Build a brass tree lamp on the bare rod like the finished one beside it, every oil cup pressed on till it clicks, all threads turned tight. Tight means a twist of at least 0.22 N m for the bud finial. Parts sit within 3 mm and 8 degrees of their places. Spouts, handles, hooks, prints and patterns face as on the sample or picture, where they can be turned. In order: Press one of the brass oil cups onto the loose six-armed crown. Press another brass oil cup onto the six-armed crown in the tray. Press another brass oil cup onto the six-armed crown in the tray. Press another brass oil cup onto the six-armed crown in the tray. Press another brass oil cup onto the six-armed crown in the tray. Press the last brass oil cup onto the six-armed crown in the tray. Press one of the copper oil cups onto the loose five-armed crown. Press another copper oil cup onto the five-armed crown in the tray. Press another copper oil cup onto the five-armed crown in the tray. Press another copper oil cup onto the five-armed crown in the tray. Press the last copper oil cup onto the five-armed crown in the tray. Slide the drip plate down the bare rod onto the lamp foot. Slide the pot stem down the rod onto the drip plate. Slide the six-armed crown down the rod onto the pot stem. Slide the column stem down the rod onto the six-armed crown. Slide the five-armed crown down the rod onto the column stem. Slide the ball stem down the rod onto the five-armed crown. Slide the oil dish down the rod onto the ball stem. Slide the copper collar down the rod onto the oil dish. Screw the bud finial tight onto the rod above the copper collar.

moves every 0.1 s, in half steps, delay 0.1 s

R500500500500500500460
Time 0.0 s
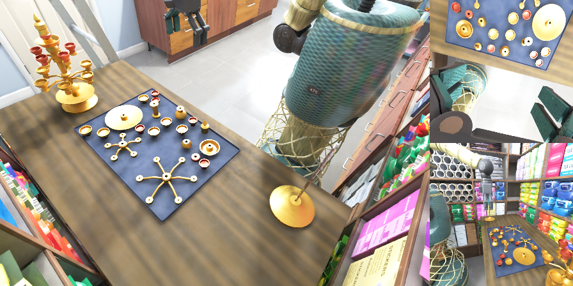C550 R484586429500600500426500568112e592484458

R500506498500500500460
R495516493500500500460
R487534486500500500462
R480554479
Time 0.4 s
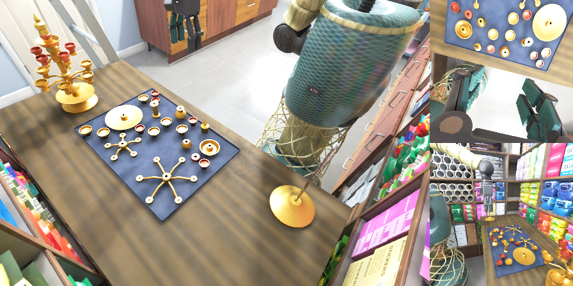C550 R483589428500600500426500568056e589484456

R473570473
R468580469e439520458
R466586468
R467590465
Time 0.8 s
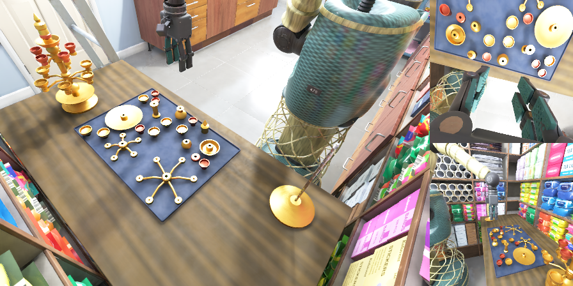C550 R477604422500600500426500568052e580487451

R467588467
R467588467
R467584467500500502500e439540456
R470582469e443542456
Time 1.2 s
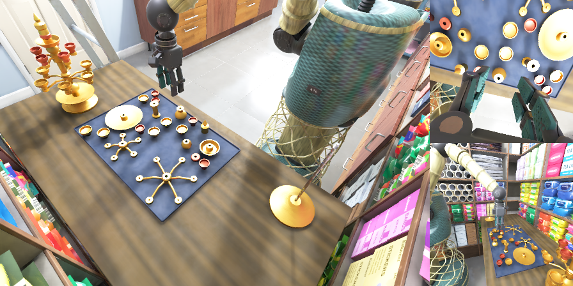C550 R470624415500600500426500568052e564493442

R474570472
R480554479
R485540486
R490526490500500500500
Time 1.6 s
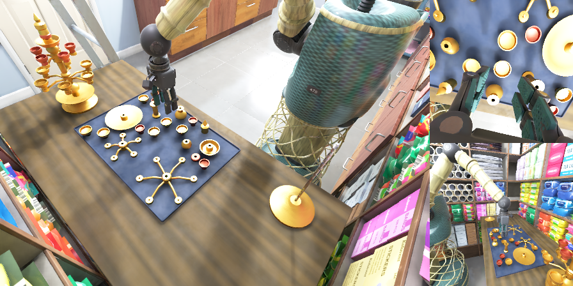C550 R464638410500600501426499568052e553502434

R495512493
hold
hold
hold
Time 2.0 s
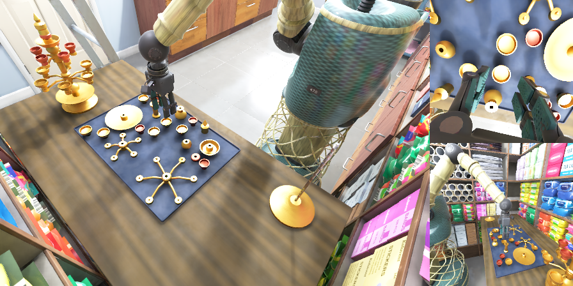C550 R463640408500600501426499568052e550504433

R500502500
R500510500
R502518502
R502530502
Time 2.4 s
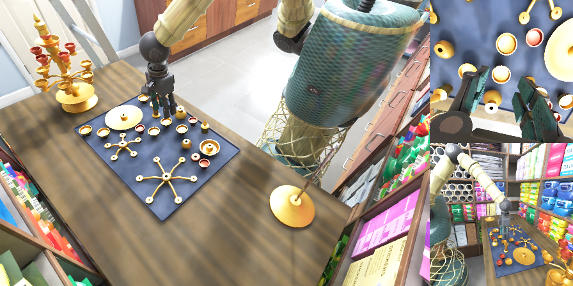C550 R463643409500600501426499568052e549504432

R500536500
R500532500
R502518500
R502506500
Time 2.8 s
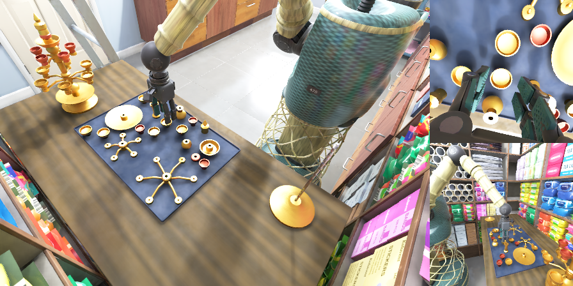C550 R463649409500600501426500568052e546506431

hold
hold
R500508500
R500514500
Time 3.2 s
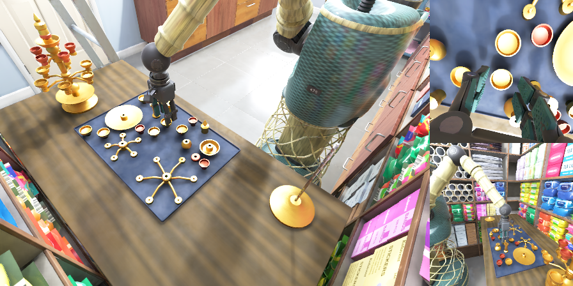C550 R463649409500600501426499568052e545507431

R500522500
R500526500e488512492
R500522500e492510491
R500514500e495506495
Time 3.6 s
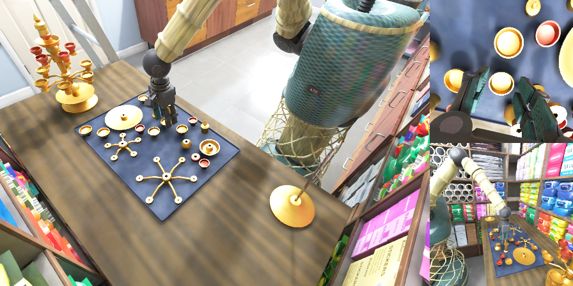C550 R463654409500600501426499567052e543509430

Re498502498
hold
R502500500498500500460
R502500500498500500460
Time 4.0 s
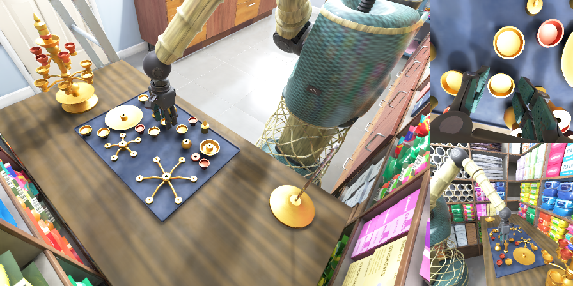C550 R463656408500600501426500567052e542510429

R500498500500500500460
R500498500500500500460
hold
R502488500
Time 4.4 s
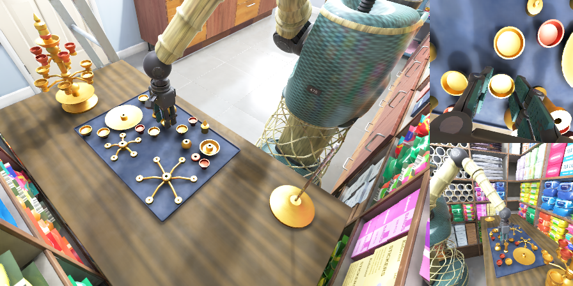C550 R463656408500600500426500567040e542510430

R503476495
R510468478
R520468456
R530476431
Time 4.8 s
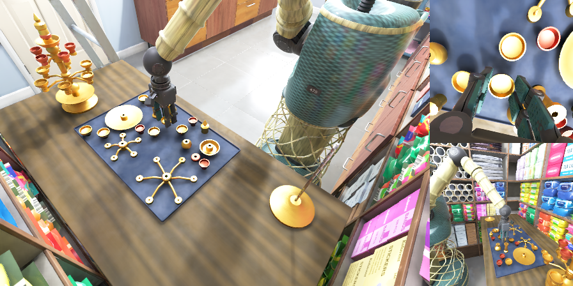C550 R464651405500600500426500568040e545508430

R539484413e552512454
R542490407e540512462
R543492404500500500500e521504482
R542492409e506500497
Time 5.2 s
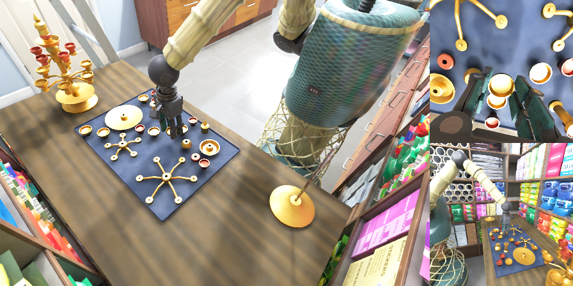C550 R473647386500600501426499568039e555510422

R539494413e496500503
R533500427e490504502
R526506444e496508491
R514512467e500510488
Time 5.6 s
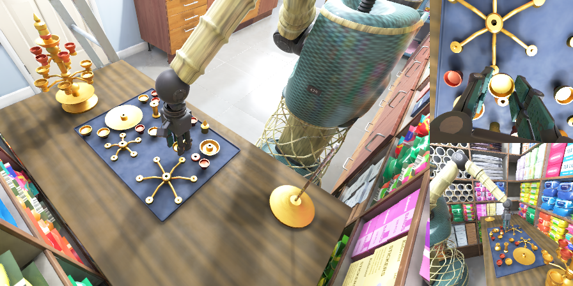C550 R481647368500600501426499568039e555511420

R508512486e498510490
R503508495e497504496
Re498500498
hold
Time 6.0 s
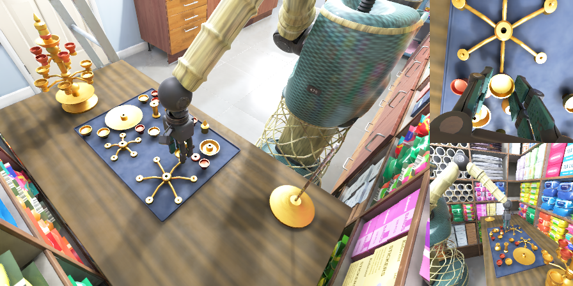C550 R482649366500600500426500568039e555512419

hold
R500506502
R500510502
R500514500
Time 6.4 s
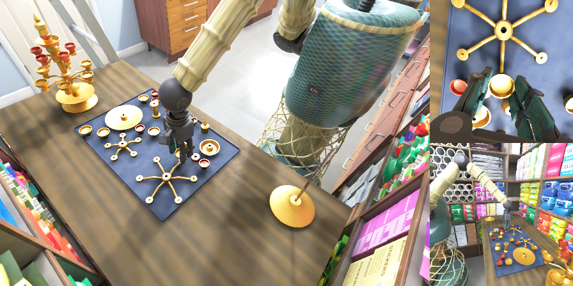C550 R482651366500600500426500568039e554513418

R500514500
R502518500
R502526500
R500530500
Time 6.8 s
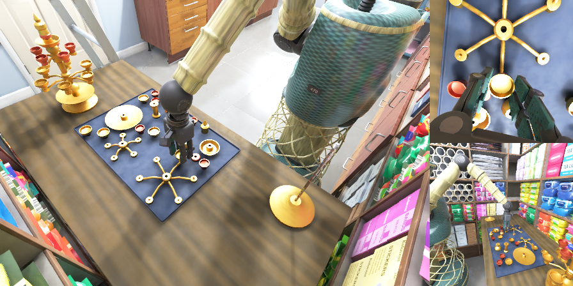C550 R482652366499600500426500568040e554513418

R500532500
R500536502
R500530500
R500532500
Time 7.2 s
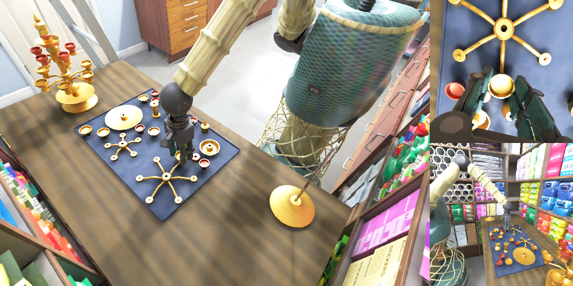C550 R482653366499600500426500568039e553514417

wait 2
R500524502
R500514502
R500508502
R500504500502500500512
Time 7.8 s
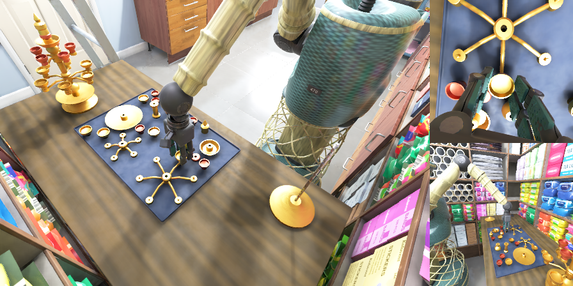C550 R482653366499600500426500568039e553514418

R500502500
hold
hold
R502498502
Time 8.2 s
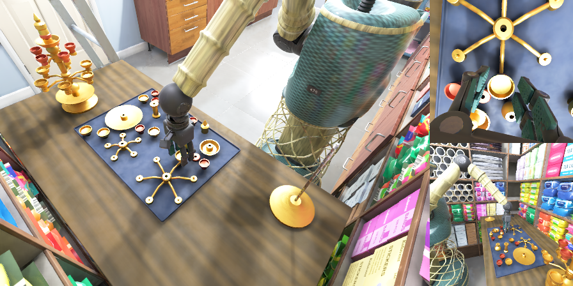C550 R482654366500600501426499568052e553514417

R502488502
R501478504
R498472521
R496472543
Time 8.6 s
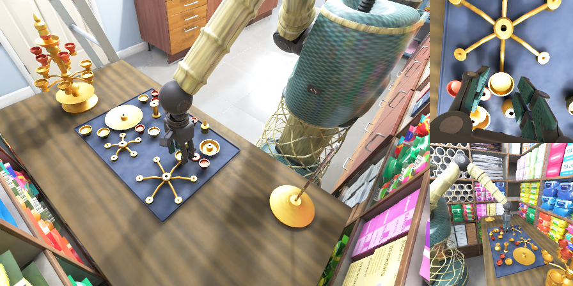C550 R482651366500600501426499568052e554513418

R493480571
R490486589
R491494595
R492498591
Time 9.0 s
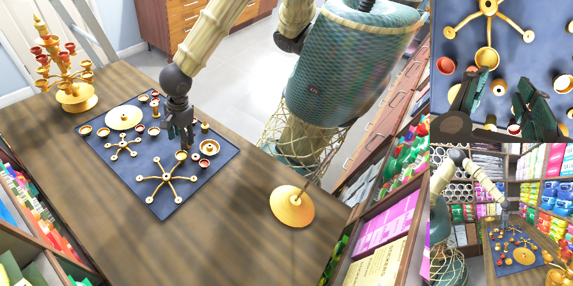C550 R481647380499600500426499568052e554506427

R495504574e490484534
R496510558e492492522
R498514535
R497514515
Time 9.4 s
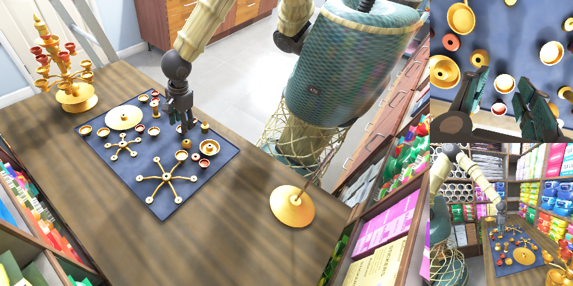C550 R480648398500600500426500568052e550501437

R499508504
hold
hold
R502506500
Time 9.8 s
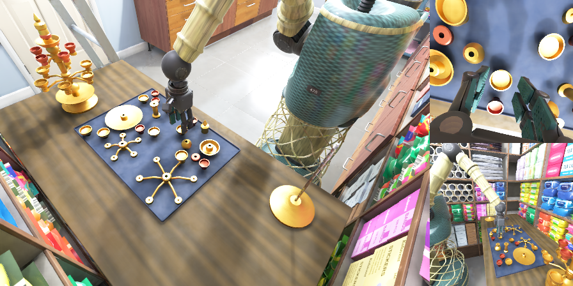C550 R479650399500600501426499568052e549502436

R502514500
R500522500
R500526500
R500522500
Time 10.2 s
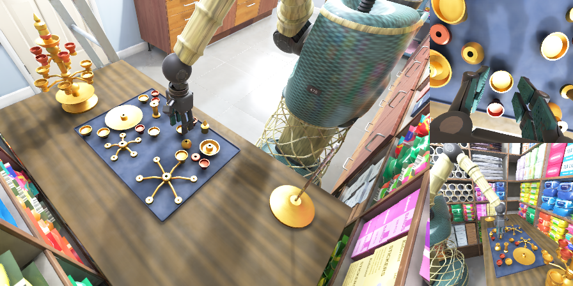C550 R479652399500600501426499568052e548503435

R500512500
R502504500
hold
R500500500500500500460
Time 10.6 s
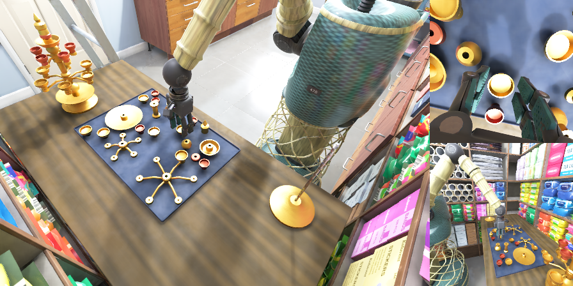C550 R479655399500600501426499568052e546504434

R500500500500500500460
R500500500500500500460
R502500500500500500490
R502498500500500500490
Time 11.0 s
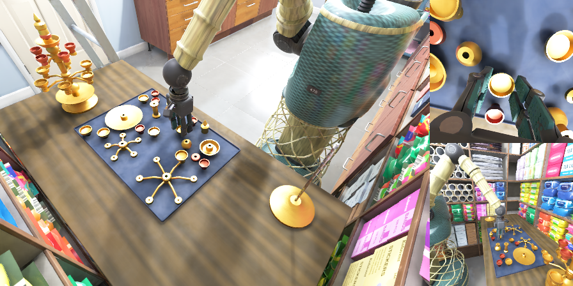C550 R479656399500600501426499568041e546504434

R500488500500500500490
R500474498
R501456492500498500500
R502444479500496500500
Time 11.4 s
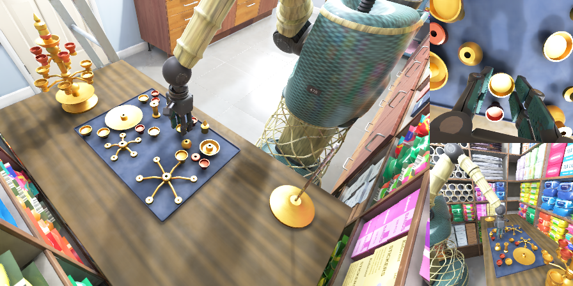C550 R479653399500600501426499568041e547503435

R505454450500490500500
R505470420500484500500
R504488402500482500500e510522457
R506496399500482500500
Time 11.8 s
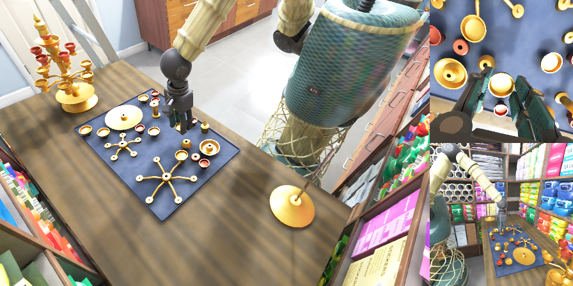C550 R480643389500600501422499562041e553502434

R508498399500480500500
R505498397498480500500
R505500397498480500500
R505500397498480500500
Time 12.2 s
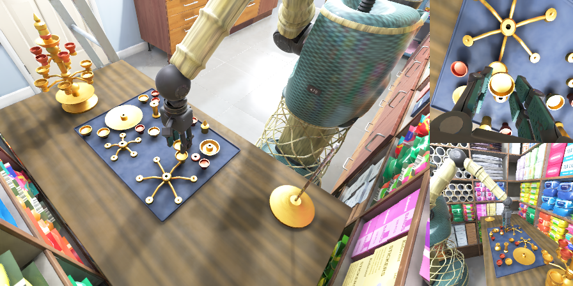C550 R481643366499600501413499550041e553509424

R507500397498480500500
R506500399498480500500
R507504405498482498500e492546457
R506510411498482498500e480544467
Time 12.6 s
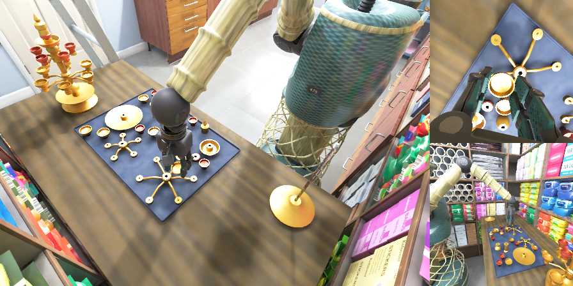C550 R482643344499600501407499536041e551517415

R506520432500482500500e462538483
R502526455498486500500e466530490
R500524478498490500500e480520491
R501518492
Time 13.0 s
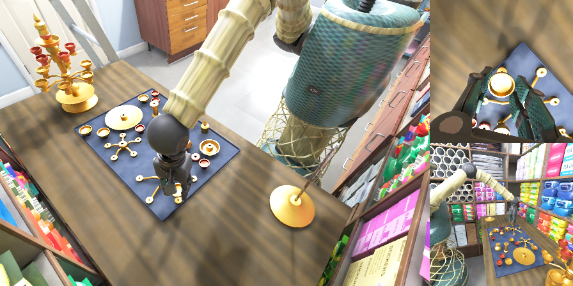C550 R483648328500600501403500523041e545527409

hold
R500502502
hold
hold
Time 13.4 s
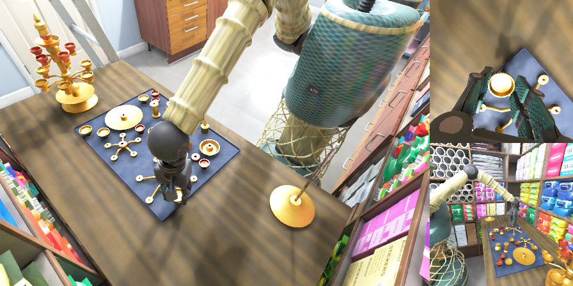C550 R483649327500600501402499522041e544528408

R500502502
R501508506500498502500
R501514506
R500514502
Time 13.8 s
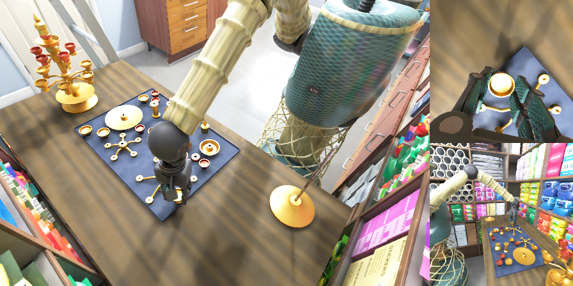C550 R483650328499600501402499522041e544528408

R500518500
R500526500
R500528502
R500530502
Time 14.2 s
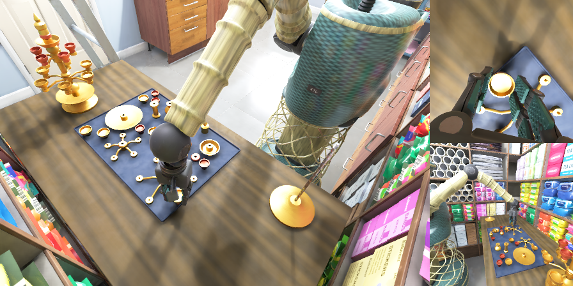C550 R483652328498600500402498521041e544528408

R500534502
R500530502
hold
hold
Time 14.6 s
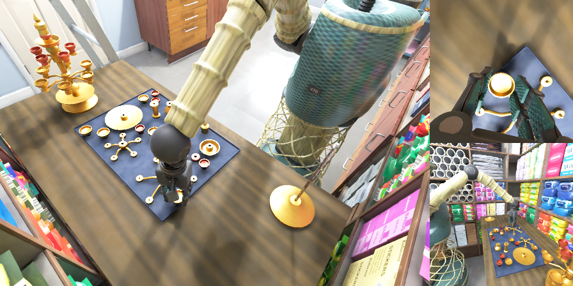C550 R483653328499600499402499521041e543529408

R500522502
R502514502
R502508502
R502502502504500499511
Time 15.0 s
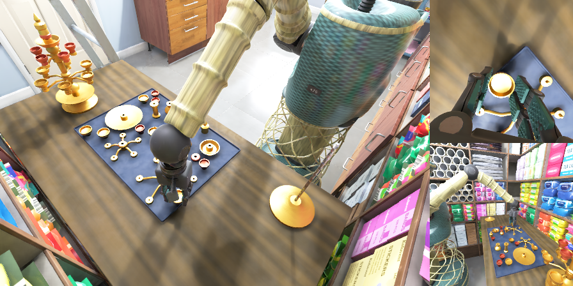C550 R483653328499600500402499521041e543529408

hold
hold
hold
R500498500
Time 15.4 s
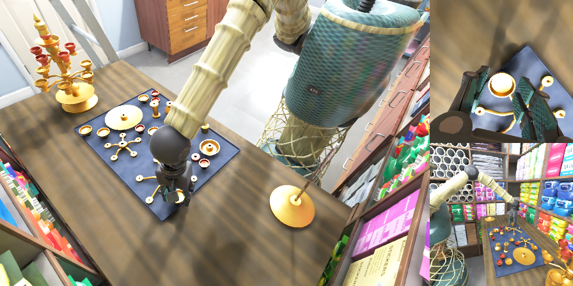C550 R483653328499600501402499521052e544529408

R500488500
R498478502500502500500
R493472518500508500500
R485474537500516500500
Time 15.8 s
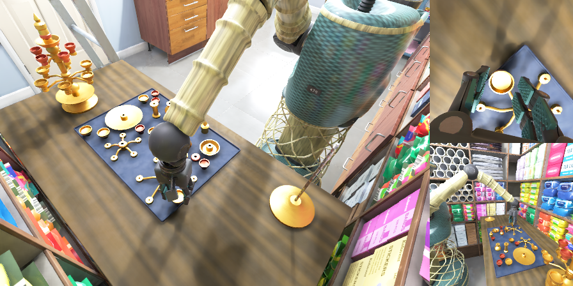C550 R483650329499600501403499523052e544528408

R473480562500524500500
R464488580500530500500
R461494585500532500500
R461498587500534500500
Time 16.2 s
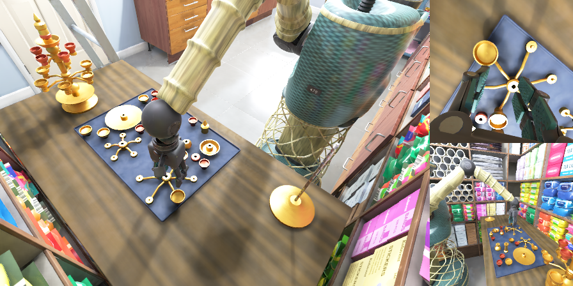C550 R475647346499600501410499544052e543520416

R460498589500536502500e501476526
R460496591500536502500e500478524
R460494589500534500500e495480527
R462496589500534500500e489482528
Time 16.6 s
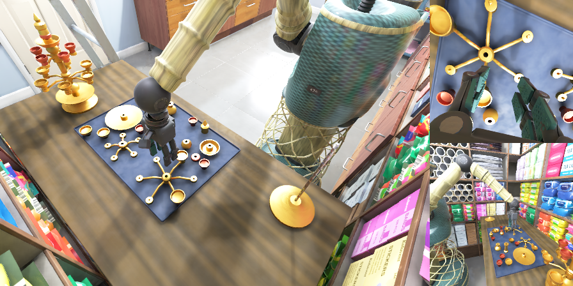C550 R468646363499600500423499564052e543516421

R462500589502534500500e489486527
R461498587502534500500e488488525
R462500582500534500500e488490523
R467502575500532500500e489492518
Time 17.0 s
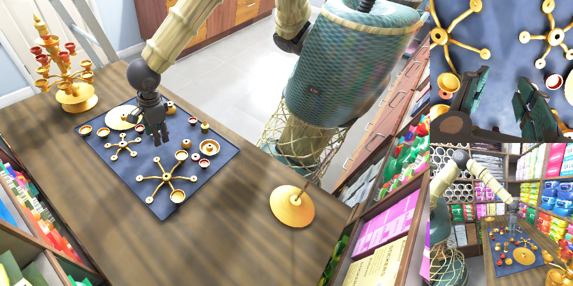C550 R458646384500600500445500583052e539512429

R473508562502528500500e490498510
R480510544502522502500
R489514527500516502500
R496512511500510500500
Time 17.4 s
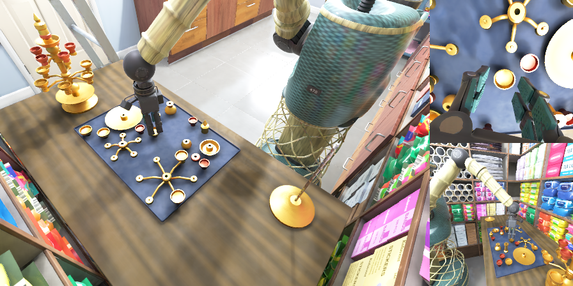C550 R454648394500600500459499591052e537511431

R500506502
R500502500
hold
hold
R502506500
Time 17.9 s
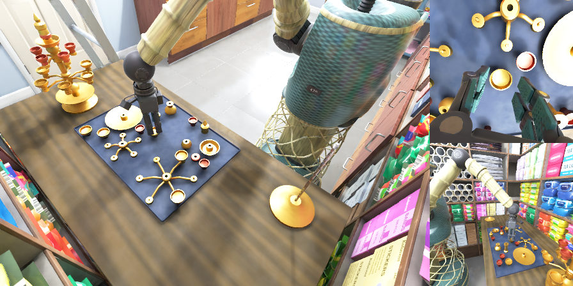C550 R453649395500600500462500592052e536512431

R502514498
R500522498
R500526500
R500520500
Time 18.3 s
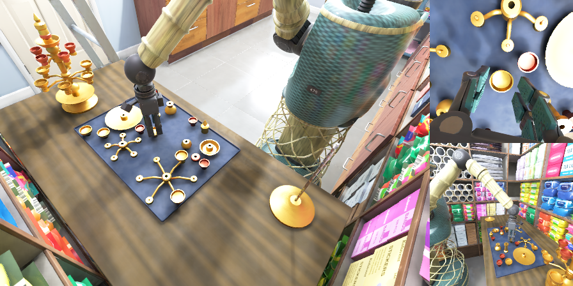C550 R453652395500600501462500592052e535513430

R500512500
hold
hold
R500500500500500502460
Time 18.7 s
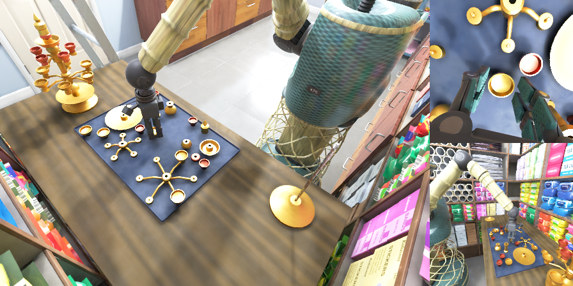C550 R453655395500600500462500592052e533515429

R502500500500500502460
R502500500500500500460
R500498500500500500490
R500498500500500500490
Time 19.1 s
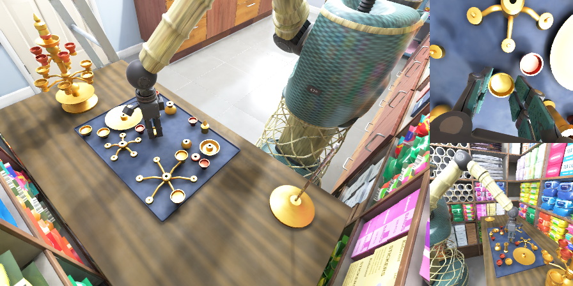C550 R454655395499600501462499592041e534515429

R500488500500500500490
R502478498
R505470483500496500500
R509468462500492500500
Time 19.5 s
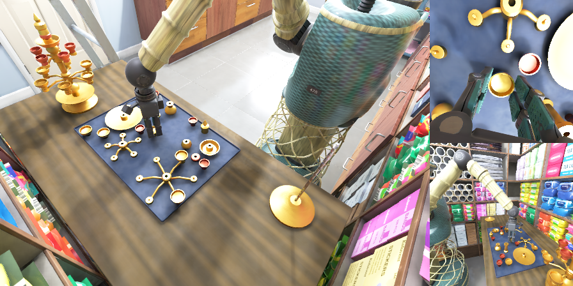C550 R453653395499600501462499592041e535514429

R514472434500486500500
R521480417500482500500
R520488413500480500500
R520492419500480500500
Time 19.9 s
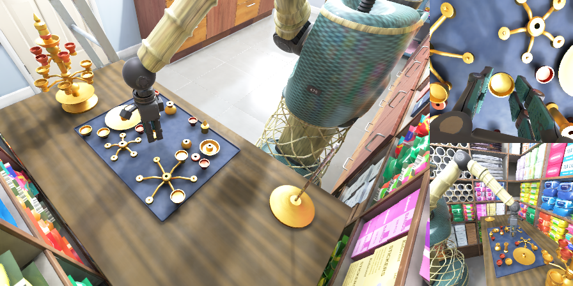C550 R456648382499600501453499588041e539514426

R516500434500482500500
R513506451500486500500
R509510470498490500500
R503510485498494500500
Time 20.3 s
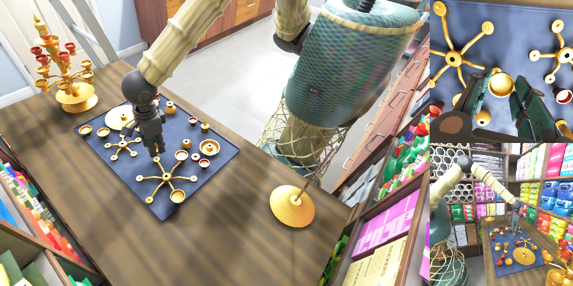C550 R460647367499600502442498581041e540518420

hold
R500502500
hold
hold
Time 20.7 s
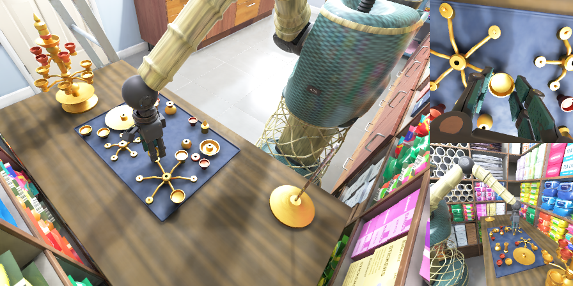C550 R460649365499600501440499580041e539519420

R502504502500500502500
R502508502
R502510502500498502500
R502512502
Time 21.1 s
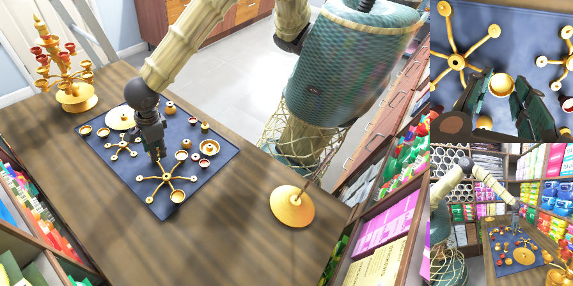C550 R460650366498600501439498580041e540519419

R502514500500500502500
R502516500
R500522500
R500528500
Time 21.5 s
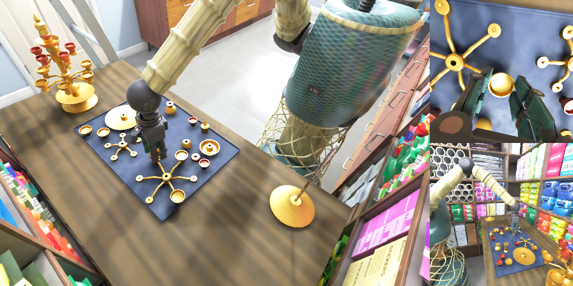C550 R460652366496600501439497579041e540520418

R500528502
R500528502
R500526502
R500530502
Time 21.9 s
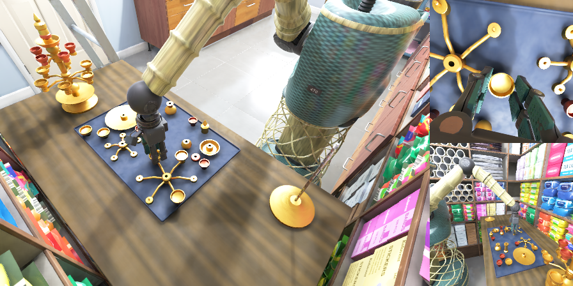C550 R460653366496600500439498579041e539521418

Re499516484
hold
hold
R502522502
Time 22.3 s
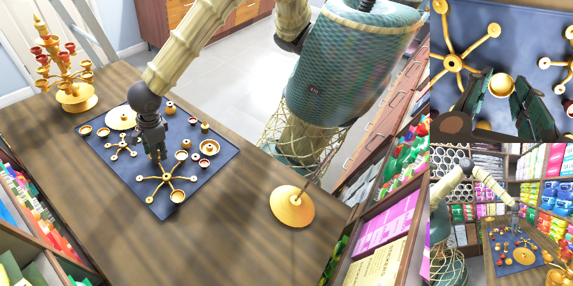C550 R460653366497600500439498579041e539521418

R502514500
R502508500
R502504500502500498511
R500502502
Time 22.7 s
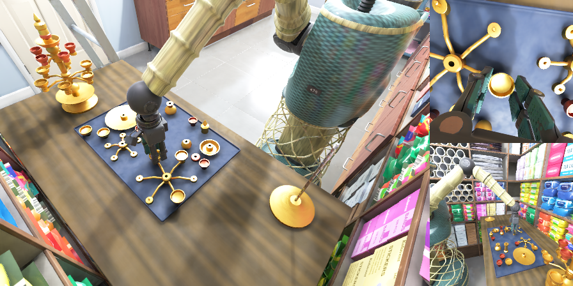C550 R460653366497600500439498579041e540521418

R500502502502500500500
R500498500
R502496500
R500488500
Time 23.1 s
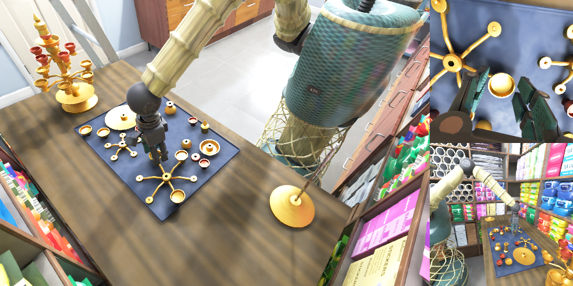C550 R461653366497600501439498579052e540521417

R496478503
R479470510
R457472520
R431482533
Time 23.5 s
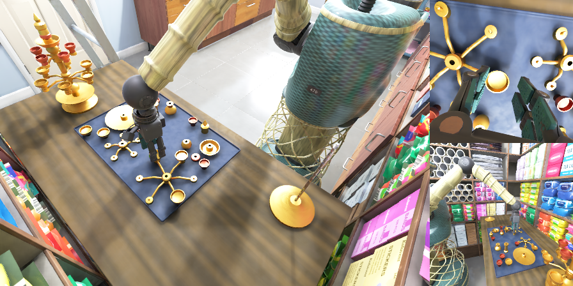C550 R458648367497600501439497579052e540519419

R414492542500500498500
R407496546
R407498548
R407498546500500500500
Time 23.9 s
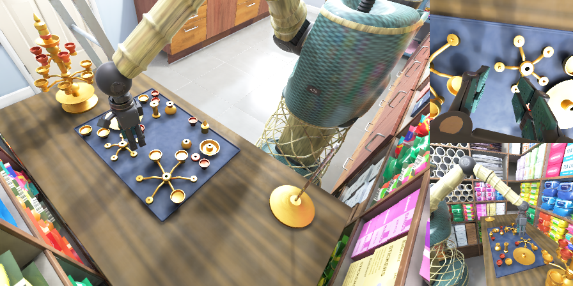C550 R439647376498600501439498579052e528522425

R407496546
R408498543500500500500e441534523
R414500542e445536522
R429506536500500500500e453534519
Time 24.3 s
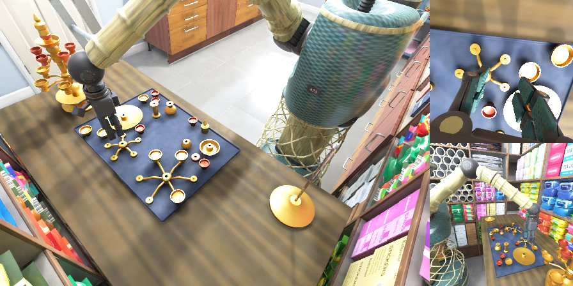C550 R419646386499600501439499579052e514528432

R448510526
R468514516
R485514507
R496508501
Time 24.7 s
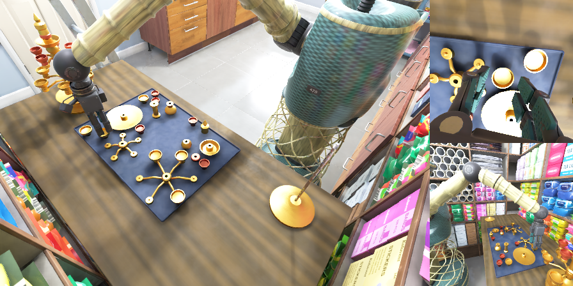C550 R408649392500600501439499579052e506535435

hold
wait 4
R502498500
hold
hold
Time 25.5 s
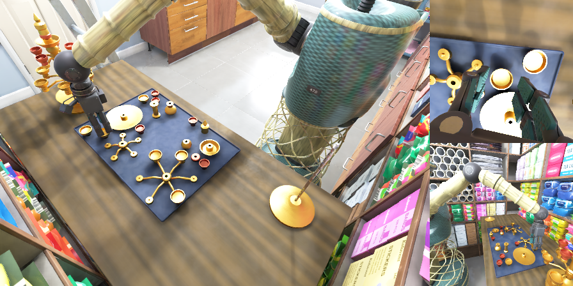C550 R408649392499600501439499579052e505535435

hold
R500506498
R500514498
R500522498500500498500
R500524500
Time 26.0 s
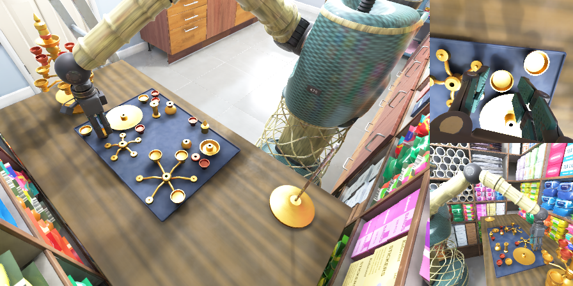C550 R408651391499600501439499579052e505536435

R500520500
R502514500
hold
hold
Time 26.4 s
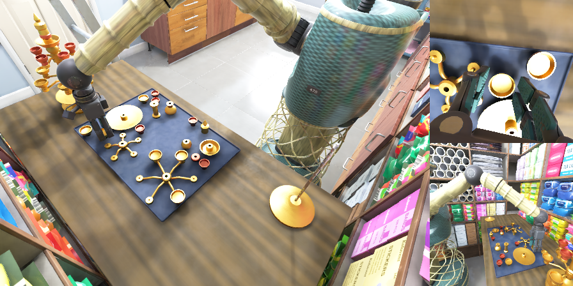C550 R408655391500600501439499579052e503539434

R500498500500502500460
R500498500500502500460
R500500500500500500460
R502500500500500500460
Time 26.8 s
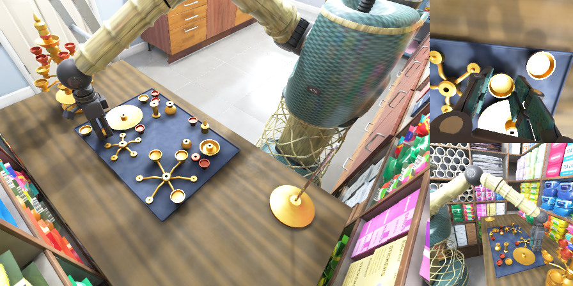C550 R408655391500600501440500580040e503539434

R502498500
R502486500
R504472497
R516458485
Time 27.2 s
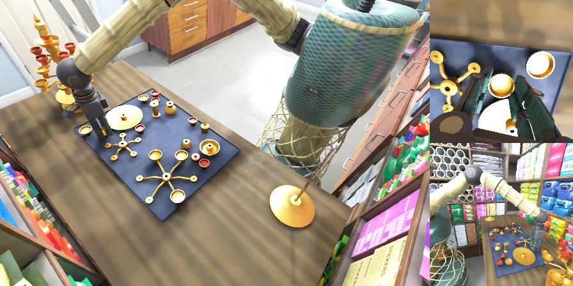C550 R408654391500600501440500580039e503538434

R531454468
R551466444
R568484426
R576494419
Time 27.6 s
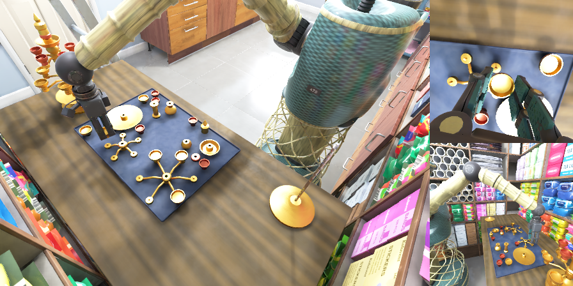C550 R416646382500600501440499580039e509533432

R578496418
R576496419e554494453
R576496419
R575498421
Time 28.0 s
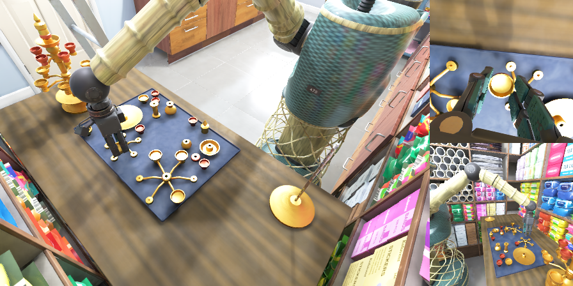C550 R433646364500600501440499580039e521531422

R571500424
R559506436
R547512448
R529514468
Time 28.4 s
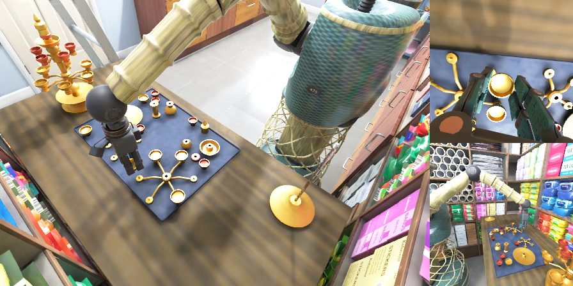C550 R447647349500600501440499580039e530532413

R514514485
R504508497
hold
hold
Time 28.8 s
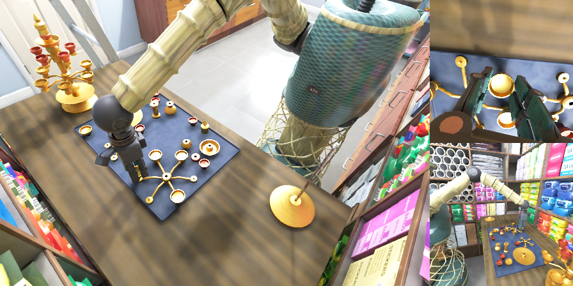C550 R450649346500600501440499580039e532534411

hold
R500504500
R500510500
R500514500
R502516500
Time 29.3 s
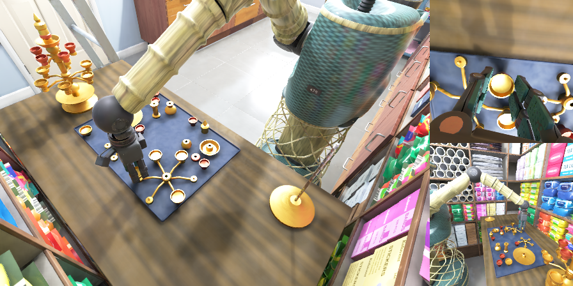C550 R450650346500600501440499580039e532534411

R502520502
R502528500500498500500
R500530500
R502532500500500500500
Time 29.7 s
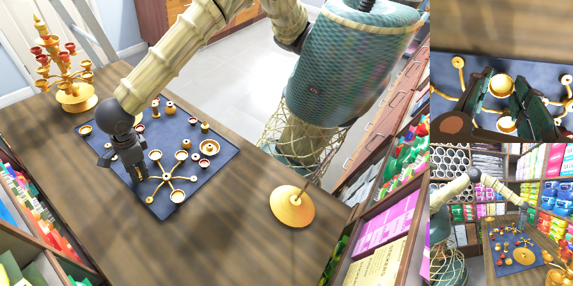C550 R450652346499600501439499579039e531535410

R502536500
R502538500
hold
hold
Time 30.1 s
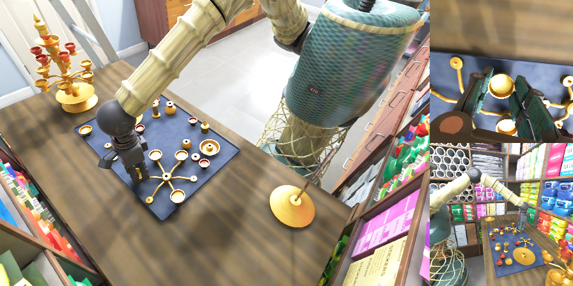C550 R450653346499600500439499579039e531535410

R502522500
R502514500
R502506500
R502502500502500498512
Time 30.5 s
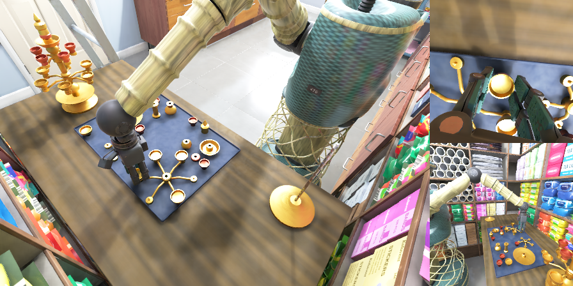C550 R450653346499600500439499579039e531535410

hold
hold
hold
R500496500
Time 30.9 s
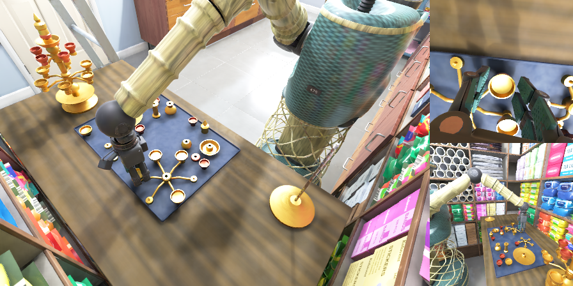C550 R450654346500600501439499579051e531535410

R500486500
R496476503
R479470518500498500500e498490511
R458472534500496500500
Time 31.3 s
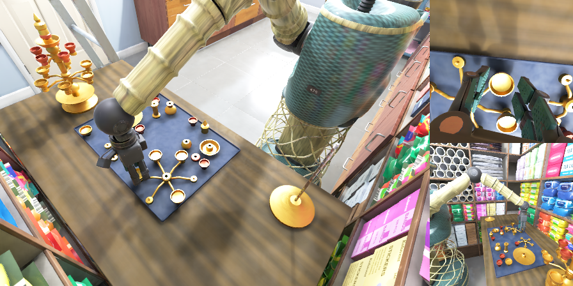C550 R449651346500600501439499579051e531534411

R435482553500496500500
R420492564500494500500
R413498569500492500500
R413498569500492500500
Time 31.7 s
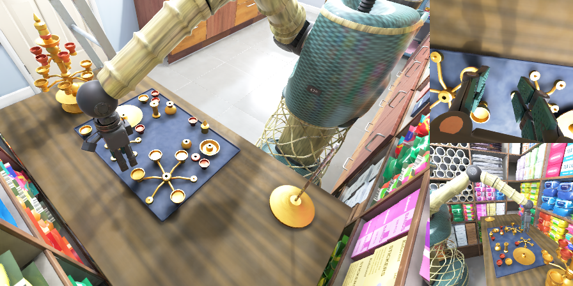C550 R436647357500600501436499577051e524533417

R415498569500494500500
R415498569500494502500
R413496567500492502500
R415496567500492500500
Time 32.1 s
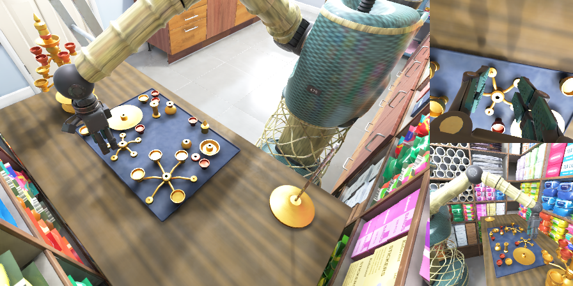C550 R417646372500600501432499574051e511537427

R415500569500494500500
R420502564500494502500
R433506553500494502500e460532526
R450510540e469530518
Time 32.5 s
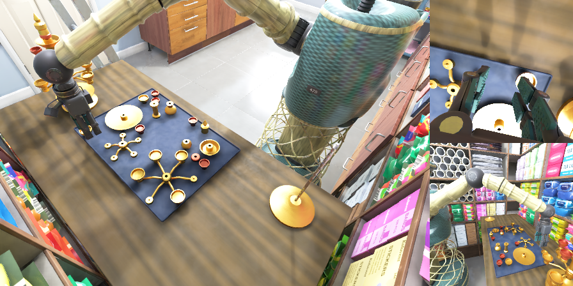C550 R399646387500600501429499570051e498543436

R470512524500496500500e480522512
R486514513
R494508503
R500502500500500502500
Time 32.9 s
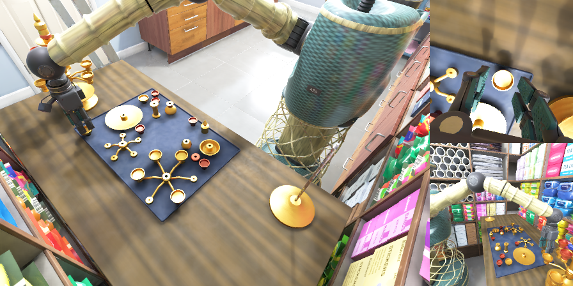C550 R391649393501600501427500568051e493549439

hold
hold
R502506502
R502512502
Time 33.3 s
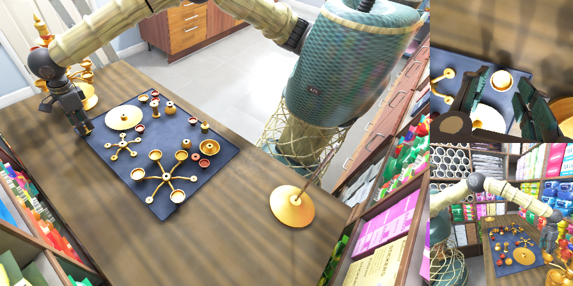C550 R391649393500600501427499568051e493549439

R502520502
R500524500
R500522500
R500512500
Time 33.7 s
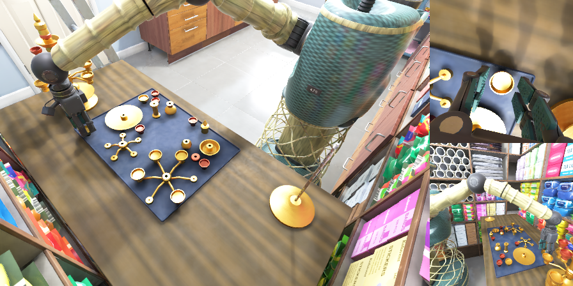C550 R391654393500600501427499568051e492550439

R502504500
hold
R502498500500500500460
R500498500500500500460
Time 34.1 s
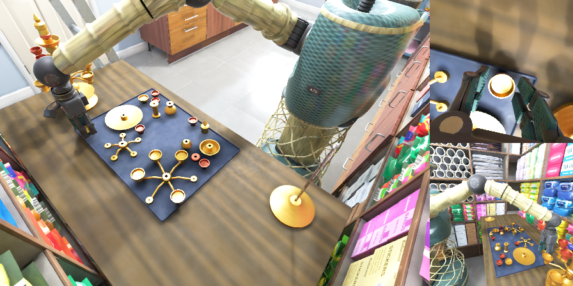C550 R391656393500600501427499568051e492551438

R500498500500500500460
R502500500500500500460
hold
hold
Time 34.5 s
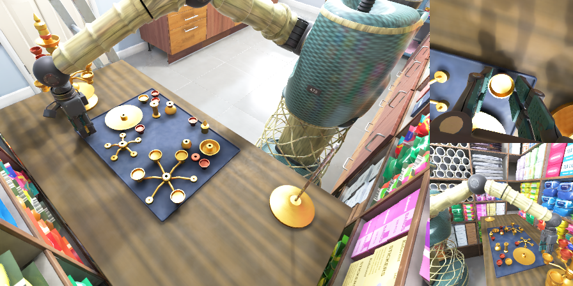C550 R391655393500600501427499568041e492551438

R502492500
R502480500
R512468490
R533464469
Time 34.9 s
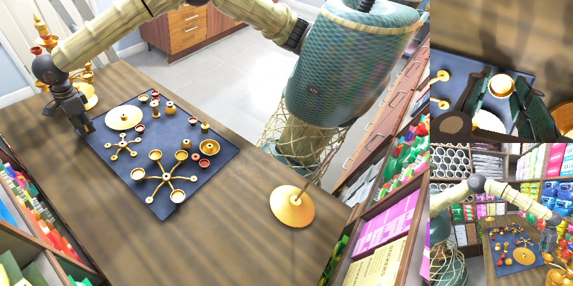C550 R391653393500600501427499568041e492550439

R556470449
R571476434
R580484426
R581486424
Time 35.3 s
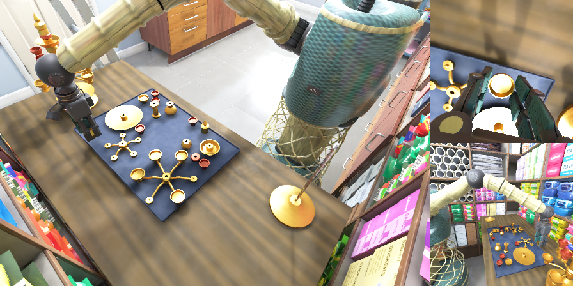C550 R403647381499600501427499568041e500543434

R583488423
R583486423
R581486424
R581486424e557486457
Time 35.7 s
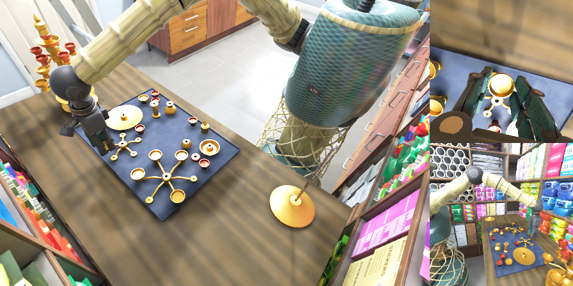C550 R421645365499600501427499568041e511537425

R582488426
R581488424
R581486424
R581488424
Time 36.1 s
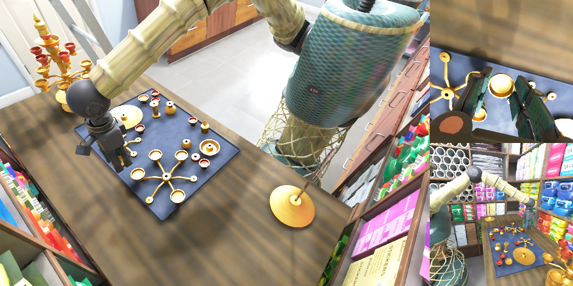C550 R439642348499600501427499568041e524535416

R580492426
R578498428
R566512439
R547532455
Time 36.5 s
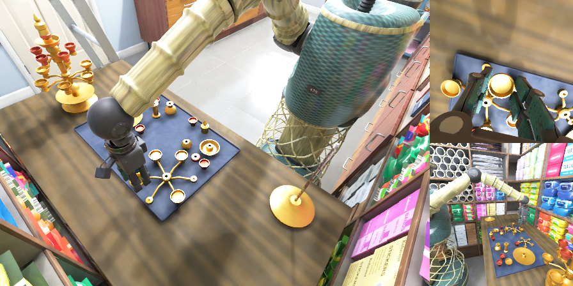C550 R456641332499600501427499568041e535535408

R528538474
R510530490
R504516499e504508491
hold
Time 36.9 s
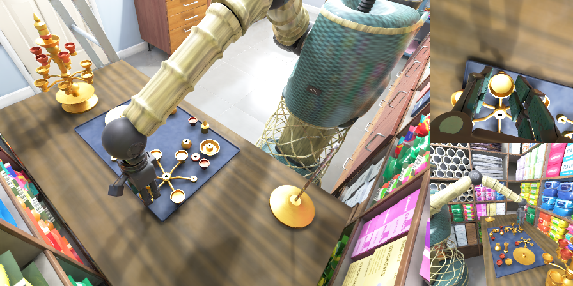C550 R461649327500600501427499568041e537538404

R500500500
hold
hold
hold
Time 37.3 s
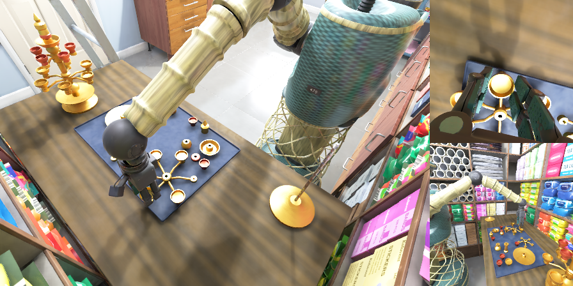C550 R461649327500600501427499568041e538539403

R500504500
R500510500
R500514500
R500516500
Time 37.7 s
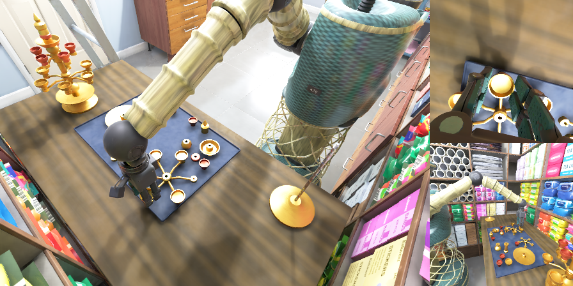C550 R461651327500600501427499568041e538540403

R500518502
R500524502
R500530502
R502532500
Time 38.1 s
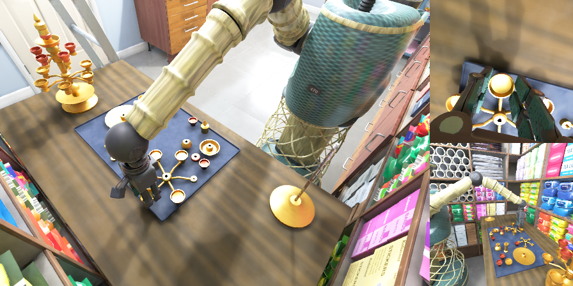C550 R461652327499600500427499568041e537540402

R502534500
R502536500
hold
R500530502
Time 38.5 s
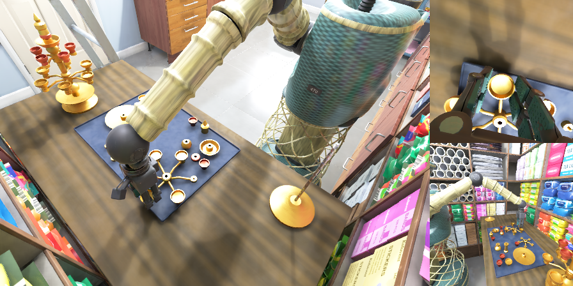C550 R461654327499600500427499568041e537541402

hold
hold
R502516500
R502510500
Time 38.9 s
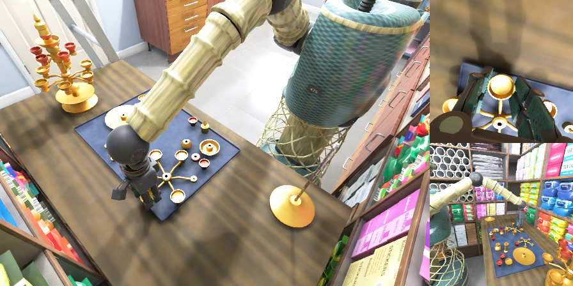C550 R461654327499600500427499568041e537541402

R502506500
R502502500502500500511
hold
hold
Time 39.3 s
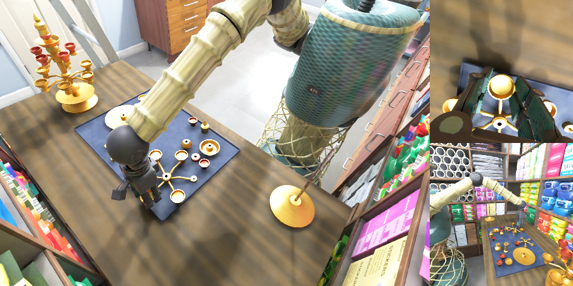C550 R461654327499600501427499568052e537541402

hold
R500496502
R500486502
R499476504
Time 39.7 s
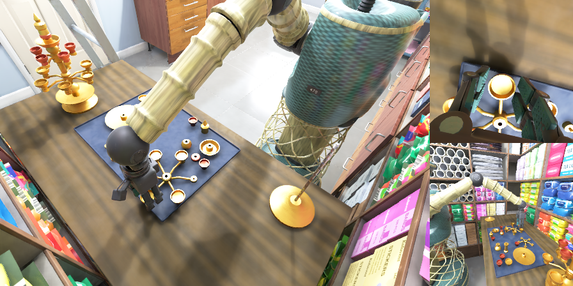C550 R461654327499600501427499568052e537541402

R494470523
R488470547500500500470
R479476573
R474484592
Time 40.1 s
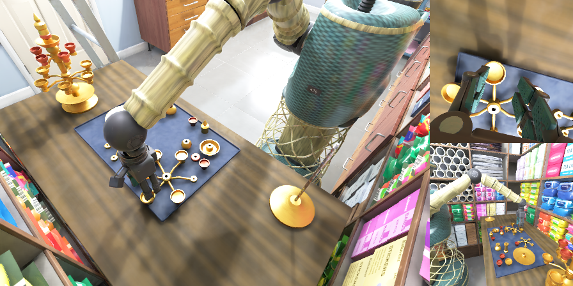C550 R459648334499600501427499568047e537536406

R474490600
R474490600
R474490602
R474490600e489462549
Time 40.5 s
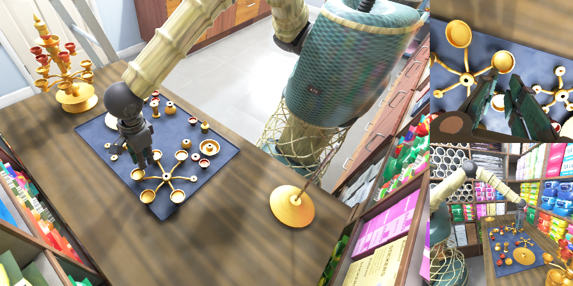C550 R453646356499600500426499568022e534525417

R474490600e489466549
R474492600e485468552
R472490601
R474490600
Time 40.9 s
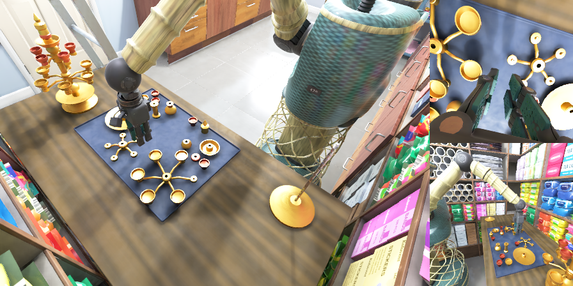C550 R448644378499600500427499568022e531517429

R474490600
R474492600
R474492600
R474490600
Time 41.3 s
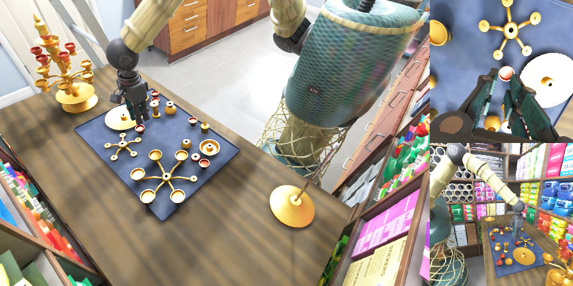C550 R442642401500600500426499568022e527511442

R474490600
R474492600
R475500596e483490550
R478510588e481496542
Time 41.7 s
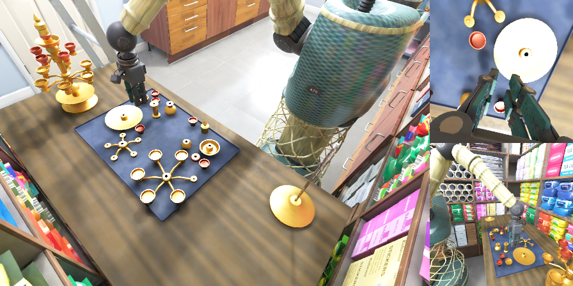C550 R435641425500600500426500568022e521506459

R483526564e477506529
R489538541e474514515
R495534519e482514501
R499522506e489510496
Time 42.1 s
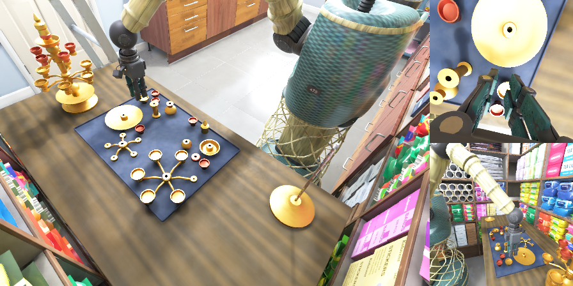C550 R432647435500600500426500568022e517507463

R502508500e495504495
Re499502496
hold
hold
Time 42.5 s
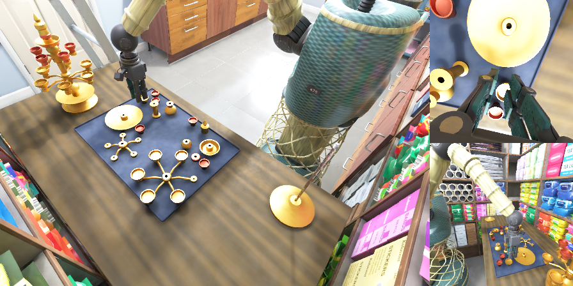C550 R432649436500600501426499568022e516508463

R504508501
R507518505
R505524503
R502526502
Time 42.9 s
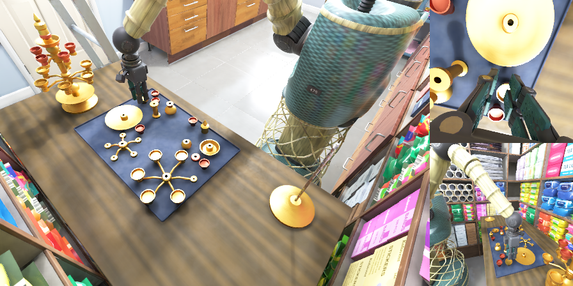C550 R433651436500600501426499568022e515509463

R502524502
R502518500
hold
hold
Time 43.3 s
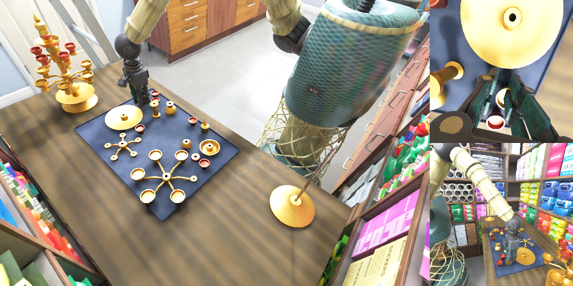C550 R433656437500600501426499568022e513511462

R500504500500502500478
hold
R502502500
hold
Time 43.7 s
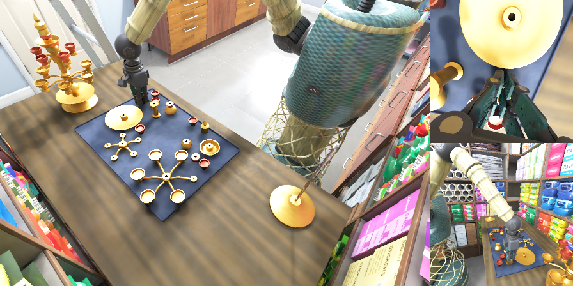C550 R433656437499600501427499568005e513511461

hold
R500488500
R500472500
R502444500
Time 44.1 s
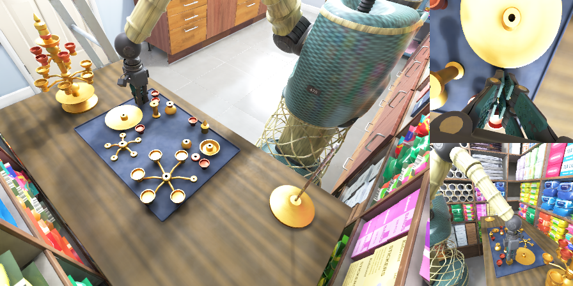C550 R433655437500600501427499568004e513511462

R503420495500498500500
R513412481500496500500
R524420465500494500500
R538448442500492500500
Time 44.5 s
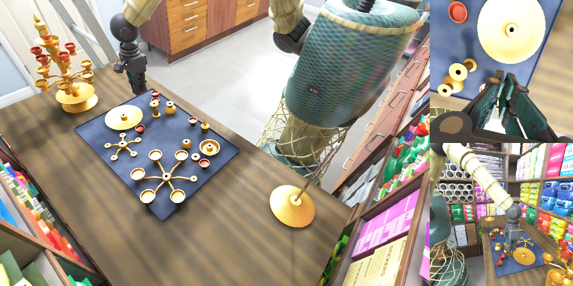C550 R435638434499600500426499567004e521504465

R551478423500490500500
R558500416502488500500e536496453
R559506414500486498500e532500451
R563510411500486498500e528502454
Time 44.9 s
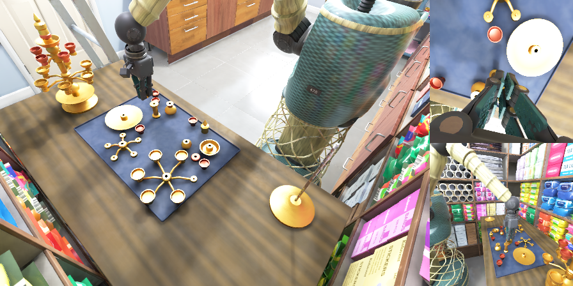C550 R446634418499600501420499560004e530500458

R563510411500488500500e529502458
R561510411500488500500e529504458
R559508412498486500500e529506458
R559508412498486500500
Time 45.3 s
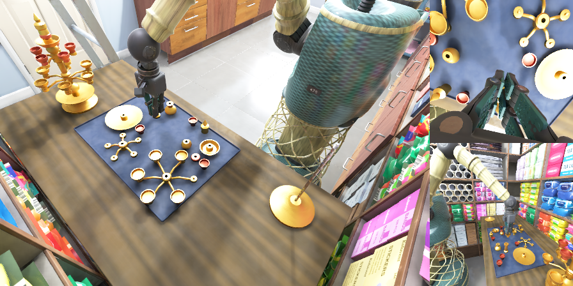C550 R459636398499600501415499552004e537501448

R561510411500486498500
R561510411500488498500
R561508411498488500500
R561508411498486500500
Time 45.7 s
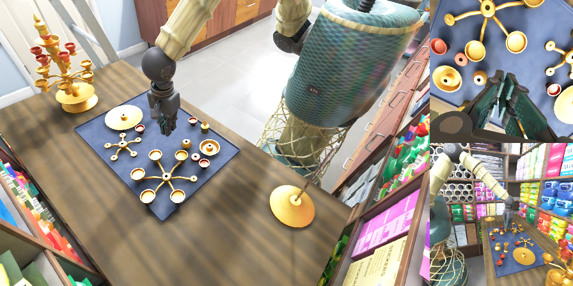C550 R472639378499600501410499544004e543504438

R559508414500486500500
R559510412500486500500
R559510412500486500500e530522454
R560512416498486498500e528524454
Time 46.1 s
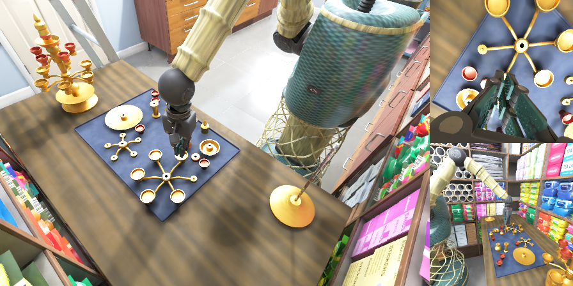C550 R485641359499600501406499534004e549507428

R555516423498488498500e521524458
R540524440500490500500e510524466
R528532456500490500500e501524471
R514530477e497518482
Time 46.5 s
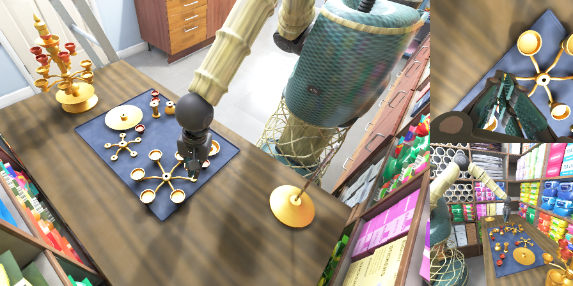C550 R496646343499600501403499524004e554514417

R507520493498496500500
R502510500
hold
hold
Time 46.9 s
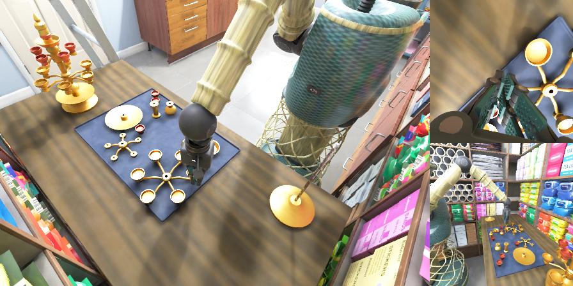C550 R497649342499600500403499522004e554516416

R501502504500500498500
R501506506498500498500
R501510504498500498500
R500512502
R500514500
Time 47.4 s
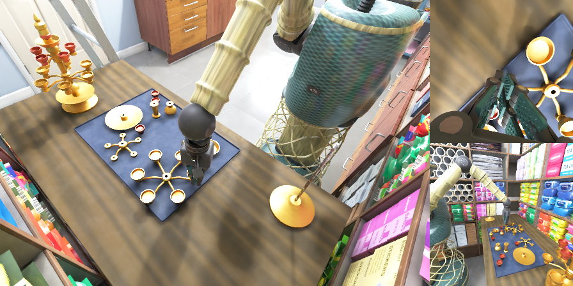C550 R497651342500600499403501522004e552516416

R500516500
R500520502
R500524502
R500522502
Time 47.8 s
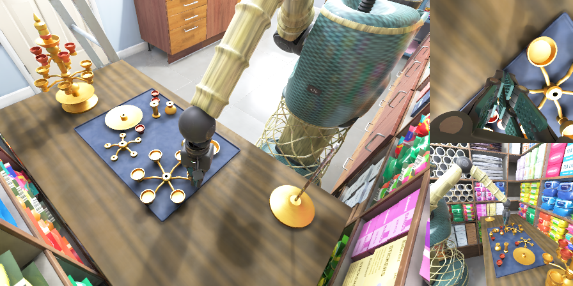C550 R497653342500600499402500522005e552517415

R500522502
R500526502
R500528502
R500530502
hold
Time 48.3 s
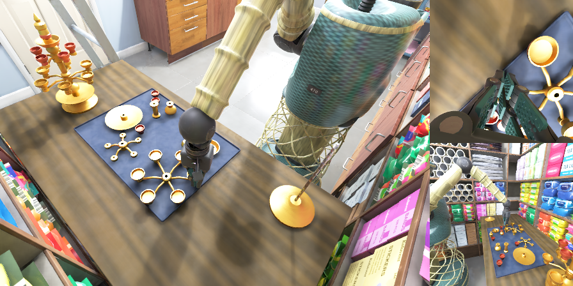C550 R497653342500600499403500523004e551517415

hold
R500520502
R500510502
R502504500
R502498500500500498515
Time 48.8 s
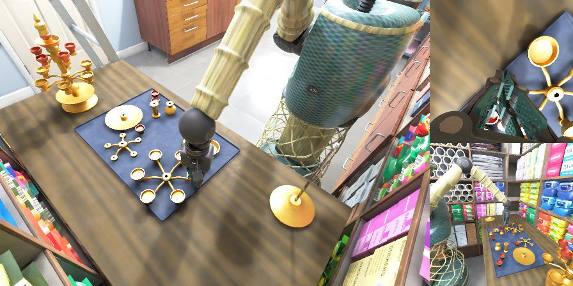C550 R497653342500600499403500522004e551517415

R502496500
hold
hold
hold
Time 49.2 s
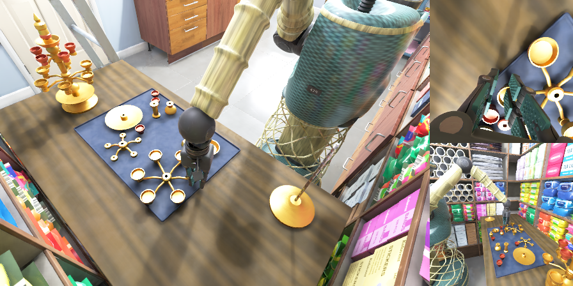C550 R497653342501600499403501522021e551517416

R500490502
R500478502
R503462507500498502500
R509456515500494502492
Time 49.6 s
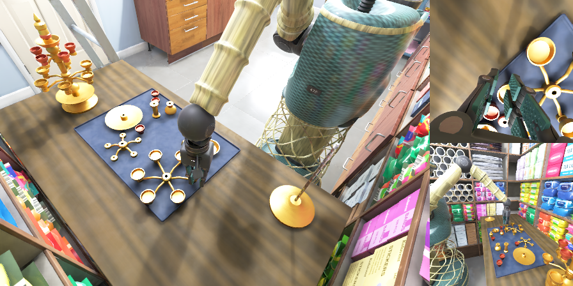C550 R497650342501600499403501522021e552516417

R522470532500488500500
R531490545502484500500
R531510545502482502500
R524518532502484502500
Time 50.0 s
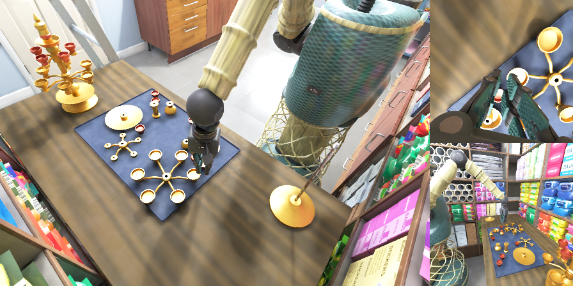C550 R502645350500600500401500513013e555509423

R513520518502490500500
R503516507500494500500
R500508502
hold
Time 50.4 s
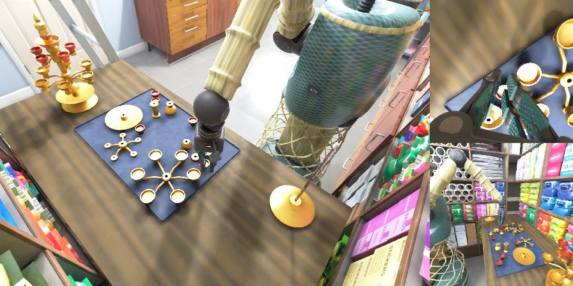C550 R505649354499600500400499505013e555508425

R502500500
hold
hold
hold
R501506506
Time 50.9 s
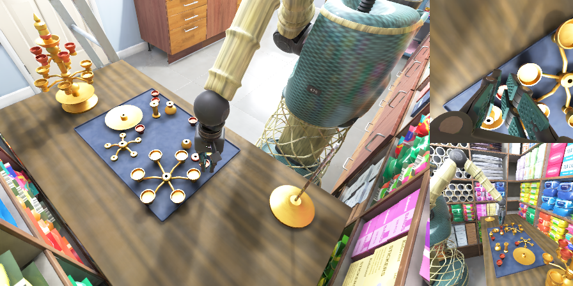C550 R505649354499600500400499505013e554508424

R500516512
R501524514e495508493
R500528510e494510489
R501526504e494512489
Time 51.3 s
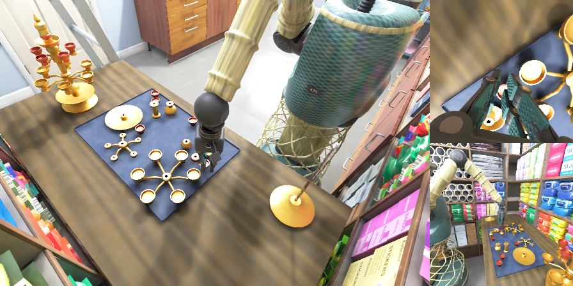C550 R505652356499600500400499505013e554508424

R500518500e494510491
R500508500e497506494
R500504500500500500487e497502496
Re498502498
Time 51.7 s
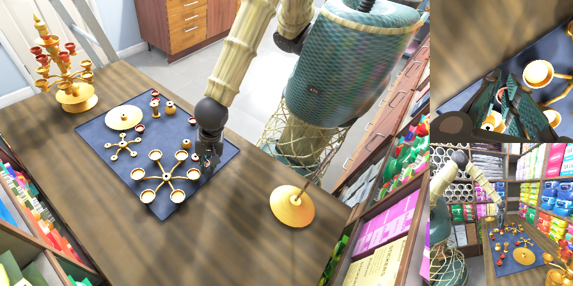C550 R505656356499600500400499505013e553510422

hold
hold
R502500500
R502490500
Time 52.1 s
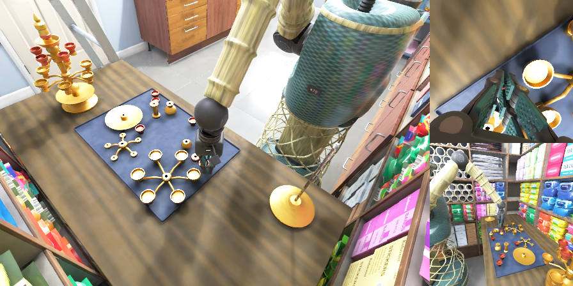C550 R505656356499600500400499505005e553510422

R500474500
R492448501
R482432503
R452442507500502500500
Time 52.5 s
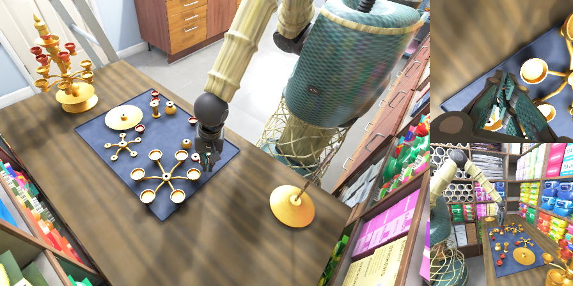C550 R504650356499600500400499505005e554507425

R423462510500506500500
R403486514502508498500
R395498517502508500500e445524502
R395502517500508502500e445526502
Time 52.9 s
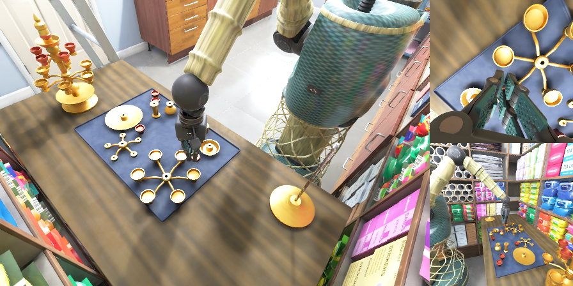C550 R489641358500600501400500509005e547507430

R395502515498508502500e443528502
R393502516500508502500
R393504518500506502500
R397508517500506502500
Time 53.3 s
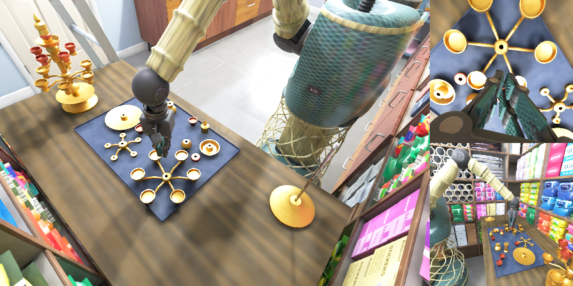C550 R466642362500600501401500515005e534513431

R403510516498508502500
R425520510498508500500
R447528508500506500500
R472528503500504502500
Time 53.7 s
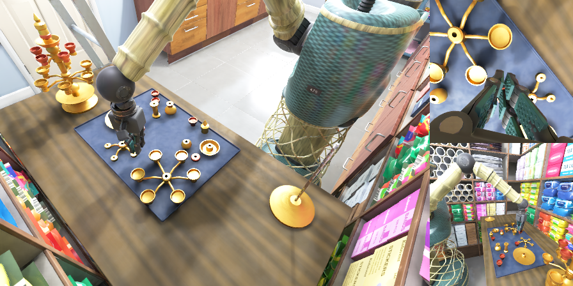C550 R445645366500600500402500520005e521522432

R492520499
R502510500
hold
hold
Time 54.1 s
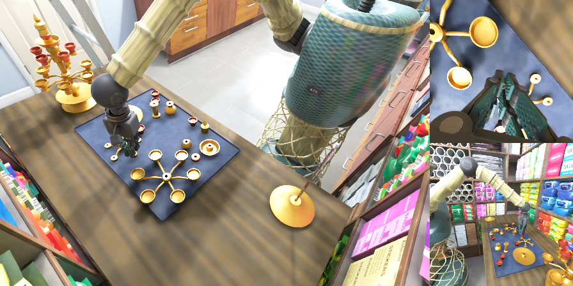C550 R442649366499600500402499522005e518525431

R500504502
R502510502
R502514500
R502516500
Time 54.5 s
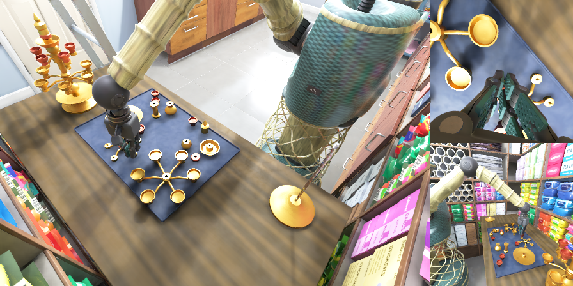C550 R442651366500600500402499522005e518526431

R500518500
R500524500
R500526500
R500526500
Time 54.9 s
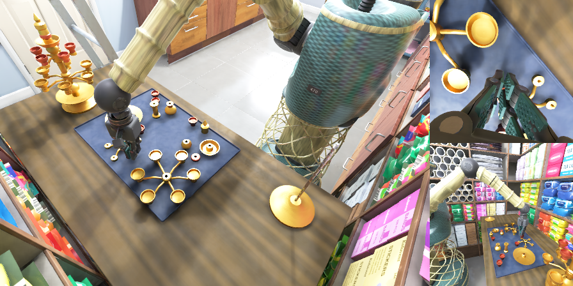C550 R442653366499600501402499522005e517527429

R500526500
R500530500
hold
hold
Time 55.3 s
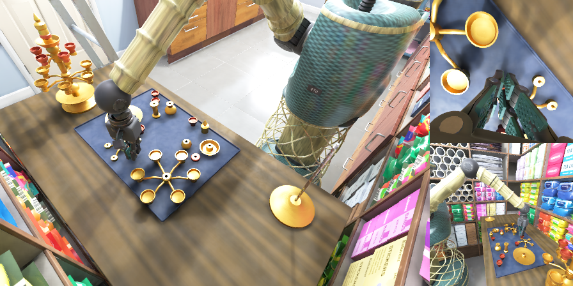C550 R442653366499600501403498522005e517528429

R500520502
R500512500
R500504500
R502498500500500498510
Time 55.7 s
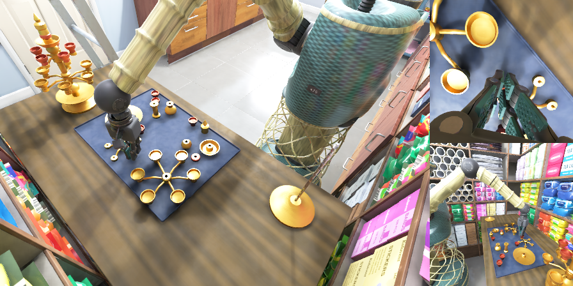C550 R442653366499600501402499522005e517527429

R502496500500500500507
hold
hold
R500498500
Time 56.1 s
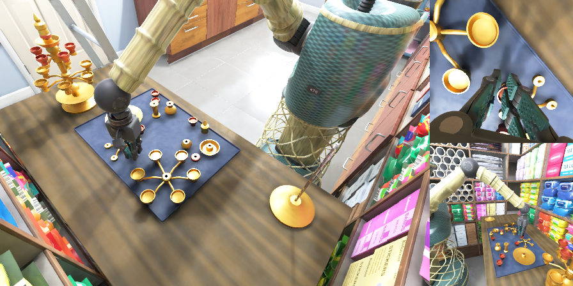C550 R442653366499600501402499522013e517527430

R500488500
R502472502
R516458511500502500500
R533454526500504500500
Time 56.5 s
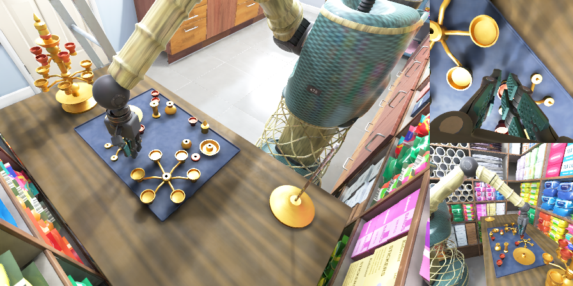C550 R442649367499600501403499522013e518525431

R557468544500506500500
R576486561500508500500e554440529
R584498570500508500500e556442530
R587502571502508498500e555446531
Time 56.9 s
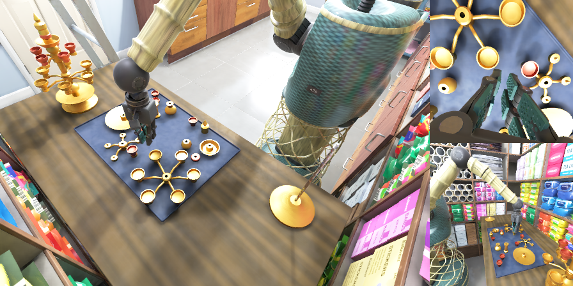C550 R456644377499600500404499527013e527513437

R588502571502508498500
R586502569502510500500
R586504569502510500500
R581506566502508498500
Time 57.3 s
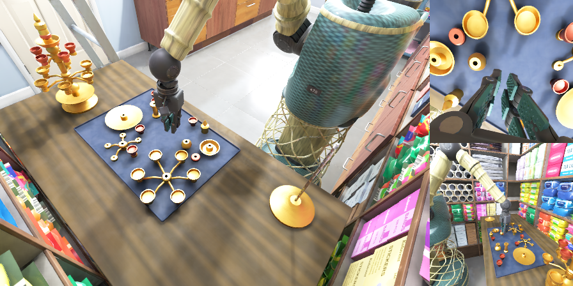C550 R475644393499600500406499534013e539502444

R569510556500506498500
R553514543500506500500
R531516527502504500500
R514516512502502498500
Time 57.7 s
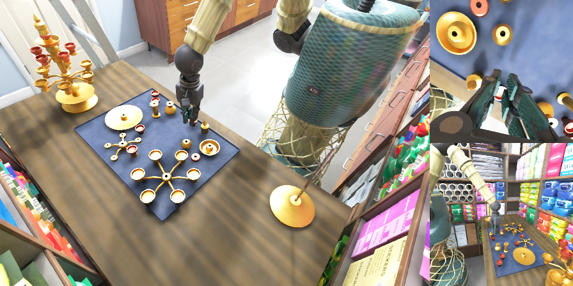C550 R488647404499600500408499538013e548496449

R505512503502502498500
hold
hold
R502498500
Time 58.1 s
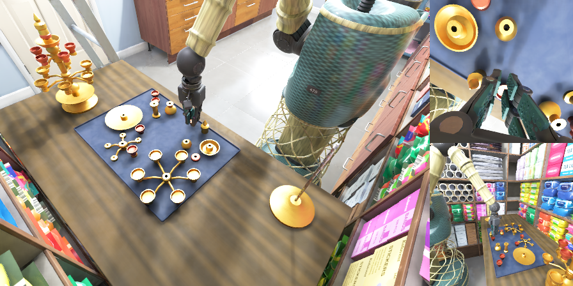C550 R489649405500600501408500539013e547496449

R500500502
R503508506
R506516511
R506522509
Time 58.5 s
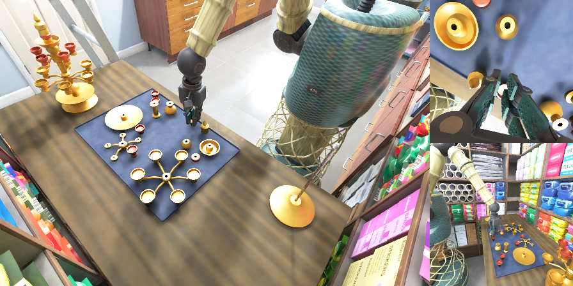C550 R490650405500600501408500539013e547496449

R503528507
R503526504
R500518502
R500508500
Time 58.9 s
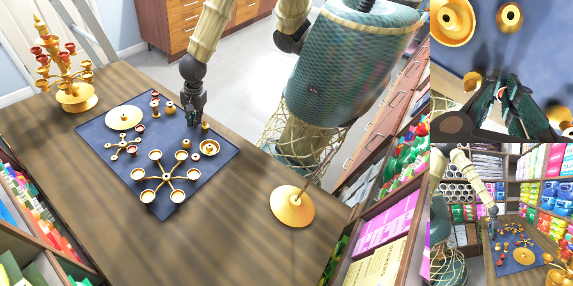C550 R490656407500600501408500539013e544498447

hold
R500502500500500500487
hold
hold
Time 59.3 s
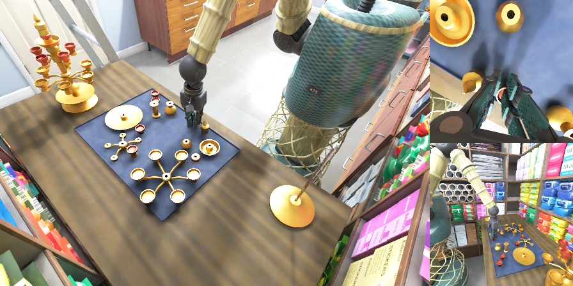C550 R490656407500600501408499539009e544498447

hold
R502500500
R502488500
R497476496
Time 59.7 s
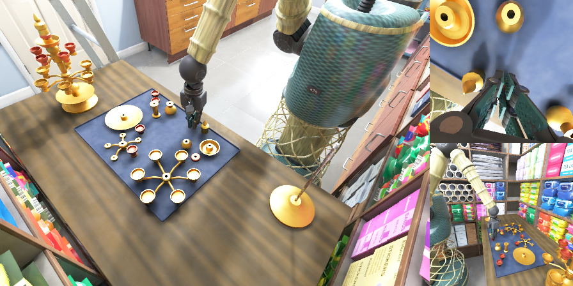C550 R491656407500600501408500539005e544498447

R479468486
R458468471
R434474453
R420482442e471528473
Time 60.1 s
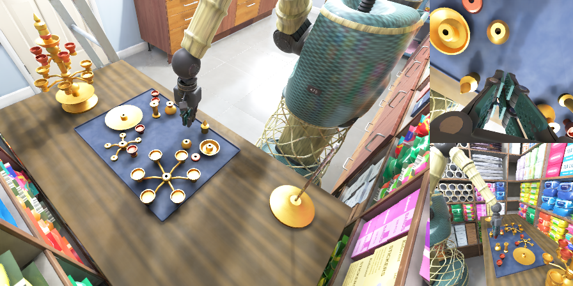C550 R484649402500600501408500539005e544498448

R415484436e466534468
R415486436e460536469
R413486439e458538471
R413488439e458542471
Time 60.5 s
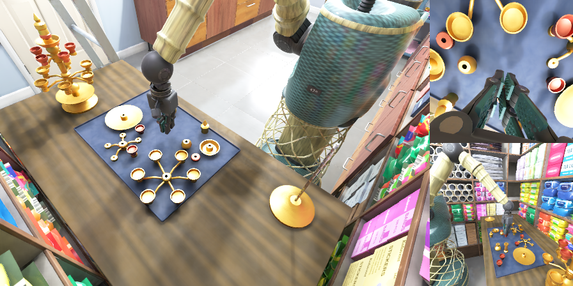C550 R465646389500600501408500539005e536505442

R415488438e456546472
R413486439e456550472
R413486439e456554472
R415488438e454558472
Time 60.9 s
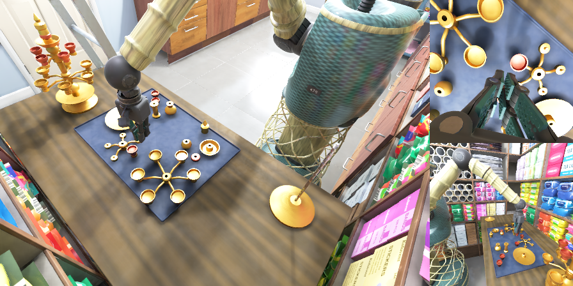C550 R444642374500600501408500539005e524518433

R418494440e452564470
R422506443e454570470
R441524458e461564475
R463536474e472550481
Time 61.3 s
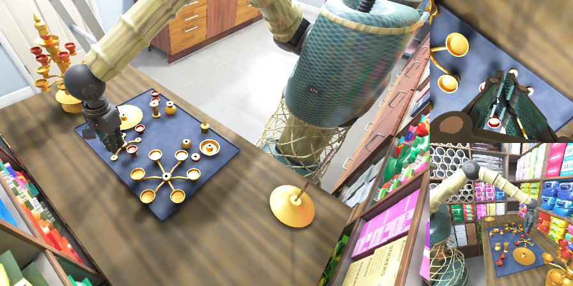C550 R429643363500600502408500539005e516530428

R483532487
R497522494
R502510500
R502504502
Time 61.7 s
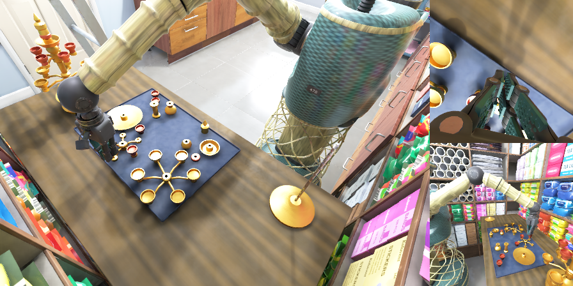C550 R425649361500600501408499539005e511538425

hold
hold
R502504500
R502510500
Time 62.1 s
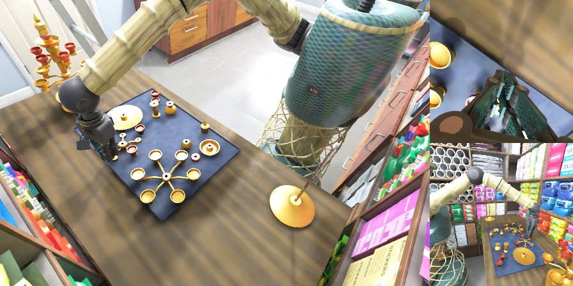C550 R425649361500600501408499539005e511538425

R500514500
R500514500
R502518500
R502524500
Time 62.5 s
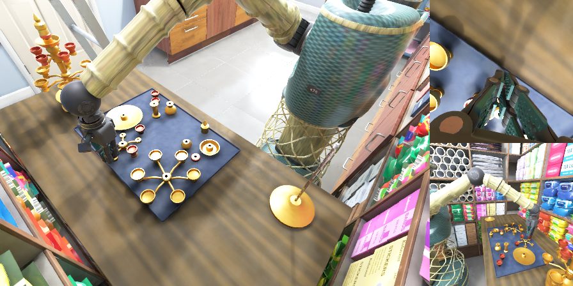C550 R425652361499600501408499539005e510539425

R500528500
R500530500498500498500
R500534502
R500530502
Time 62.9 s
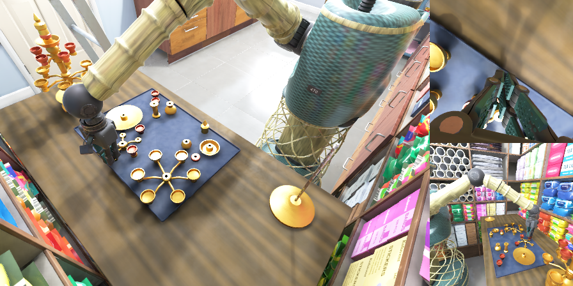C550 R425653361499600501408498539005e510540424

hold
hold
R500520500
R502512500
R502504500
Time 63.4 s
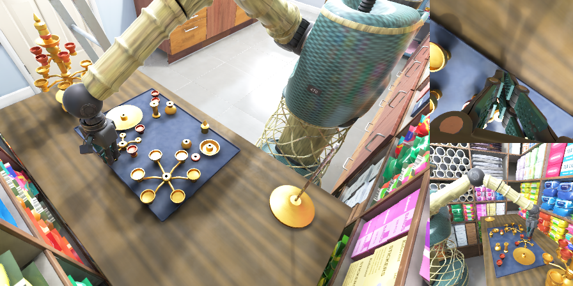C550 R425653361499600501408499539005e510540424

R502498500500500498510
R502496500500500498507
hold
hold
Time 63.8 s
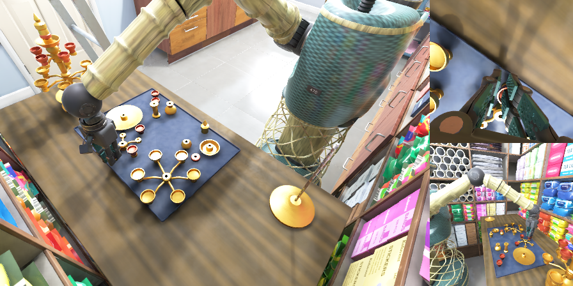C550 R425653361500600501408499539013e510540425

R500496500
R500486500
R500474502
R507460515
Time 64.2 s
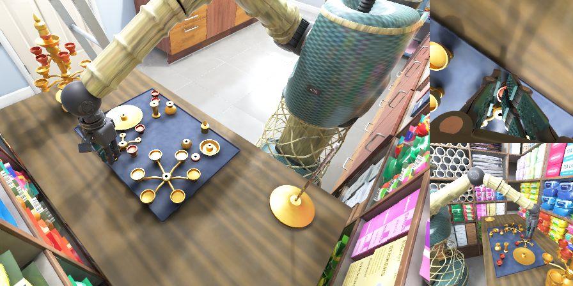C550 R425651361500600501408500539013e510539425

R516456532
R531470557
R542488582
R545500591500500500500
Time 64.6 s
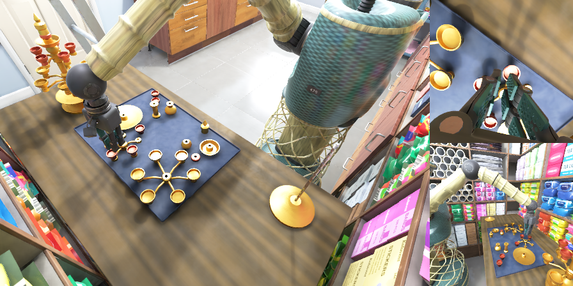C550 R430644370500600501408499539013e514530430

R543506588
R536512575
R529516558e514474520
R517518536e507490507
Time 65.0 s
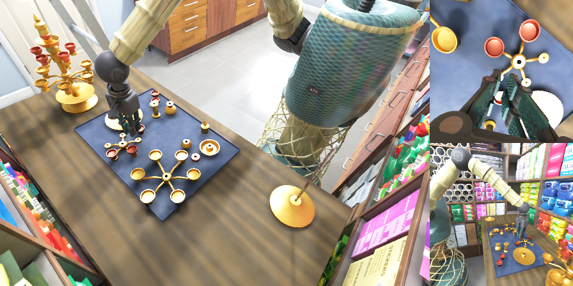C550 R438646388499600500408500539013e518517441

R509516515
R503510504
hold
hold
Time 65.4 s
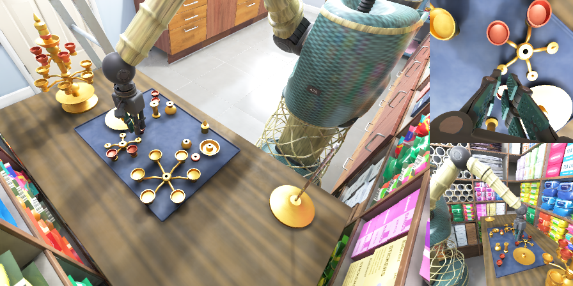C550 R440649391500600500408500539013e519516442

hold
R503508506
R506516511
R506524511
R503528507
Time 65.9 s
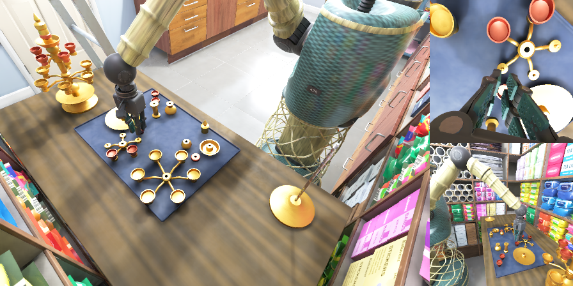C550 R441651392500600500408500539013e519516442

R500524502
R500516500
R502508500
hold
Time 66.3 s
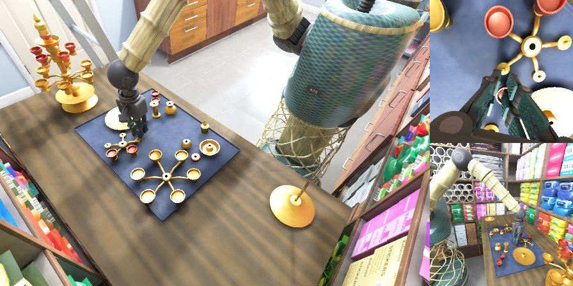C550 R441656393500600500408500539013e517518442

R502504500500500500487
hold
hold
R500502500
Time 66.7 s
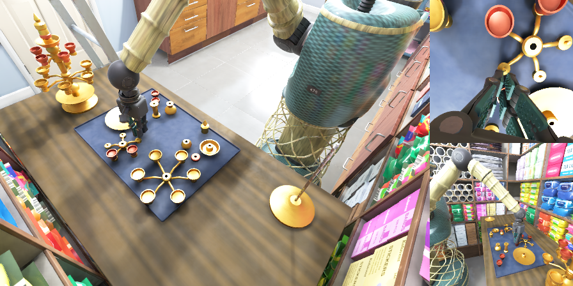C550 R441656393499600500408499539006e517518441

R500500500
R500490500
R500478498
R501462482500496500500
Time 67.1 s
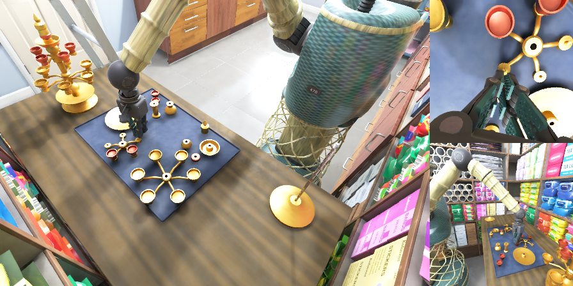C550 R441655393500600500408500539005e517518442

R503456463500492500500
R503468453500490500500
R503488453500490500500
R500504469500492500500
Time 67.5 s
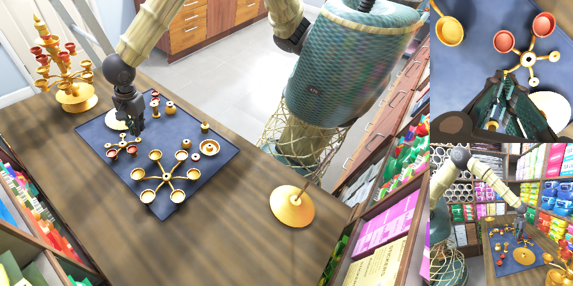C550 R441648386500600500406500534005e519517441

R499512486
hold
hold
R502500502
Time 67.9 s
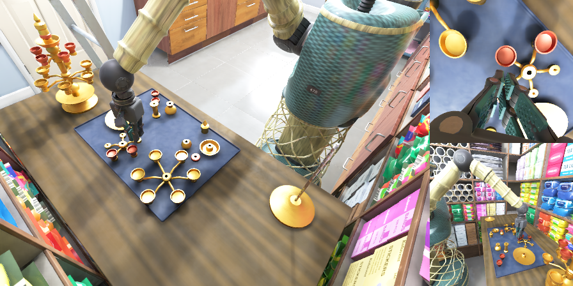C550 R441649382500600500405500531005e519519439

hold
hold
hold
R500504500
R502510500
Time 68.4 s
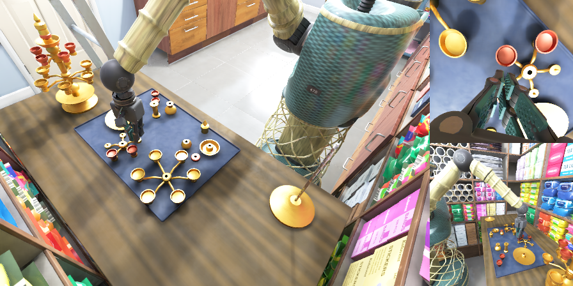C550 R441649382500600500405500531005e519519439

R502514500
R500516500
R500518500
R502524500
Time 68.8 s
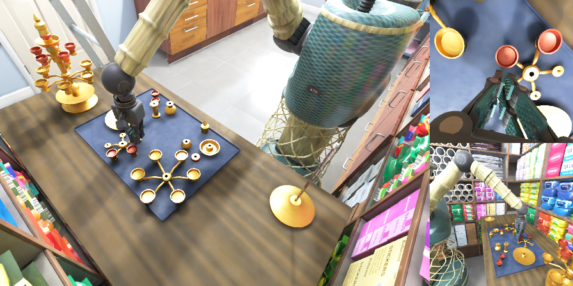C550 R441652382500600500405500531005e518520438

R500528500
R500530500500500498500
R500532500
R500528500
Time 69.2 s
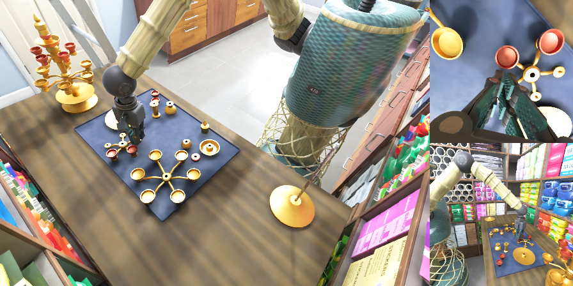C550 R442653382499600501405498531005e518521436

R500530502
hold
hold
R500520500
R500510500
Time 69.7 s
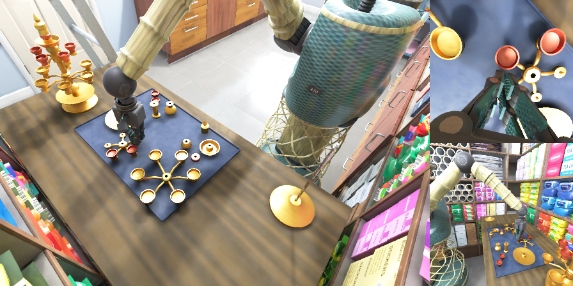C550 R442653382499600501405498531005e518521436

R502504500
R502498500498500498510
R502496500500500500507
R500498500500500500500
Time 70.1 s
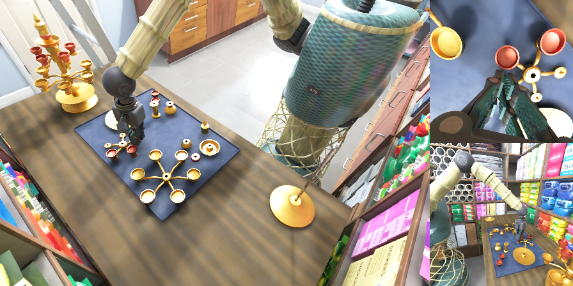C550 R442653382500600501405499531008e518521437

hold
R500498500
R500486500
R502470502
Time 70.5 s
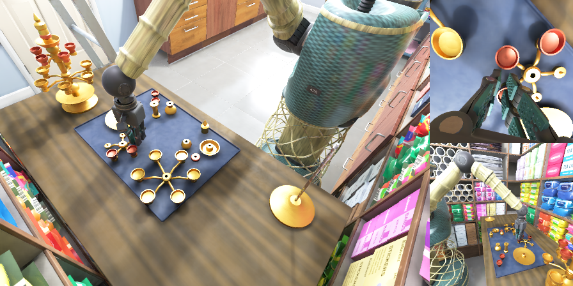C550 R442653382500600501405499531013e518520438

R503454518
R506446542
R509452572
R513464593e520450561
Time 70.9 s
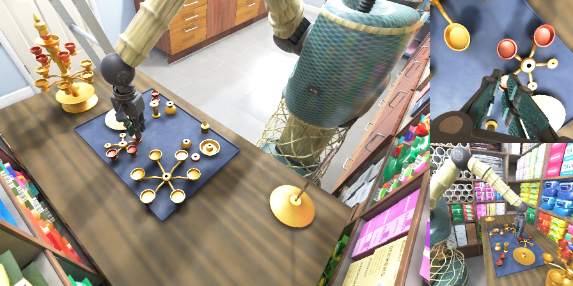C550 R442644387499600501405499531013e521515442

R513474605e518454566
R514478607e517456568
R514480609e515460570
R516484607e515466568
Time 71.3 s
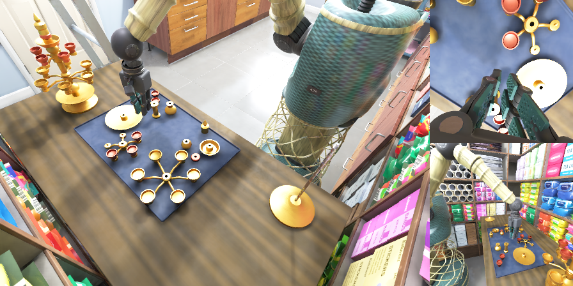C550 R445638408499600500405499531013e525504457

R514506597e506478556
R509528584
R506548554
R503556528
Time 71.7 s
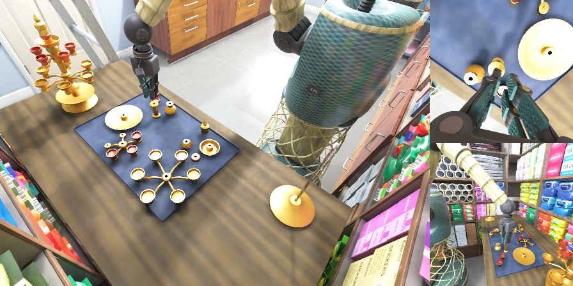C550 R448639429499600500405499531013e525499470

R502544510
R500500498
R502504502
R500500500500500500500
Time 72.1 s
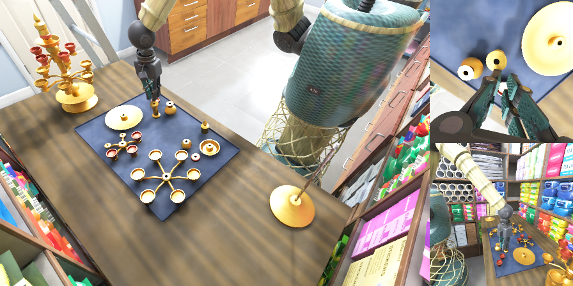C550 R448644433500600500405500531013e523501471

hold
hold
R500492500
R501486504
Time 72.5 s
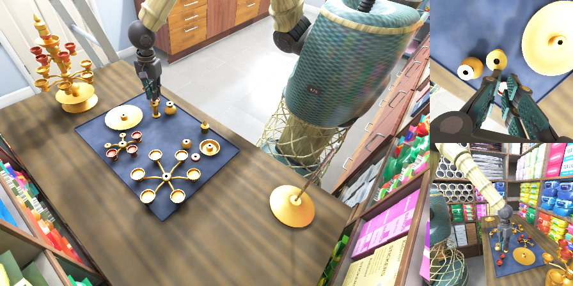C550 R448644433500600500405500531013e523500471

R504494511
R505510517
R502532512
R501546504
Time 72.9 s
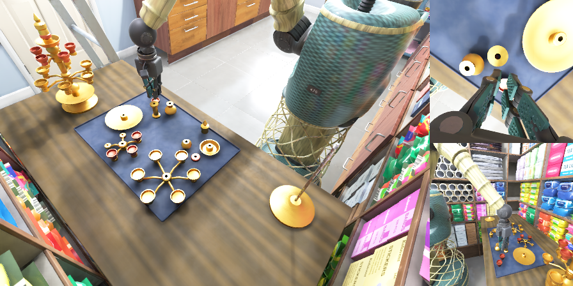C550 R449644435500600500405500531013e523500473

R502548500
R502540500
R502530500
R502520500
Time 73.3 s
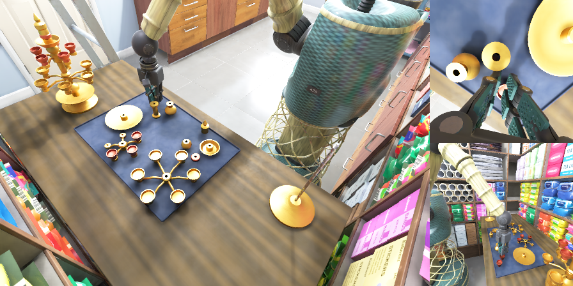C550 R449654435500600501405500531013e517505470

R500510500
hold
hold
R502504500500500500487
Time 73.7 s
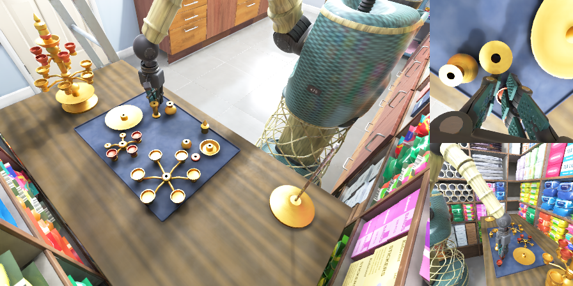C550 R449656435500600500405500531013e517505470

hold
hold
hold
R500500500
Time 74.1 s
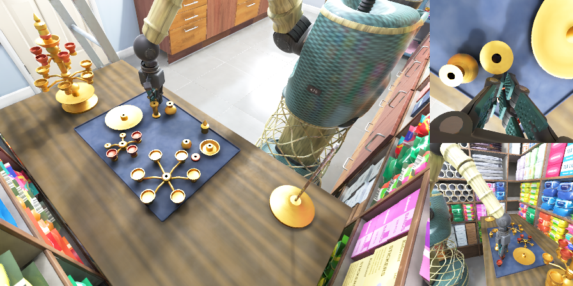C550 R449656435499600501405499531005e517505469

R500490500
R500476500
R500448498
R499424494
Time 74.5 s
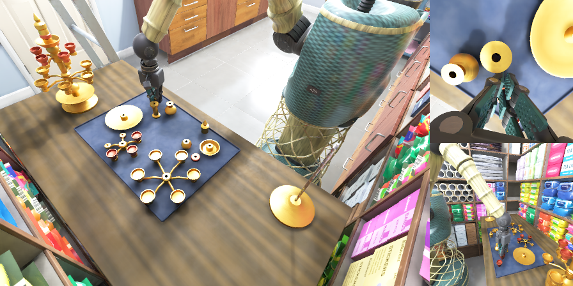C550 R449654435500600500405500531005e518504470

R492420481
R483432463
R470462438
R460490418
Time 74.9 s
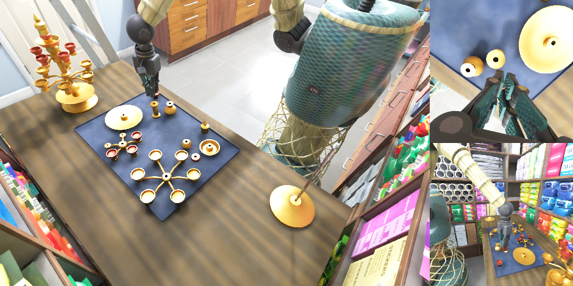C550 R447638431499600500405499531005e525499472

R457508408
R456516406e471544434
R457516408
R458516408
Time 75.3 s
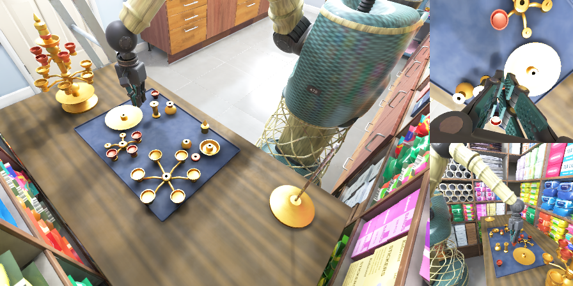C550 R438638413500600501405500531005e520507460

R459520412
R461526420
R470532436
R480536457
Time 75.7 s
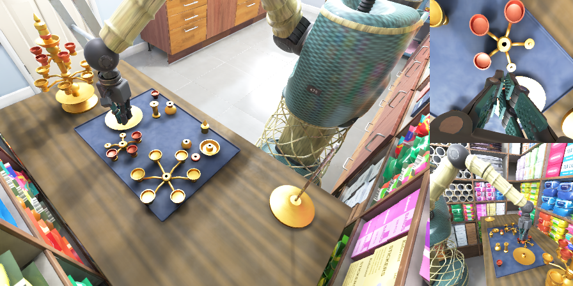C550 R429643394500600501405500531005e513518447

R490530478
R497520493
hold
R502502502
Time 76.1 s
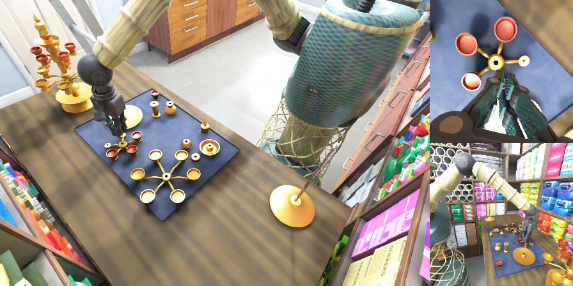C550 R425649387500600501405500531005e509525442

hold
hold
R500504502
R502510502
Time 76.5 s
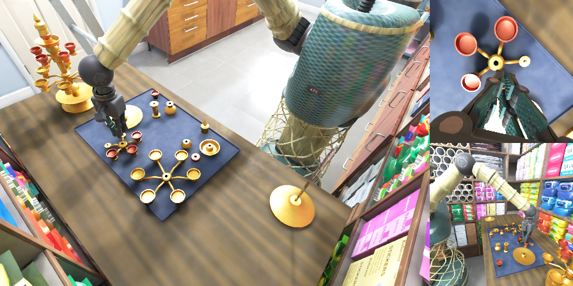C550 R426650387500600500405499531005e509525442

R502514502
R500516500
R500518500
R500524500
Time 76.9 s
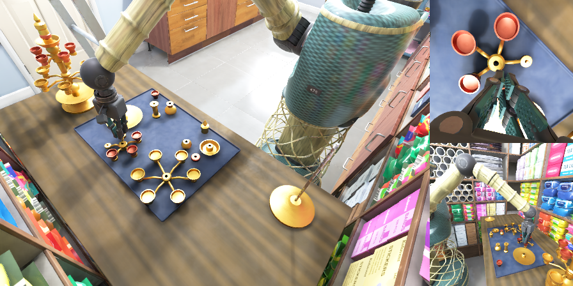C550 R426652388500600501405499531005e508526442

R500526500
R500522500
R500526500
R500530500
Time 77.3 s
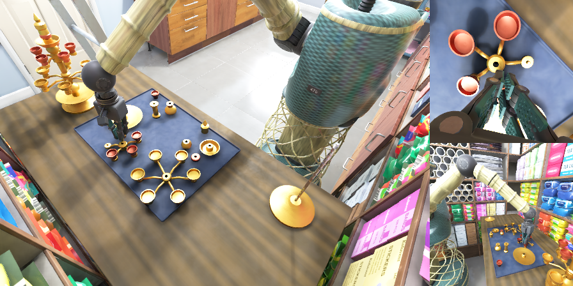C550 R426653388499600501405498531005e508527441

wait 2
R500522500
R500512500
R500504500
R500498500500500498510
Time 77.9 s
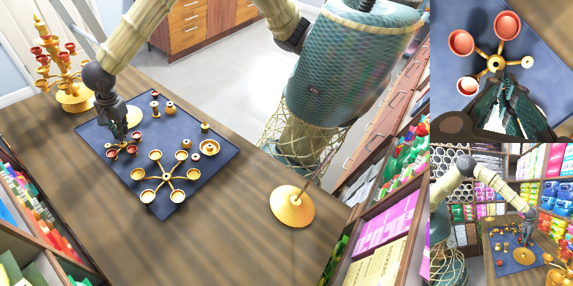C550 R426653388499600501405499531005e508527441

R500496500500500500507
hold
hold
hold
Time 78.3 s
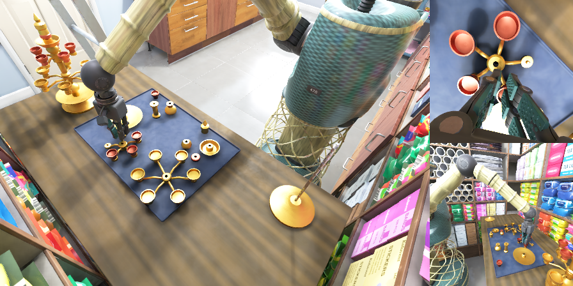C550 R426653388499600501405499531013e508527441

R500490500
R502476502
R506460509
R511454524500502500500
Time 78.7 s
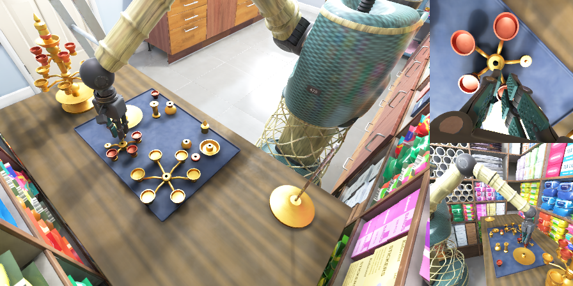C550 R426651388499600501405499531013e509525442

R518462552
R526478576500502498500e521454545
R529490590500504498500
R530496594500504500500
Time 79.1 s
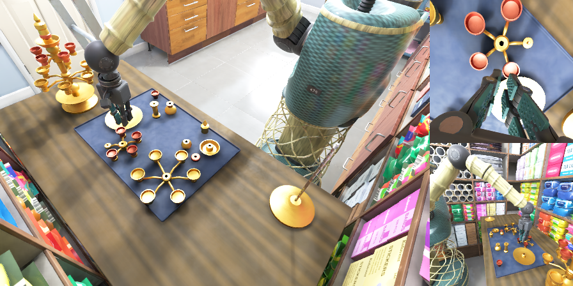C550 R430643398500600501405499532013e513516449

R532498596500504500500
R532496596502504500500
R532496596502504500500
R532498594502504500500
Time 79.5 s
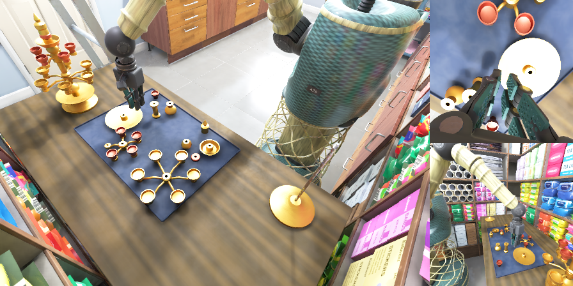C550 R437643422499600500406499535013e518505465

R531502590
R528508582502504498500
R522518563
R514526544500502500500
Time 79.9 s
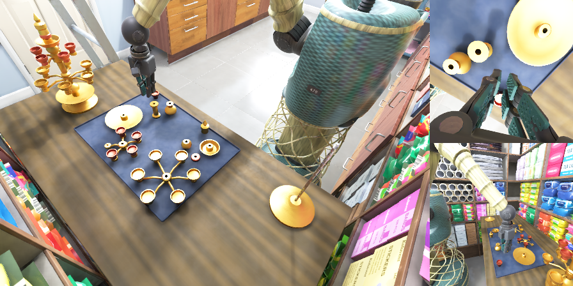C550 R443643439500600500407500538013e521501474

R508526523
R503520507502502500500
hold
hold
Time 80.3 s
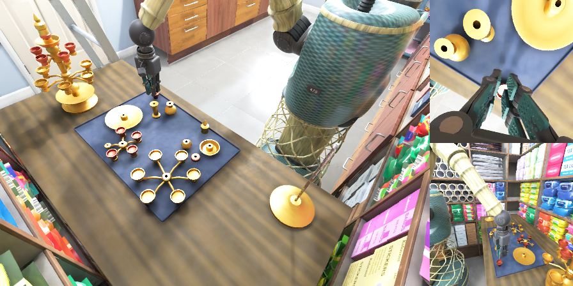C550 R445649445500600500408500539013e519502477

hold
R500500502
hold
hold
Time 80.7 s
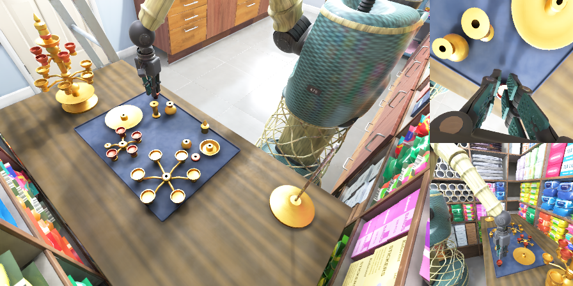C550 R445649445500600501408500539013e519502476

R503506506
R506514511
R506524511
R503528506
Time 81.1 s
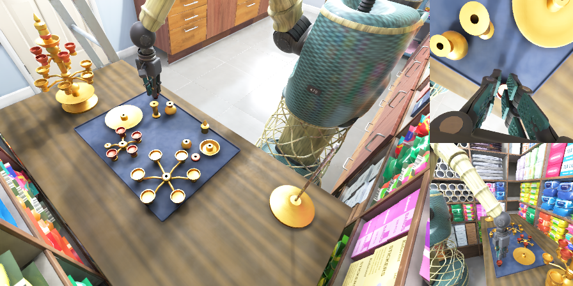C550 R445651447500600501408500539013e518502476

R500524502
R502516500
R502508500
hold
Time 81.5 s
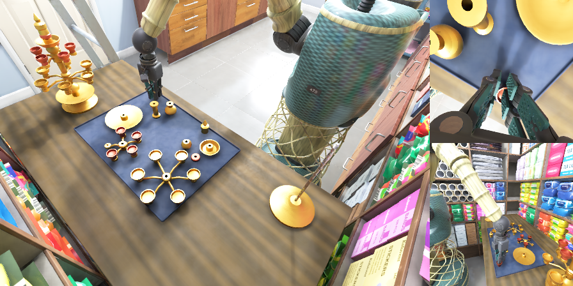C550 R446656447500600501408500539013e515505476

hold
R502504500500500500487
hold
hold
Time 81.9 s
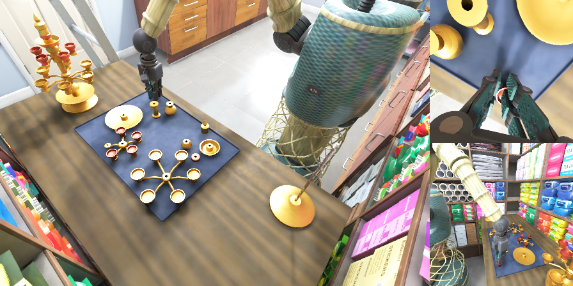C550 R446656447500600501408499539013e515505475

hold
hold
hold
R500496500
R500484500
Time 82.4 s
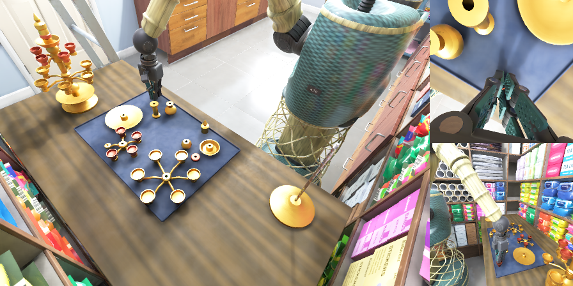C550 R446656447500600501408499539005e515505475

R494472489
R488464466
R476468437
R466478415e497516450
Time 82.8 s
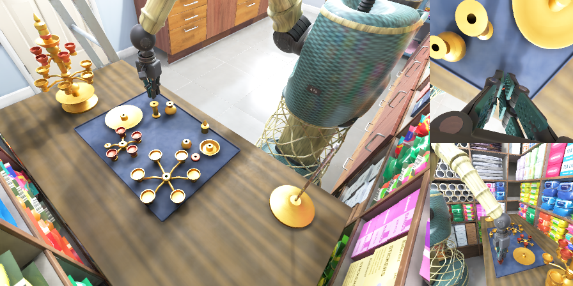C550 R444651444500600501408500539005e517503475

R462484403e491524441
R461484401e489528443
R462484403e488530445
R461486401e486534446
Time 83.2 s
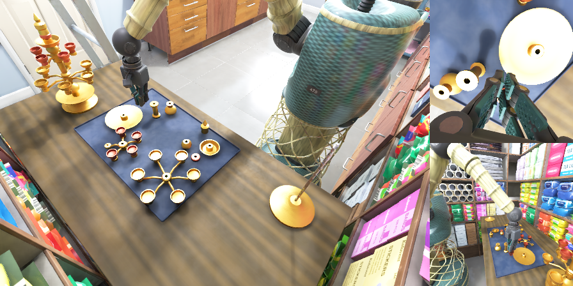C550 R436647425500600502408500539005e516508463

R459488402e484538446
R459488402e484540448
R461486401e484542448
R462484403e484546448
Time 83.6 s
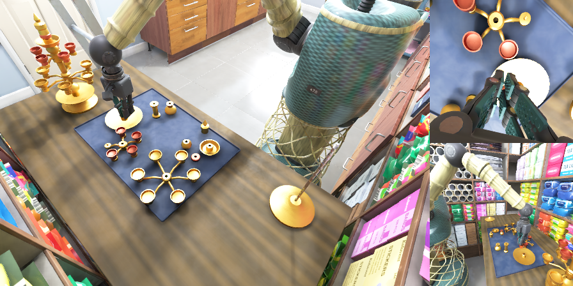C550 R427644403500600502408500539005e513517450

R462490405e482552448
R462498405e480558447
R467514421e479560453
R478532445e482552467
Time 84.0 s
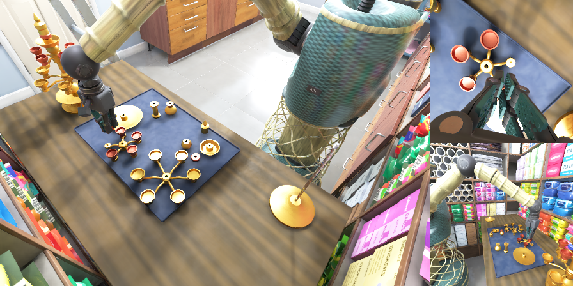C550 R419642382500600502408500539005e508528438

R489538472e486536480
R496528489
R500514498
hold
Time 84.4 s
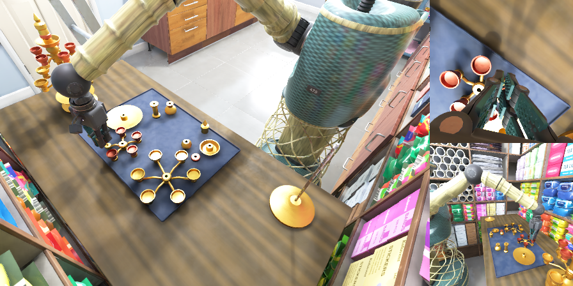C550 R415649374500600501408499539005e505537433

hold
hold
R502506502
R502512502
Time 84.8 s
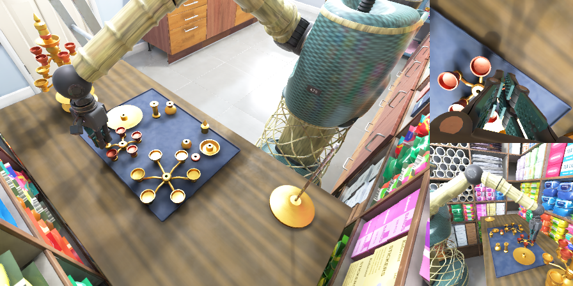C550 R415649374500600501408499539005e505537433

R500514500
R500516500
R502518500
R502524500
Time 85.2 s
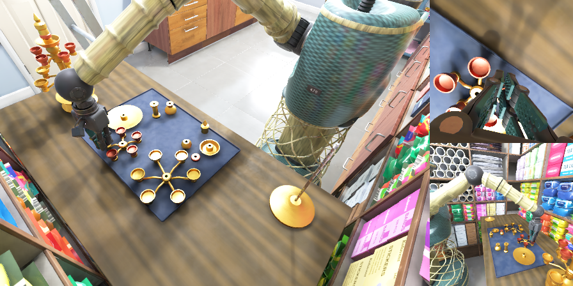C550 R416652374499600501408499539005e504539432

R500528502
R498530502
R500528502
R500530502
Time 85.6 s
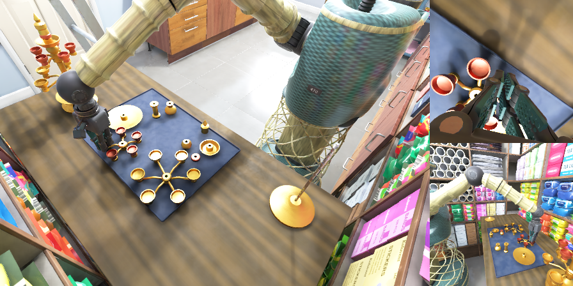C550 R416653374499600502408499539005e504540432

R500532502
R500532502498500498500
hold
hold
R500522500
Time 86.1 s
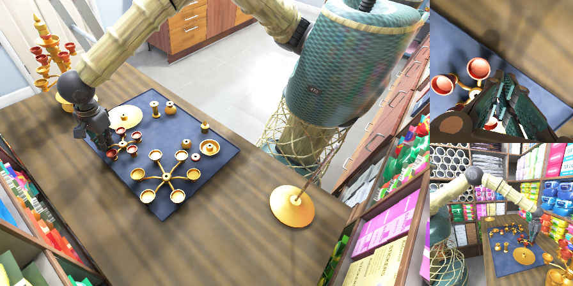C550 R416653374499600501408498539005e504540432

R500512500
R500504500
R500498500498500500510
R500496500498500500507
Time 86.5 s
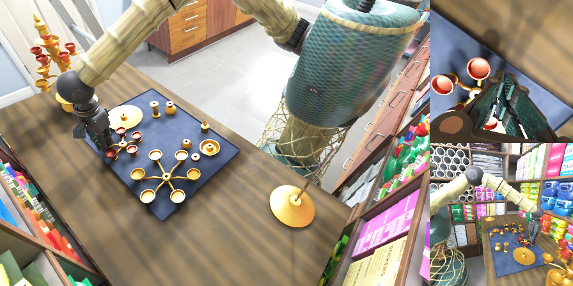C550 R416653374499600501408499539005e504539432

hold
hold
hold
R502492500
R502480500
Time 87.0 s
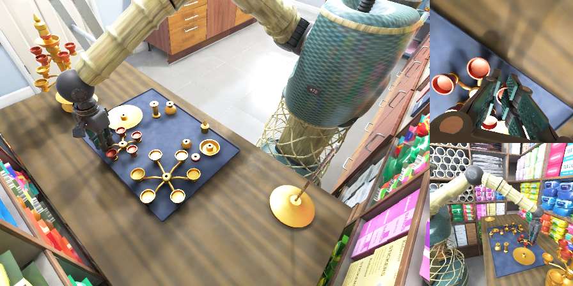C550 R416653374499600500408499539013e504539433

R502462500
R500448500
R500446500
R502454500502500500525
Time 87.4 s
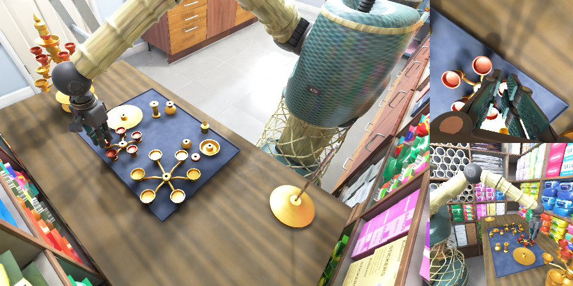C550 R416644374499600500408499539013e506534435

R500470500
R500482498
R500492500
hold
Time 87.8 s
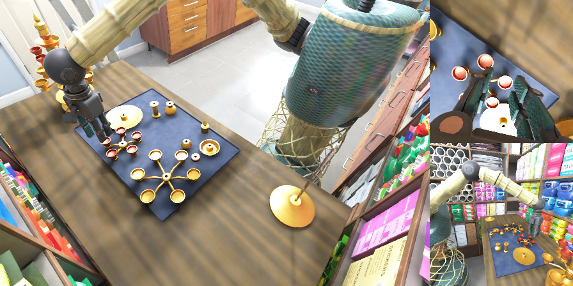C550 R416638374499600501408499539038e507532435

hold
hold
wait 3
R499498506
R497496517500504502500
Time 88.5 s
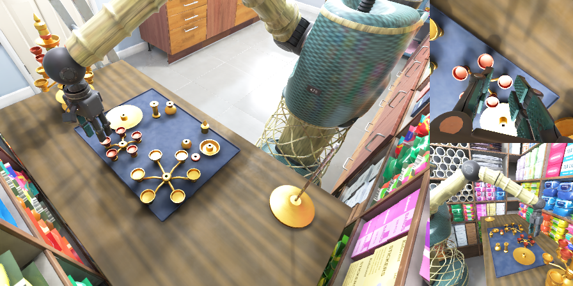C550 R416638375499600501408499539038e507532435

R494496532503510504500e494488523
R492494542505512503500e486486535
R488494553505514503500e484484544
R487494559505516505500e485480552
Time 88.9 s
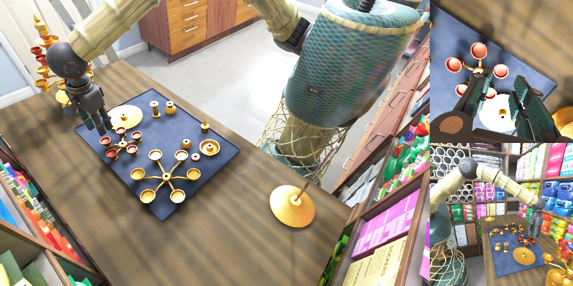C550 R414637382497600504411496546038e506530440

R488494565505520507500e483478560
R488490569506520509500e482476568
R491490573506520509500e482476577
R491490573504522511500e483476583
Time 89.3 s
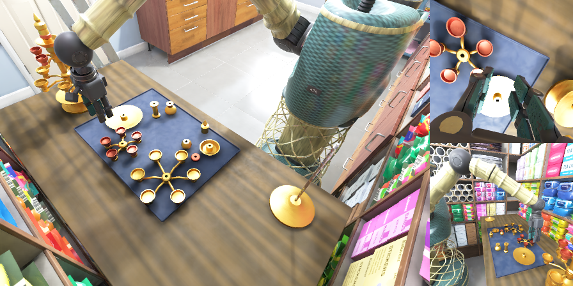C550 R411636397492599508419489558038e503525453

R494490566501522514500e484478588
R497488562499520514500e485482594
R498486555497518517500e486486598
R501484547493518518500e488490600
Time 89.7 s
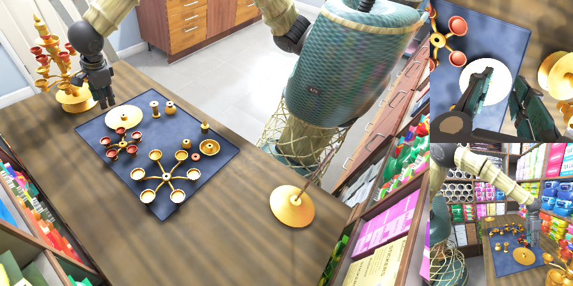C550 R410634411483598510431481570038e499520472

R503482538489516518500e490494601
R505478528487514519500e490498601
R507476517483512519500e492502599
R510474510481510518500e493508593
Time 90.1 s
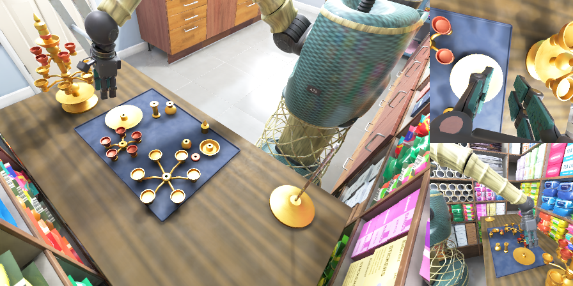C550 R410630418470595504443479579038e497519495

R513470502479510518500e494512591
R515466495477508517500e495514584
R517466491476506515500e498516576
R516464487478504514500e499518569
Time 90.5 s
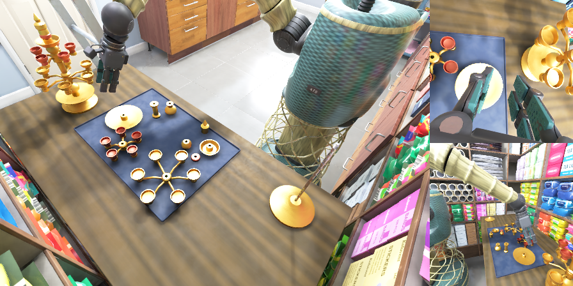C550 R413623419458590490451486586038e496521514

R516466487478504512500e497520562
R516468487479502510500e498518553
R514472489483502509500e498516543
R512476490487502506500e500514533
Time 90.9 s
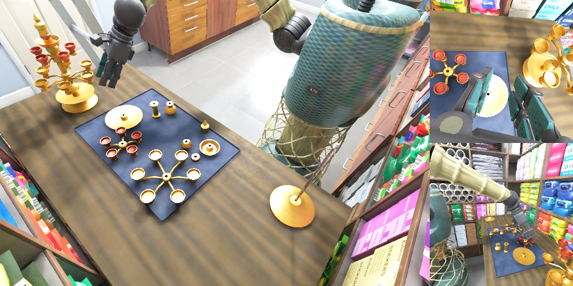C550 R416616416449583478454495588038e495525528

R510482490489500504500e500512524
R507488493493500503500e499506516
hold
hold
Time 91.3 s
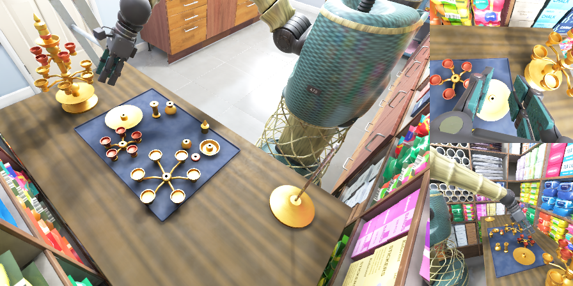C550 R417612414446580472454500589038e495527533

hold
hold
R502508500
R502522500
R500544500
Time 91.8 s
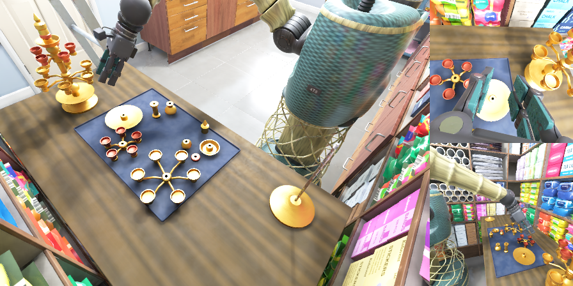C550 R418613414446580472454500589038e495527533

R498564502e484518489
R498580502e477526486
R498590502e474526480
R500588500e474526478
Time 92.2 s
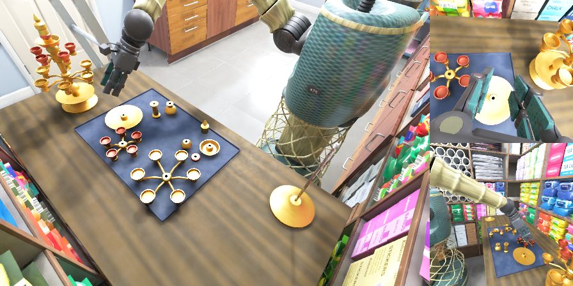C550 R417627415446580473454500589038e492530530

R502582500e474528480
R502568502e479526484
R500552502e483522487
R500534502e488516492
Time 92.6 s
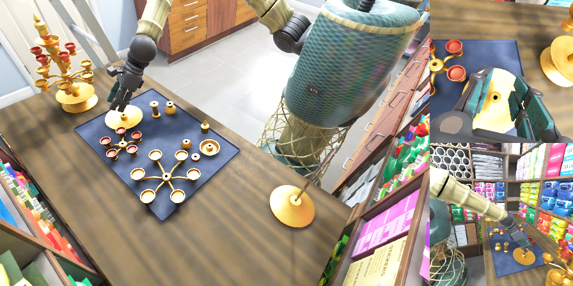C550 R417646415447580473454500589038e485537525

R502518500e493510495
R502508500e495506497
hold
hold
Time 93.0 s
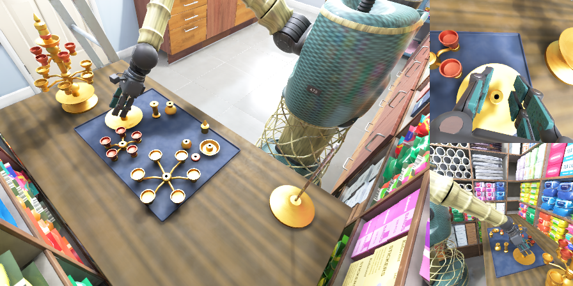C550 R417650415446580473454500589038e484538525

hold
R502504500
R502512498
R502520498
R500524500500500502500
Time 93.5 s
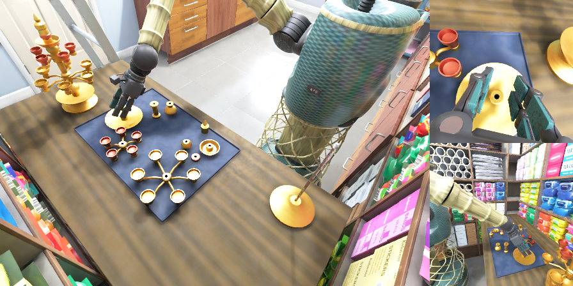C550 R417652415446580473454500589038e483540524

R500520500
R502512500
hold
hold
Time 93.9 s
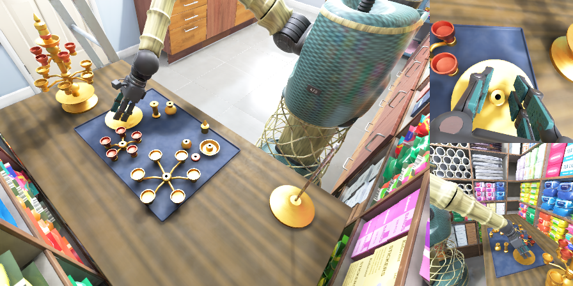C550 R417656415446579473454499589038e482541523

hold
R500500500500500500462
hold
hold
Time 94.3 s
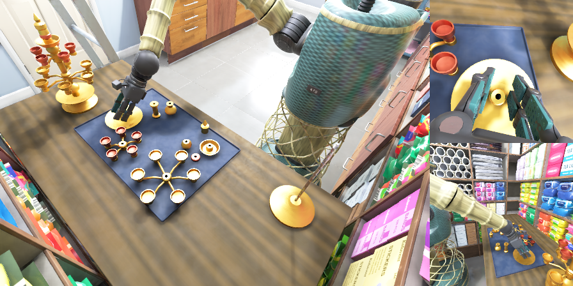C550 R417656415446579473454500589027e482541523

R502498500
hold
hold
R506486497
R511470494
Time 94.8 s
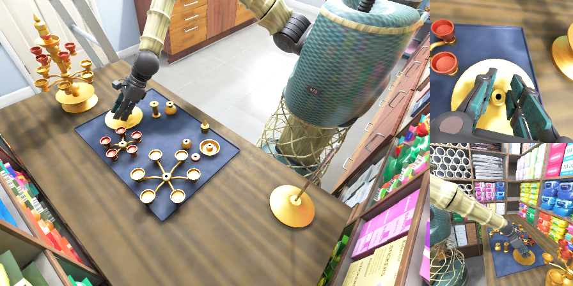C550 R417656415446580473454500589026e482541523

R522442486500498500500
R539418479500496500500e527462513
R559414469500492500500e530460509
R574424458498490500500
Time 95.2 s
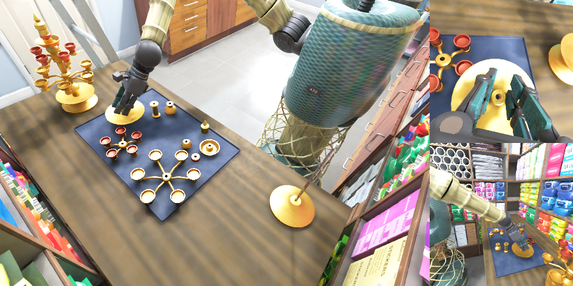C550 R423644411447580471452500588026e486536524

R580436450498490500500
R586442449500490500500e527460483
R588446449500488500500e525464481
R588446449500486500500e527464479
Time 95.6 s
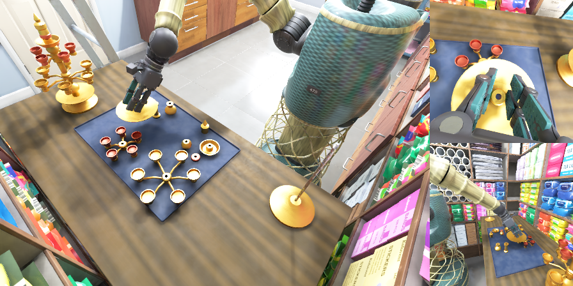C550 R440631401449579467446500584026e492526522

R588448449500488500500e528464474
R590448447500488500500e528466474
R590448447500488500500e527466473
R590448449500488500500
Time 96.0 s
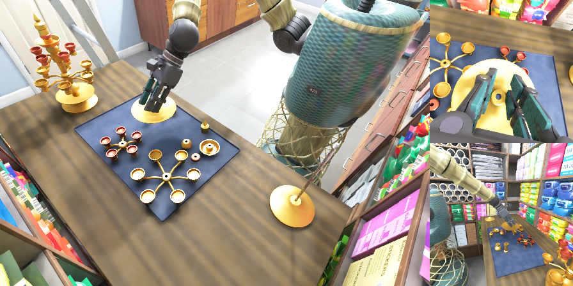C550 R459620390452579463438500579026e498519517

R588448449500488500500
R590450449500486500500e529470472
R590450449498486500500e525476473
R586448449498488498500e527474471
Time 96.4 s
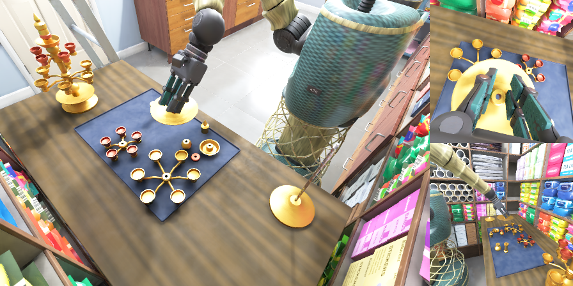C550 R478610379456579459431499573026e505511510

R586446449500488498500e531472468
R588448449500488500500e531474468
R588450447498488500500e530476466
R588448447498488500500e530478466
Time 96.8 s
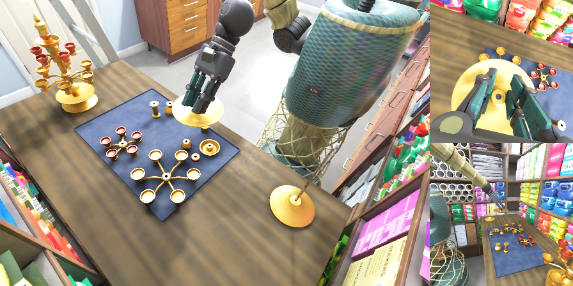C550 R497600367459579455425500566026e512505503

R588448449500488500500e530480466
R590450449500486500500e530480464
R588450449500486500500e530482464
R584450450498488500500e528484464
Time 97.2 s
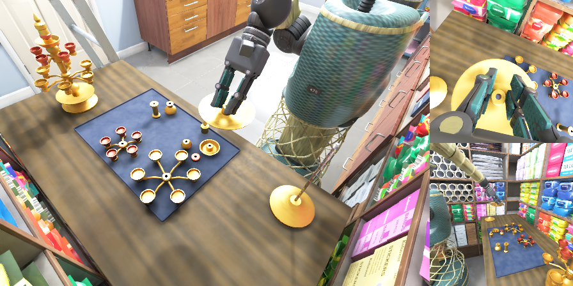C550 R516590356464579451419499559026e519500495

R584452450498488498500e528486462
R581454452500488498500e528486462
R570462461500490500500e524490467
R555470469498492500500e518494474
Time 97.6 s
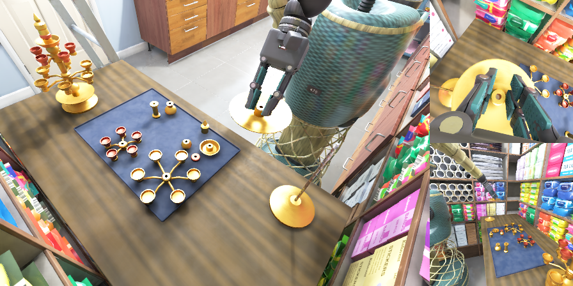C550 R536579345469580448414500552026e527495485

R537478479e511496482
R522484488500498500500
R511492496500498500500
hold
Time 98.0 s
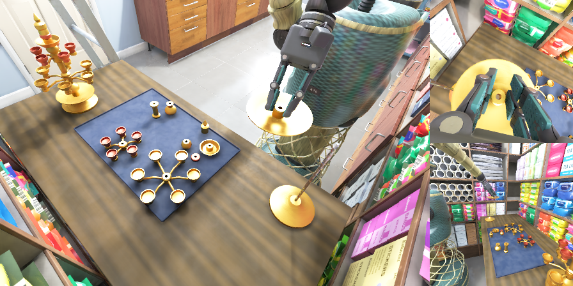C550 R541577341470579447413500550026e529495482

hold
hold
R504492499
R511488496500498500500
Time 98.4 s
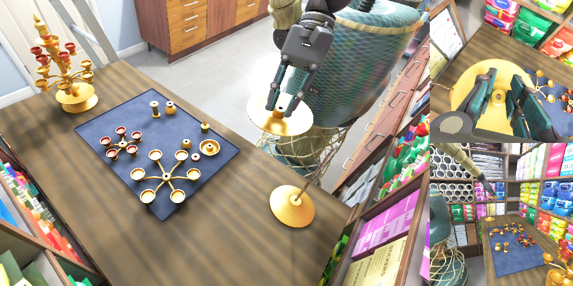C550 R541577341470579447413500549026e529495482

R528486487500496500500
R546488475500494500500
R568490463500492500500e526496456
R581490456500490500500e529498448
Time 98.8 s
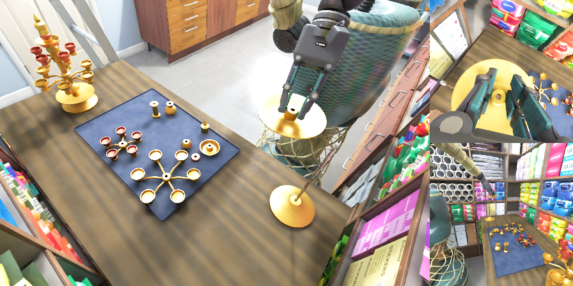C550 R548575337472579446411500546026e531494479

R583494456500490500500e533498445
R576496459500490500500e529498450
R565502468500490500500e525500457
R548506475500492500500e517502468
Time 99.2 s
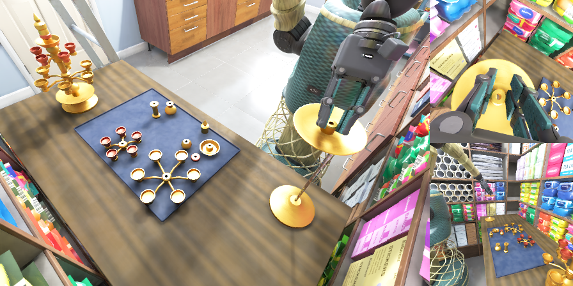C550 R566575327476580445408500540026e538493468

R528510487500494500500
R511510496
R504504501
R502498502500498500500
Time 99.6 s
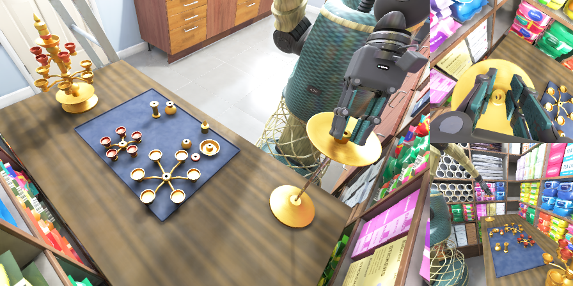C550 R571577325478580444407500537026e541493462

hold
hold
hold
hold
R500500502
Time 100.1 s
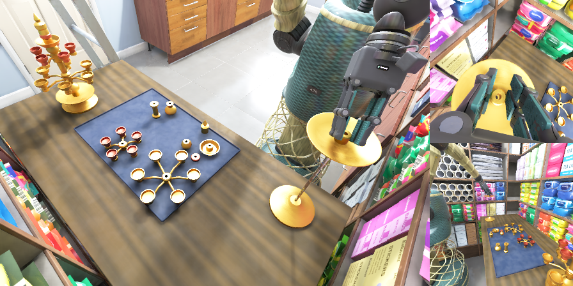C550 R571577324478580444407500536026e540494462

R500506502
R500508502
R500508502
R502506502
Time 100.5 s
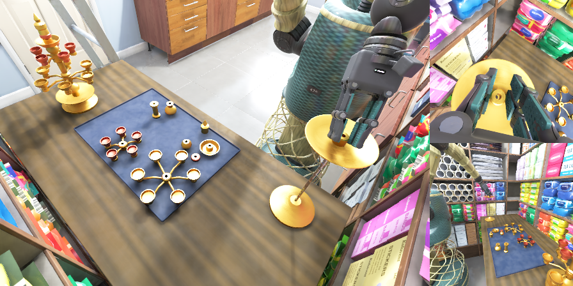C550 R571579325478580444407500536026e541494462

R502504502
R500502502
hold
hold
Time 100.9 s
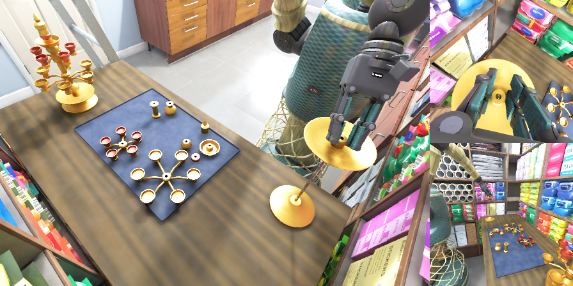C550 R571581325478580444407500536026e541494461

hold
hold
hold
R501494504
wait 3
R500510502
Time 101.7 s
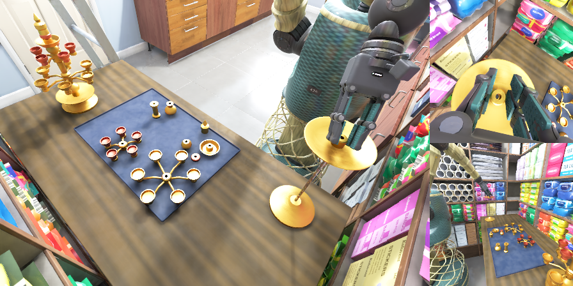C550 R571581325478579443407500536026e541493462

R500526502e500504490
R501546504e505504483
R501566504e510504476
R501572504e515504471
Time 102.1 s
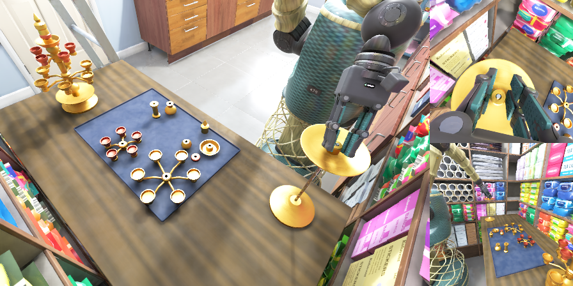C550 R571588325478579443407500536026e542494460

R501572504e517506468
R501572504e518506466
R501574504e522508463
R501574504e523508461
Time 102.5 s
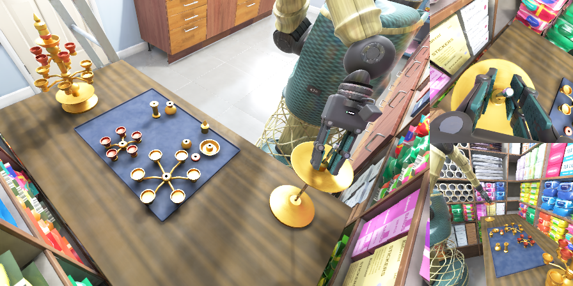C550 R571605325478579443407500536026e545495453

R501572504e523510459
R501572504e523512457
R501572504e520516456
R501572504e518520454
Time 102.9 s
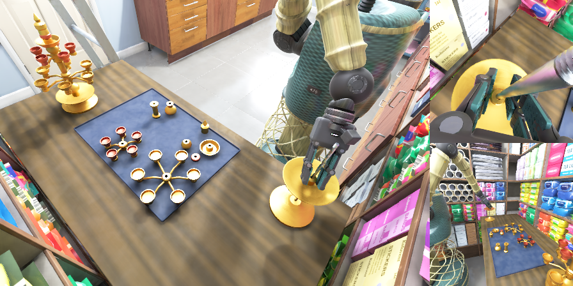C550 R571622325478579443407500536026e551497443

R501572504e510524453
R501568504e501528453
R501564504e492532457
R500552502e489530463
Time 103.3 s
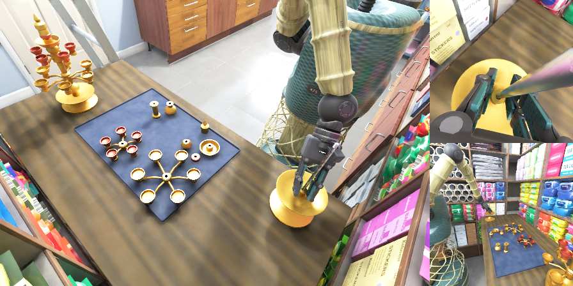C550 R571638325478579443407500536026e553502433

R500536502e489524474
R503522504e493516483
R503514504e496512489
R500506502e499506496
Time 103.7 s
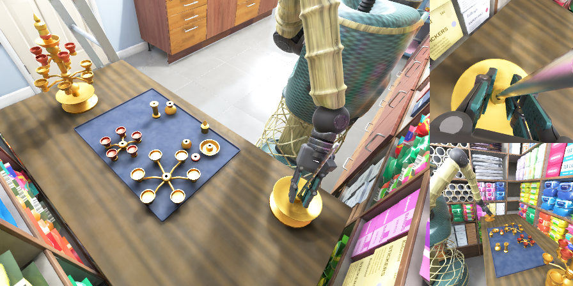C550 R571646325478579443407500536026e550508427

Re502500500
hold
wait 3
R500500502500500500511
hold
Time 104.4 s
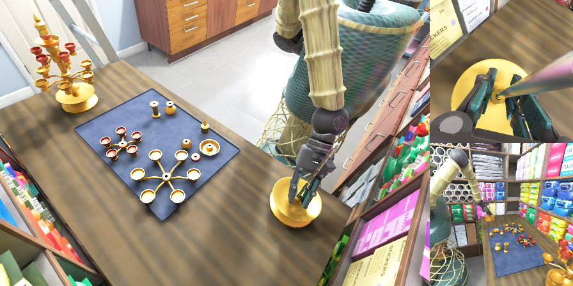C550 R571647325478579443407500536026e550508426

hold
hold
R502494500
R500480500
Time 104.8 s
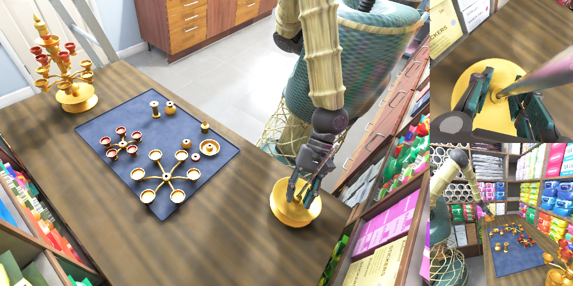C550 R571647325478579443407500536038e549508426

R504466509500502500500
R509456525500506500500
R517462546500510500500
R524474565500514500500
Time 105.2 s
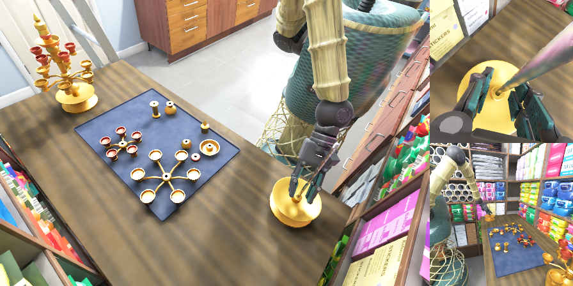C550 R572640327477579444407500538038e552504431

R513488579500518500500
R483494583500520500500
R452496582502522500519
R429498576502524500500
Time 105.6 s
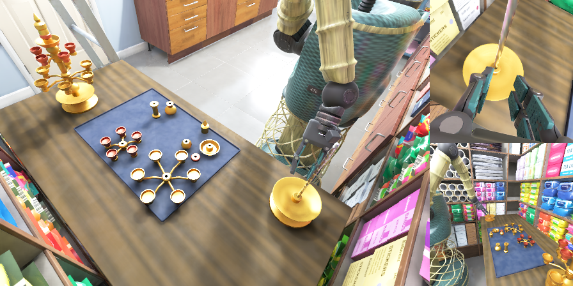C550 R573636343470579447413500549038e556497440

R417498570500524500500
R413498567500522500500
R408498566502522500500
R408498566502522502500
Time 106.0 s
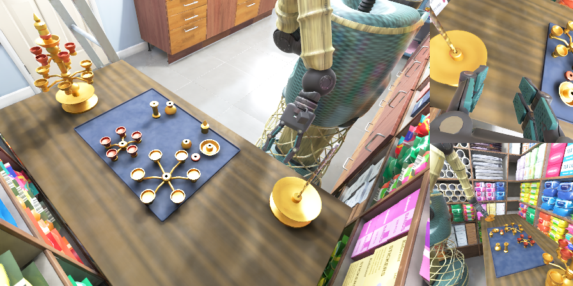C550 R557636359462579452422501563057e549494452

R408496564500522502500
R410496564500522502500
R408496564502522500500
R408498566502524500500
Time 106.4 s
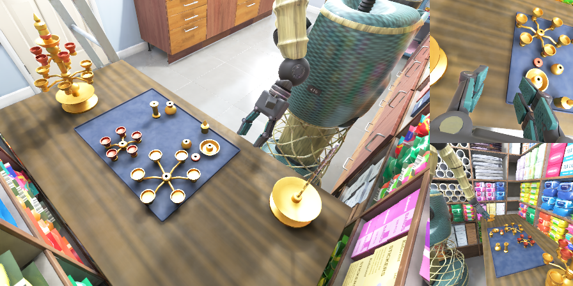C550 R537635373455579459433501574057e541492464

R408498566500524502500
R408496564500522502500
R410496564500522502500
R408498566502524502500
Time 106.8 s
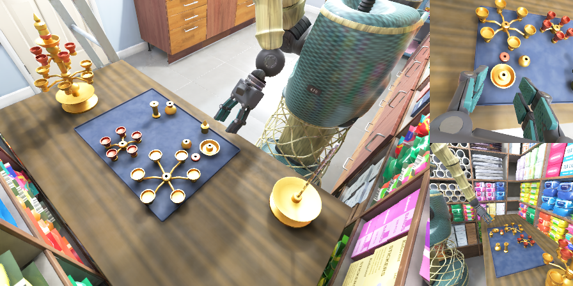C550 R517634387449580467446501584057e534492477

R410498565502522502500
R410496564500522502500
R408496566500522500500
R408496566500522500500
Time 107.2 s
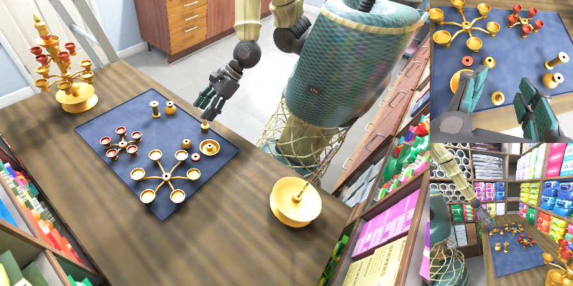C550 R495634403444580477462501593057e528494493

R408498564500522502500
R410500564502524502500e483512538
R412504561502524502500e479514530
R416512560500524502500e475516521
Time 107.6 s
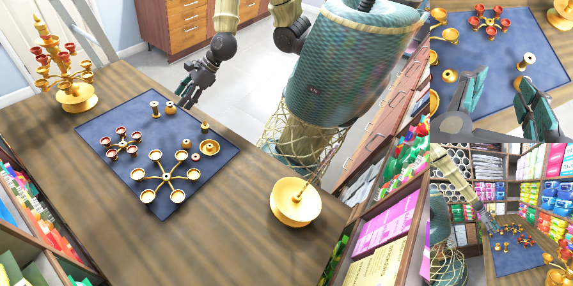C550 R478634416442580485476501597057e525496501

R430524552500522502500e471518505
R450534536502520502500e469522487
R469536520502516502500e472520479
R485528509500510502500e478514480
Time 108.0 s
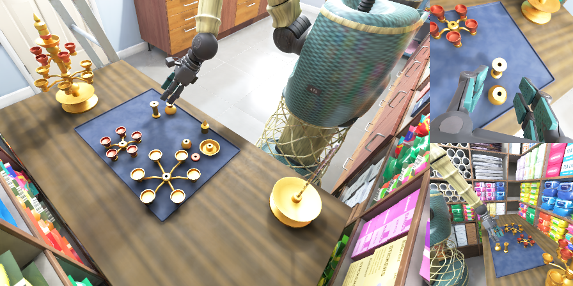C550 R462640427440580496493500600057e517501502

R496516503
R500506502500502500500
R502502500
hold
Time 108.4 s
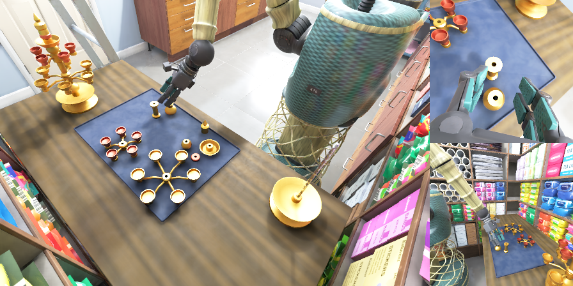C550 R461643428439580498497500600057e515502500

hold
R500498500
R500500500
R500508500
R502520498
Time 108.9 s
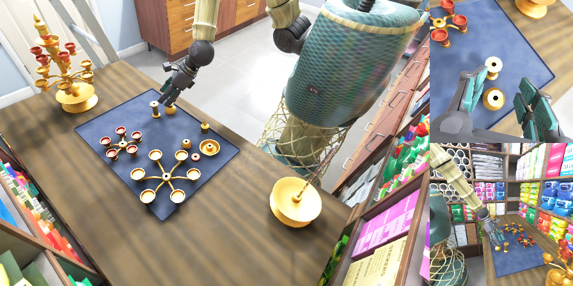C550 R461643428439579498497500600057e515502500

R502530498
R502538498
R500540500
R500536500
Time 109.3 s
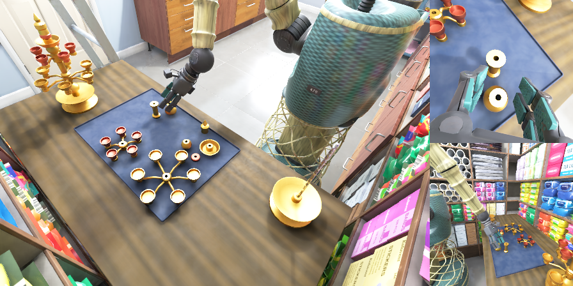C550 R461651428439580498497500600057e509507496

R502526500
R502518500
R502508500
hold
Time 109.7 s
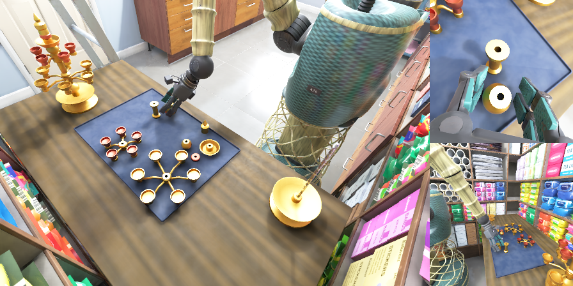C550 R461656428439579498497500600057e506509494

hold
R500500500500500500460
R500500500500500500460
R500500500500500500460
R502500500500500500490
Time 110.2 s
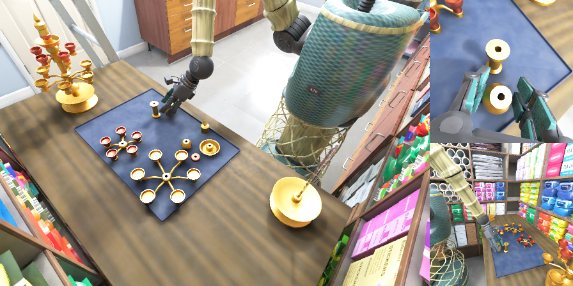C550 R461656428439579498497500600048e506509494

R502500500500500500490
R502500500500500500490
hold
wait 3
R500486500
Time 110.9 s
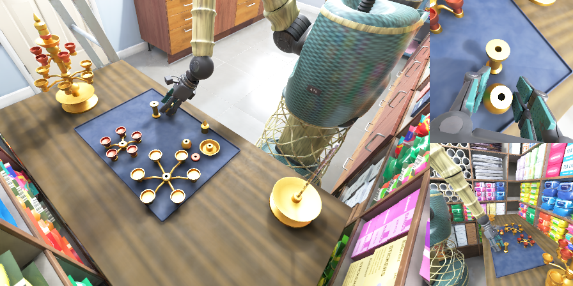C550 R461656428439579498497500600048e506509494

R502470498
R512446490500496500500
R525428479500494500500
R542424462500488500500
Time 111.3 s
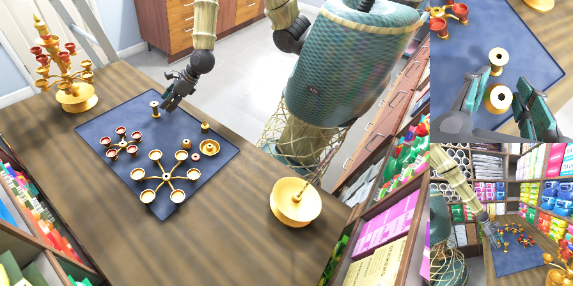C550 R463648426440580496495501600048e511506496

R557430445500484500500
R564438437502482500500e553466492
R569444434502480500500e547472491
R571446432500480500500e545474492
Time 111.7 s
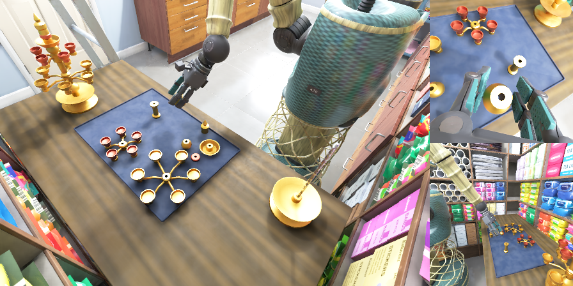C550 R475633414440580490483500599048e524496497

R571448432498480500500e543478492
R571448432498480500500e540480495
R573448432500478500500e535482493
R572448430500478498500e531484494
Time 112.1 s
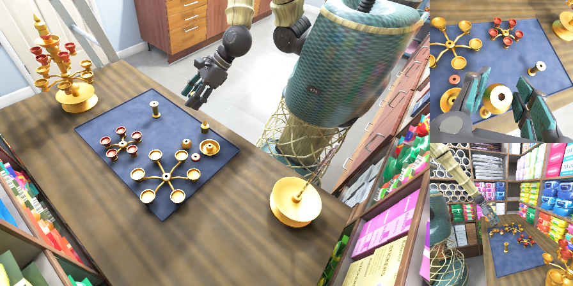C550 R491622400442579481468500595048e534491494

R572448430500478498500e528488495
R572448430500480500500e524492496
R570448430500480500500e494504501
R572450430500478498500e445524510
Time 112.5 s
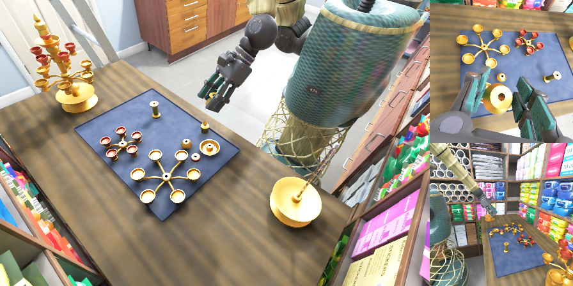C550 R509609383446579472453499588048e540488493

R570448430498478498500e412542510
R569450432498478498500e428538495
R569448432498480498500e472518481
R572446430500480500500e505500471
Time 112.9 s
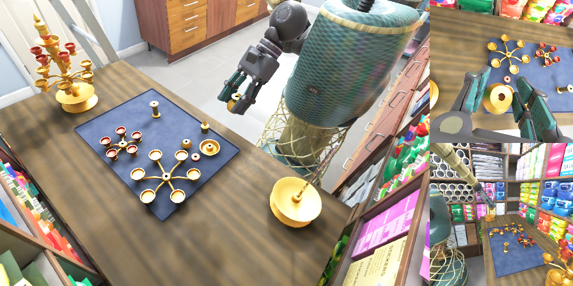C550 R522600370451580464441500581048e528494493

R574446429500478500500e516496465
R571448432498478500500e514496465
R569450432498480498500e511498463
R571448432500480498500e513500461
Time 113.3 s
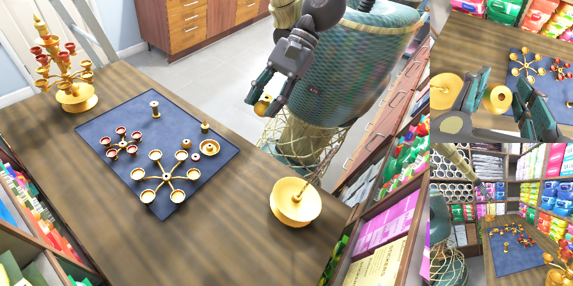C550 R538588355457579457429499571048e531493485

R573450432500480500500e514500457
R572452430498478500500e514502453
R572456430498478500500e513504451
R573464432498480500500e514506446
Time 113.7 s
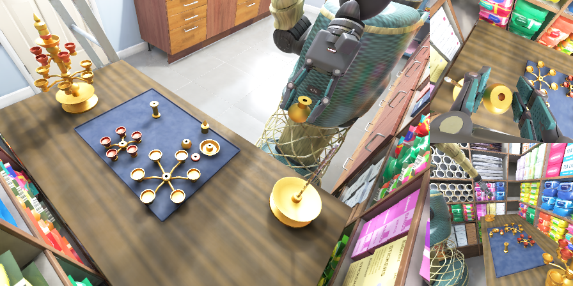C550 R554577340464580451419499559048e534493476

R571476434500480498500e514508444
R560494442500482498500e513510449
R545512457498486500500e508510456
R524518475498490500500e501508473
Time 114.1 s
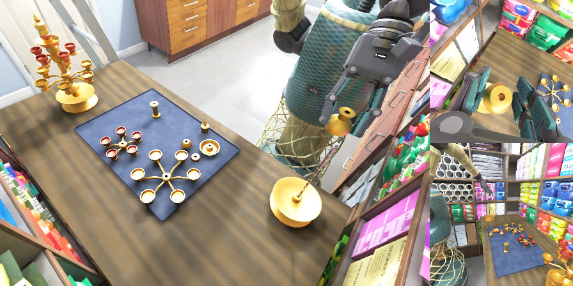C550 R569575326471580447411499546048e538495461

R510516490e496506489
R504510499e495504497
R500504502500498500500e498500500
hold
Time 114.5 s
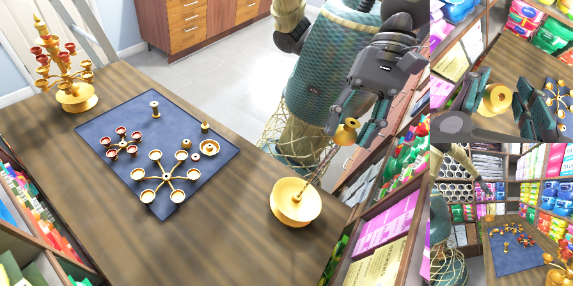C550 R571577324473580446410500544048e538496459

hold
R500502500
R500506500
R500510500
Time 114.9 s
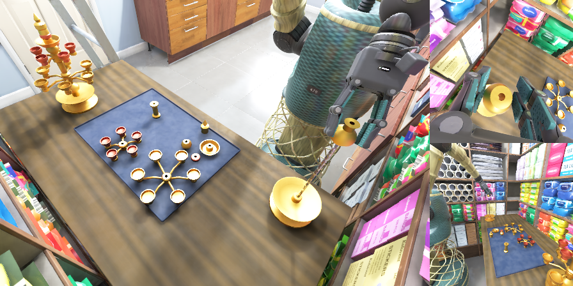C550 R571578324473580446410500544048e538496460

R500512500
R500510502
R500508502
hold
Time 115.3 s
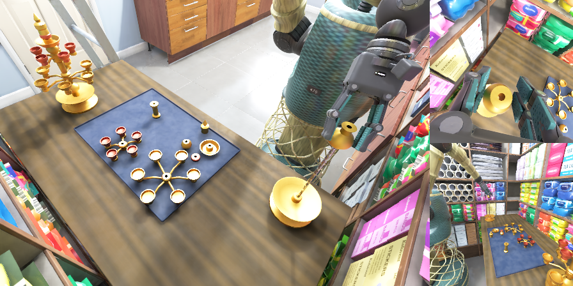C550 R570580324473580446410500544048e538496459

hold
hold
R502510500
R502524500
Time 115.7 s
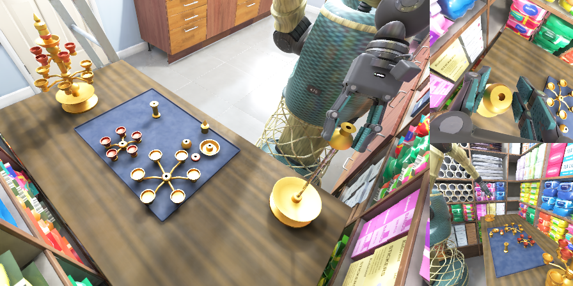C550 R570581324473580446410500544048e538496459

R500544500e501506486
R500558500e500508480
R500566500e505508475
R500568502e507508472
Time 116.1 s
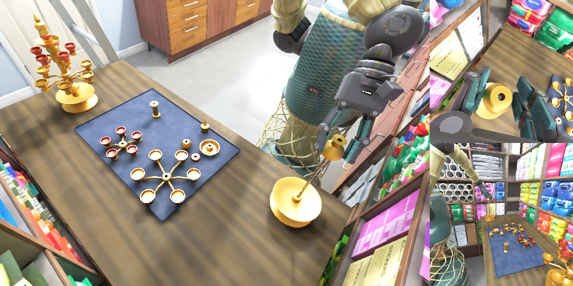C550 R571593324473580446410500544048e539497454

R500570502e509508472
R500570500e511510470
R500566500e510510468
R500568502e512510465
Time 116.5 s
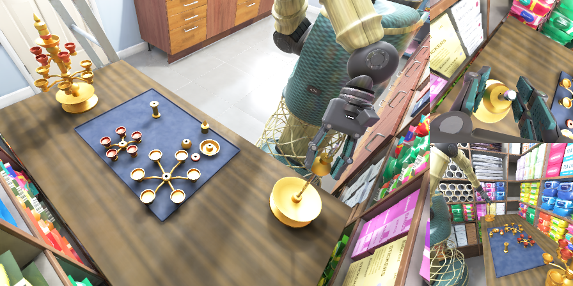C550 R571607324473580446410500544048e541499449

R502568502e512512465
R502570502e511516461
R500568500e509518462
R500566500e509520460
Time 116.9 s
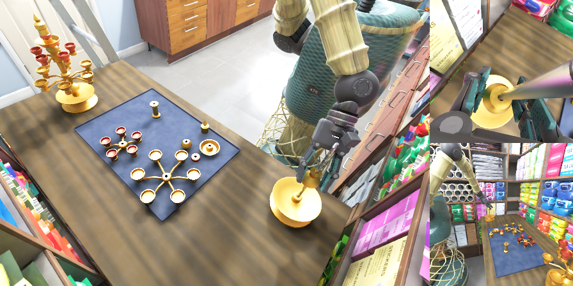C550 R571624324473580446410500544048e544503439

R500564502e505522462
R502558502e503522463
R500546502
R500532502
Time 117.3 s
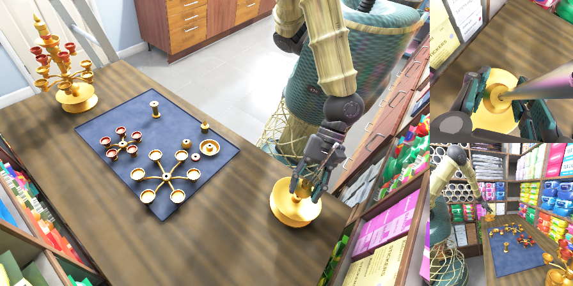C550 R571636324473580446410500544048e545506432

R502522502
R502514500
R500506500
hold
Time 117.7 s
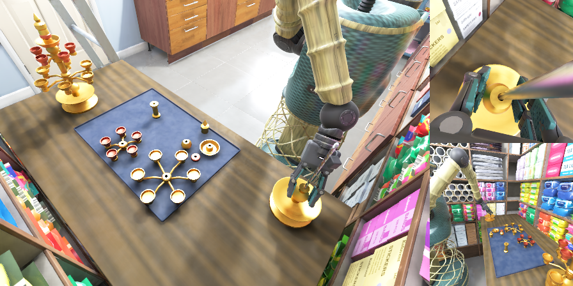C550 R571641324473580446410500543048e545509428

hold
hold
R500500500500500500510
R500500500500500500509
hold
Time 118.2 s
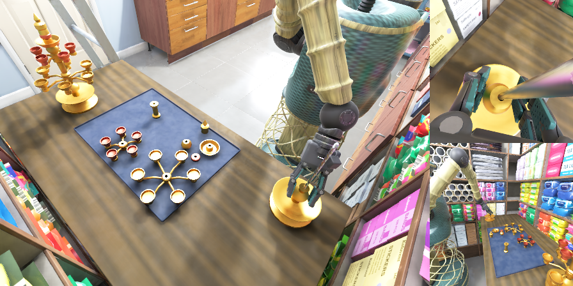C550 R571641324474580446410500543054e545509428

R500500500
R500498500
R500488500
R502476502
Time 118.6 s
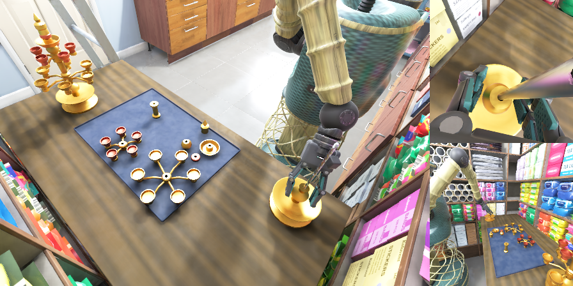C550 R571640324474580446410500543057e545509429

R506462513500504500500
R514458530500508500500
R526468554500512500500
R536484575500516500500e533468533
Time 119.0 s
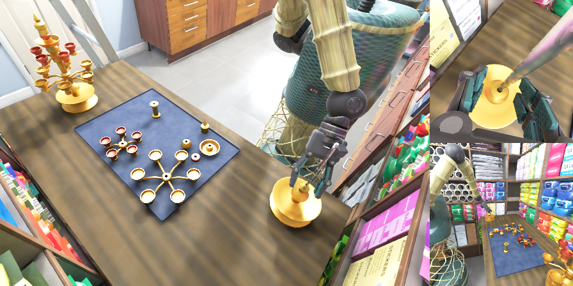C550 R573632329471580446412500547057e547504434

R534492575500518500500e533472526
R525496567500518500500e531476523
R495500552500520500500e518484519
R464504537502522500482e499492516
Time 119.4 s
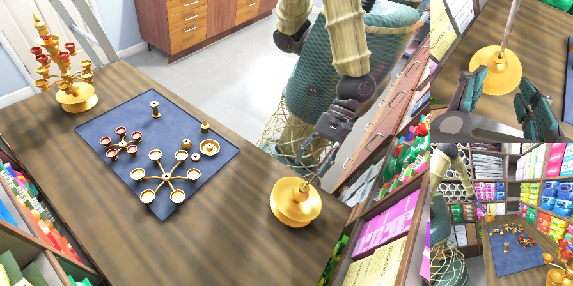C550 R579631344465579450419501558057e554497441

R429504523502522500500e481498516
R406504511500524500500e468504514
R397506503500524500500e461510511
R394506497500522500500e461512507
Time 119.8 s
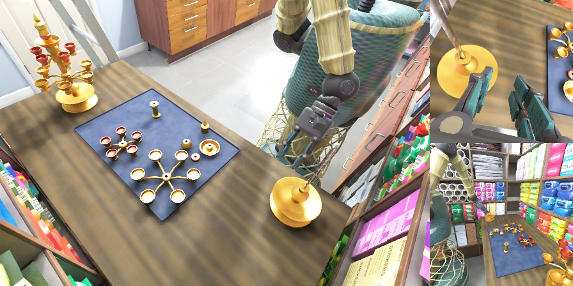C550 R559632349456580458432501573039e548497445

R395504495500522500500e463512507
R396504497500522502500e464514505
R396504497500522502500e464516503
R396504497500522500500e464518503
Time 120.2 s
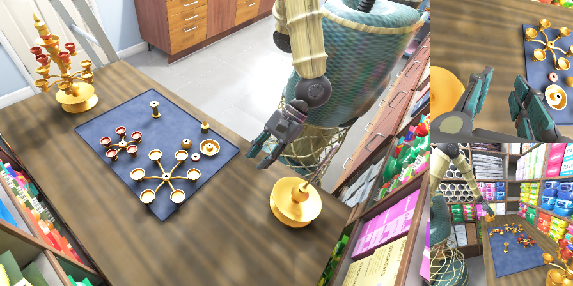C550 R539633348451580465443501582039e542500446

R396506497500522500500e465518500
R396506497500522502500e467520498
R396504497500522502500e467522498
R395504495500522502500e465524496
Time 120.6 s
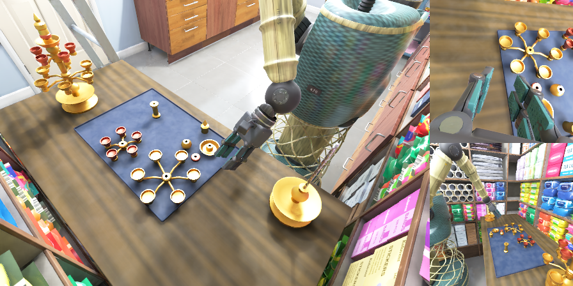C550 R516634348446580474457501590039e533504447

R395504495500522502500e465524496
R398506497500524500500e466526494
R398508497500522500500e468528492
R398510497500522502500e467530488
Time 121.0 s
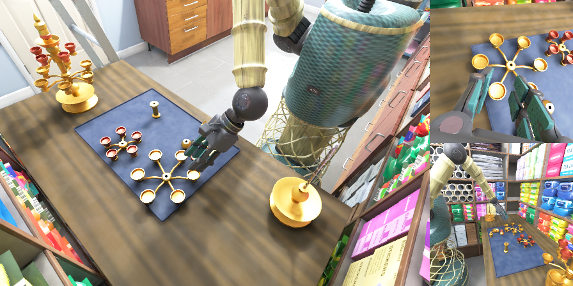C550 R493635347442580484474500596039e525509446

R406518497498524502500e468534482
R416528497498524502500e471538475
R436534498500520502500
R463536497500514500500
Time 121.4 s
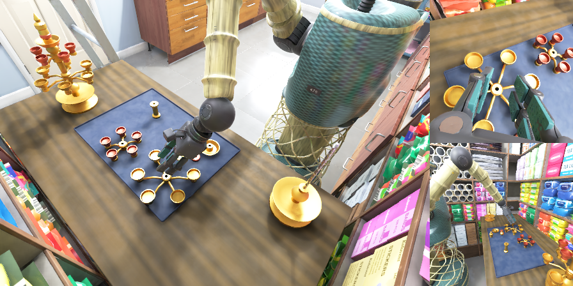C550 R473640347440580494491500600039e517517443

R484532499500510500500
R496520499500506502500
R502510500
hold
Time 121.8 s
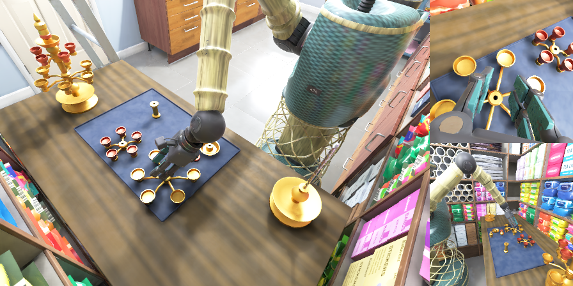C550 R469646346440580499498500600039e516522438

hold
hold
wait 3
R500500498
hold
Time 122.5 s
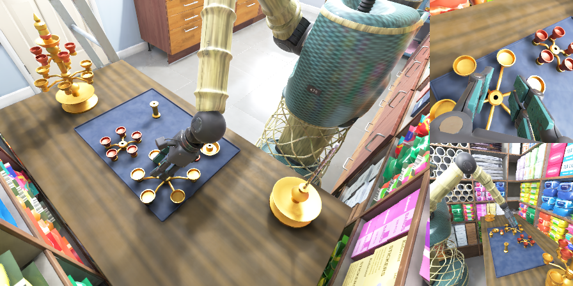C550 R469646346439580498497500600039e516522437

hold
hold
R502508500
R502518500
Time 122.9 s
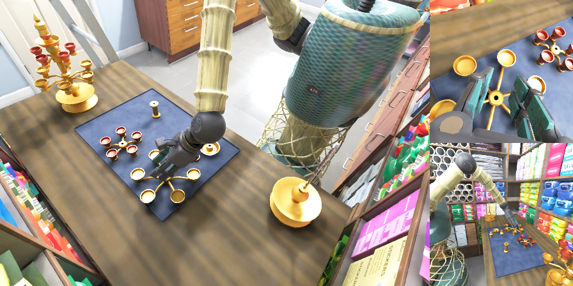C550 R469646346439580498497500600039e516522437

R500530500e494514489
R500534502e492518487
R500528502
R502518500
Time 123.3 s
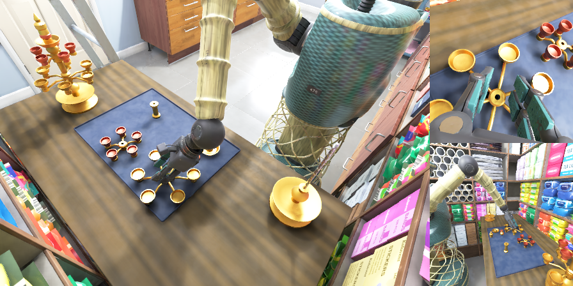C550 R469653346440580498497500600039e515525435

hold
hold
hold
R500500500498500500461
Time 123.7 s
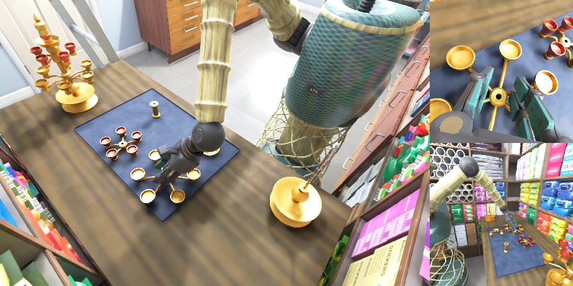C550 R469654346439580498497500600039e515526433

R500500500
hold
hold
hold
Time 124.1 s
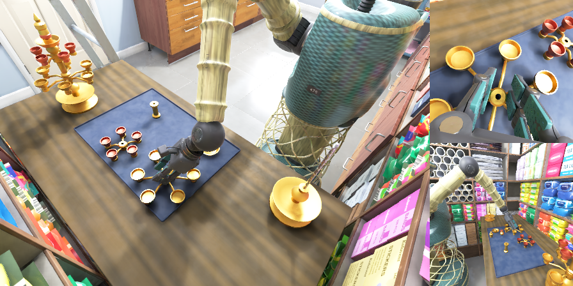C550 R469655346439579498497501600030e515526433

hold
R500486500
R502468500
R512438498500498500500e507470527
R528412495500494500500e513458538
R547404491500488500500e524452540
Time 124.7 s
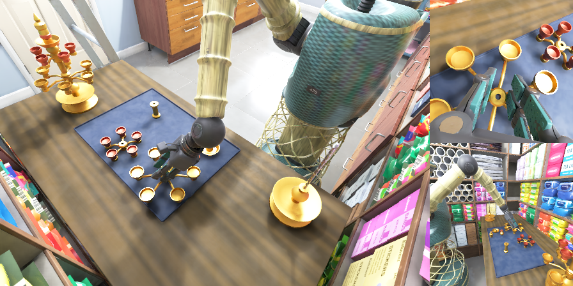C550 R470649346439580497497501600030e516523436

R563406486500484500500e532450539
R570408485500482500500e533452537
R574412484500480500500e531454537
R576416484500480500500e531458537
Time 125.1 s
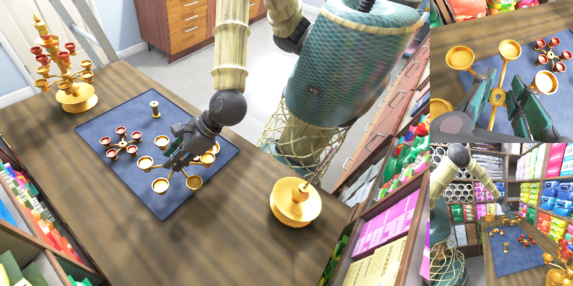C550 R484627343440580490484500599030e524510447

R578416483500480500500e531462535
R578416483500478500500e527466536
R578418483500478500500e525468536
R579418485498480500500e525472534
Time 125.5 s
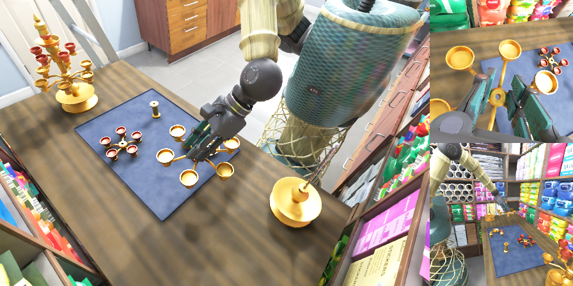C550 R499612340442580482470500595030e528504453

R578416483498480500500
R578416483500478500500
R580416483500478500500e517480527
R582420483500478500500
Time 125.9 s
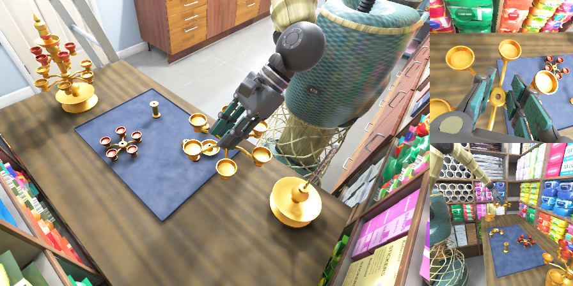C550 R515595336446579473455500589030e534497460

R582422483500478498500
R588428482500478498500e517488513
R594436480498478500500e518490507
R600454479498478500500e524490496
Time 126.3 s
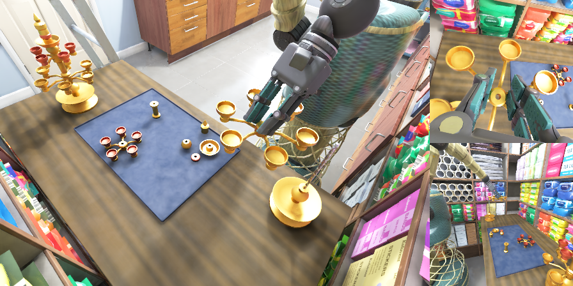C550 R533579333451580464441500581030e538494464

R606466478500478500500e526492489
R606482478500478500500e527494481
R600498479500478500500e526496477
R584508482500482498500e520500478
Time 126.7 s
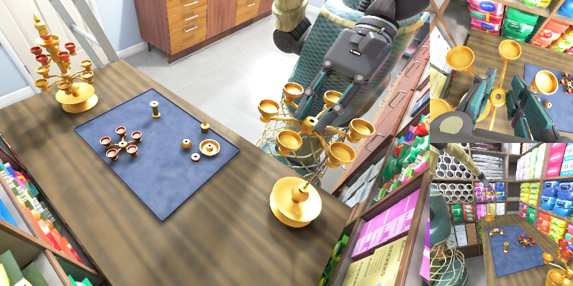C550 R558572327458579456427500568030e545492461

R565512488500486498500e515502481
R540512495500490500500e506502487
R520510498500492500500
hold
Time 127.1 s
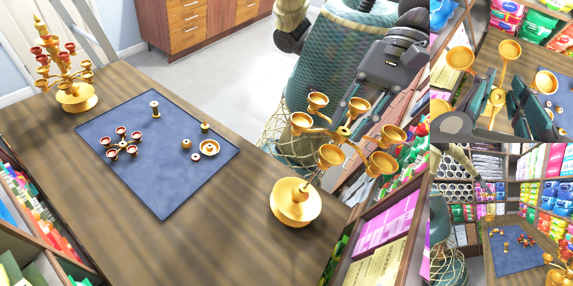C550 R570575325463579452421499561030e547492458

R502500500
hold
R502496502
hold
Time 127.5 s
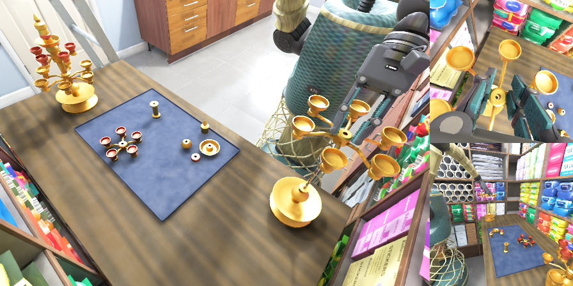C550 R571576325464580452420500560030e547493457

hold
hold
R501496504
hold
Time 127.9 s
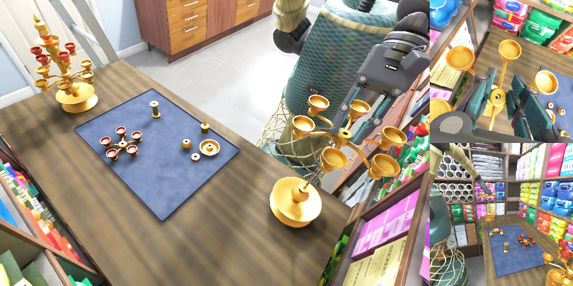C550 R571576325463580452420500560030e547492457

R500494502
hold
hold
R502500502
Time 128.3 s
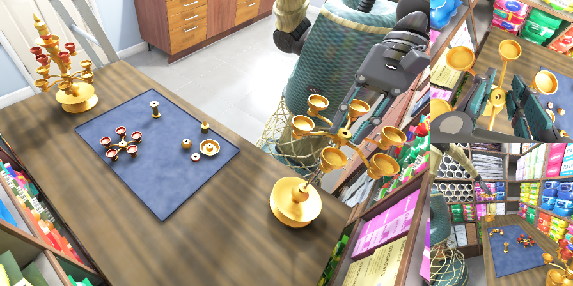C550 R570576325463580452420500560030e547492458

R501504504
R501508504
R502508502
R502506502
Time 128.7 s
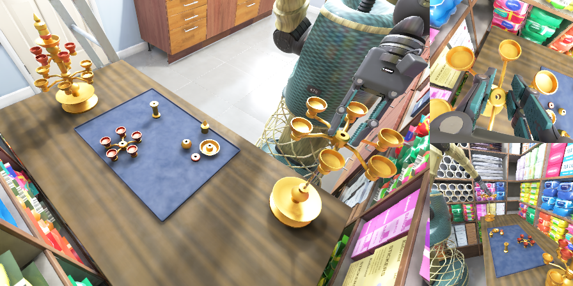C550 R570578325463579452420500560030e547492457

R502504502
hold
hold
hold
R502508502
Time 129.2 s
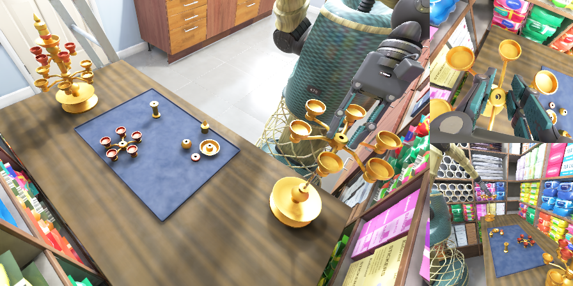C550 R570580325463580452420500560030e547493457

R502522502
R500542502e501506486
R500562502e502510477
R500570502e505510473
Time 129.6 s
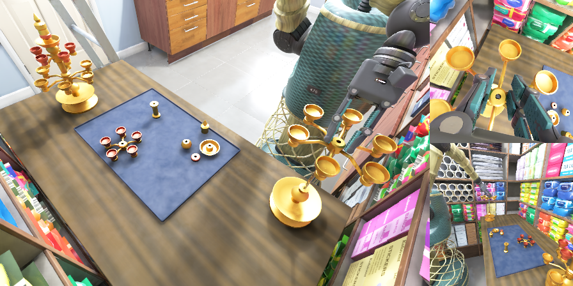C550 R571585325463579451420500560030e548493455

R503566504e509508472
R503566504500500500500e511508470
R502568502e512510467
R501570504e512514465
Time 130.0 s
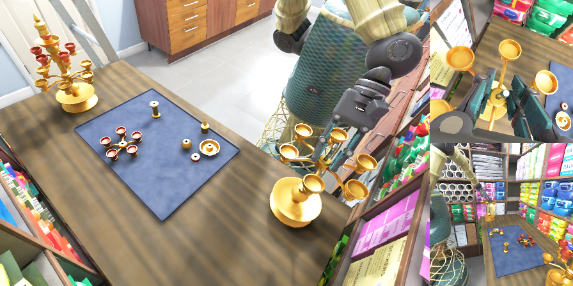C550 R571601325463579451420500560030e550495448

R503566504e512514465
R503562504e514514465
R501558504e512514465
R500548502e509514472
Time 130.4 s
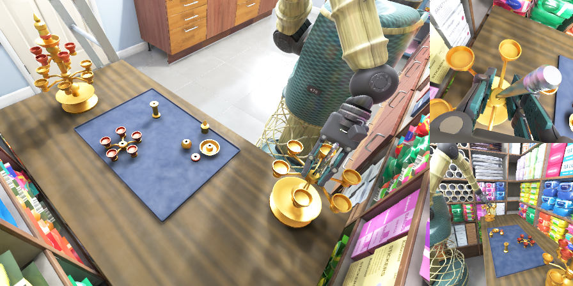C550 R571619325464579451420500560030e554499438

R500532502e507510480
R503518504e504508487
R503510504
R500504502
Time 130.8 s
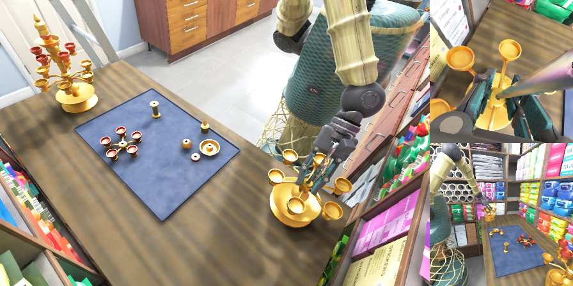C550 R571626325464579451420500560030e555500435

hold
hold
R500500502500500500510
hold
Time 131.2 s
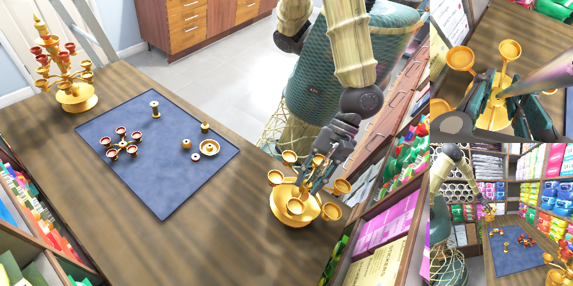C550 R571627325464579451420500560030e555501434

hold
hold
R500494500
R502482500
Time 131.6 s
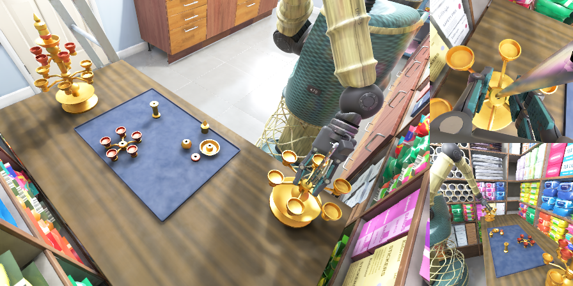C550 R571627325464579451420500560040e555501435

R503464504
R506448509e492484534
R519446525500502500500e499478541
R535458548500506500500e518470543
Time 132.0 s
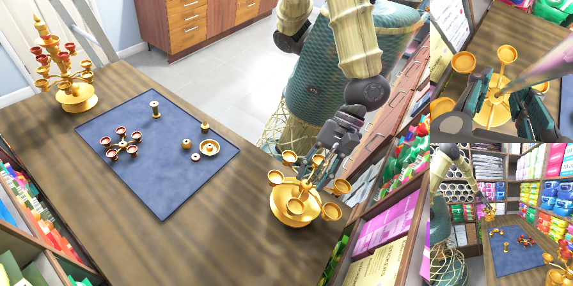C550 R572618327464579451420500560040e554497442

R540474562500506500500e526470544
R526484562500506500500e520474543
R493494562500508500500e502480544
R455502565500508500500e481484552
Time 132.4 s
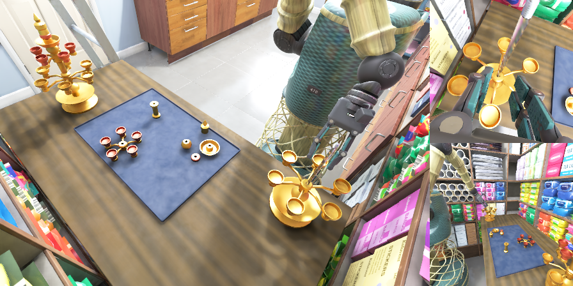C550 R578613340461579453423501564040e558491452

R429508566502508500500e464490556
R414508561502508500500e455494555
R409510556502508500500e453498553
R410512553500508500500e455502551
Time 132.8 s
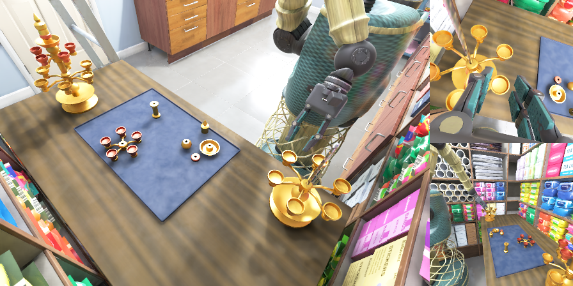C550 R562614353459579455427501568040e549489464

R411512555500508500500e453504553
R411512555500508500500e455506553
R408512554500508502500e455508553
R410510553502508502500e455510555
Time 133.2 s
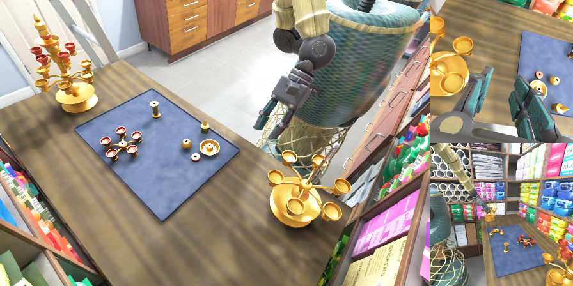C550 R544617364457579457430501571040e541490473

R410510553502508502500e458512557
R410510553500510500500e460514556
R408512554500510500500e458516559
R408510554500508502500e460518558
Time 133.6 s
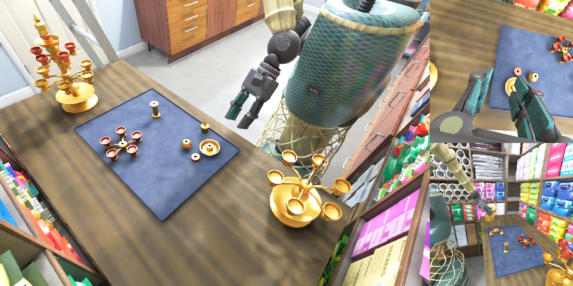C550 R524619376455580460434501576040e531493486

R410510553500508502500e462518558
R410510553500508502500e464520560
R408510554500508502500e466522559
R408510554502508502500e470524558
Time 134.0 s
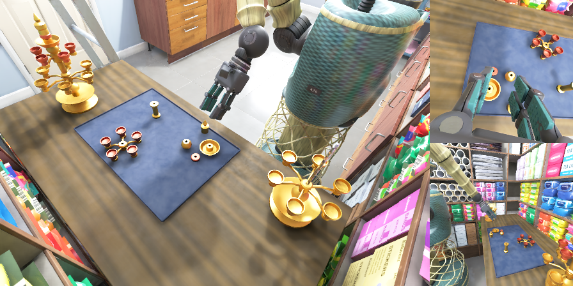C550 R504622388452579462439501579040e521498500

R410510553502508500500
R410510551500508500500
R408508554500508502500
R408510554500510502500e477526551
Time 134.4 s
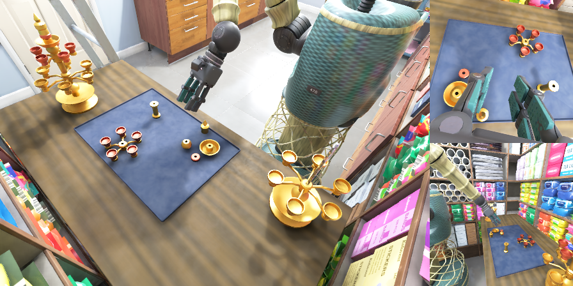C550 R484625400451580465443501582040e515503513

R410512553500510502500e477528549
R410514553500508502500e480526544
R412516551500508502500e479526539
R417524548500510500500e477528529
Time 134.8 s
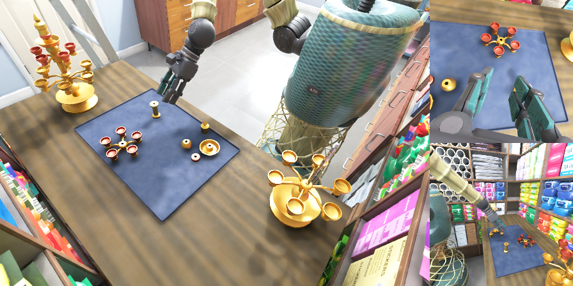C550 R464628412449580468448501586040e510510525

R432534539500508500500e475530517
R450542528502506502500e471530505
R472538515500506502500
R489528506500504502500
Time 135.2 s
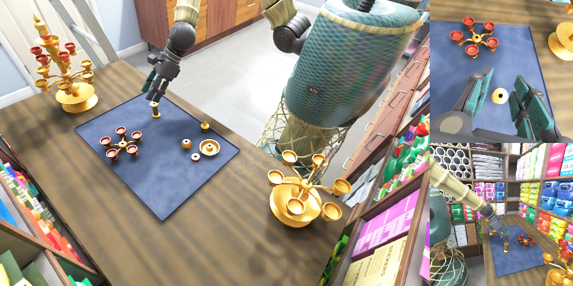C550 R448636421447580472453500588040e502518530

R498514502
R502504500
hold
hold
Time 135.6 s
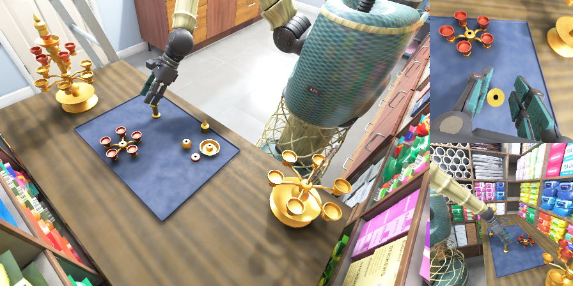C550 R448639422446579472454500589040e501519529

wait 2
R502500498
hold
R502500498
hold
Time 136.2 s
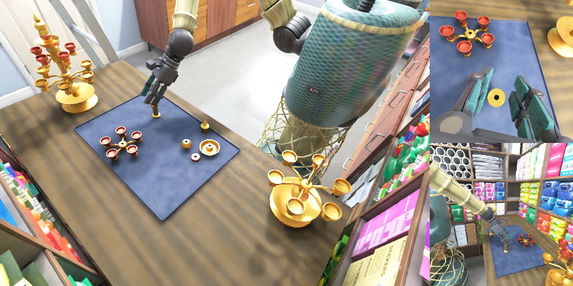C550 R448639421446580472454500589040e501519529

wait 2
R502506500
R502514500
R500522500
R500526500
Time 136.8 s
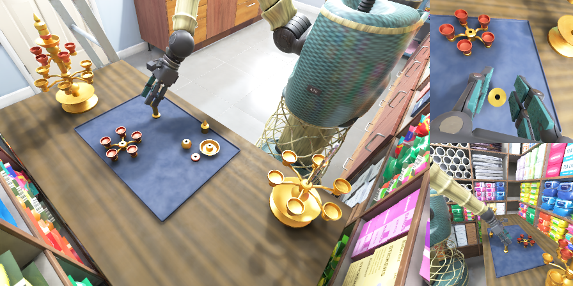C550 R448641421446580472454500589040e500520528

R500520500
R502514500
hold
hold
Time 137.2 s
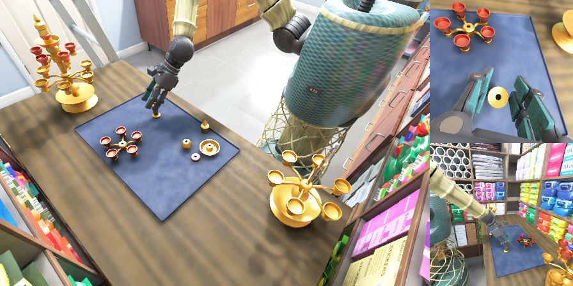C550 R448645421446580472455500589040e497522527

hold
R500498500500500500460
hold
hold
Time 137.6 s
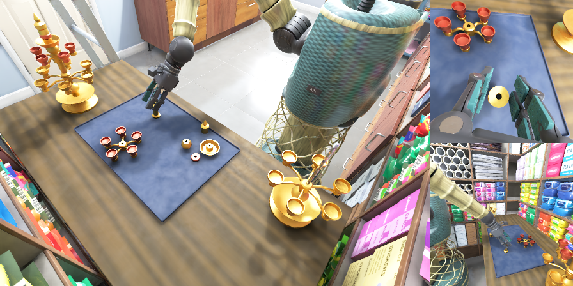C550 R448646421446580472455500589040e497523528

hold
R502500498
hold
hold
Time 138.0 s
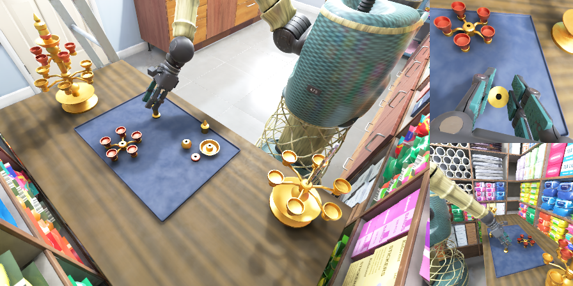C550 R448645421446580472455500589031e497522527

hold
R500488500
R502472498
R511448492
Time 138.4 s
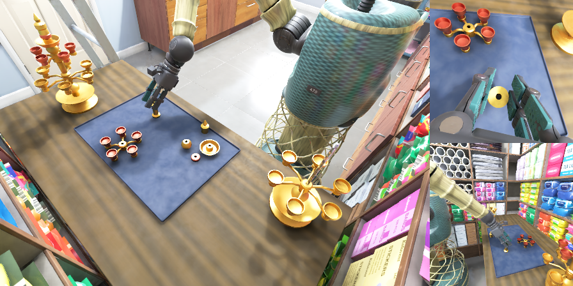C550 R447644421446580472454500589031e498522528

R525432483500498500500
R544428465500494500500
R560434452500490500500
R569442444502490500500e538460475
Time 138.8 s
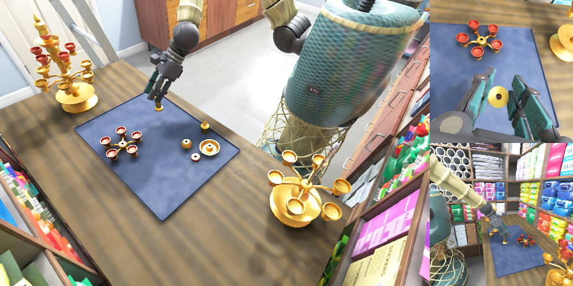C550 R456629414447580470451500587031e508511525

R573446442500490500500e534466473
R577448441500488500500e533468471
R578450441500488500500e533468471
R576452439500488500500e531472470
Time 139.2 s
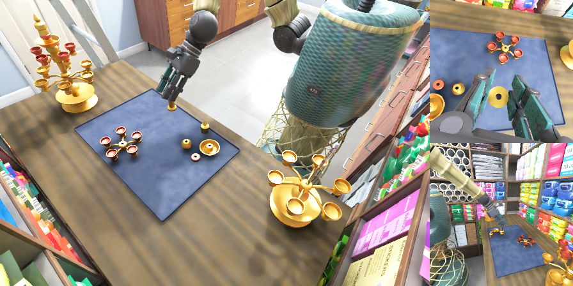C550 R471618403449580467445500583031e514505521

R574452439498488500500
R576452439498488498500
R577452441500488498500e527478473
R577452441500488500500e524482473
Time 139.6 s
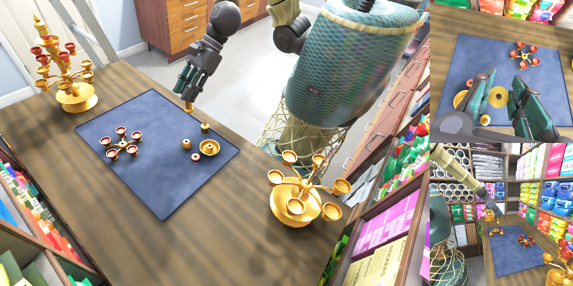C550 R487608390453580462438500578031e522498514

R574452439500488500500e518486474
R576452439500488500500e483510483
R576452439500488500500e445534488
R573452442498488498500e438540483
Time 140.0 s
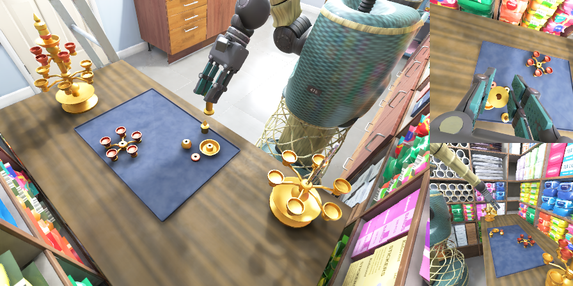C550 R505598377455580459432499573031e524496508

R573452442498488498500e468520471
R576450439498488500500e504496458
R580452438500488500500e524482453
R578452439500488500500e530480452
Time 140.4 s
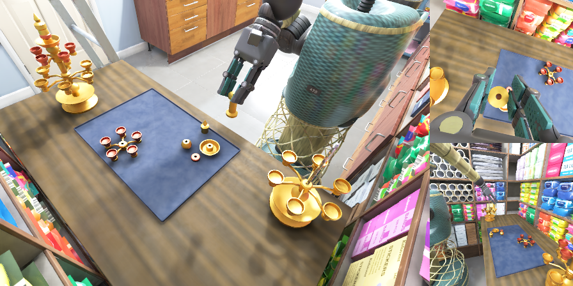C550 R521587364459579455426500567031e518500501

R572452440498488500500e528484454
R575452441498488498500
R577450441500488498500
R576452439500488500500e529488450
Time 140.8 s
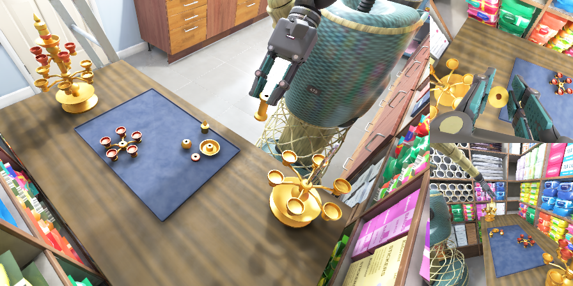C550 R537577351464580452420500560031e525496490

R576454439498488500500e527492448
R576456439498488500500e527494448
R577456441498488500500e531494447
R577464441500488500500e533496445
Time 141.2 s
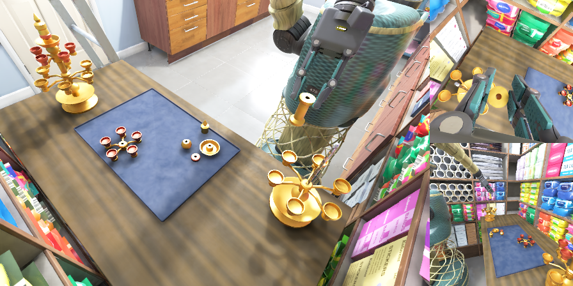C550 R554567338468580449415500553031e532494479

R573476444500488500500e531498445
R560496452498490500500e524500453
R546510465498492498500
R527518481500494498500
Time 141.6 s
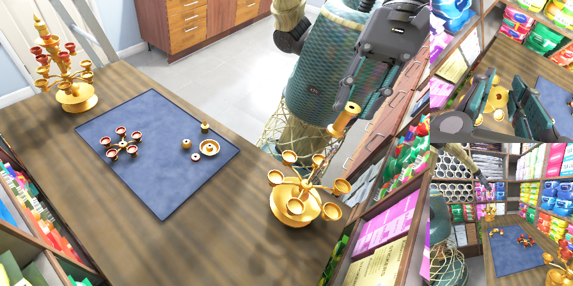C550 R570564326472580446411500546031e539493465

R509518492500496500500
R500510498
R500502502
hold
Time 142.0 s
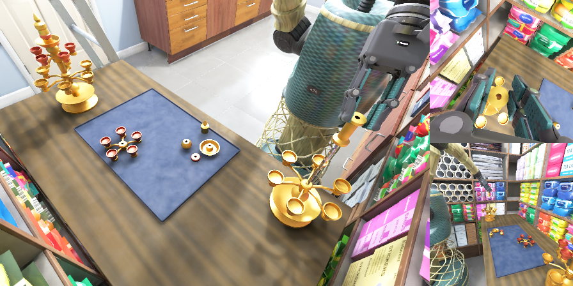C550 R571567325473579446410500544031e540494463

hold
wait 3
R498500502
hold
hold
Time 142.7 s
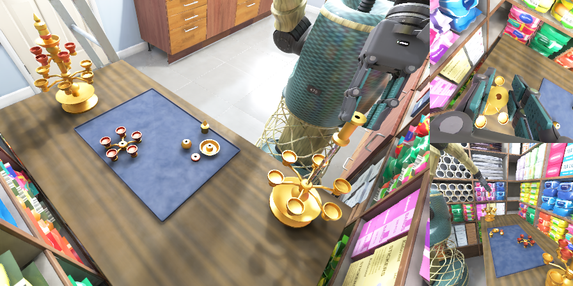C550 R571567325473580446410500544031e540493463

R502498500
hold
R500500500
R500506500
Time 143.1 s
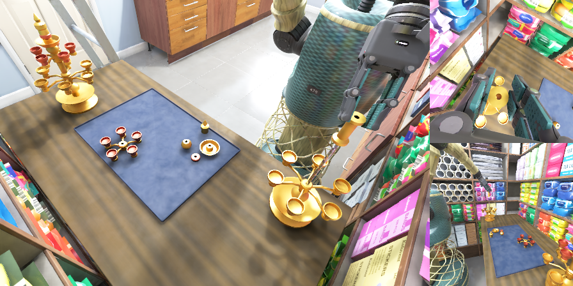C550 R571567325473580446410500544031e540493463

R500510500
R502510500
R502510502
R502508502
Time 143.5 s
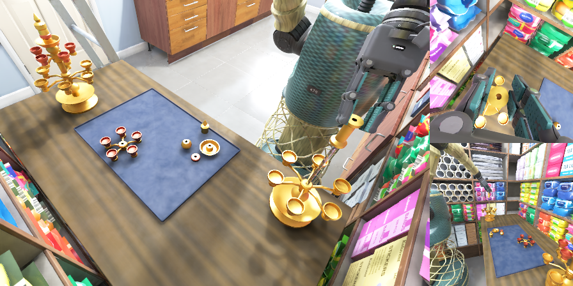C550 R571569325473580446410500544031e540493463

R500504500
R500502500
hold
hold
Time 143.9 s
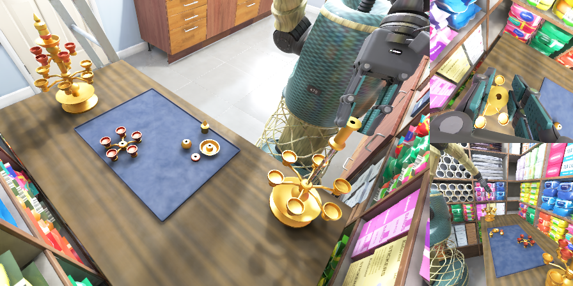C550 R571570325473580446410500544031e540493463

hold
hold
R502512500e495504495
R502528500
R500548500
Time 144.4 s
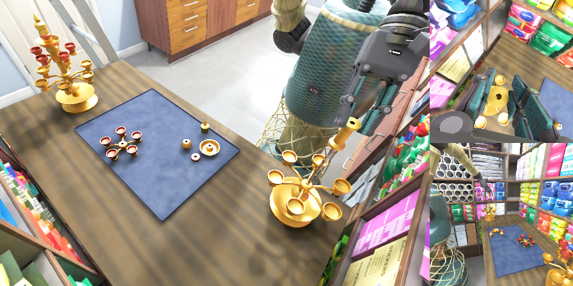C550 R571571325473580446410500544031e540494462

R500564502e505504481
R502572502e504506477
R500574500e507506474
R500574500e509508472
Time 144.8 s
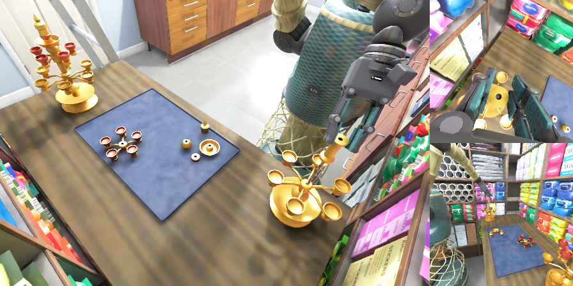C550 R571586325473579445410500544031e541495457

R502574502e511508470
R500572502e513508469
R500566502e513508469
R500554502e511506473
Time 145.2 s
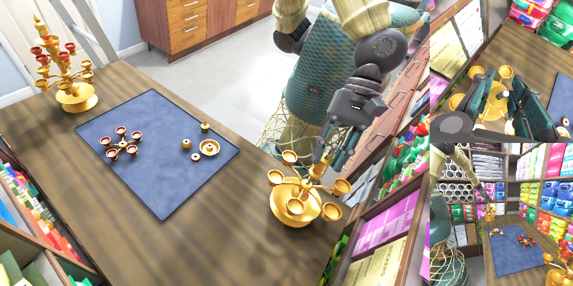C550 R571601325473579445410500544031e543496452

R502538502e509506480
R502526502
R500516500
R500508500
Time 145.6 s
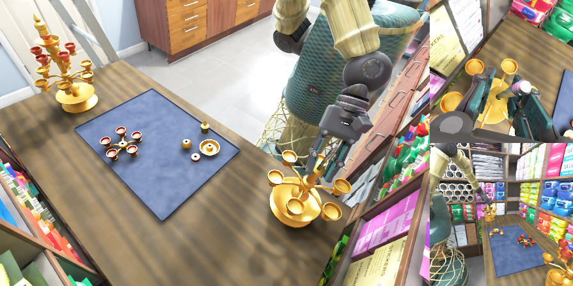C550 R571611325473579445410500544031e546498447

hold
hold
R500502502500500500510
hold
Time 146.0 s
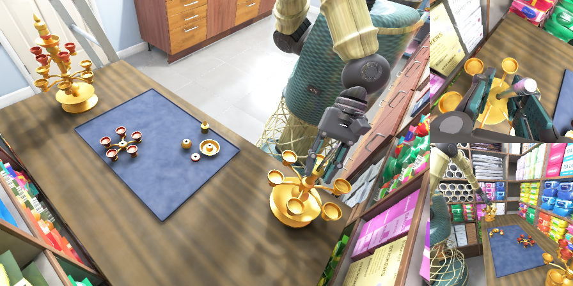C550 R571611325473579445410500544031e546498446

hold
hold
R500492500
R500480500
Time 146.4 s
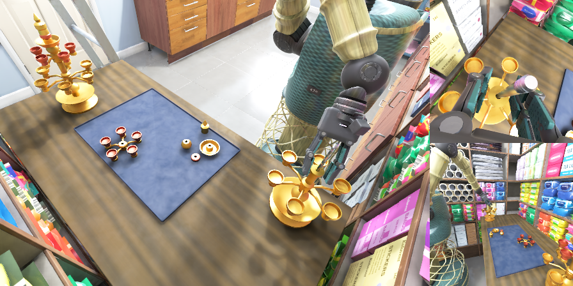C550 R571612325473579445410500544041e546498446

R505468507500502500500
R512458520500504500500
R520460541500508500500e510478541
R528474562500512500500e520474543
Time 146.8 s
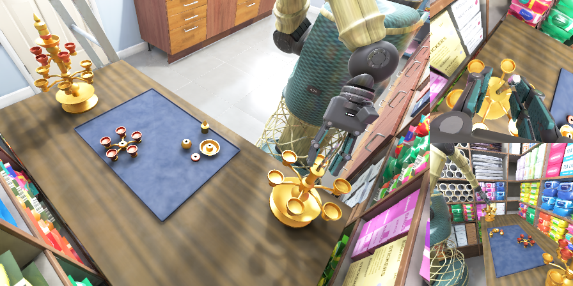C550 R573604328472579446411500546041e547495451

R518492566500514500500e528472542
R493502562500516500500e521478539
R459512552502518500495e502488534
R424518543502520500500e485496529
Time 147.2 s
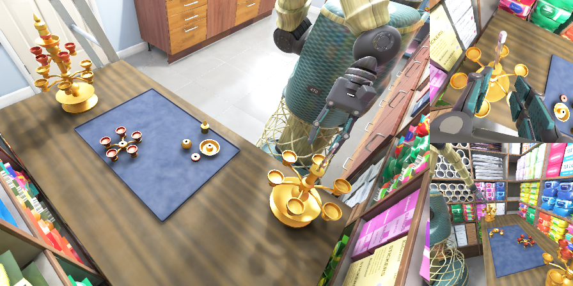C550 R574603342466579449417500555041e551490460

R407522534502520500500e474502523
R401524527500520500500e469506520
R398522523500518500500e468508516
R397524523500518500500e468508514
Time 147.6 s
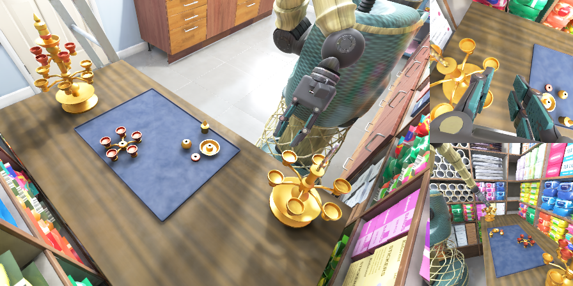C550 R553608349460579454426501567036e546490466

R397524525500520502500e468510512
R399524525500520502500
R398520523500518500500
R398520523500518500500e467514508
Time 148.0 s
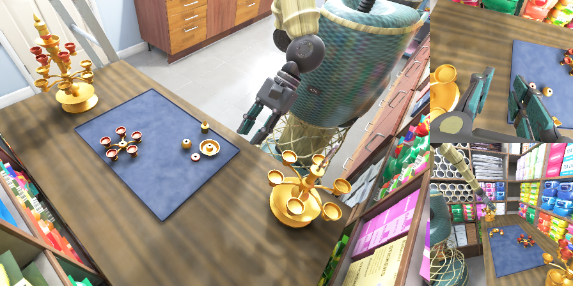C550 R531613354454579460436501577036e539492469

R398522523500520502500e464516505
R397524523500520502500e466518502
R398524523500518502500e466518504
R398522523500518502500e466520504
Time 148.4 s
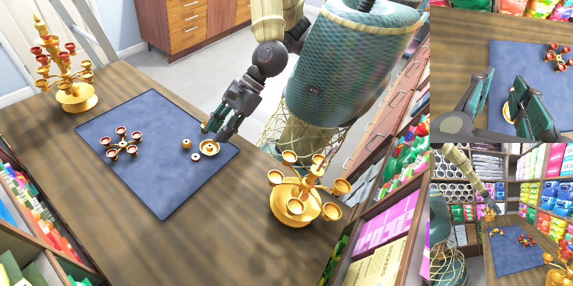C550 R508618360449580467447501585036e530496471

R398522523500518500500e466520502
R398522523500518500500e466520502
R398520523500520502500e465522500
R400522523500518502500e465526498
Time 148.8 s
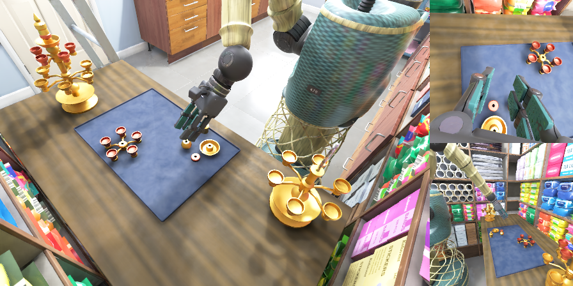C550 R485623365445580475459501591036e522501472

R400522523500518502500e465526498
R397522523500520500500e465528496
R397522523500518500500e467528496
R400522523500518502500e464530494
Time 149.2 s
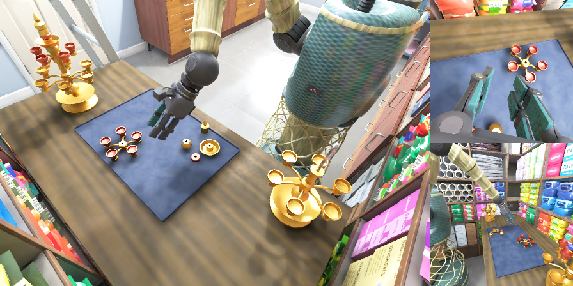C550 R463628370442580483473501596036e514507472

R400522523500518502500e464532492
R400526523500518502500e466534490
R404530522500520500500e465538486
R412538520500520500500e466540480
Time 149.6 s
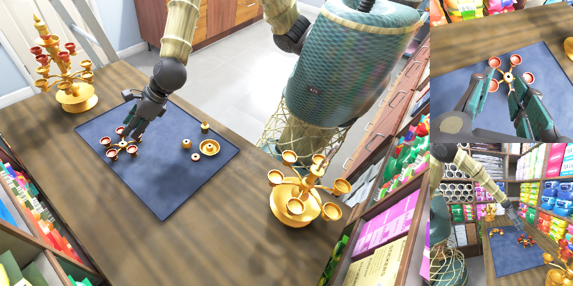C550 R441634375440580491486500599036e506514471

R430542515500518502500e471538475
R451546509500514502500
R472540505498510502500
R490528502498506502500
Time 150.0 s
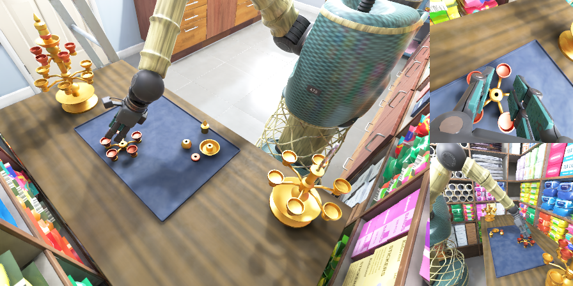C550 R426644379440580499499500600036e499522466

R500514500500504500500
hold
R502500500
hold
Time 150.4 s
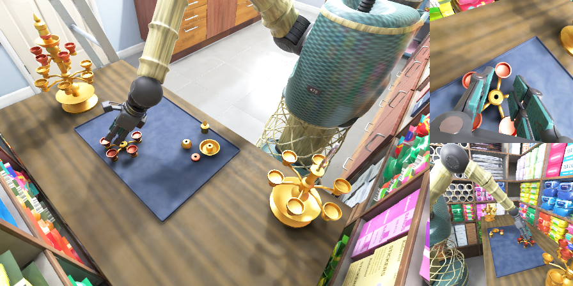C550 R426647379440580500501500600036e498525464

hold
hold
hold
R502498498
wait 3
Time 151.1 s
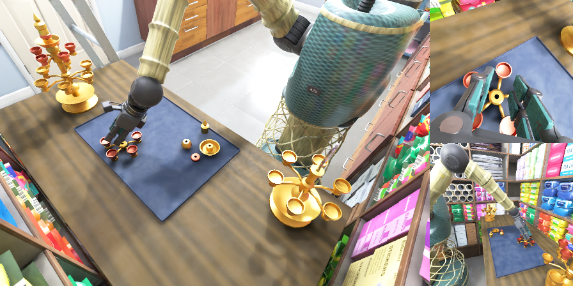C550 R426646379440580500501501600036e498524463

R502508500
R502518500
R500528500500500502500e492514489
R500532500
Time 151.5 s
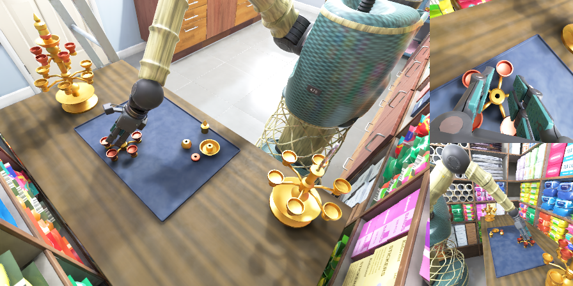C550 R426649378440580500501500600036e498525462

R500528502
R502518500
R502506500
hold
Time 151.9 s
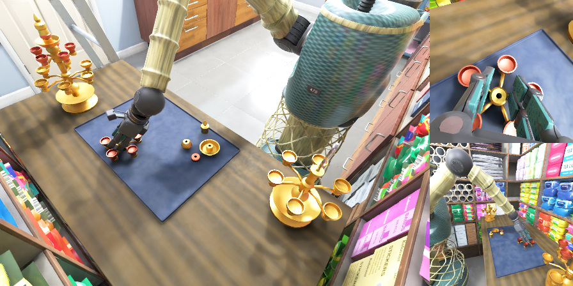C550 R426654378439579500501500600036e497528460

R500500500500500500464
R500500500
hold
hold
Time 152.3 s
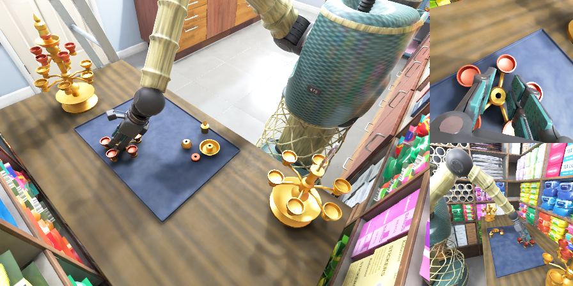C550 R426654379439579500501500600030e497528460

hold
hold
R502486500
R504470499
R511446496500498500500
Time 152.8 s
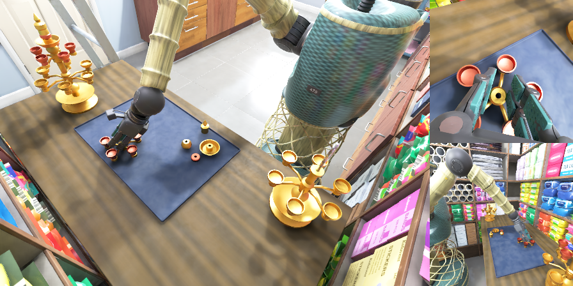C550 R426653379439579500501500600030e497528460

R527428491500494500500e518466531
R552422482500488500500e525460534
R571426475500482500500e534454528
R582434469500478500500e537454524
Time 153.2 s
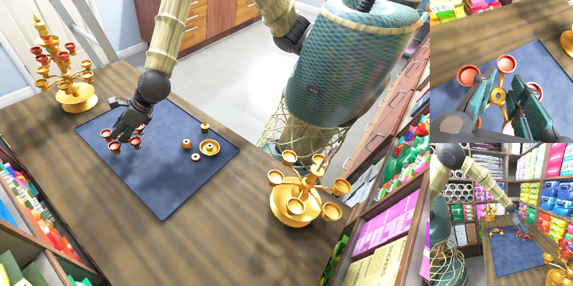C550 R436637375439579495492500600030e503518467

R588440467500476500500e535458522
R588444467500476500500e534462520
R589444467500476500500e534466520
R589446467500476500500e532470518
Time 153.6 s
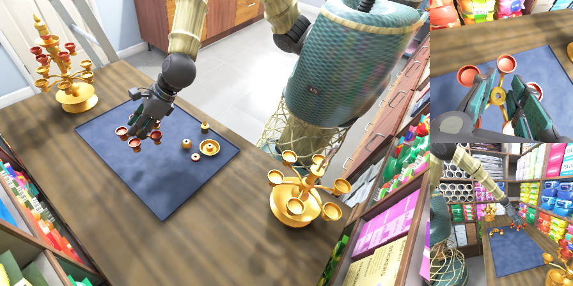C550 R452627369441579486477500597030e509511471

R591446465500476500500e530470519
R589446467500476500500e528474517
R589446467500476498500e528476517
R589446467500476498500e526478518
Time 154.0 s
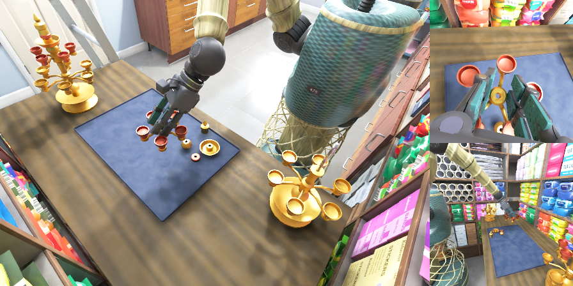C550 R472615362444579476460500592030e516504475

R591444465500476500500e523480516
R591446465500476500500e523482514
R591446467500476498500e521484512
R589446467500476500500e519486513
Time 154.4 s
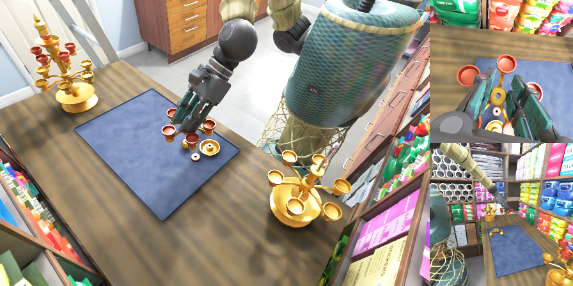C550 R491604355449579467444500583030e522500478

R589446467500476500500e516490509
R589446465500476498500e514490508
R591444465498476498500e511490506
R591446467498476500500e511494502
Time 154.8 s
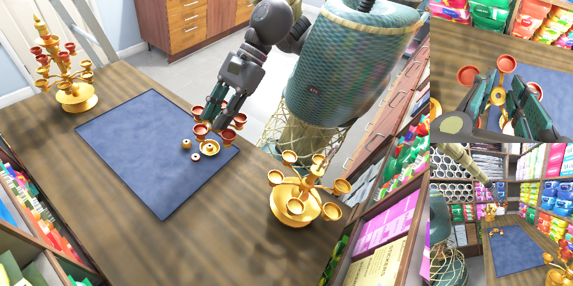C550 R510593347456580458431500572030e526497480

R592448469500476500500e510496498
R591448467500474500500e509496494
R591448465500474498500e508496490
R593450464500476498500e508500486
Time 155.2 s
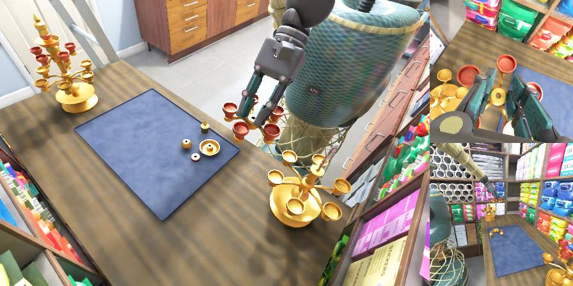C550 R530582340464579451418499558030e529495480

R595454464500476500500e507500480
R597462464498474500500e507500474
R597472466498474498500e511500470
R595484466500476498500e511504463
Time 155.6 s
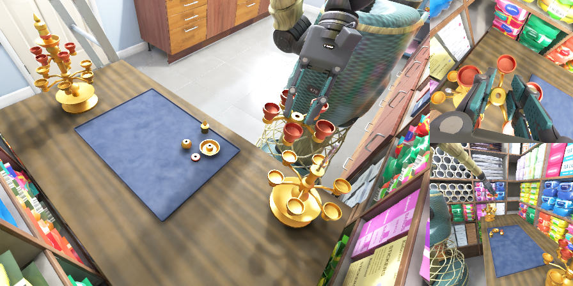C550 R551573333474579445409499542030e531495475

R589496467500478500500e511506459
R574508472500480500500
R557514479500484500500
R533512490498488498500
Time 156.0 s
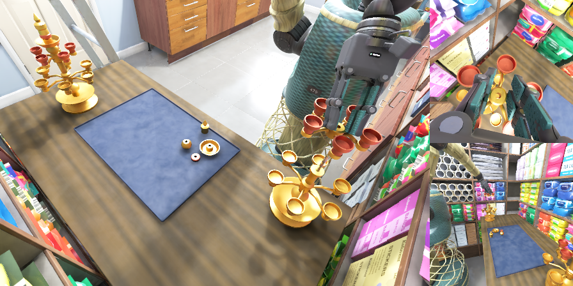C550 R568574326483580442404499527030e534495467

R516512497
R504508499500496500500
hold
hold
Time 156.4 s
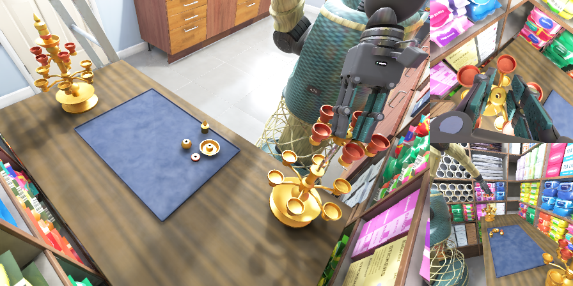C550 R572576325486579441403499523030e534496464

hold
hold
R500496502
hold
R499496504
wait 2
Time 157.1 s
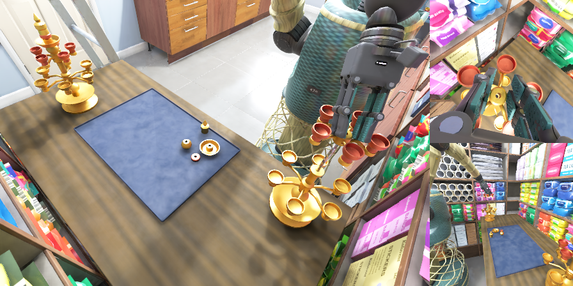C550 R572576325486579441403499523030e534496465

hold
R502502500
R502506502
R502510502
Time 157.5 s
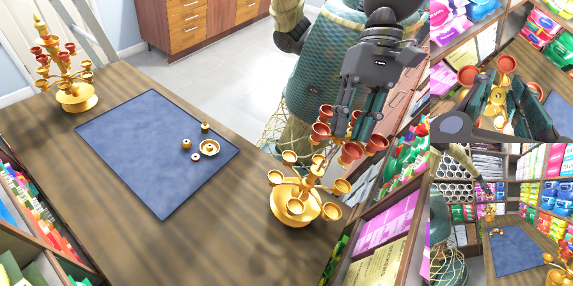C550 R571576325486579441403499523030e534496465

R502508502e495504495
R500508502e493504495
R500506500e498502498
hold
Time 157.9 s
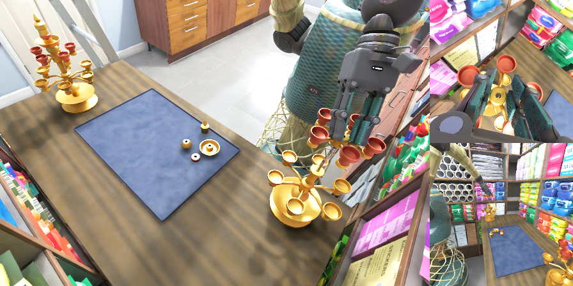C550 R571579325486579441403499523030e533496464

R502498502
hold
hold
R500510502
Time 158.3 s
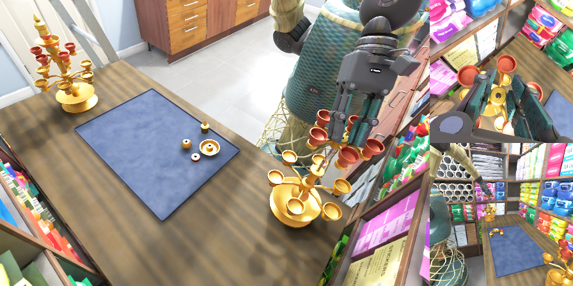C550 R571580325486579441403499523030e533497464

R500526502
R502548502
R502566502e509504474
R500572502e507506472
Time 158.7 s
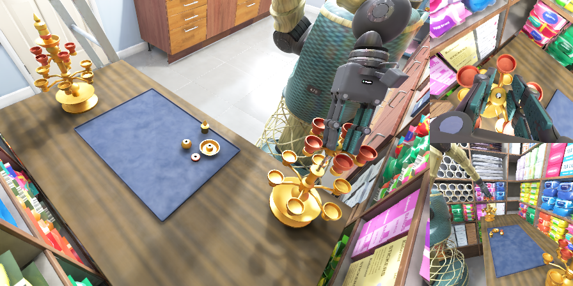C550 R571587325486579440403499523030e535496462

R500568502e511506472
R501552504
R503536504
R500524502
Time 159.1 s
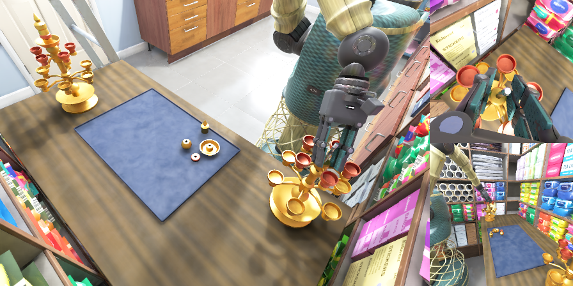C550 R571601325486579441403499523030e538497456

R500516502
hold
hold
hold
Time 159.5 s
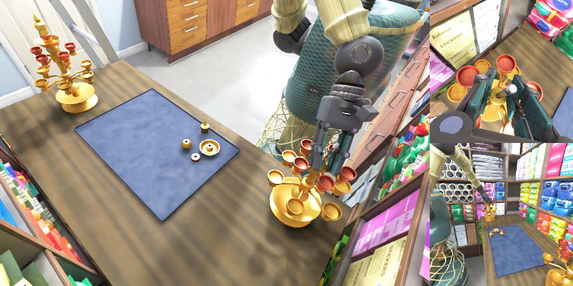C550 R572604325486579441403499523030e539497454

R500500502500500498510
R500500502500500500507
hold
hold
R502498500
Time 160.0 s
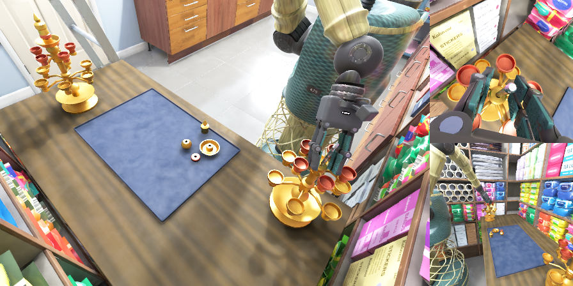C550 R571604325486579441403499523037e539497454

R500488500
R500474502
R501456508500502500500e484498523
R503444518500504500500
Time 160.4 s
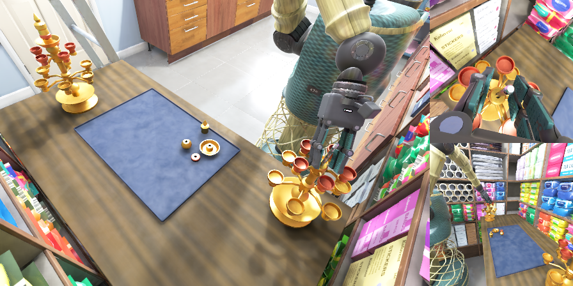C550 R572602325486579441403499523037e539497456

R510450545500506498500
R515466568500508500500
R506484576500510500500e516474564
R487500572502512500500e507482558
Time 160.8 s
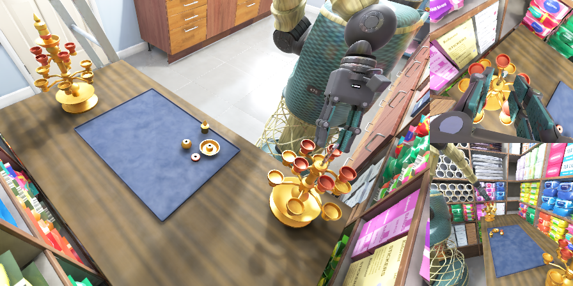C550 R573592335484579441404500527037e539493467

R454522561502514500500e472504546
R429536554502516500510e442522537
R413546545502516500500e445522531
R410548539500514500500e460514528
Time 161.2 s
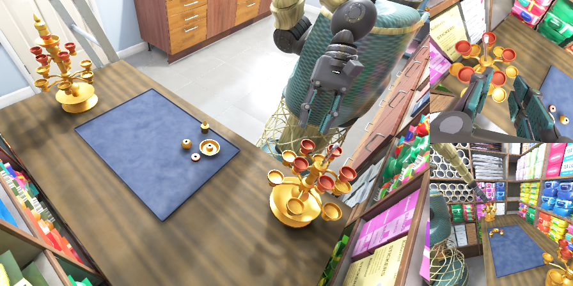C550 R565595349478579443407500536039e534493478

R411546535500514502500e470512524
R411546535500514502500e471514522
R409546533500514500500e469516520
R409548535500514500500e467518520
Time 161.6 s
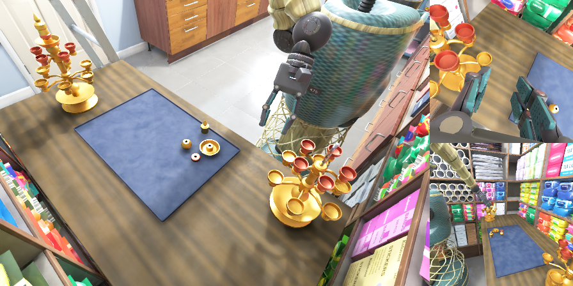C550 R545605357472579446411500546047e526496483

R411546535502514500500e465520519
R411546535502514502500e464522517
R411546533500514502500e463524517
R411548535500514502500e461528519
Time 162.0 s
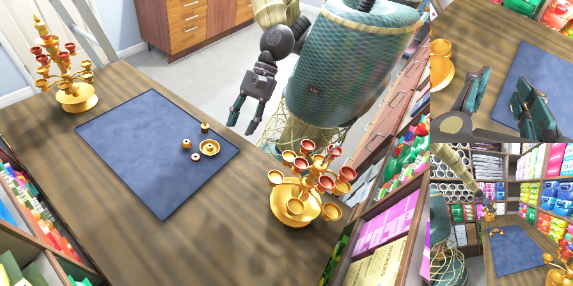C550 R525616364467580449416500555047e518501488

R411546535500514500500
R411546535500514500500
R411548533500514502500
R414552532500514502500
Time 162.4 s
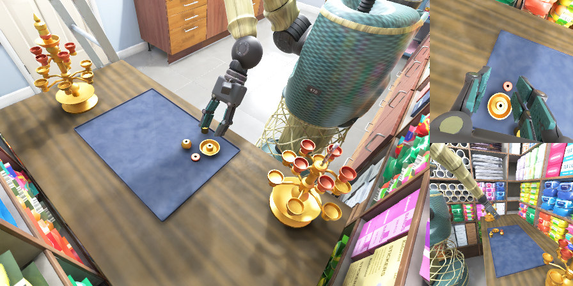C550 R503628373462580453423501564047e506509494

R422556531500514502500e455542508
R428558528500514500500
R447558520500514500500
R468552512500510502500
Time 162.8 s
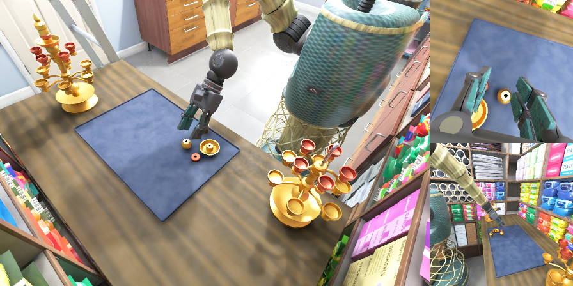C550 R487639379458580457429501570047e499516495

R487538505500506502500
R496524503500504500500
R500510500
hold
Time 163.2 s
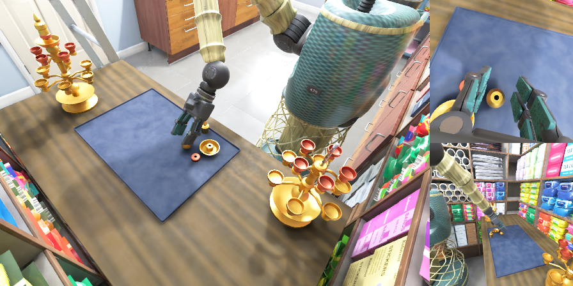C550 R483648381455580459433500574047e494522493

hold
hold
hold
hold
hold
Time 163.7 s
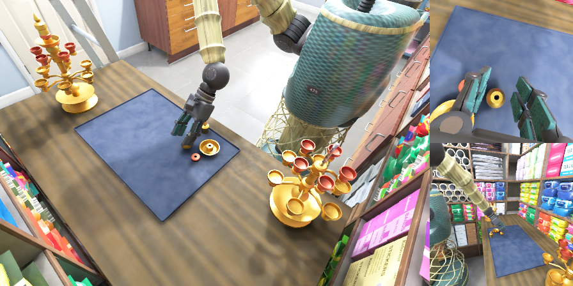C550 R483648381455580459433500574047e494522492

R502500498
hold
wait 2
R500508500
R500516500
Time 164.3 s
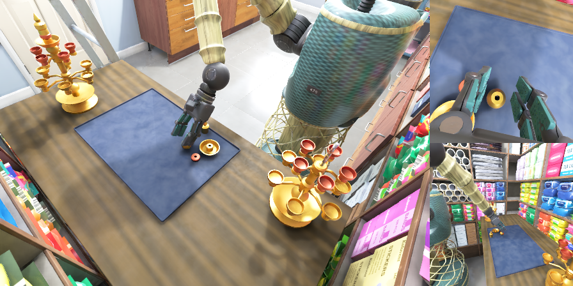C550 R483648380455580459433500574047e494522492

R500526500
R502530502
R502526502
R500516500
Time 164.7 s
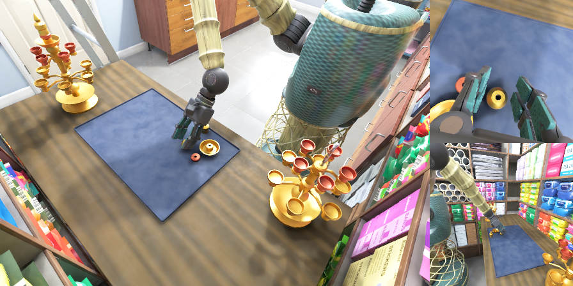C550 R483653380455580459433500574047e491526490

R500508500
hold
hold
R502498500500500500460
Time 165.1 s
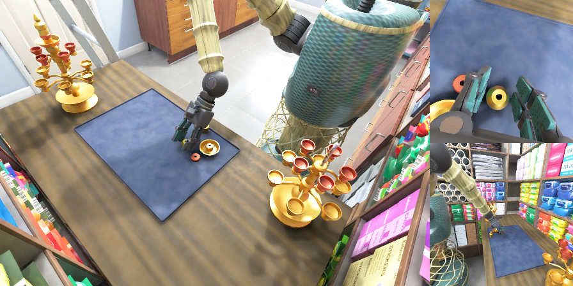C550 R483656380455580459433500574047e490528489

R502500500500500500460
R500500500500500500460
R500500500500500500490
R500500500500500500490
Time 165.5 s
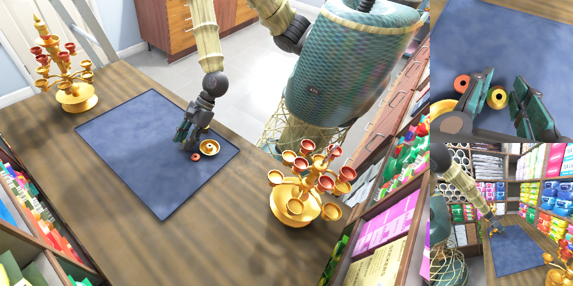C550 R483655380455579459433501574037e490528489

R500500500500500502490
hold
hold
hold
hold
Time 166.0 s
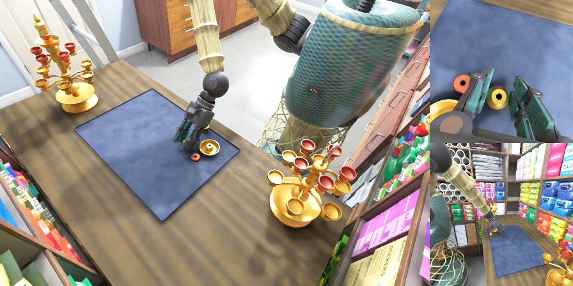C550 R483655380455579459433500574037e490528489

R500488500
R502470498
R513444492
R526426485
R544418474502498500500
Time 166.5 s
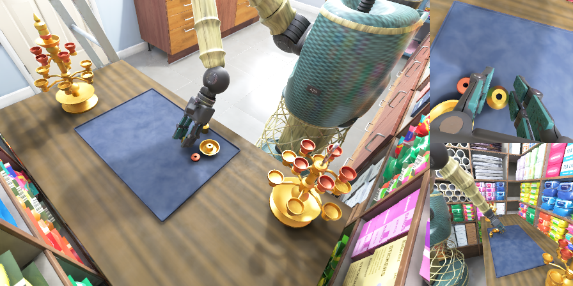C550 R483649380455579459433500574037e493523491

R558420463
R565424457500498500500
R569428455
R573432454500496498500e549462479
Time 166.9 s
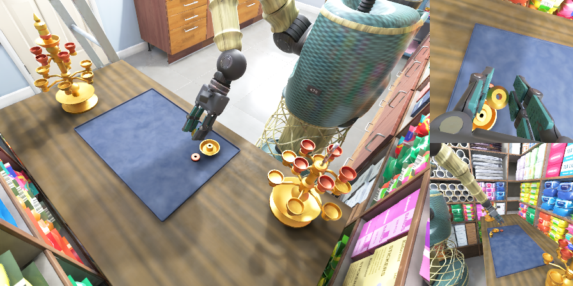C550 R495632373455579459432499574037e505511488

R573434454e545466479
R573432454500496500500e545468477
R573432454e545470477
R573432454500496500500e545474477
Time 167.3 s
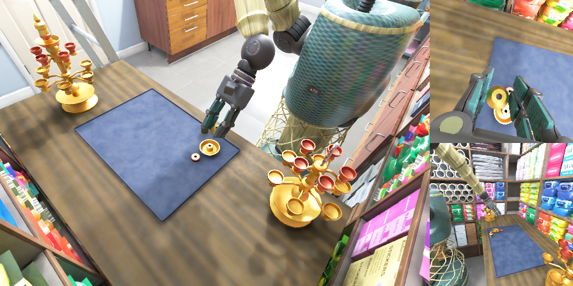C550 R513615362456580458430500572037e519501482

R573434454e543476480
R573434454498496500500e541478478
R573434454e539480479
R572432452500496500500e538482477
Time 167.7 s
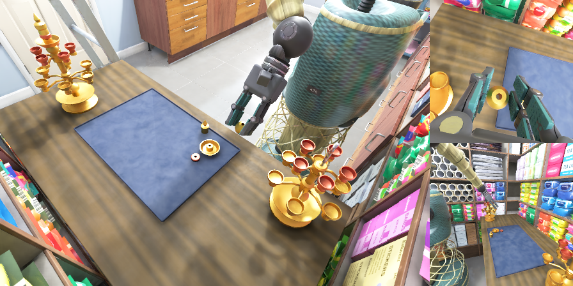C550 R527603353457579457429500570037e526497478

R573432454e538486477
R573434454500496500500e538486475
R573434454e538488473
R574436452e539488468
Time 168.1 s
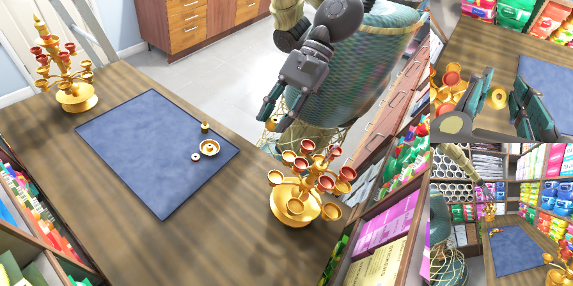C550 R543588343458580456427499569037e535493473

R574442452500496498500
R574452452
R571466454498496500500e543494459
R564488460e537500459
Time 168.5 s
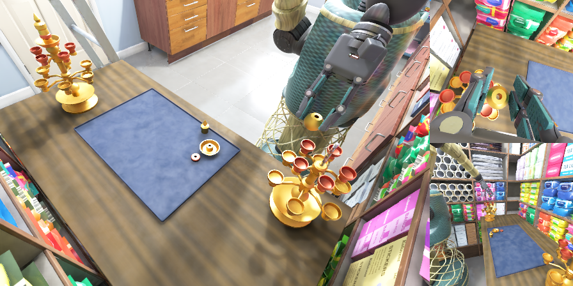C550 R559575332460580456426500567037e544491465

R549510469e530502462
R529518480500498500500
R513518494
R504510499
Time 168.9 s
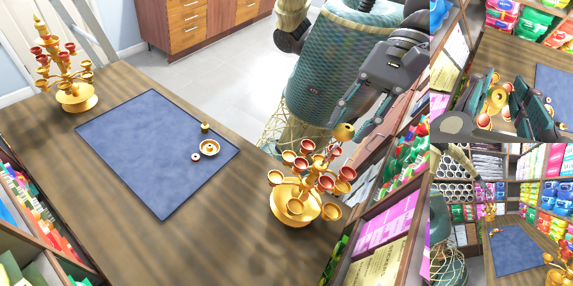C550 R570575325459580455425499566037e551491457

R500504502
hold
hold
R500502500498500498500
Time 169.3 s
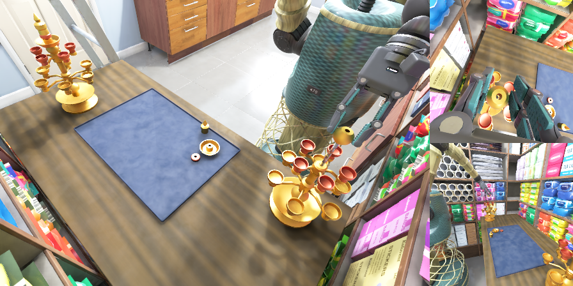C550 R571577325460580455425500566037e551491456

R500506500
R500510500
R500512500
R500510500
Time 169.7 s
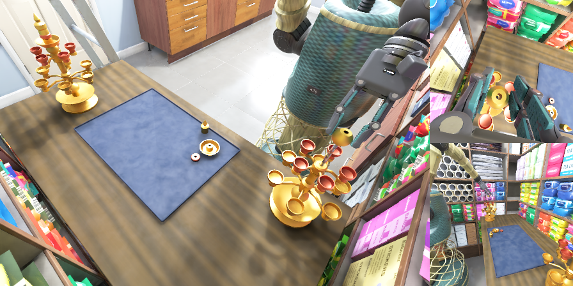C550 R570578325460579454425501566037e551491456

R500508502
hold
hold
hold
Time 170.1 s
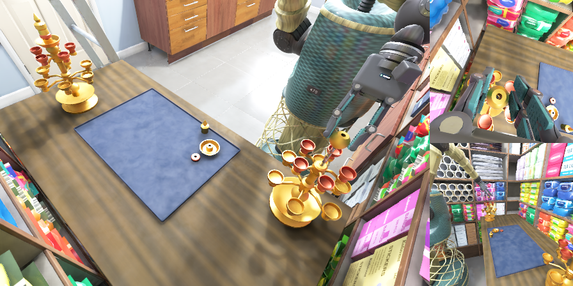C550 R570580325460579454425501566037e551491456

R502510500
R500522500e497504493
R500538500e497506486
R500552500e503506481
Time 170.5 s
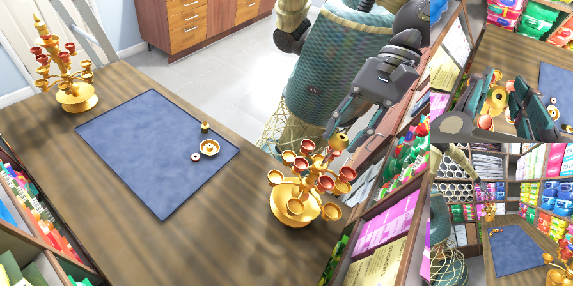C550 R570583325460579454425501566037e551492455

R502556500e506506479
R502552500e507506480
R500540500e505506485
R500528502
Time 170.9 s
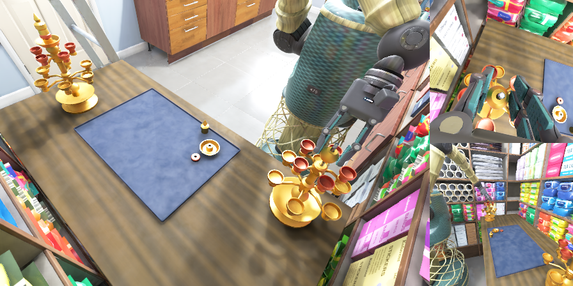C550 R570594325460579454425501566037e553493450

R500518502
R500512500
R500506500
hold
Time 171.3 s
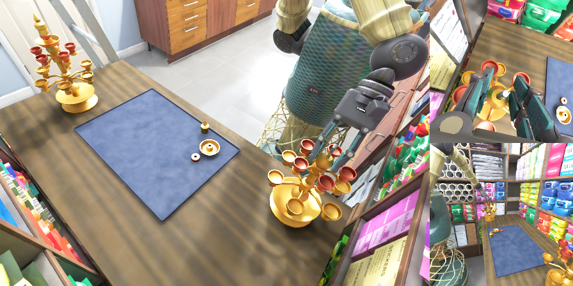C550 R570599325460579454425501566037e554494448

R502502500
hold
R502502500500500500510
R500502500500500500509
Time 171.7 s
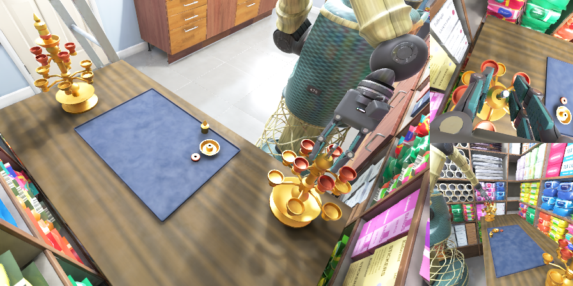C550 R570599325460579454425501566037e554494448

hold
hold
R502498500
R502488500
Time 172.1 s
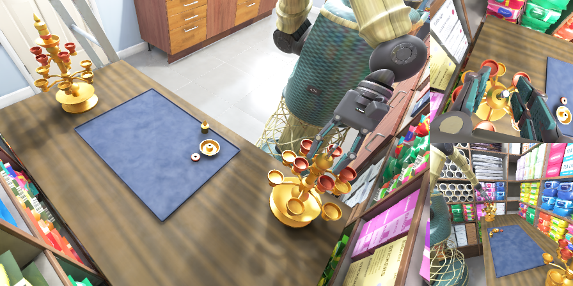C550 R570600325460579454425501566047e554494448

R500474500
R500450502e486494523
R505434507e485490531
R516436519e497484539
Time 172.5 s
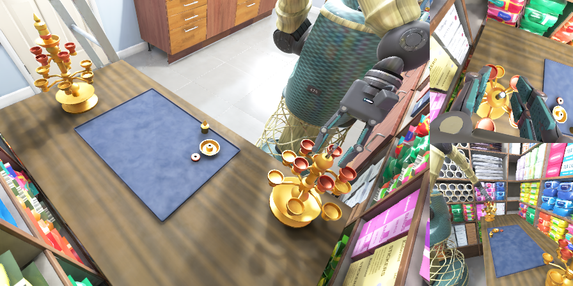C550 R571592325460579454425501566046e553493451

R527448534e506482544
R519470545
R495494552500500500487
R461518554e474494546
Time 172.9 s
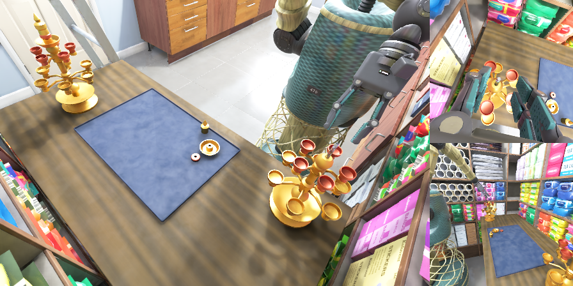C550 R574583333460579453425501566046e553490460

R437534554e457500545
R424544553500502500500e455504543
R422546551e454508539
R422546549502502500500e454512537
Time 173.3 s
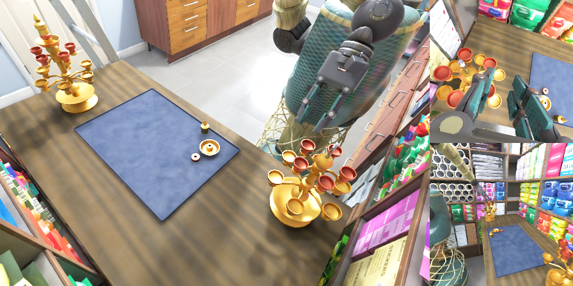C550 R560590345460579453425501566033e546489470

R419546548e456512537
R419548546e456514537
R419548548e454516535
R421548547e454518535
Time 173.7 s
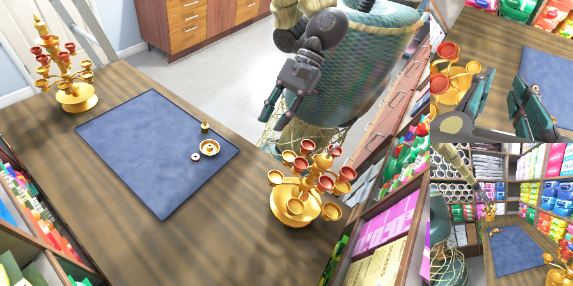C550 R543601355460579454425501566033e535492478

R419546548e456522535
R419546548500502502500e454524537
R421548547e452526535
R425554544502502500500e453528529
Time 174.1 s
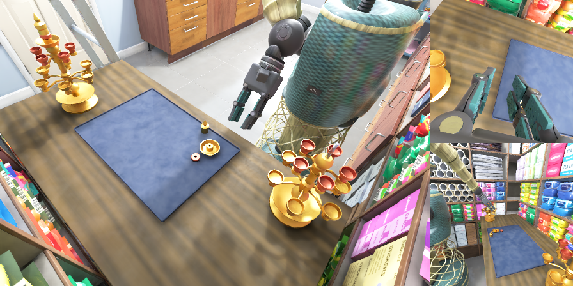C550 R525611366460579454426501567033e525496487

R429562544502502500500e451532521
R438570538e451536509
R447580532500502502500e448540495
R462586523e446546482
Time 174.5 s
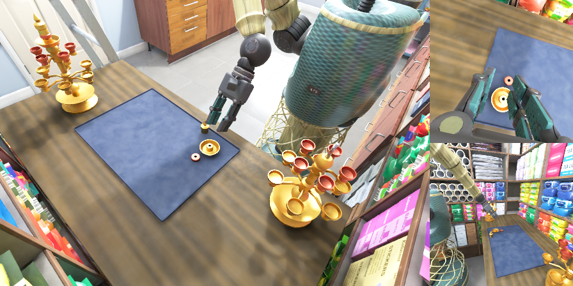C550 R509628376459579455426500567033e510506491

R472588515500502500500
R483578509
R493562505
R500540502
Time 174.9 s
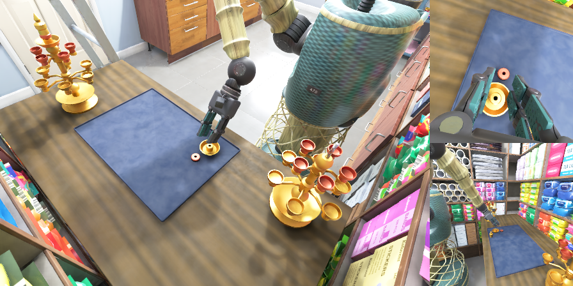C550 R504644378459580455427501568033e502514487

R502524500
R502510500
hold
hold
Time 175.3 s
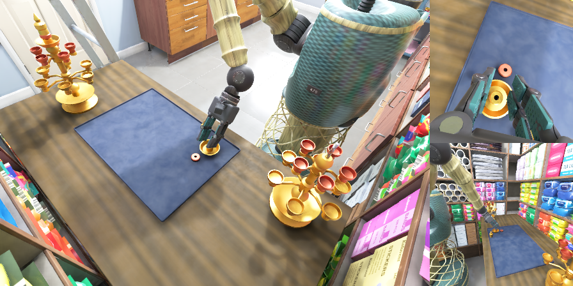C550 R504649378459579455427500568033e498519484

R502506500
R500514500
R500520500
R500524500
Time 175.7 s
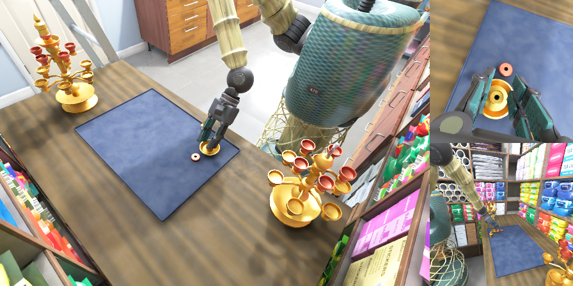C550 R504651378459579455427500568033e497520483

R502520500
R500514498
R500506500
hold
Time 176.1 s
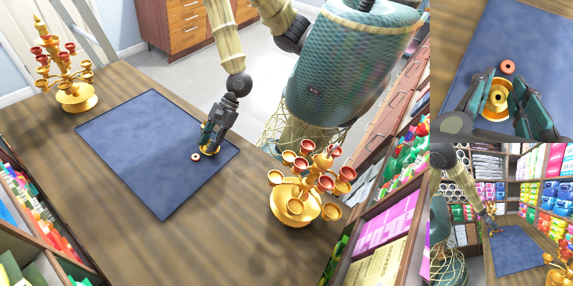C550 R504655378459579455427501568033e495523481

R502498500500500500467
hold
hold
R500500500
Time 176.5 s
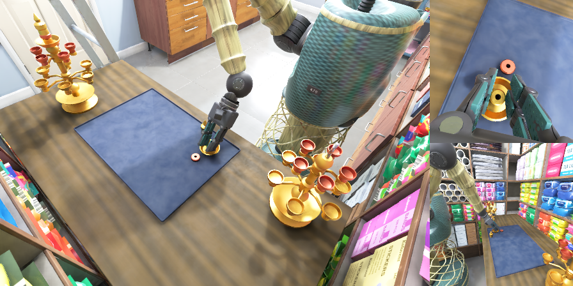C550 R505654378459580455427501568026e495523481

hold
hold
R500488500
R502470500
R509446494
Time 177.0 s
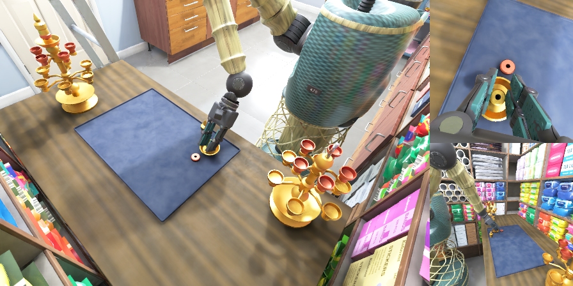C550 R504653378459579455427501568026e496521482

R518426487500498502500
R534416473502494502500
R546412463502492500500
R553416458500492500500
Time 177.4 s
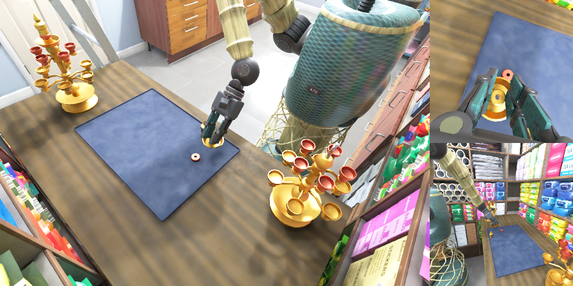C550 R508639375459579455425500567026e505512485

R555418455498490500500
R556420453500490500500
R556422453500490500500
R558422453500490498500e535478500
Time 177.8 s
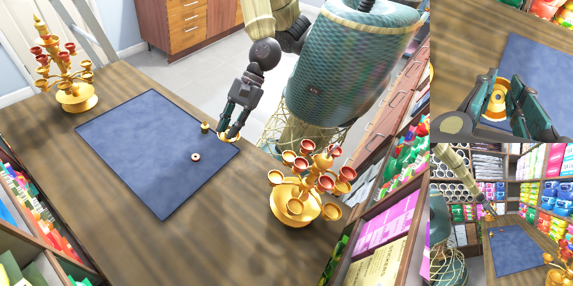C550 R522619364463580452421499561026e521499484

R558422453500490498500e526484499
R558424453498488500500e522486496
R558422453498488500500e519490494
R558422453500490500500e519492490
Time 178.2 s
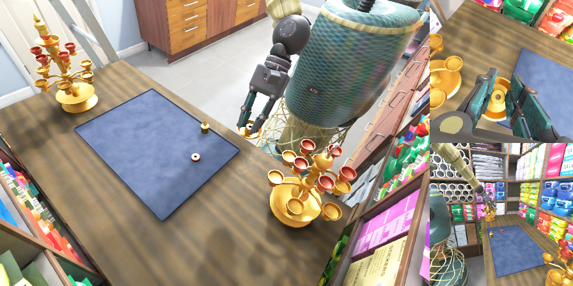C550 R533604355467580450416500555026e525496483

R558422453500490500500e518494487
R558426453500490500500e515494483
R560426452500490500500e514494479
R564430449498488500500e517494472
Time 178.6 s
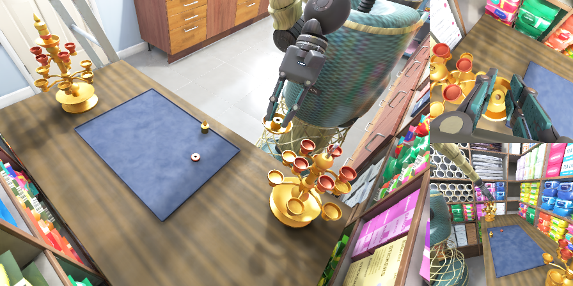C550 R546587345470580448413499549026e529495480

R567436445498488498500e520496466
R569454442500490498500e524498455
R569472444500490500500e527500446
R560494450498490500500e525500451
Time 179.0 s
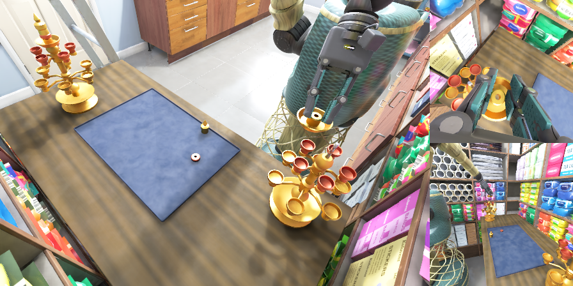C550 R562573332475580445409500541026e536494469

R548510463498492500500e521502458
R529520478
R511518492
R502510500500498498500
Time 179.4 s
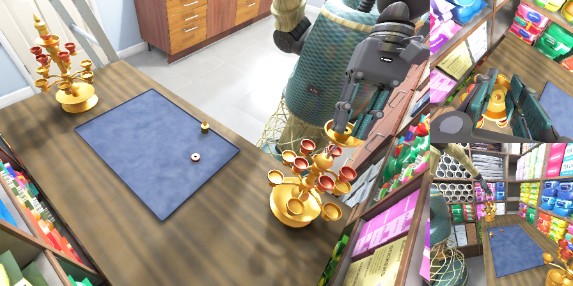C550 R571575325477580444407499537026e539494463

hold
R500498500
hold
hold
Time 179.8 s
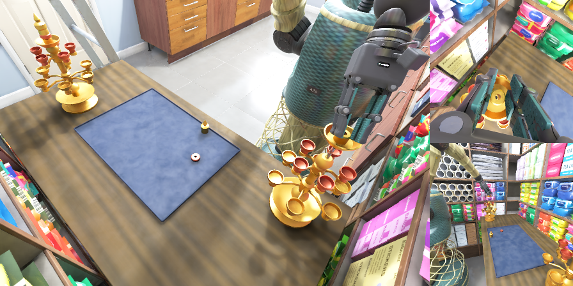C550 R571576325479580444407500536026e538494462

hold
R500504502
R500508502
R502512500
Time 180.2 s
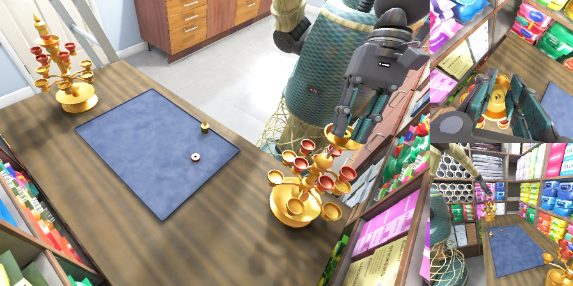C550 R571576325478580444407500536026e538494462

R502512500
R500512500
R500508502
R500504502
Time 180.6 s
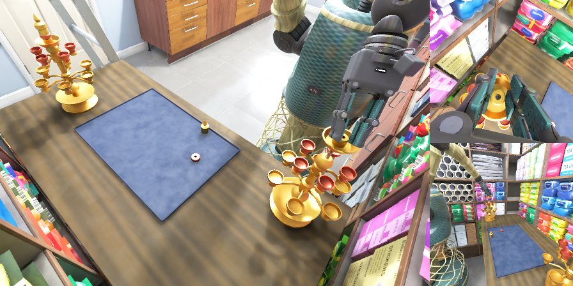C550 R571579325478580444407500536026e539494462

hold
hold
R500508500
R500520500e501502492
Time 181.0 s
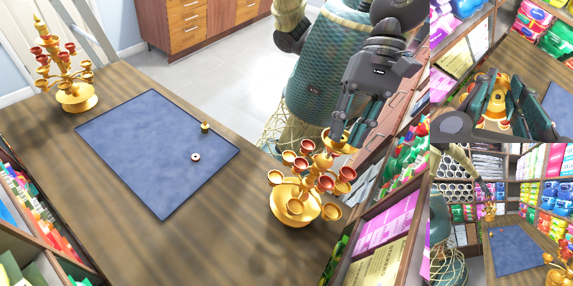C550 R571580325478580444407500536026e539494462

R502532500e502504487
R502540500e505504485
R500538500e506504487
R500526500e504502489
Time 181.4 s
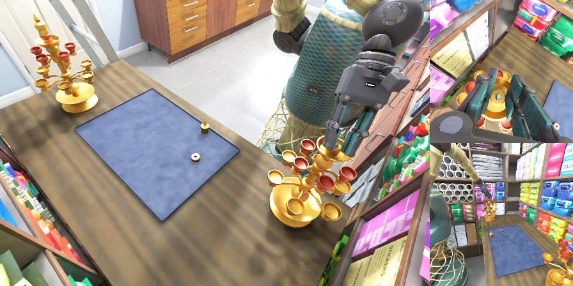C550 R571587325478580444407500536026e540495459

R500516500e502502491
R500512500e503500493
Re502500498
R502502502
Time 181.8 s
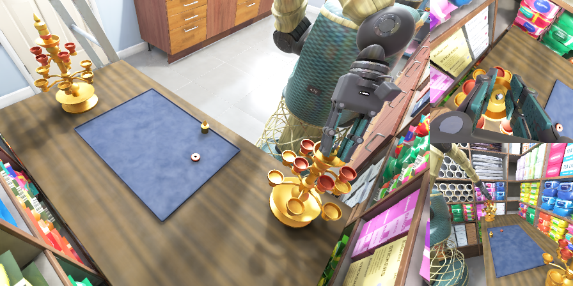C550 R571591324478580444407500536026e541495458

hold
hold
R502502500500500500510
R500502500500500500507
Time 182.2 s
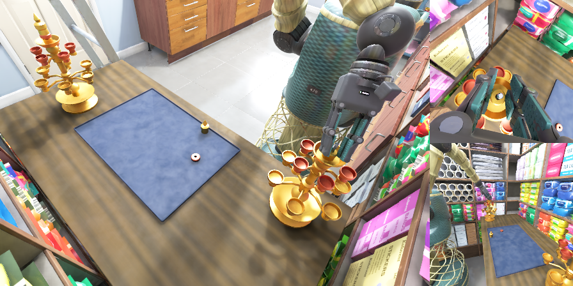C550 R571591325478580444407500536026e541495458

hold
hold
R502498500
R502488500
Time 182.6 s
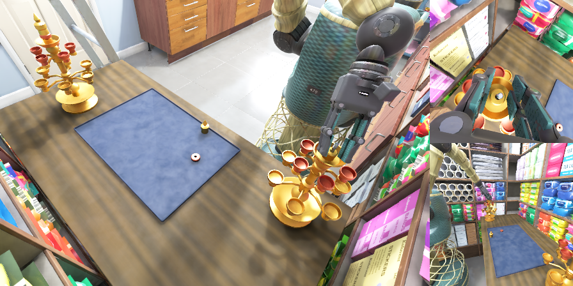C550 R571591325478580444407500536033e541495458

R500472500e494500509
R498448502e488498521
R491430506500502500500e485498529
R472432515500504500500e481496538
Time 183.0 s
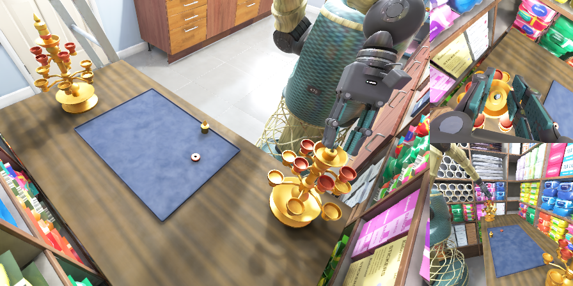C550 R571583325478580444407500536033e540495460

R452450525500506500500e476498545
R431484535500510500500e472500546
R420520541500512500509e472504544
R422546541500512502500e476504535
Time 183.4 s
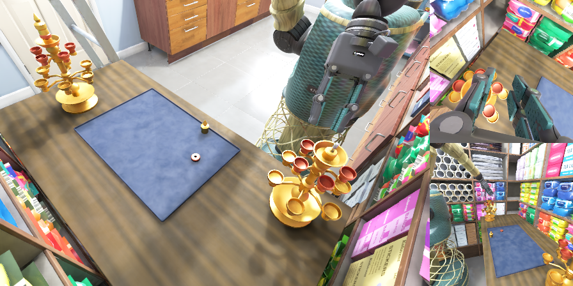C550 R559575331475580445409500542033e534494469

R424562541500512502500e478506526
R428570538500512500500e481506520
R428574540500512500500e483506515
R430572539500512500500e484508511
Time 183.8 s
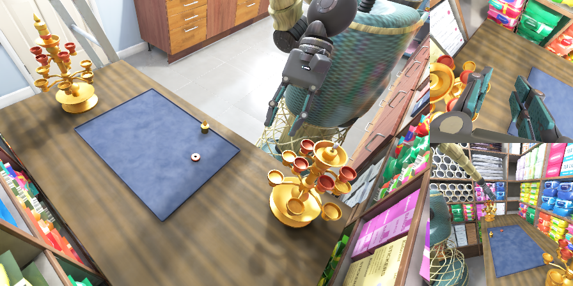C550 R540591341470579447413500550042e528496477

R430572539500512500500e483510507
R430572537500512502500e480510504
R430572537502512502500e480512500
R430574537502512500500e477516498
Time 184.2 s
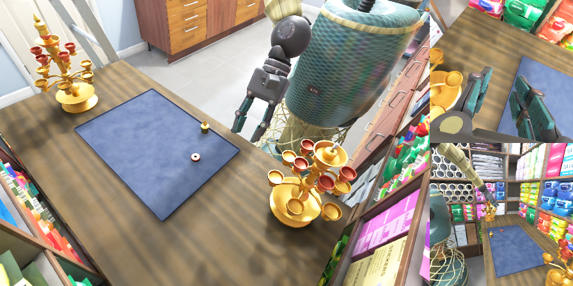C550 R525607350465579450418500557042e523499478

R430574539500514500500e473520499
R430572539500514500500e469522498
R430572539500512502500e463526497
R432574537500512502500
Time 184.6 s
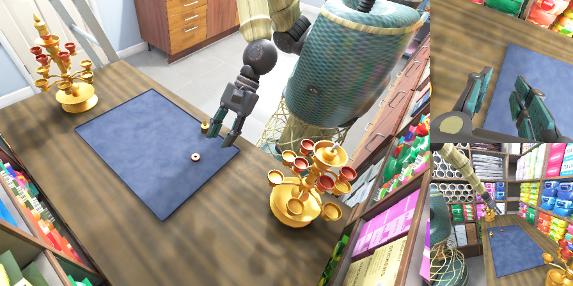C550 R511621357461580453423500564042e518502478

R434576537500512500500
R439578534500512500500
R447578530500512500500
R461570521500510500500
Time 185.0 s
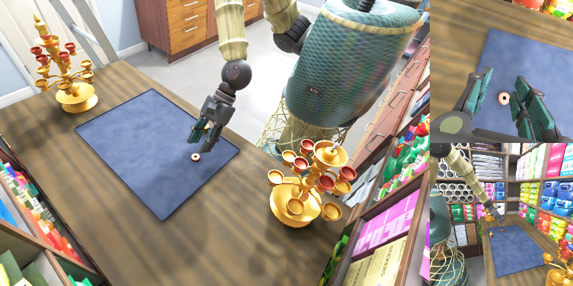C550 R497639365457579457429501570042e509510477

R476560513502508502500
R489542506
R498524502500504500500
R502510502
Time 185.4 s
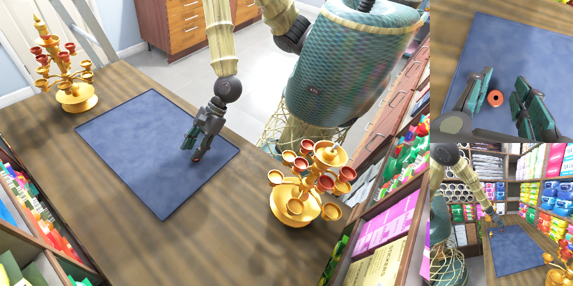C550 R492650367455580459433500574042e501518473

R502502500500500500500
hold
hold
R500506500
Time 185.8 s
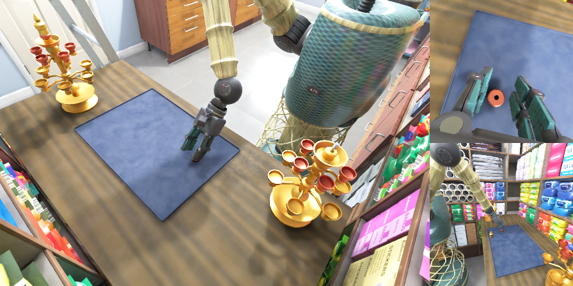C550 R492651367455580459433500574042e501519472

R500514500
R500522500
R500524500
R500520500
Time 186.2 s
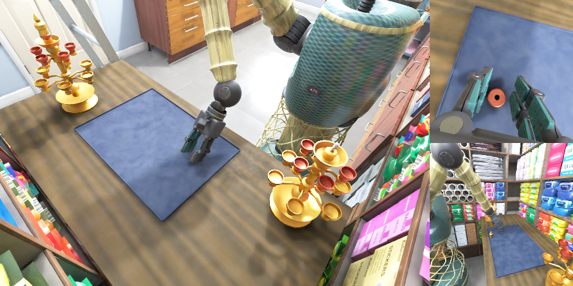C550 R492655367455580459433500574042e499522470

R502514500
hold
hold
R500498500500500500460
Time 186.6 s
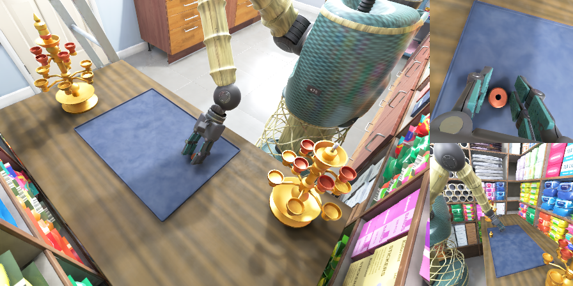C550 R492657367455580459433500574042e498523469

R500500500500500500460
R500500500500500500460
hold
hold
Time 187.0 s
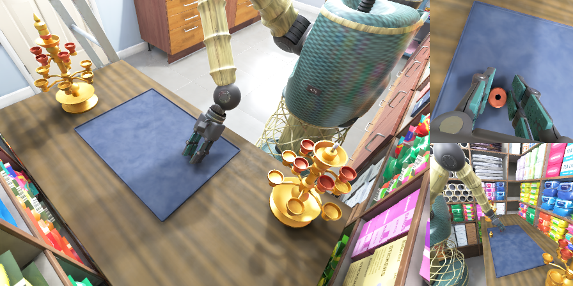C550 R492657367455580459433500574032e498523469

hold
R500486500
R502470500
R513444494500498500500
R524424487500496500500
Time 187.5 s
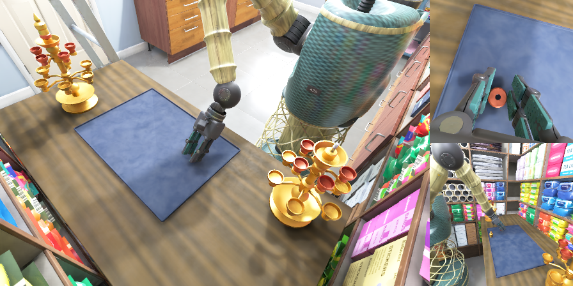C550 R492654367455580459433500574032e499521471

R543414478500494500500
R557416469500490502500e553450511
R564420464500488502500
R568422461500488500500
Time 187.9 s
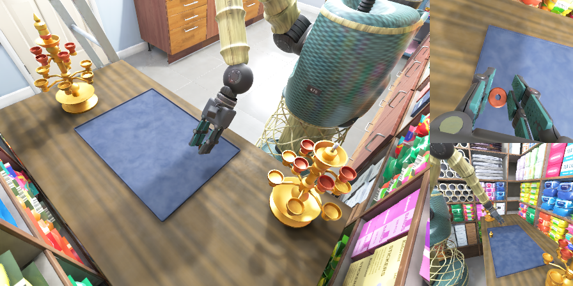C550 R501637363457579457429500571032e510510474

R572422460500488498500
R572426462500488500500e539470503
R572426460500488500500
R570426461500486498500
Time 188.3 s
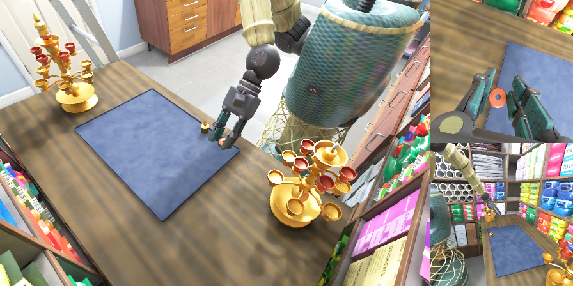C550 R516620354460579454423499564032e521501475

R572426460500486500500e525484503
R572426460500488500500e522486500
R570426461500488500500e520488498
R572426460500486500500e518490497
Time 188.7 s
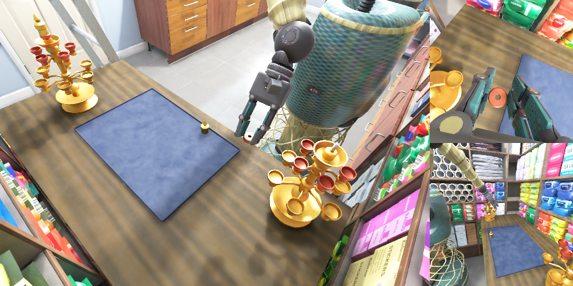C550 R532603346465580450418499557032e527497475

R572428460498486498500e517492493
R572428460498488498500e516494489
R574428460500488500500e517494483
R576434459500486500500e518496478
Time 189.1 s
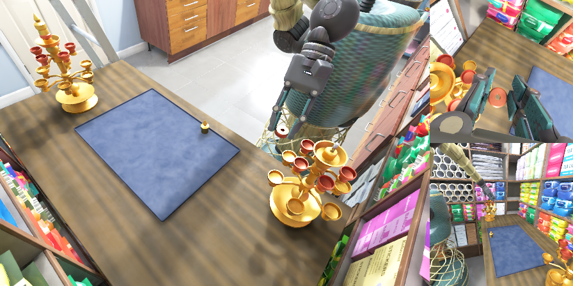C550 R548587337470579447413500549032e531495473

R576446459500486500500e522496474
R570460461500488500500e522498467
R561486466498490500500e520500466
R550510472498492498500
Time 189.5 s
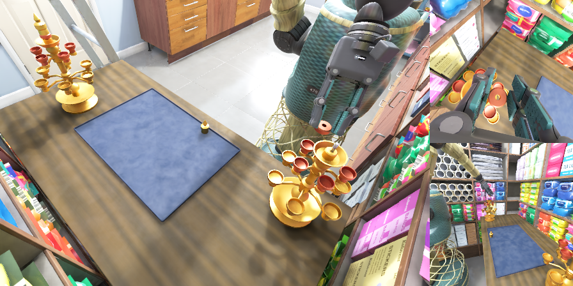C550 R564575329475580445409499540032e536494467

R532520484500494498500
R513518494500496500500
R504510499
hold
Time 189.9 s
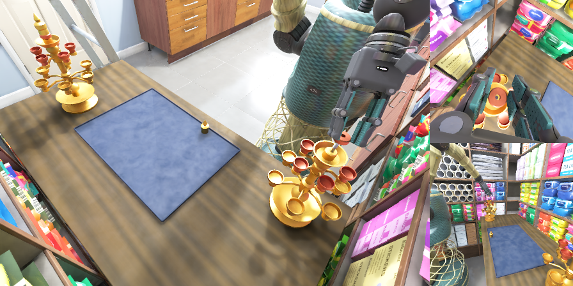C550 R571578324478580444407499536032e539494462

hold
hold
R500504500
R500508500
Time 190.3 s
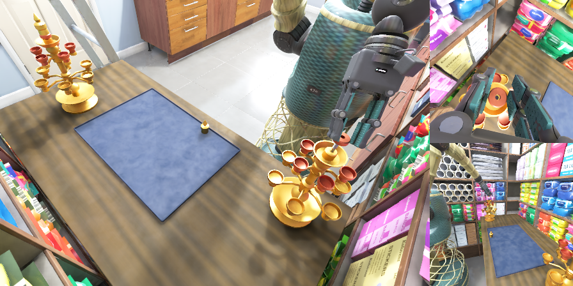C550 R571579325478579443407500536032e539494462

R500512500
R500512502
R500510502
R500508500
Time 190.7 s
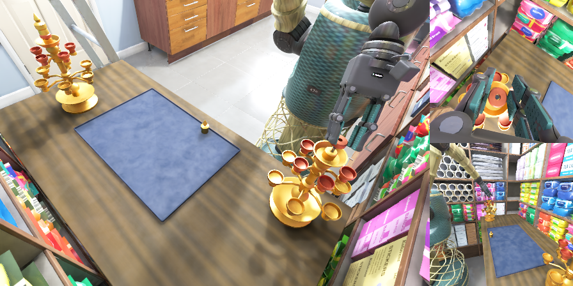C550 R571581325478579443407499536032e540494461

hold
hold
hold
R500506500
R500516500e495504495
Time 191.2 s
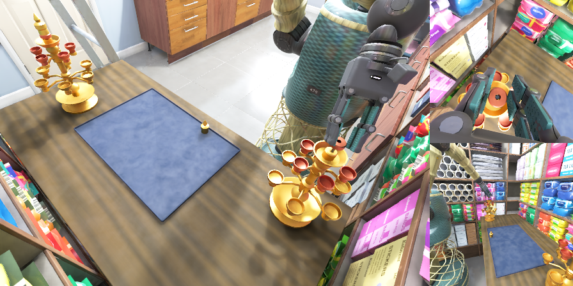C550 R571582325478579444407499536032e540494461

R502520500
R500520500
R500516502
R502512502
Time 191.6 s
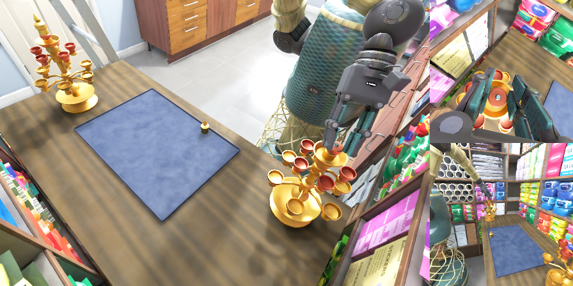C550 R571586325478579444407499536032e540495459

R500506500
hold
hold
R500504500500500500510
hold
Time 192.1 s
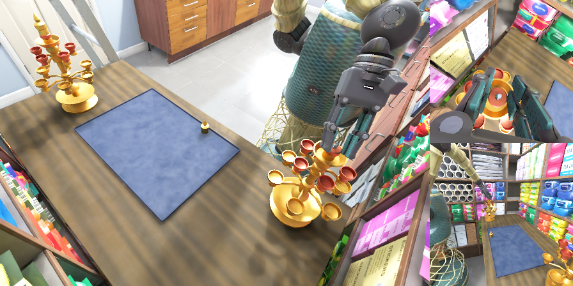C550 R571587325478579443407500536032e540495459

hold
hold
R500492500
R500480500
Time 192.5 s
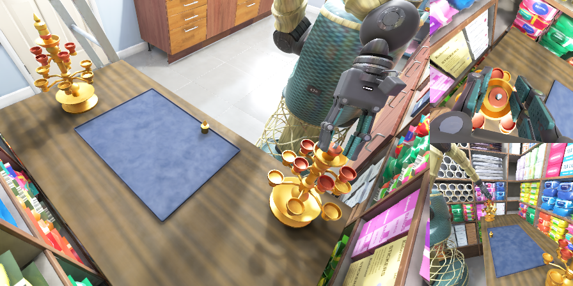C550 R571588325478579443407500536042e540495459

R495466505502498500500
R487456517504496499500e469506528
R470464534506494499500e448512540
R451488554510488500500e432520551
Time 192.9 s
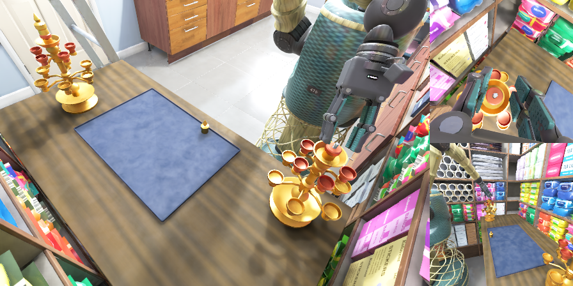C550 R569580327479580444406499534042e534496465

R441514566514484501500e421530555
R436534571516484501500e418538554
R436546569516482499500
R437552569516482499500
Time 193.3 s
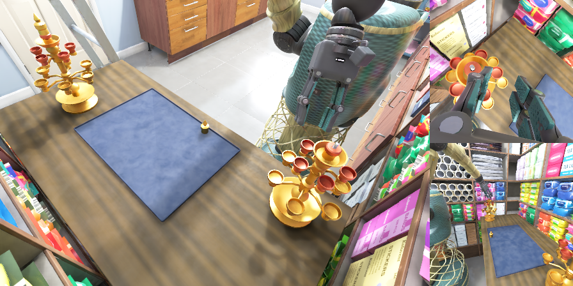C550 R556584342485586451403496523042e517503477

R439554568516484501500e431544547
R439554568518484501500e435548547
R439556568518484501500e440548548
R439556568516484501500e444548549
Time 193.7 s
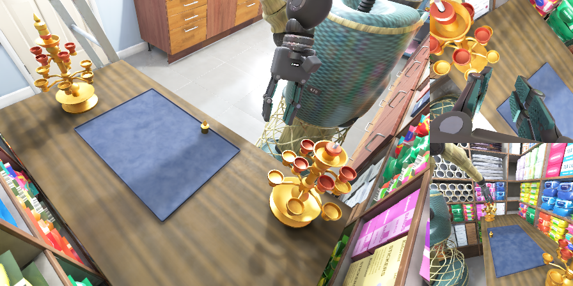C550 R544595355490591459401494511042e506511485

R439556568516482501500e448548548
R437554569516482501500e452550550
R439554568516484501500e456550549
R439554568518484501500e460548548
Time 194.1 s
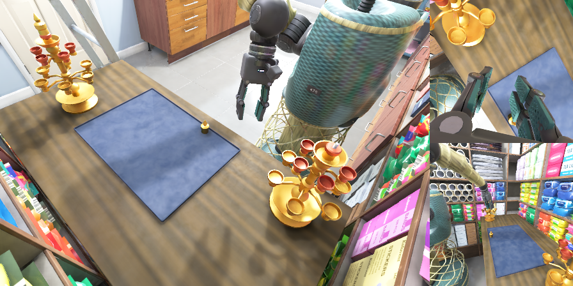C550 R530607370494595469400493497042e494522497

R439554568518484501500e466546547
R439554568516484501500e468546547
R441554566516482501500e472544546
R439558566516482501500e475544541
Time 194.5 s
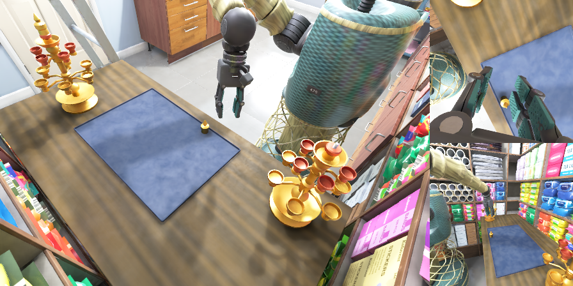C550 R515620387498598481402494482042e484535511

R444562561516484501500e478542533
R449564556516484501500e482538522
R461562544516486501500e485530509
R475556527514488501500e487522494
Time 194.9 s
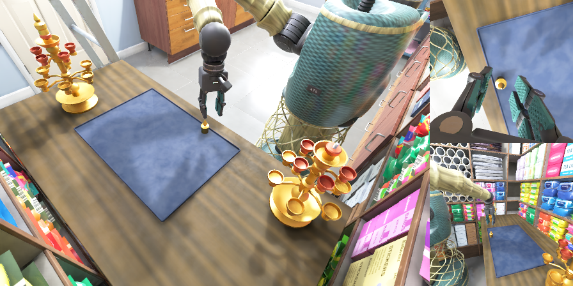C550 R504633399499600492405497470042e480543516

R486544515509490502500
R495528505506494501500
R500516502
hold
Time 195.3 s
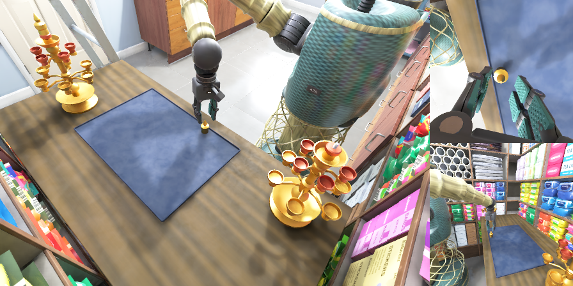C550 R501642403500600499407499463042e478546515

hold
hold
hold
R502510500
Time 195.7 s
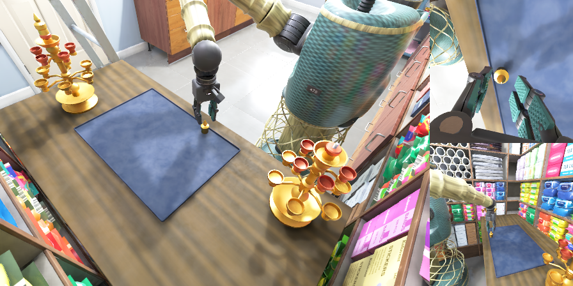C550 R501643403500600500407499463042e478546514

R502522500
R500534500
R500540498
R502542500e490518488
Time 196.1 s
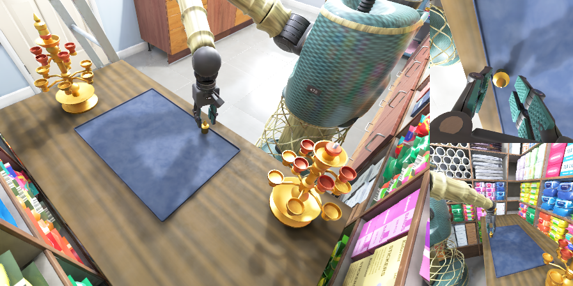C550 R501649403499600500407499463042e477547513

R502538500e490518490
R500530502e494510491
R500520500e497506493
R502508500e497506496
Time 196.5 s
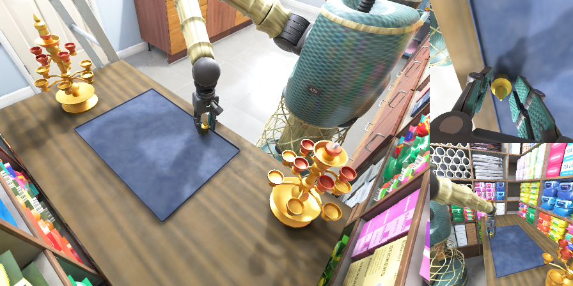C550 R500657403499600500407500463042e476550510

R502502500
hold
R502500500500498500460
R502498500500498500460
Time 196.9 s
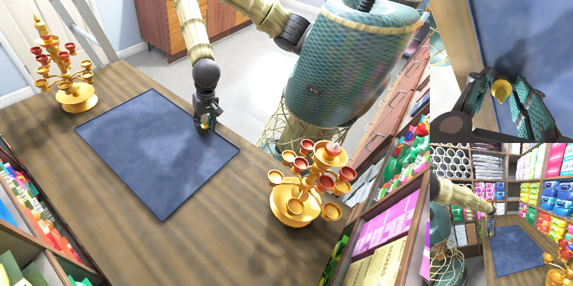C550 R501657403499600500407499463042e475551510

R502498500500500500460
hold
R500500500
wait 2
R502486500
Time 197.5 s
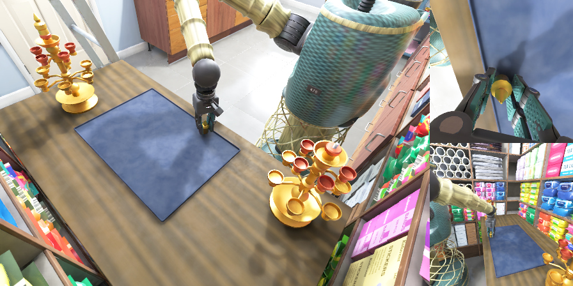C550 R501657403500600500407499463030e475551510

R502472498
R507452493500496502500
R516434485500490502500e512476500
R529426470500478500500e514474485
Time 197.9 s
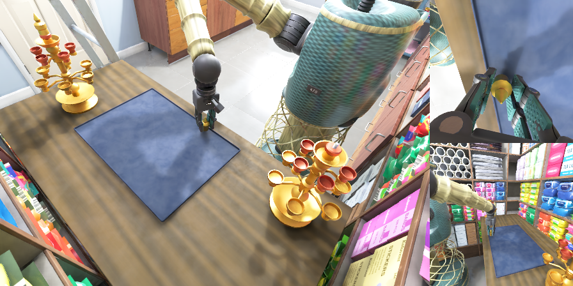C550 R502650402499600500408499460030e477547511

R539426456500470500500e514470467
R544432451500466500500
R548440450500464500500
R548446450500464498500
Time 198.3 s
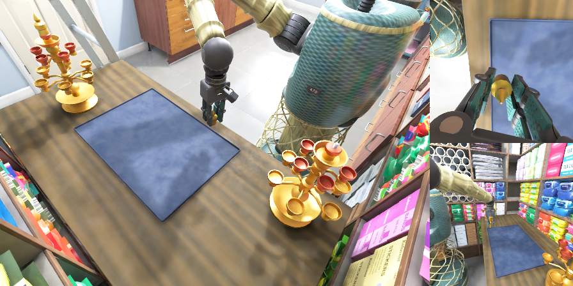C550 R509636394499600500417499444030e480542505

R545448449500466498500e513480449
R545448449500464500500e513484449
R548448450500464500500e515482448
R548448452500466500500e517482450
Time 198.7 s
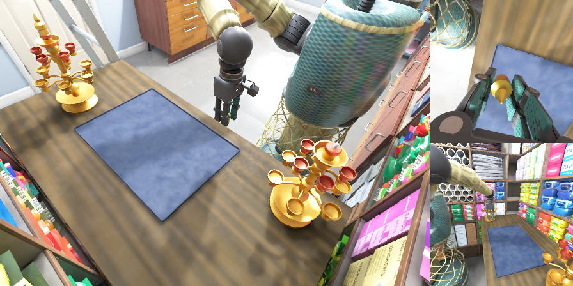C550 R519624383499600500436499423030e483536494

R545448449500466500500e517482450
R546450451500464500500e517484450
R548448450500464500500e519486450
R548448450500464500500
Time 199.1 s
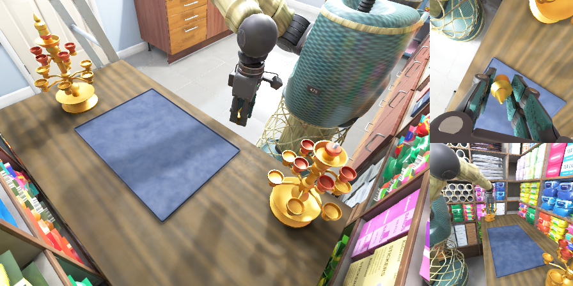C550 R529613373499600500459499409030e487532482

R547448448500464498500
R546448451500466498500
R546450451498466500500e521490449
R548448450498464500500e523492447
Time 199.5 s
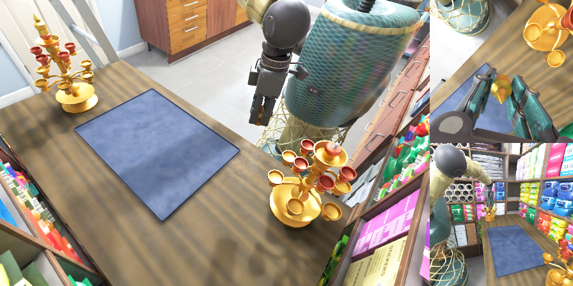C550 R539601362499600500484500401030e492529471

R548448450500464500500e525492447
R546448451500466500500e527494446
R546450451500466500500
R546452451500464500500
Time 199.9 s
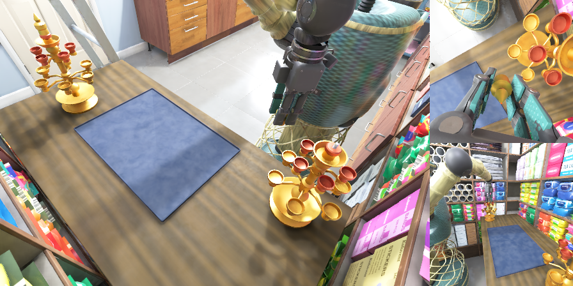C550 R549590351499600500512500401030e498527459

R548452450500464500500
R549454448498464500500e532500443
R547460448498466500500
R547470448500466498500
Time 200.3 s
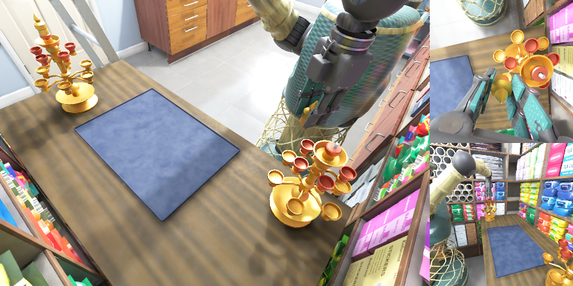C550 R561578338499600500541500409030e507526443

R548482450500468498500
R539500458500472500500
R531514470498476500500e513518461
R517518483498484500500
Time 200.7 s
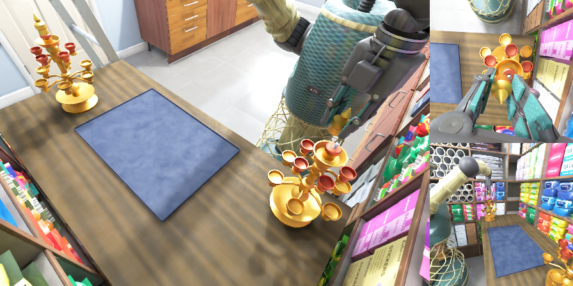C550 R569576329499600500559501419030e513527434

R505516493500490500500
R502508500
hold
hold
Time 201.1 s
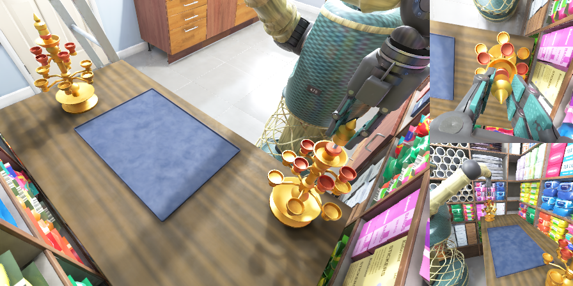C550 R572579327499600500566500425030e513530431

hold
R500506500
R500512500
R500516500
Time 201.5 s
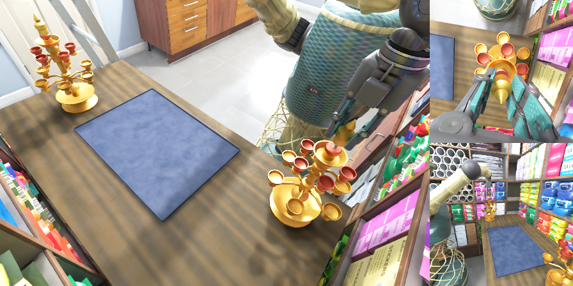C550 R572580327499600500566500425030e513530431

R500516500
R500516500
R500512500
R500506500
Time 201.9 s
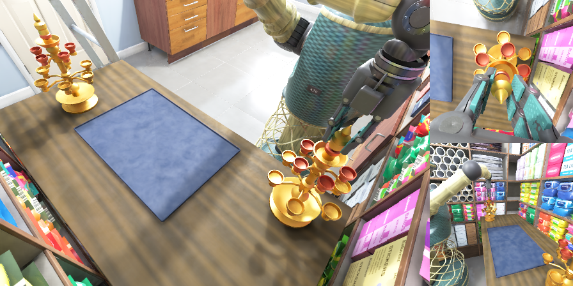C550 R572583327499600500566500425030e512531431

hold
hold
R500506500498526500500e503494504
R500506500498558500500
R500506500500584500500e523468514
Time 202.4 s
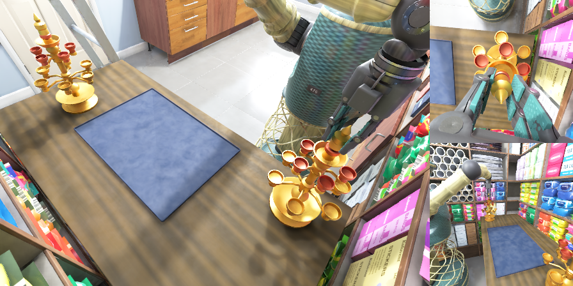C550 R572583327499600499555500416030e512530431

R500506500500600500500
R500506500500608500500e536454518
R500506500500608500500
R500506500500608500500e542452517
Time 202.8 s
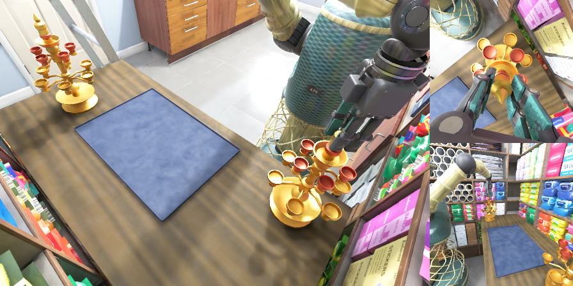C550 R572583327500600499484499401030e519522435

R500506500500608502500
R500504500500610502500e554452514
R500504500500610502500
R500504500500610500500
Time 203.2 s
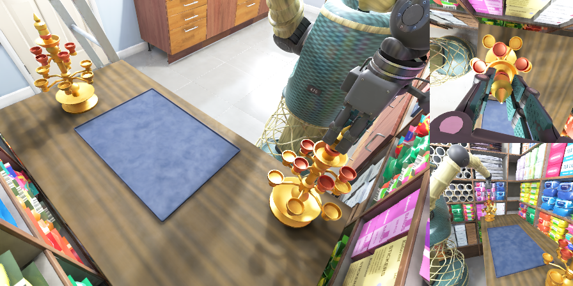C550 R572583327500600499412499453030e532509439

R500504502502610500500e567456512
R500504500502608502500
R500504500502610500500e574462507
R502504500500610500500
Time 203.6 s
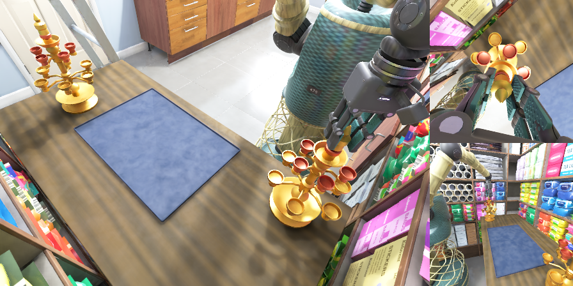C550 R572583327500600499403500522030e544501441

R502504500500608500500e580468505
R502504500502608500500
R502502500502610500500
R502502500500610500500e593480499
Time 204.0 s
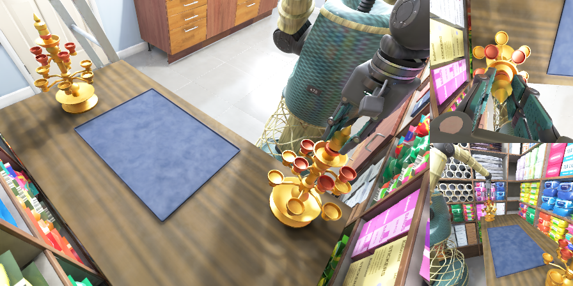C550 R572583327500600499450500587030e561494442

R502502500500608502500
R502502500500608502500e596490492
R502502500500604502500e586494490
R502502500500590500500e544498494
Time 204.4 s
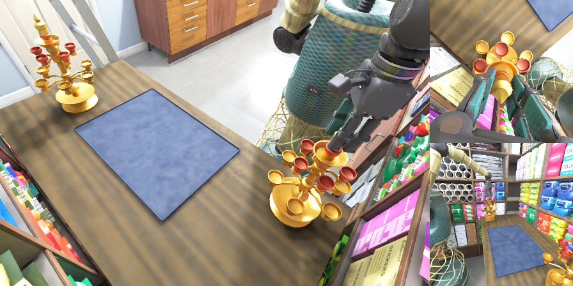C550 R572583327500600499529501596030e581491442

R502502500500570500500e498500498
R500502500500540500500e484502501
hold
hold
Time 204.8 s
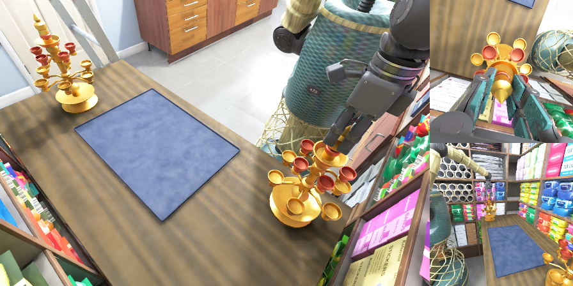C550 R572583327499600499567501575030e585491442

hold
R502500500500536500500e484500499
R502500500500574500500e489500498
R500500500500588500500e529500495
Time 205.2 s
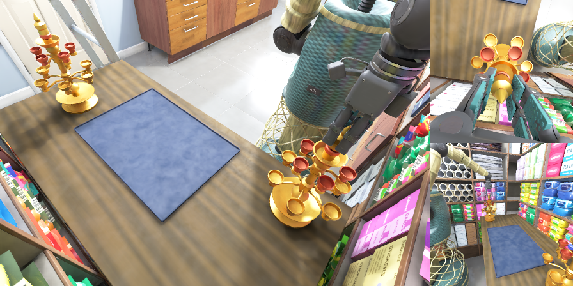C550 R572583327499600499584501554030e583491442

R500500498500584500500e544502494
R500500498500552500500
hold
R500500500500502500500
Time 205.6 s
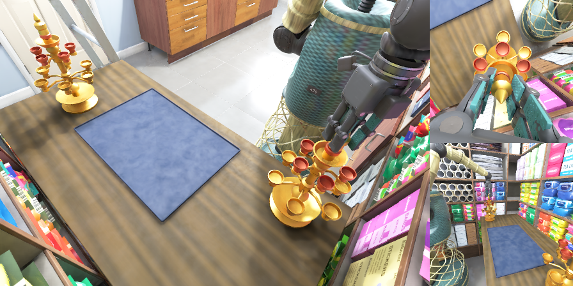C550 R572583327499600499599501516030e589491441

hold
R500500498500498500513
hold
hold
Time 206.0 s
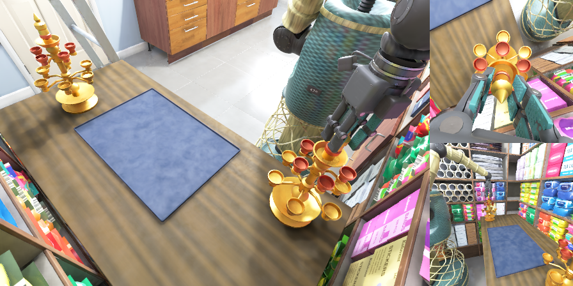C550 R572583327499600499599501517043e590491441

hold
R500500502500496500500
R500500502500474500500e470498504
R500500502500446500500
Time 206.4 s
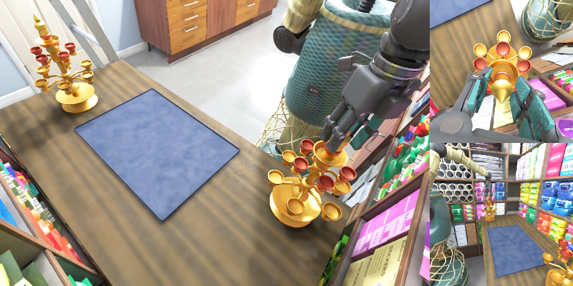C550 R572583327499600499598501520043e589491441

R498500500500420500500
R500500500500402500500e411508504
R502500500502394500500
R500500500502394500500e405520501
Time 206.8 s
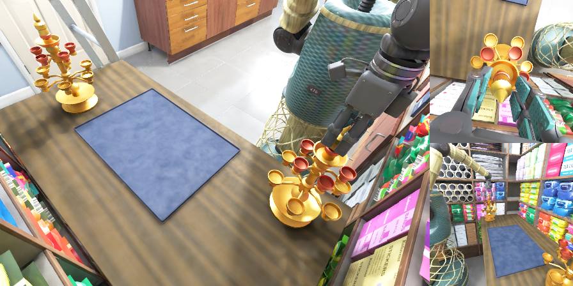C550 R572583327499600499566501575043e575491442

R500500500500394500500
R500500500500394500500e412528498
R500500500500394500500
R500500500502394500500e417536493
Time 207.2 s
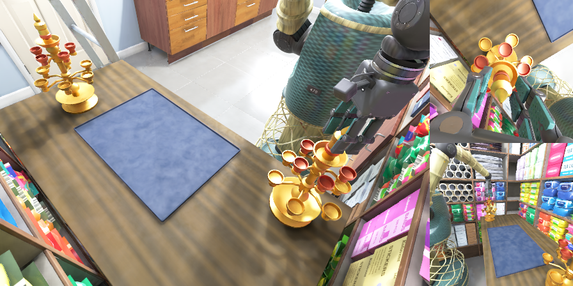C550 R572583327499600499491501600043e555496442

R502500500502394500500
R502500500500392498500
R502500500500392498500e431546488
R500500500500394500500
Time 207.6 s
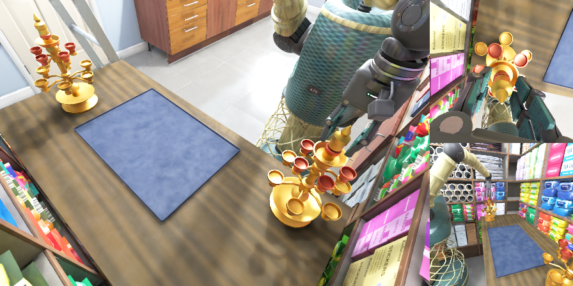C550 R572583327499600499422500562043e539504440

R500502500500394502500e440548483
R502500500500394500500
R500500500502394500500e450550483
R500500500502394500500
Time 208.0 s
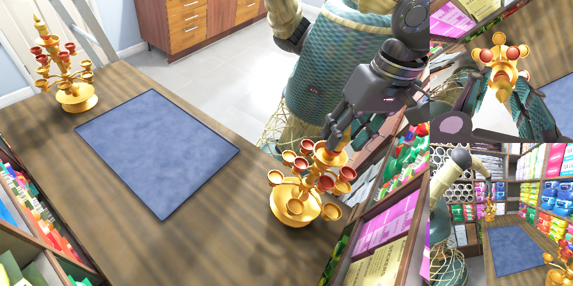C550 R572583327499600499401499486043e525514437

R502502500500392500500e458548481
R502500500500392500500
R500500502500392500500e464548482
R500500502500394500500e466552480
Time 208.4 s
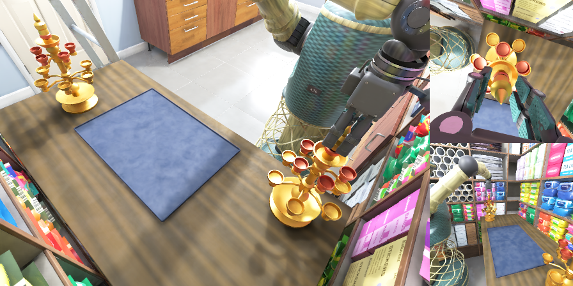C550 R572583327499600499442499419043e516525433

R500502500500394500500
R502500498500394500500e476546480
R502500500500394500500
R500500500500394500500e480544481
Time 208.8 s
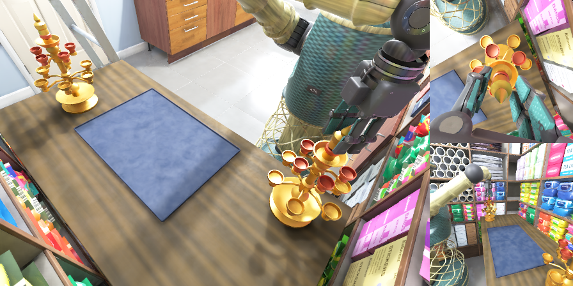C550 R572583327499600499518499402043e510535429

R500500500500392500500e480546479
R500500500500396502500
R500502500500410502500e489534484
R502500502500432500500
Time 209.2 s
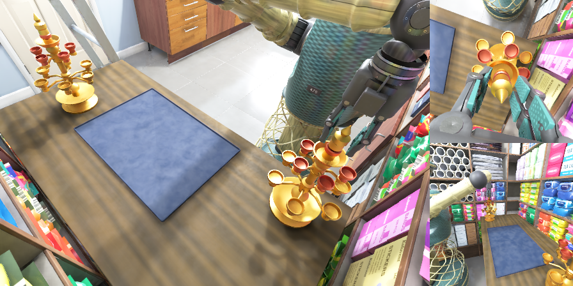C550 R572583327499600499583500444043e506544426

R502500500500462500500
R500500500
hold
R500500500500500500460
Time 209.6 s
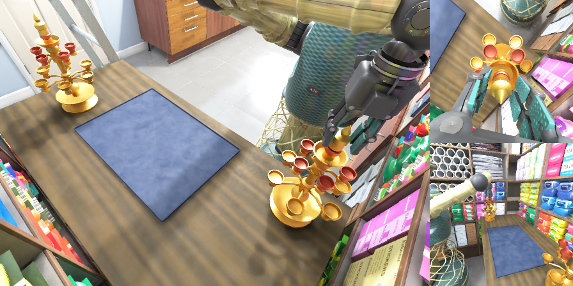C550 R572584327499600499594501465043e505548424

R500500500500500500460
R500500500500500500463
hold
R502500500500506500500
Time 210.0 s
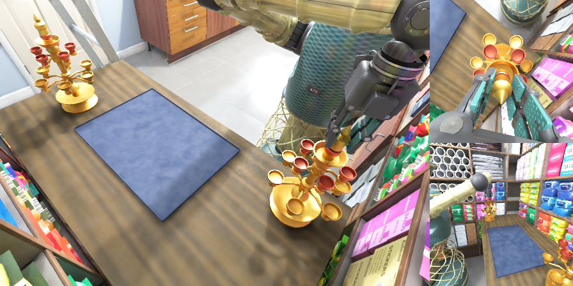C550 R572584327499600499594501466030e505548424

R500500500500528500500e502494502
R500500500500554500500
R502500500500582500500e510472512
R502500500500600500500
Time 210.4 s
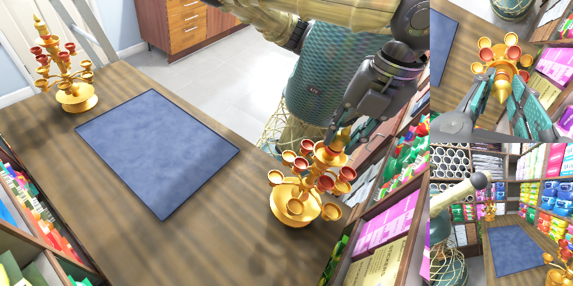C550 R572584327499600499580500440030e505546425

R502500500500606500500e517458517
R502500500500606500500
R500500500500608500500e520458519
R502500500500608500500
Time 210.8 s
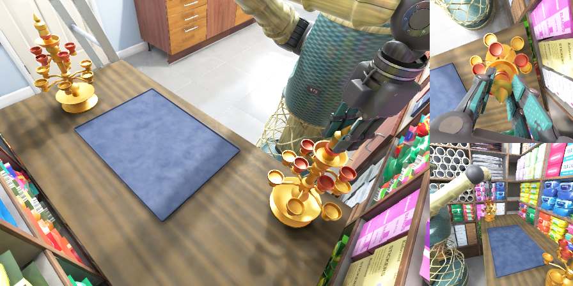C550 R572584327499600500512500401030e509537428

R502500500500608500500e526456518
R502500500500608500500
R502500500500608500500e532454518
R502500500500608500500
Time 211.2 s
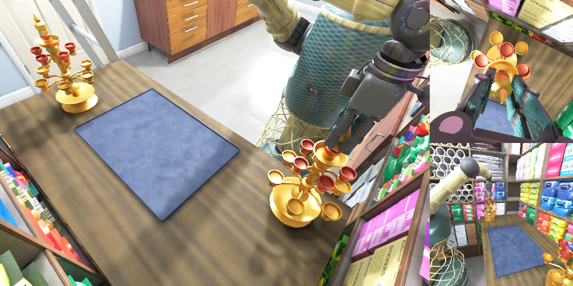C550 R572584327499600500436499423030e515527432

R502500500500606500500e540454517
R502500500500608500500
R500500500500608500500e548454516
R502500500500608502500e549456513
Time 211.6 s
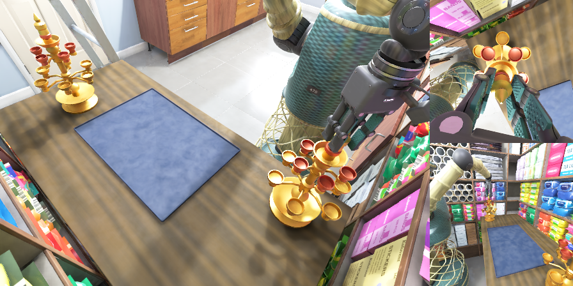C550 R572584327500600499400499494030e524516436

R500500500500608500500
R500500500500608500500e561454513
R500500500500608502500
R500500500500608500500e569458510
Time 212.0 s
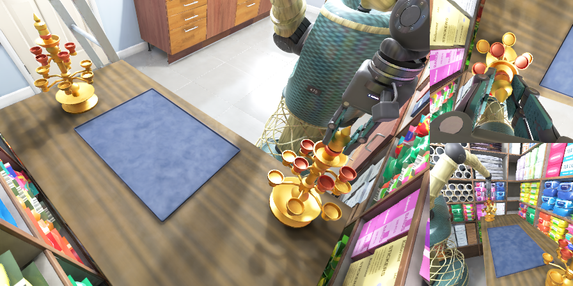C550 R572584327500600499428500569030e535507440

R500500500500608500500
R500500500500608500500e576464506
R500500500500608500500
R500500500500606502500e584472503
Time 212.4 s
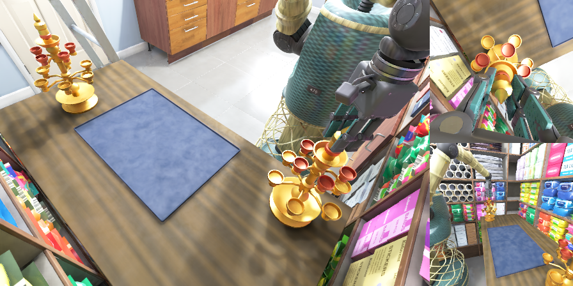C550 R572584327500600499501501600030e551498442

R500500500500608502500
R500500500500608500500
R500500500502606502500e593484495
R500500500502604502500
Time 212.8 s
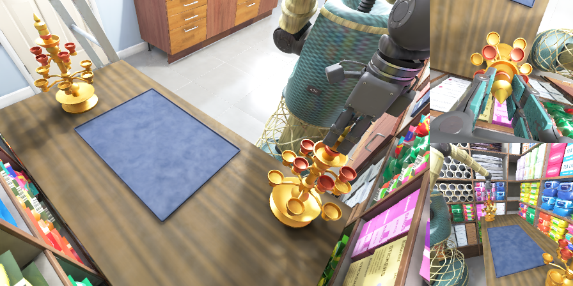C550 R572584327500600499574501568030e570492443

R500500500500590500500
R500500500500570500500e562500493
R500500500500538500500
R500500500500512500500
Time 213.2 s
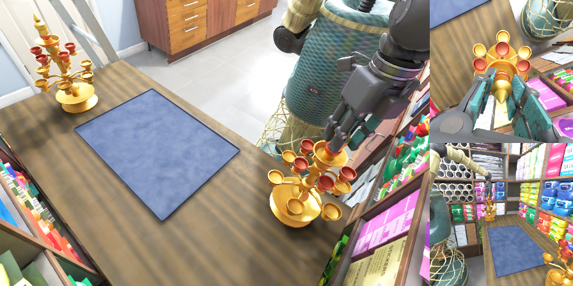C550 R572584327499600499599501513030e587491441

hold
hold
R500500500500500500513
hold
hold
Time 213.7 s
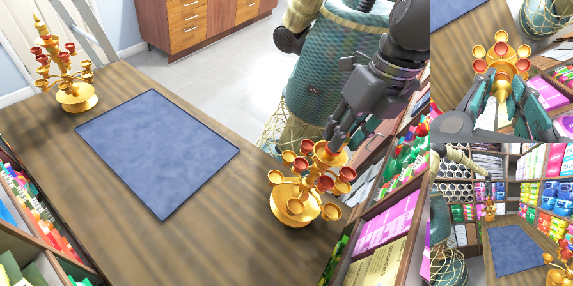C550 R572584327499600499599501511030e589491441

hold
R500500500500484500500
R500500500500458500500
R500500500500432500500e436502506
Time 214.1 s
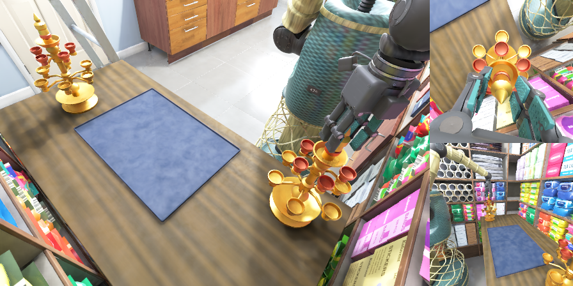C550 R572584327499600499599501516043e588491441

R500500500500410500500
R500500502500396500500e407510505
R500500500500394500500
R500500500500394500500e406522499
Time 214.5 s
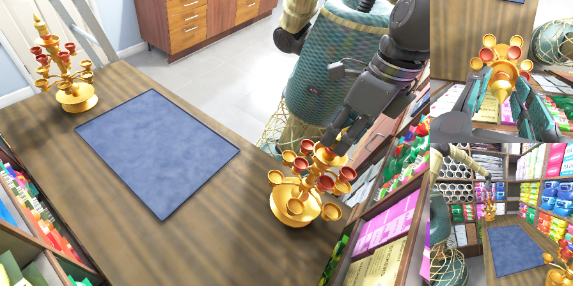C550 R572584327499600499570501571043e572492442

R500500500500394500500
R500500500500392500500e413532494
R502500500500392500500
R500500500502394500500e423538490
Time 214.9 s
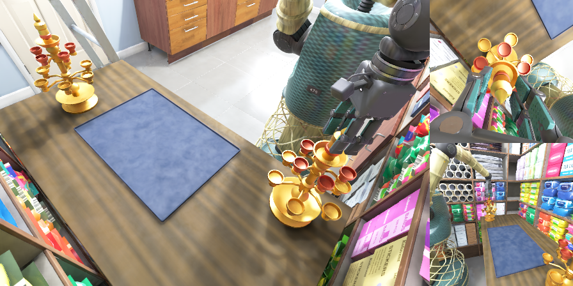C550 R572584327499600499496501600043e552497442

R500500500500394500500e424542488
R500500500500394500500
R500500502500394500500e436544485
R502500500500394500500
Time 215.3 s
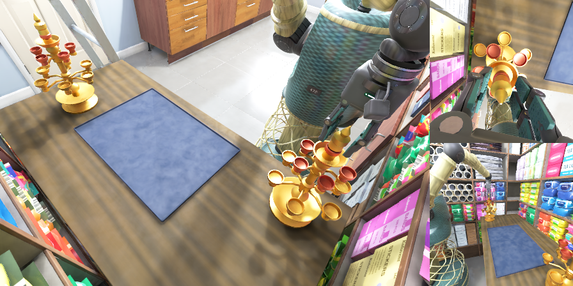C550 R571584327499600499425500566043e537506440

R500502498500394500500e444548482
R502500500500394500500e446550482
R502500500500394500500
R500500500500392500500e458548481
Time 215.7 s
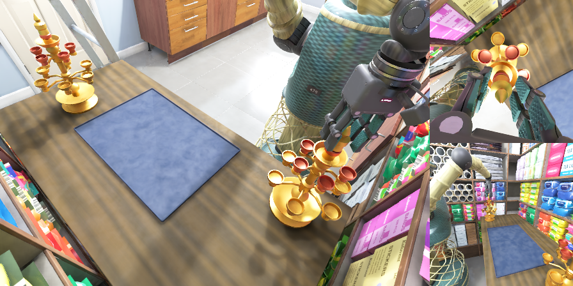C550 R572584327499600499400499492043e524516437

R500500502500392502500e459552479
R500502500500394502500
R502502500502394500500e468548480
R502500500502392500500
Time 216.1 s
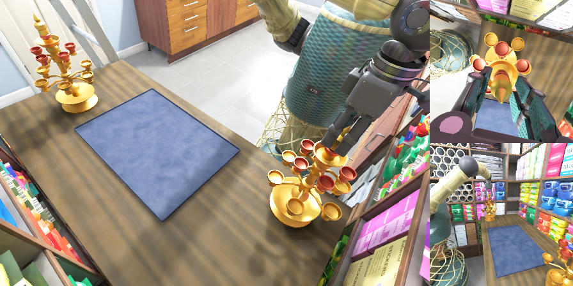C550 R571584327499600499438498422043e515526433

R500500500500394500500e472548481
R500500500500394500500
R500500500500394500500e478546482
R502500500500394500500
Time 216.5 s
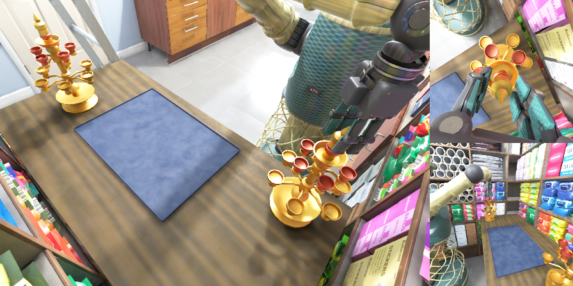C550 R572584327499600499514500401043e509537429

R502500500500394500500e482544481
R500500500500402500500
R500500500500420500500e489532486
R502500502500448500500
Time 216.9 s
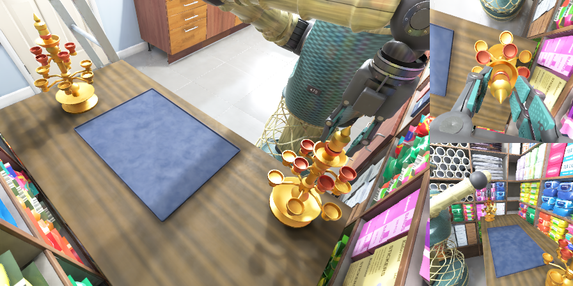C550 R572584327499600499580500440043e505546425

R502500502500476500500
hold
hold
R500500500500502500460
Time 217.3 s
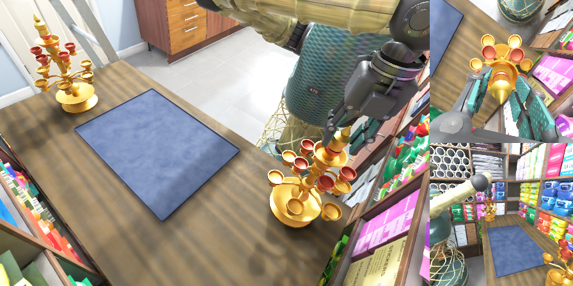C550 R572584327499600499592500461043e504548424

R500500498500500500460
R502500500500500500460
R502500500500500500490
R502500500500500500490
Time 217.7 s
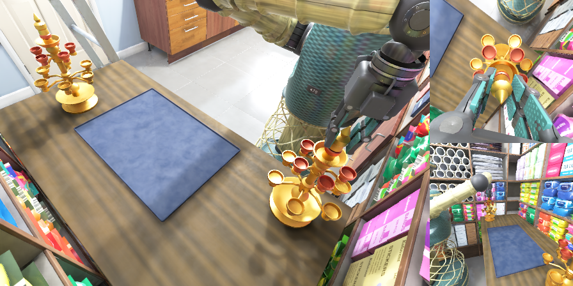C550 R572584327499600499592500461030e504548424

R500500500500500500490
R500500500500516500500
R500500500500540500500e505486505
R502500500500568500500e509478506
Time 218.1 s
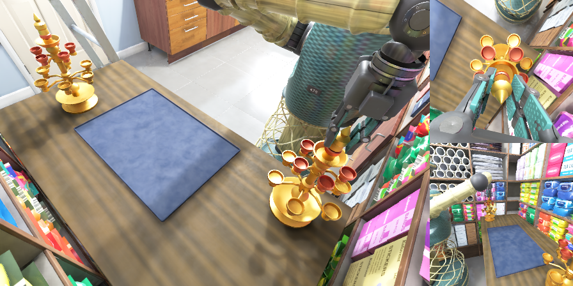C550 R572584327499600499588500453030e504548424

R502500500500590500500
R502500500500602500500e517460515
R500500500500606500500
R500500500500608500500e519458517
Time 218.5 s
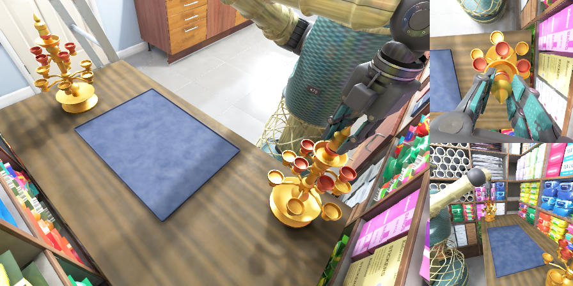C550 R572584327499600499538500408030e507541427

R500500500500608500500
R502500500500608500500e526456518
R502500500500608500500
R502500500500606500500e530456517
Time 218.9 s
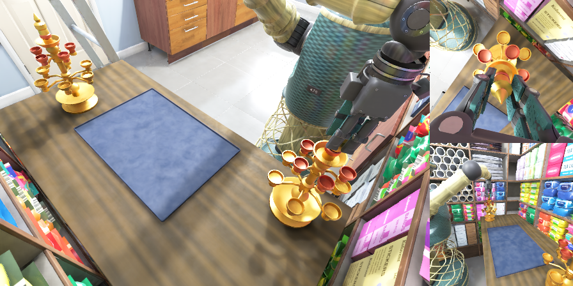C550 R572584327499600499459499409030e512531431

R502500500500606500500
R500500500500608500500e538452517
R500500500500606500500
R500500500500606500500e544454516
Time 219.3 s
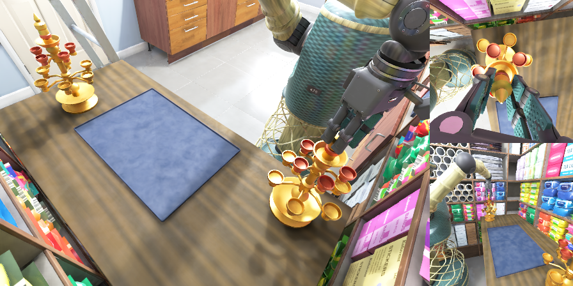C550 R572584327499600499406499467030e519521435

R502500500500608500500
R502500500500608500500e551454513
R502500500500606500500
R500500500500606500500e561456511
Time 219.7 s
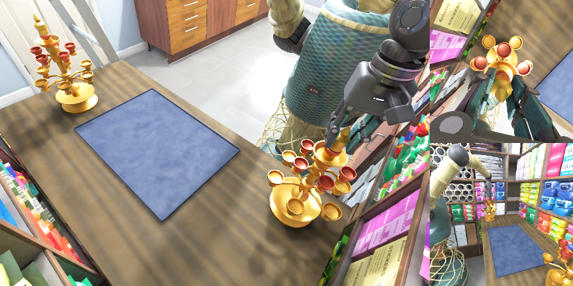C550 R572584327500600499411500545030e530511438

R500500500500608500500
R500500500500606500500e569462510
R500500500500606502500
R500500500502606502500e578466506
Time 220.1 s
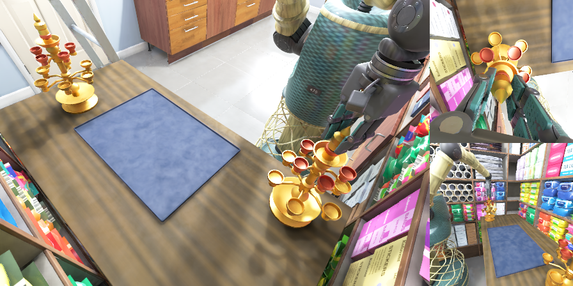C550 R572584327500600499471501596030e544501441

R500502500502608502500
R500502500502606502500e586470500
R500502500502608502500
R500502500502606502500e593482497
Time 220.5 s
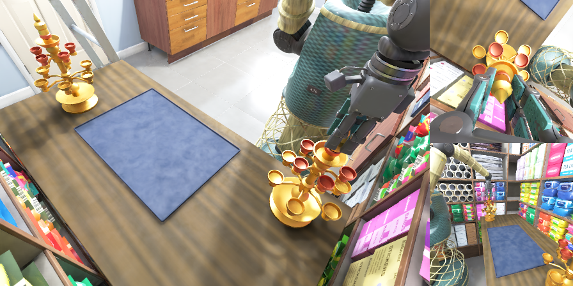C550 R572584327500600499550501587030e561494443

R500502500502606502500
R500502500502598502500e588492492
R500500500500580502500
R500500500500554502500
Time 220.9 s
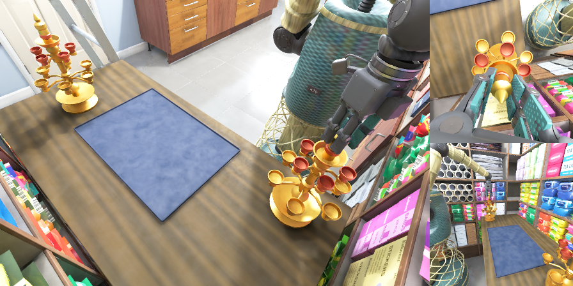C550 R572584327500600499596500528030e580491442

R500500500500524502500
hold
hold
R500500500500498502513
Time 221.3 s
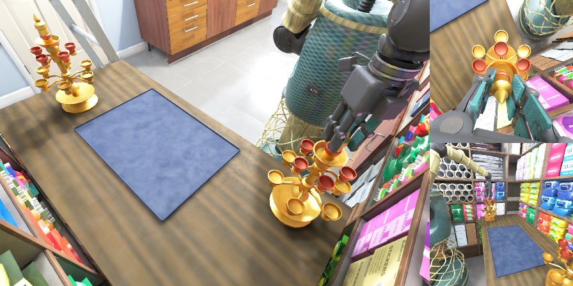C550 R572584327500600499599500512030e587491441

hold
hold
hold
R500500500500496500500
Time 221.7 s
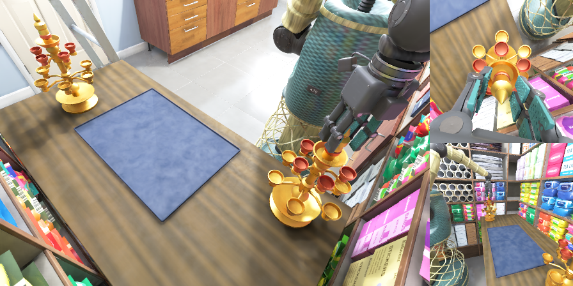C550 R572584327499600499599501512043e587491441

R500500500500474500500
R500500500500446500500e448502504
R500500500500420500500
R500500500500402500500e409510505
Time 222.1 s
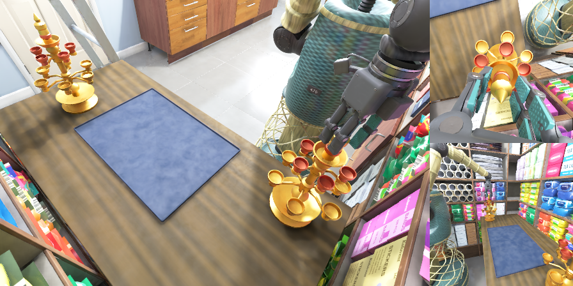C550 R572584327499600499592501540043e582491442

R500500500500394500500
R500500500502392500500e407522501
R500500500502394500500
R500500500500394500500e414530496
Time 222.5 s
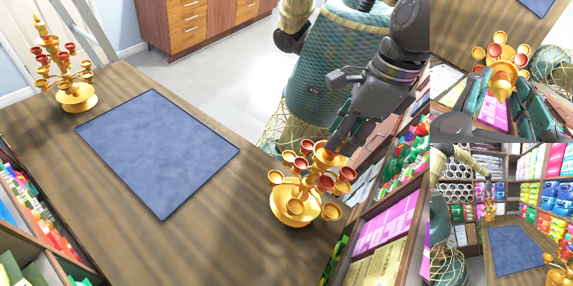C550 R572584327499600500536501593043e563494442

R502500500500394500500
R500500502500394500500e421536492
R500500500500394500500
R500502500500394500500e428544487
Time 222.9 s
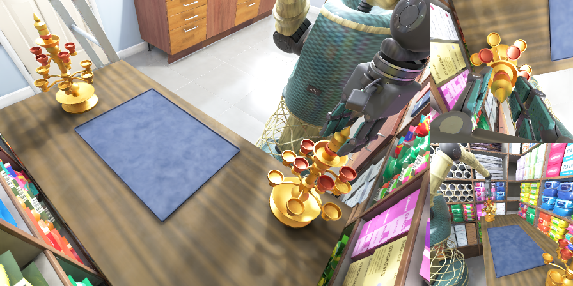C550 R572584327499600499457500590043e545501441

R502502500502392500500
R500500500502394500500e438548483
R502500500500394500500
R500500500500394500500e446548484
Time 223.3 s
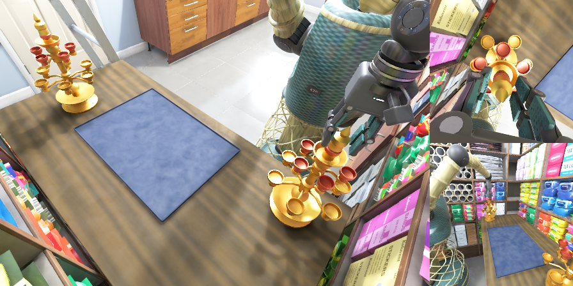C550 R572584327499600500405499531043e530511438

R500500500500394500500
R500502500500394500500e454550482
R502502502502394500500
R500500500502392500500e464550480
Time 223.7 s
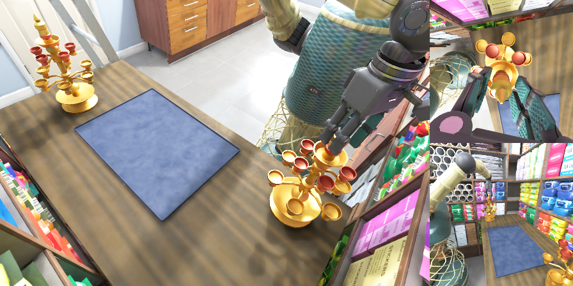C550 R572584327499600499412499452043e519521435

R500500498500394500500
R502502500500394500500e468548482
R502500502500392500500
R502500500500392500500e474548480
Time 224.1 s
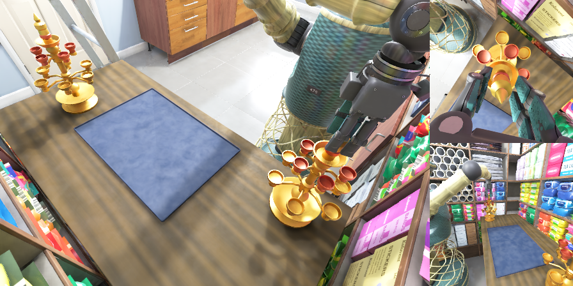C550 R572584327499600499474499404043e512531431

R502500500500392500500
R500500500500394500500e480546481
R500500500500394500500
R500500500500396500500e484542481
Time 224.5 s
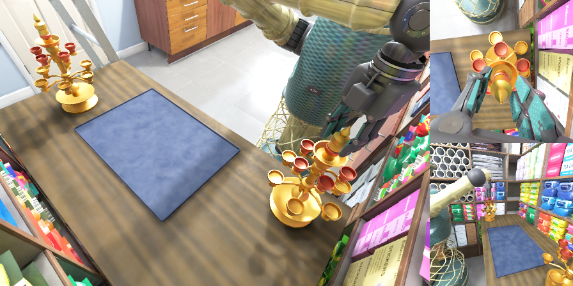C550 R572584327499600499560500420043e506543426

R500500500500410500500
R500502500500432502500e494526487
R502500500500462502500
R502500500500488500500
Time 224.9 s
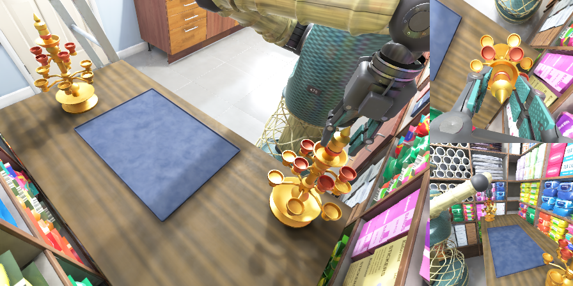C550 R572584327499600499591501459043e504549424

hold
R500500502500500500460
R500498500500500500460
R500498500500500500460
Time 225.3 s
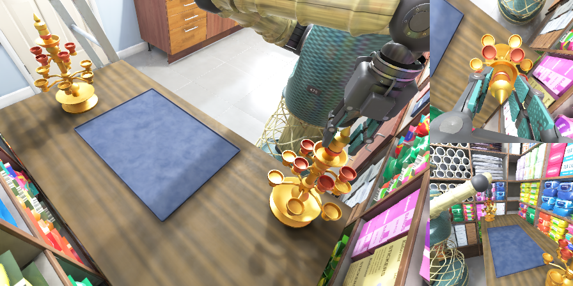C550 R572584327499600499592500461032e504549423

hold
R500500500500506500500
R500500500500528500500
R500500500500554500500e505482507
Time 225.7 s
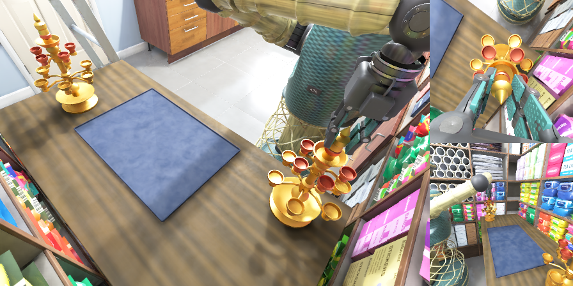C550 R572584327499600499588500453030e504548424

R502500500500580500500
R500500500500598500500e513464514
R500500500500604500500
R500500500500606500500e519458517
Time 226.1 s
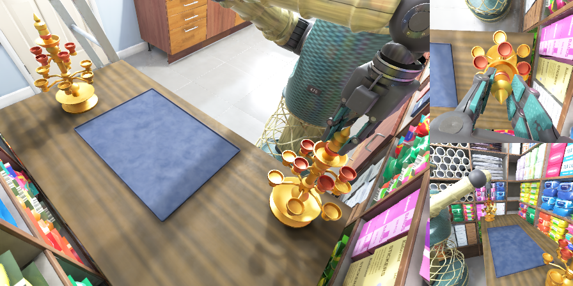C550 R572584327499600499547500412030e506543426

R500500500500606500500
R500500500500606500500e523458516
R500500500500608500500
R500500500500608500500e530454517
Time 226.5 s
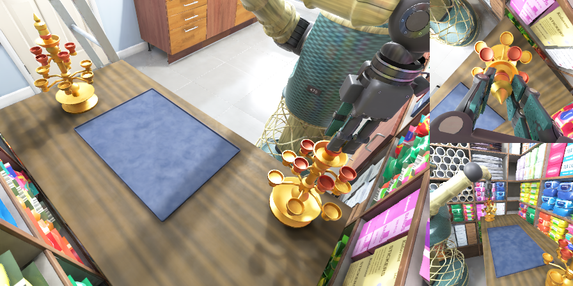C550 R572584327500600499469499405030e511533430

R500500500500606502500e531456515
R500500500500606502500
R500500500500606502500e539452515
R500500500500608500500
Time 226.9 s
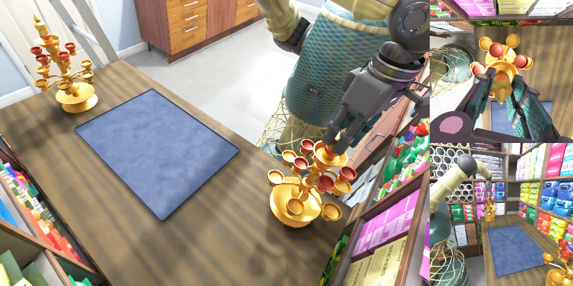C550 R572584327499600499406499466030e519521435

R500500500500606500500e548452516
R500500500502606502500
R500500500502608500500e555454512
R502500500500606500500e555456512
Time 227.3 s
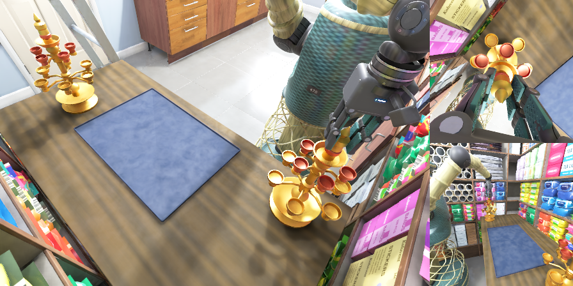C550 R572584327500600499407500536030e528513438

R500500500500606502500e561456511
R500500500500606502500
R500500500500606502500e573458511
R500500500500606502500
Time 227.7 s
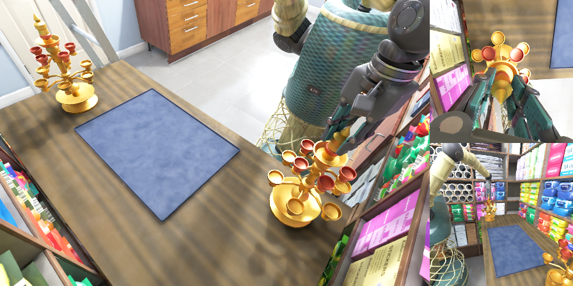C550 R572584327500600499461501592030e540503441

R500500500500606502500e580464505
R500500500500608502500
R500500500500606500500e588472502
R500500500502606502500e589478498
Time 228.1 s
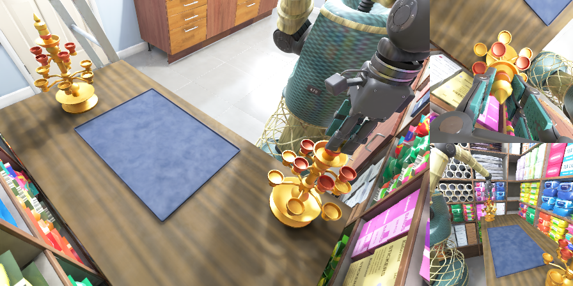C550 R572584327500600499540501592030e557495442

R500500500502606502500
R500500500500604502500e593486495
R500500500500590502500
R500500500500568502500
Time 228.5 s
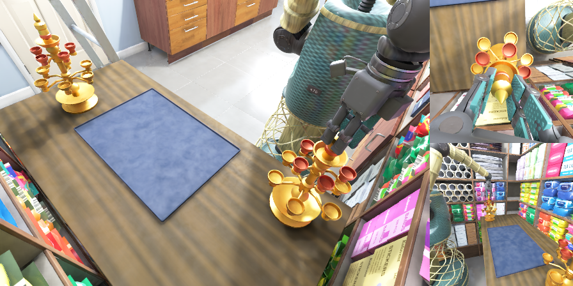C550 R572584327500600499593500537030e576491442

R500500500500538502500
hold
hold
R500500500500498502513
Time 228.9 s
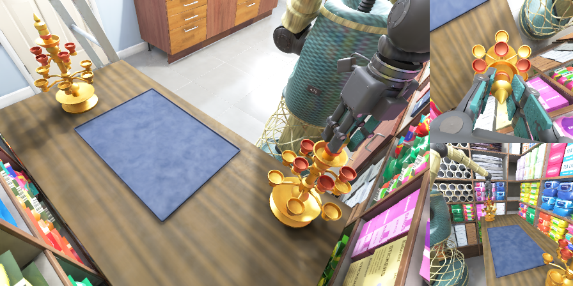C550 R572584327500600499599500513030e585491441

hold
hold
R500500500500500500500
R500500500500496500500
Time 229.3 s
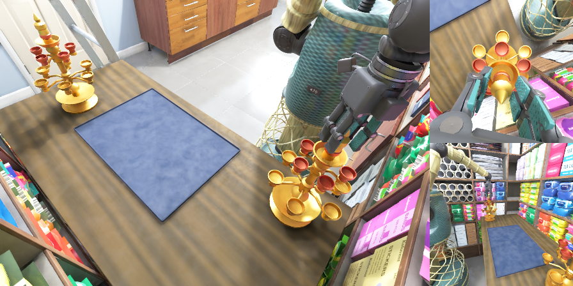C550 R572584327499600499599501514043e586491441

R500500500500474500500
R500500500500446500500e446502504
R500500500500420500500
R498500500500402500500e411512504
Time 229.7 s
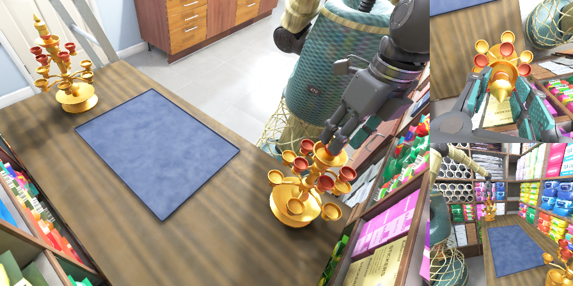C550 R572584327499600499591501541043e580491442

R500500502500394500500
R500500500500394500500e408524499
R500500500500394500500
R500500500502394500500e413532494
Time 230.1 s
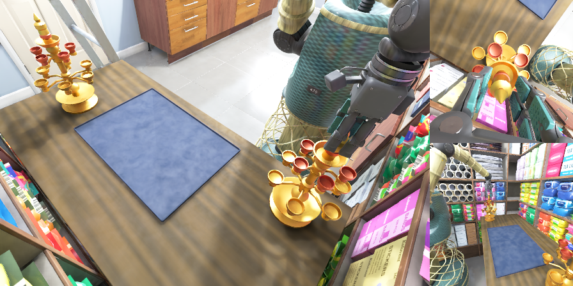C550 R572584327499600499535501594043e561494442

R502500500502392500500
R502500500500394500500e423538490
R502500500500394500500
R500500500500394500500e431544488
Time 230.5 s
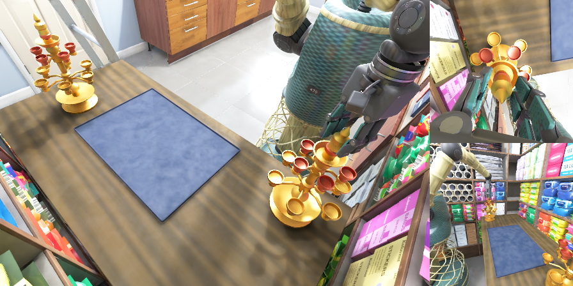C550 R572584327499600499456500590043e543502441

R500500500500392500500
R500500500502392500500e438548485
R500500500502394500500
R502502500500394500500e448548483
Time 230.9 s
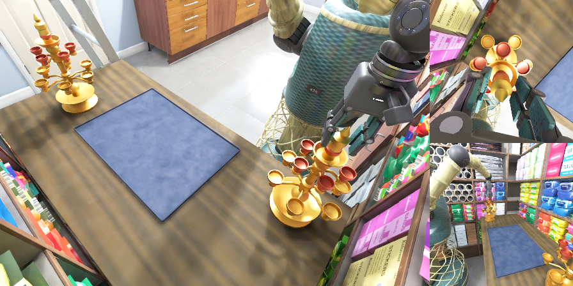C550 R572584327499600500404499529043e529511438

R502500500500394500500
R500500500500394500500e456550482
R500500500500394500500
R500502500500394500500e464550480
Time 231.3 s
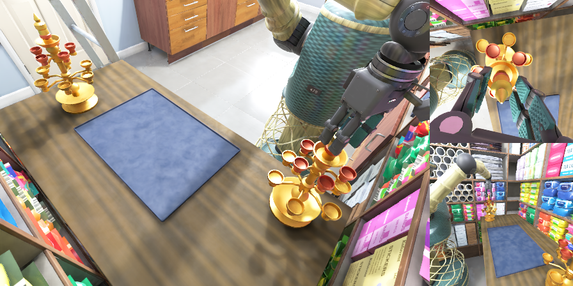C550 R572584327499600499413499451043e519522434

R502500500500394500500
R502500500500392500500e472548479
R502500500500392500500
R500502500500394500500e476548480
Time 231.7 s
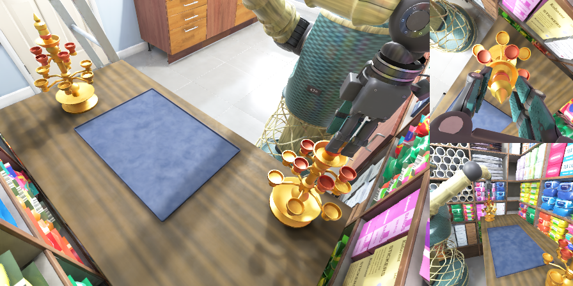C550 R572584327499600499476499403043e511532431

R500500500500394500500
R500500500500394500500e480544481
R502498500500394502500e482544481
R502500500500396502500
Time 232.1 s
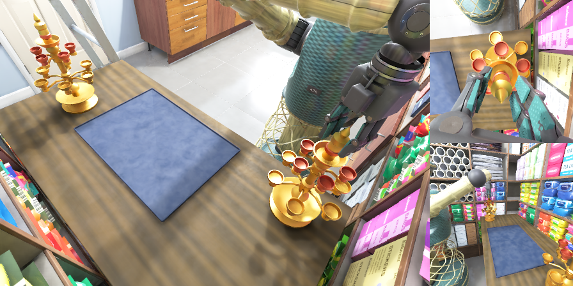C550 R572584327499600499553499415043e506542427

R502500500500412500500e489534486
R500500502500432500500
R498502500500462500500
R500500500500488500500
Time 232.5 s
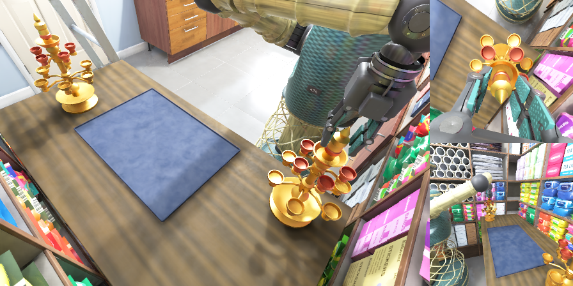C550 R572585327499600499592500460043e504549424

hold
R502500500502500500460
R500500500502500500460
R500500500500500500460
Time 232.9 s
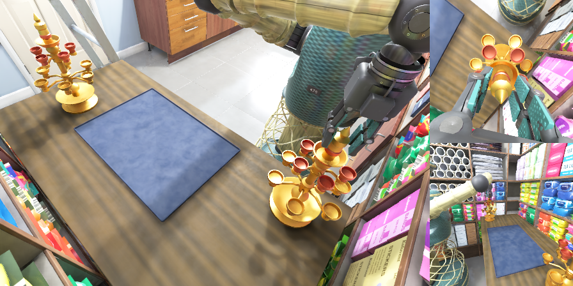C550 R572584327499600500593500462033e504550423

hold
R502500500500504500500
R502500500500526500500e502494502
R502500500500550500500
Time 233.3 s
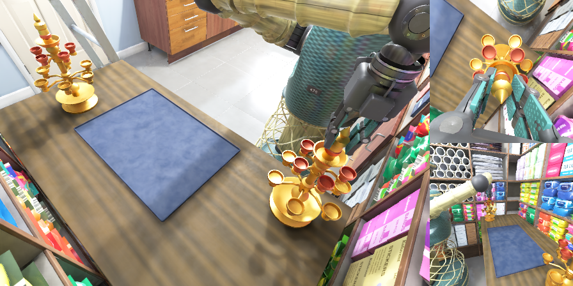C550 R572584327499600500591500459030e504549423

R502500500500572500500e506476511
R502500500500588500500
R502500500500594500500e513464516
R502500500500596500500e515464516
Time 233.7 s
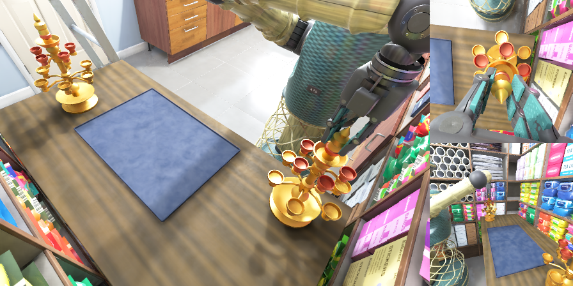C550 R572584327499600500554500416030e506544426

R502500500500598500500e517462515
R502500500500598502500e519462515
R502500500500598502500
R502500500500596500500e523458516
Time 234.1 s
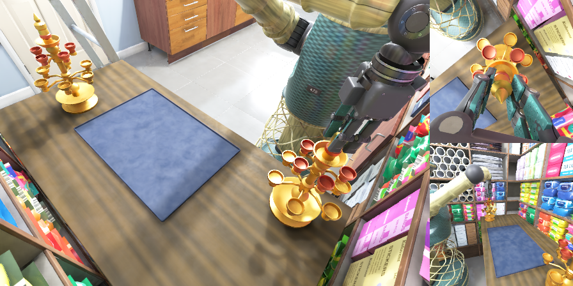C550 R572584327499600499483499401030e509536429

R502500500500596500500
R502500500500598500500e529458515
R502500500500598502500
R502500500500592502500e533460512
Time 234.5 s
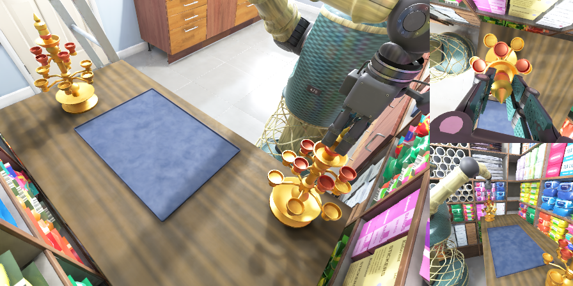C550 R572584327500600499421499438030e515527433

R502500500500580502500
R502502500500562500500
R500500500500534500500
hold
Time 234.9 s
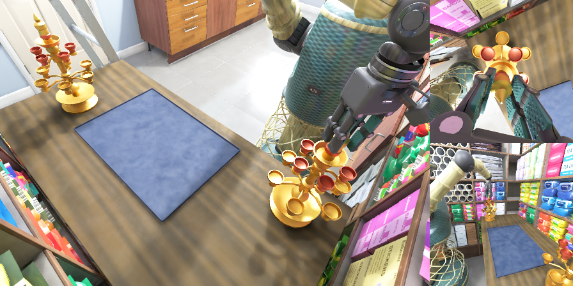C550 R572584327499600499401499488030e521519436

hold
R502502500500546500500e517484503
R502502500500592500500
R502502500500606500500e551454513
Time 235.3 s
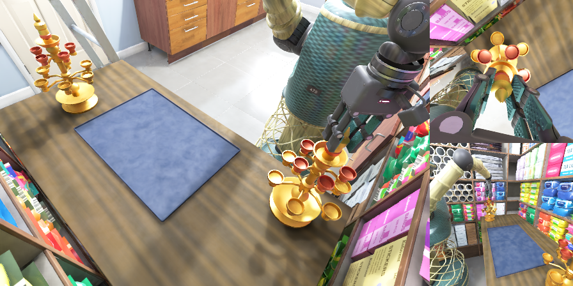C550 R572584327499600499401500513030e523517436

R500500500500600500500
R500500500502562500500
R500500500500522502500
hold
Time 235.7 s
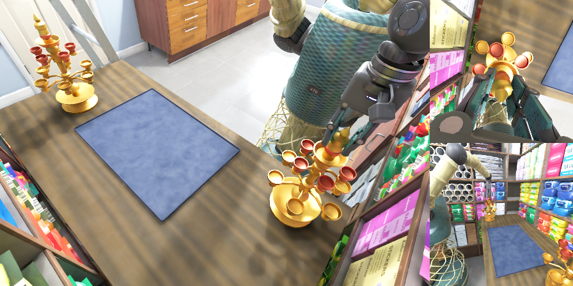C550 R572584327500600499424500565030e533508439

hold
R500500500500544500500e523486502
R500502500500590500500
R500502500500608500500e569460510
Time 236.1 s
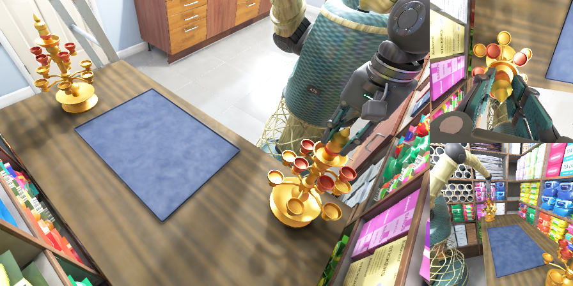C550 R572584327500600499441501581030e535506440

R500502500500600502500
R500500500500562502500
R500500500500522502500
hold
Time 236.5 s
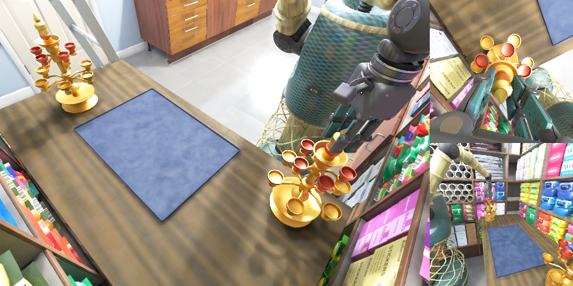C550 R572584327500600499496501600030e548499442

hold
R500500500502546500500e530488498
R500500500502584500500e559476501
R500500500500562502500
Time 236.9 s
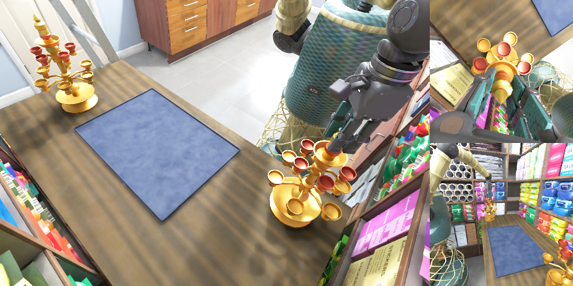C550 R572584327500600499527501596030e555496442

hold
hold
hold
R500500500500546500500e536492499
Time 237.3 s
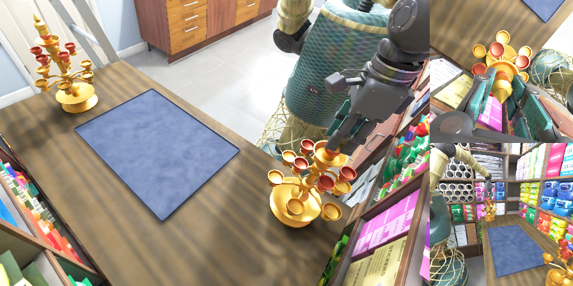C550 R572584327500600499536501593030e558495442

R500500500500584500500
R500500500500562502500
Re520496496
R500500500500504502500
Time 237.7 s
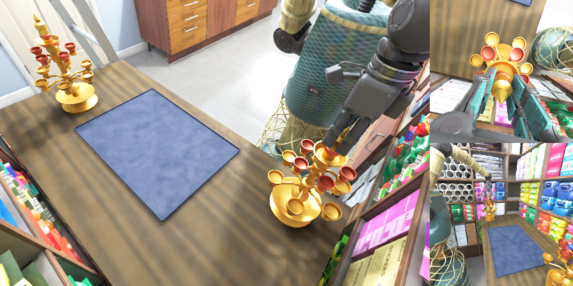C550 R572584327499600499570501571030e567493442

hold
hold
R500500500500546500500
R500500500500584500500e575488496
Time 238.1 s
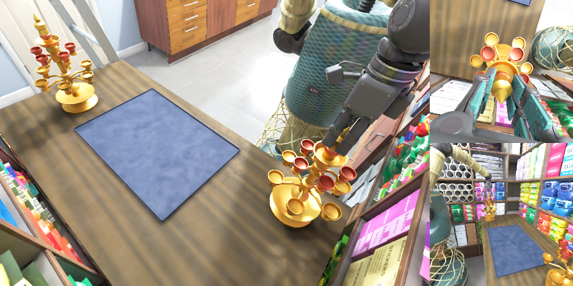C550 R572584327500600499573501568030e567493442

R500500500500562502500
hold
R500500500500504502500
hold
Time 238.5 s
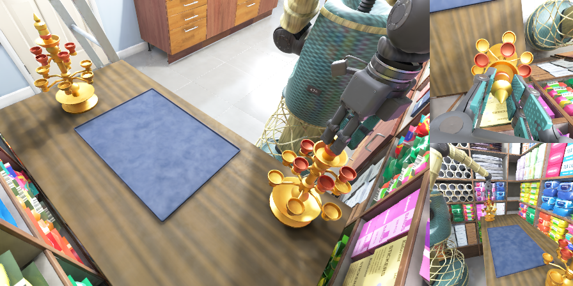C550 R572584327500600499593501538030e577491442

R500500500500502502513
hold
hold
hold
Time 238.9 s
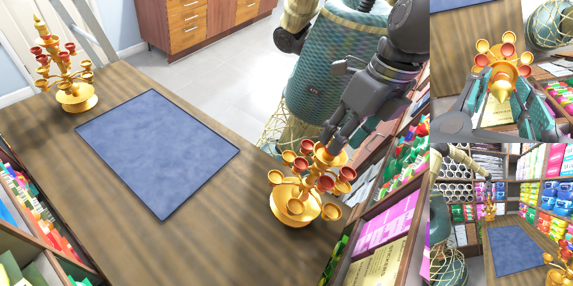C550 R572585327499600499593501537043e578491442

R500500500500496500500
R500500500500476500500
R500500500500452500500
R500500500502428500500e431510503
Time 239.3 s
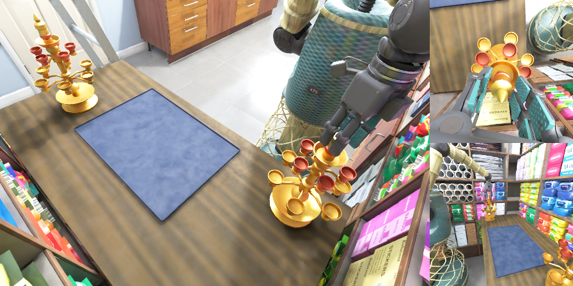C550 R572585327499600499588501548043e576491442

R500500500502412500500
R498500500500404500500e417520501
R500500500500404500500
R502500500500406500500e424528496
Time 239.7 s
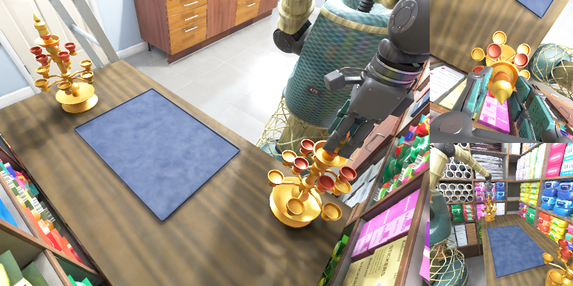C550 R572585327499600500539501592043e560495442

R502500500500406500500
R500500500500406500500e429534493
R500500500500404500500
R500500500502404500500e435540490
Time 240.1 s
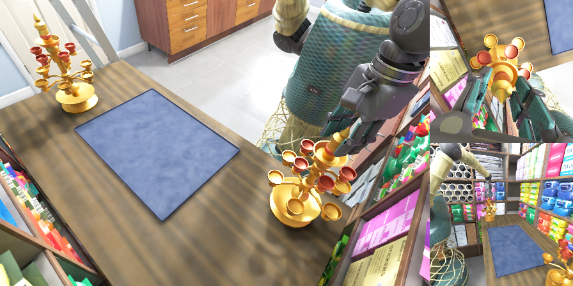C550 R572585327499600499468500595043e545501441

R502500500502404500500
R500500500500406500500e443540488
R500500502500406500500
R500500500500420500500e455536488
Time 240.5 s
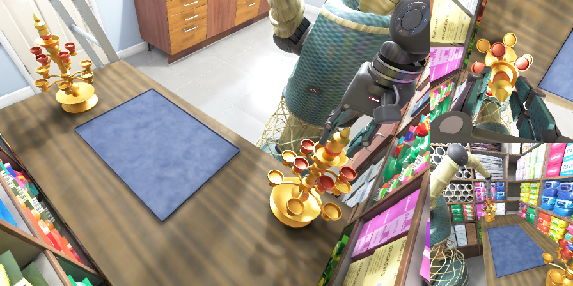C550 R572584327499600499413499550043e532509439

R502502500500440500500
R502500500500466500500
hold
hold
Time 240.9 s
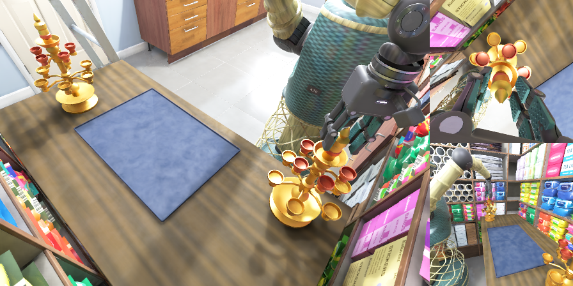C550 R572585327499600499401499514043e525515437

R502500500500500500460
R500500500502500500460
R500500500500500500460
R500500500500502500490
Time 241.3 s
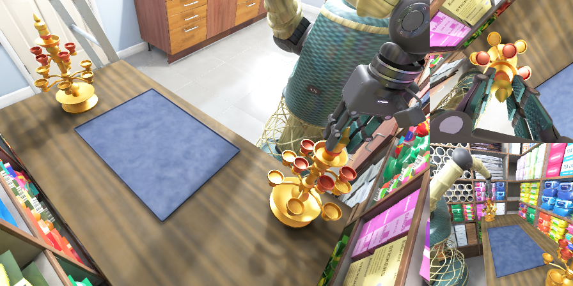C550 R572585327499600500401499514030e525515437

R500500500500508500490
R500500500500546500490e520484507
R500502500500580500500
R500502500500560500500
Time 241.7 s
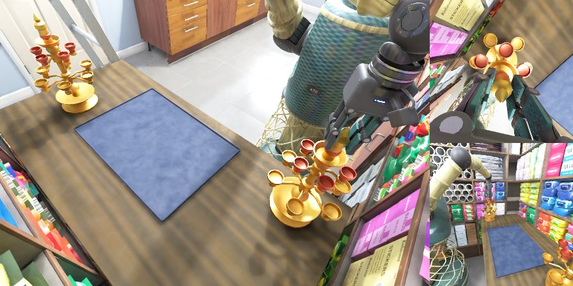C550 R572585327499600500410499544030e529512438

R500502500500522500500
hold
hold
R500502500500502500500
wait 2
R500502500500530500500e513490502
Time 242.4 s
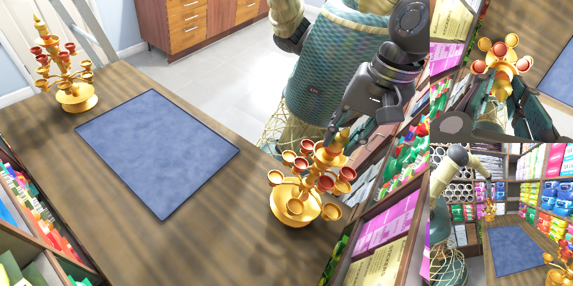C550 R572585327499600499415500552030e531510438

R502502500500554500500
R502502500500542500500
hold
hold
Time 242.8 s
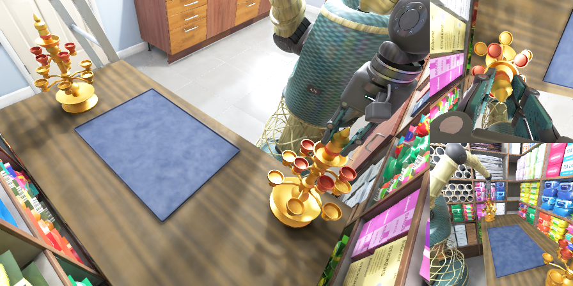C550 R572585327499600499430500571030e535507439

R500502500500502500525
hold
hold
hold
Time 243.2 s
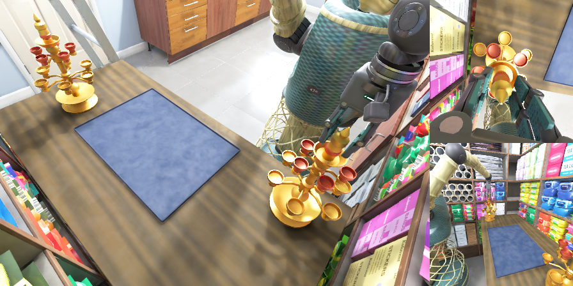C550 R572585327499600500431500572055e535507439

R502496500
R502488500
R500476500
R500454500e503494507
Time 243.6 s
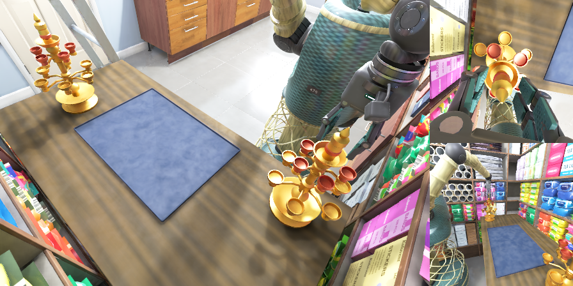C550 R572584327499600499431500573055e535507439

R500438502e504492509
R498438509500496500500e503490516
R495448519500490500500e496488523
R489462541500482500500e479490539
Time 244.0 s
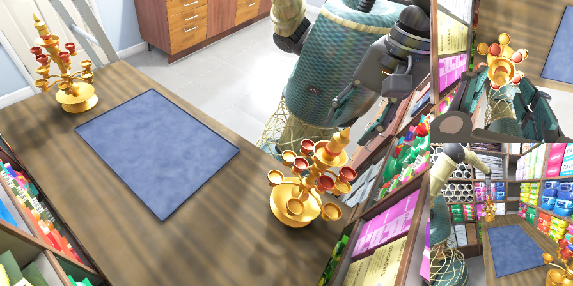C550 R571571328499600499430500571055e536504443

R483478560500472500540e463494552
R480490569500466500540e454500557
R481498571500466500540e452504558
R482502568502466500540e452506558
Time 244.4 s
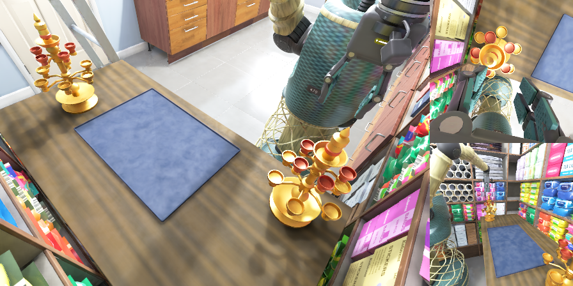C550 R568567339499600499418500557066e529503453

R482502566502468500522e455510553
R484500558502472500500e462510546
R486502547502478500500e468510538
R491502530502486500500e480506524
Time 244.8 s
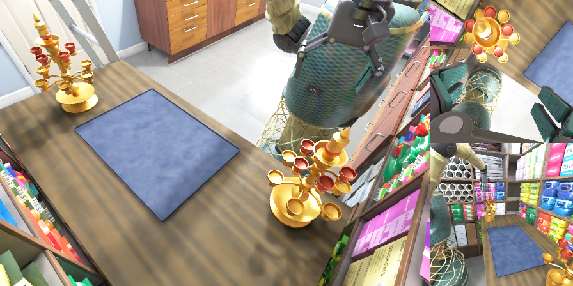C550 R564567353499600499407500536112e519505465

R497502517500492502500e488504514
R499500508500496502500e495502505
Re498500500
hold
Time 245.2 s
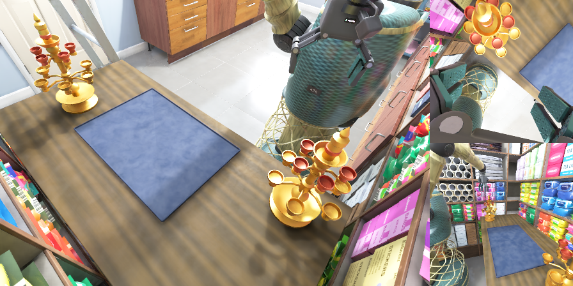C550 R563567358499600499404499529112e516506469

hold
hold
hold
hold
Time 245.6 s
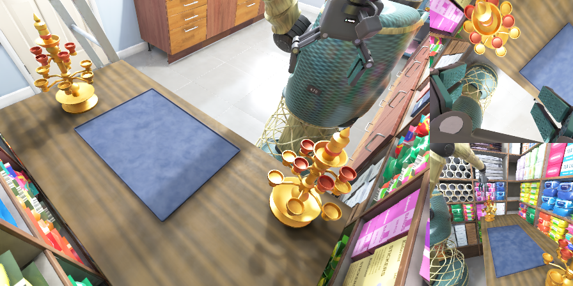C550 R563567358499600499404499529112e516506468

hold
hold
hold
hold
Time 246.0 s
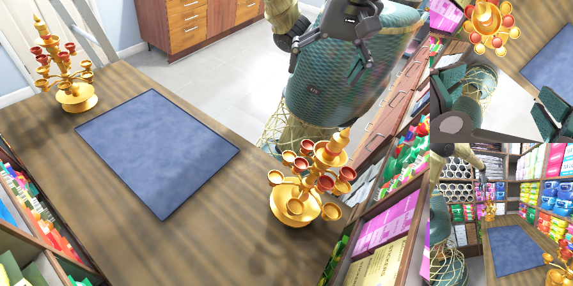C550 R563567358499600499404499529112e516506468

done
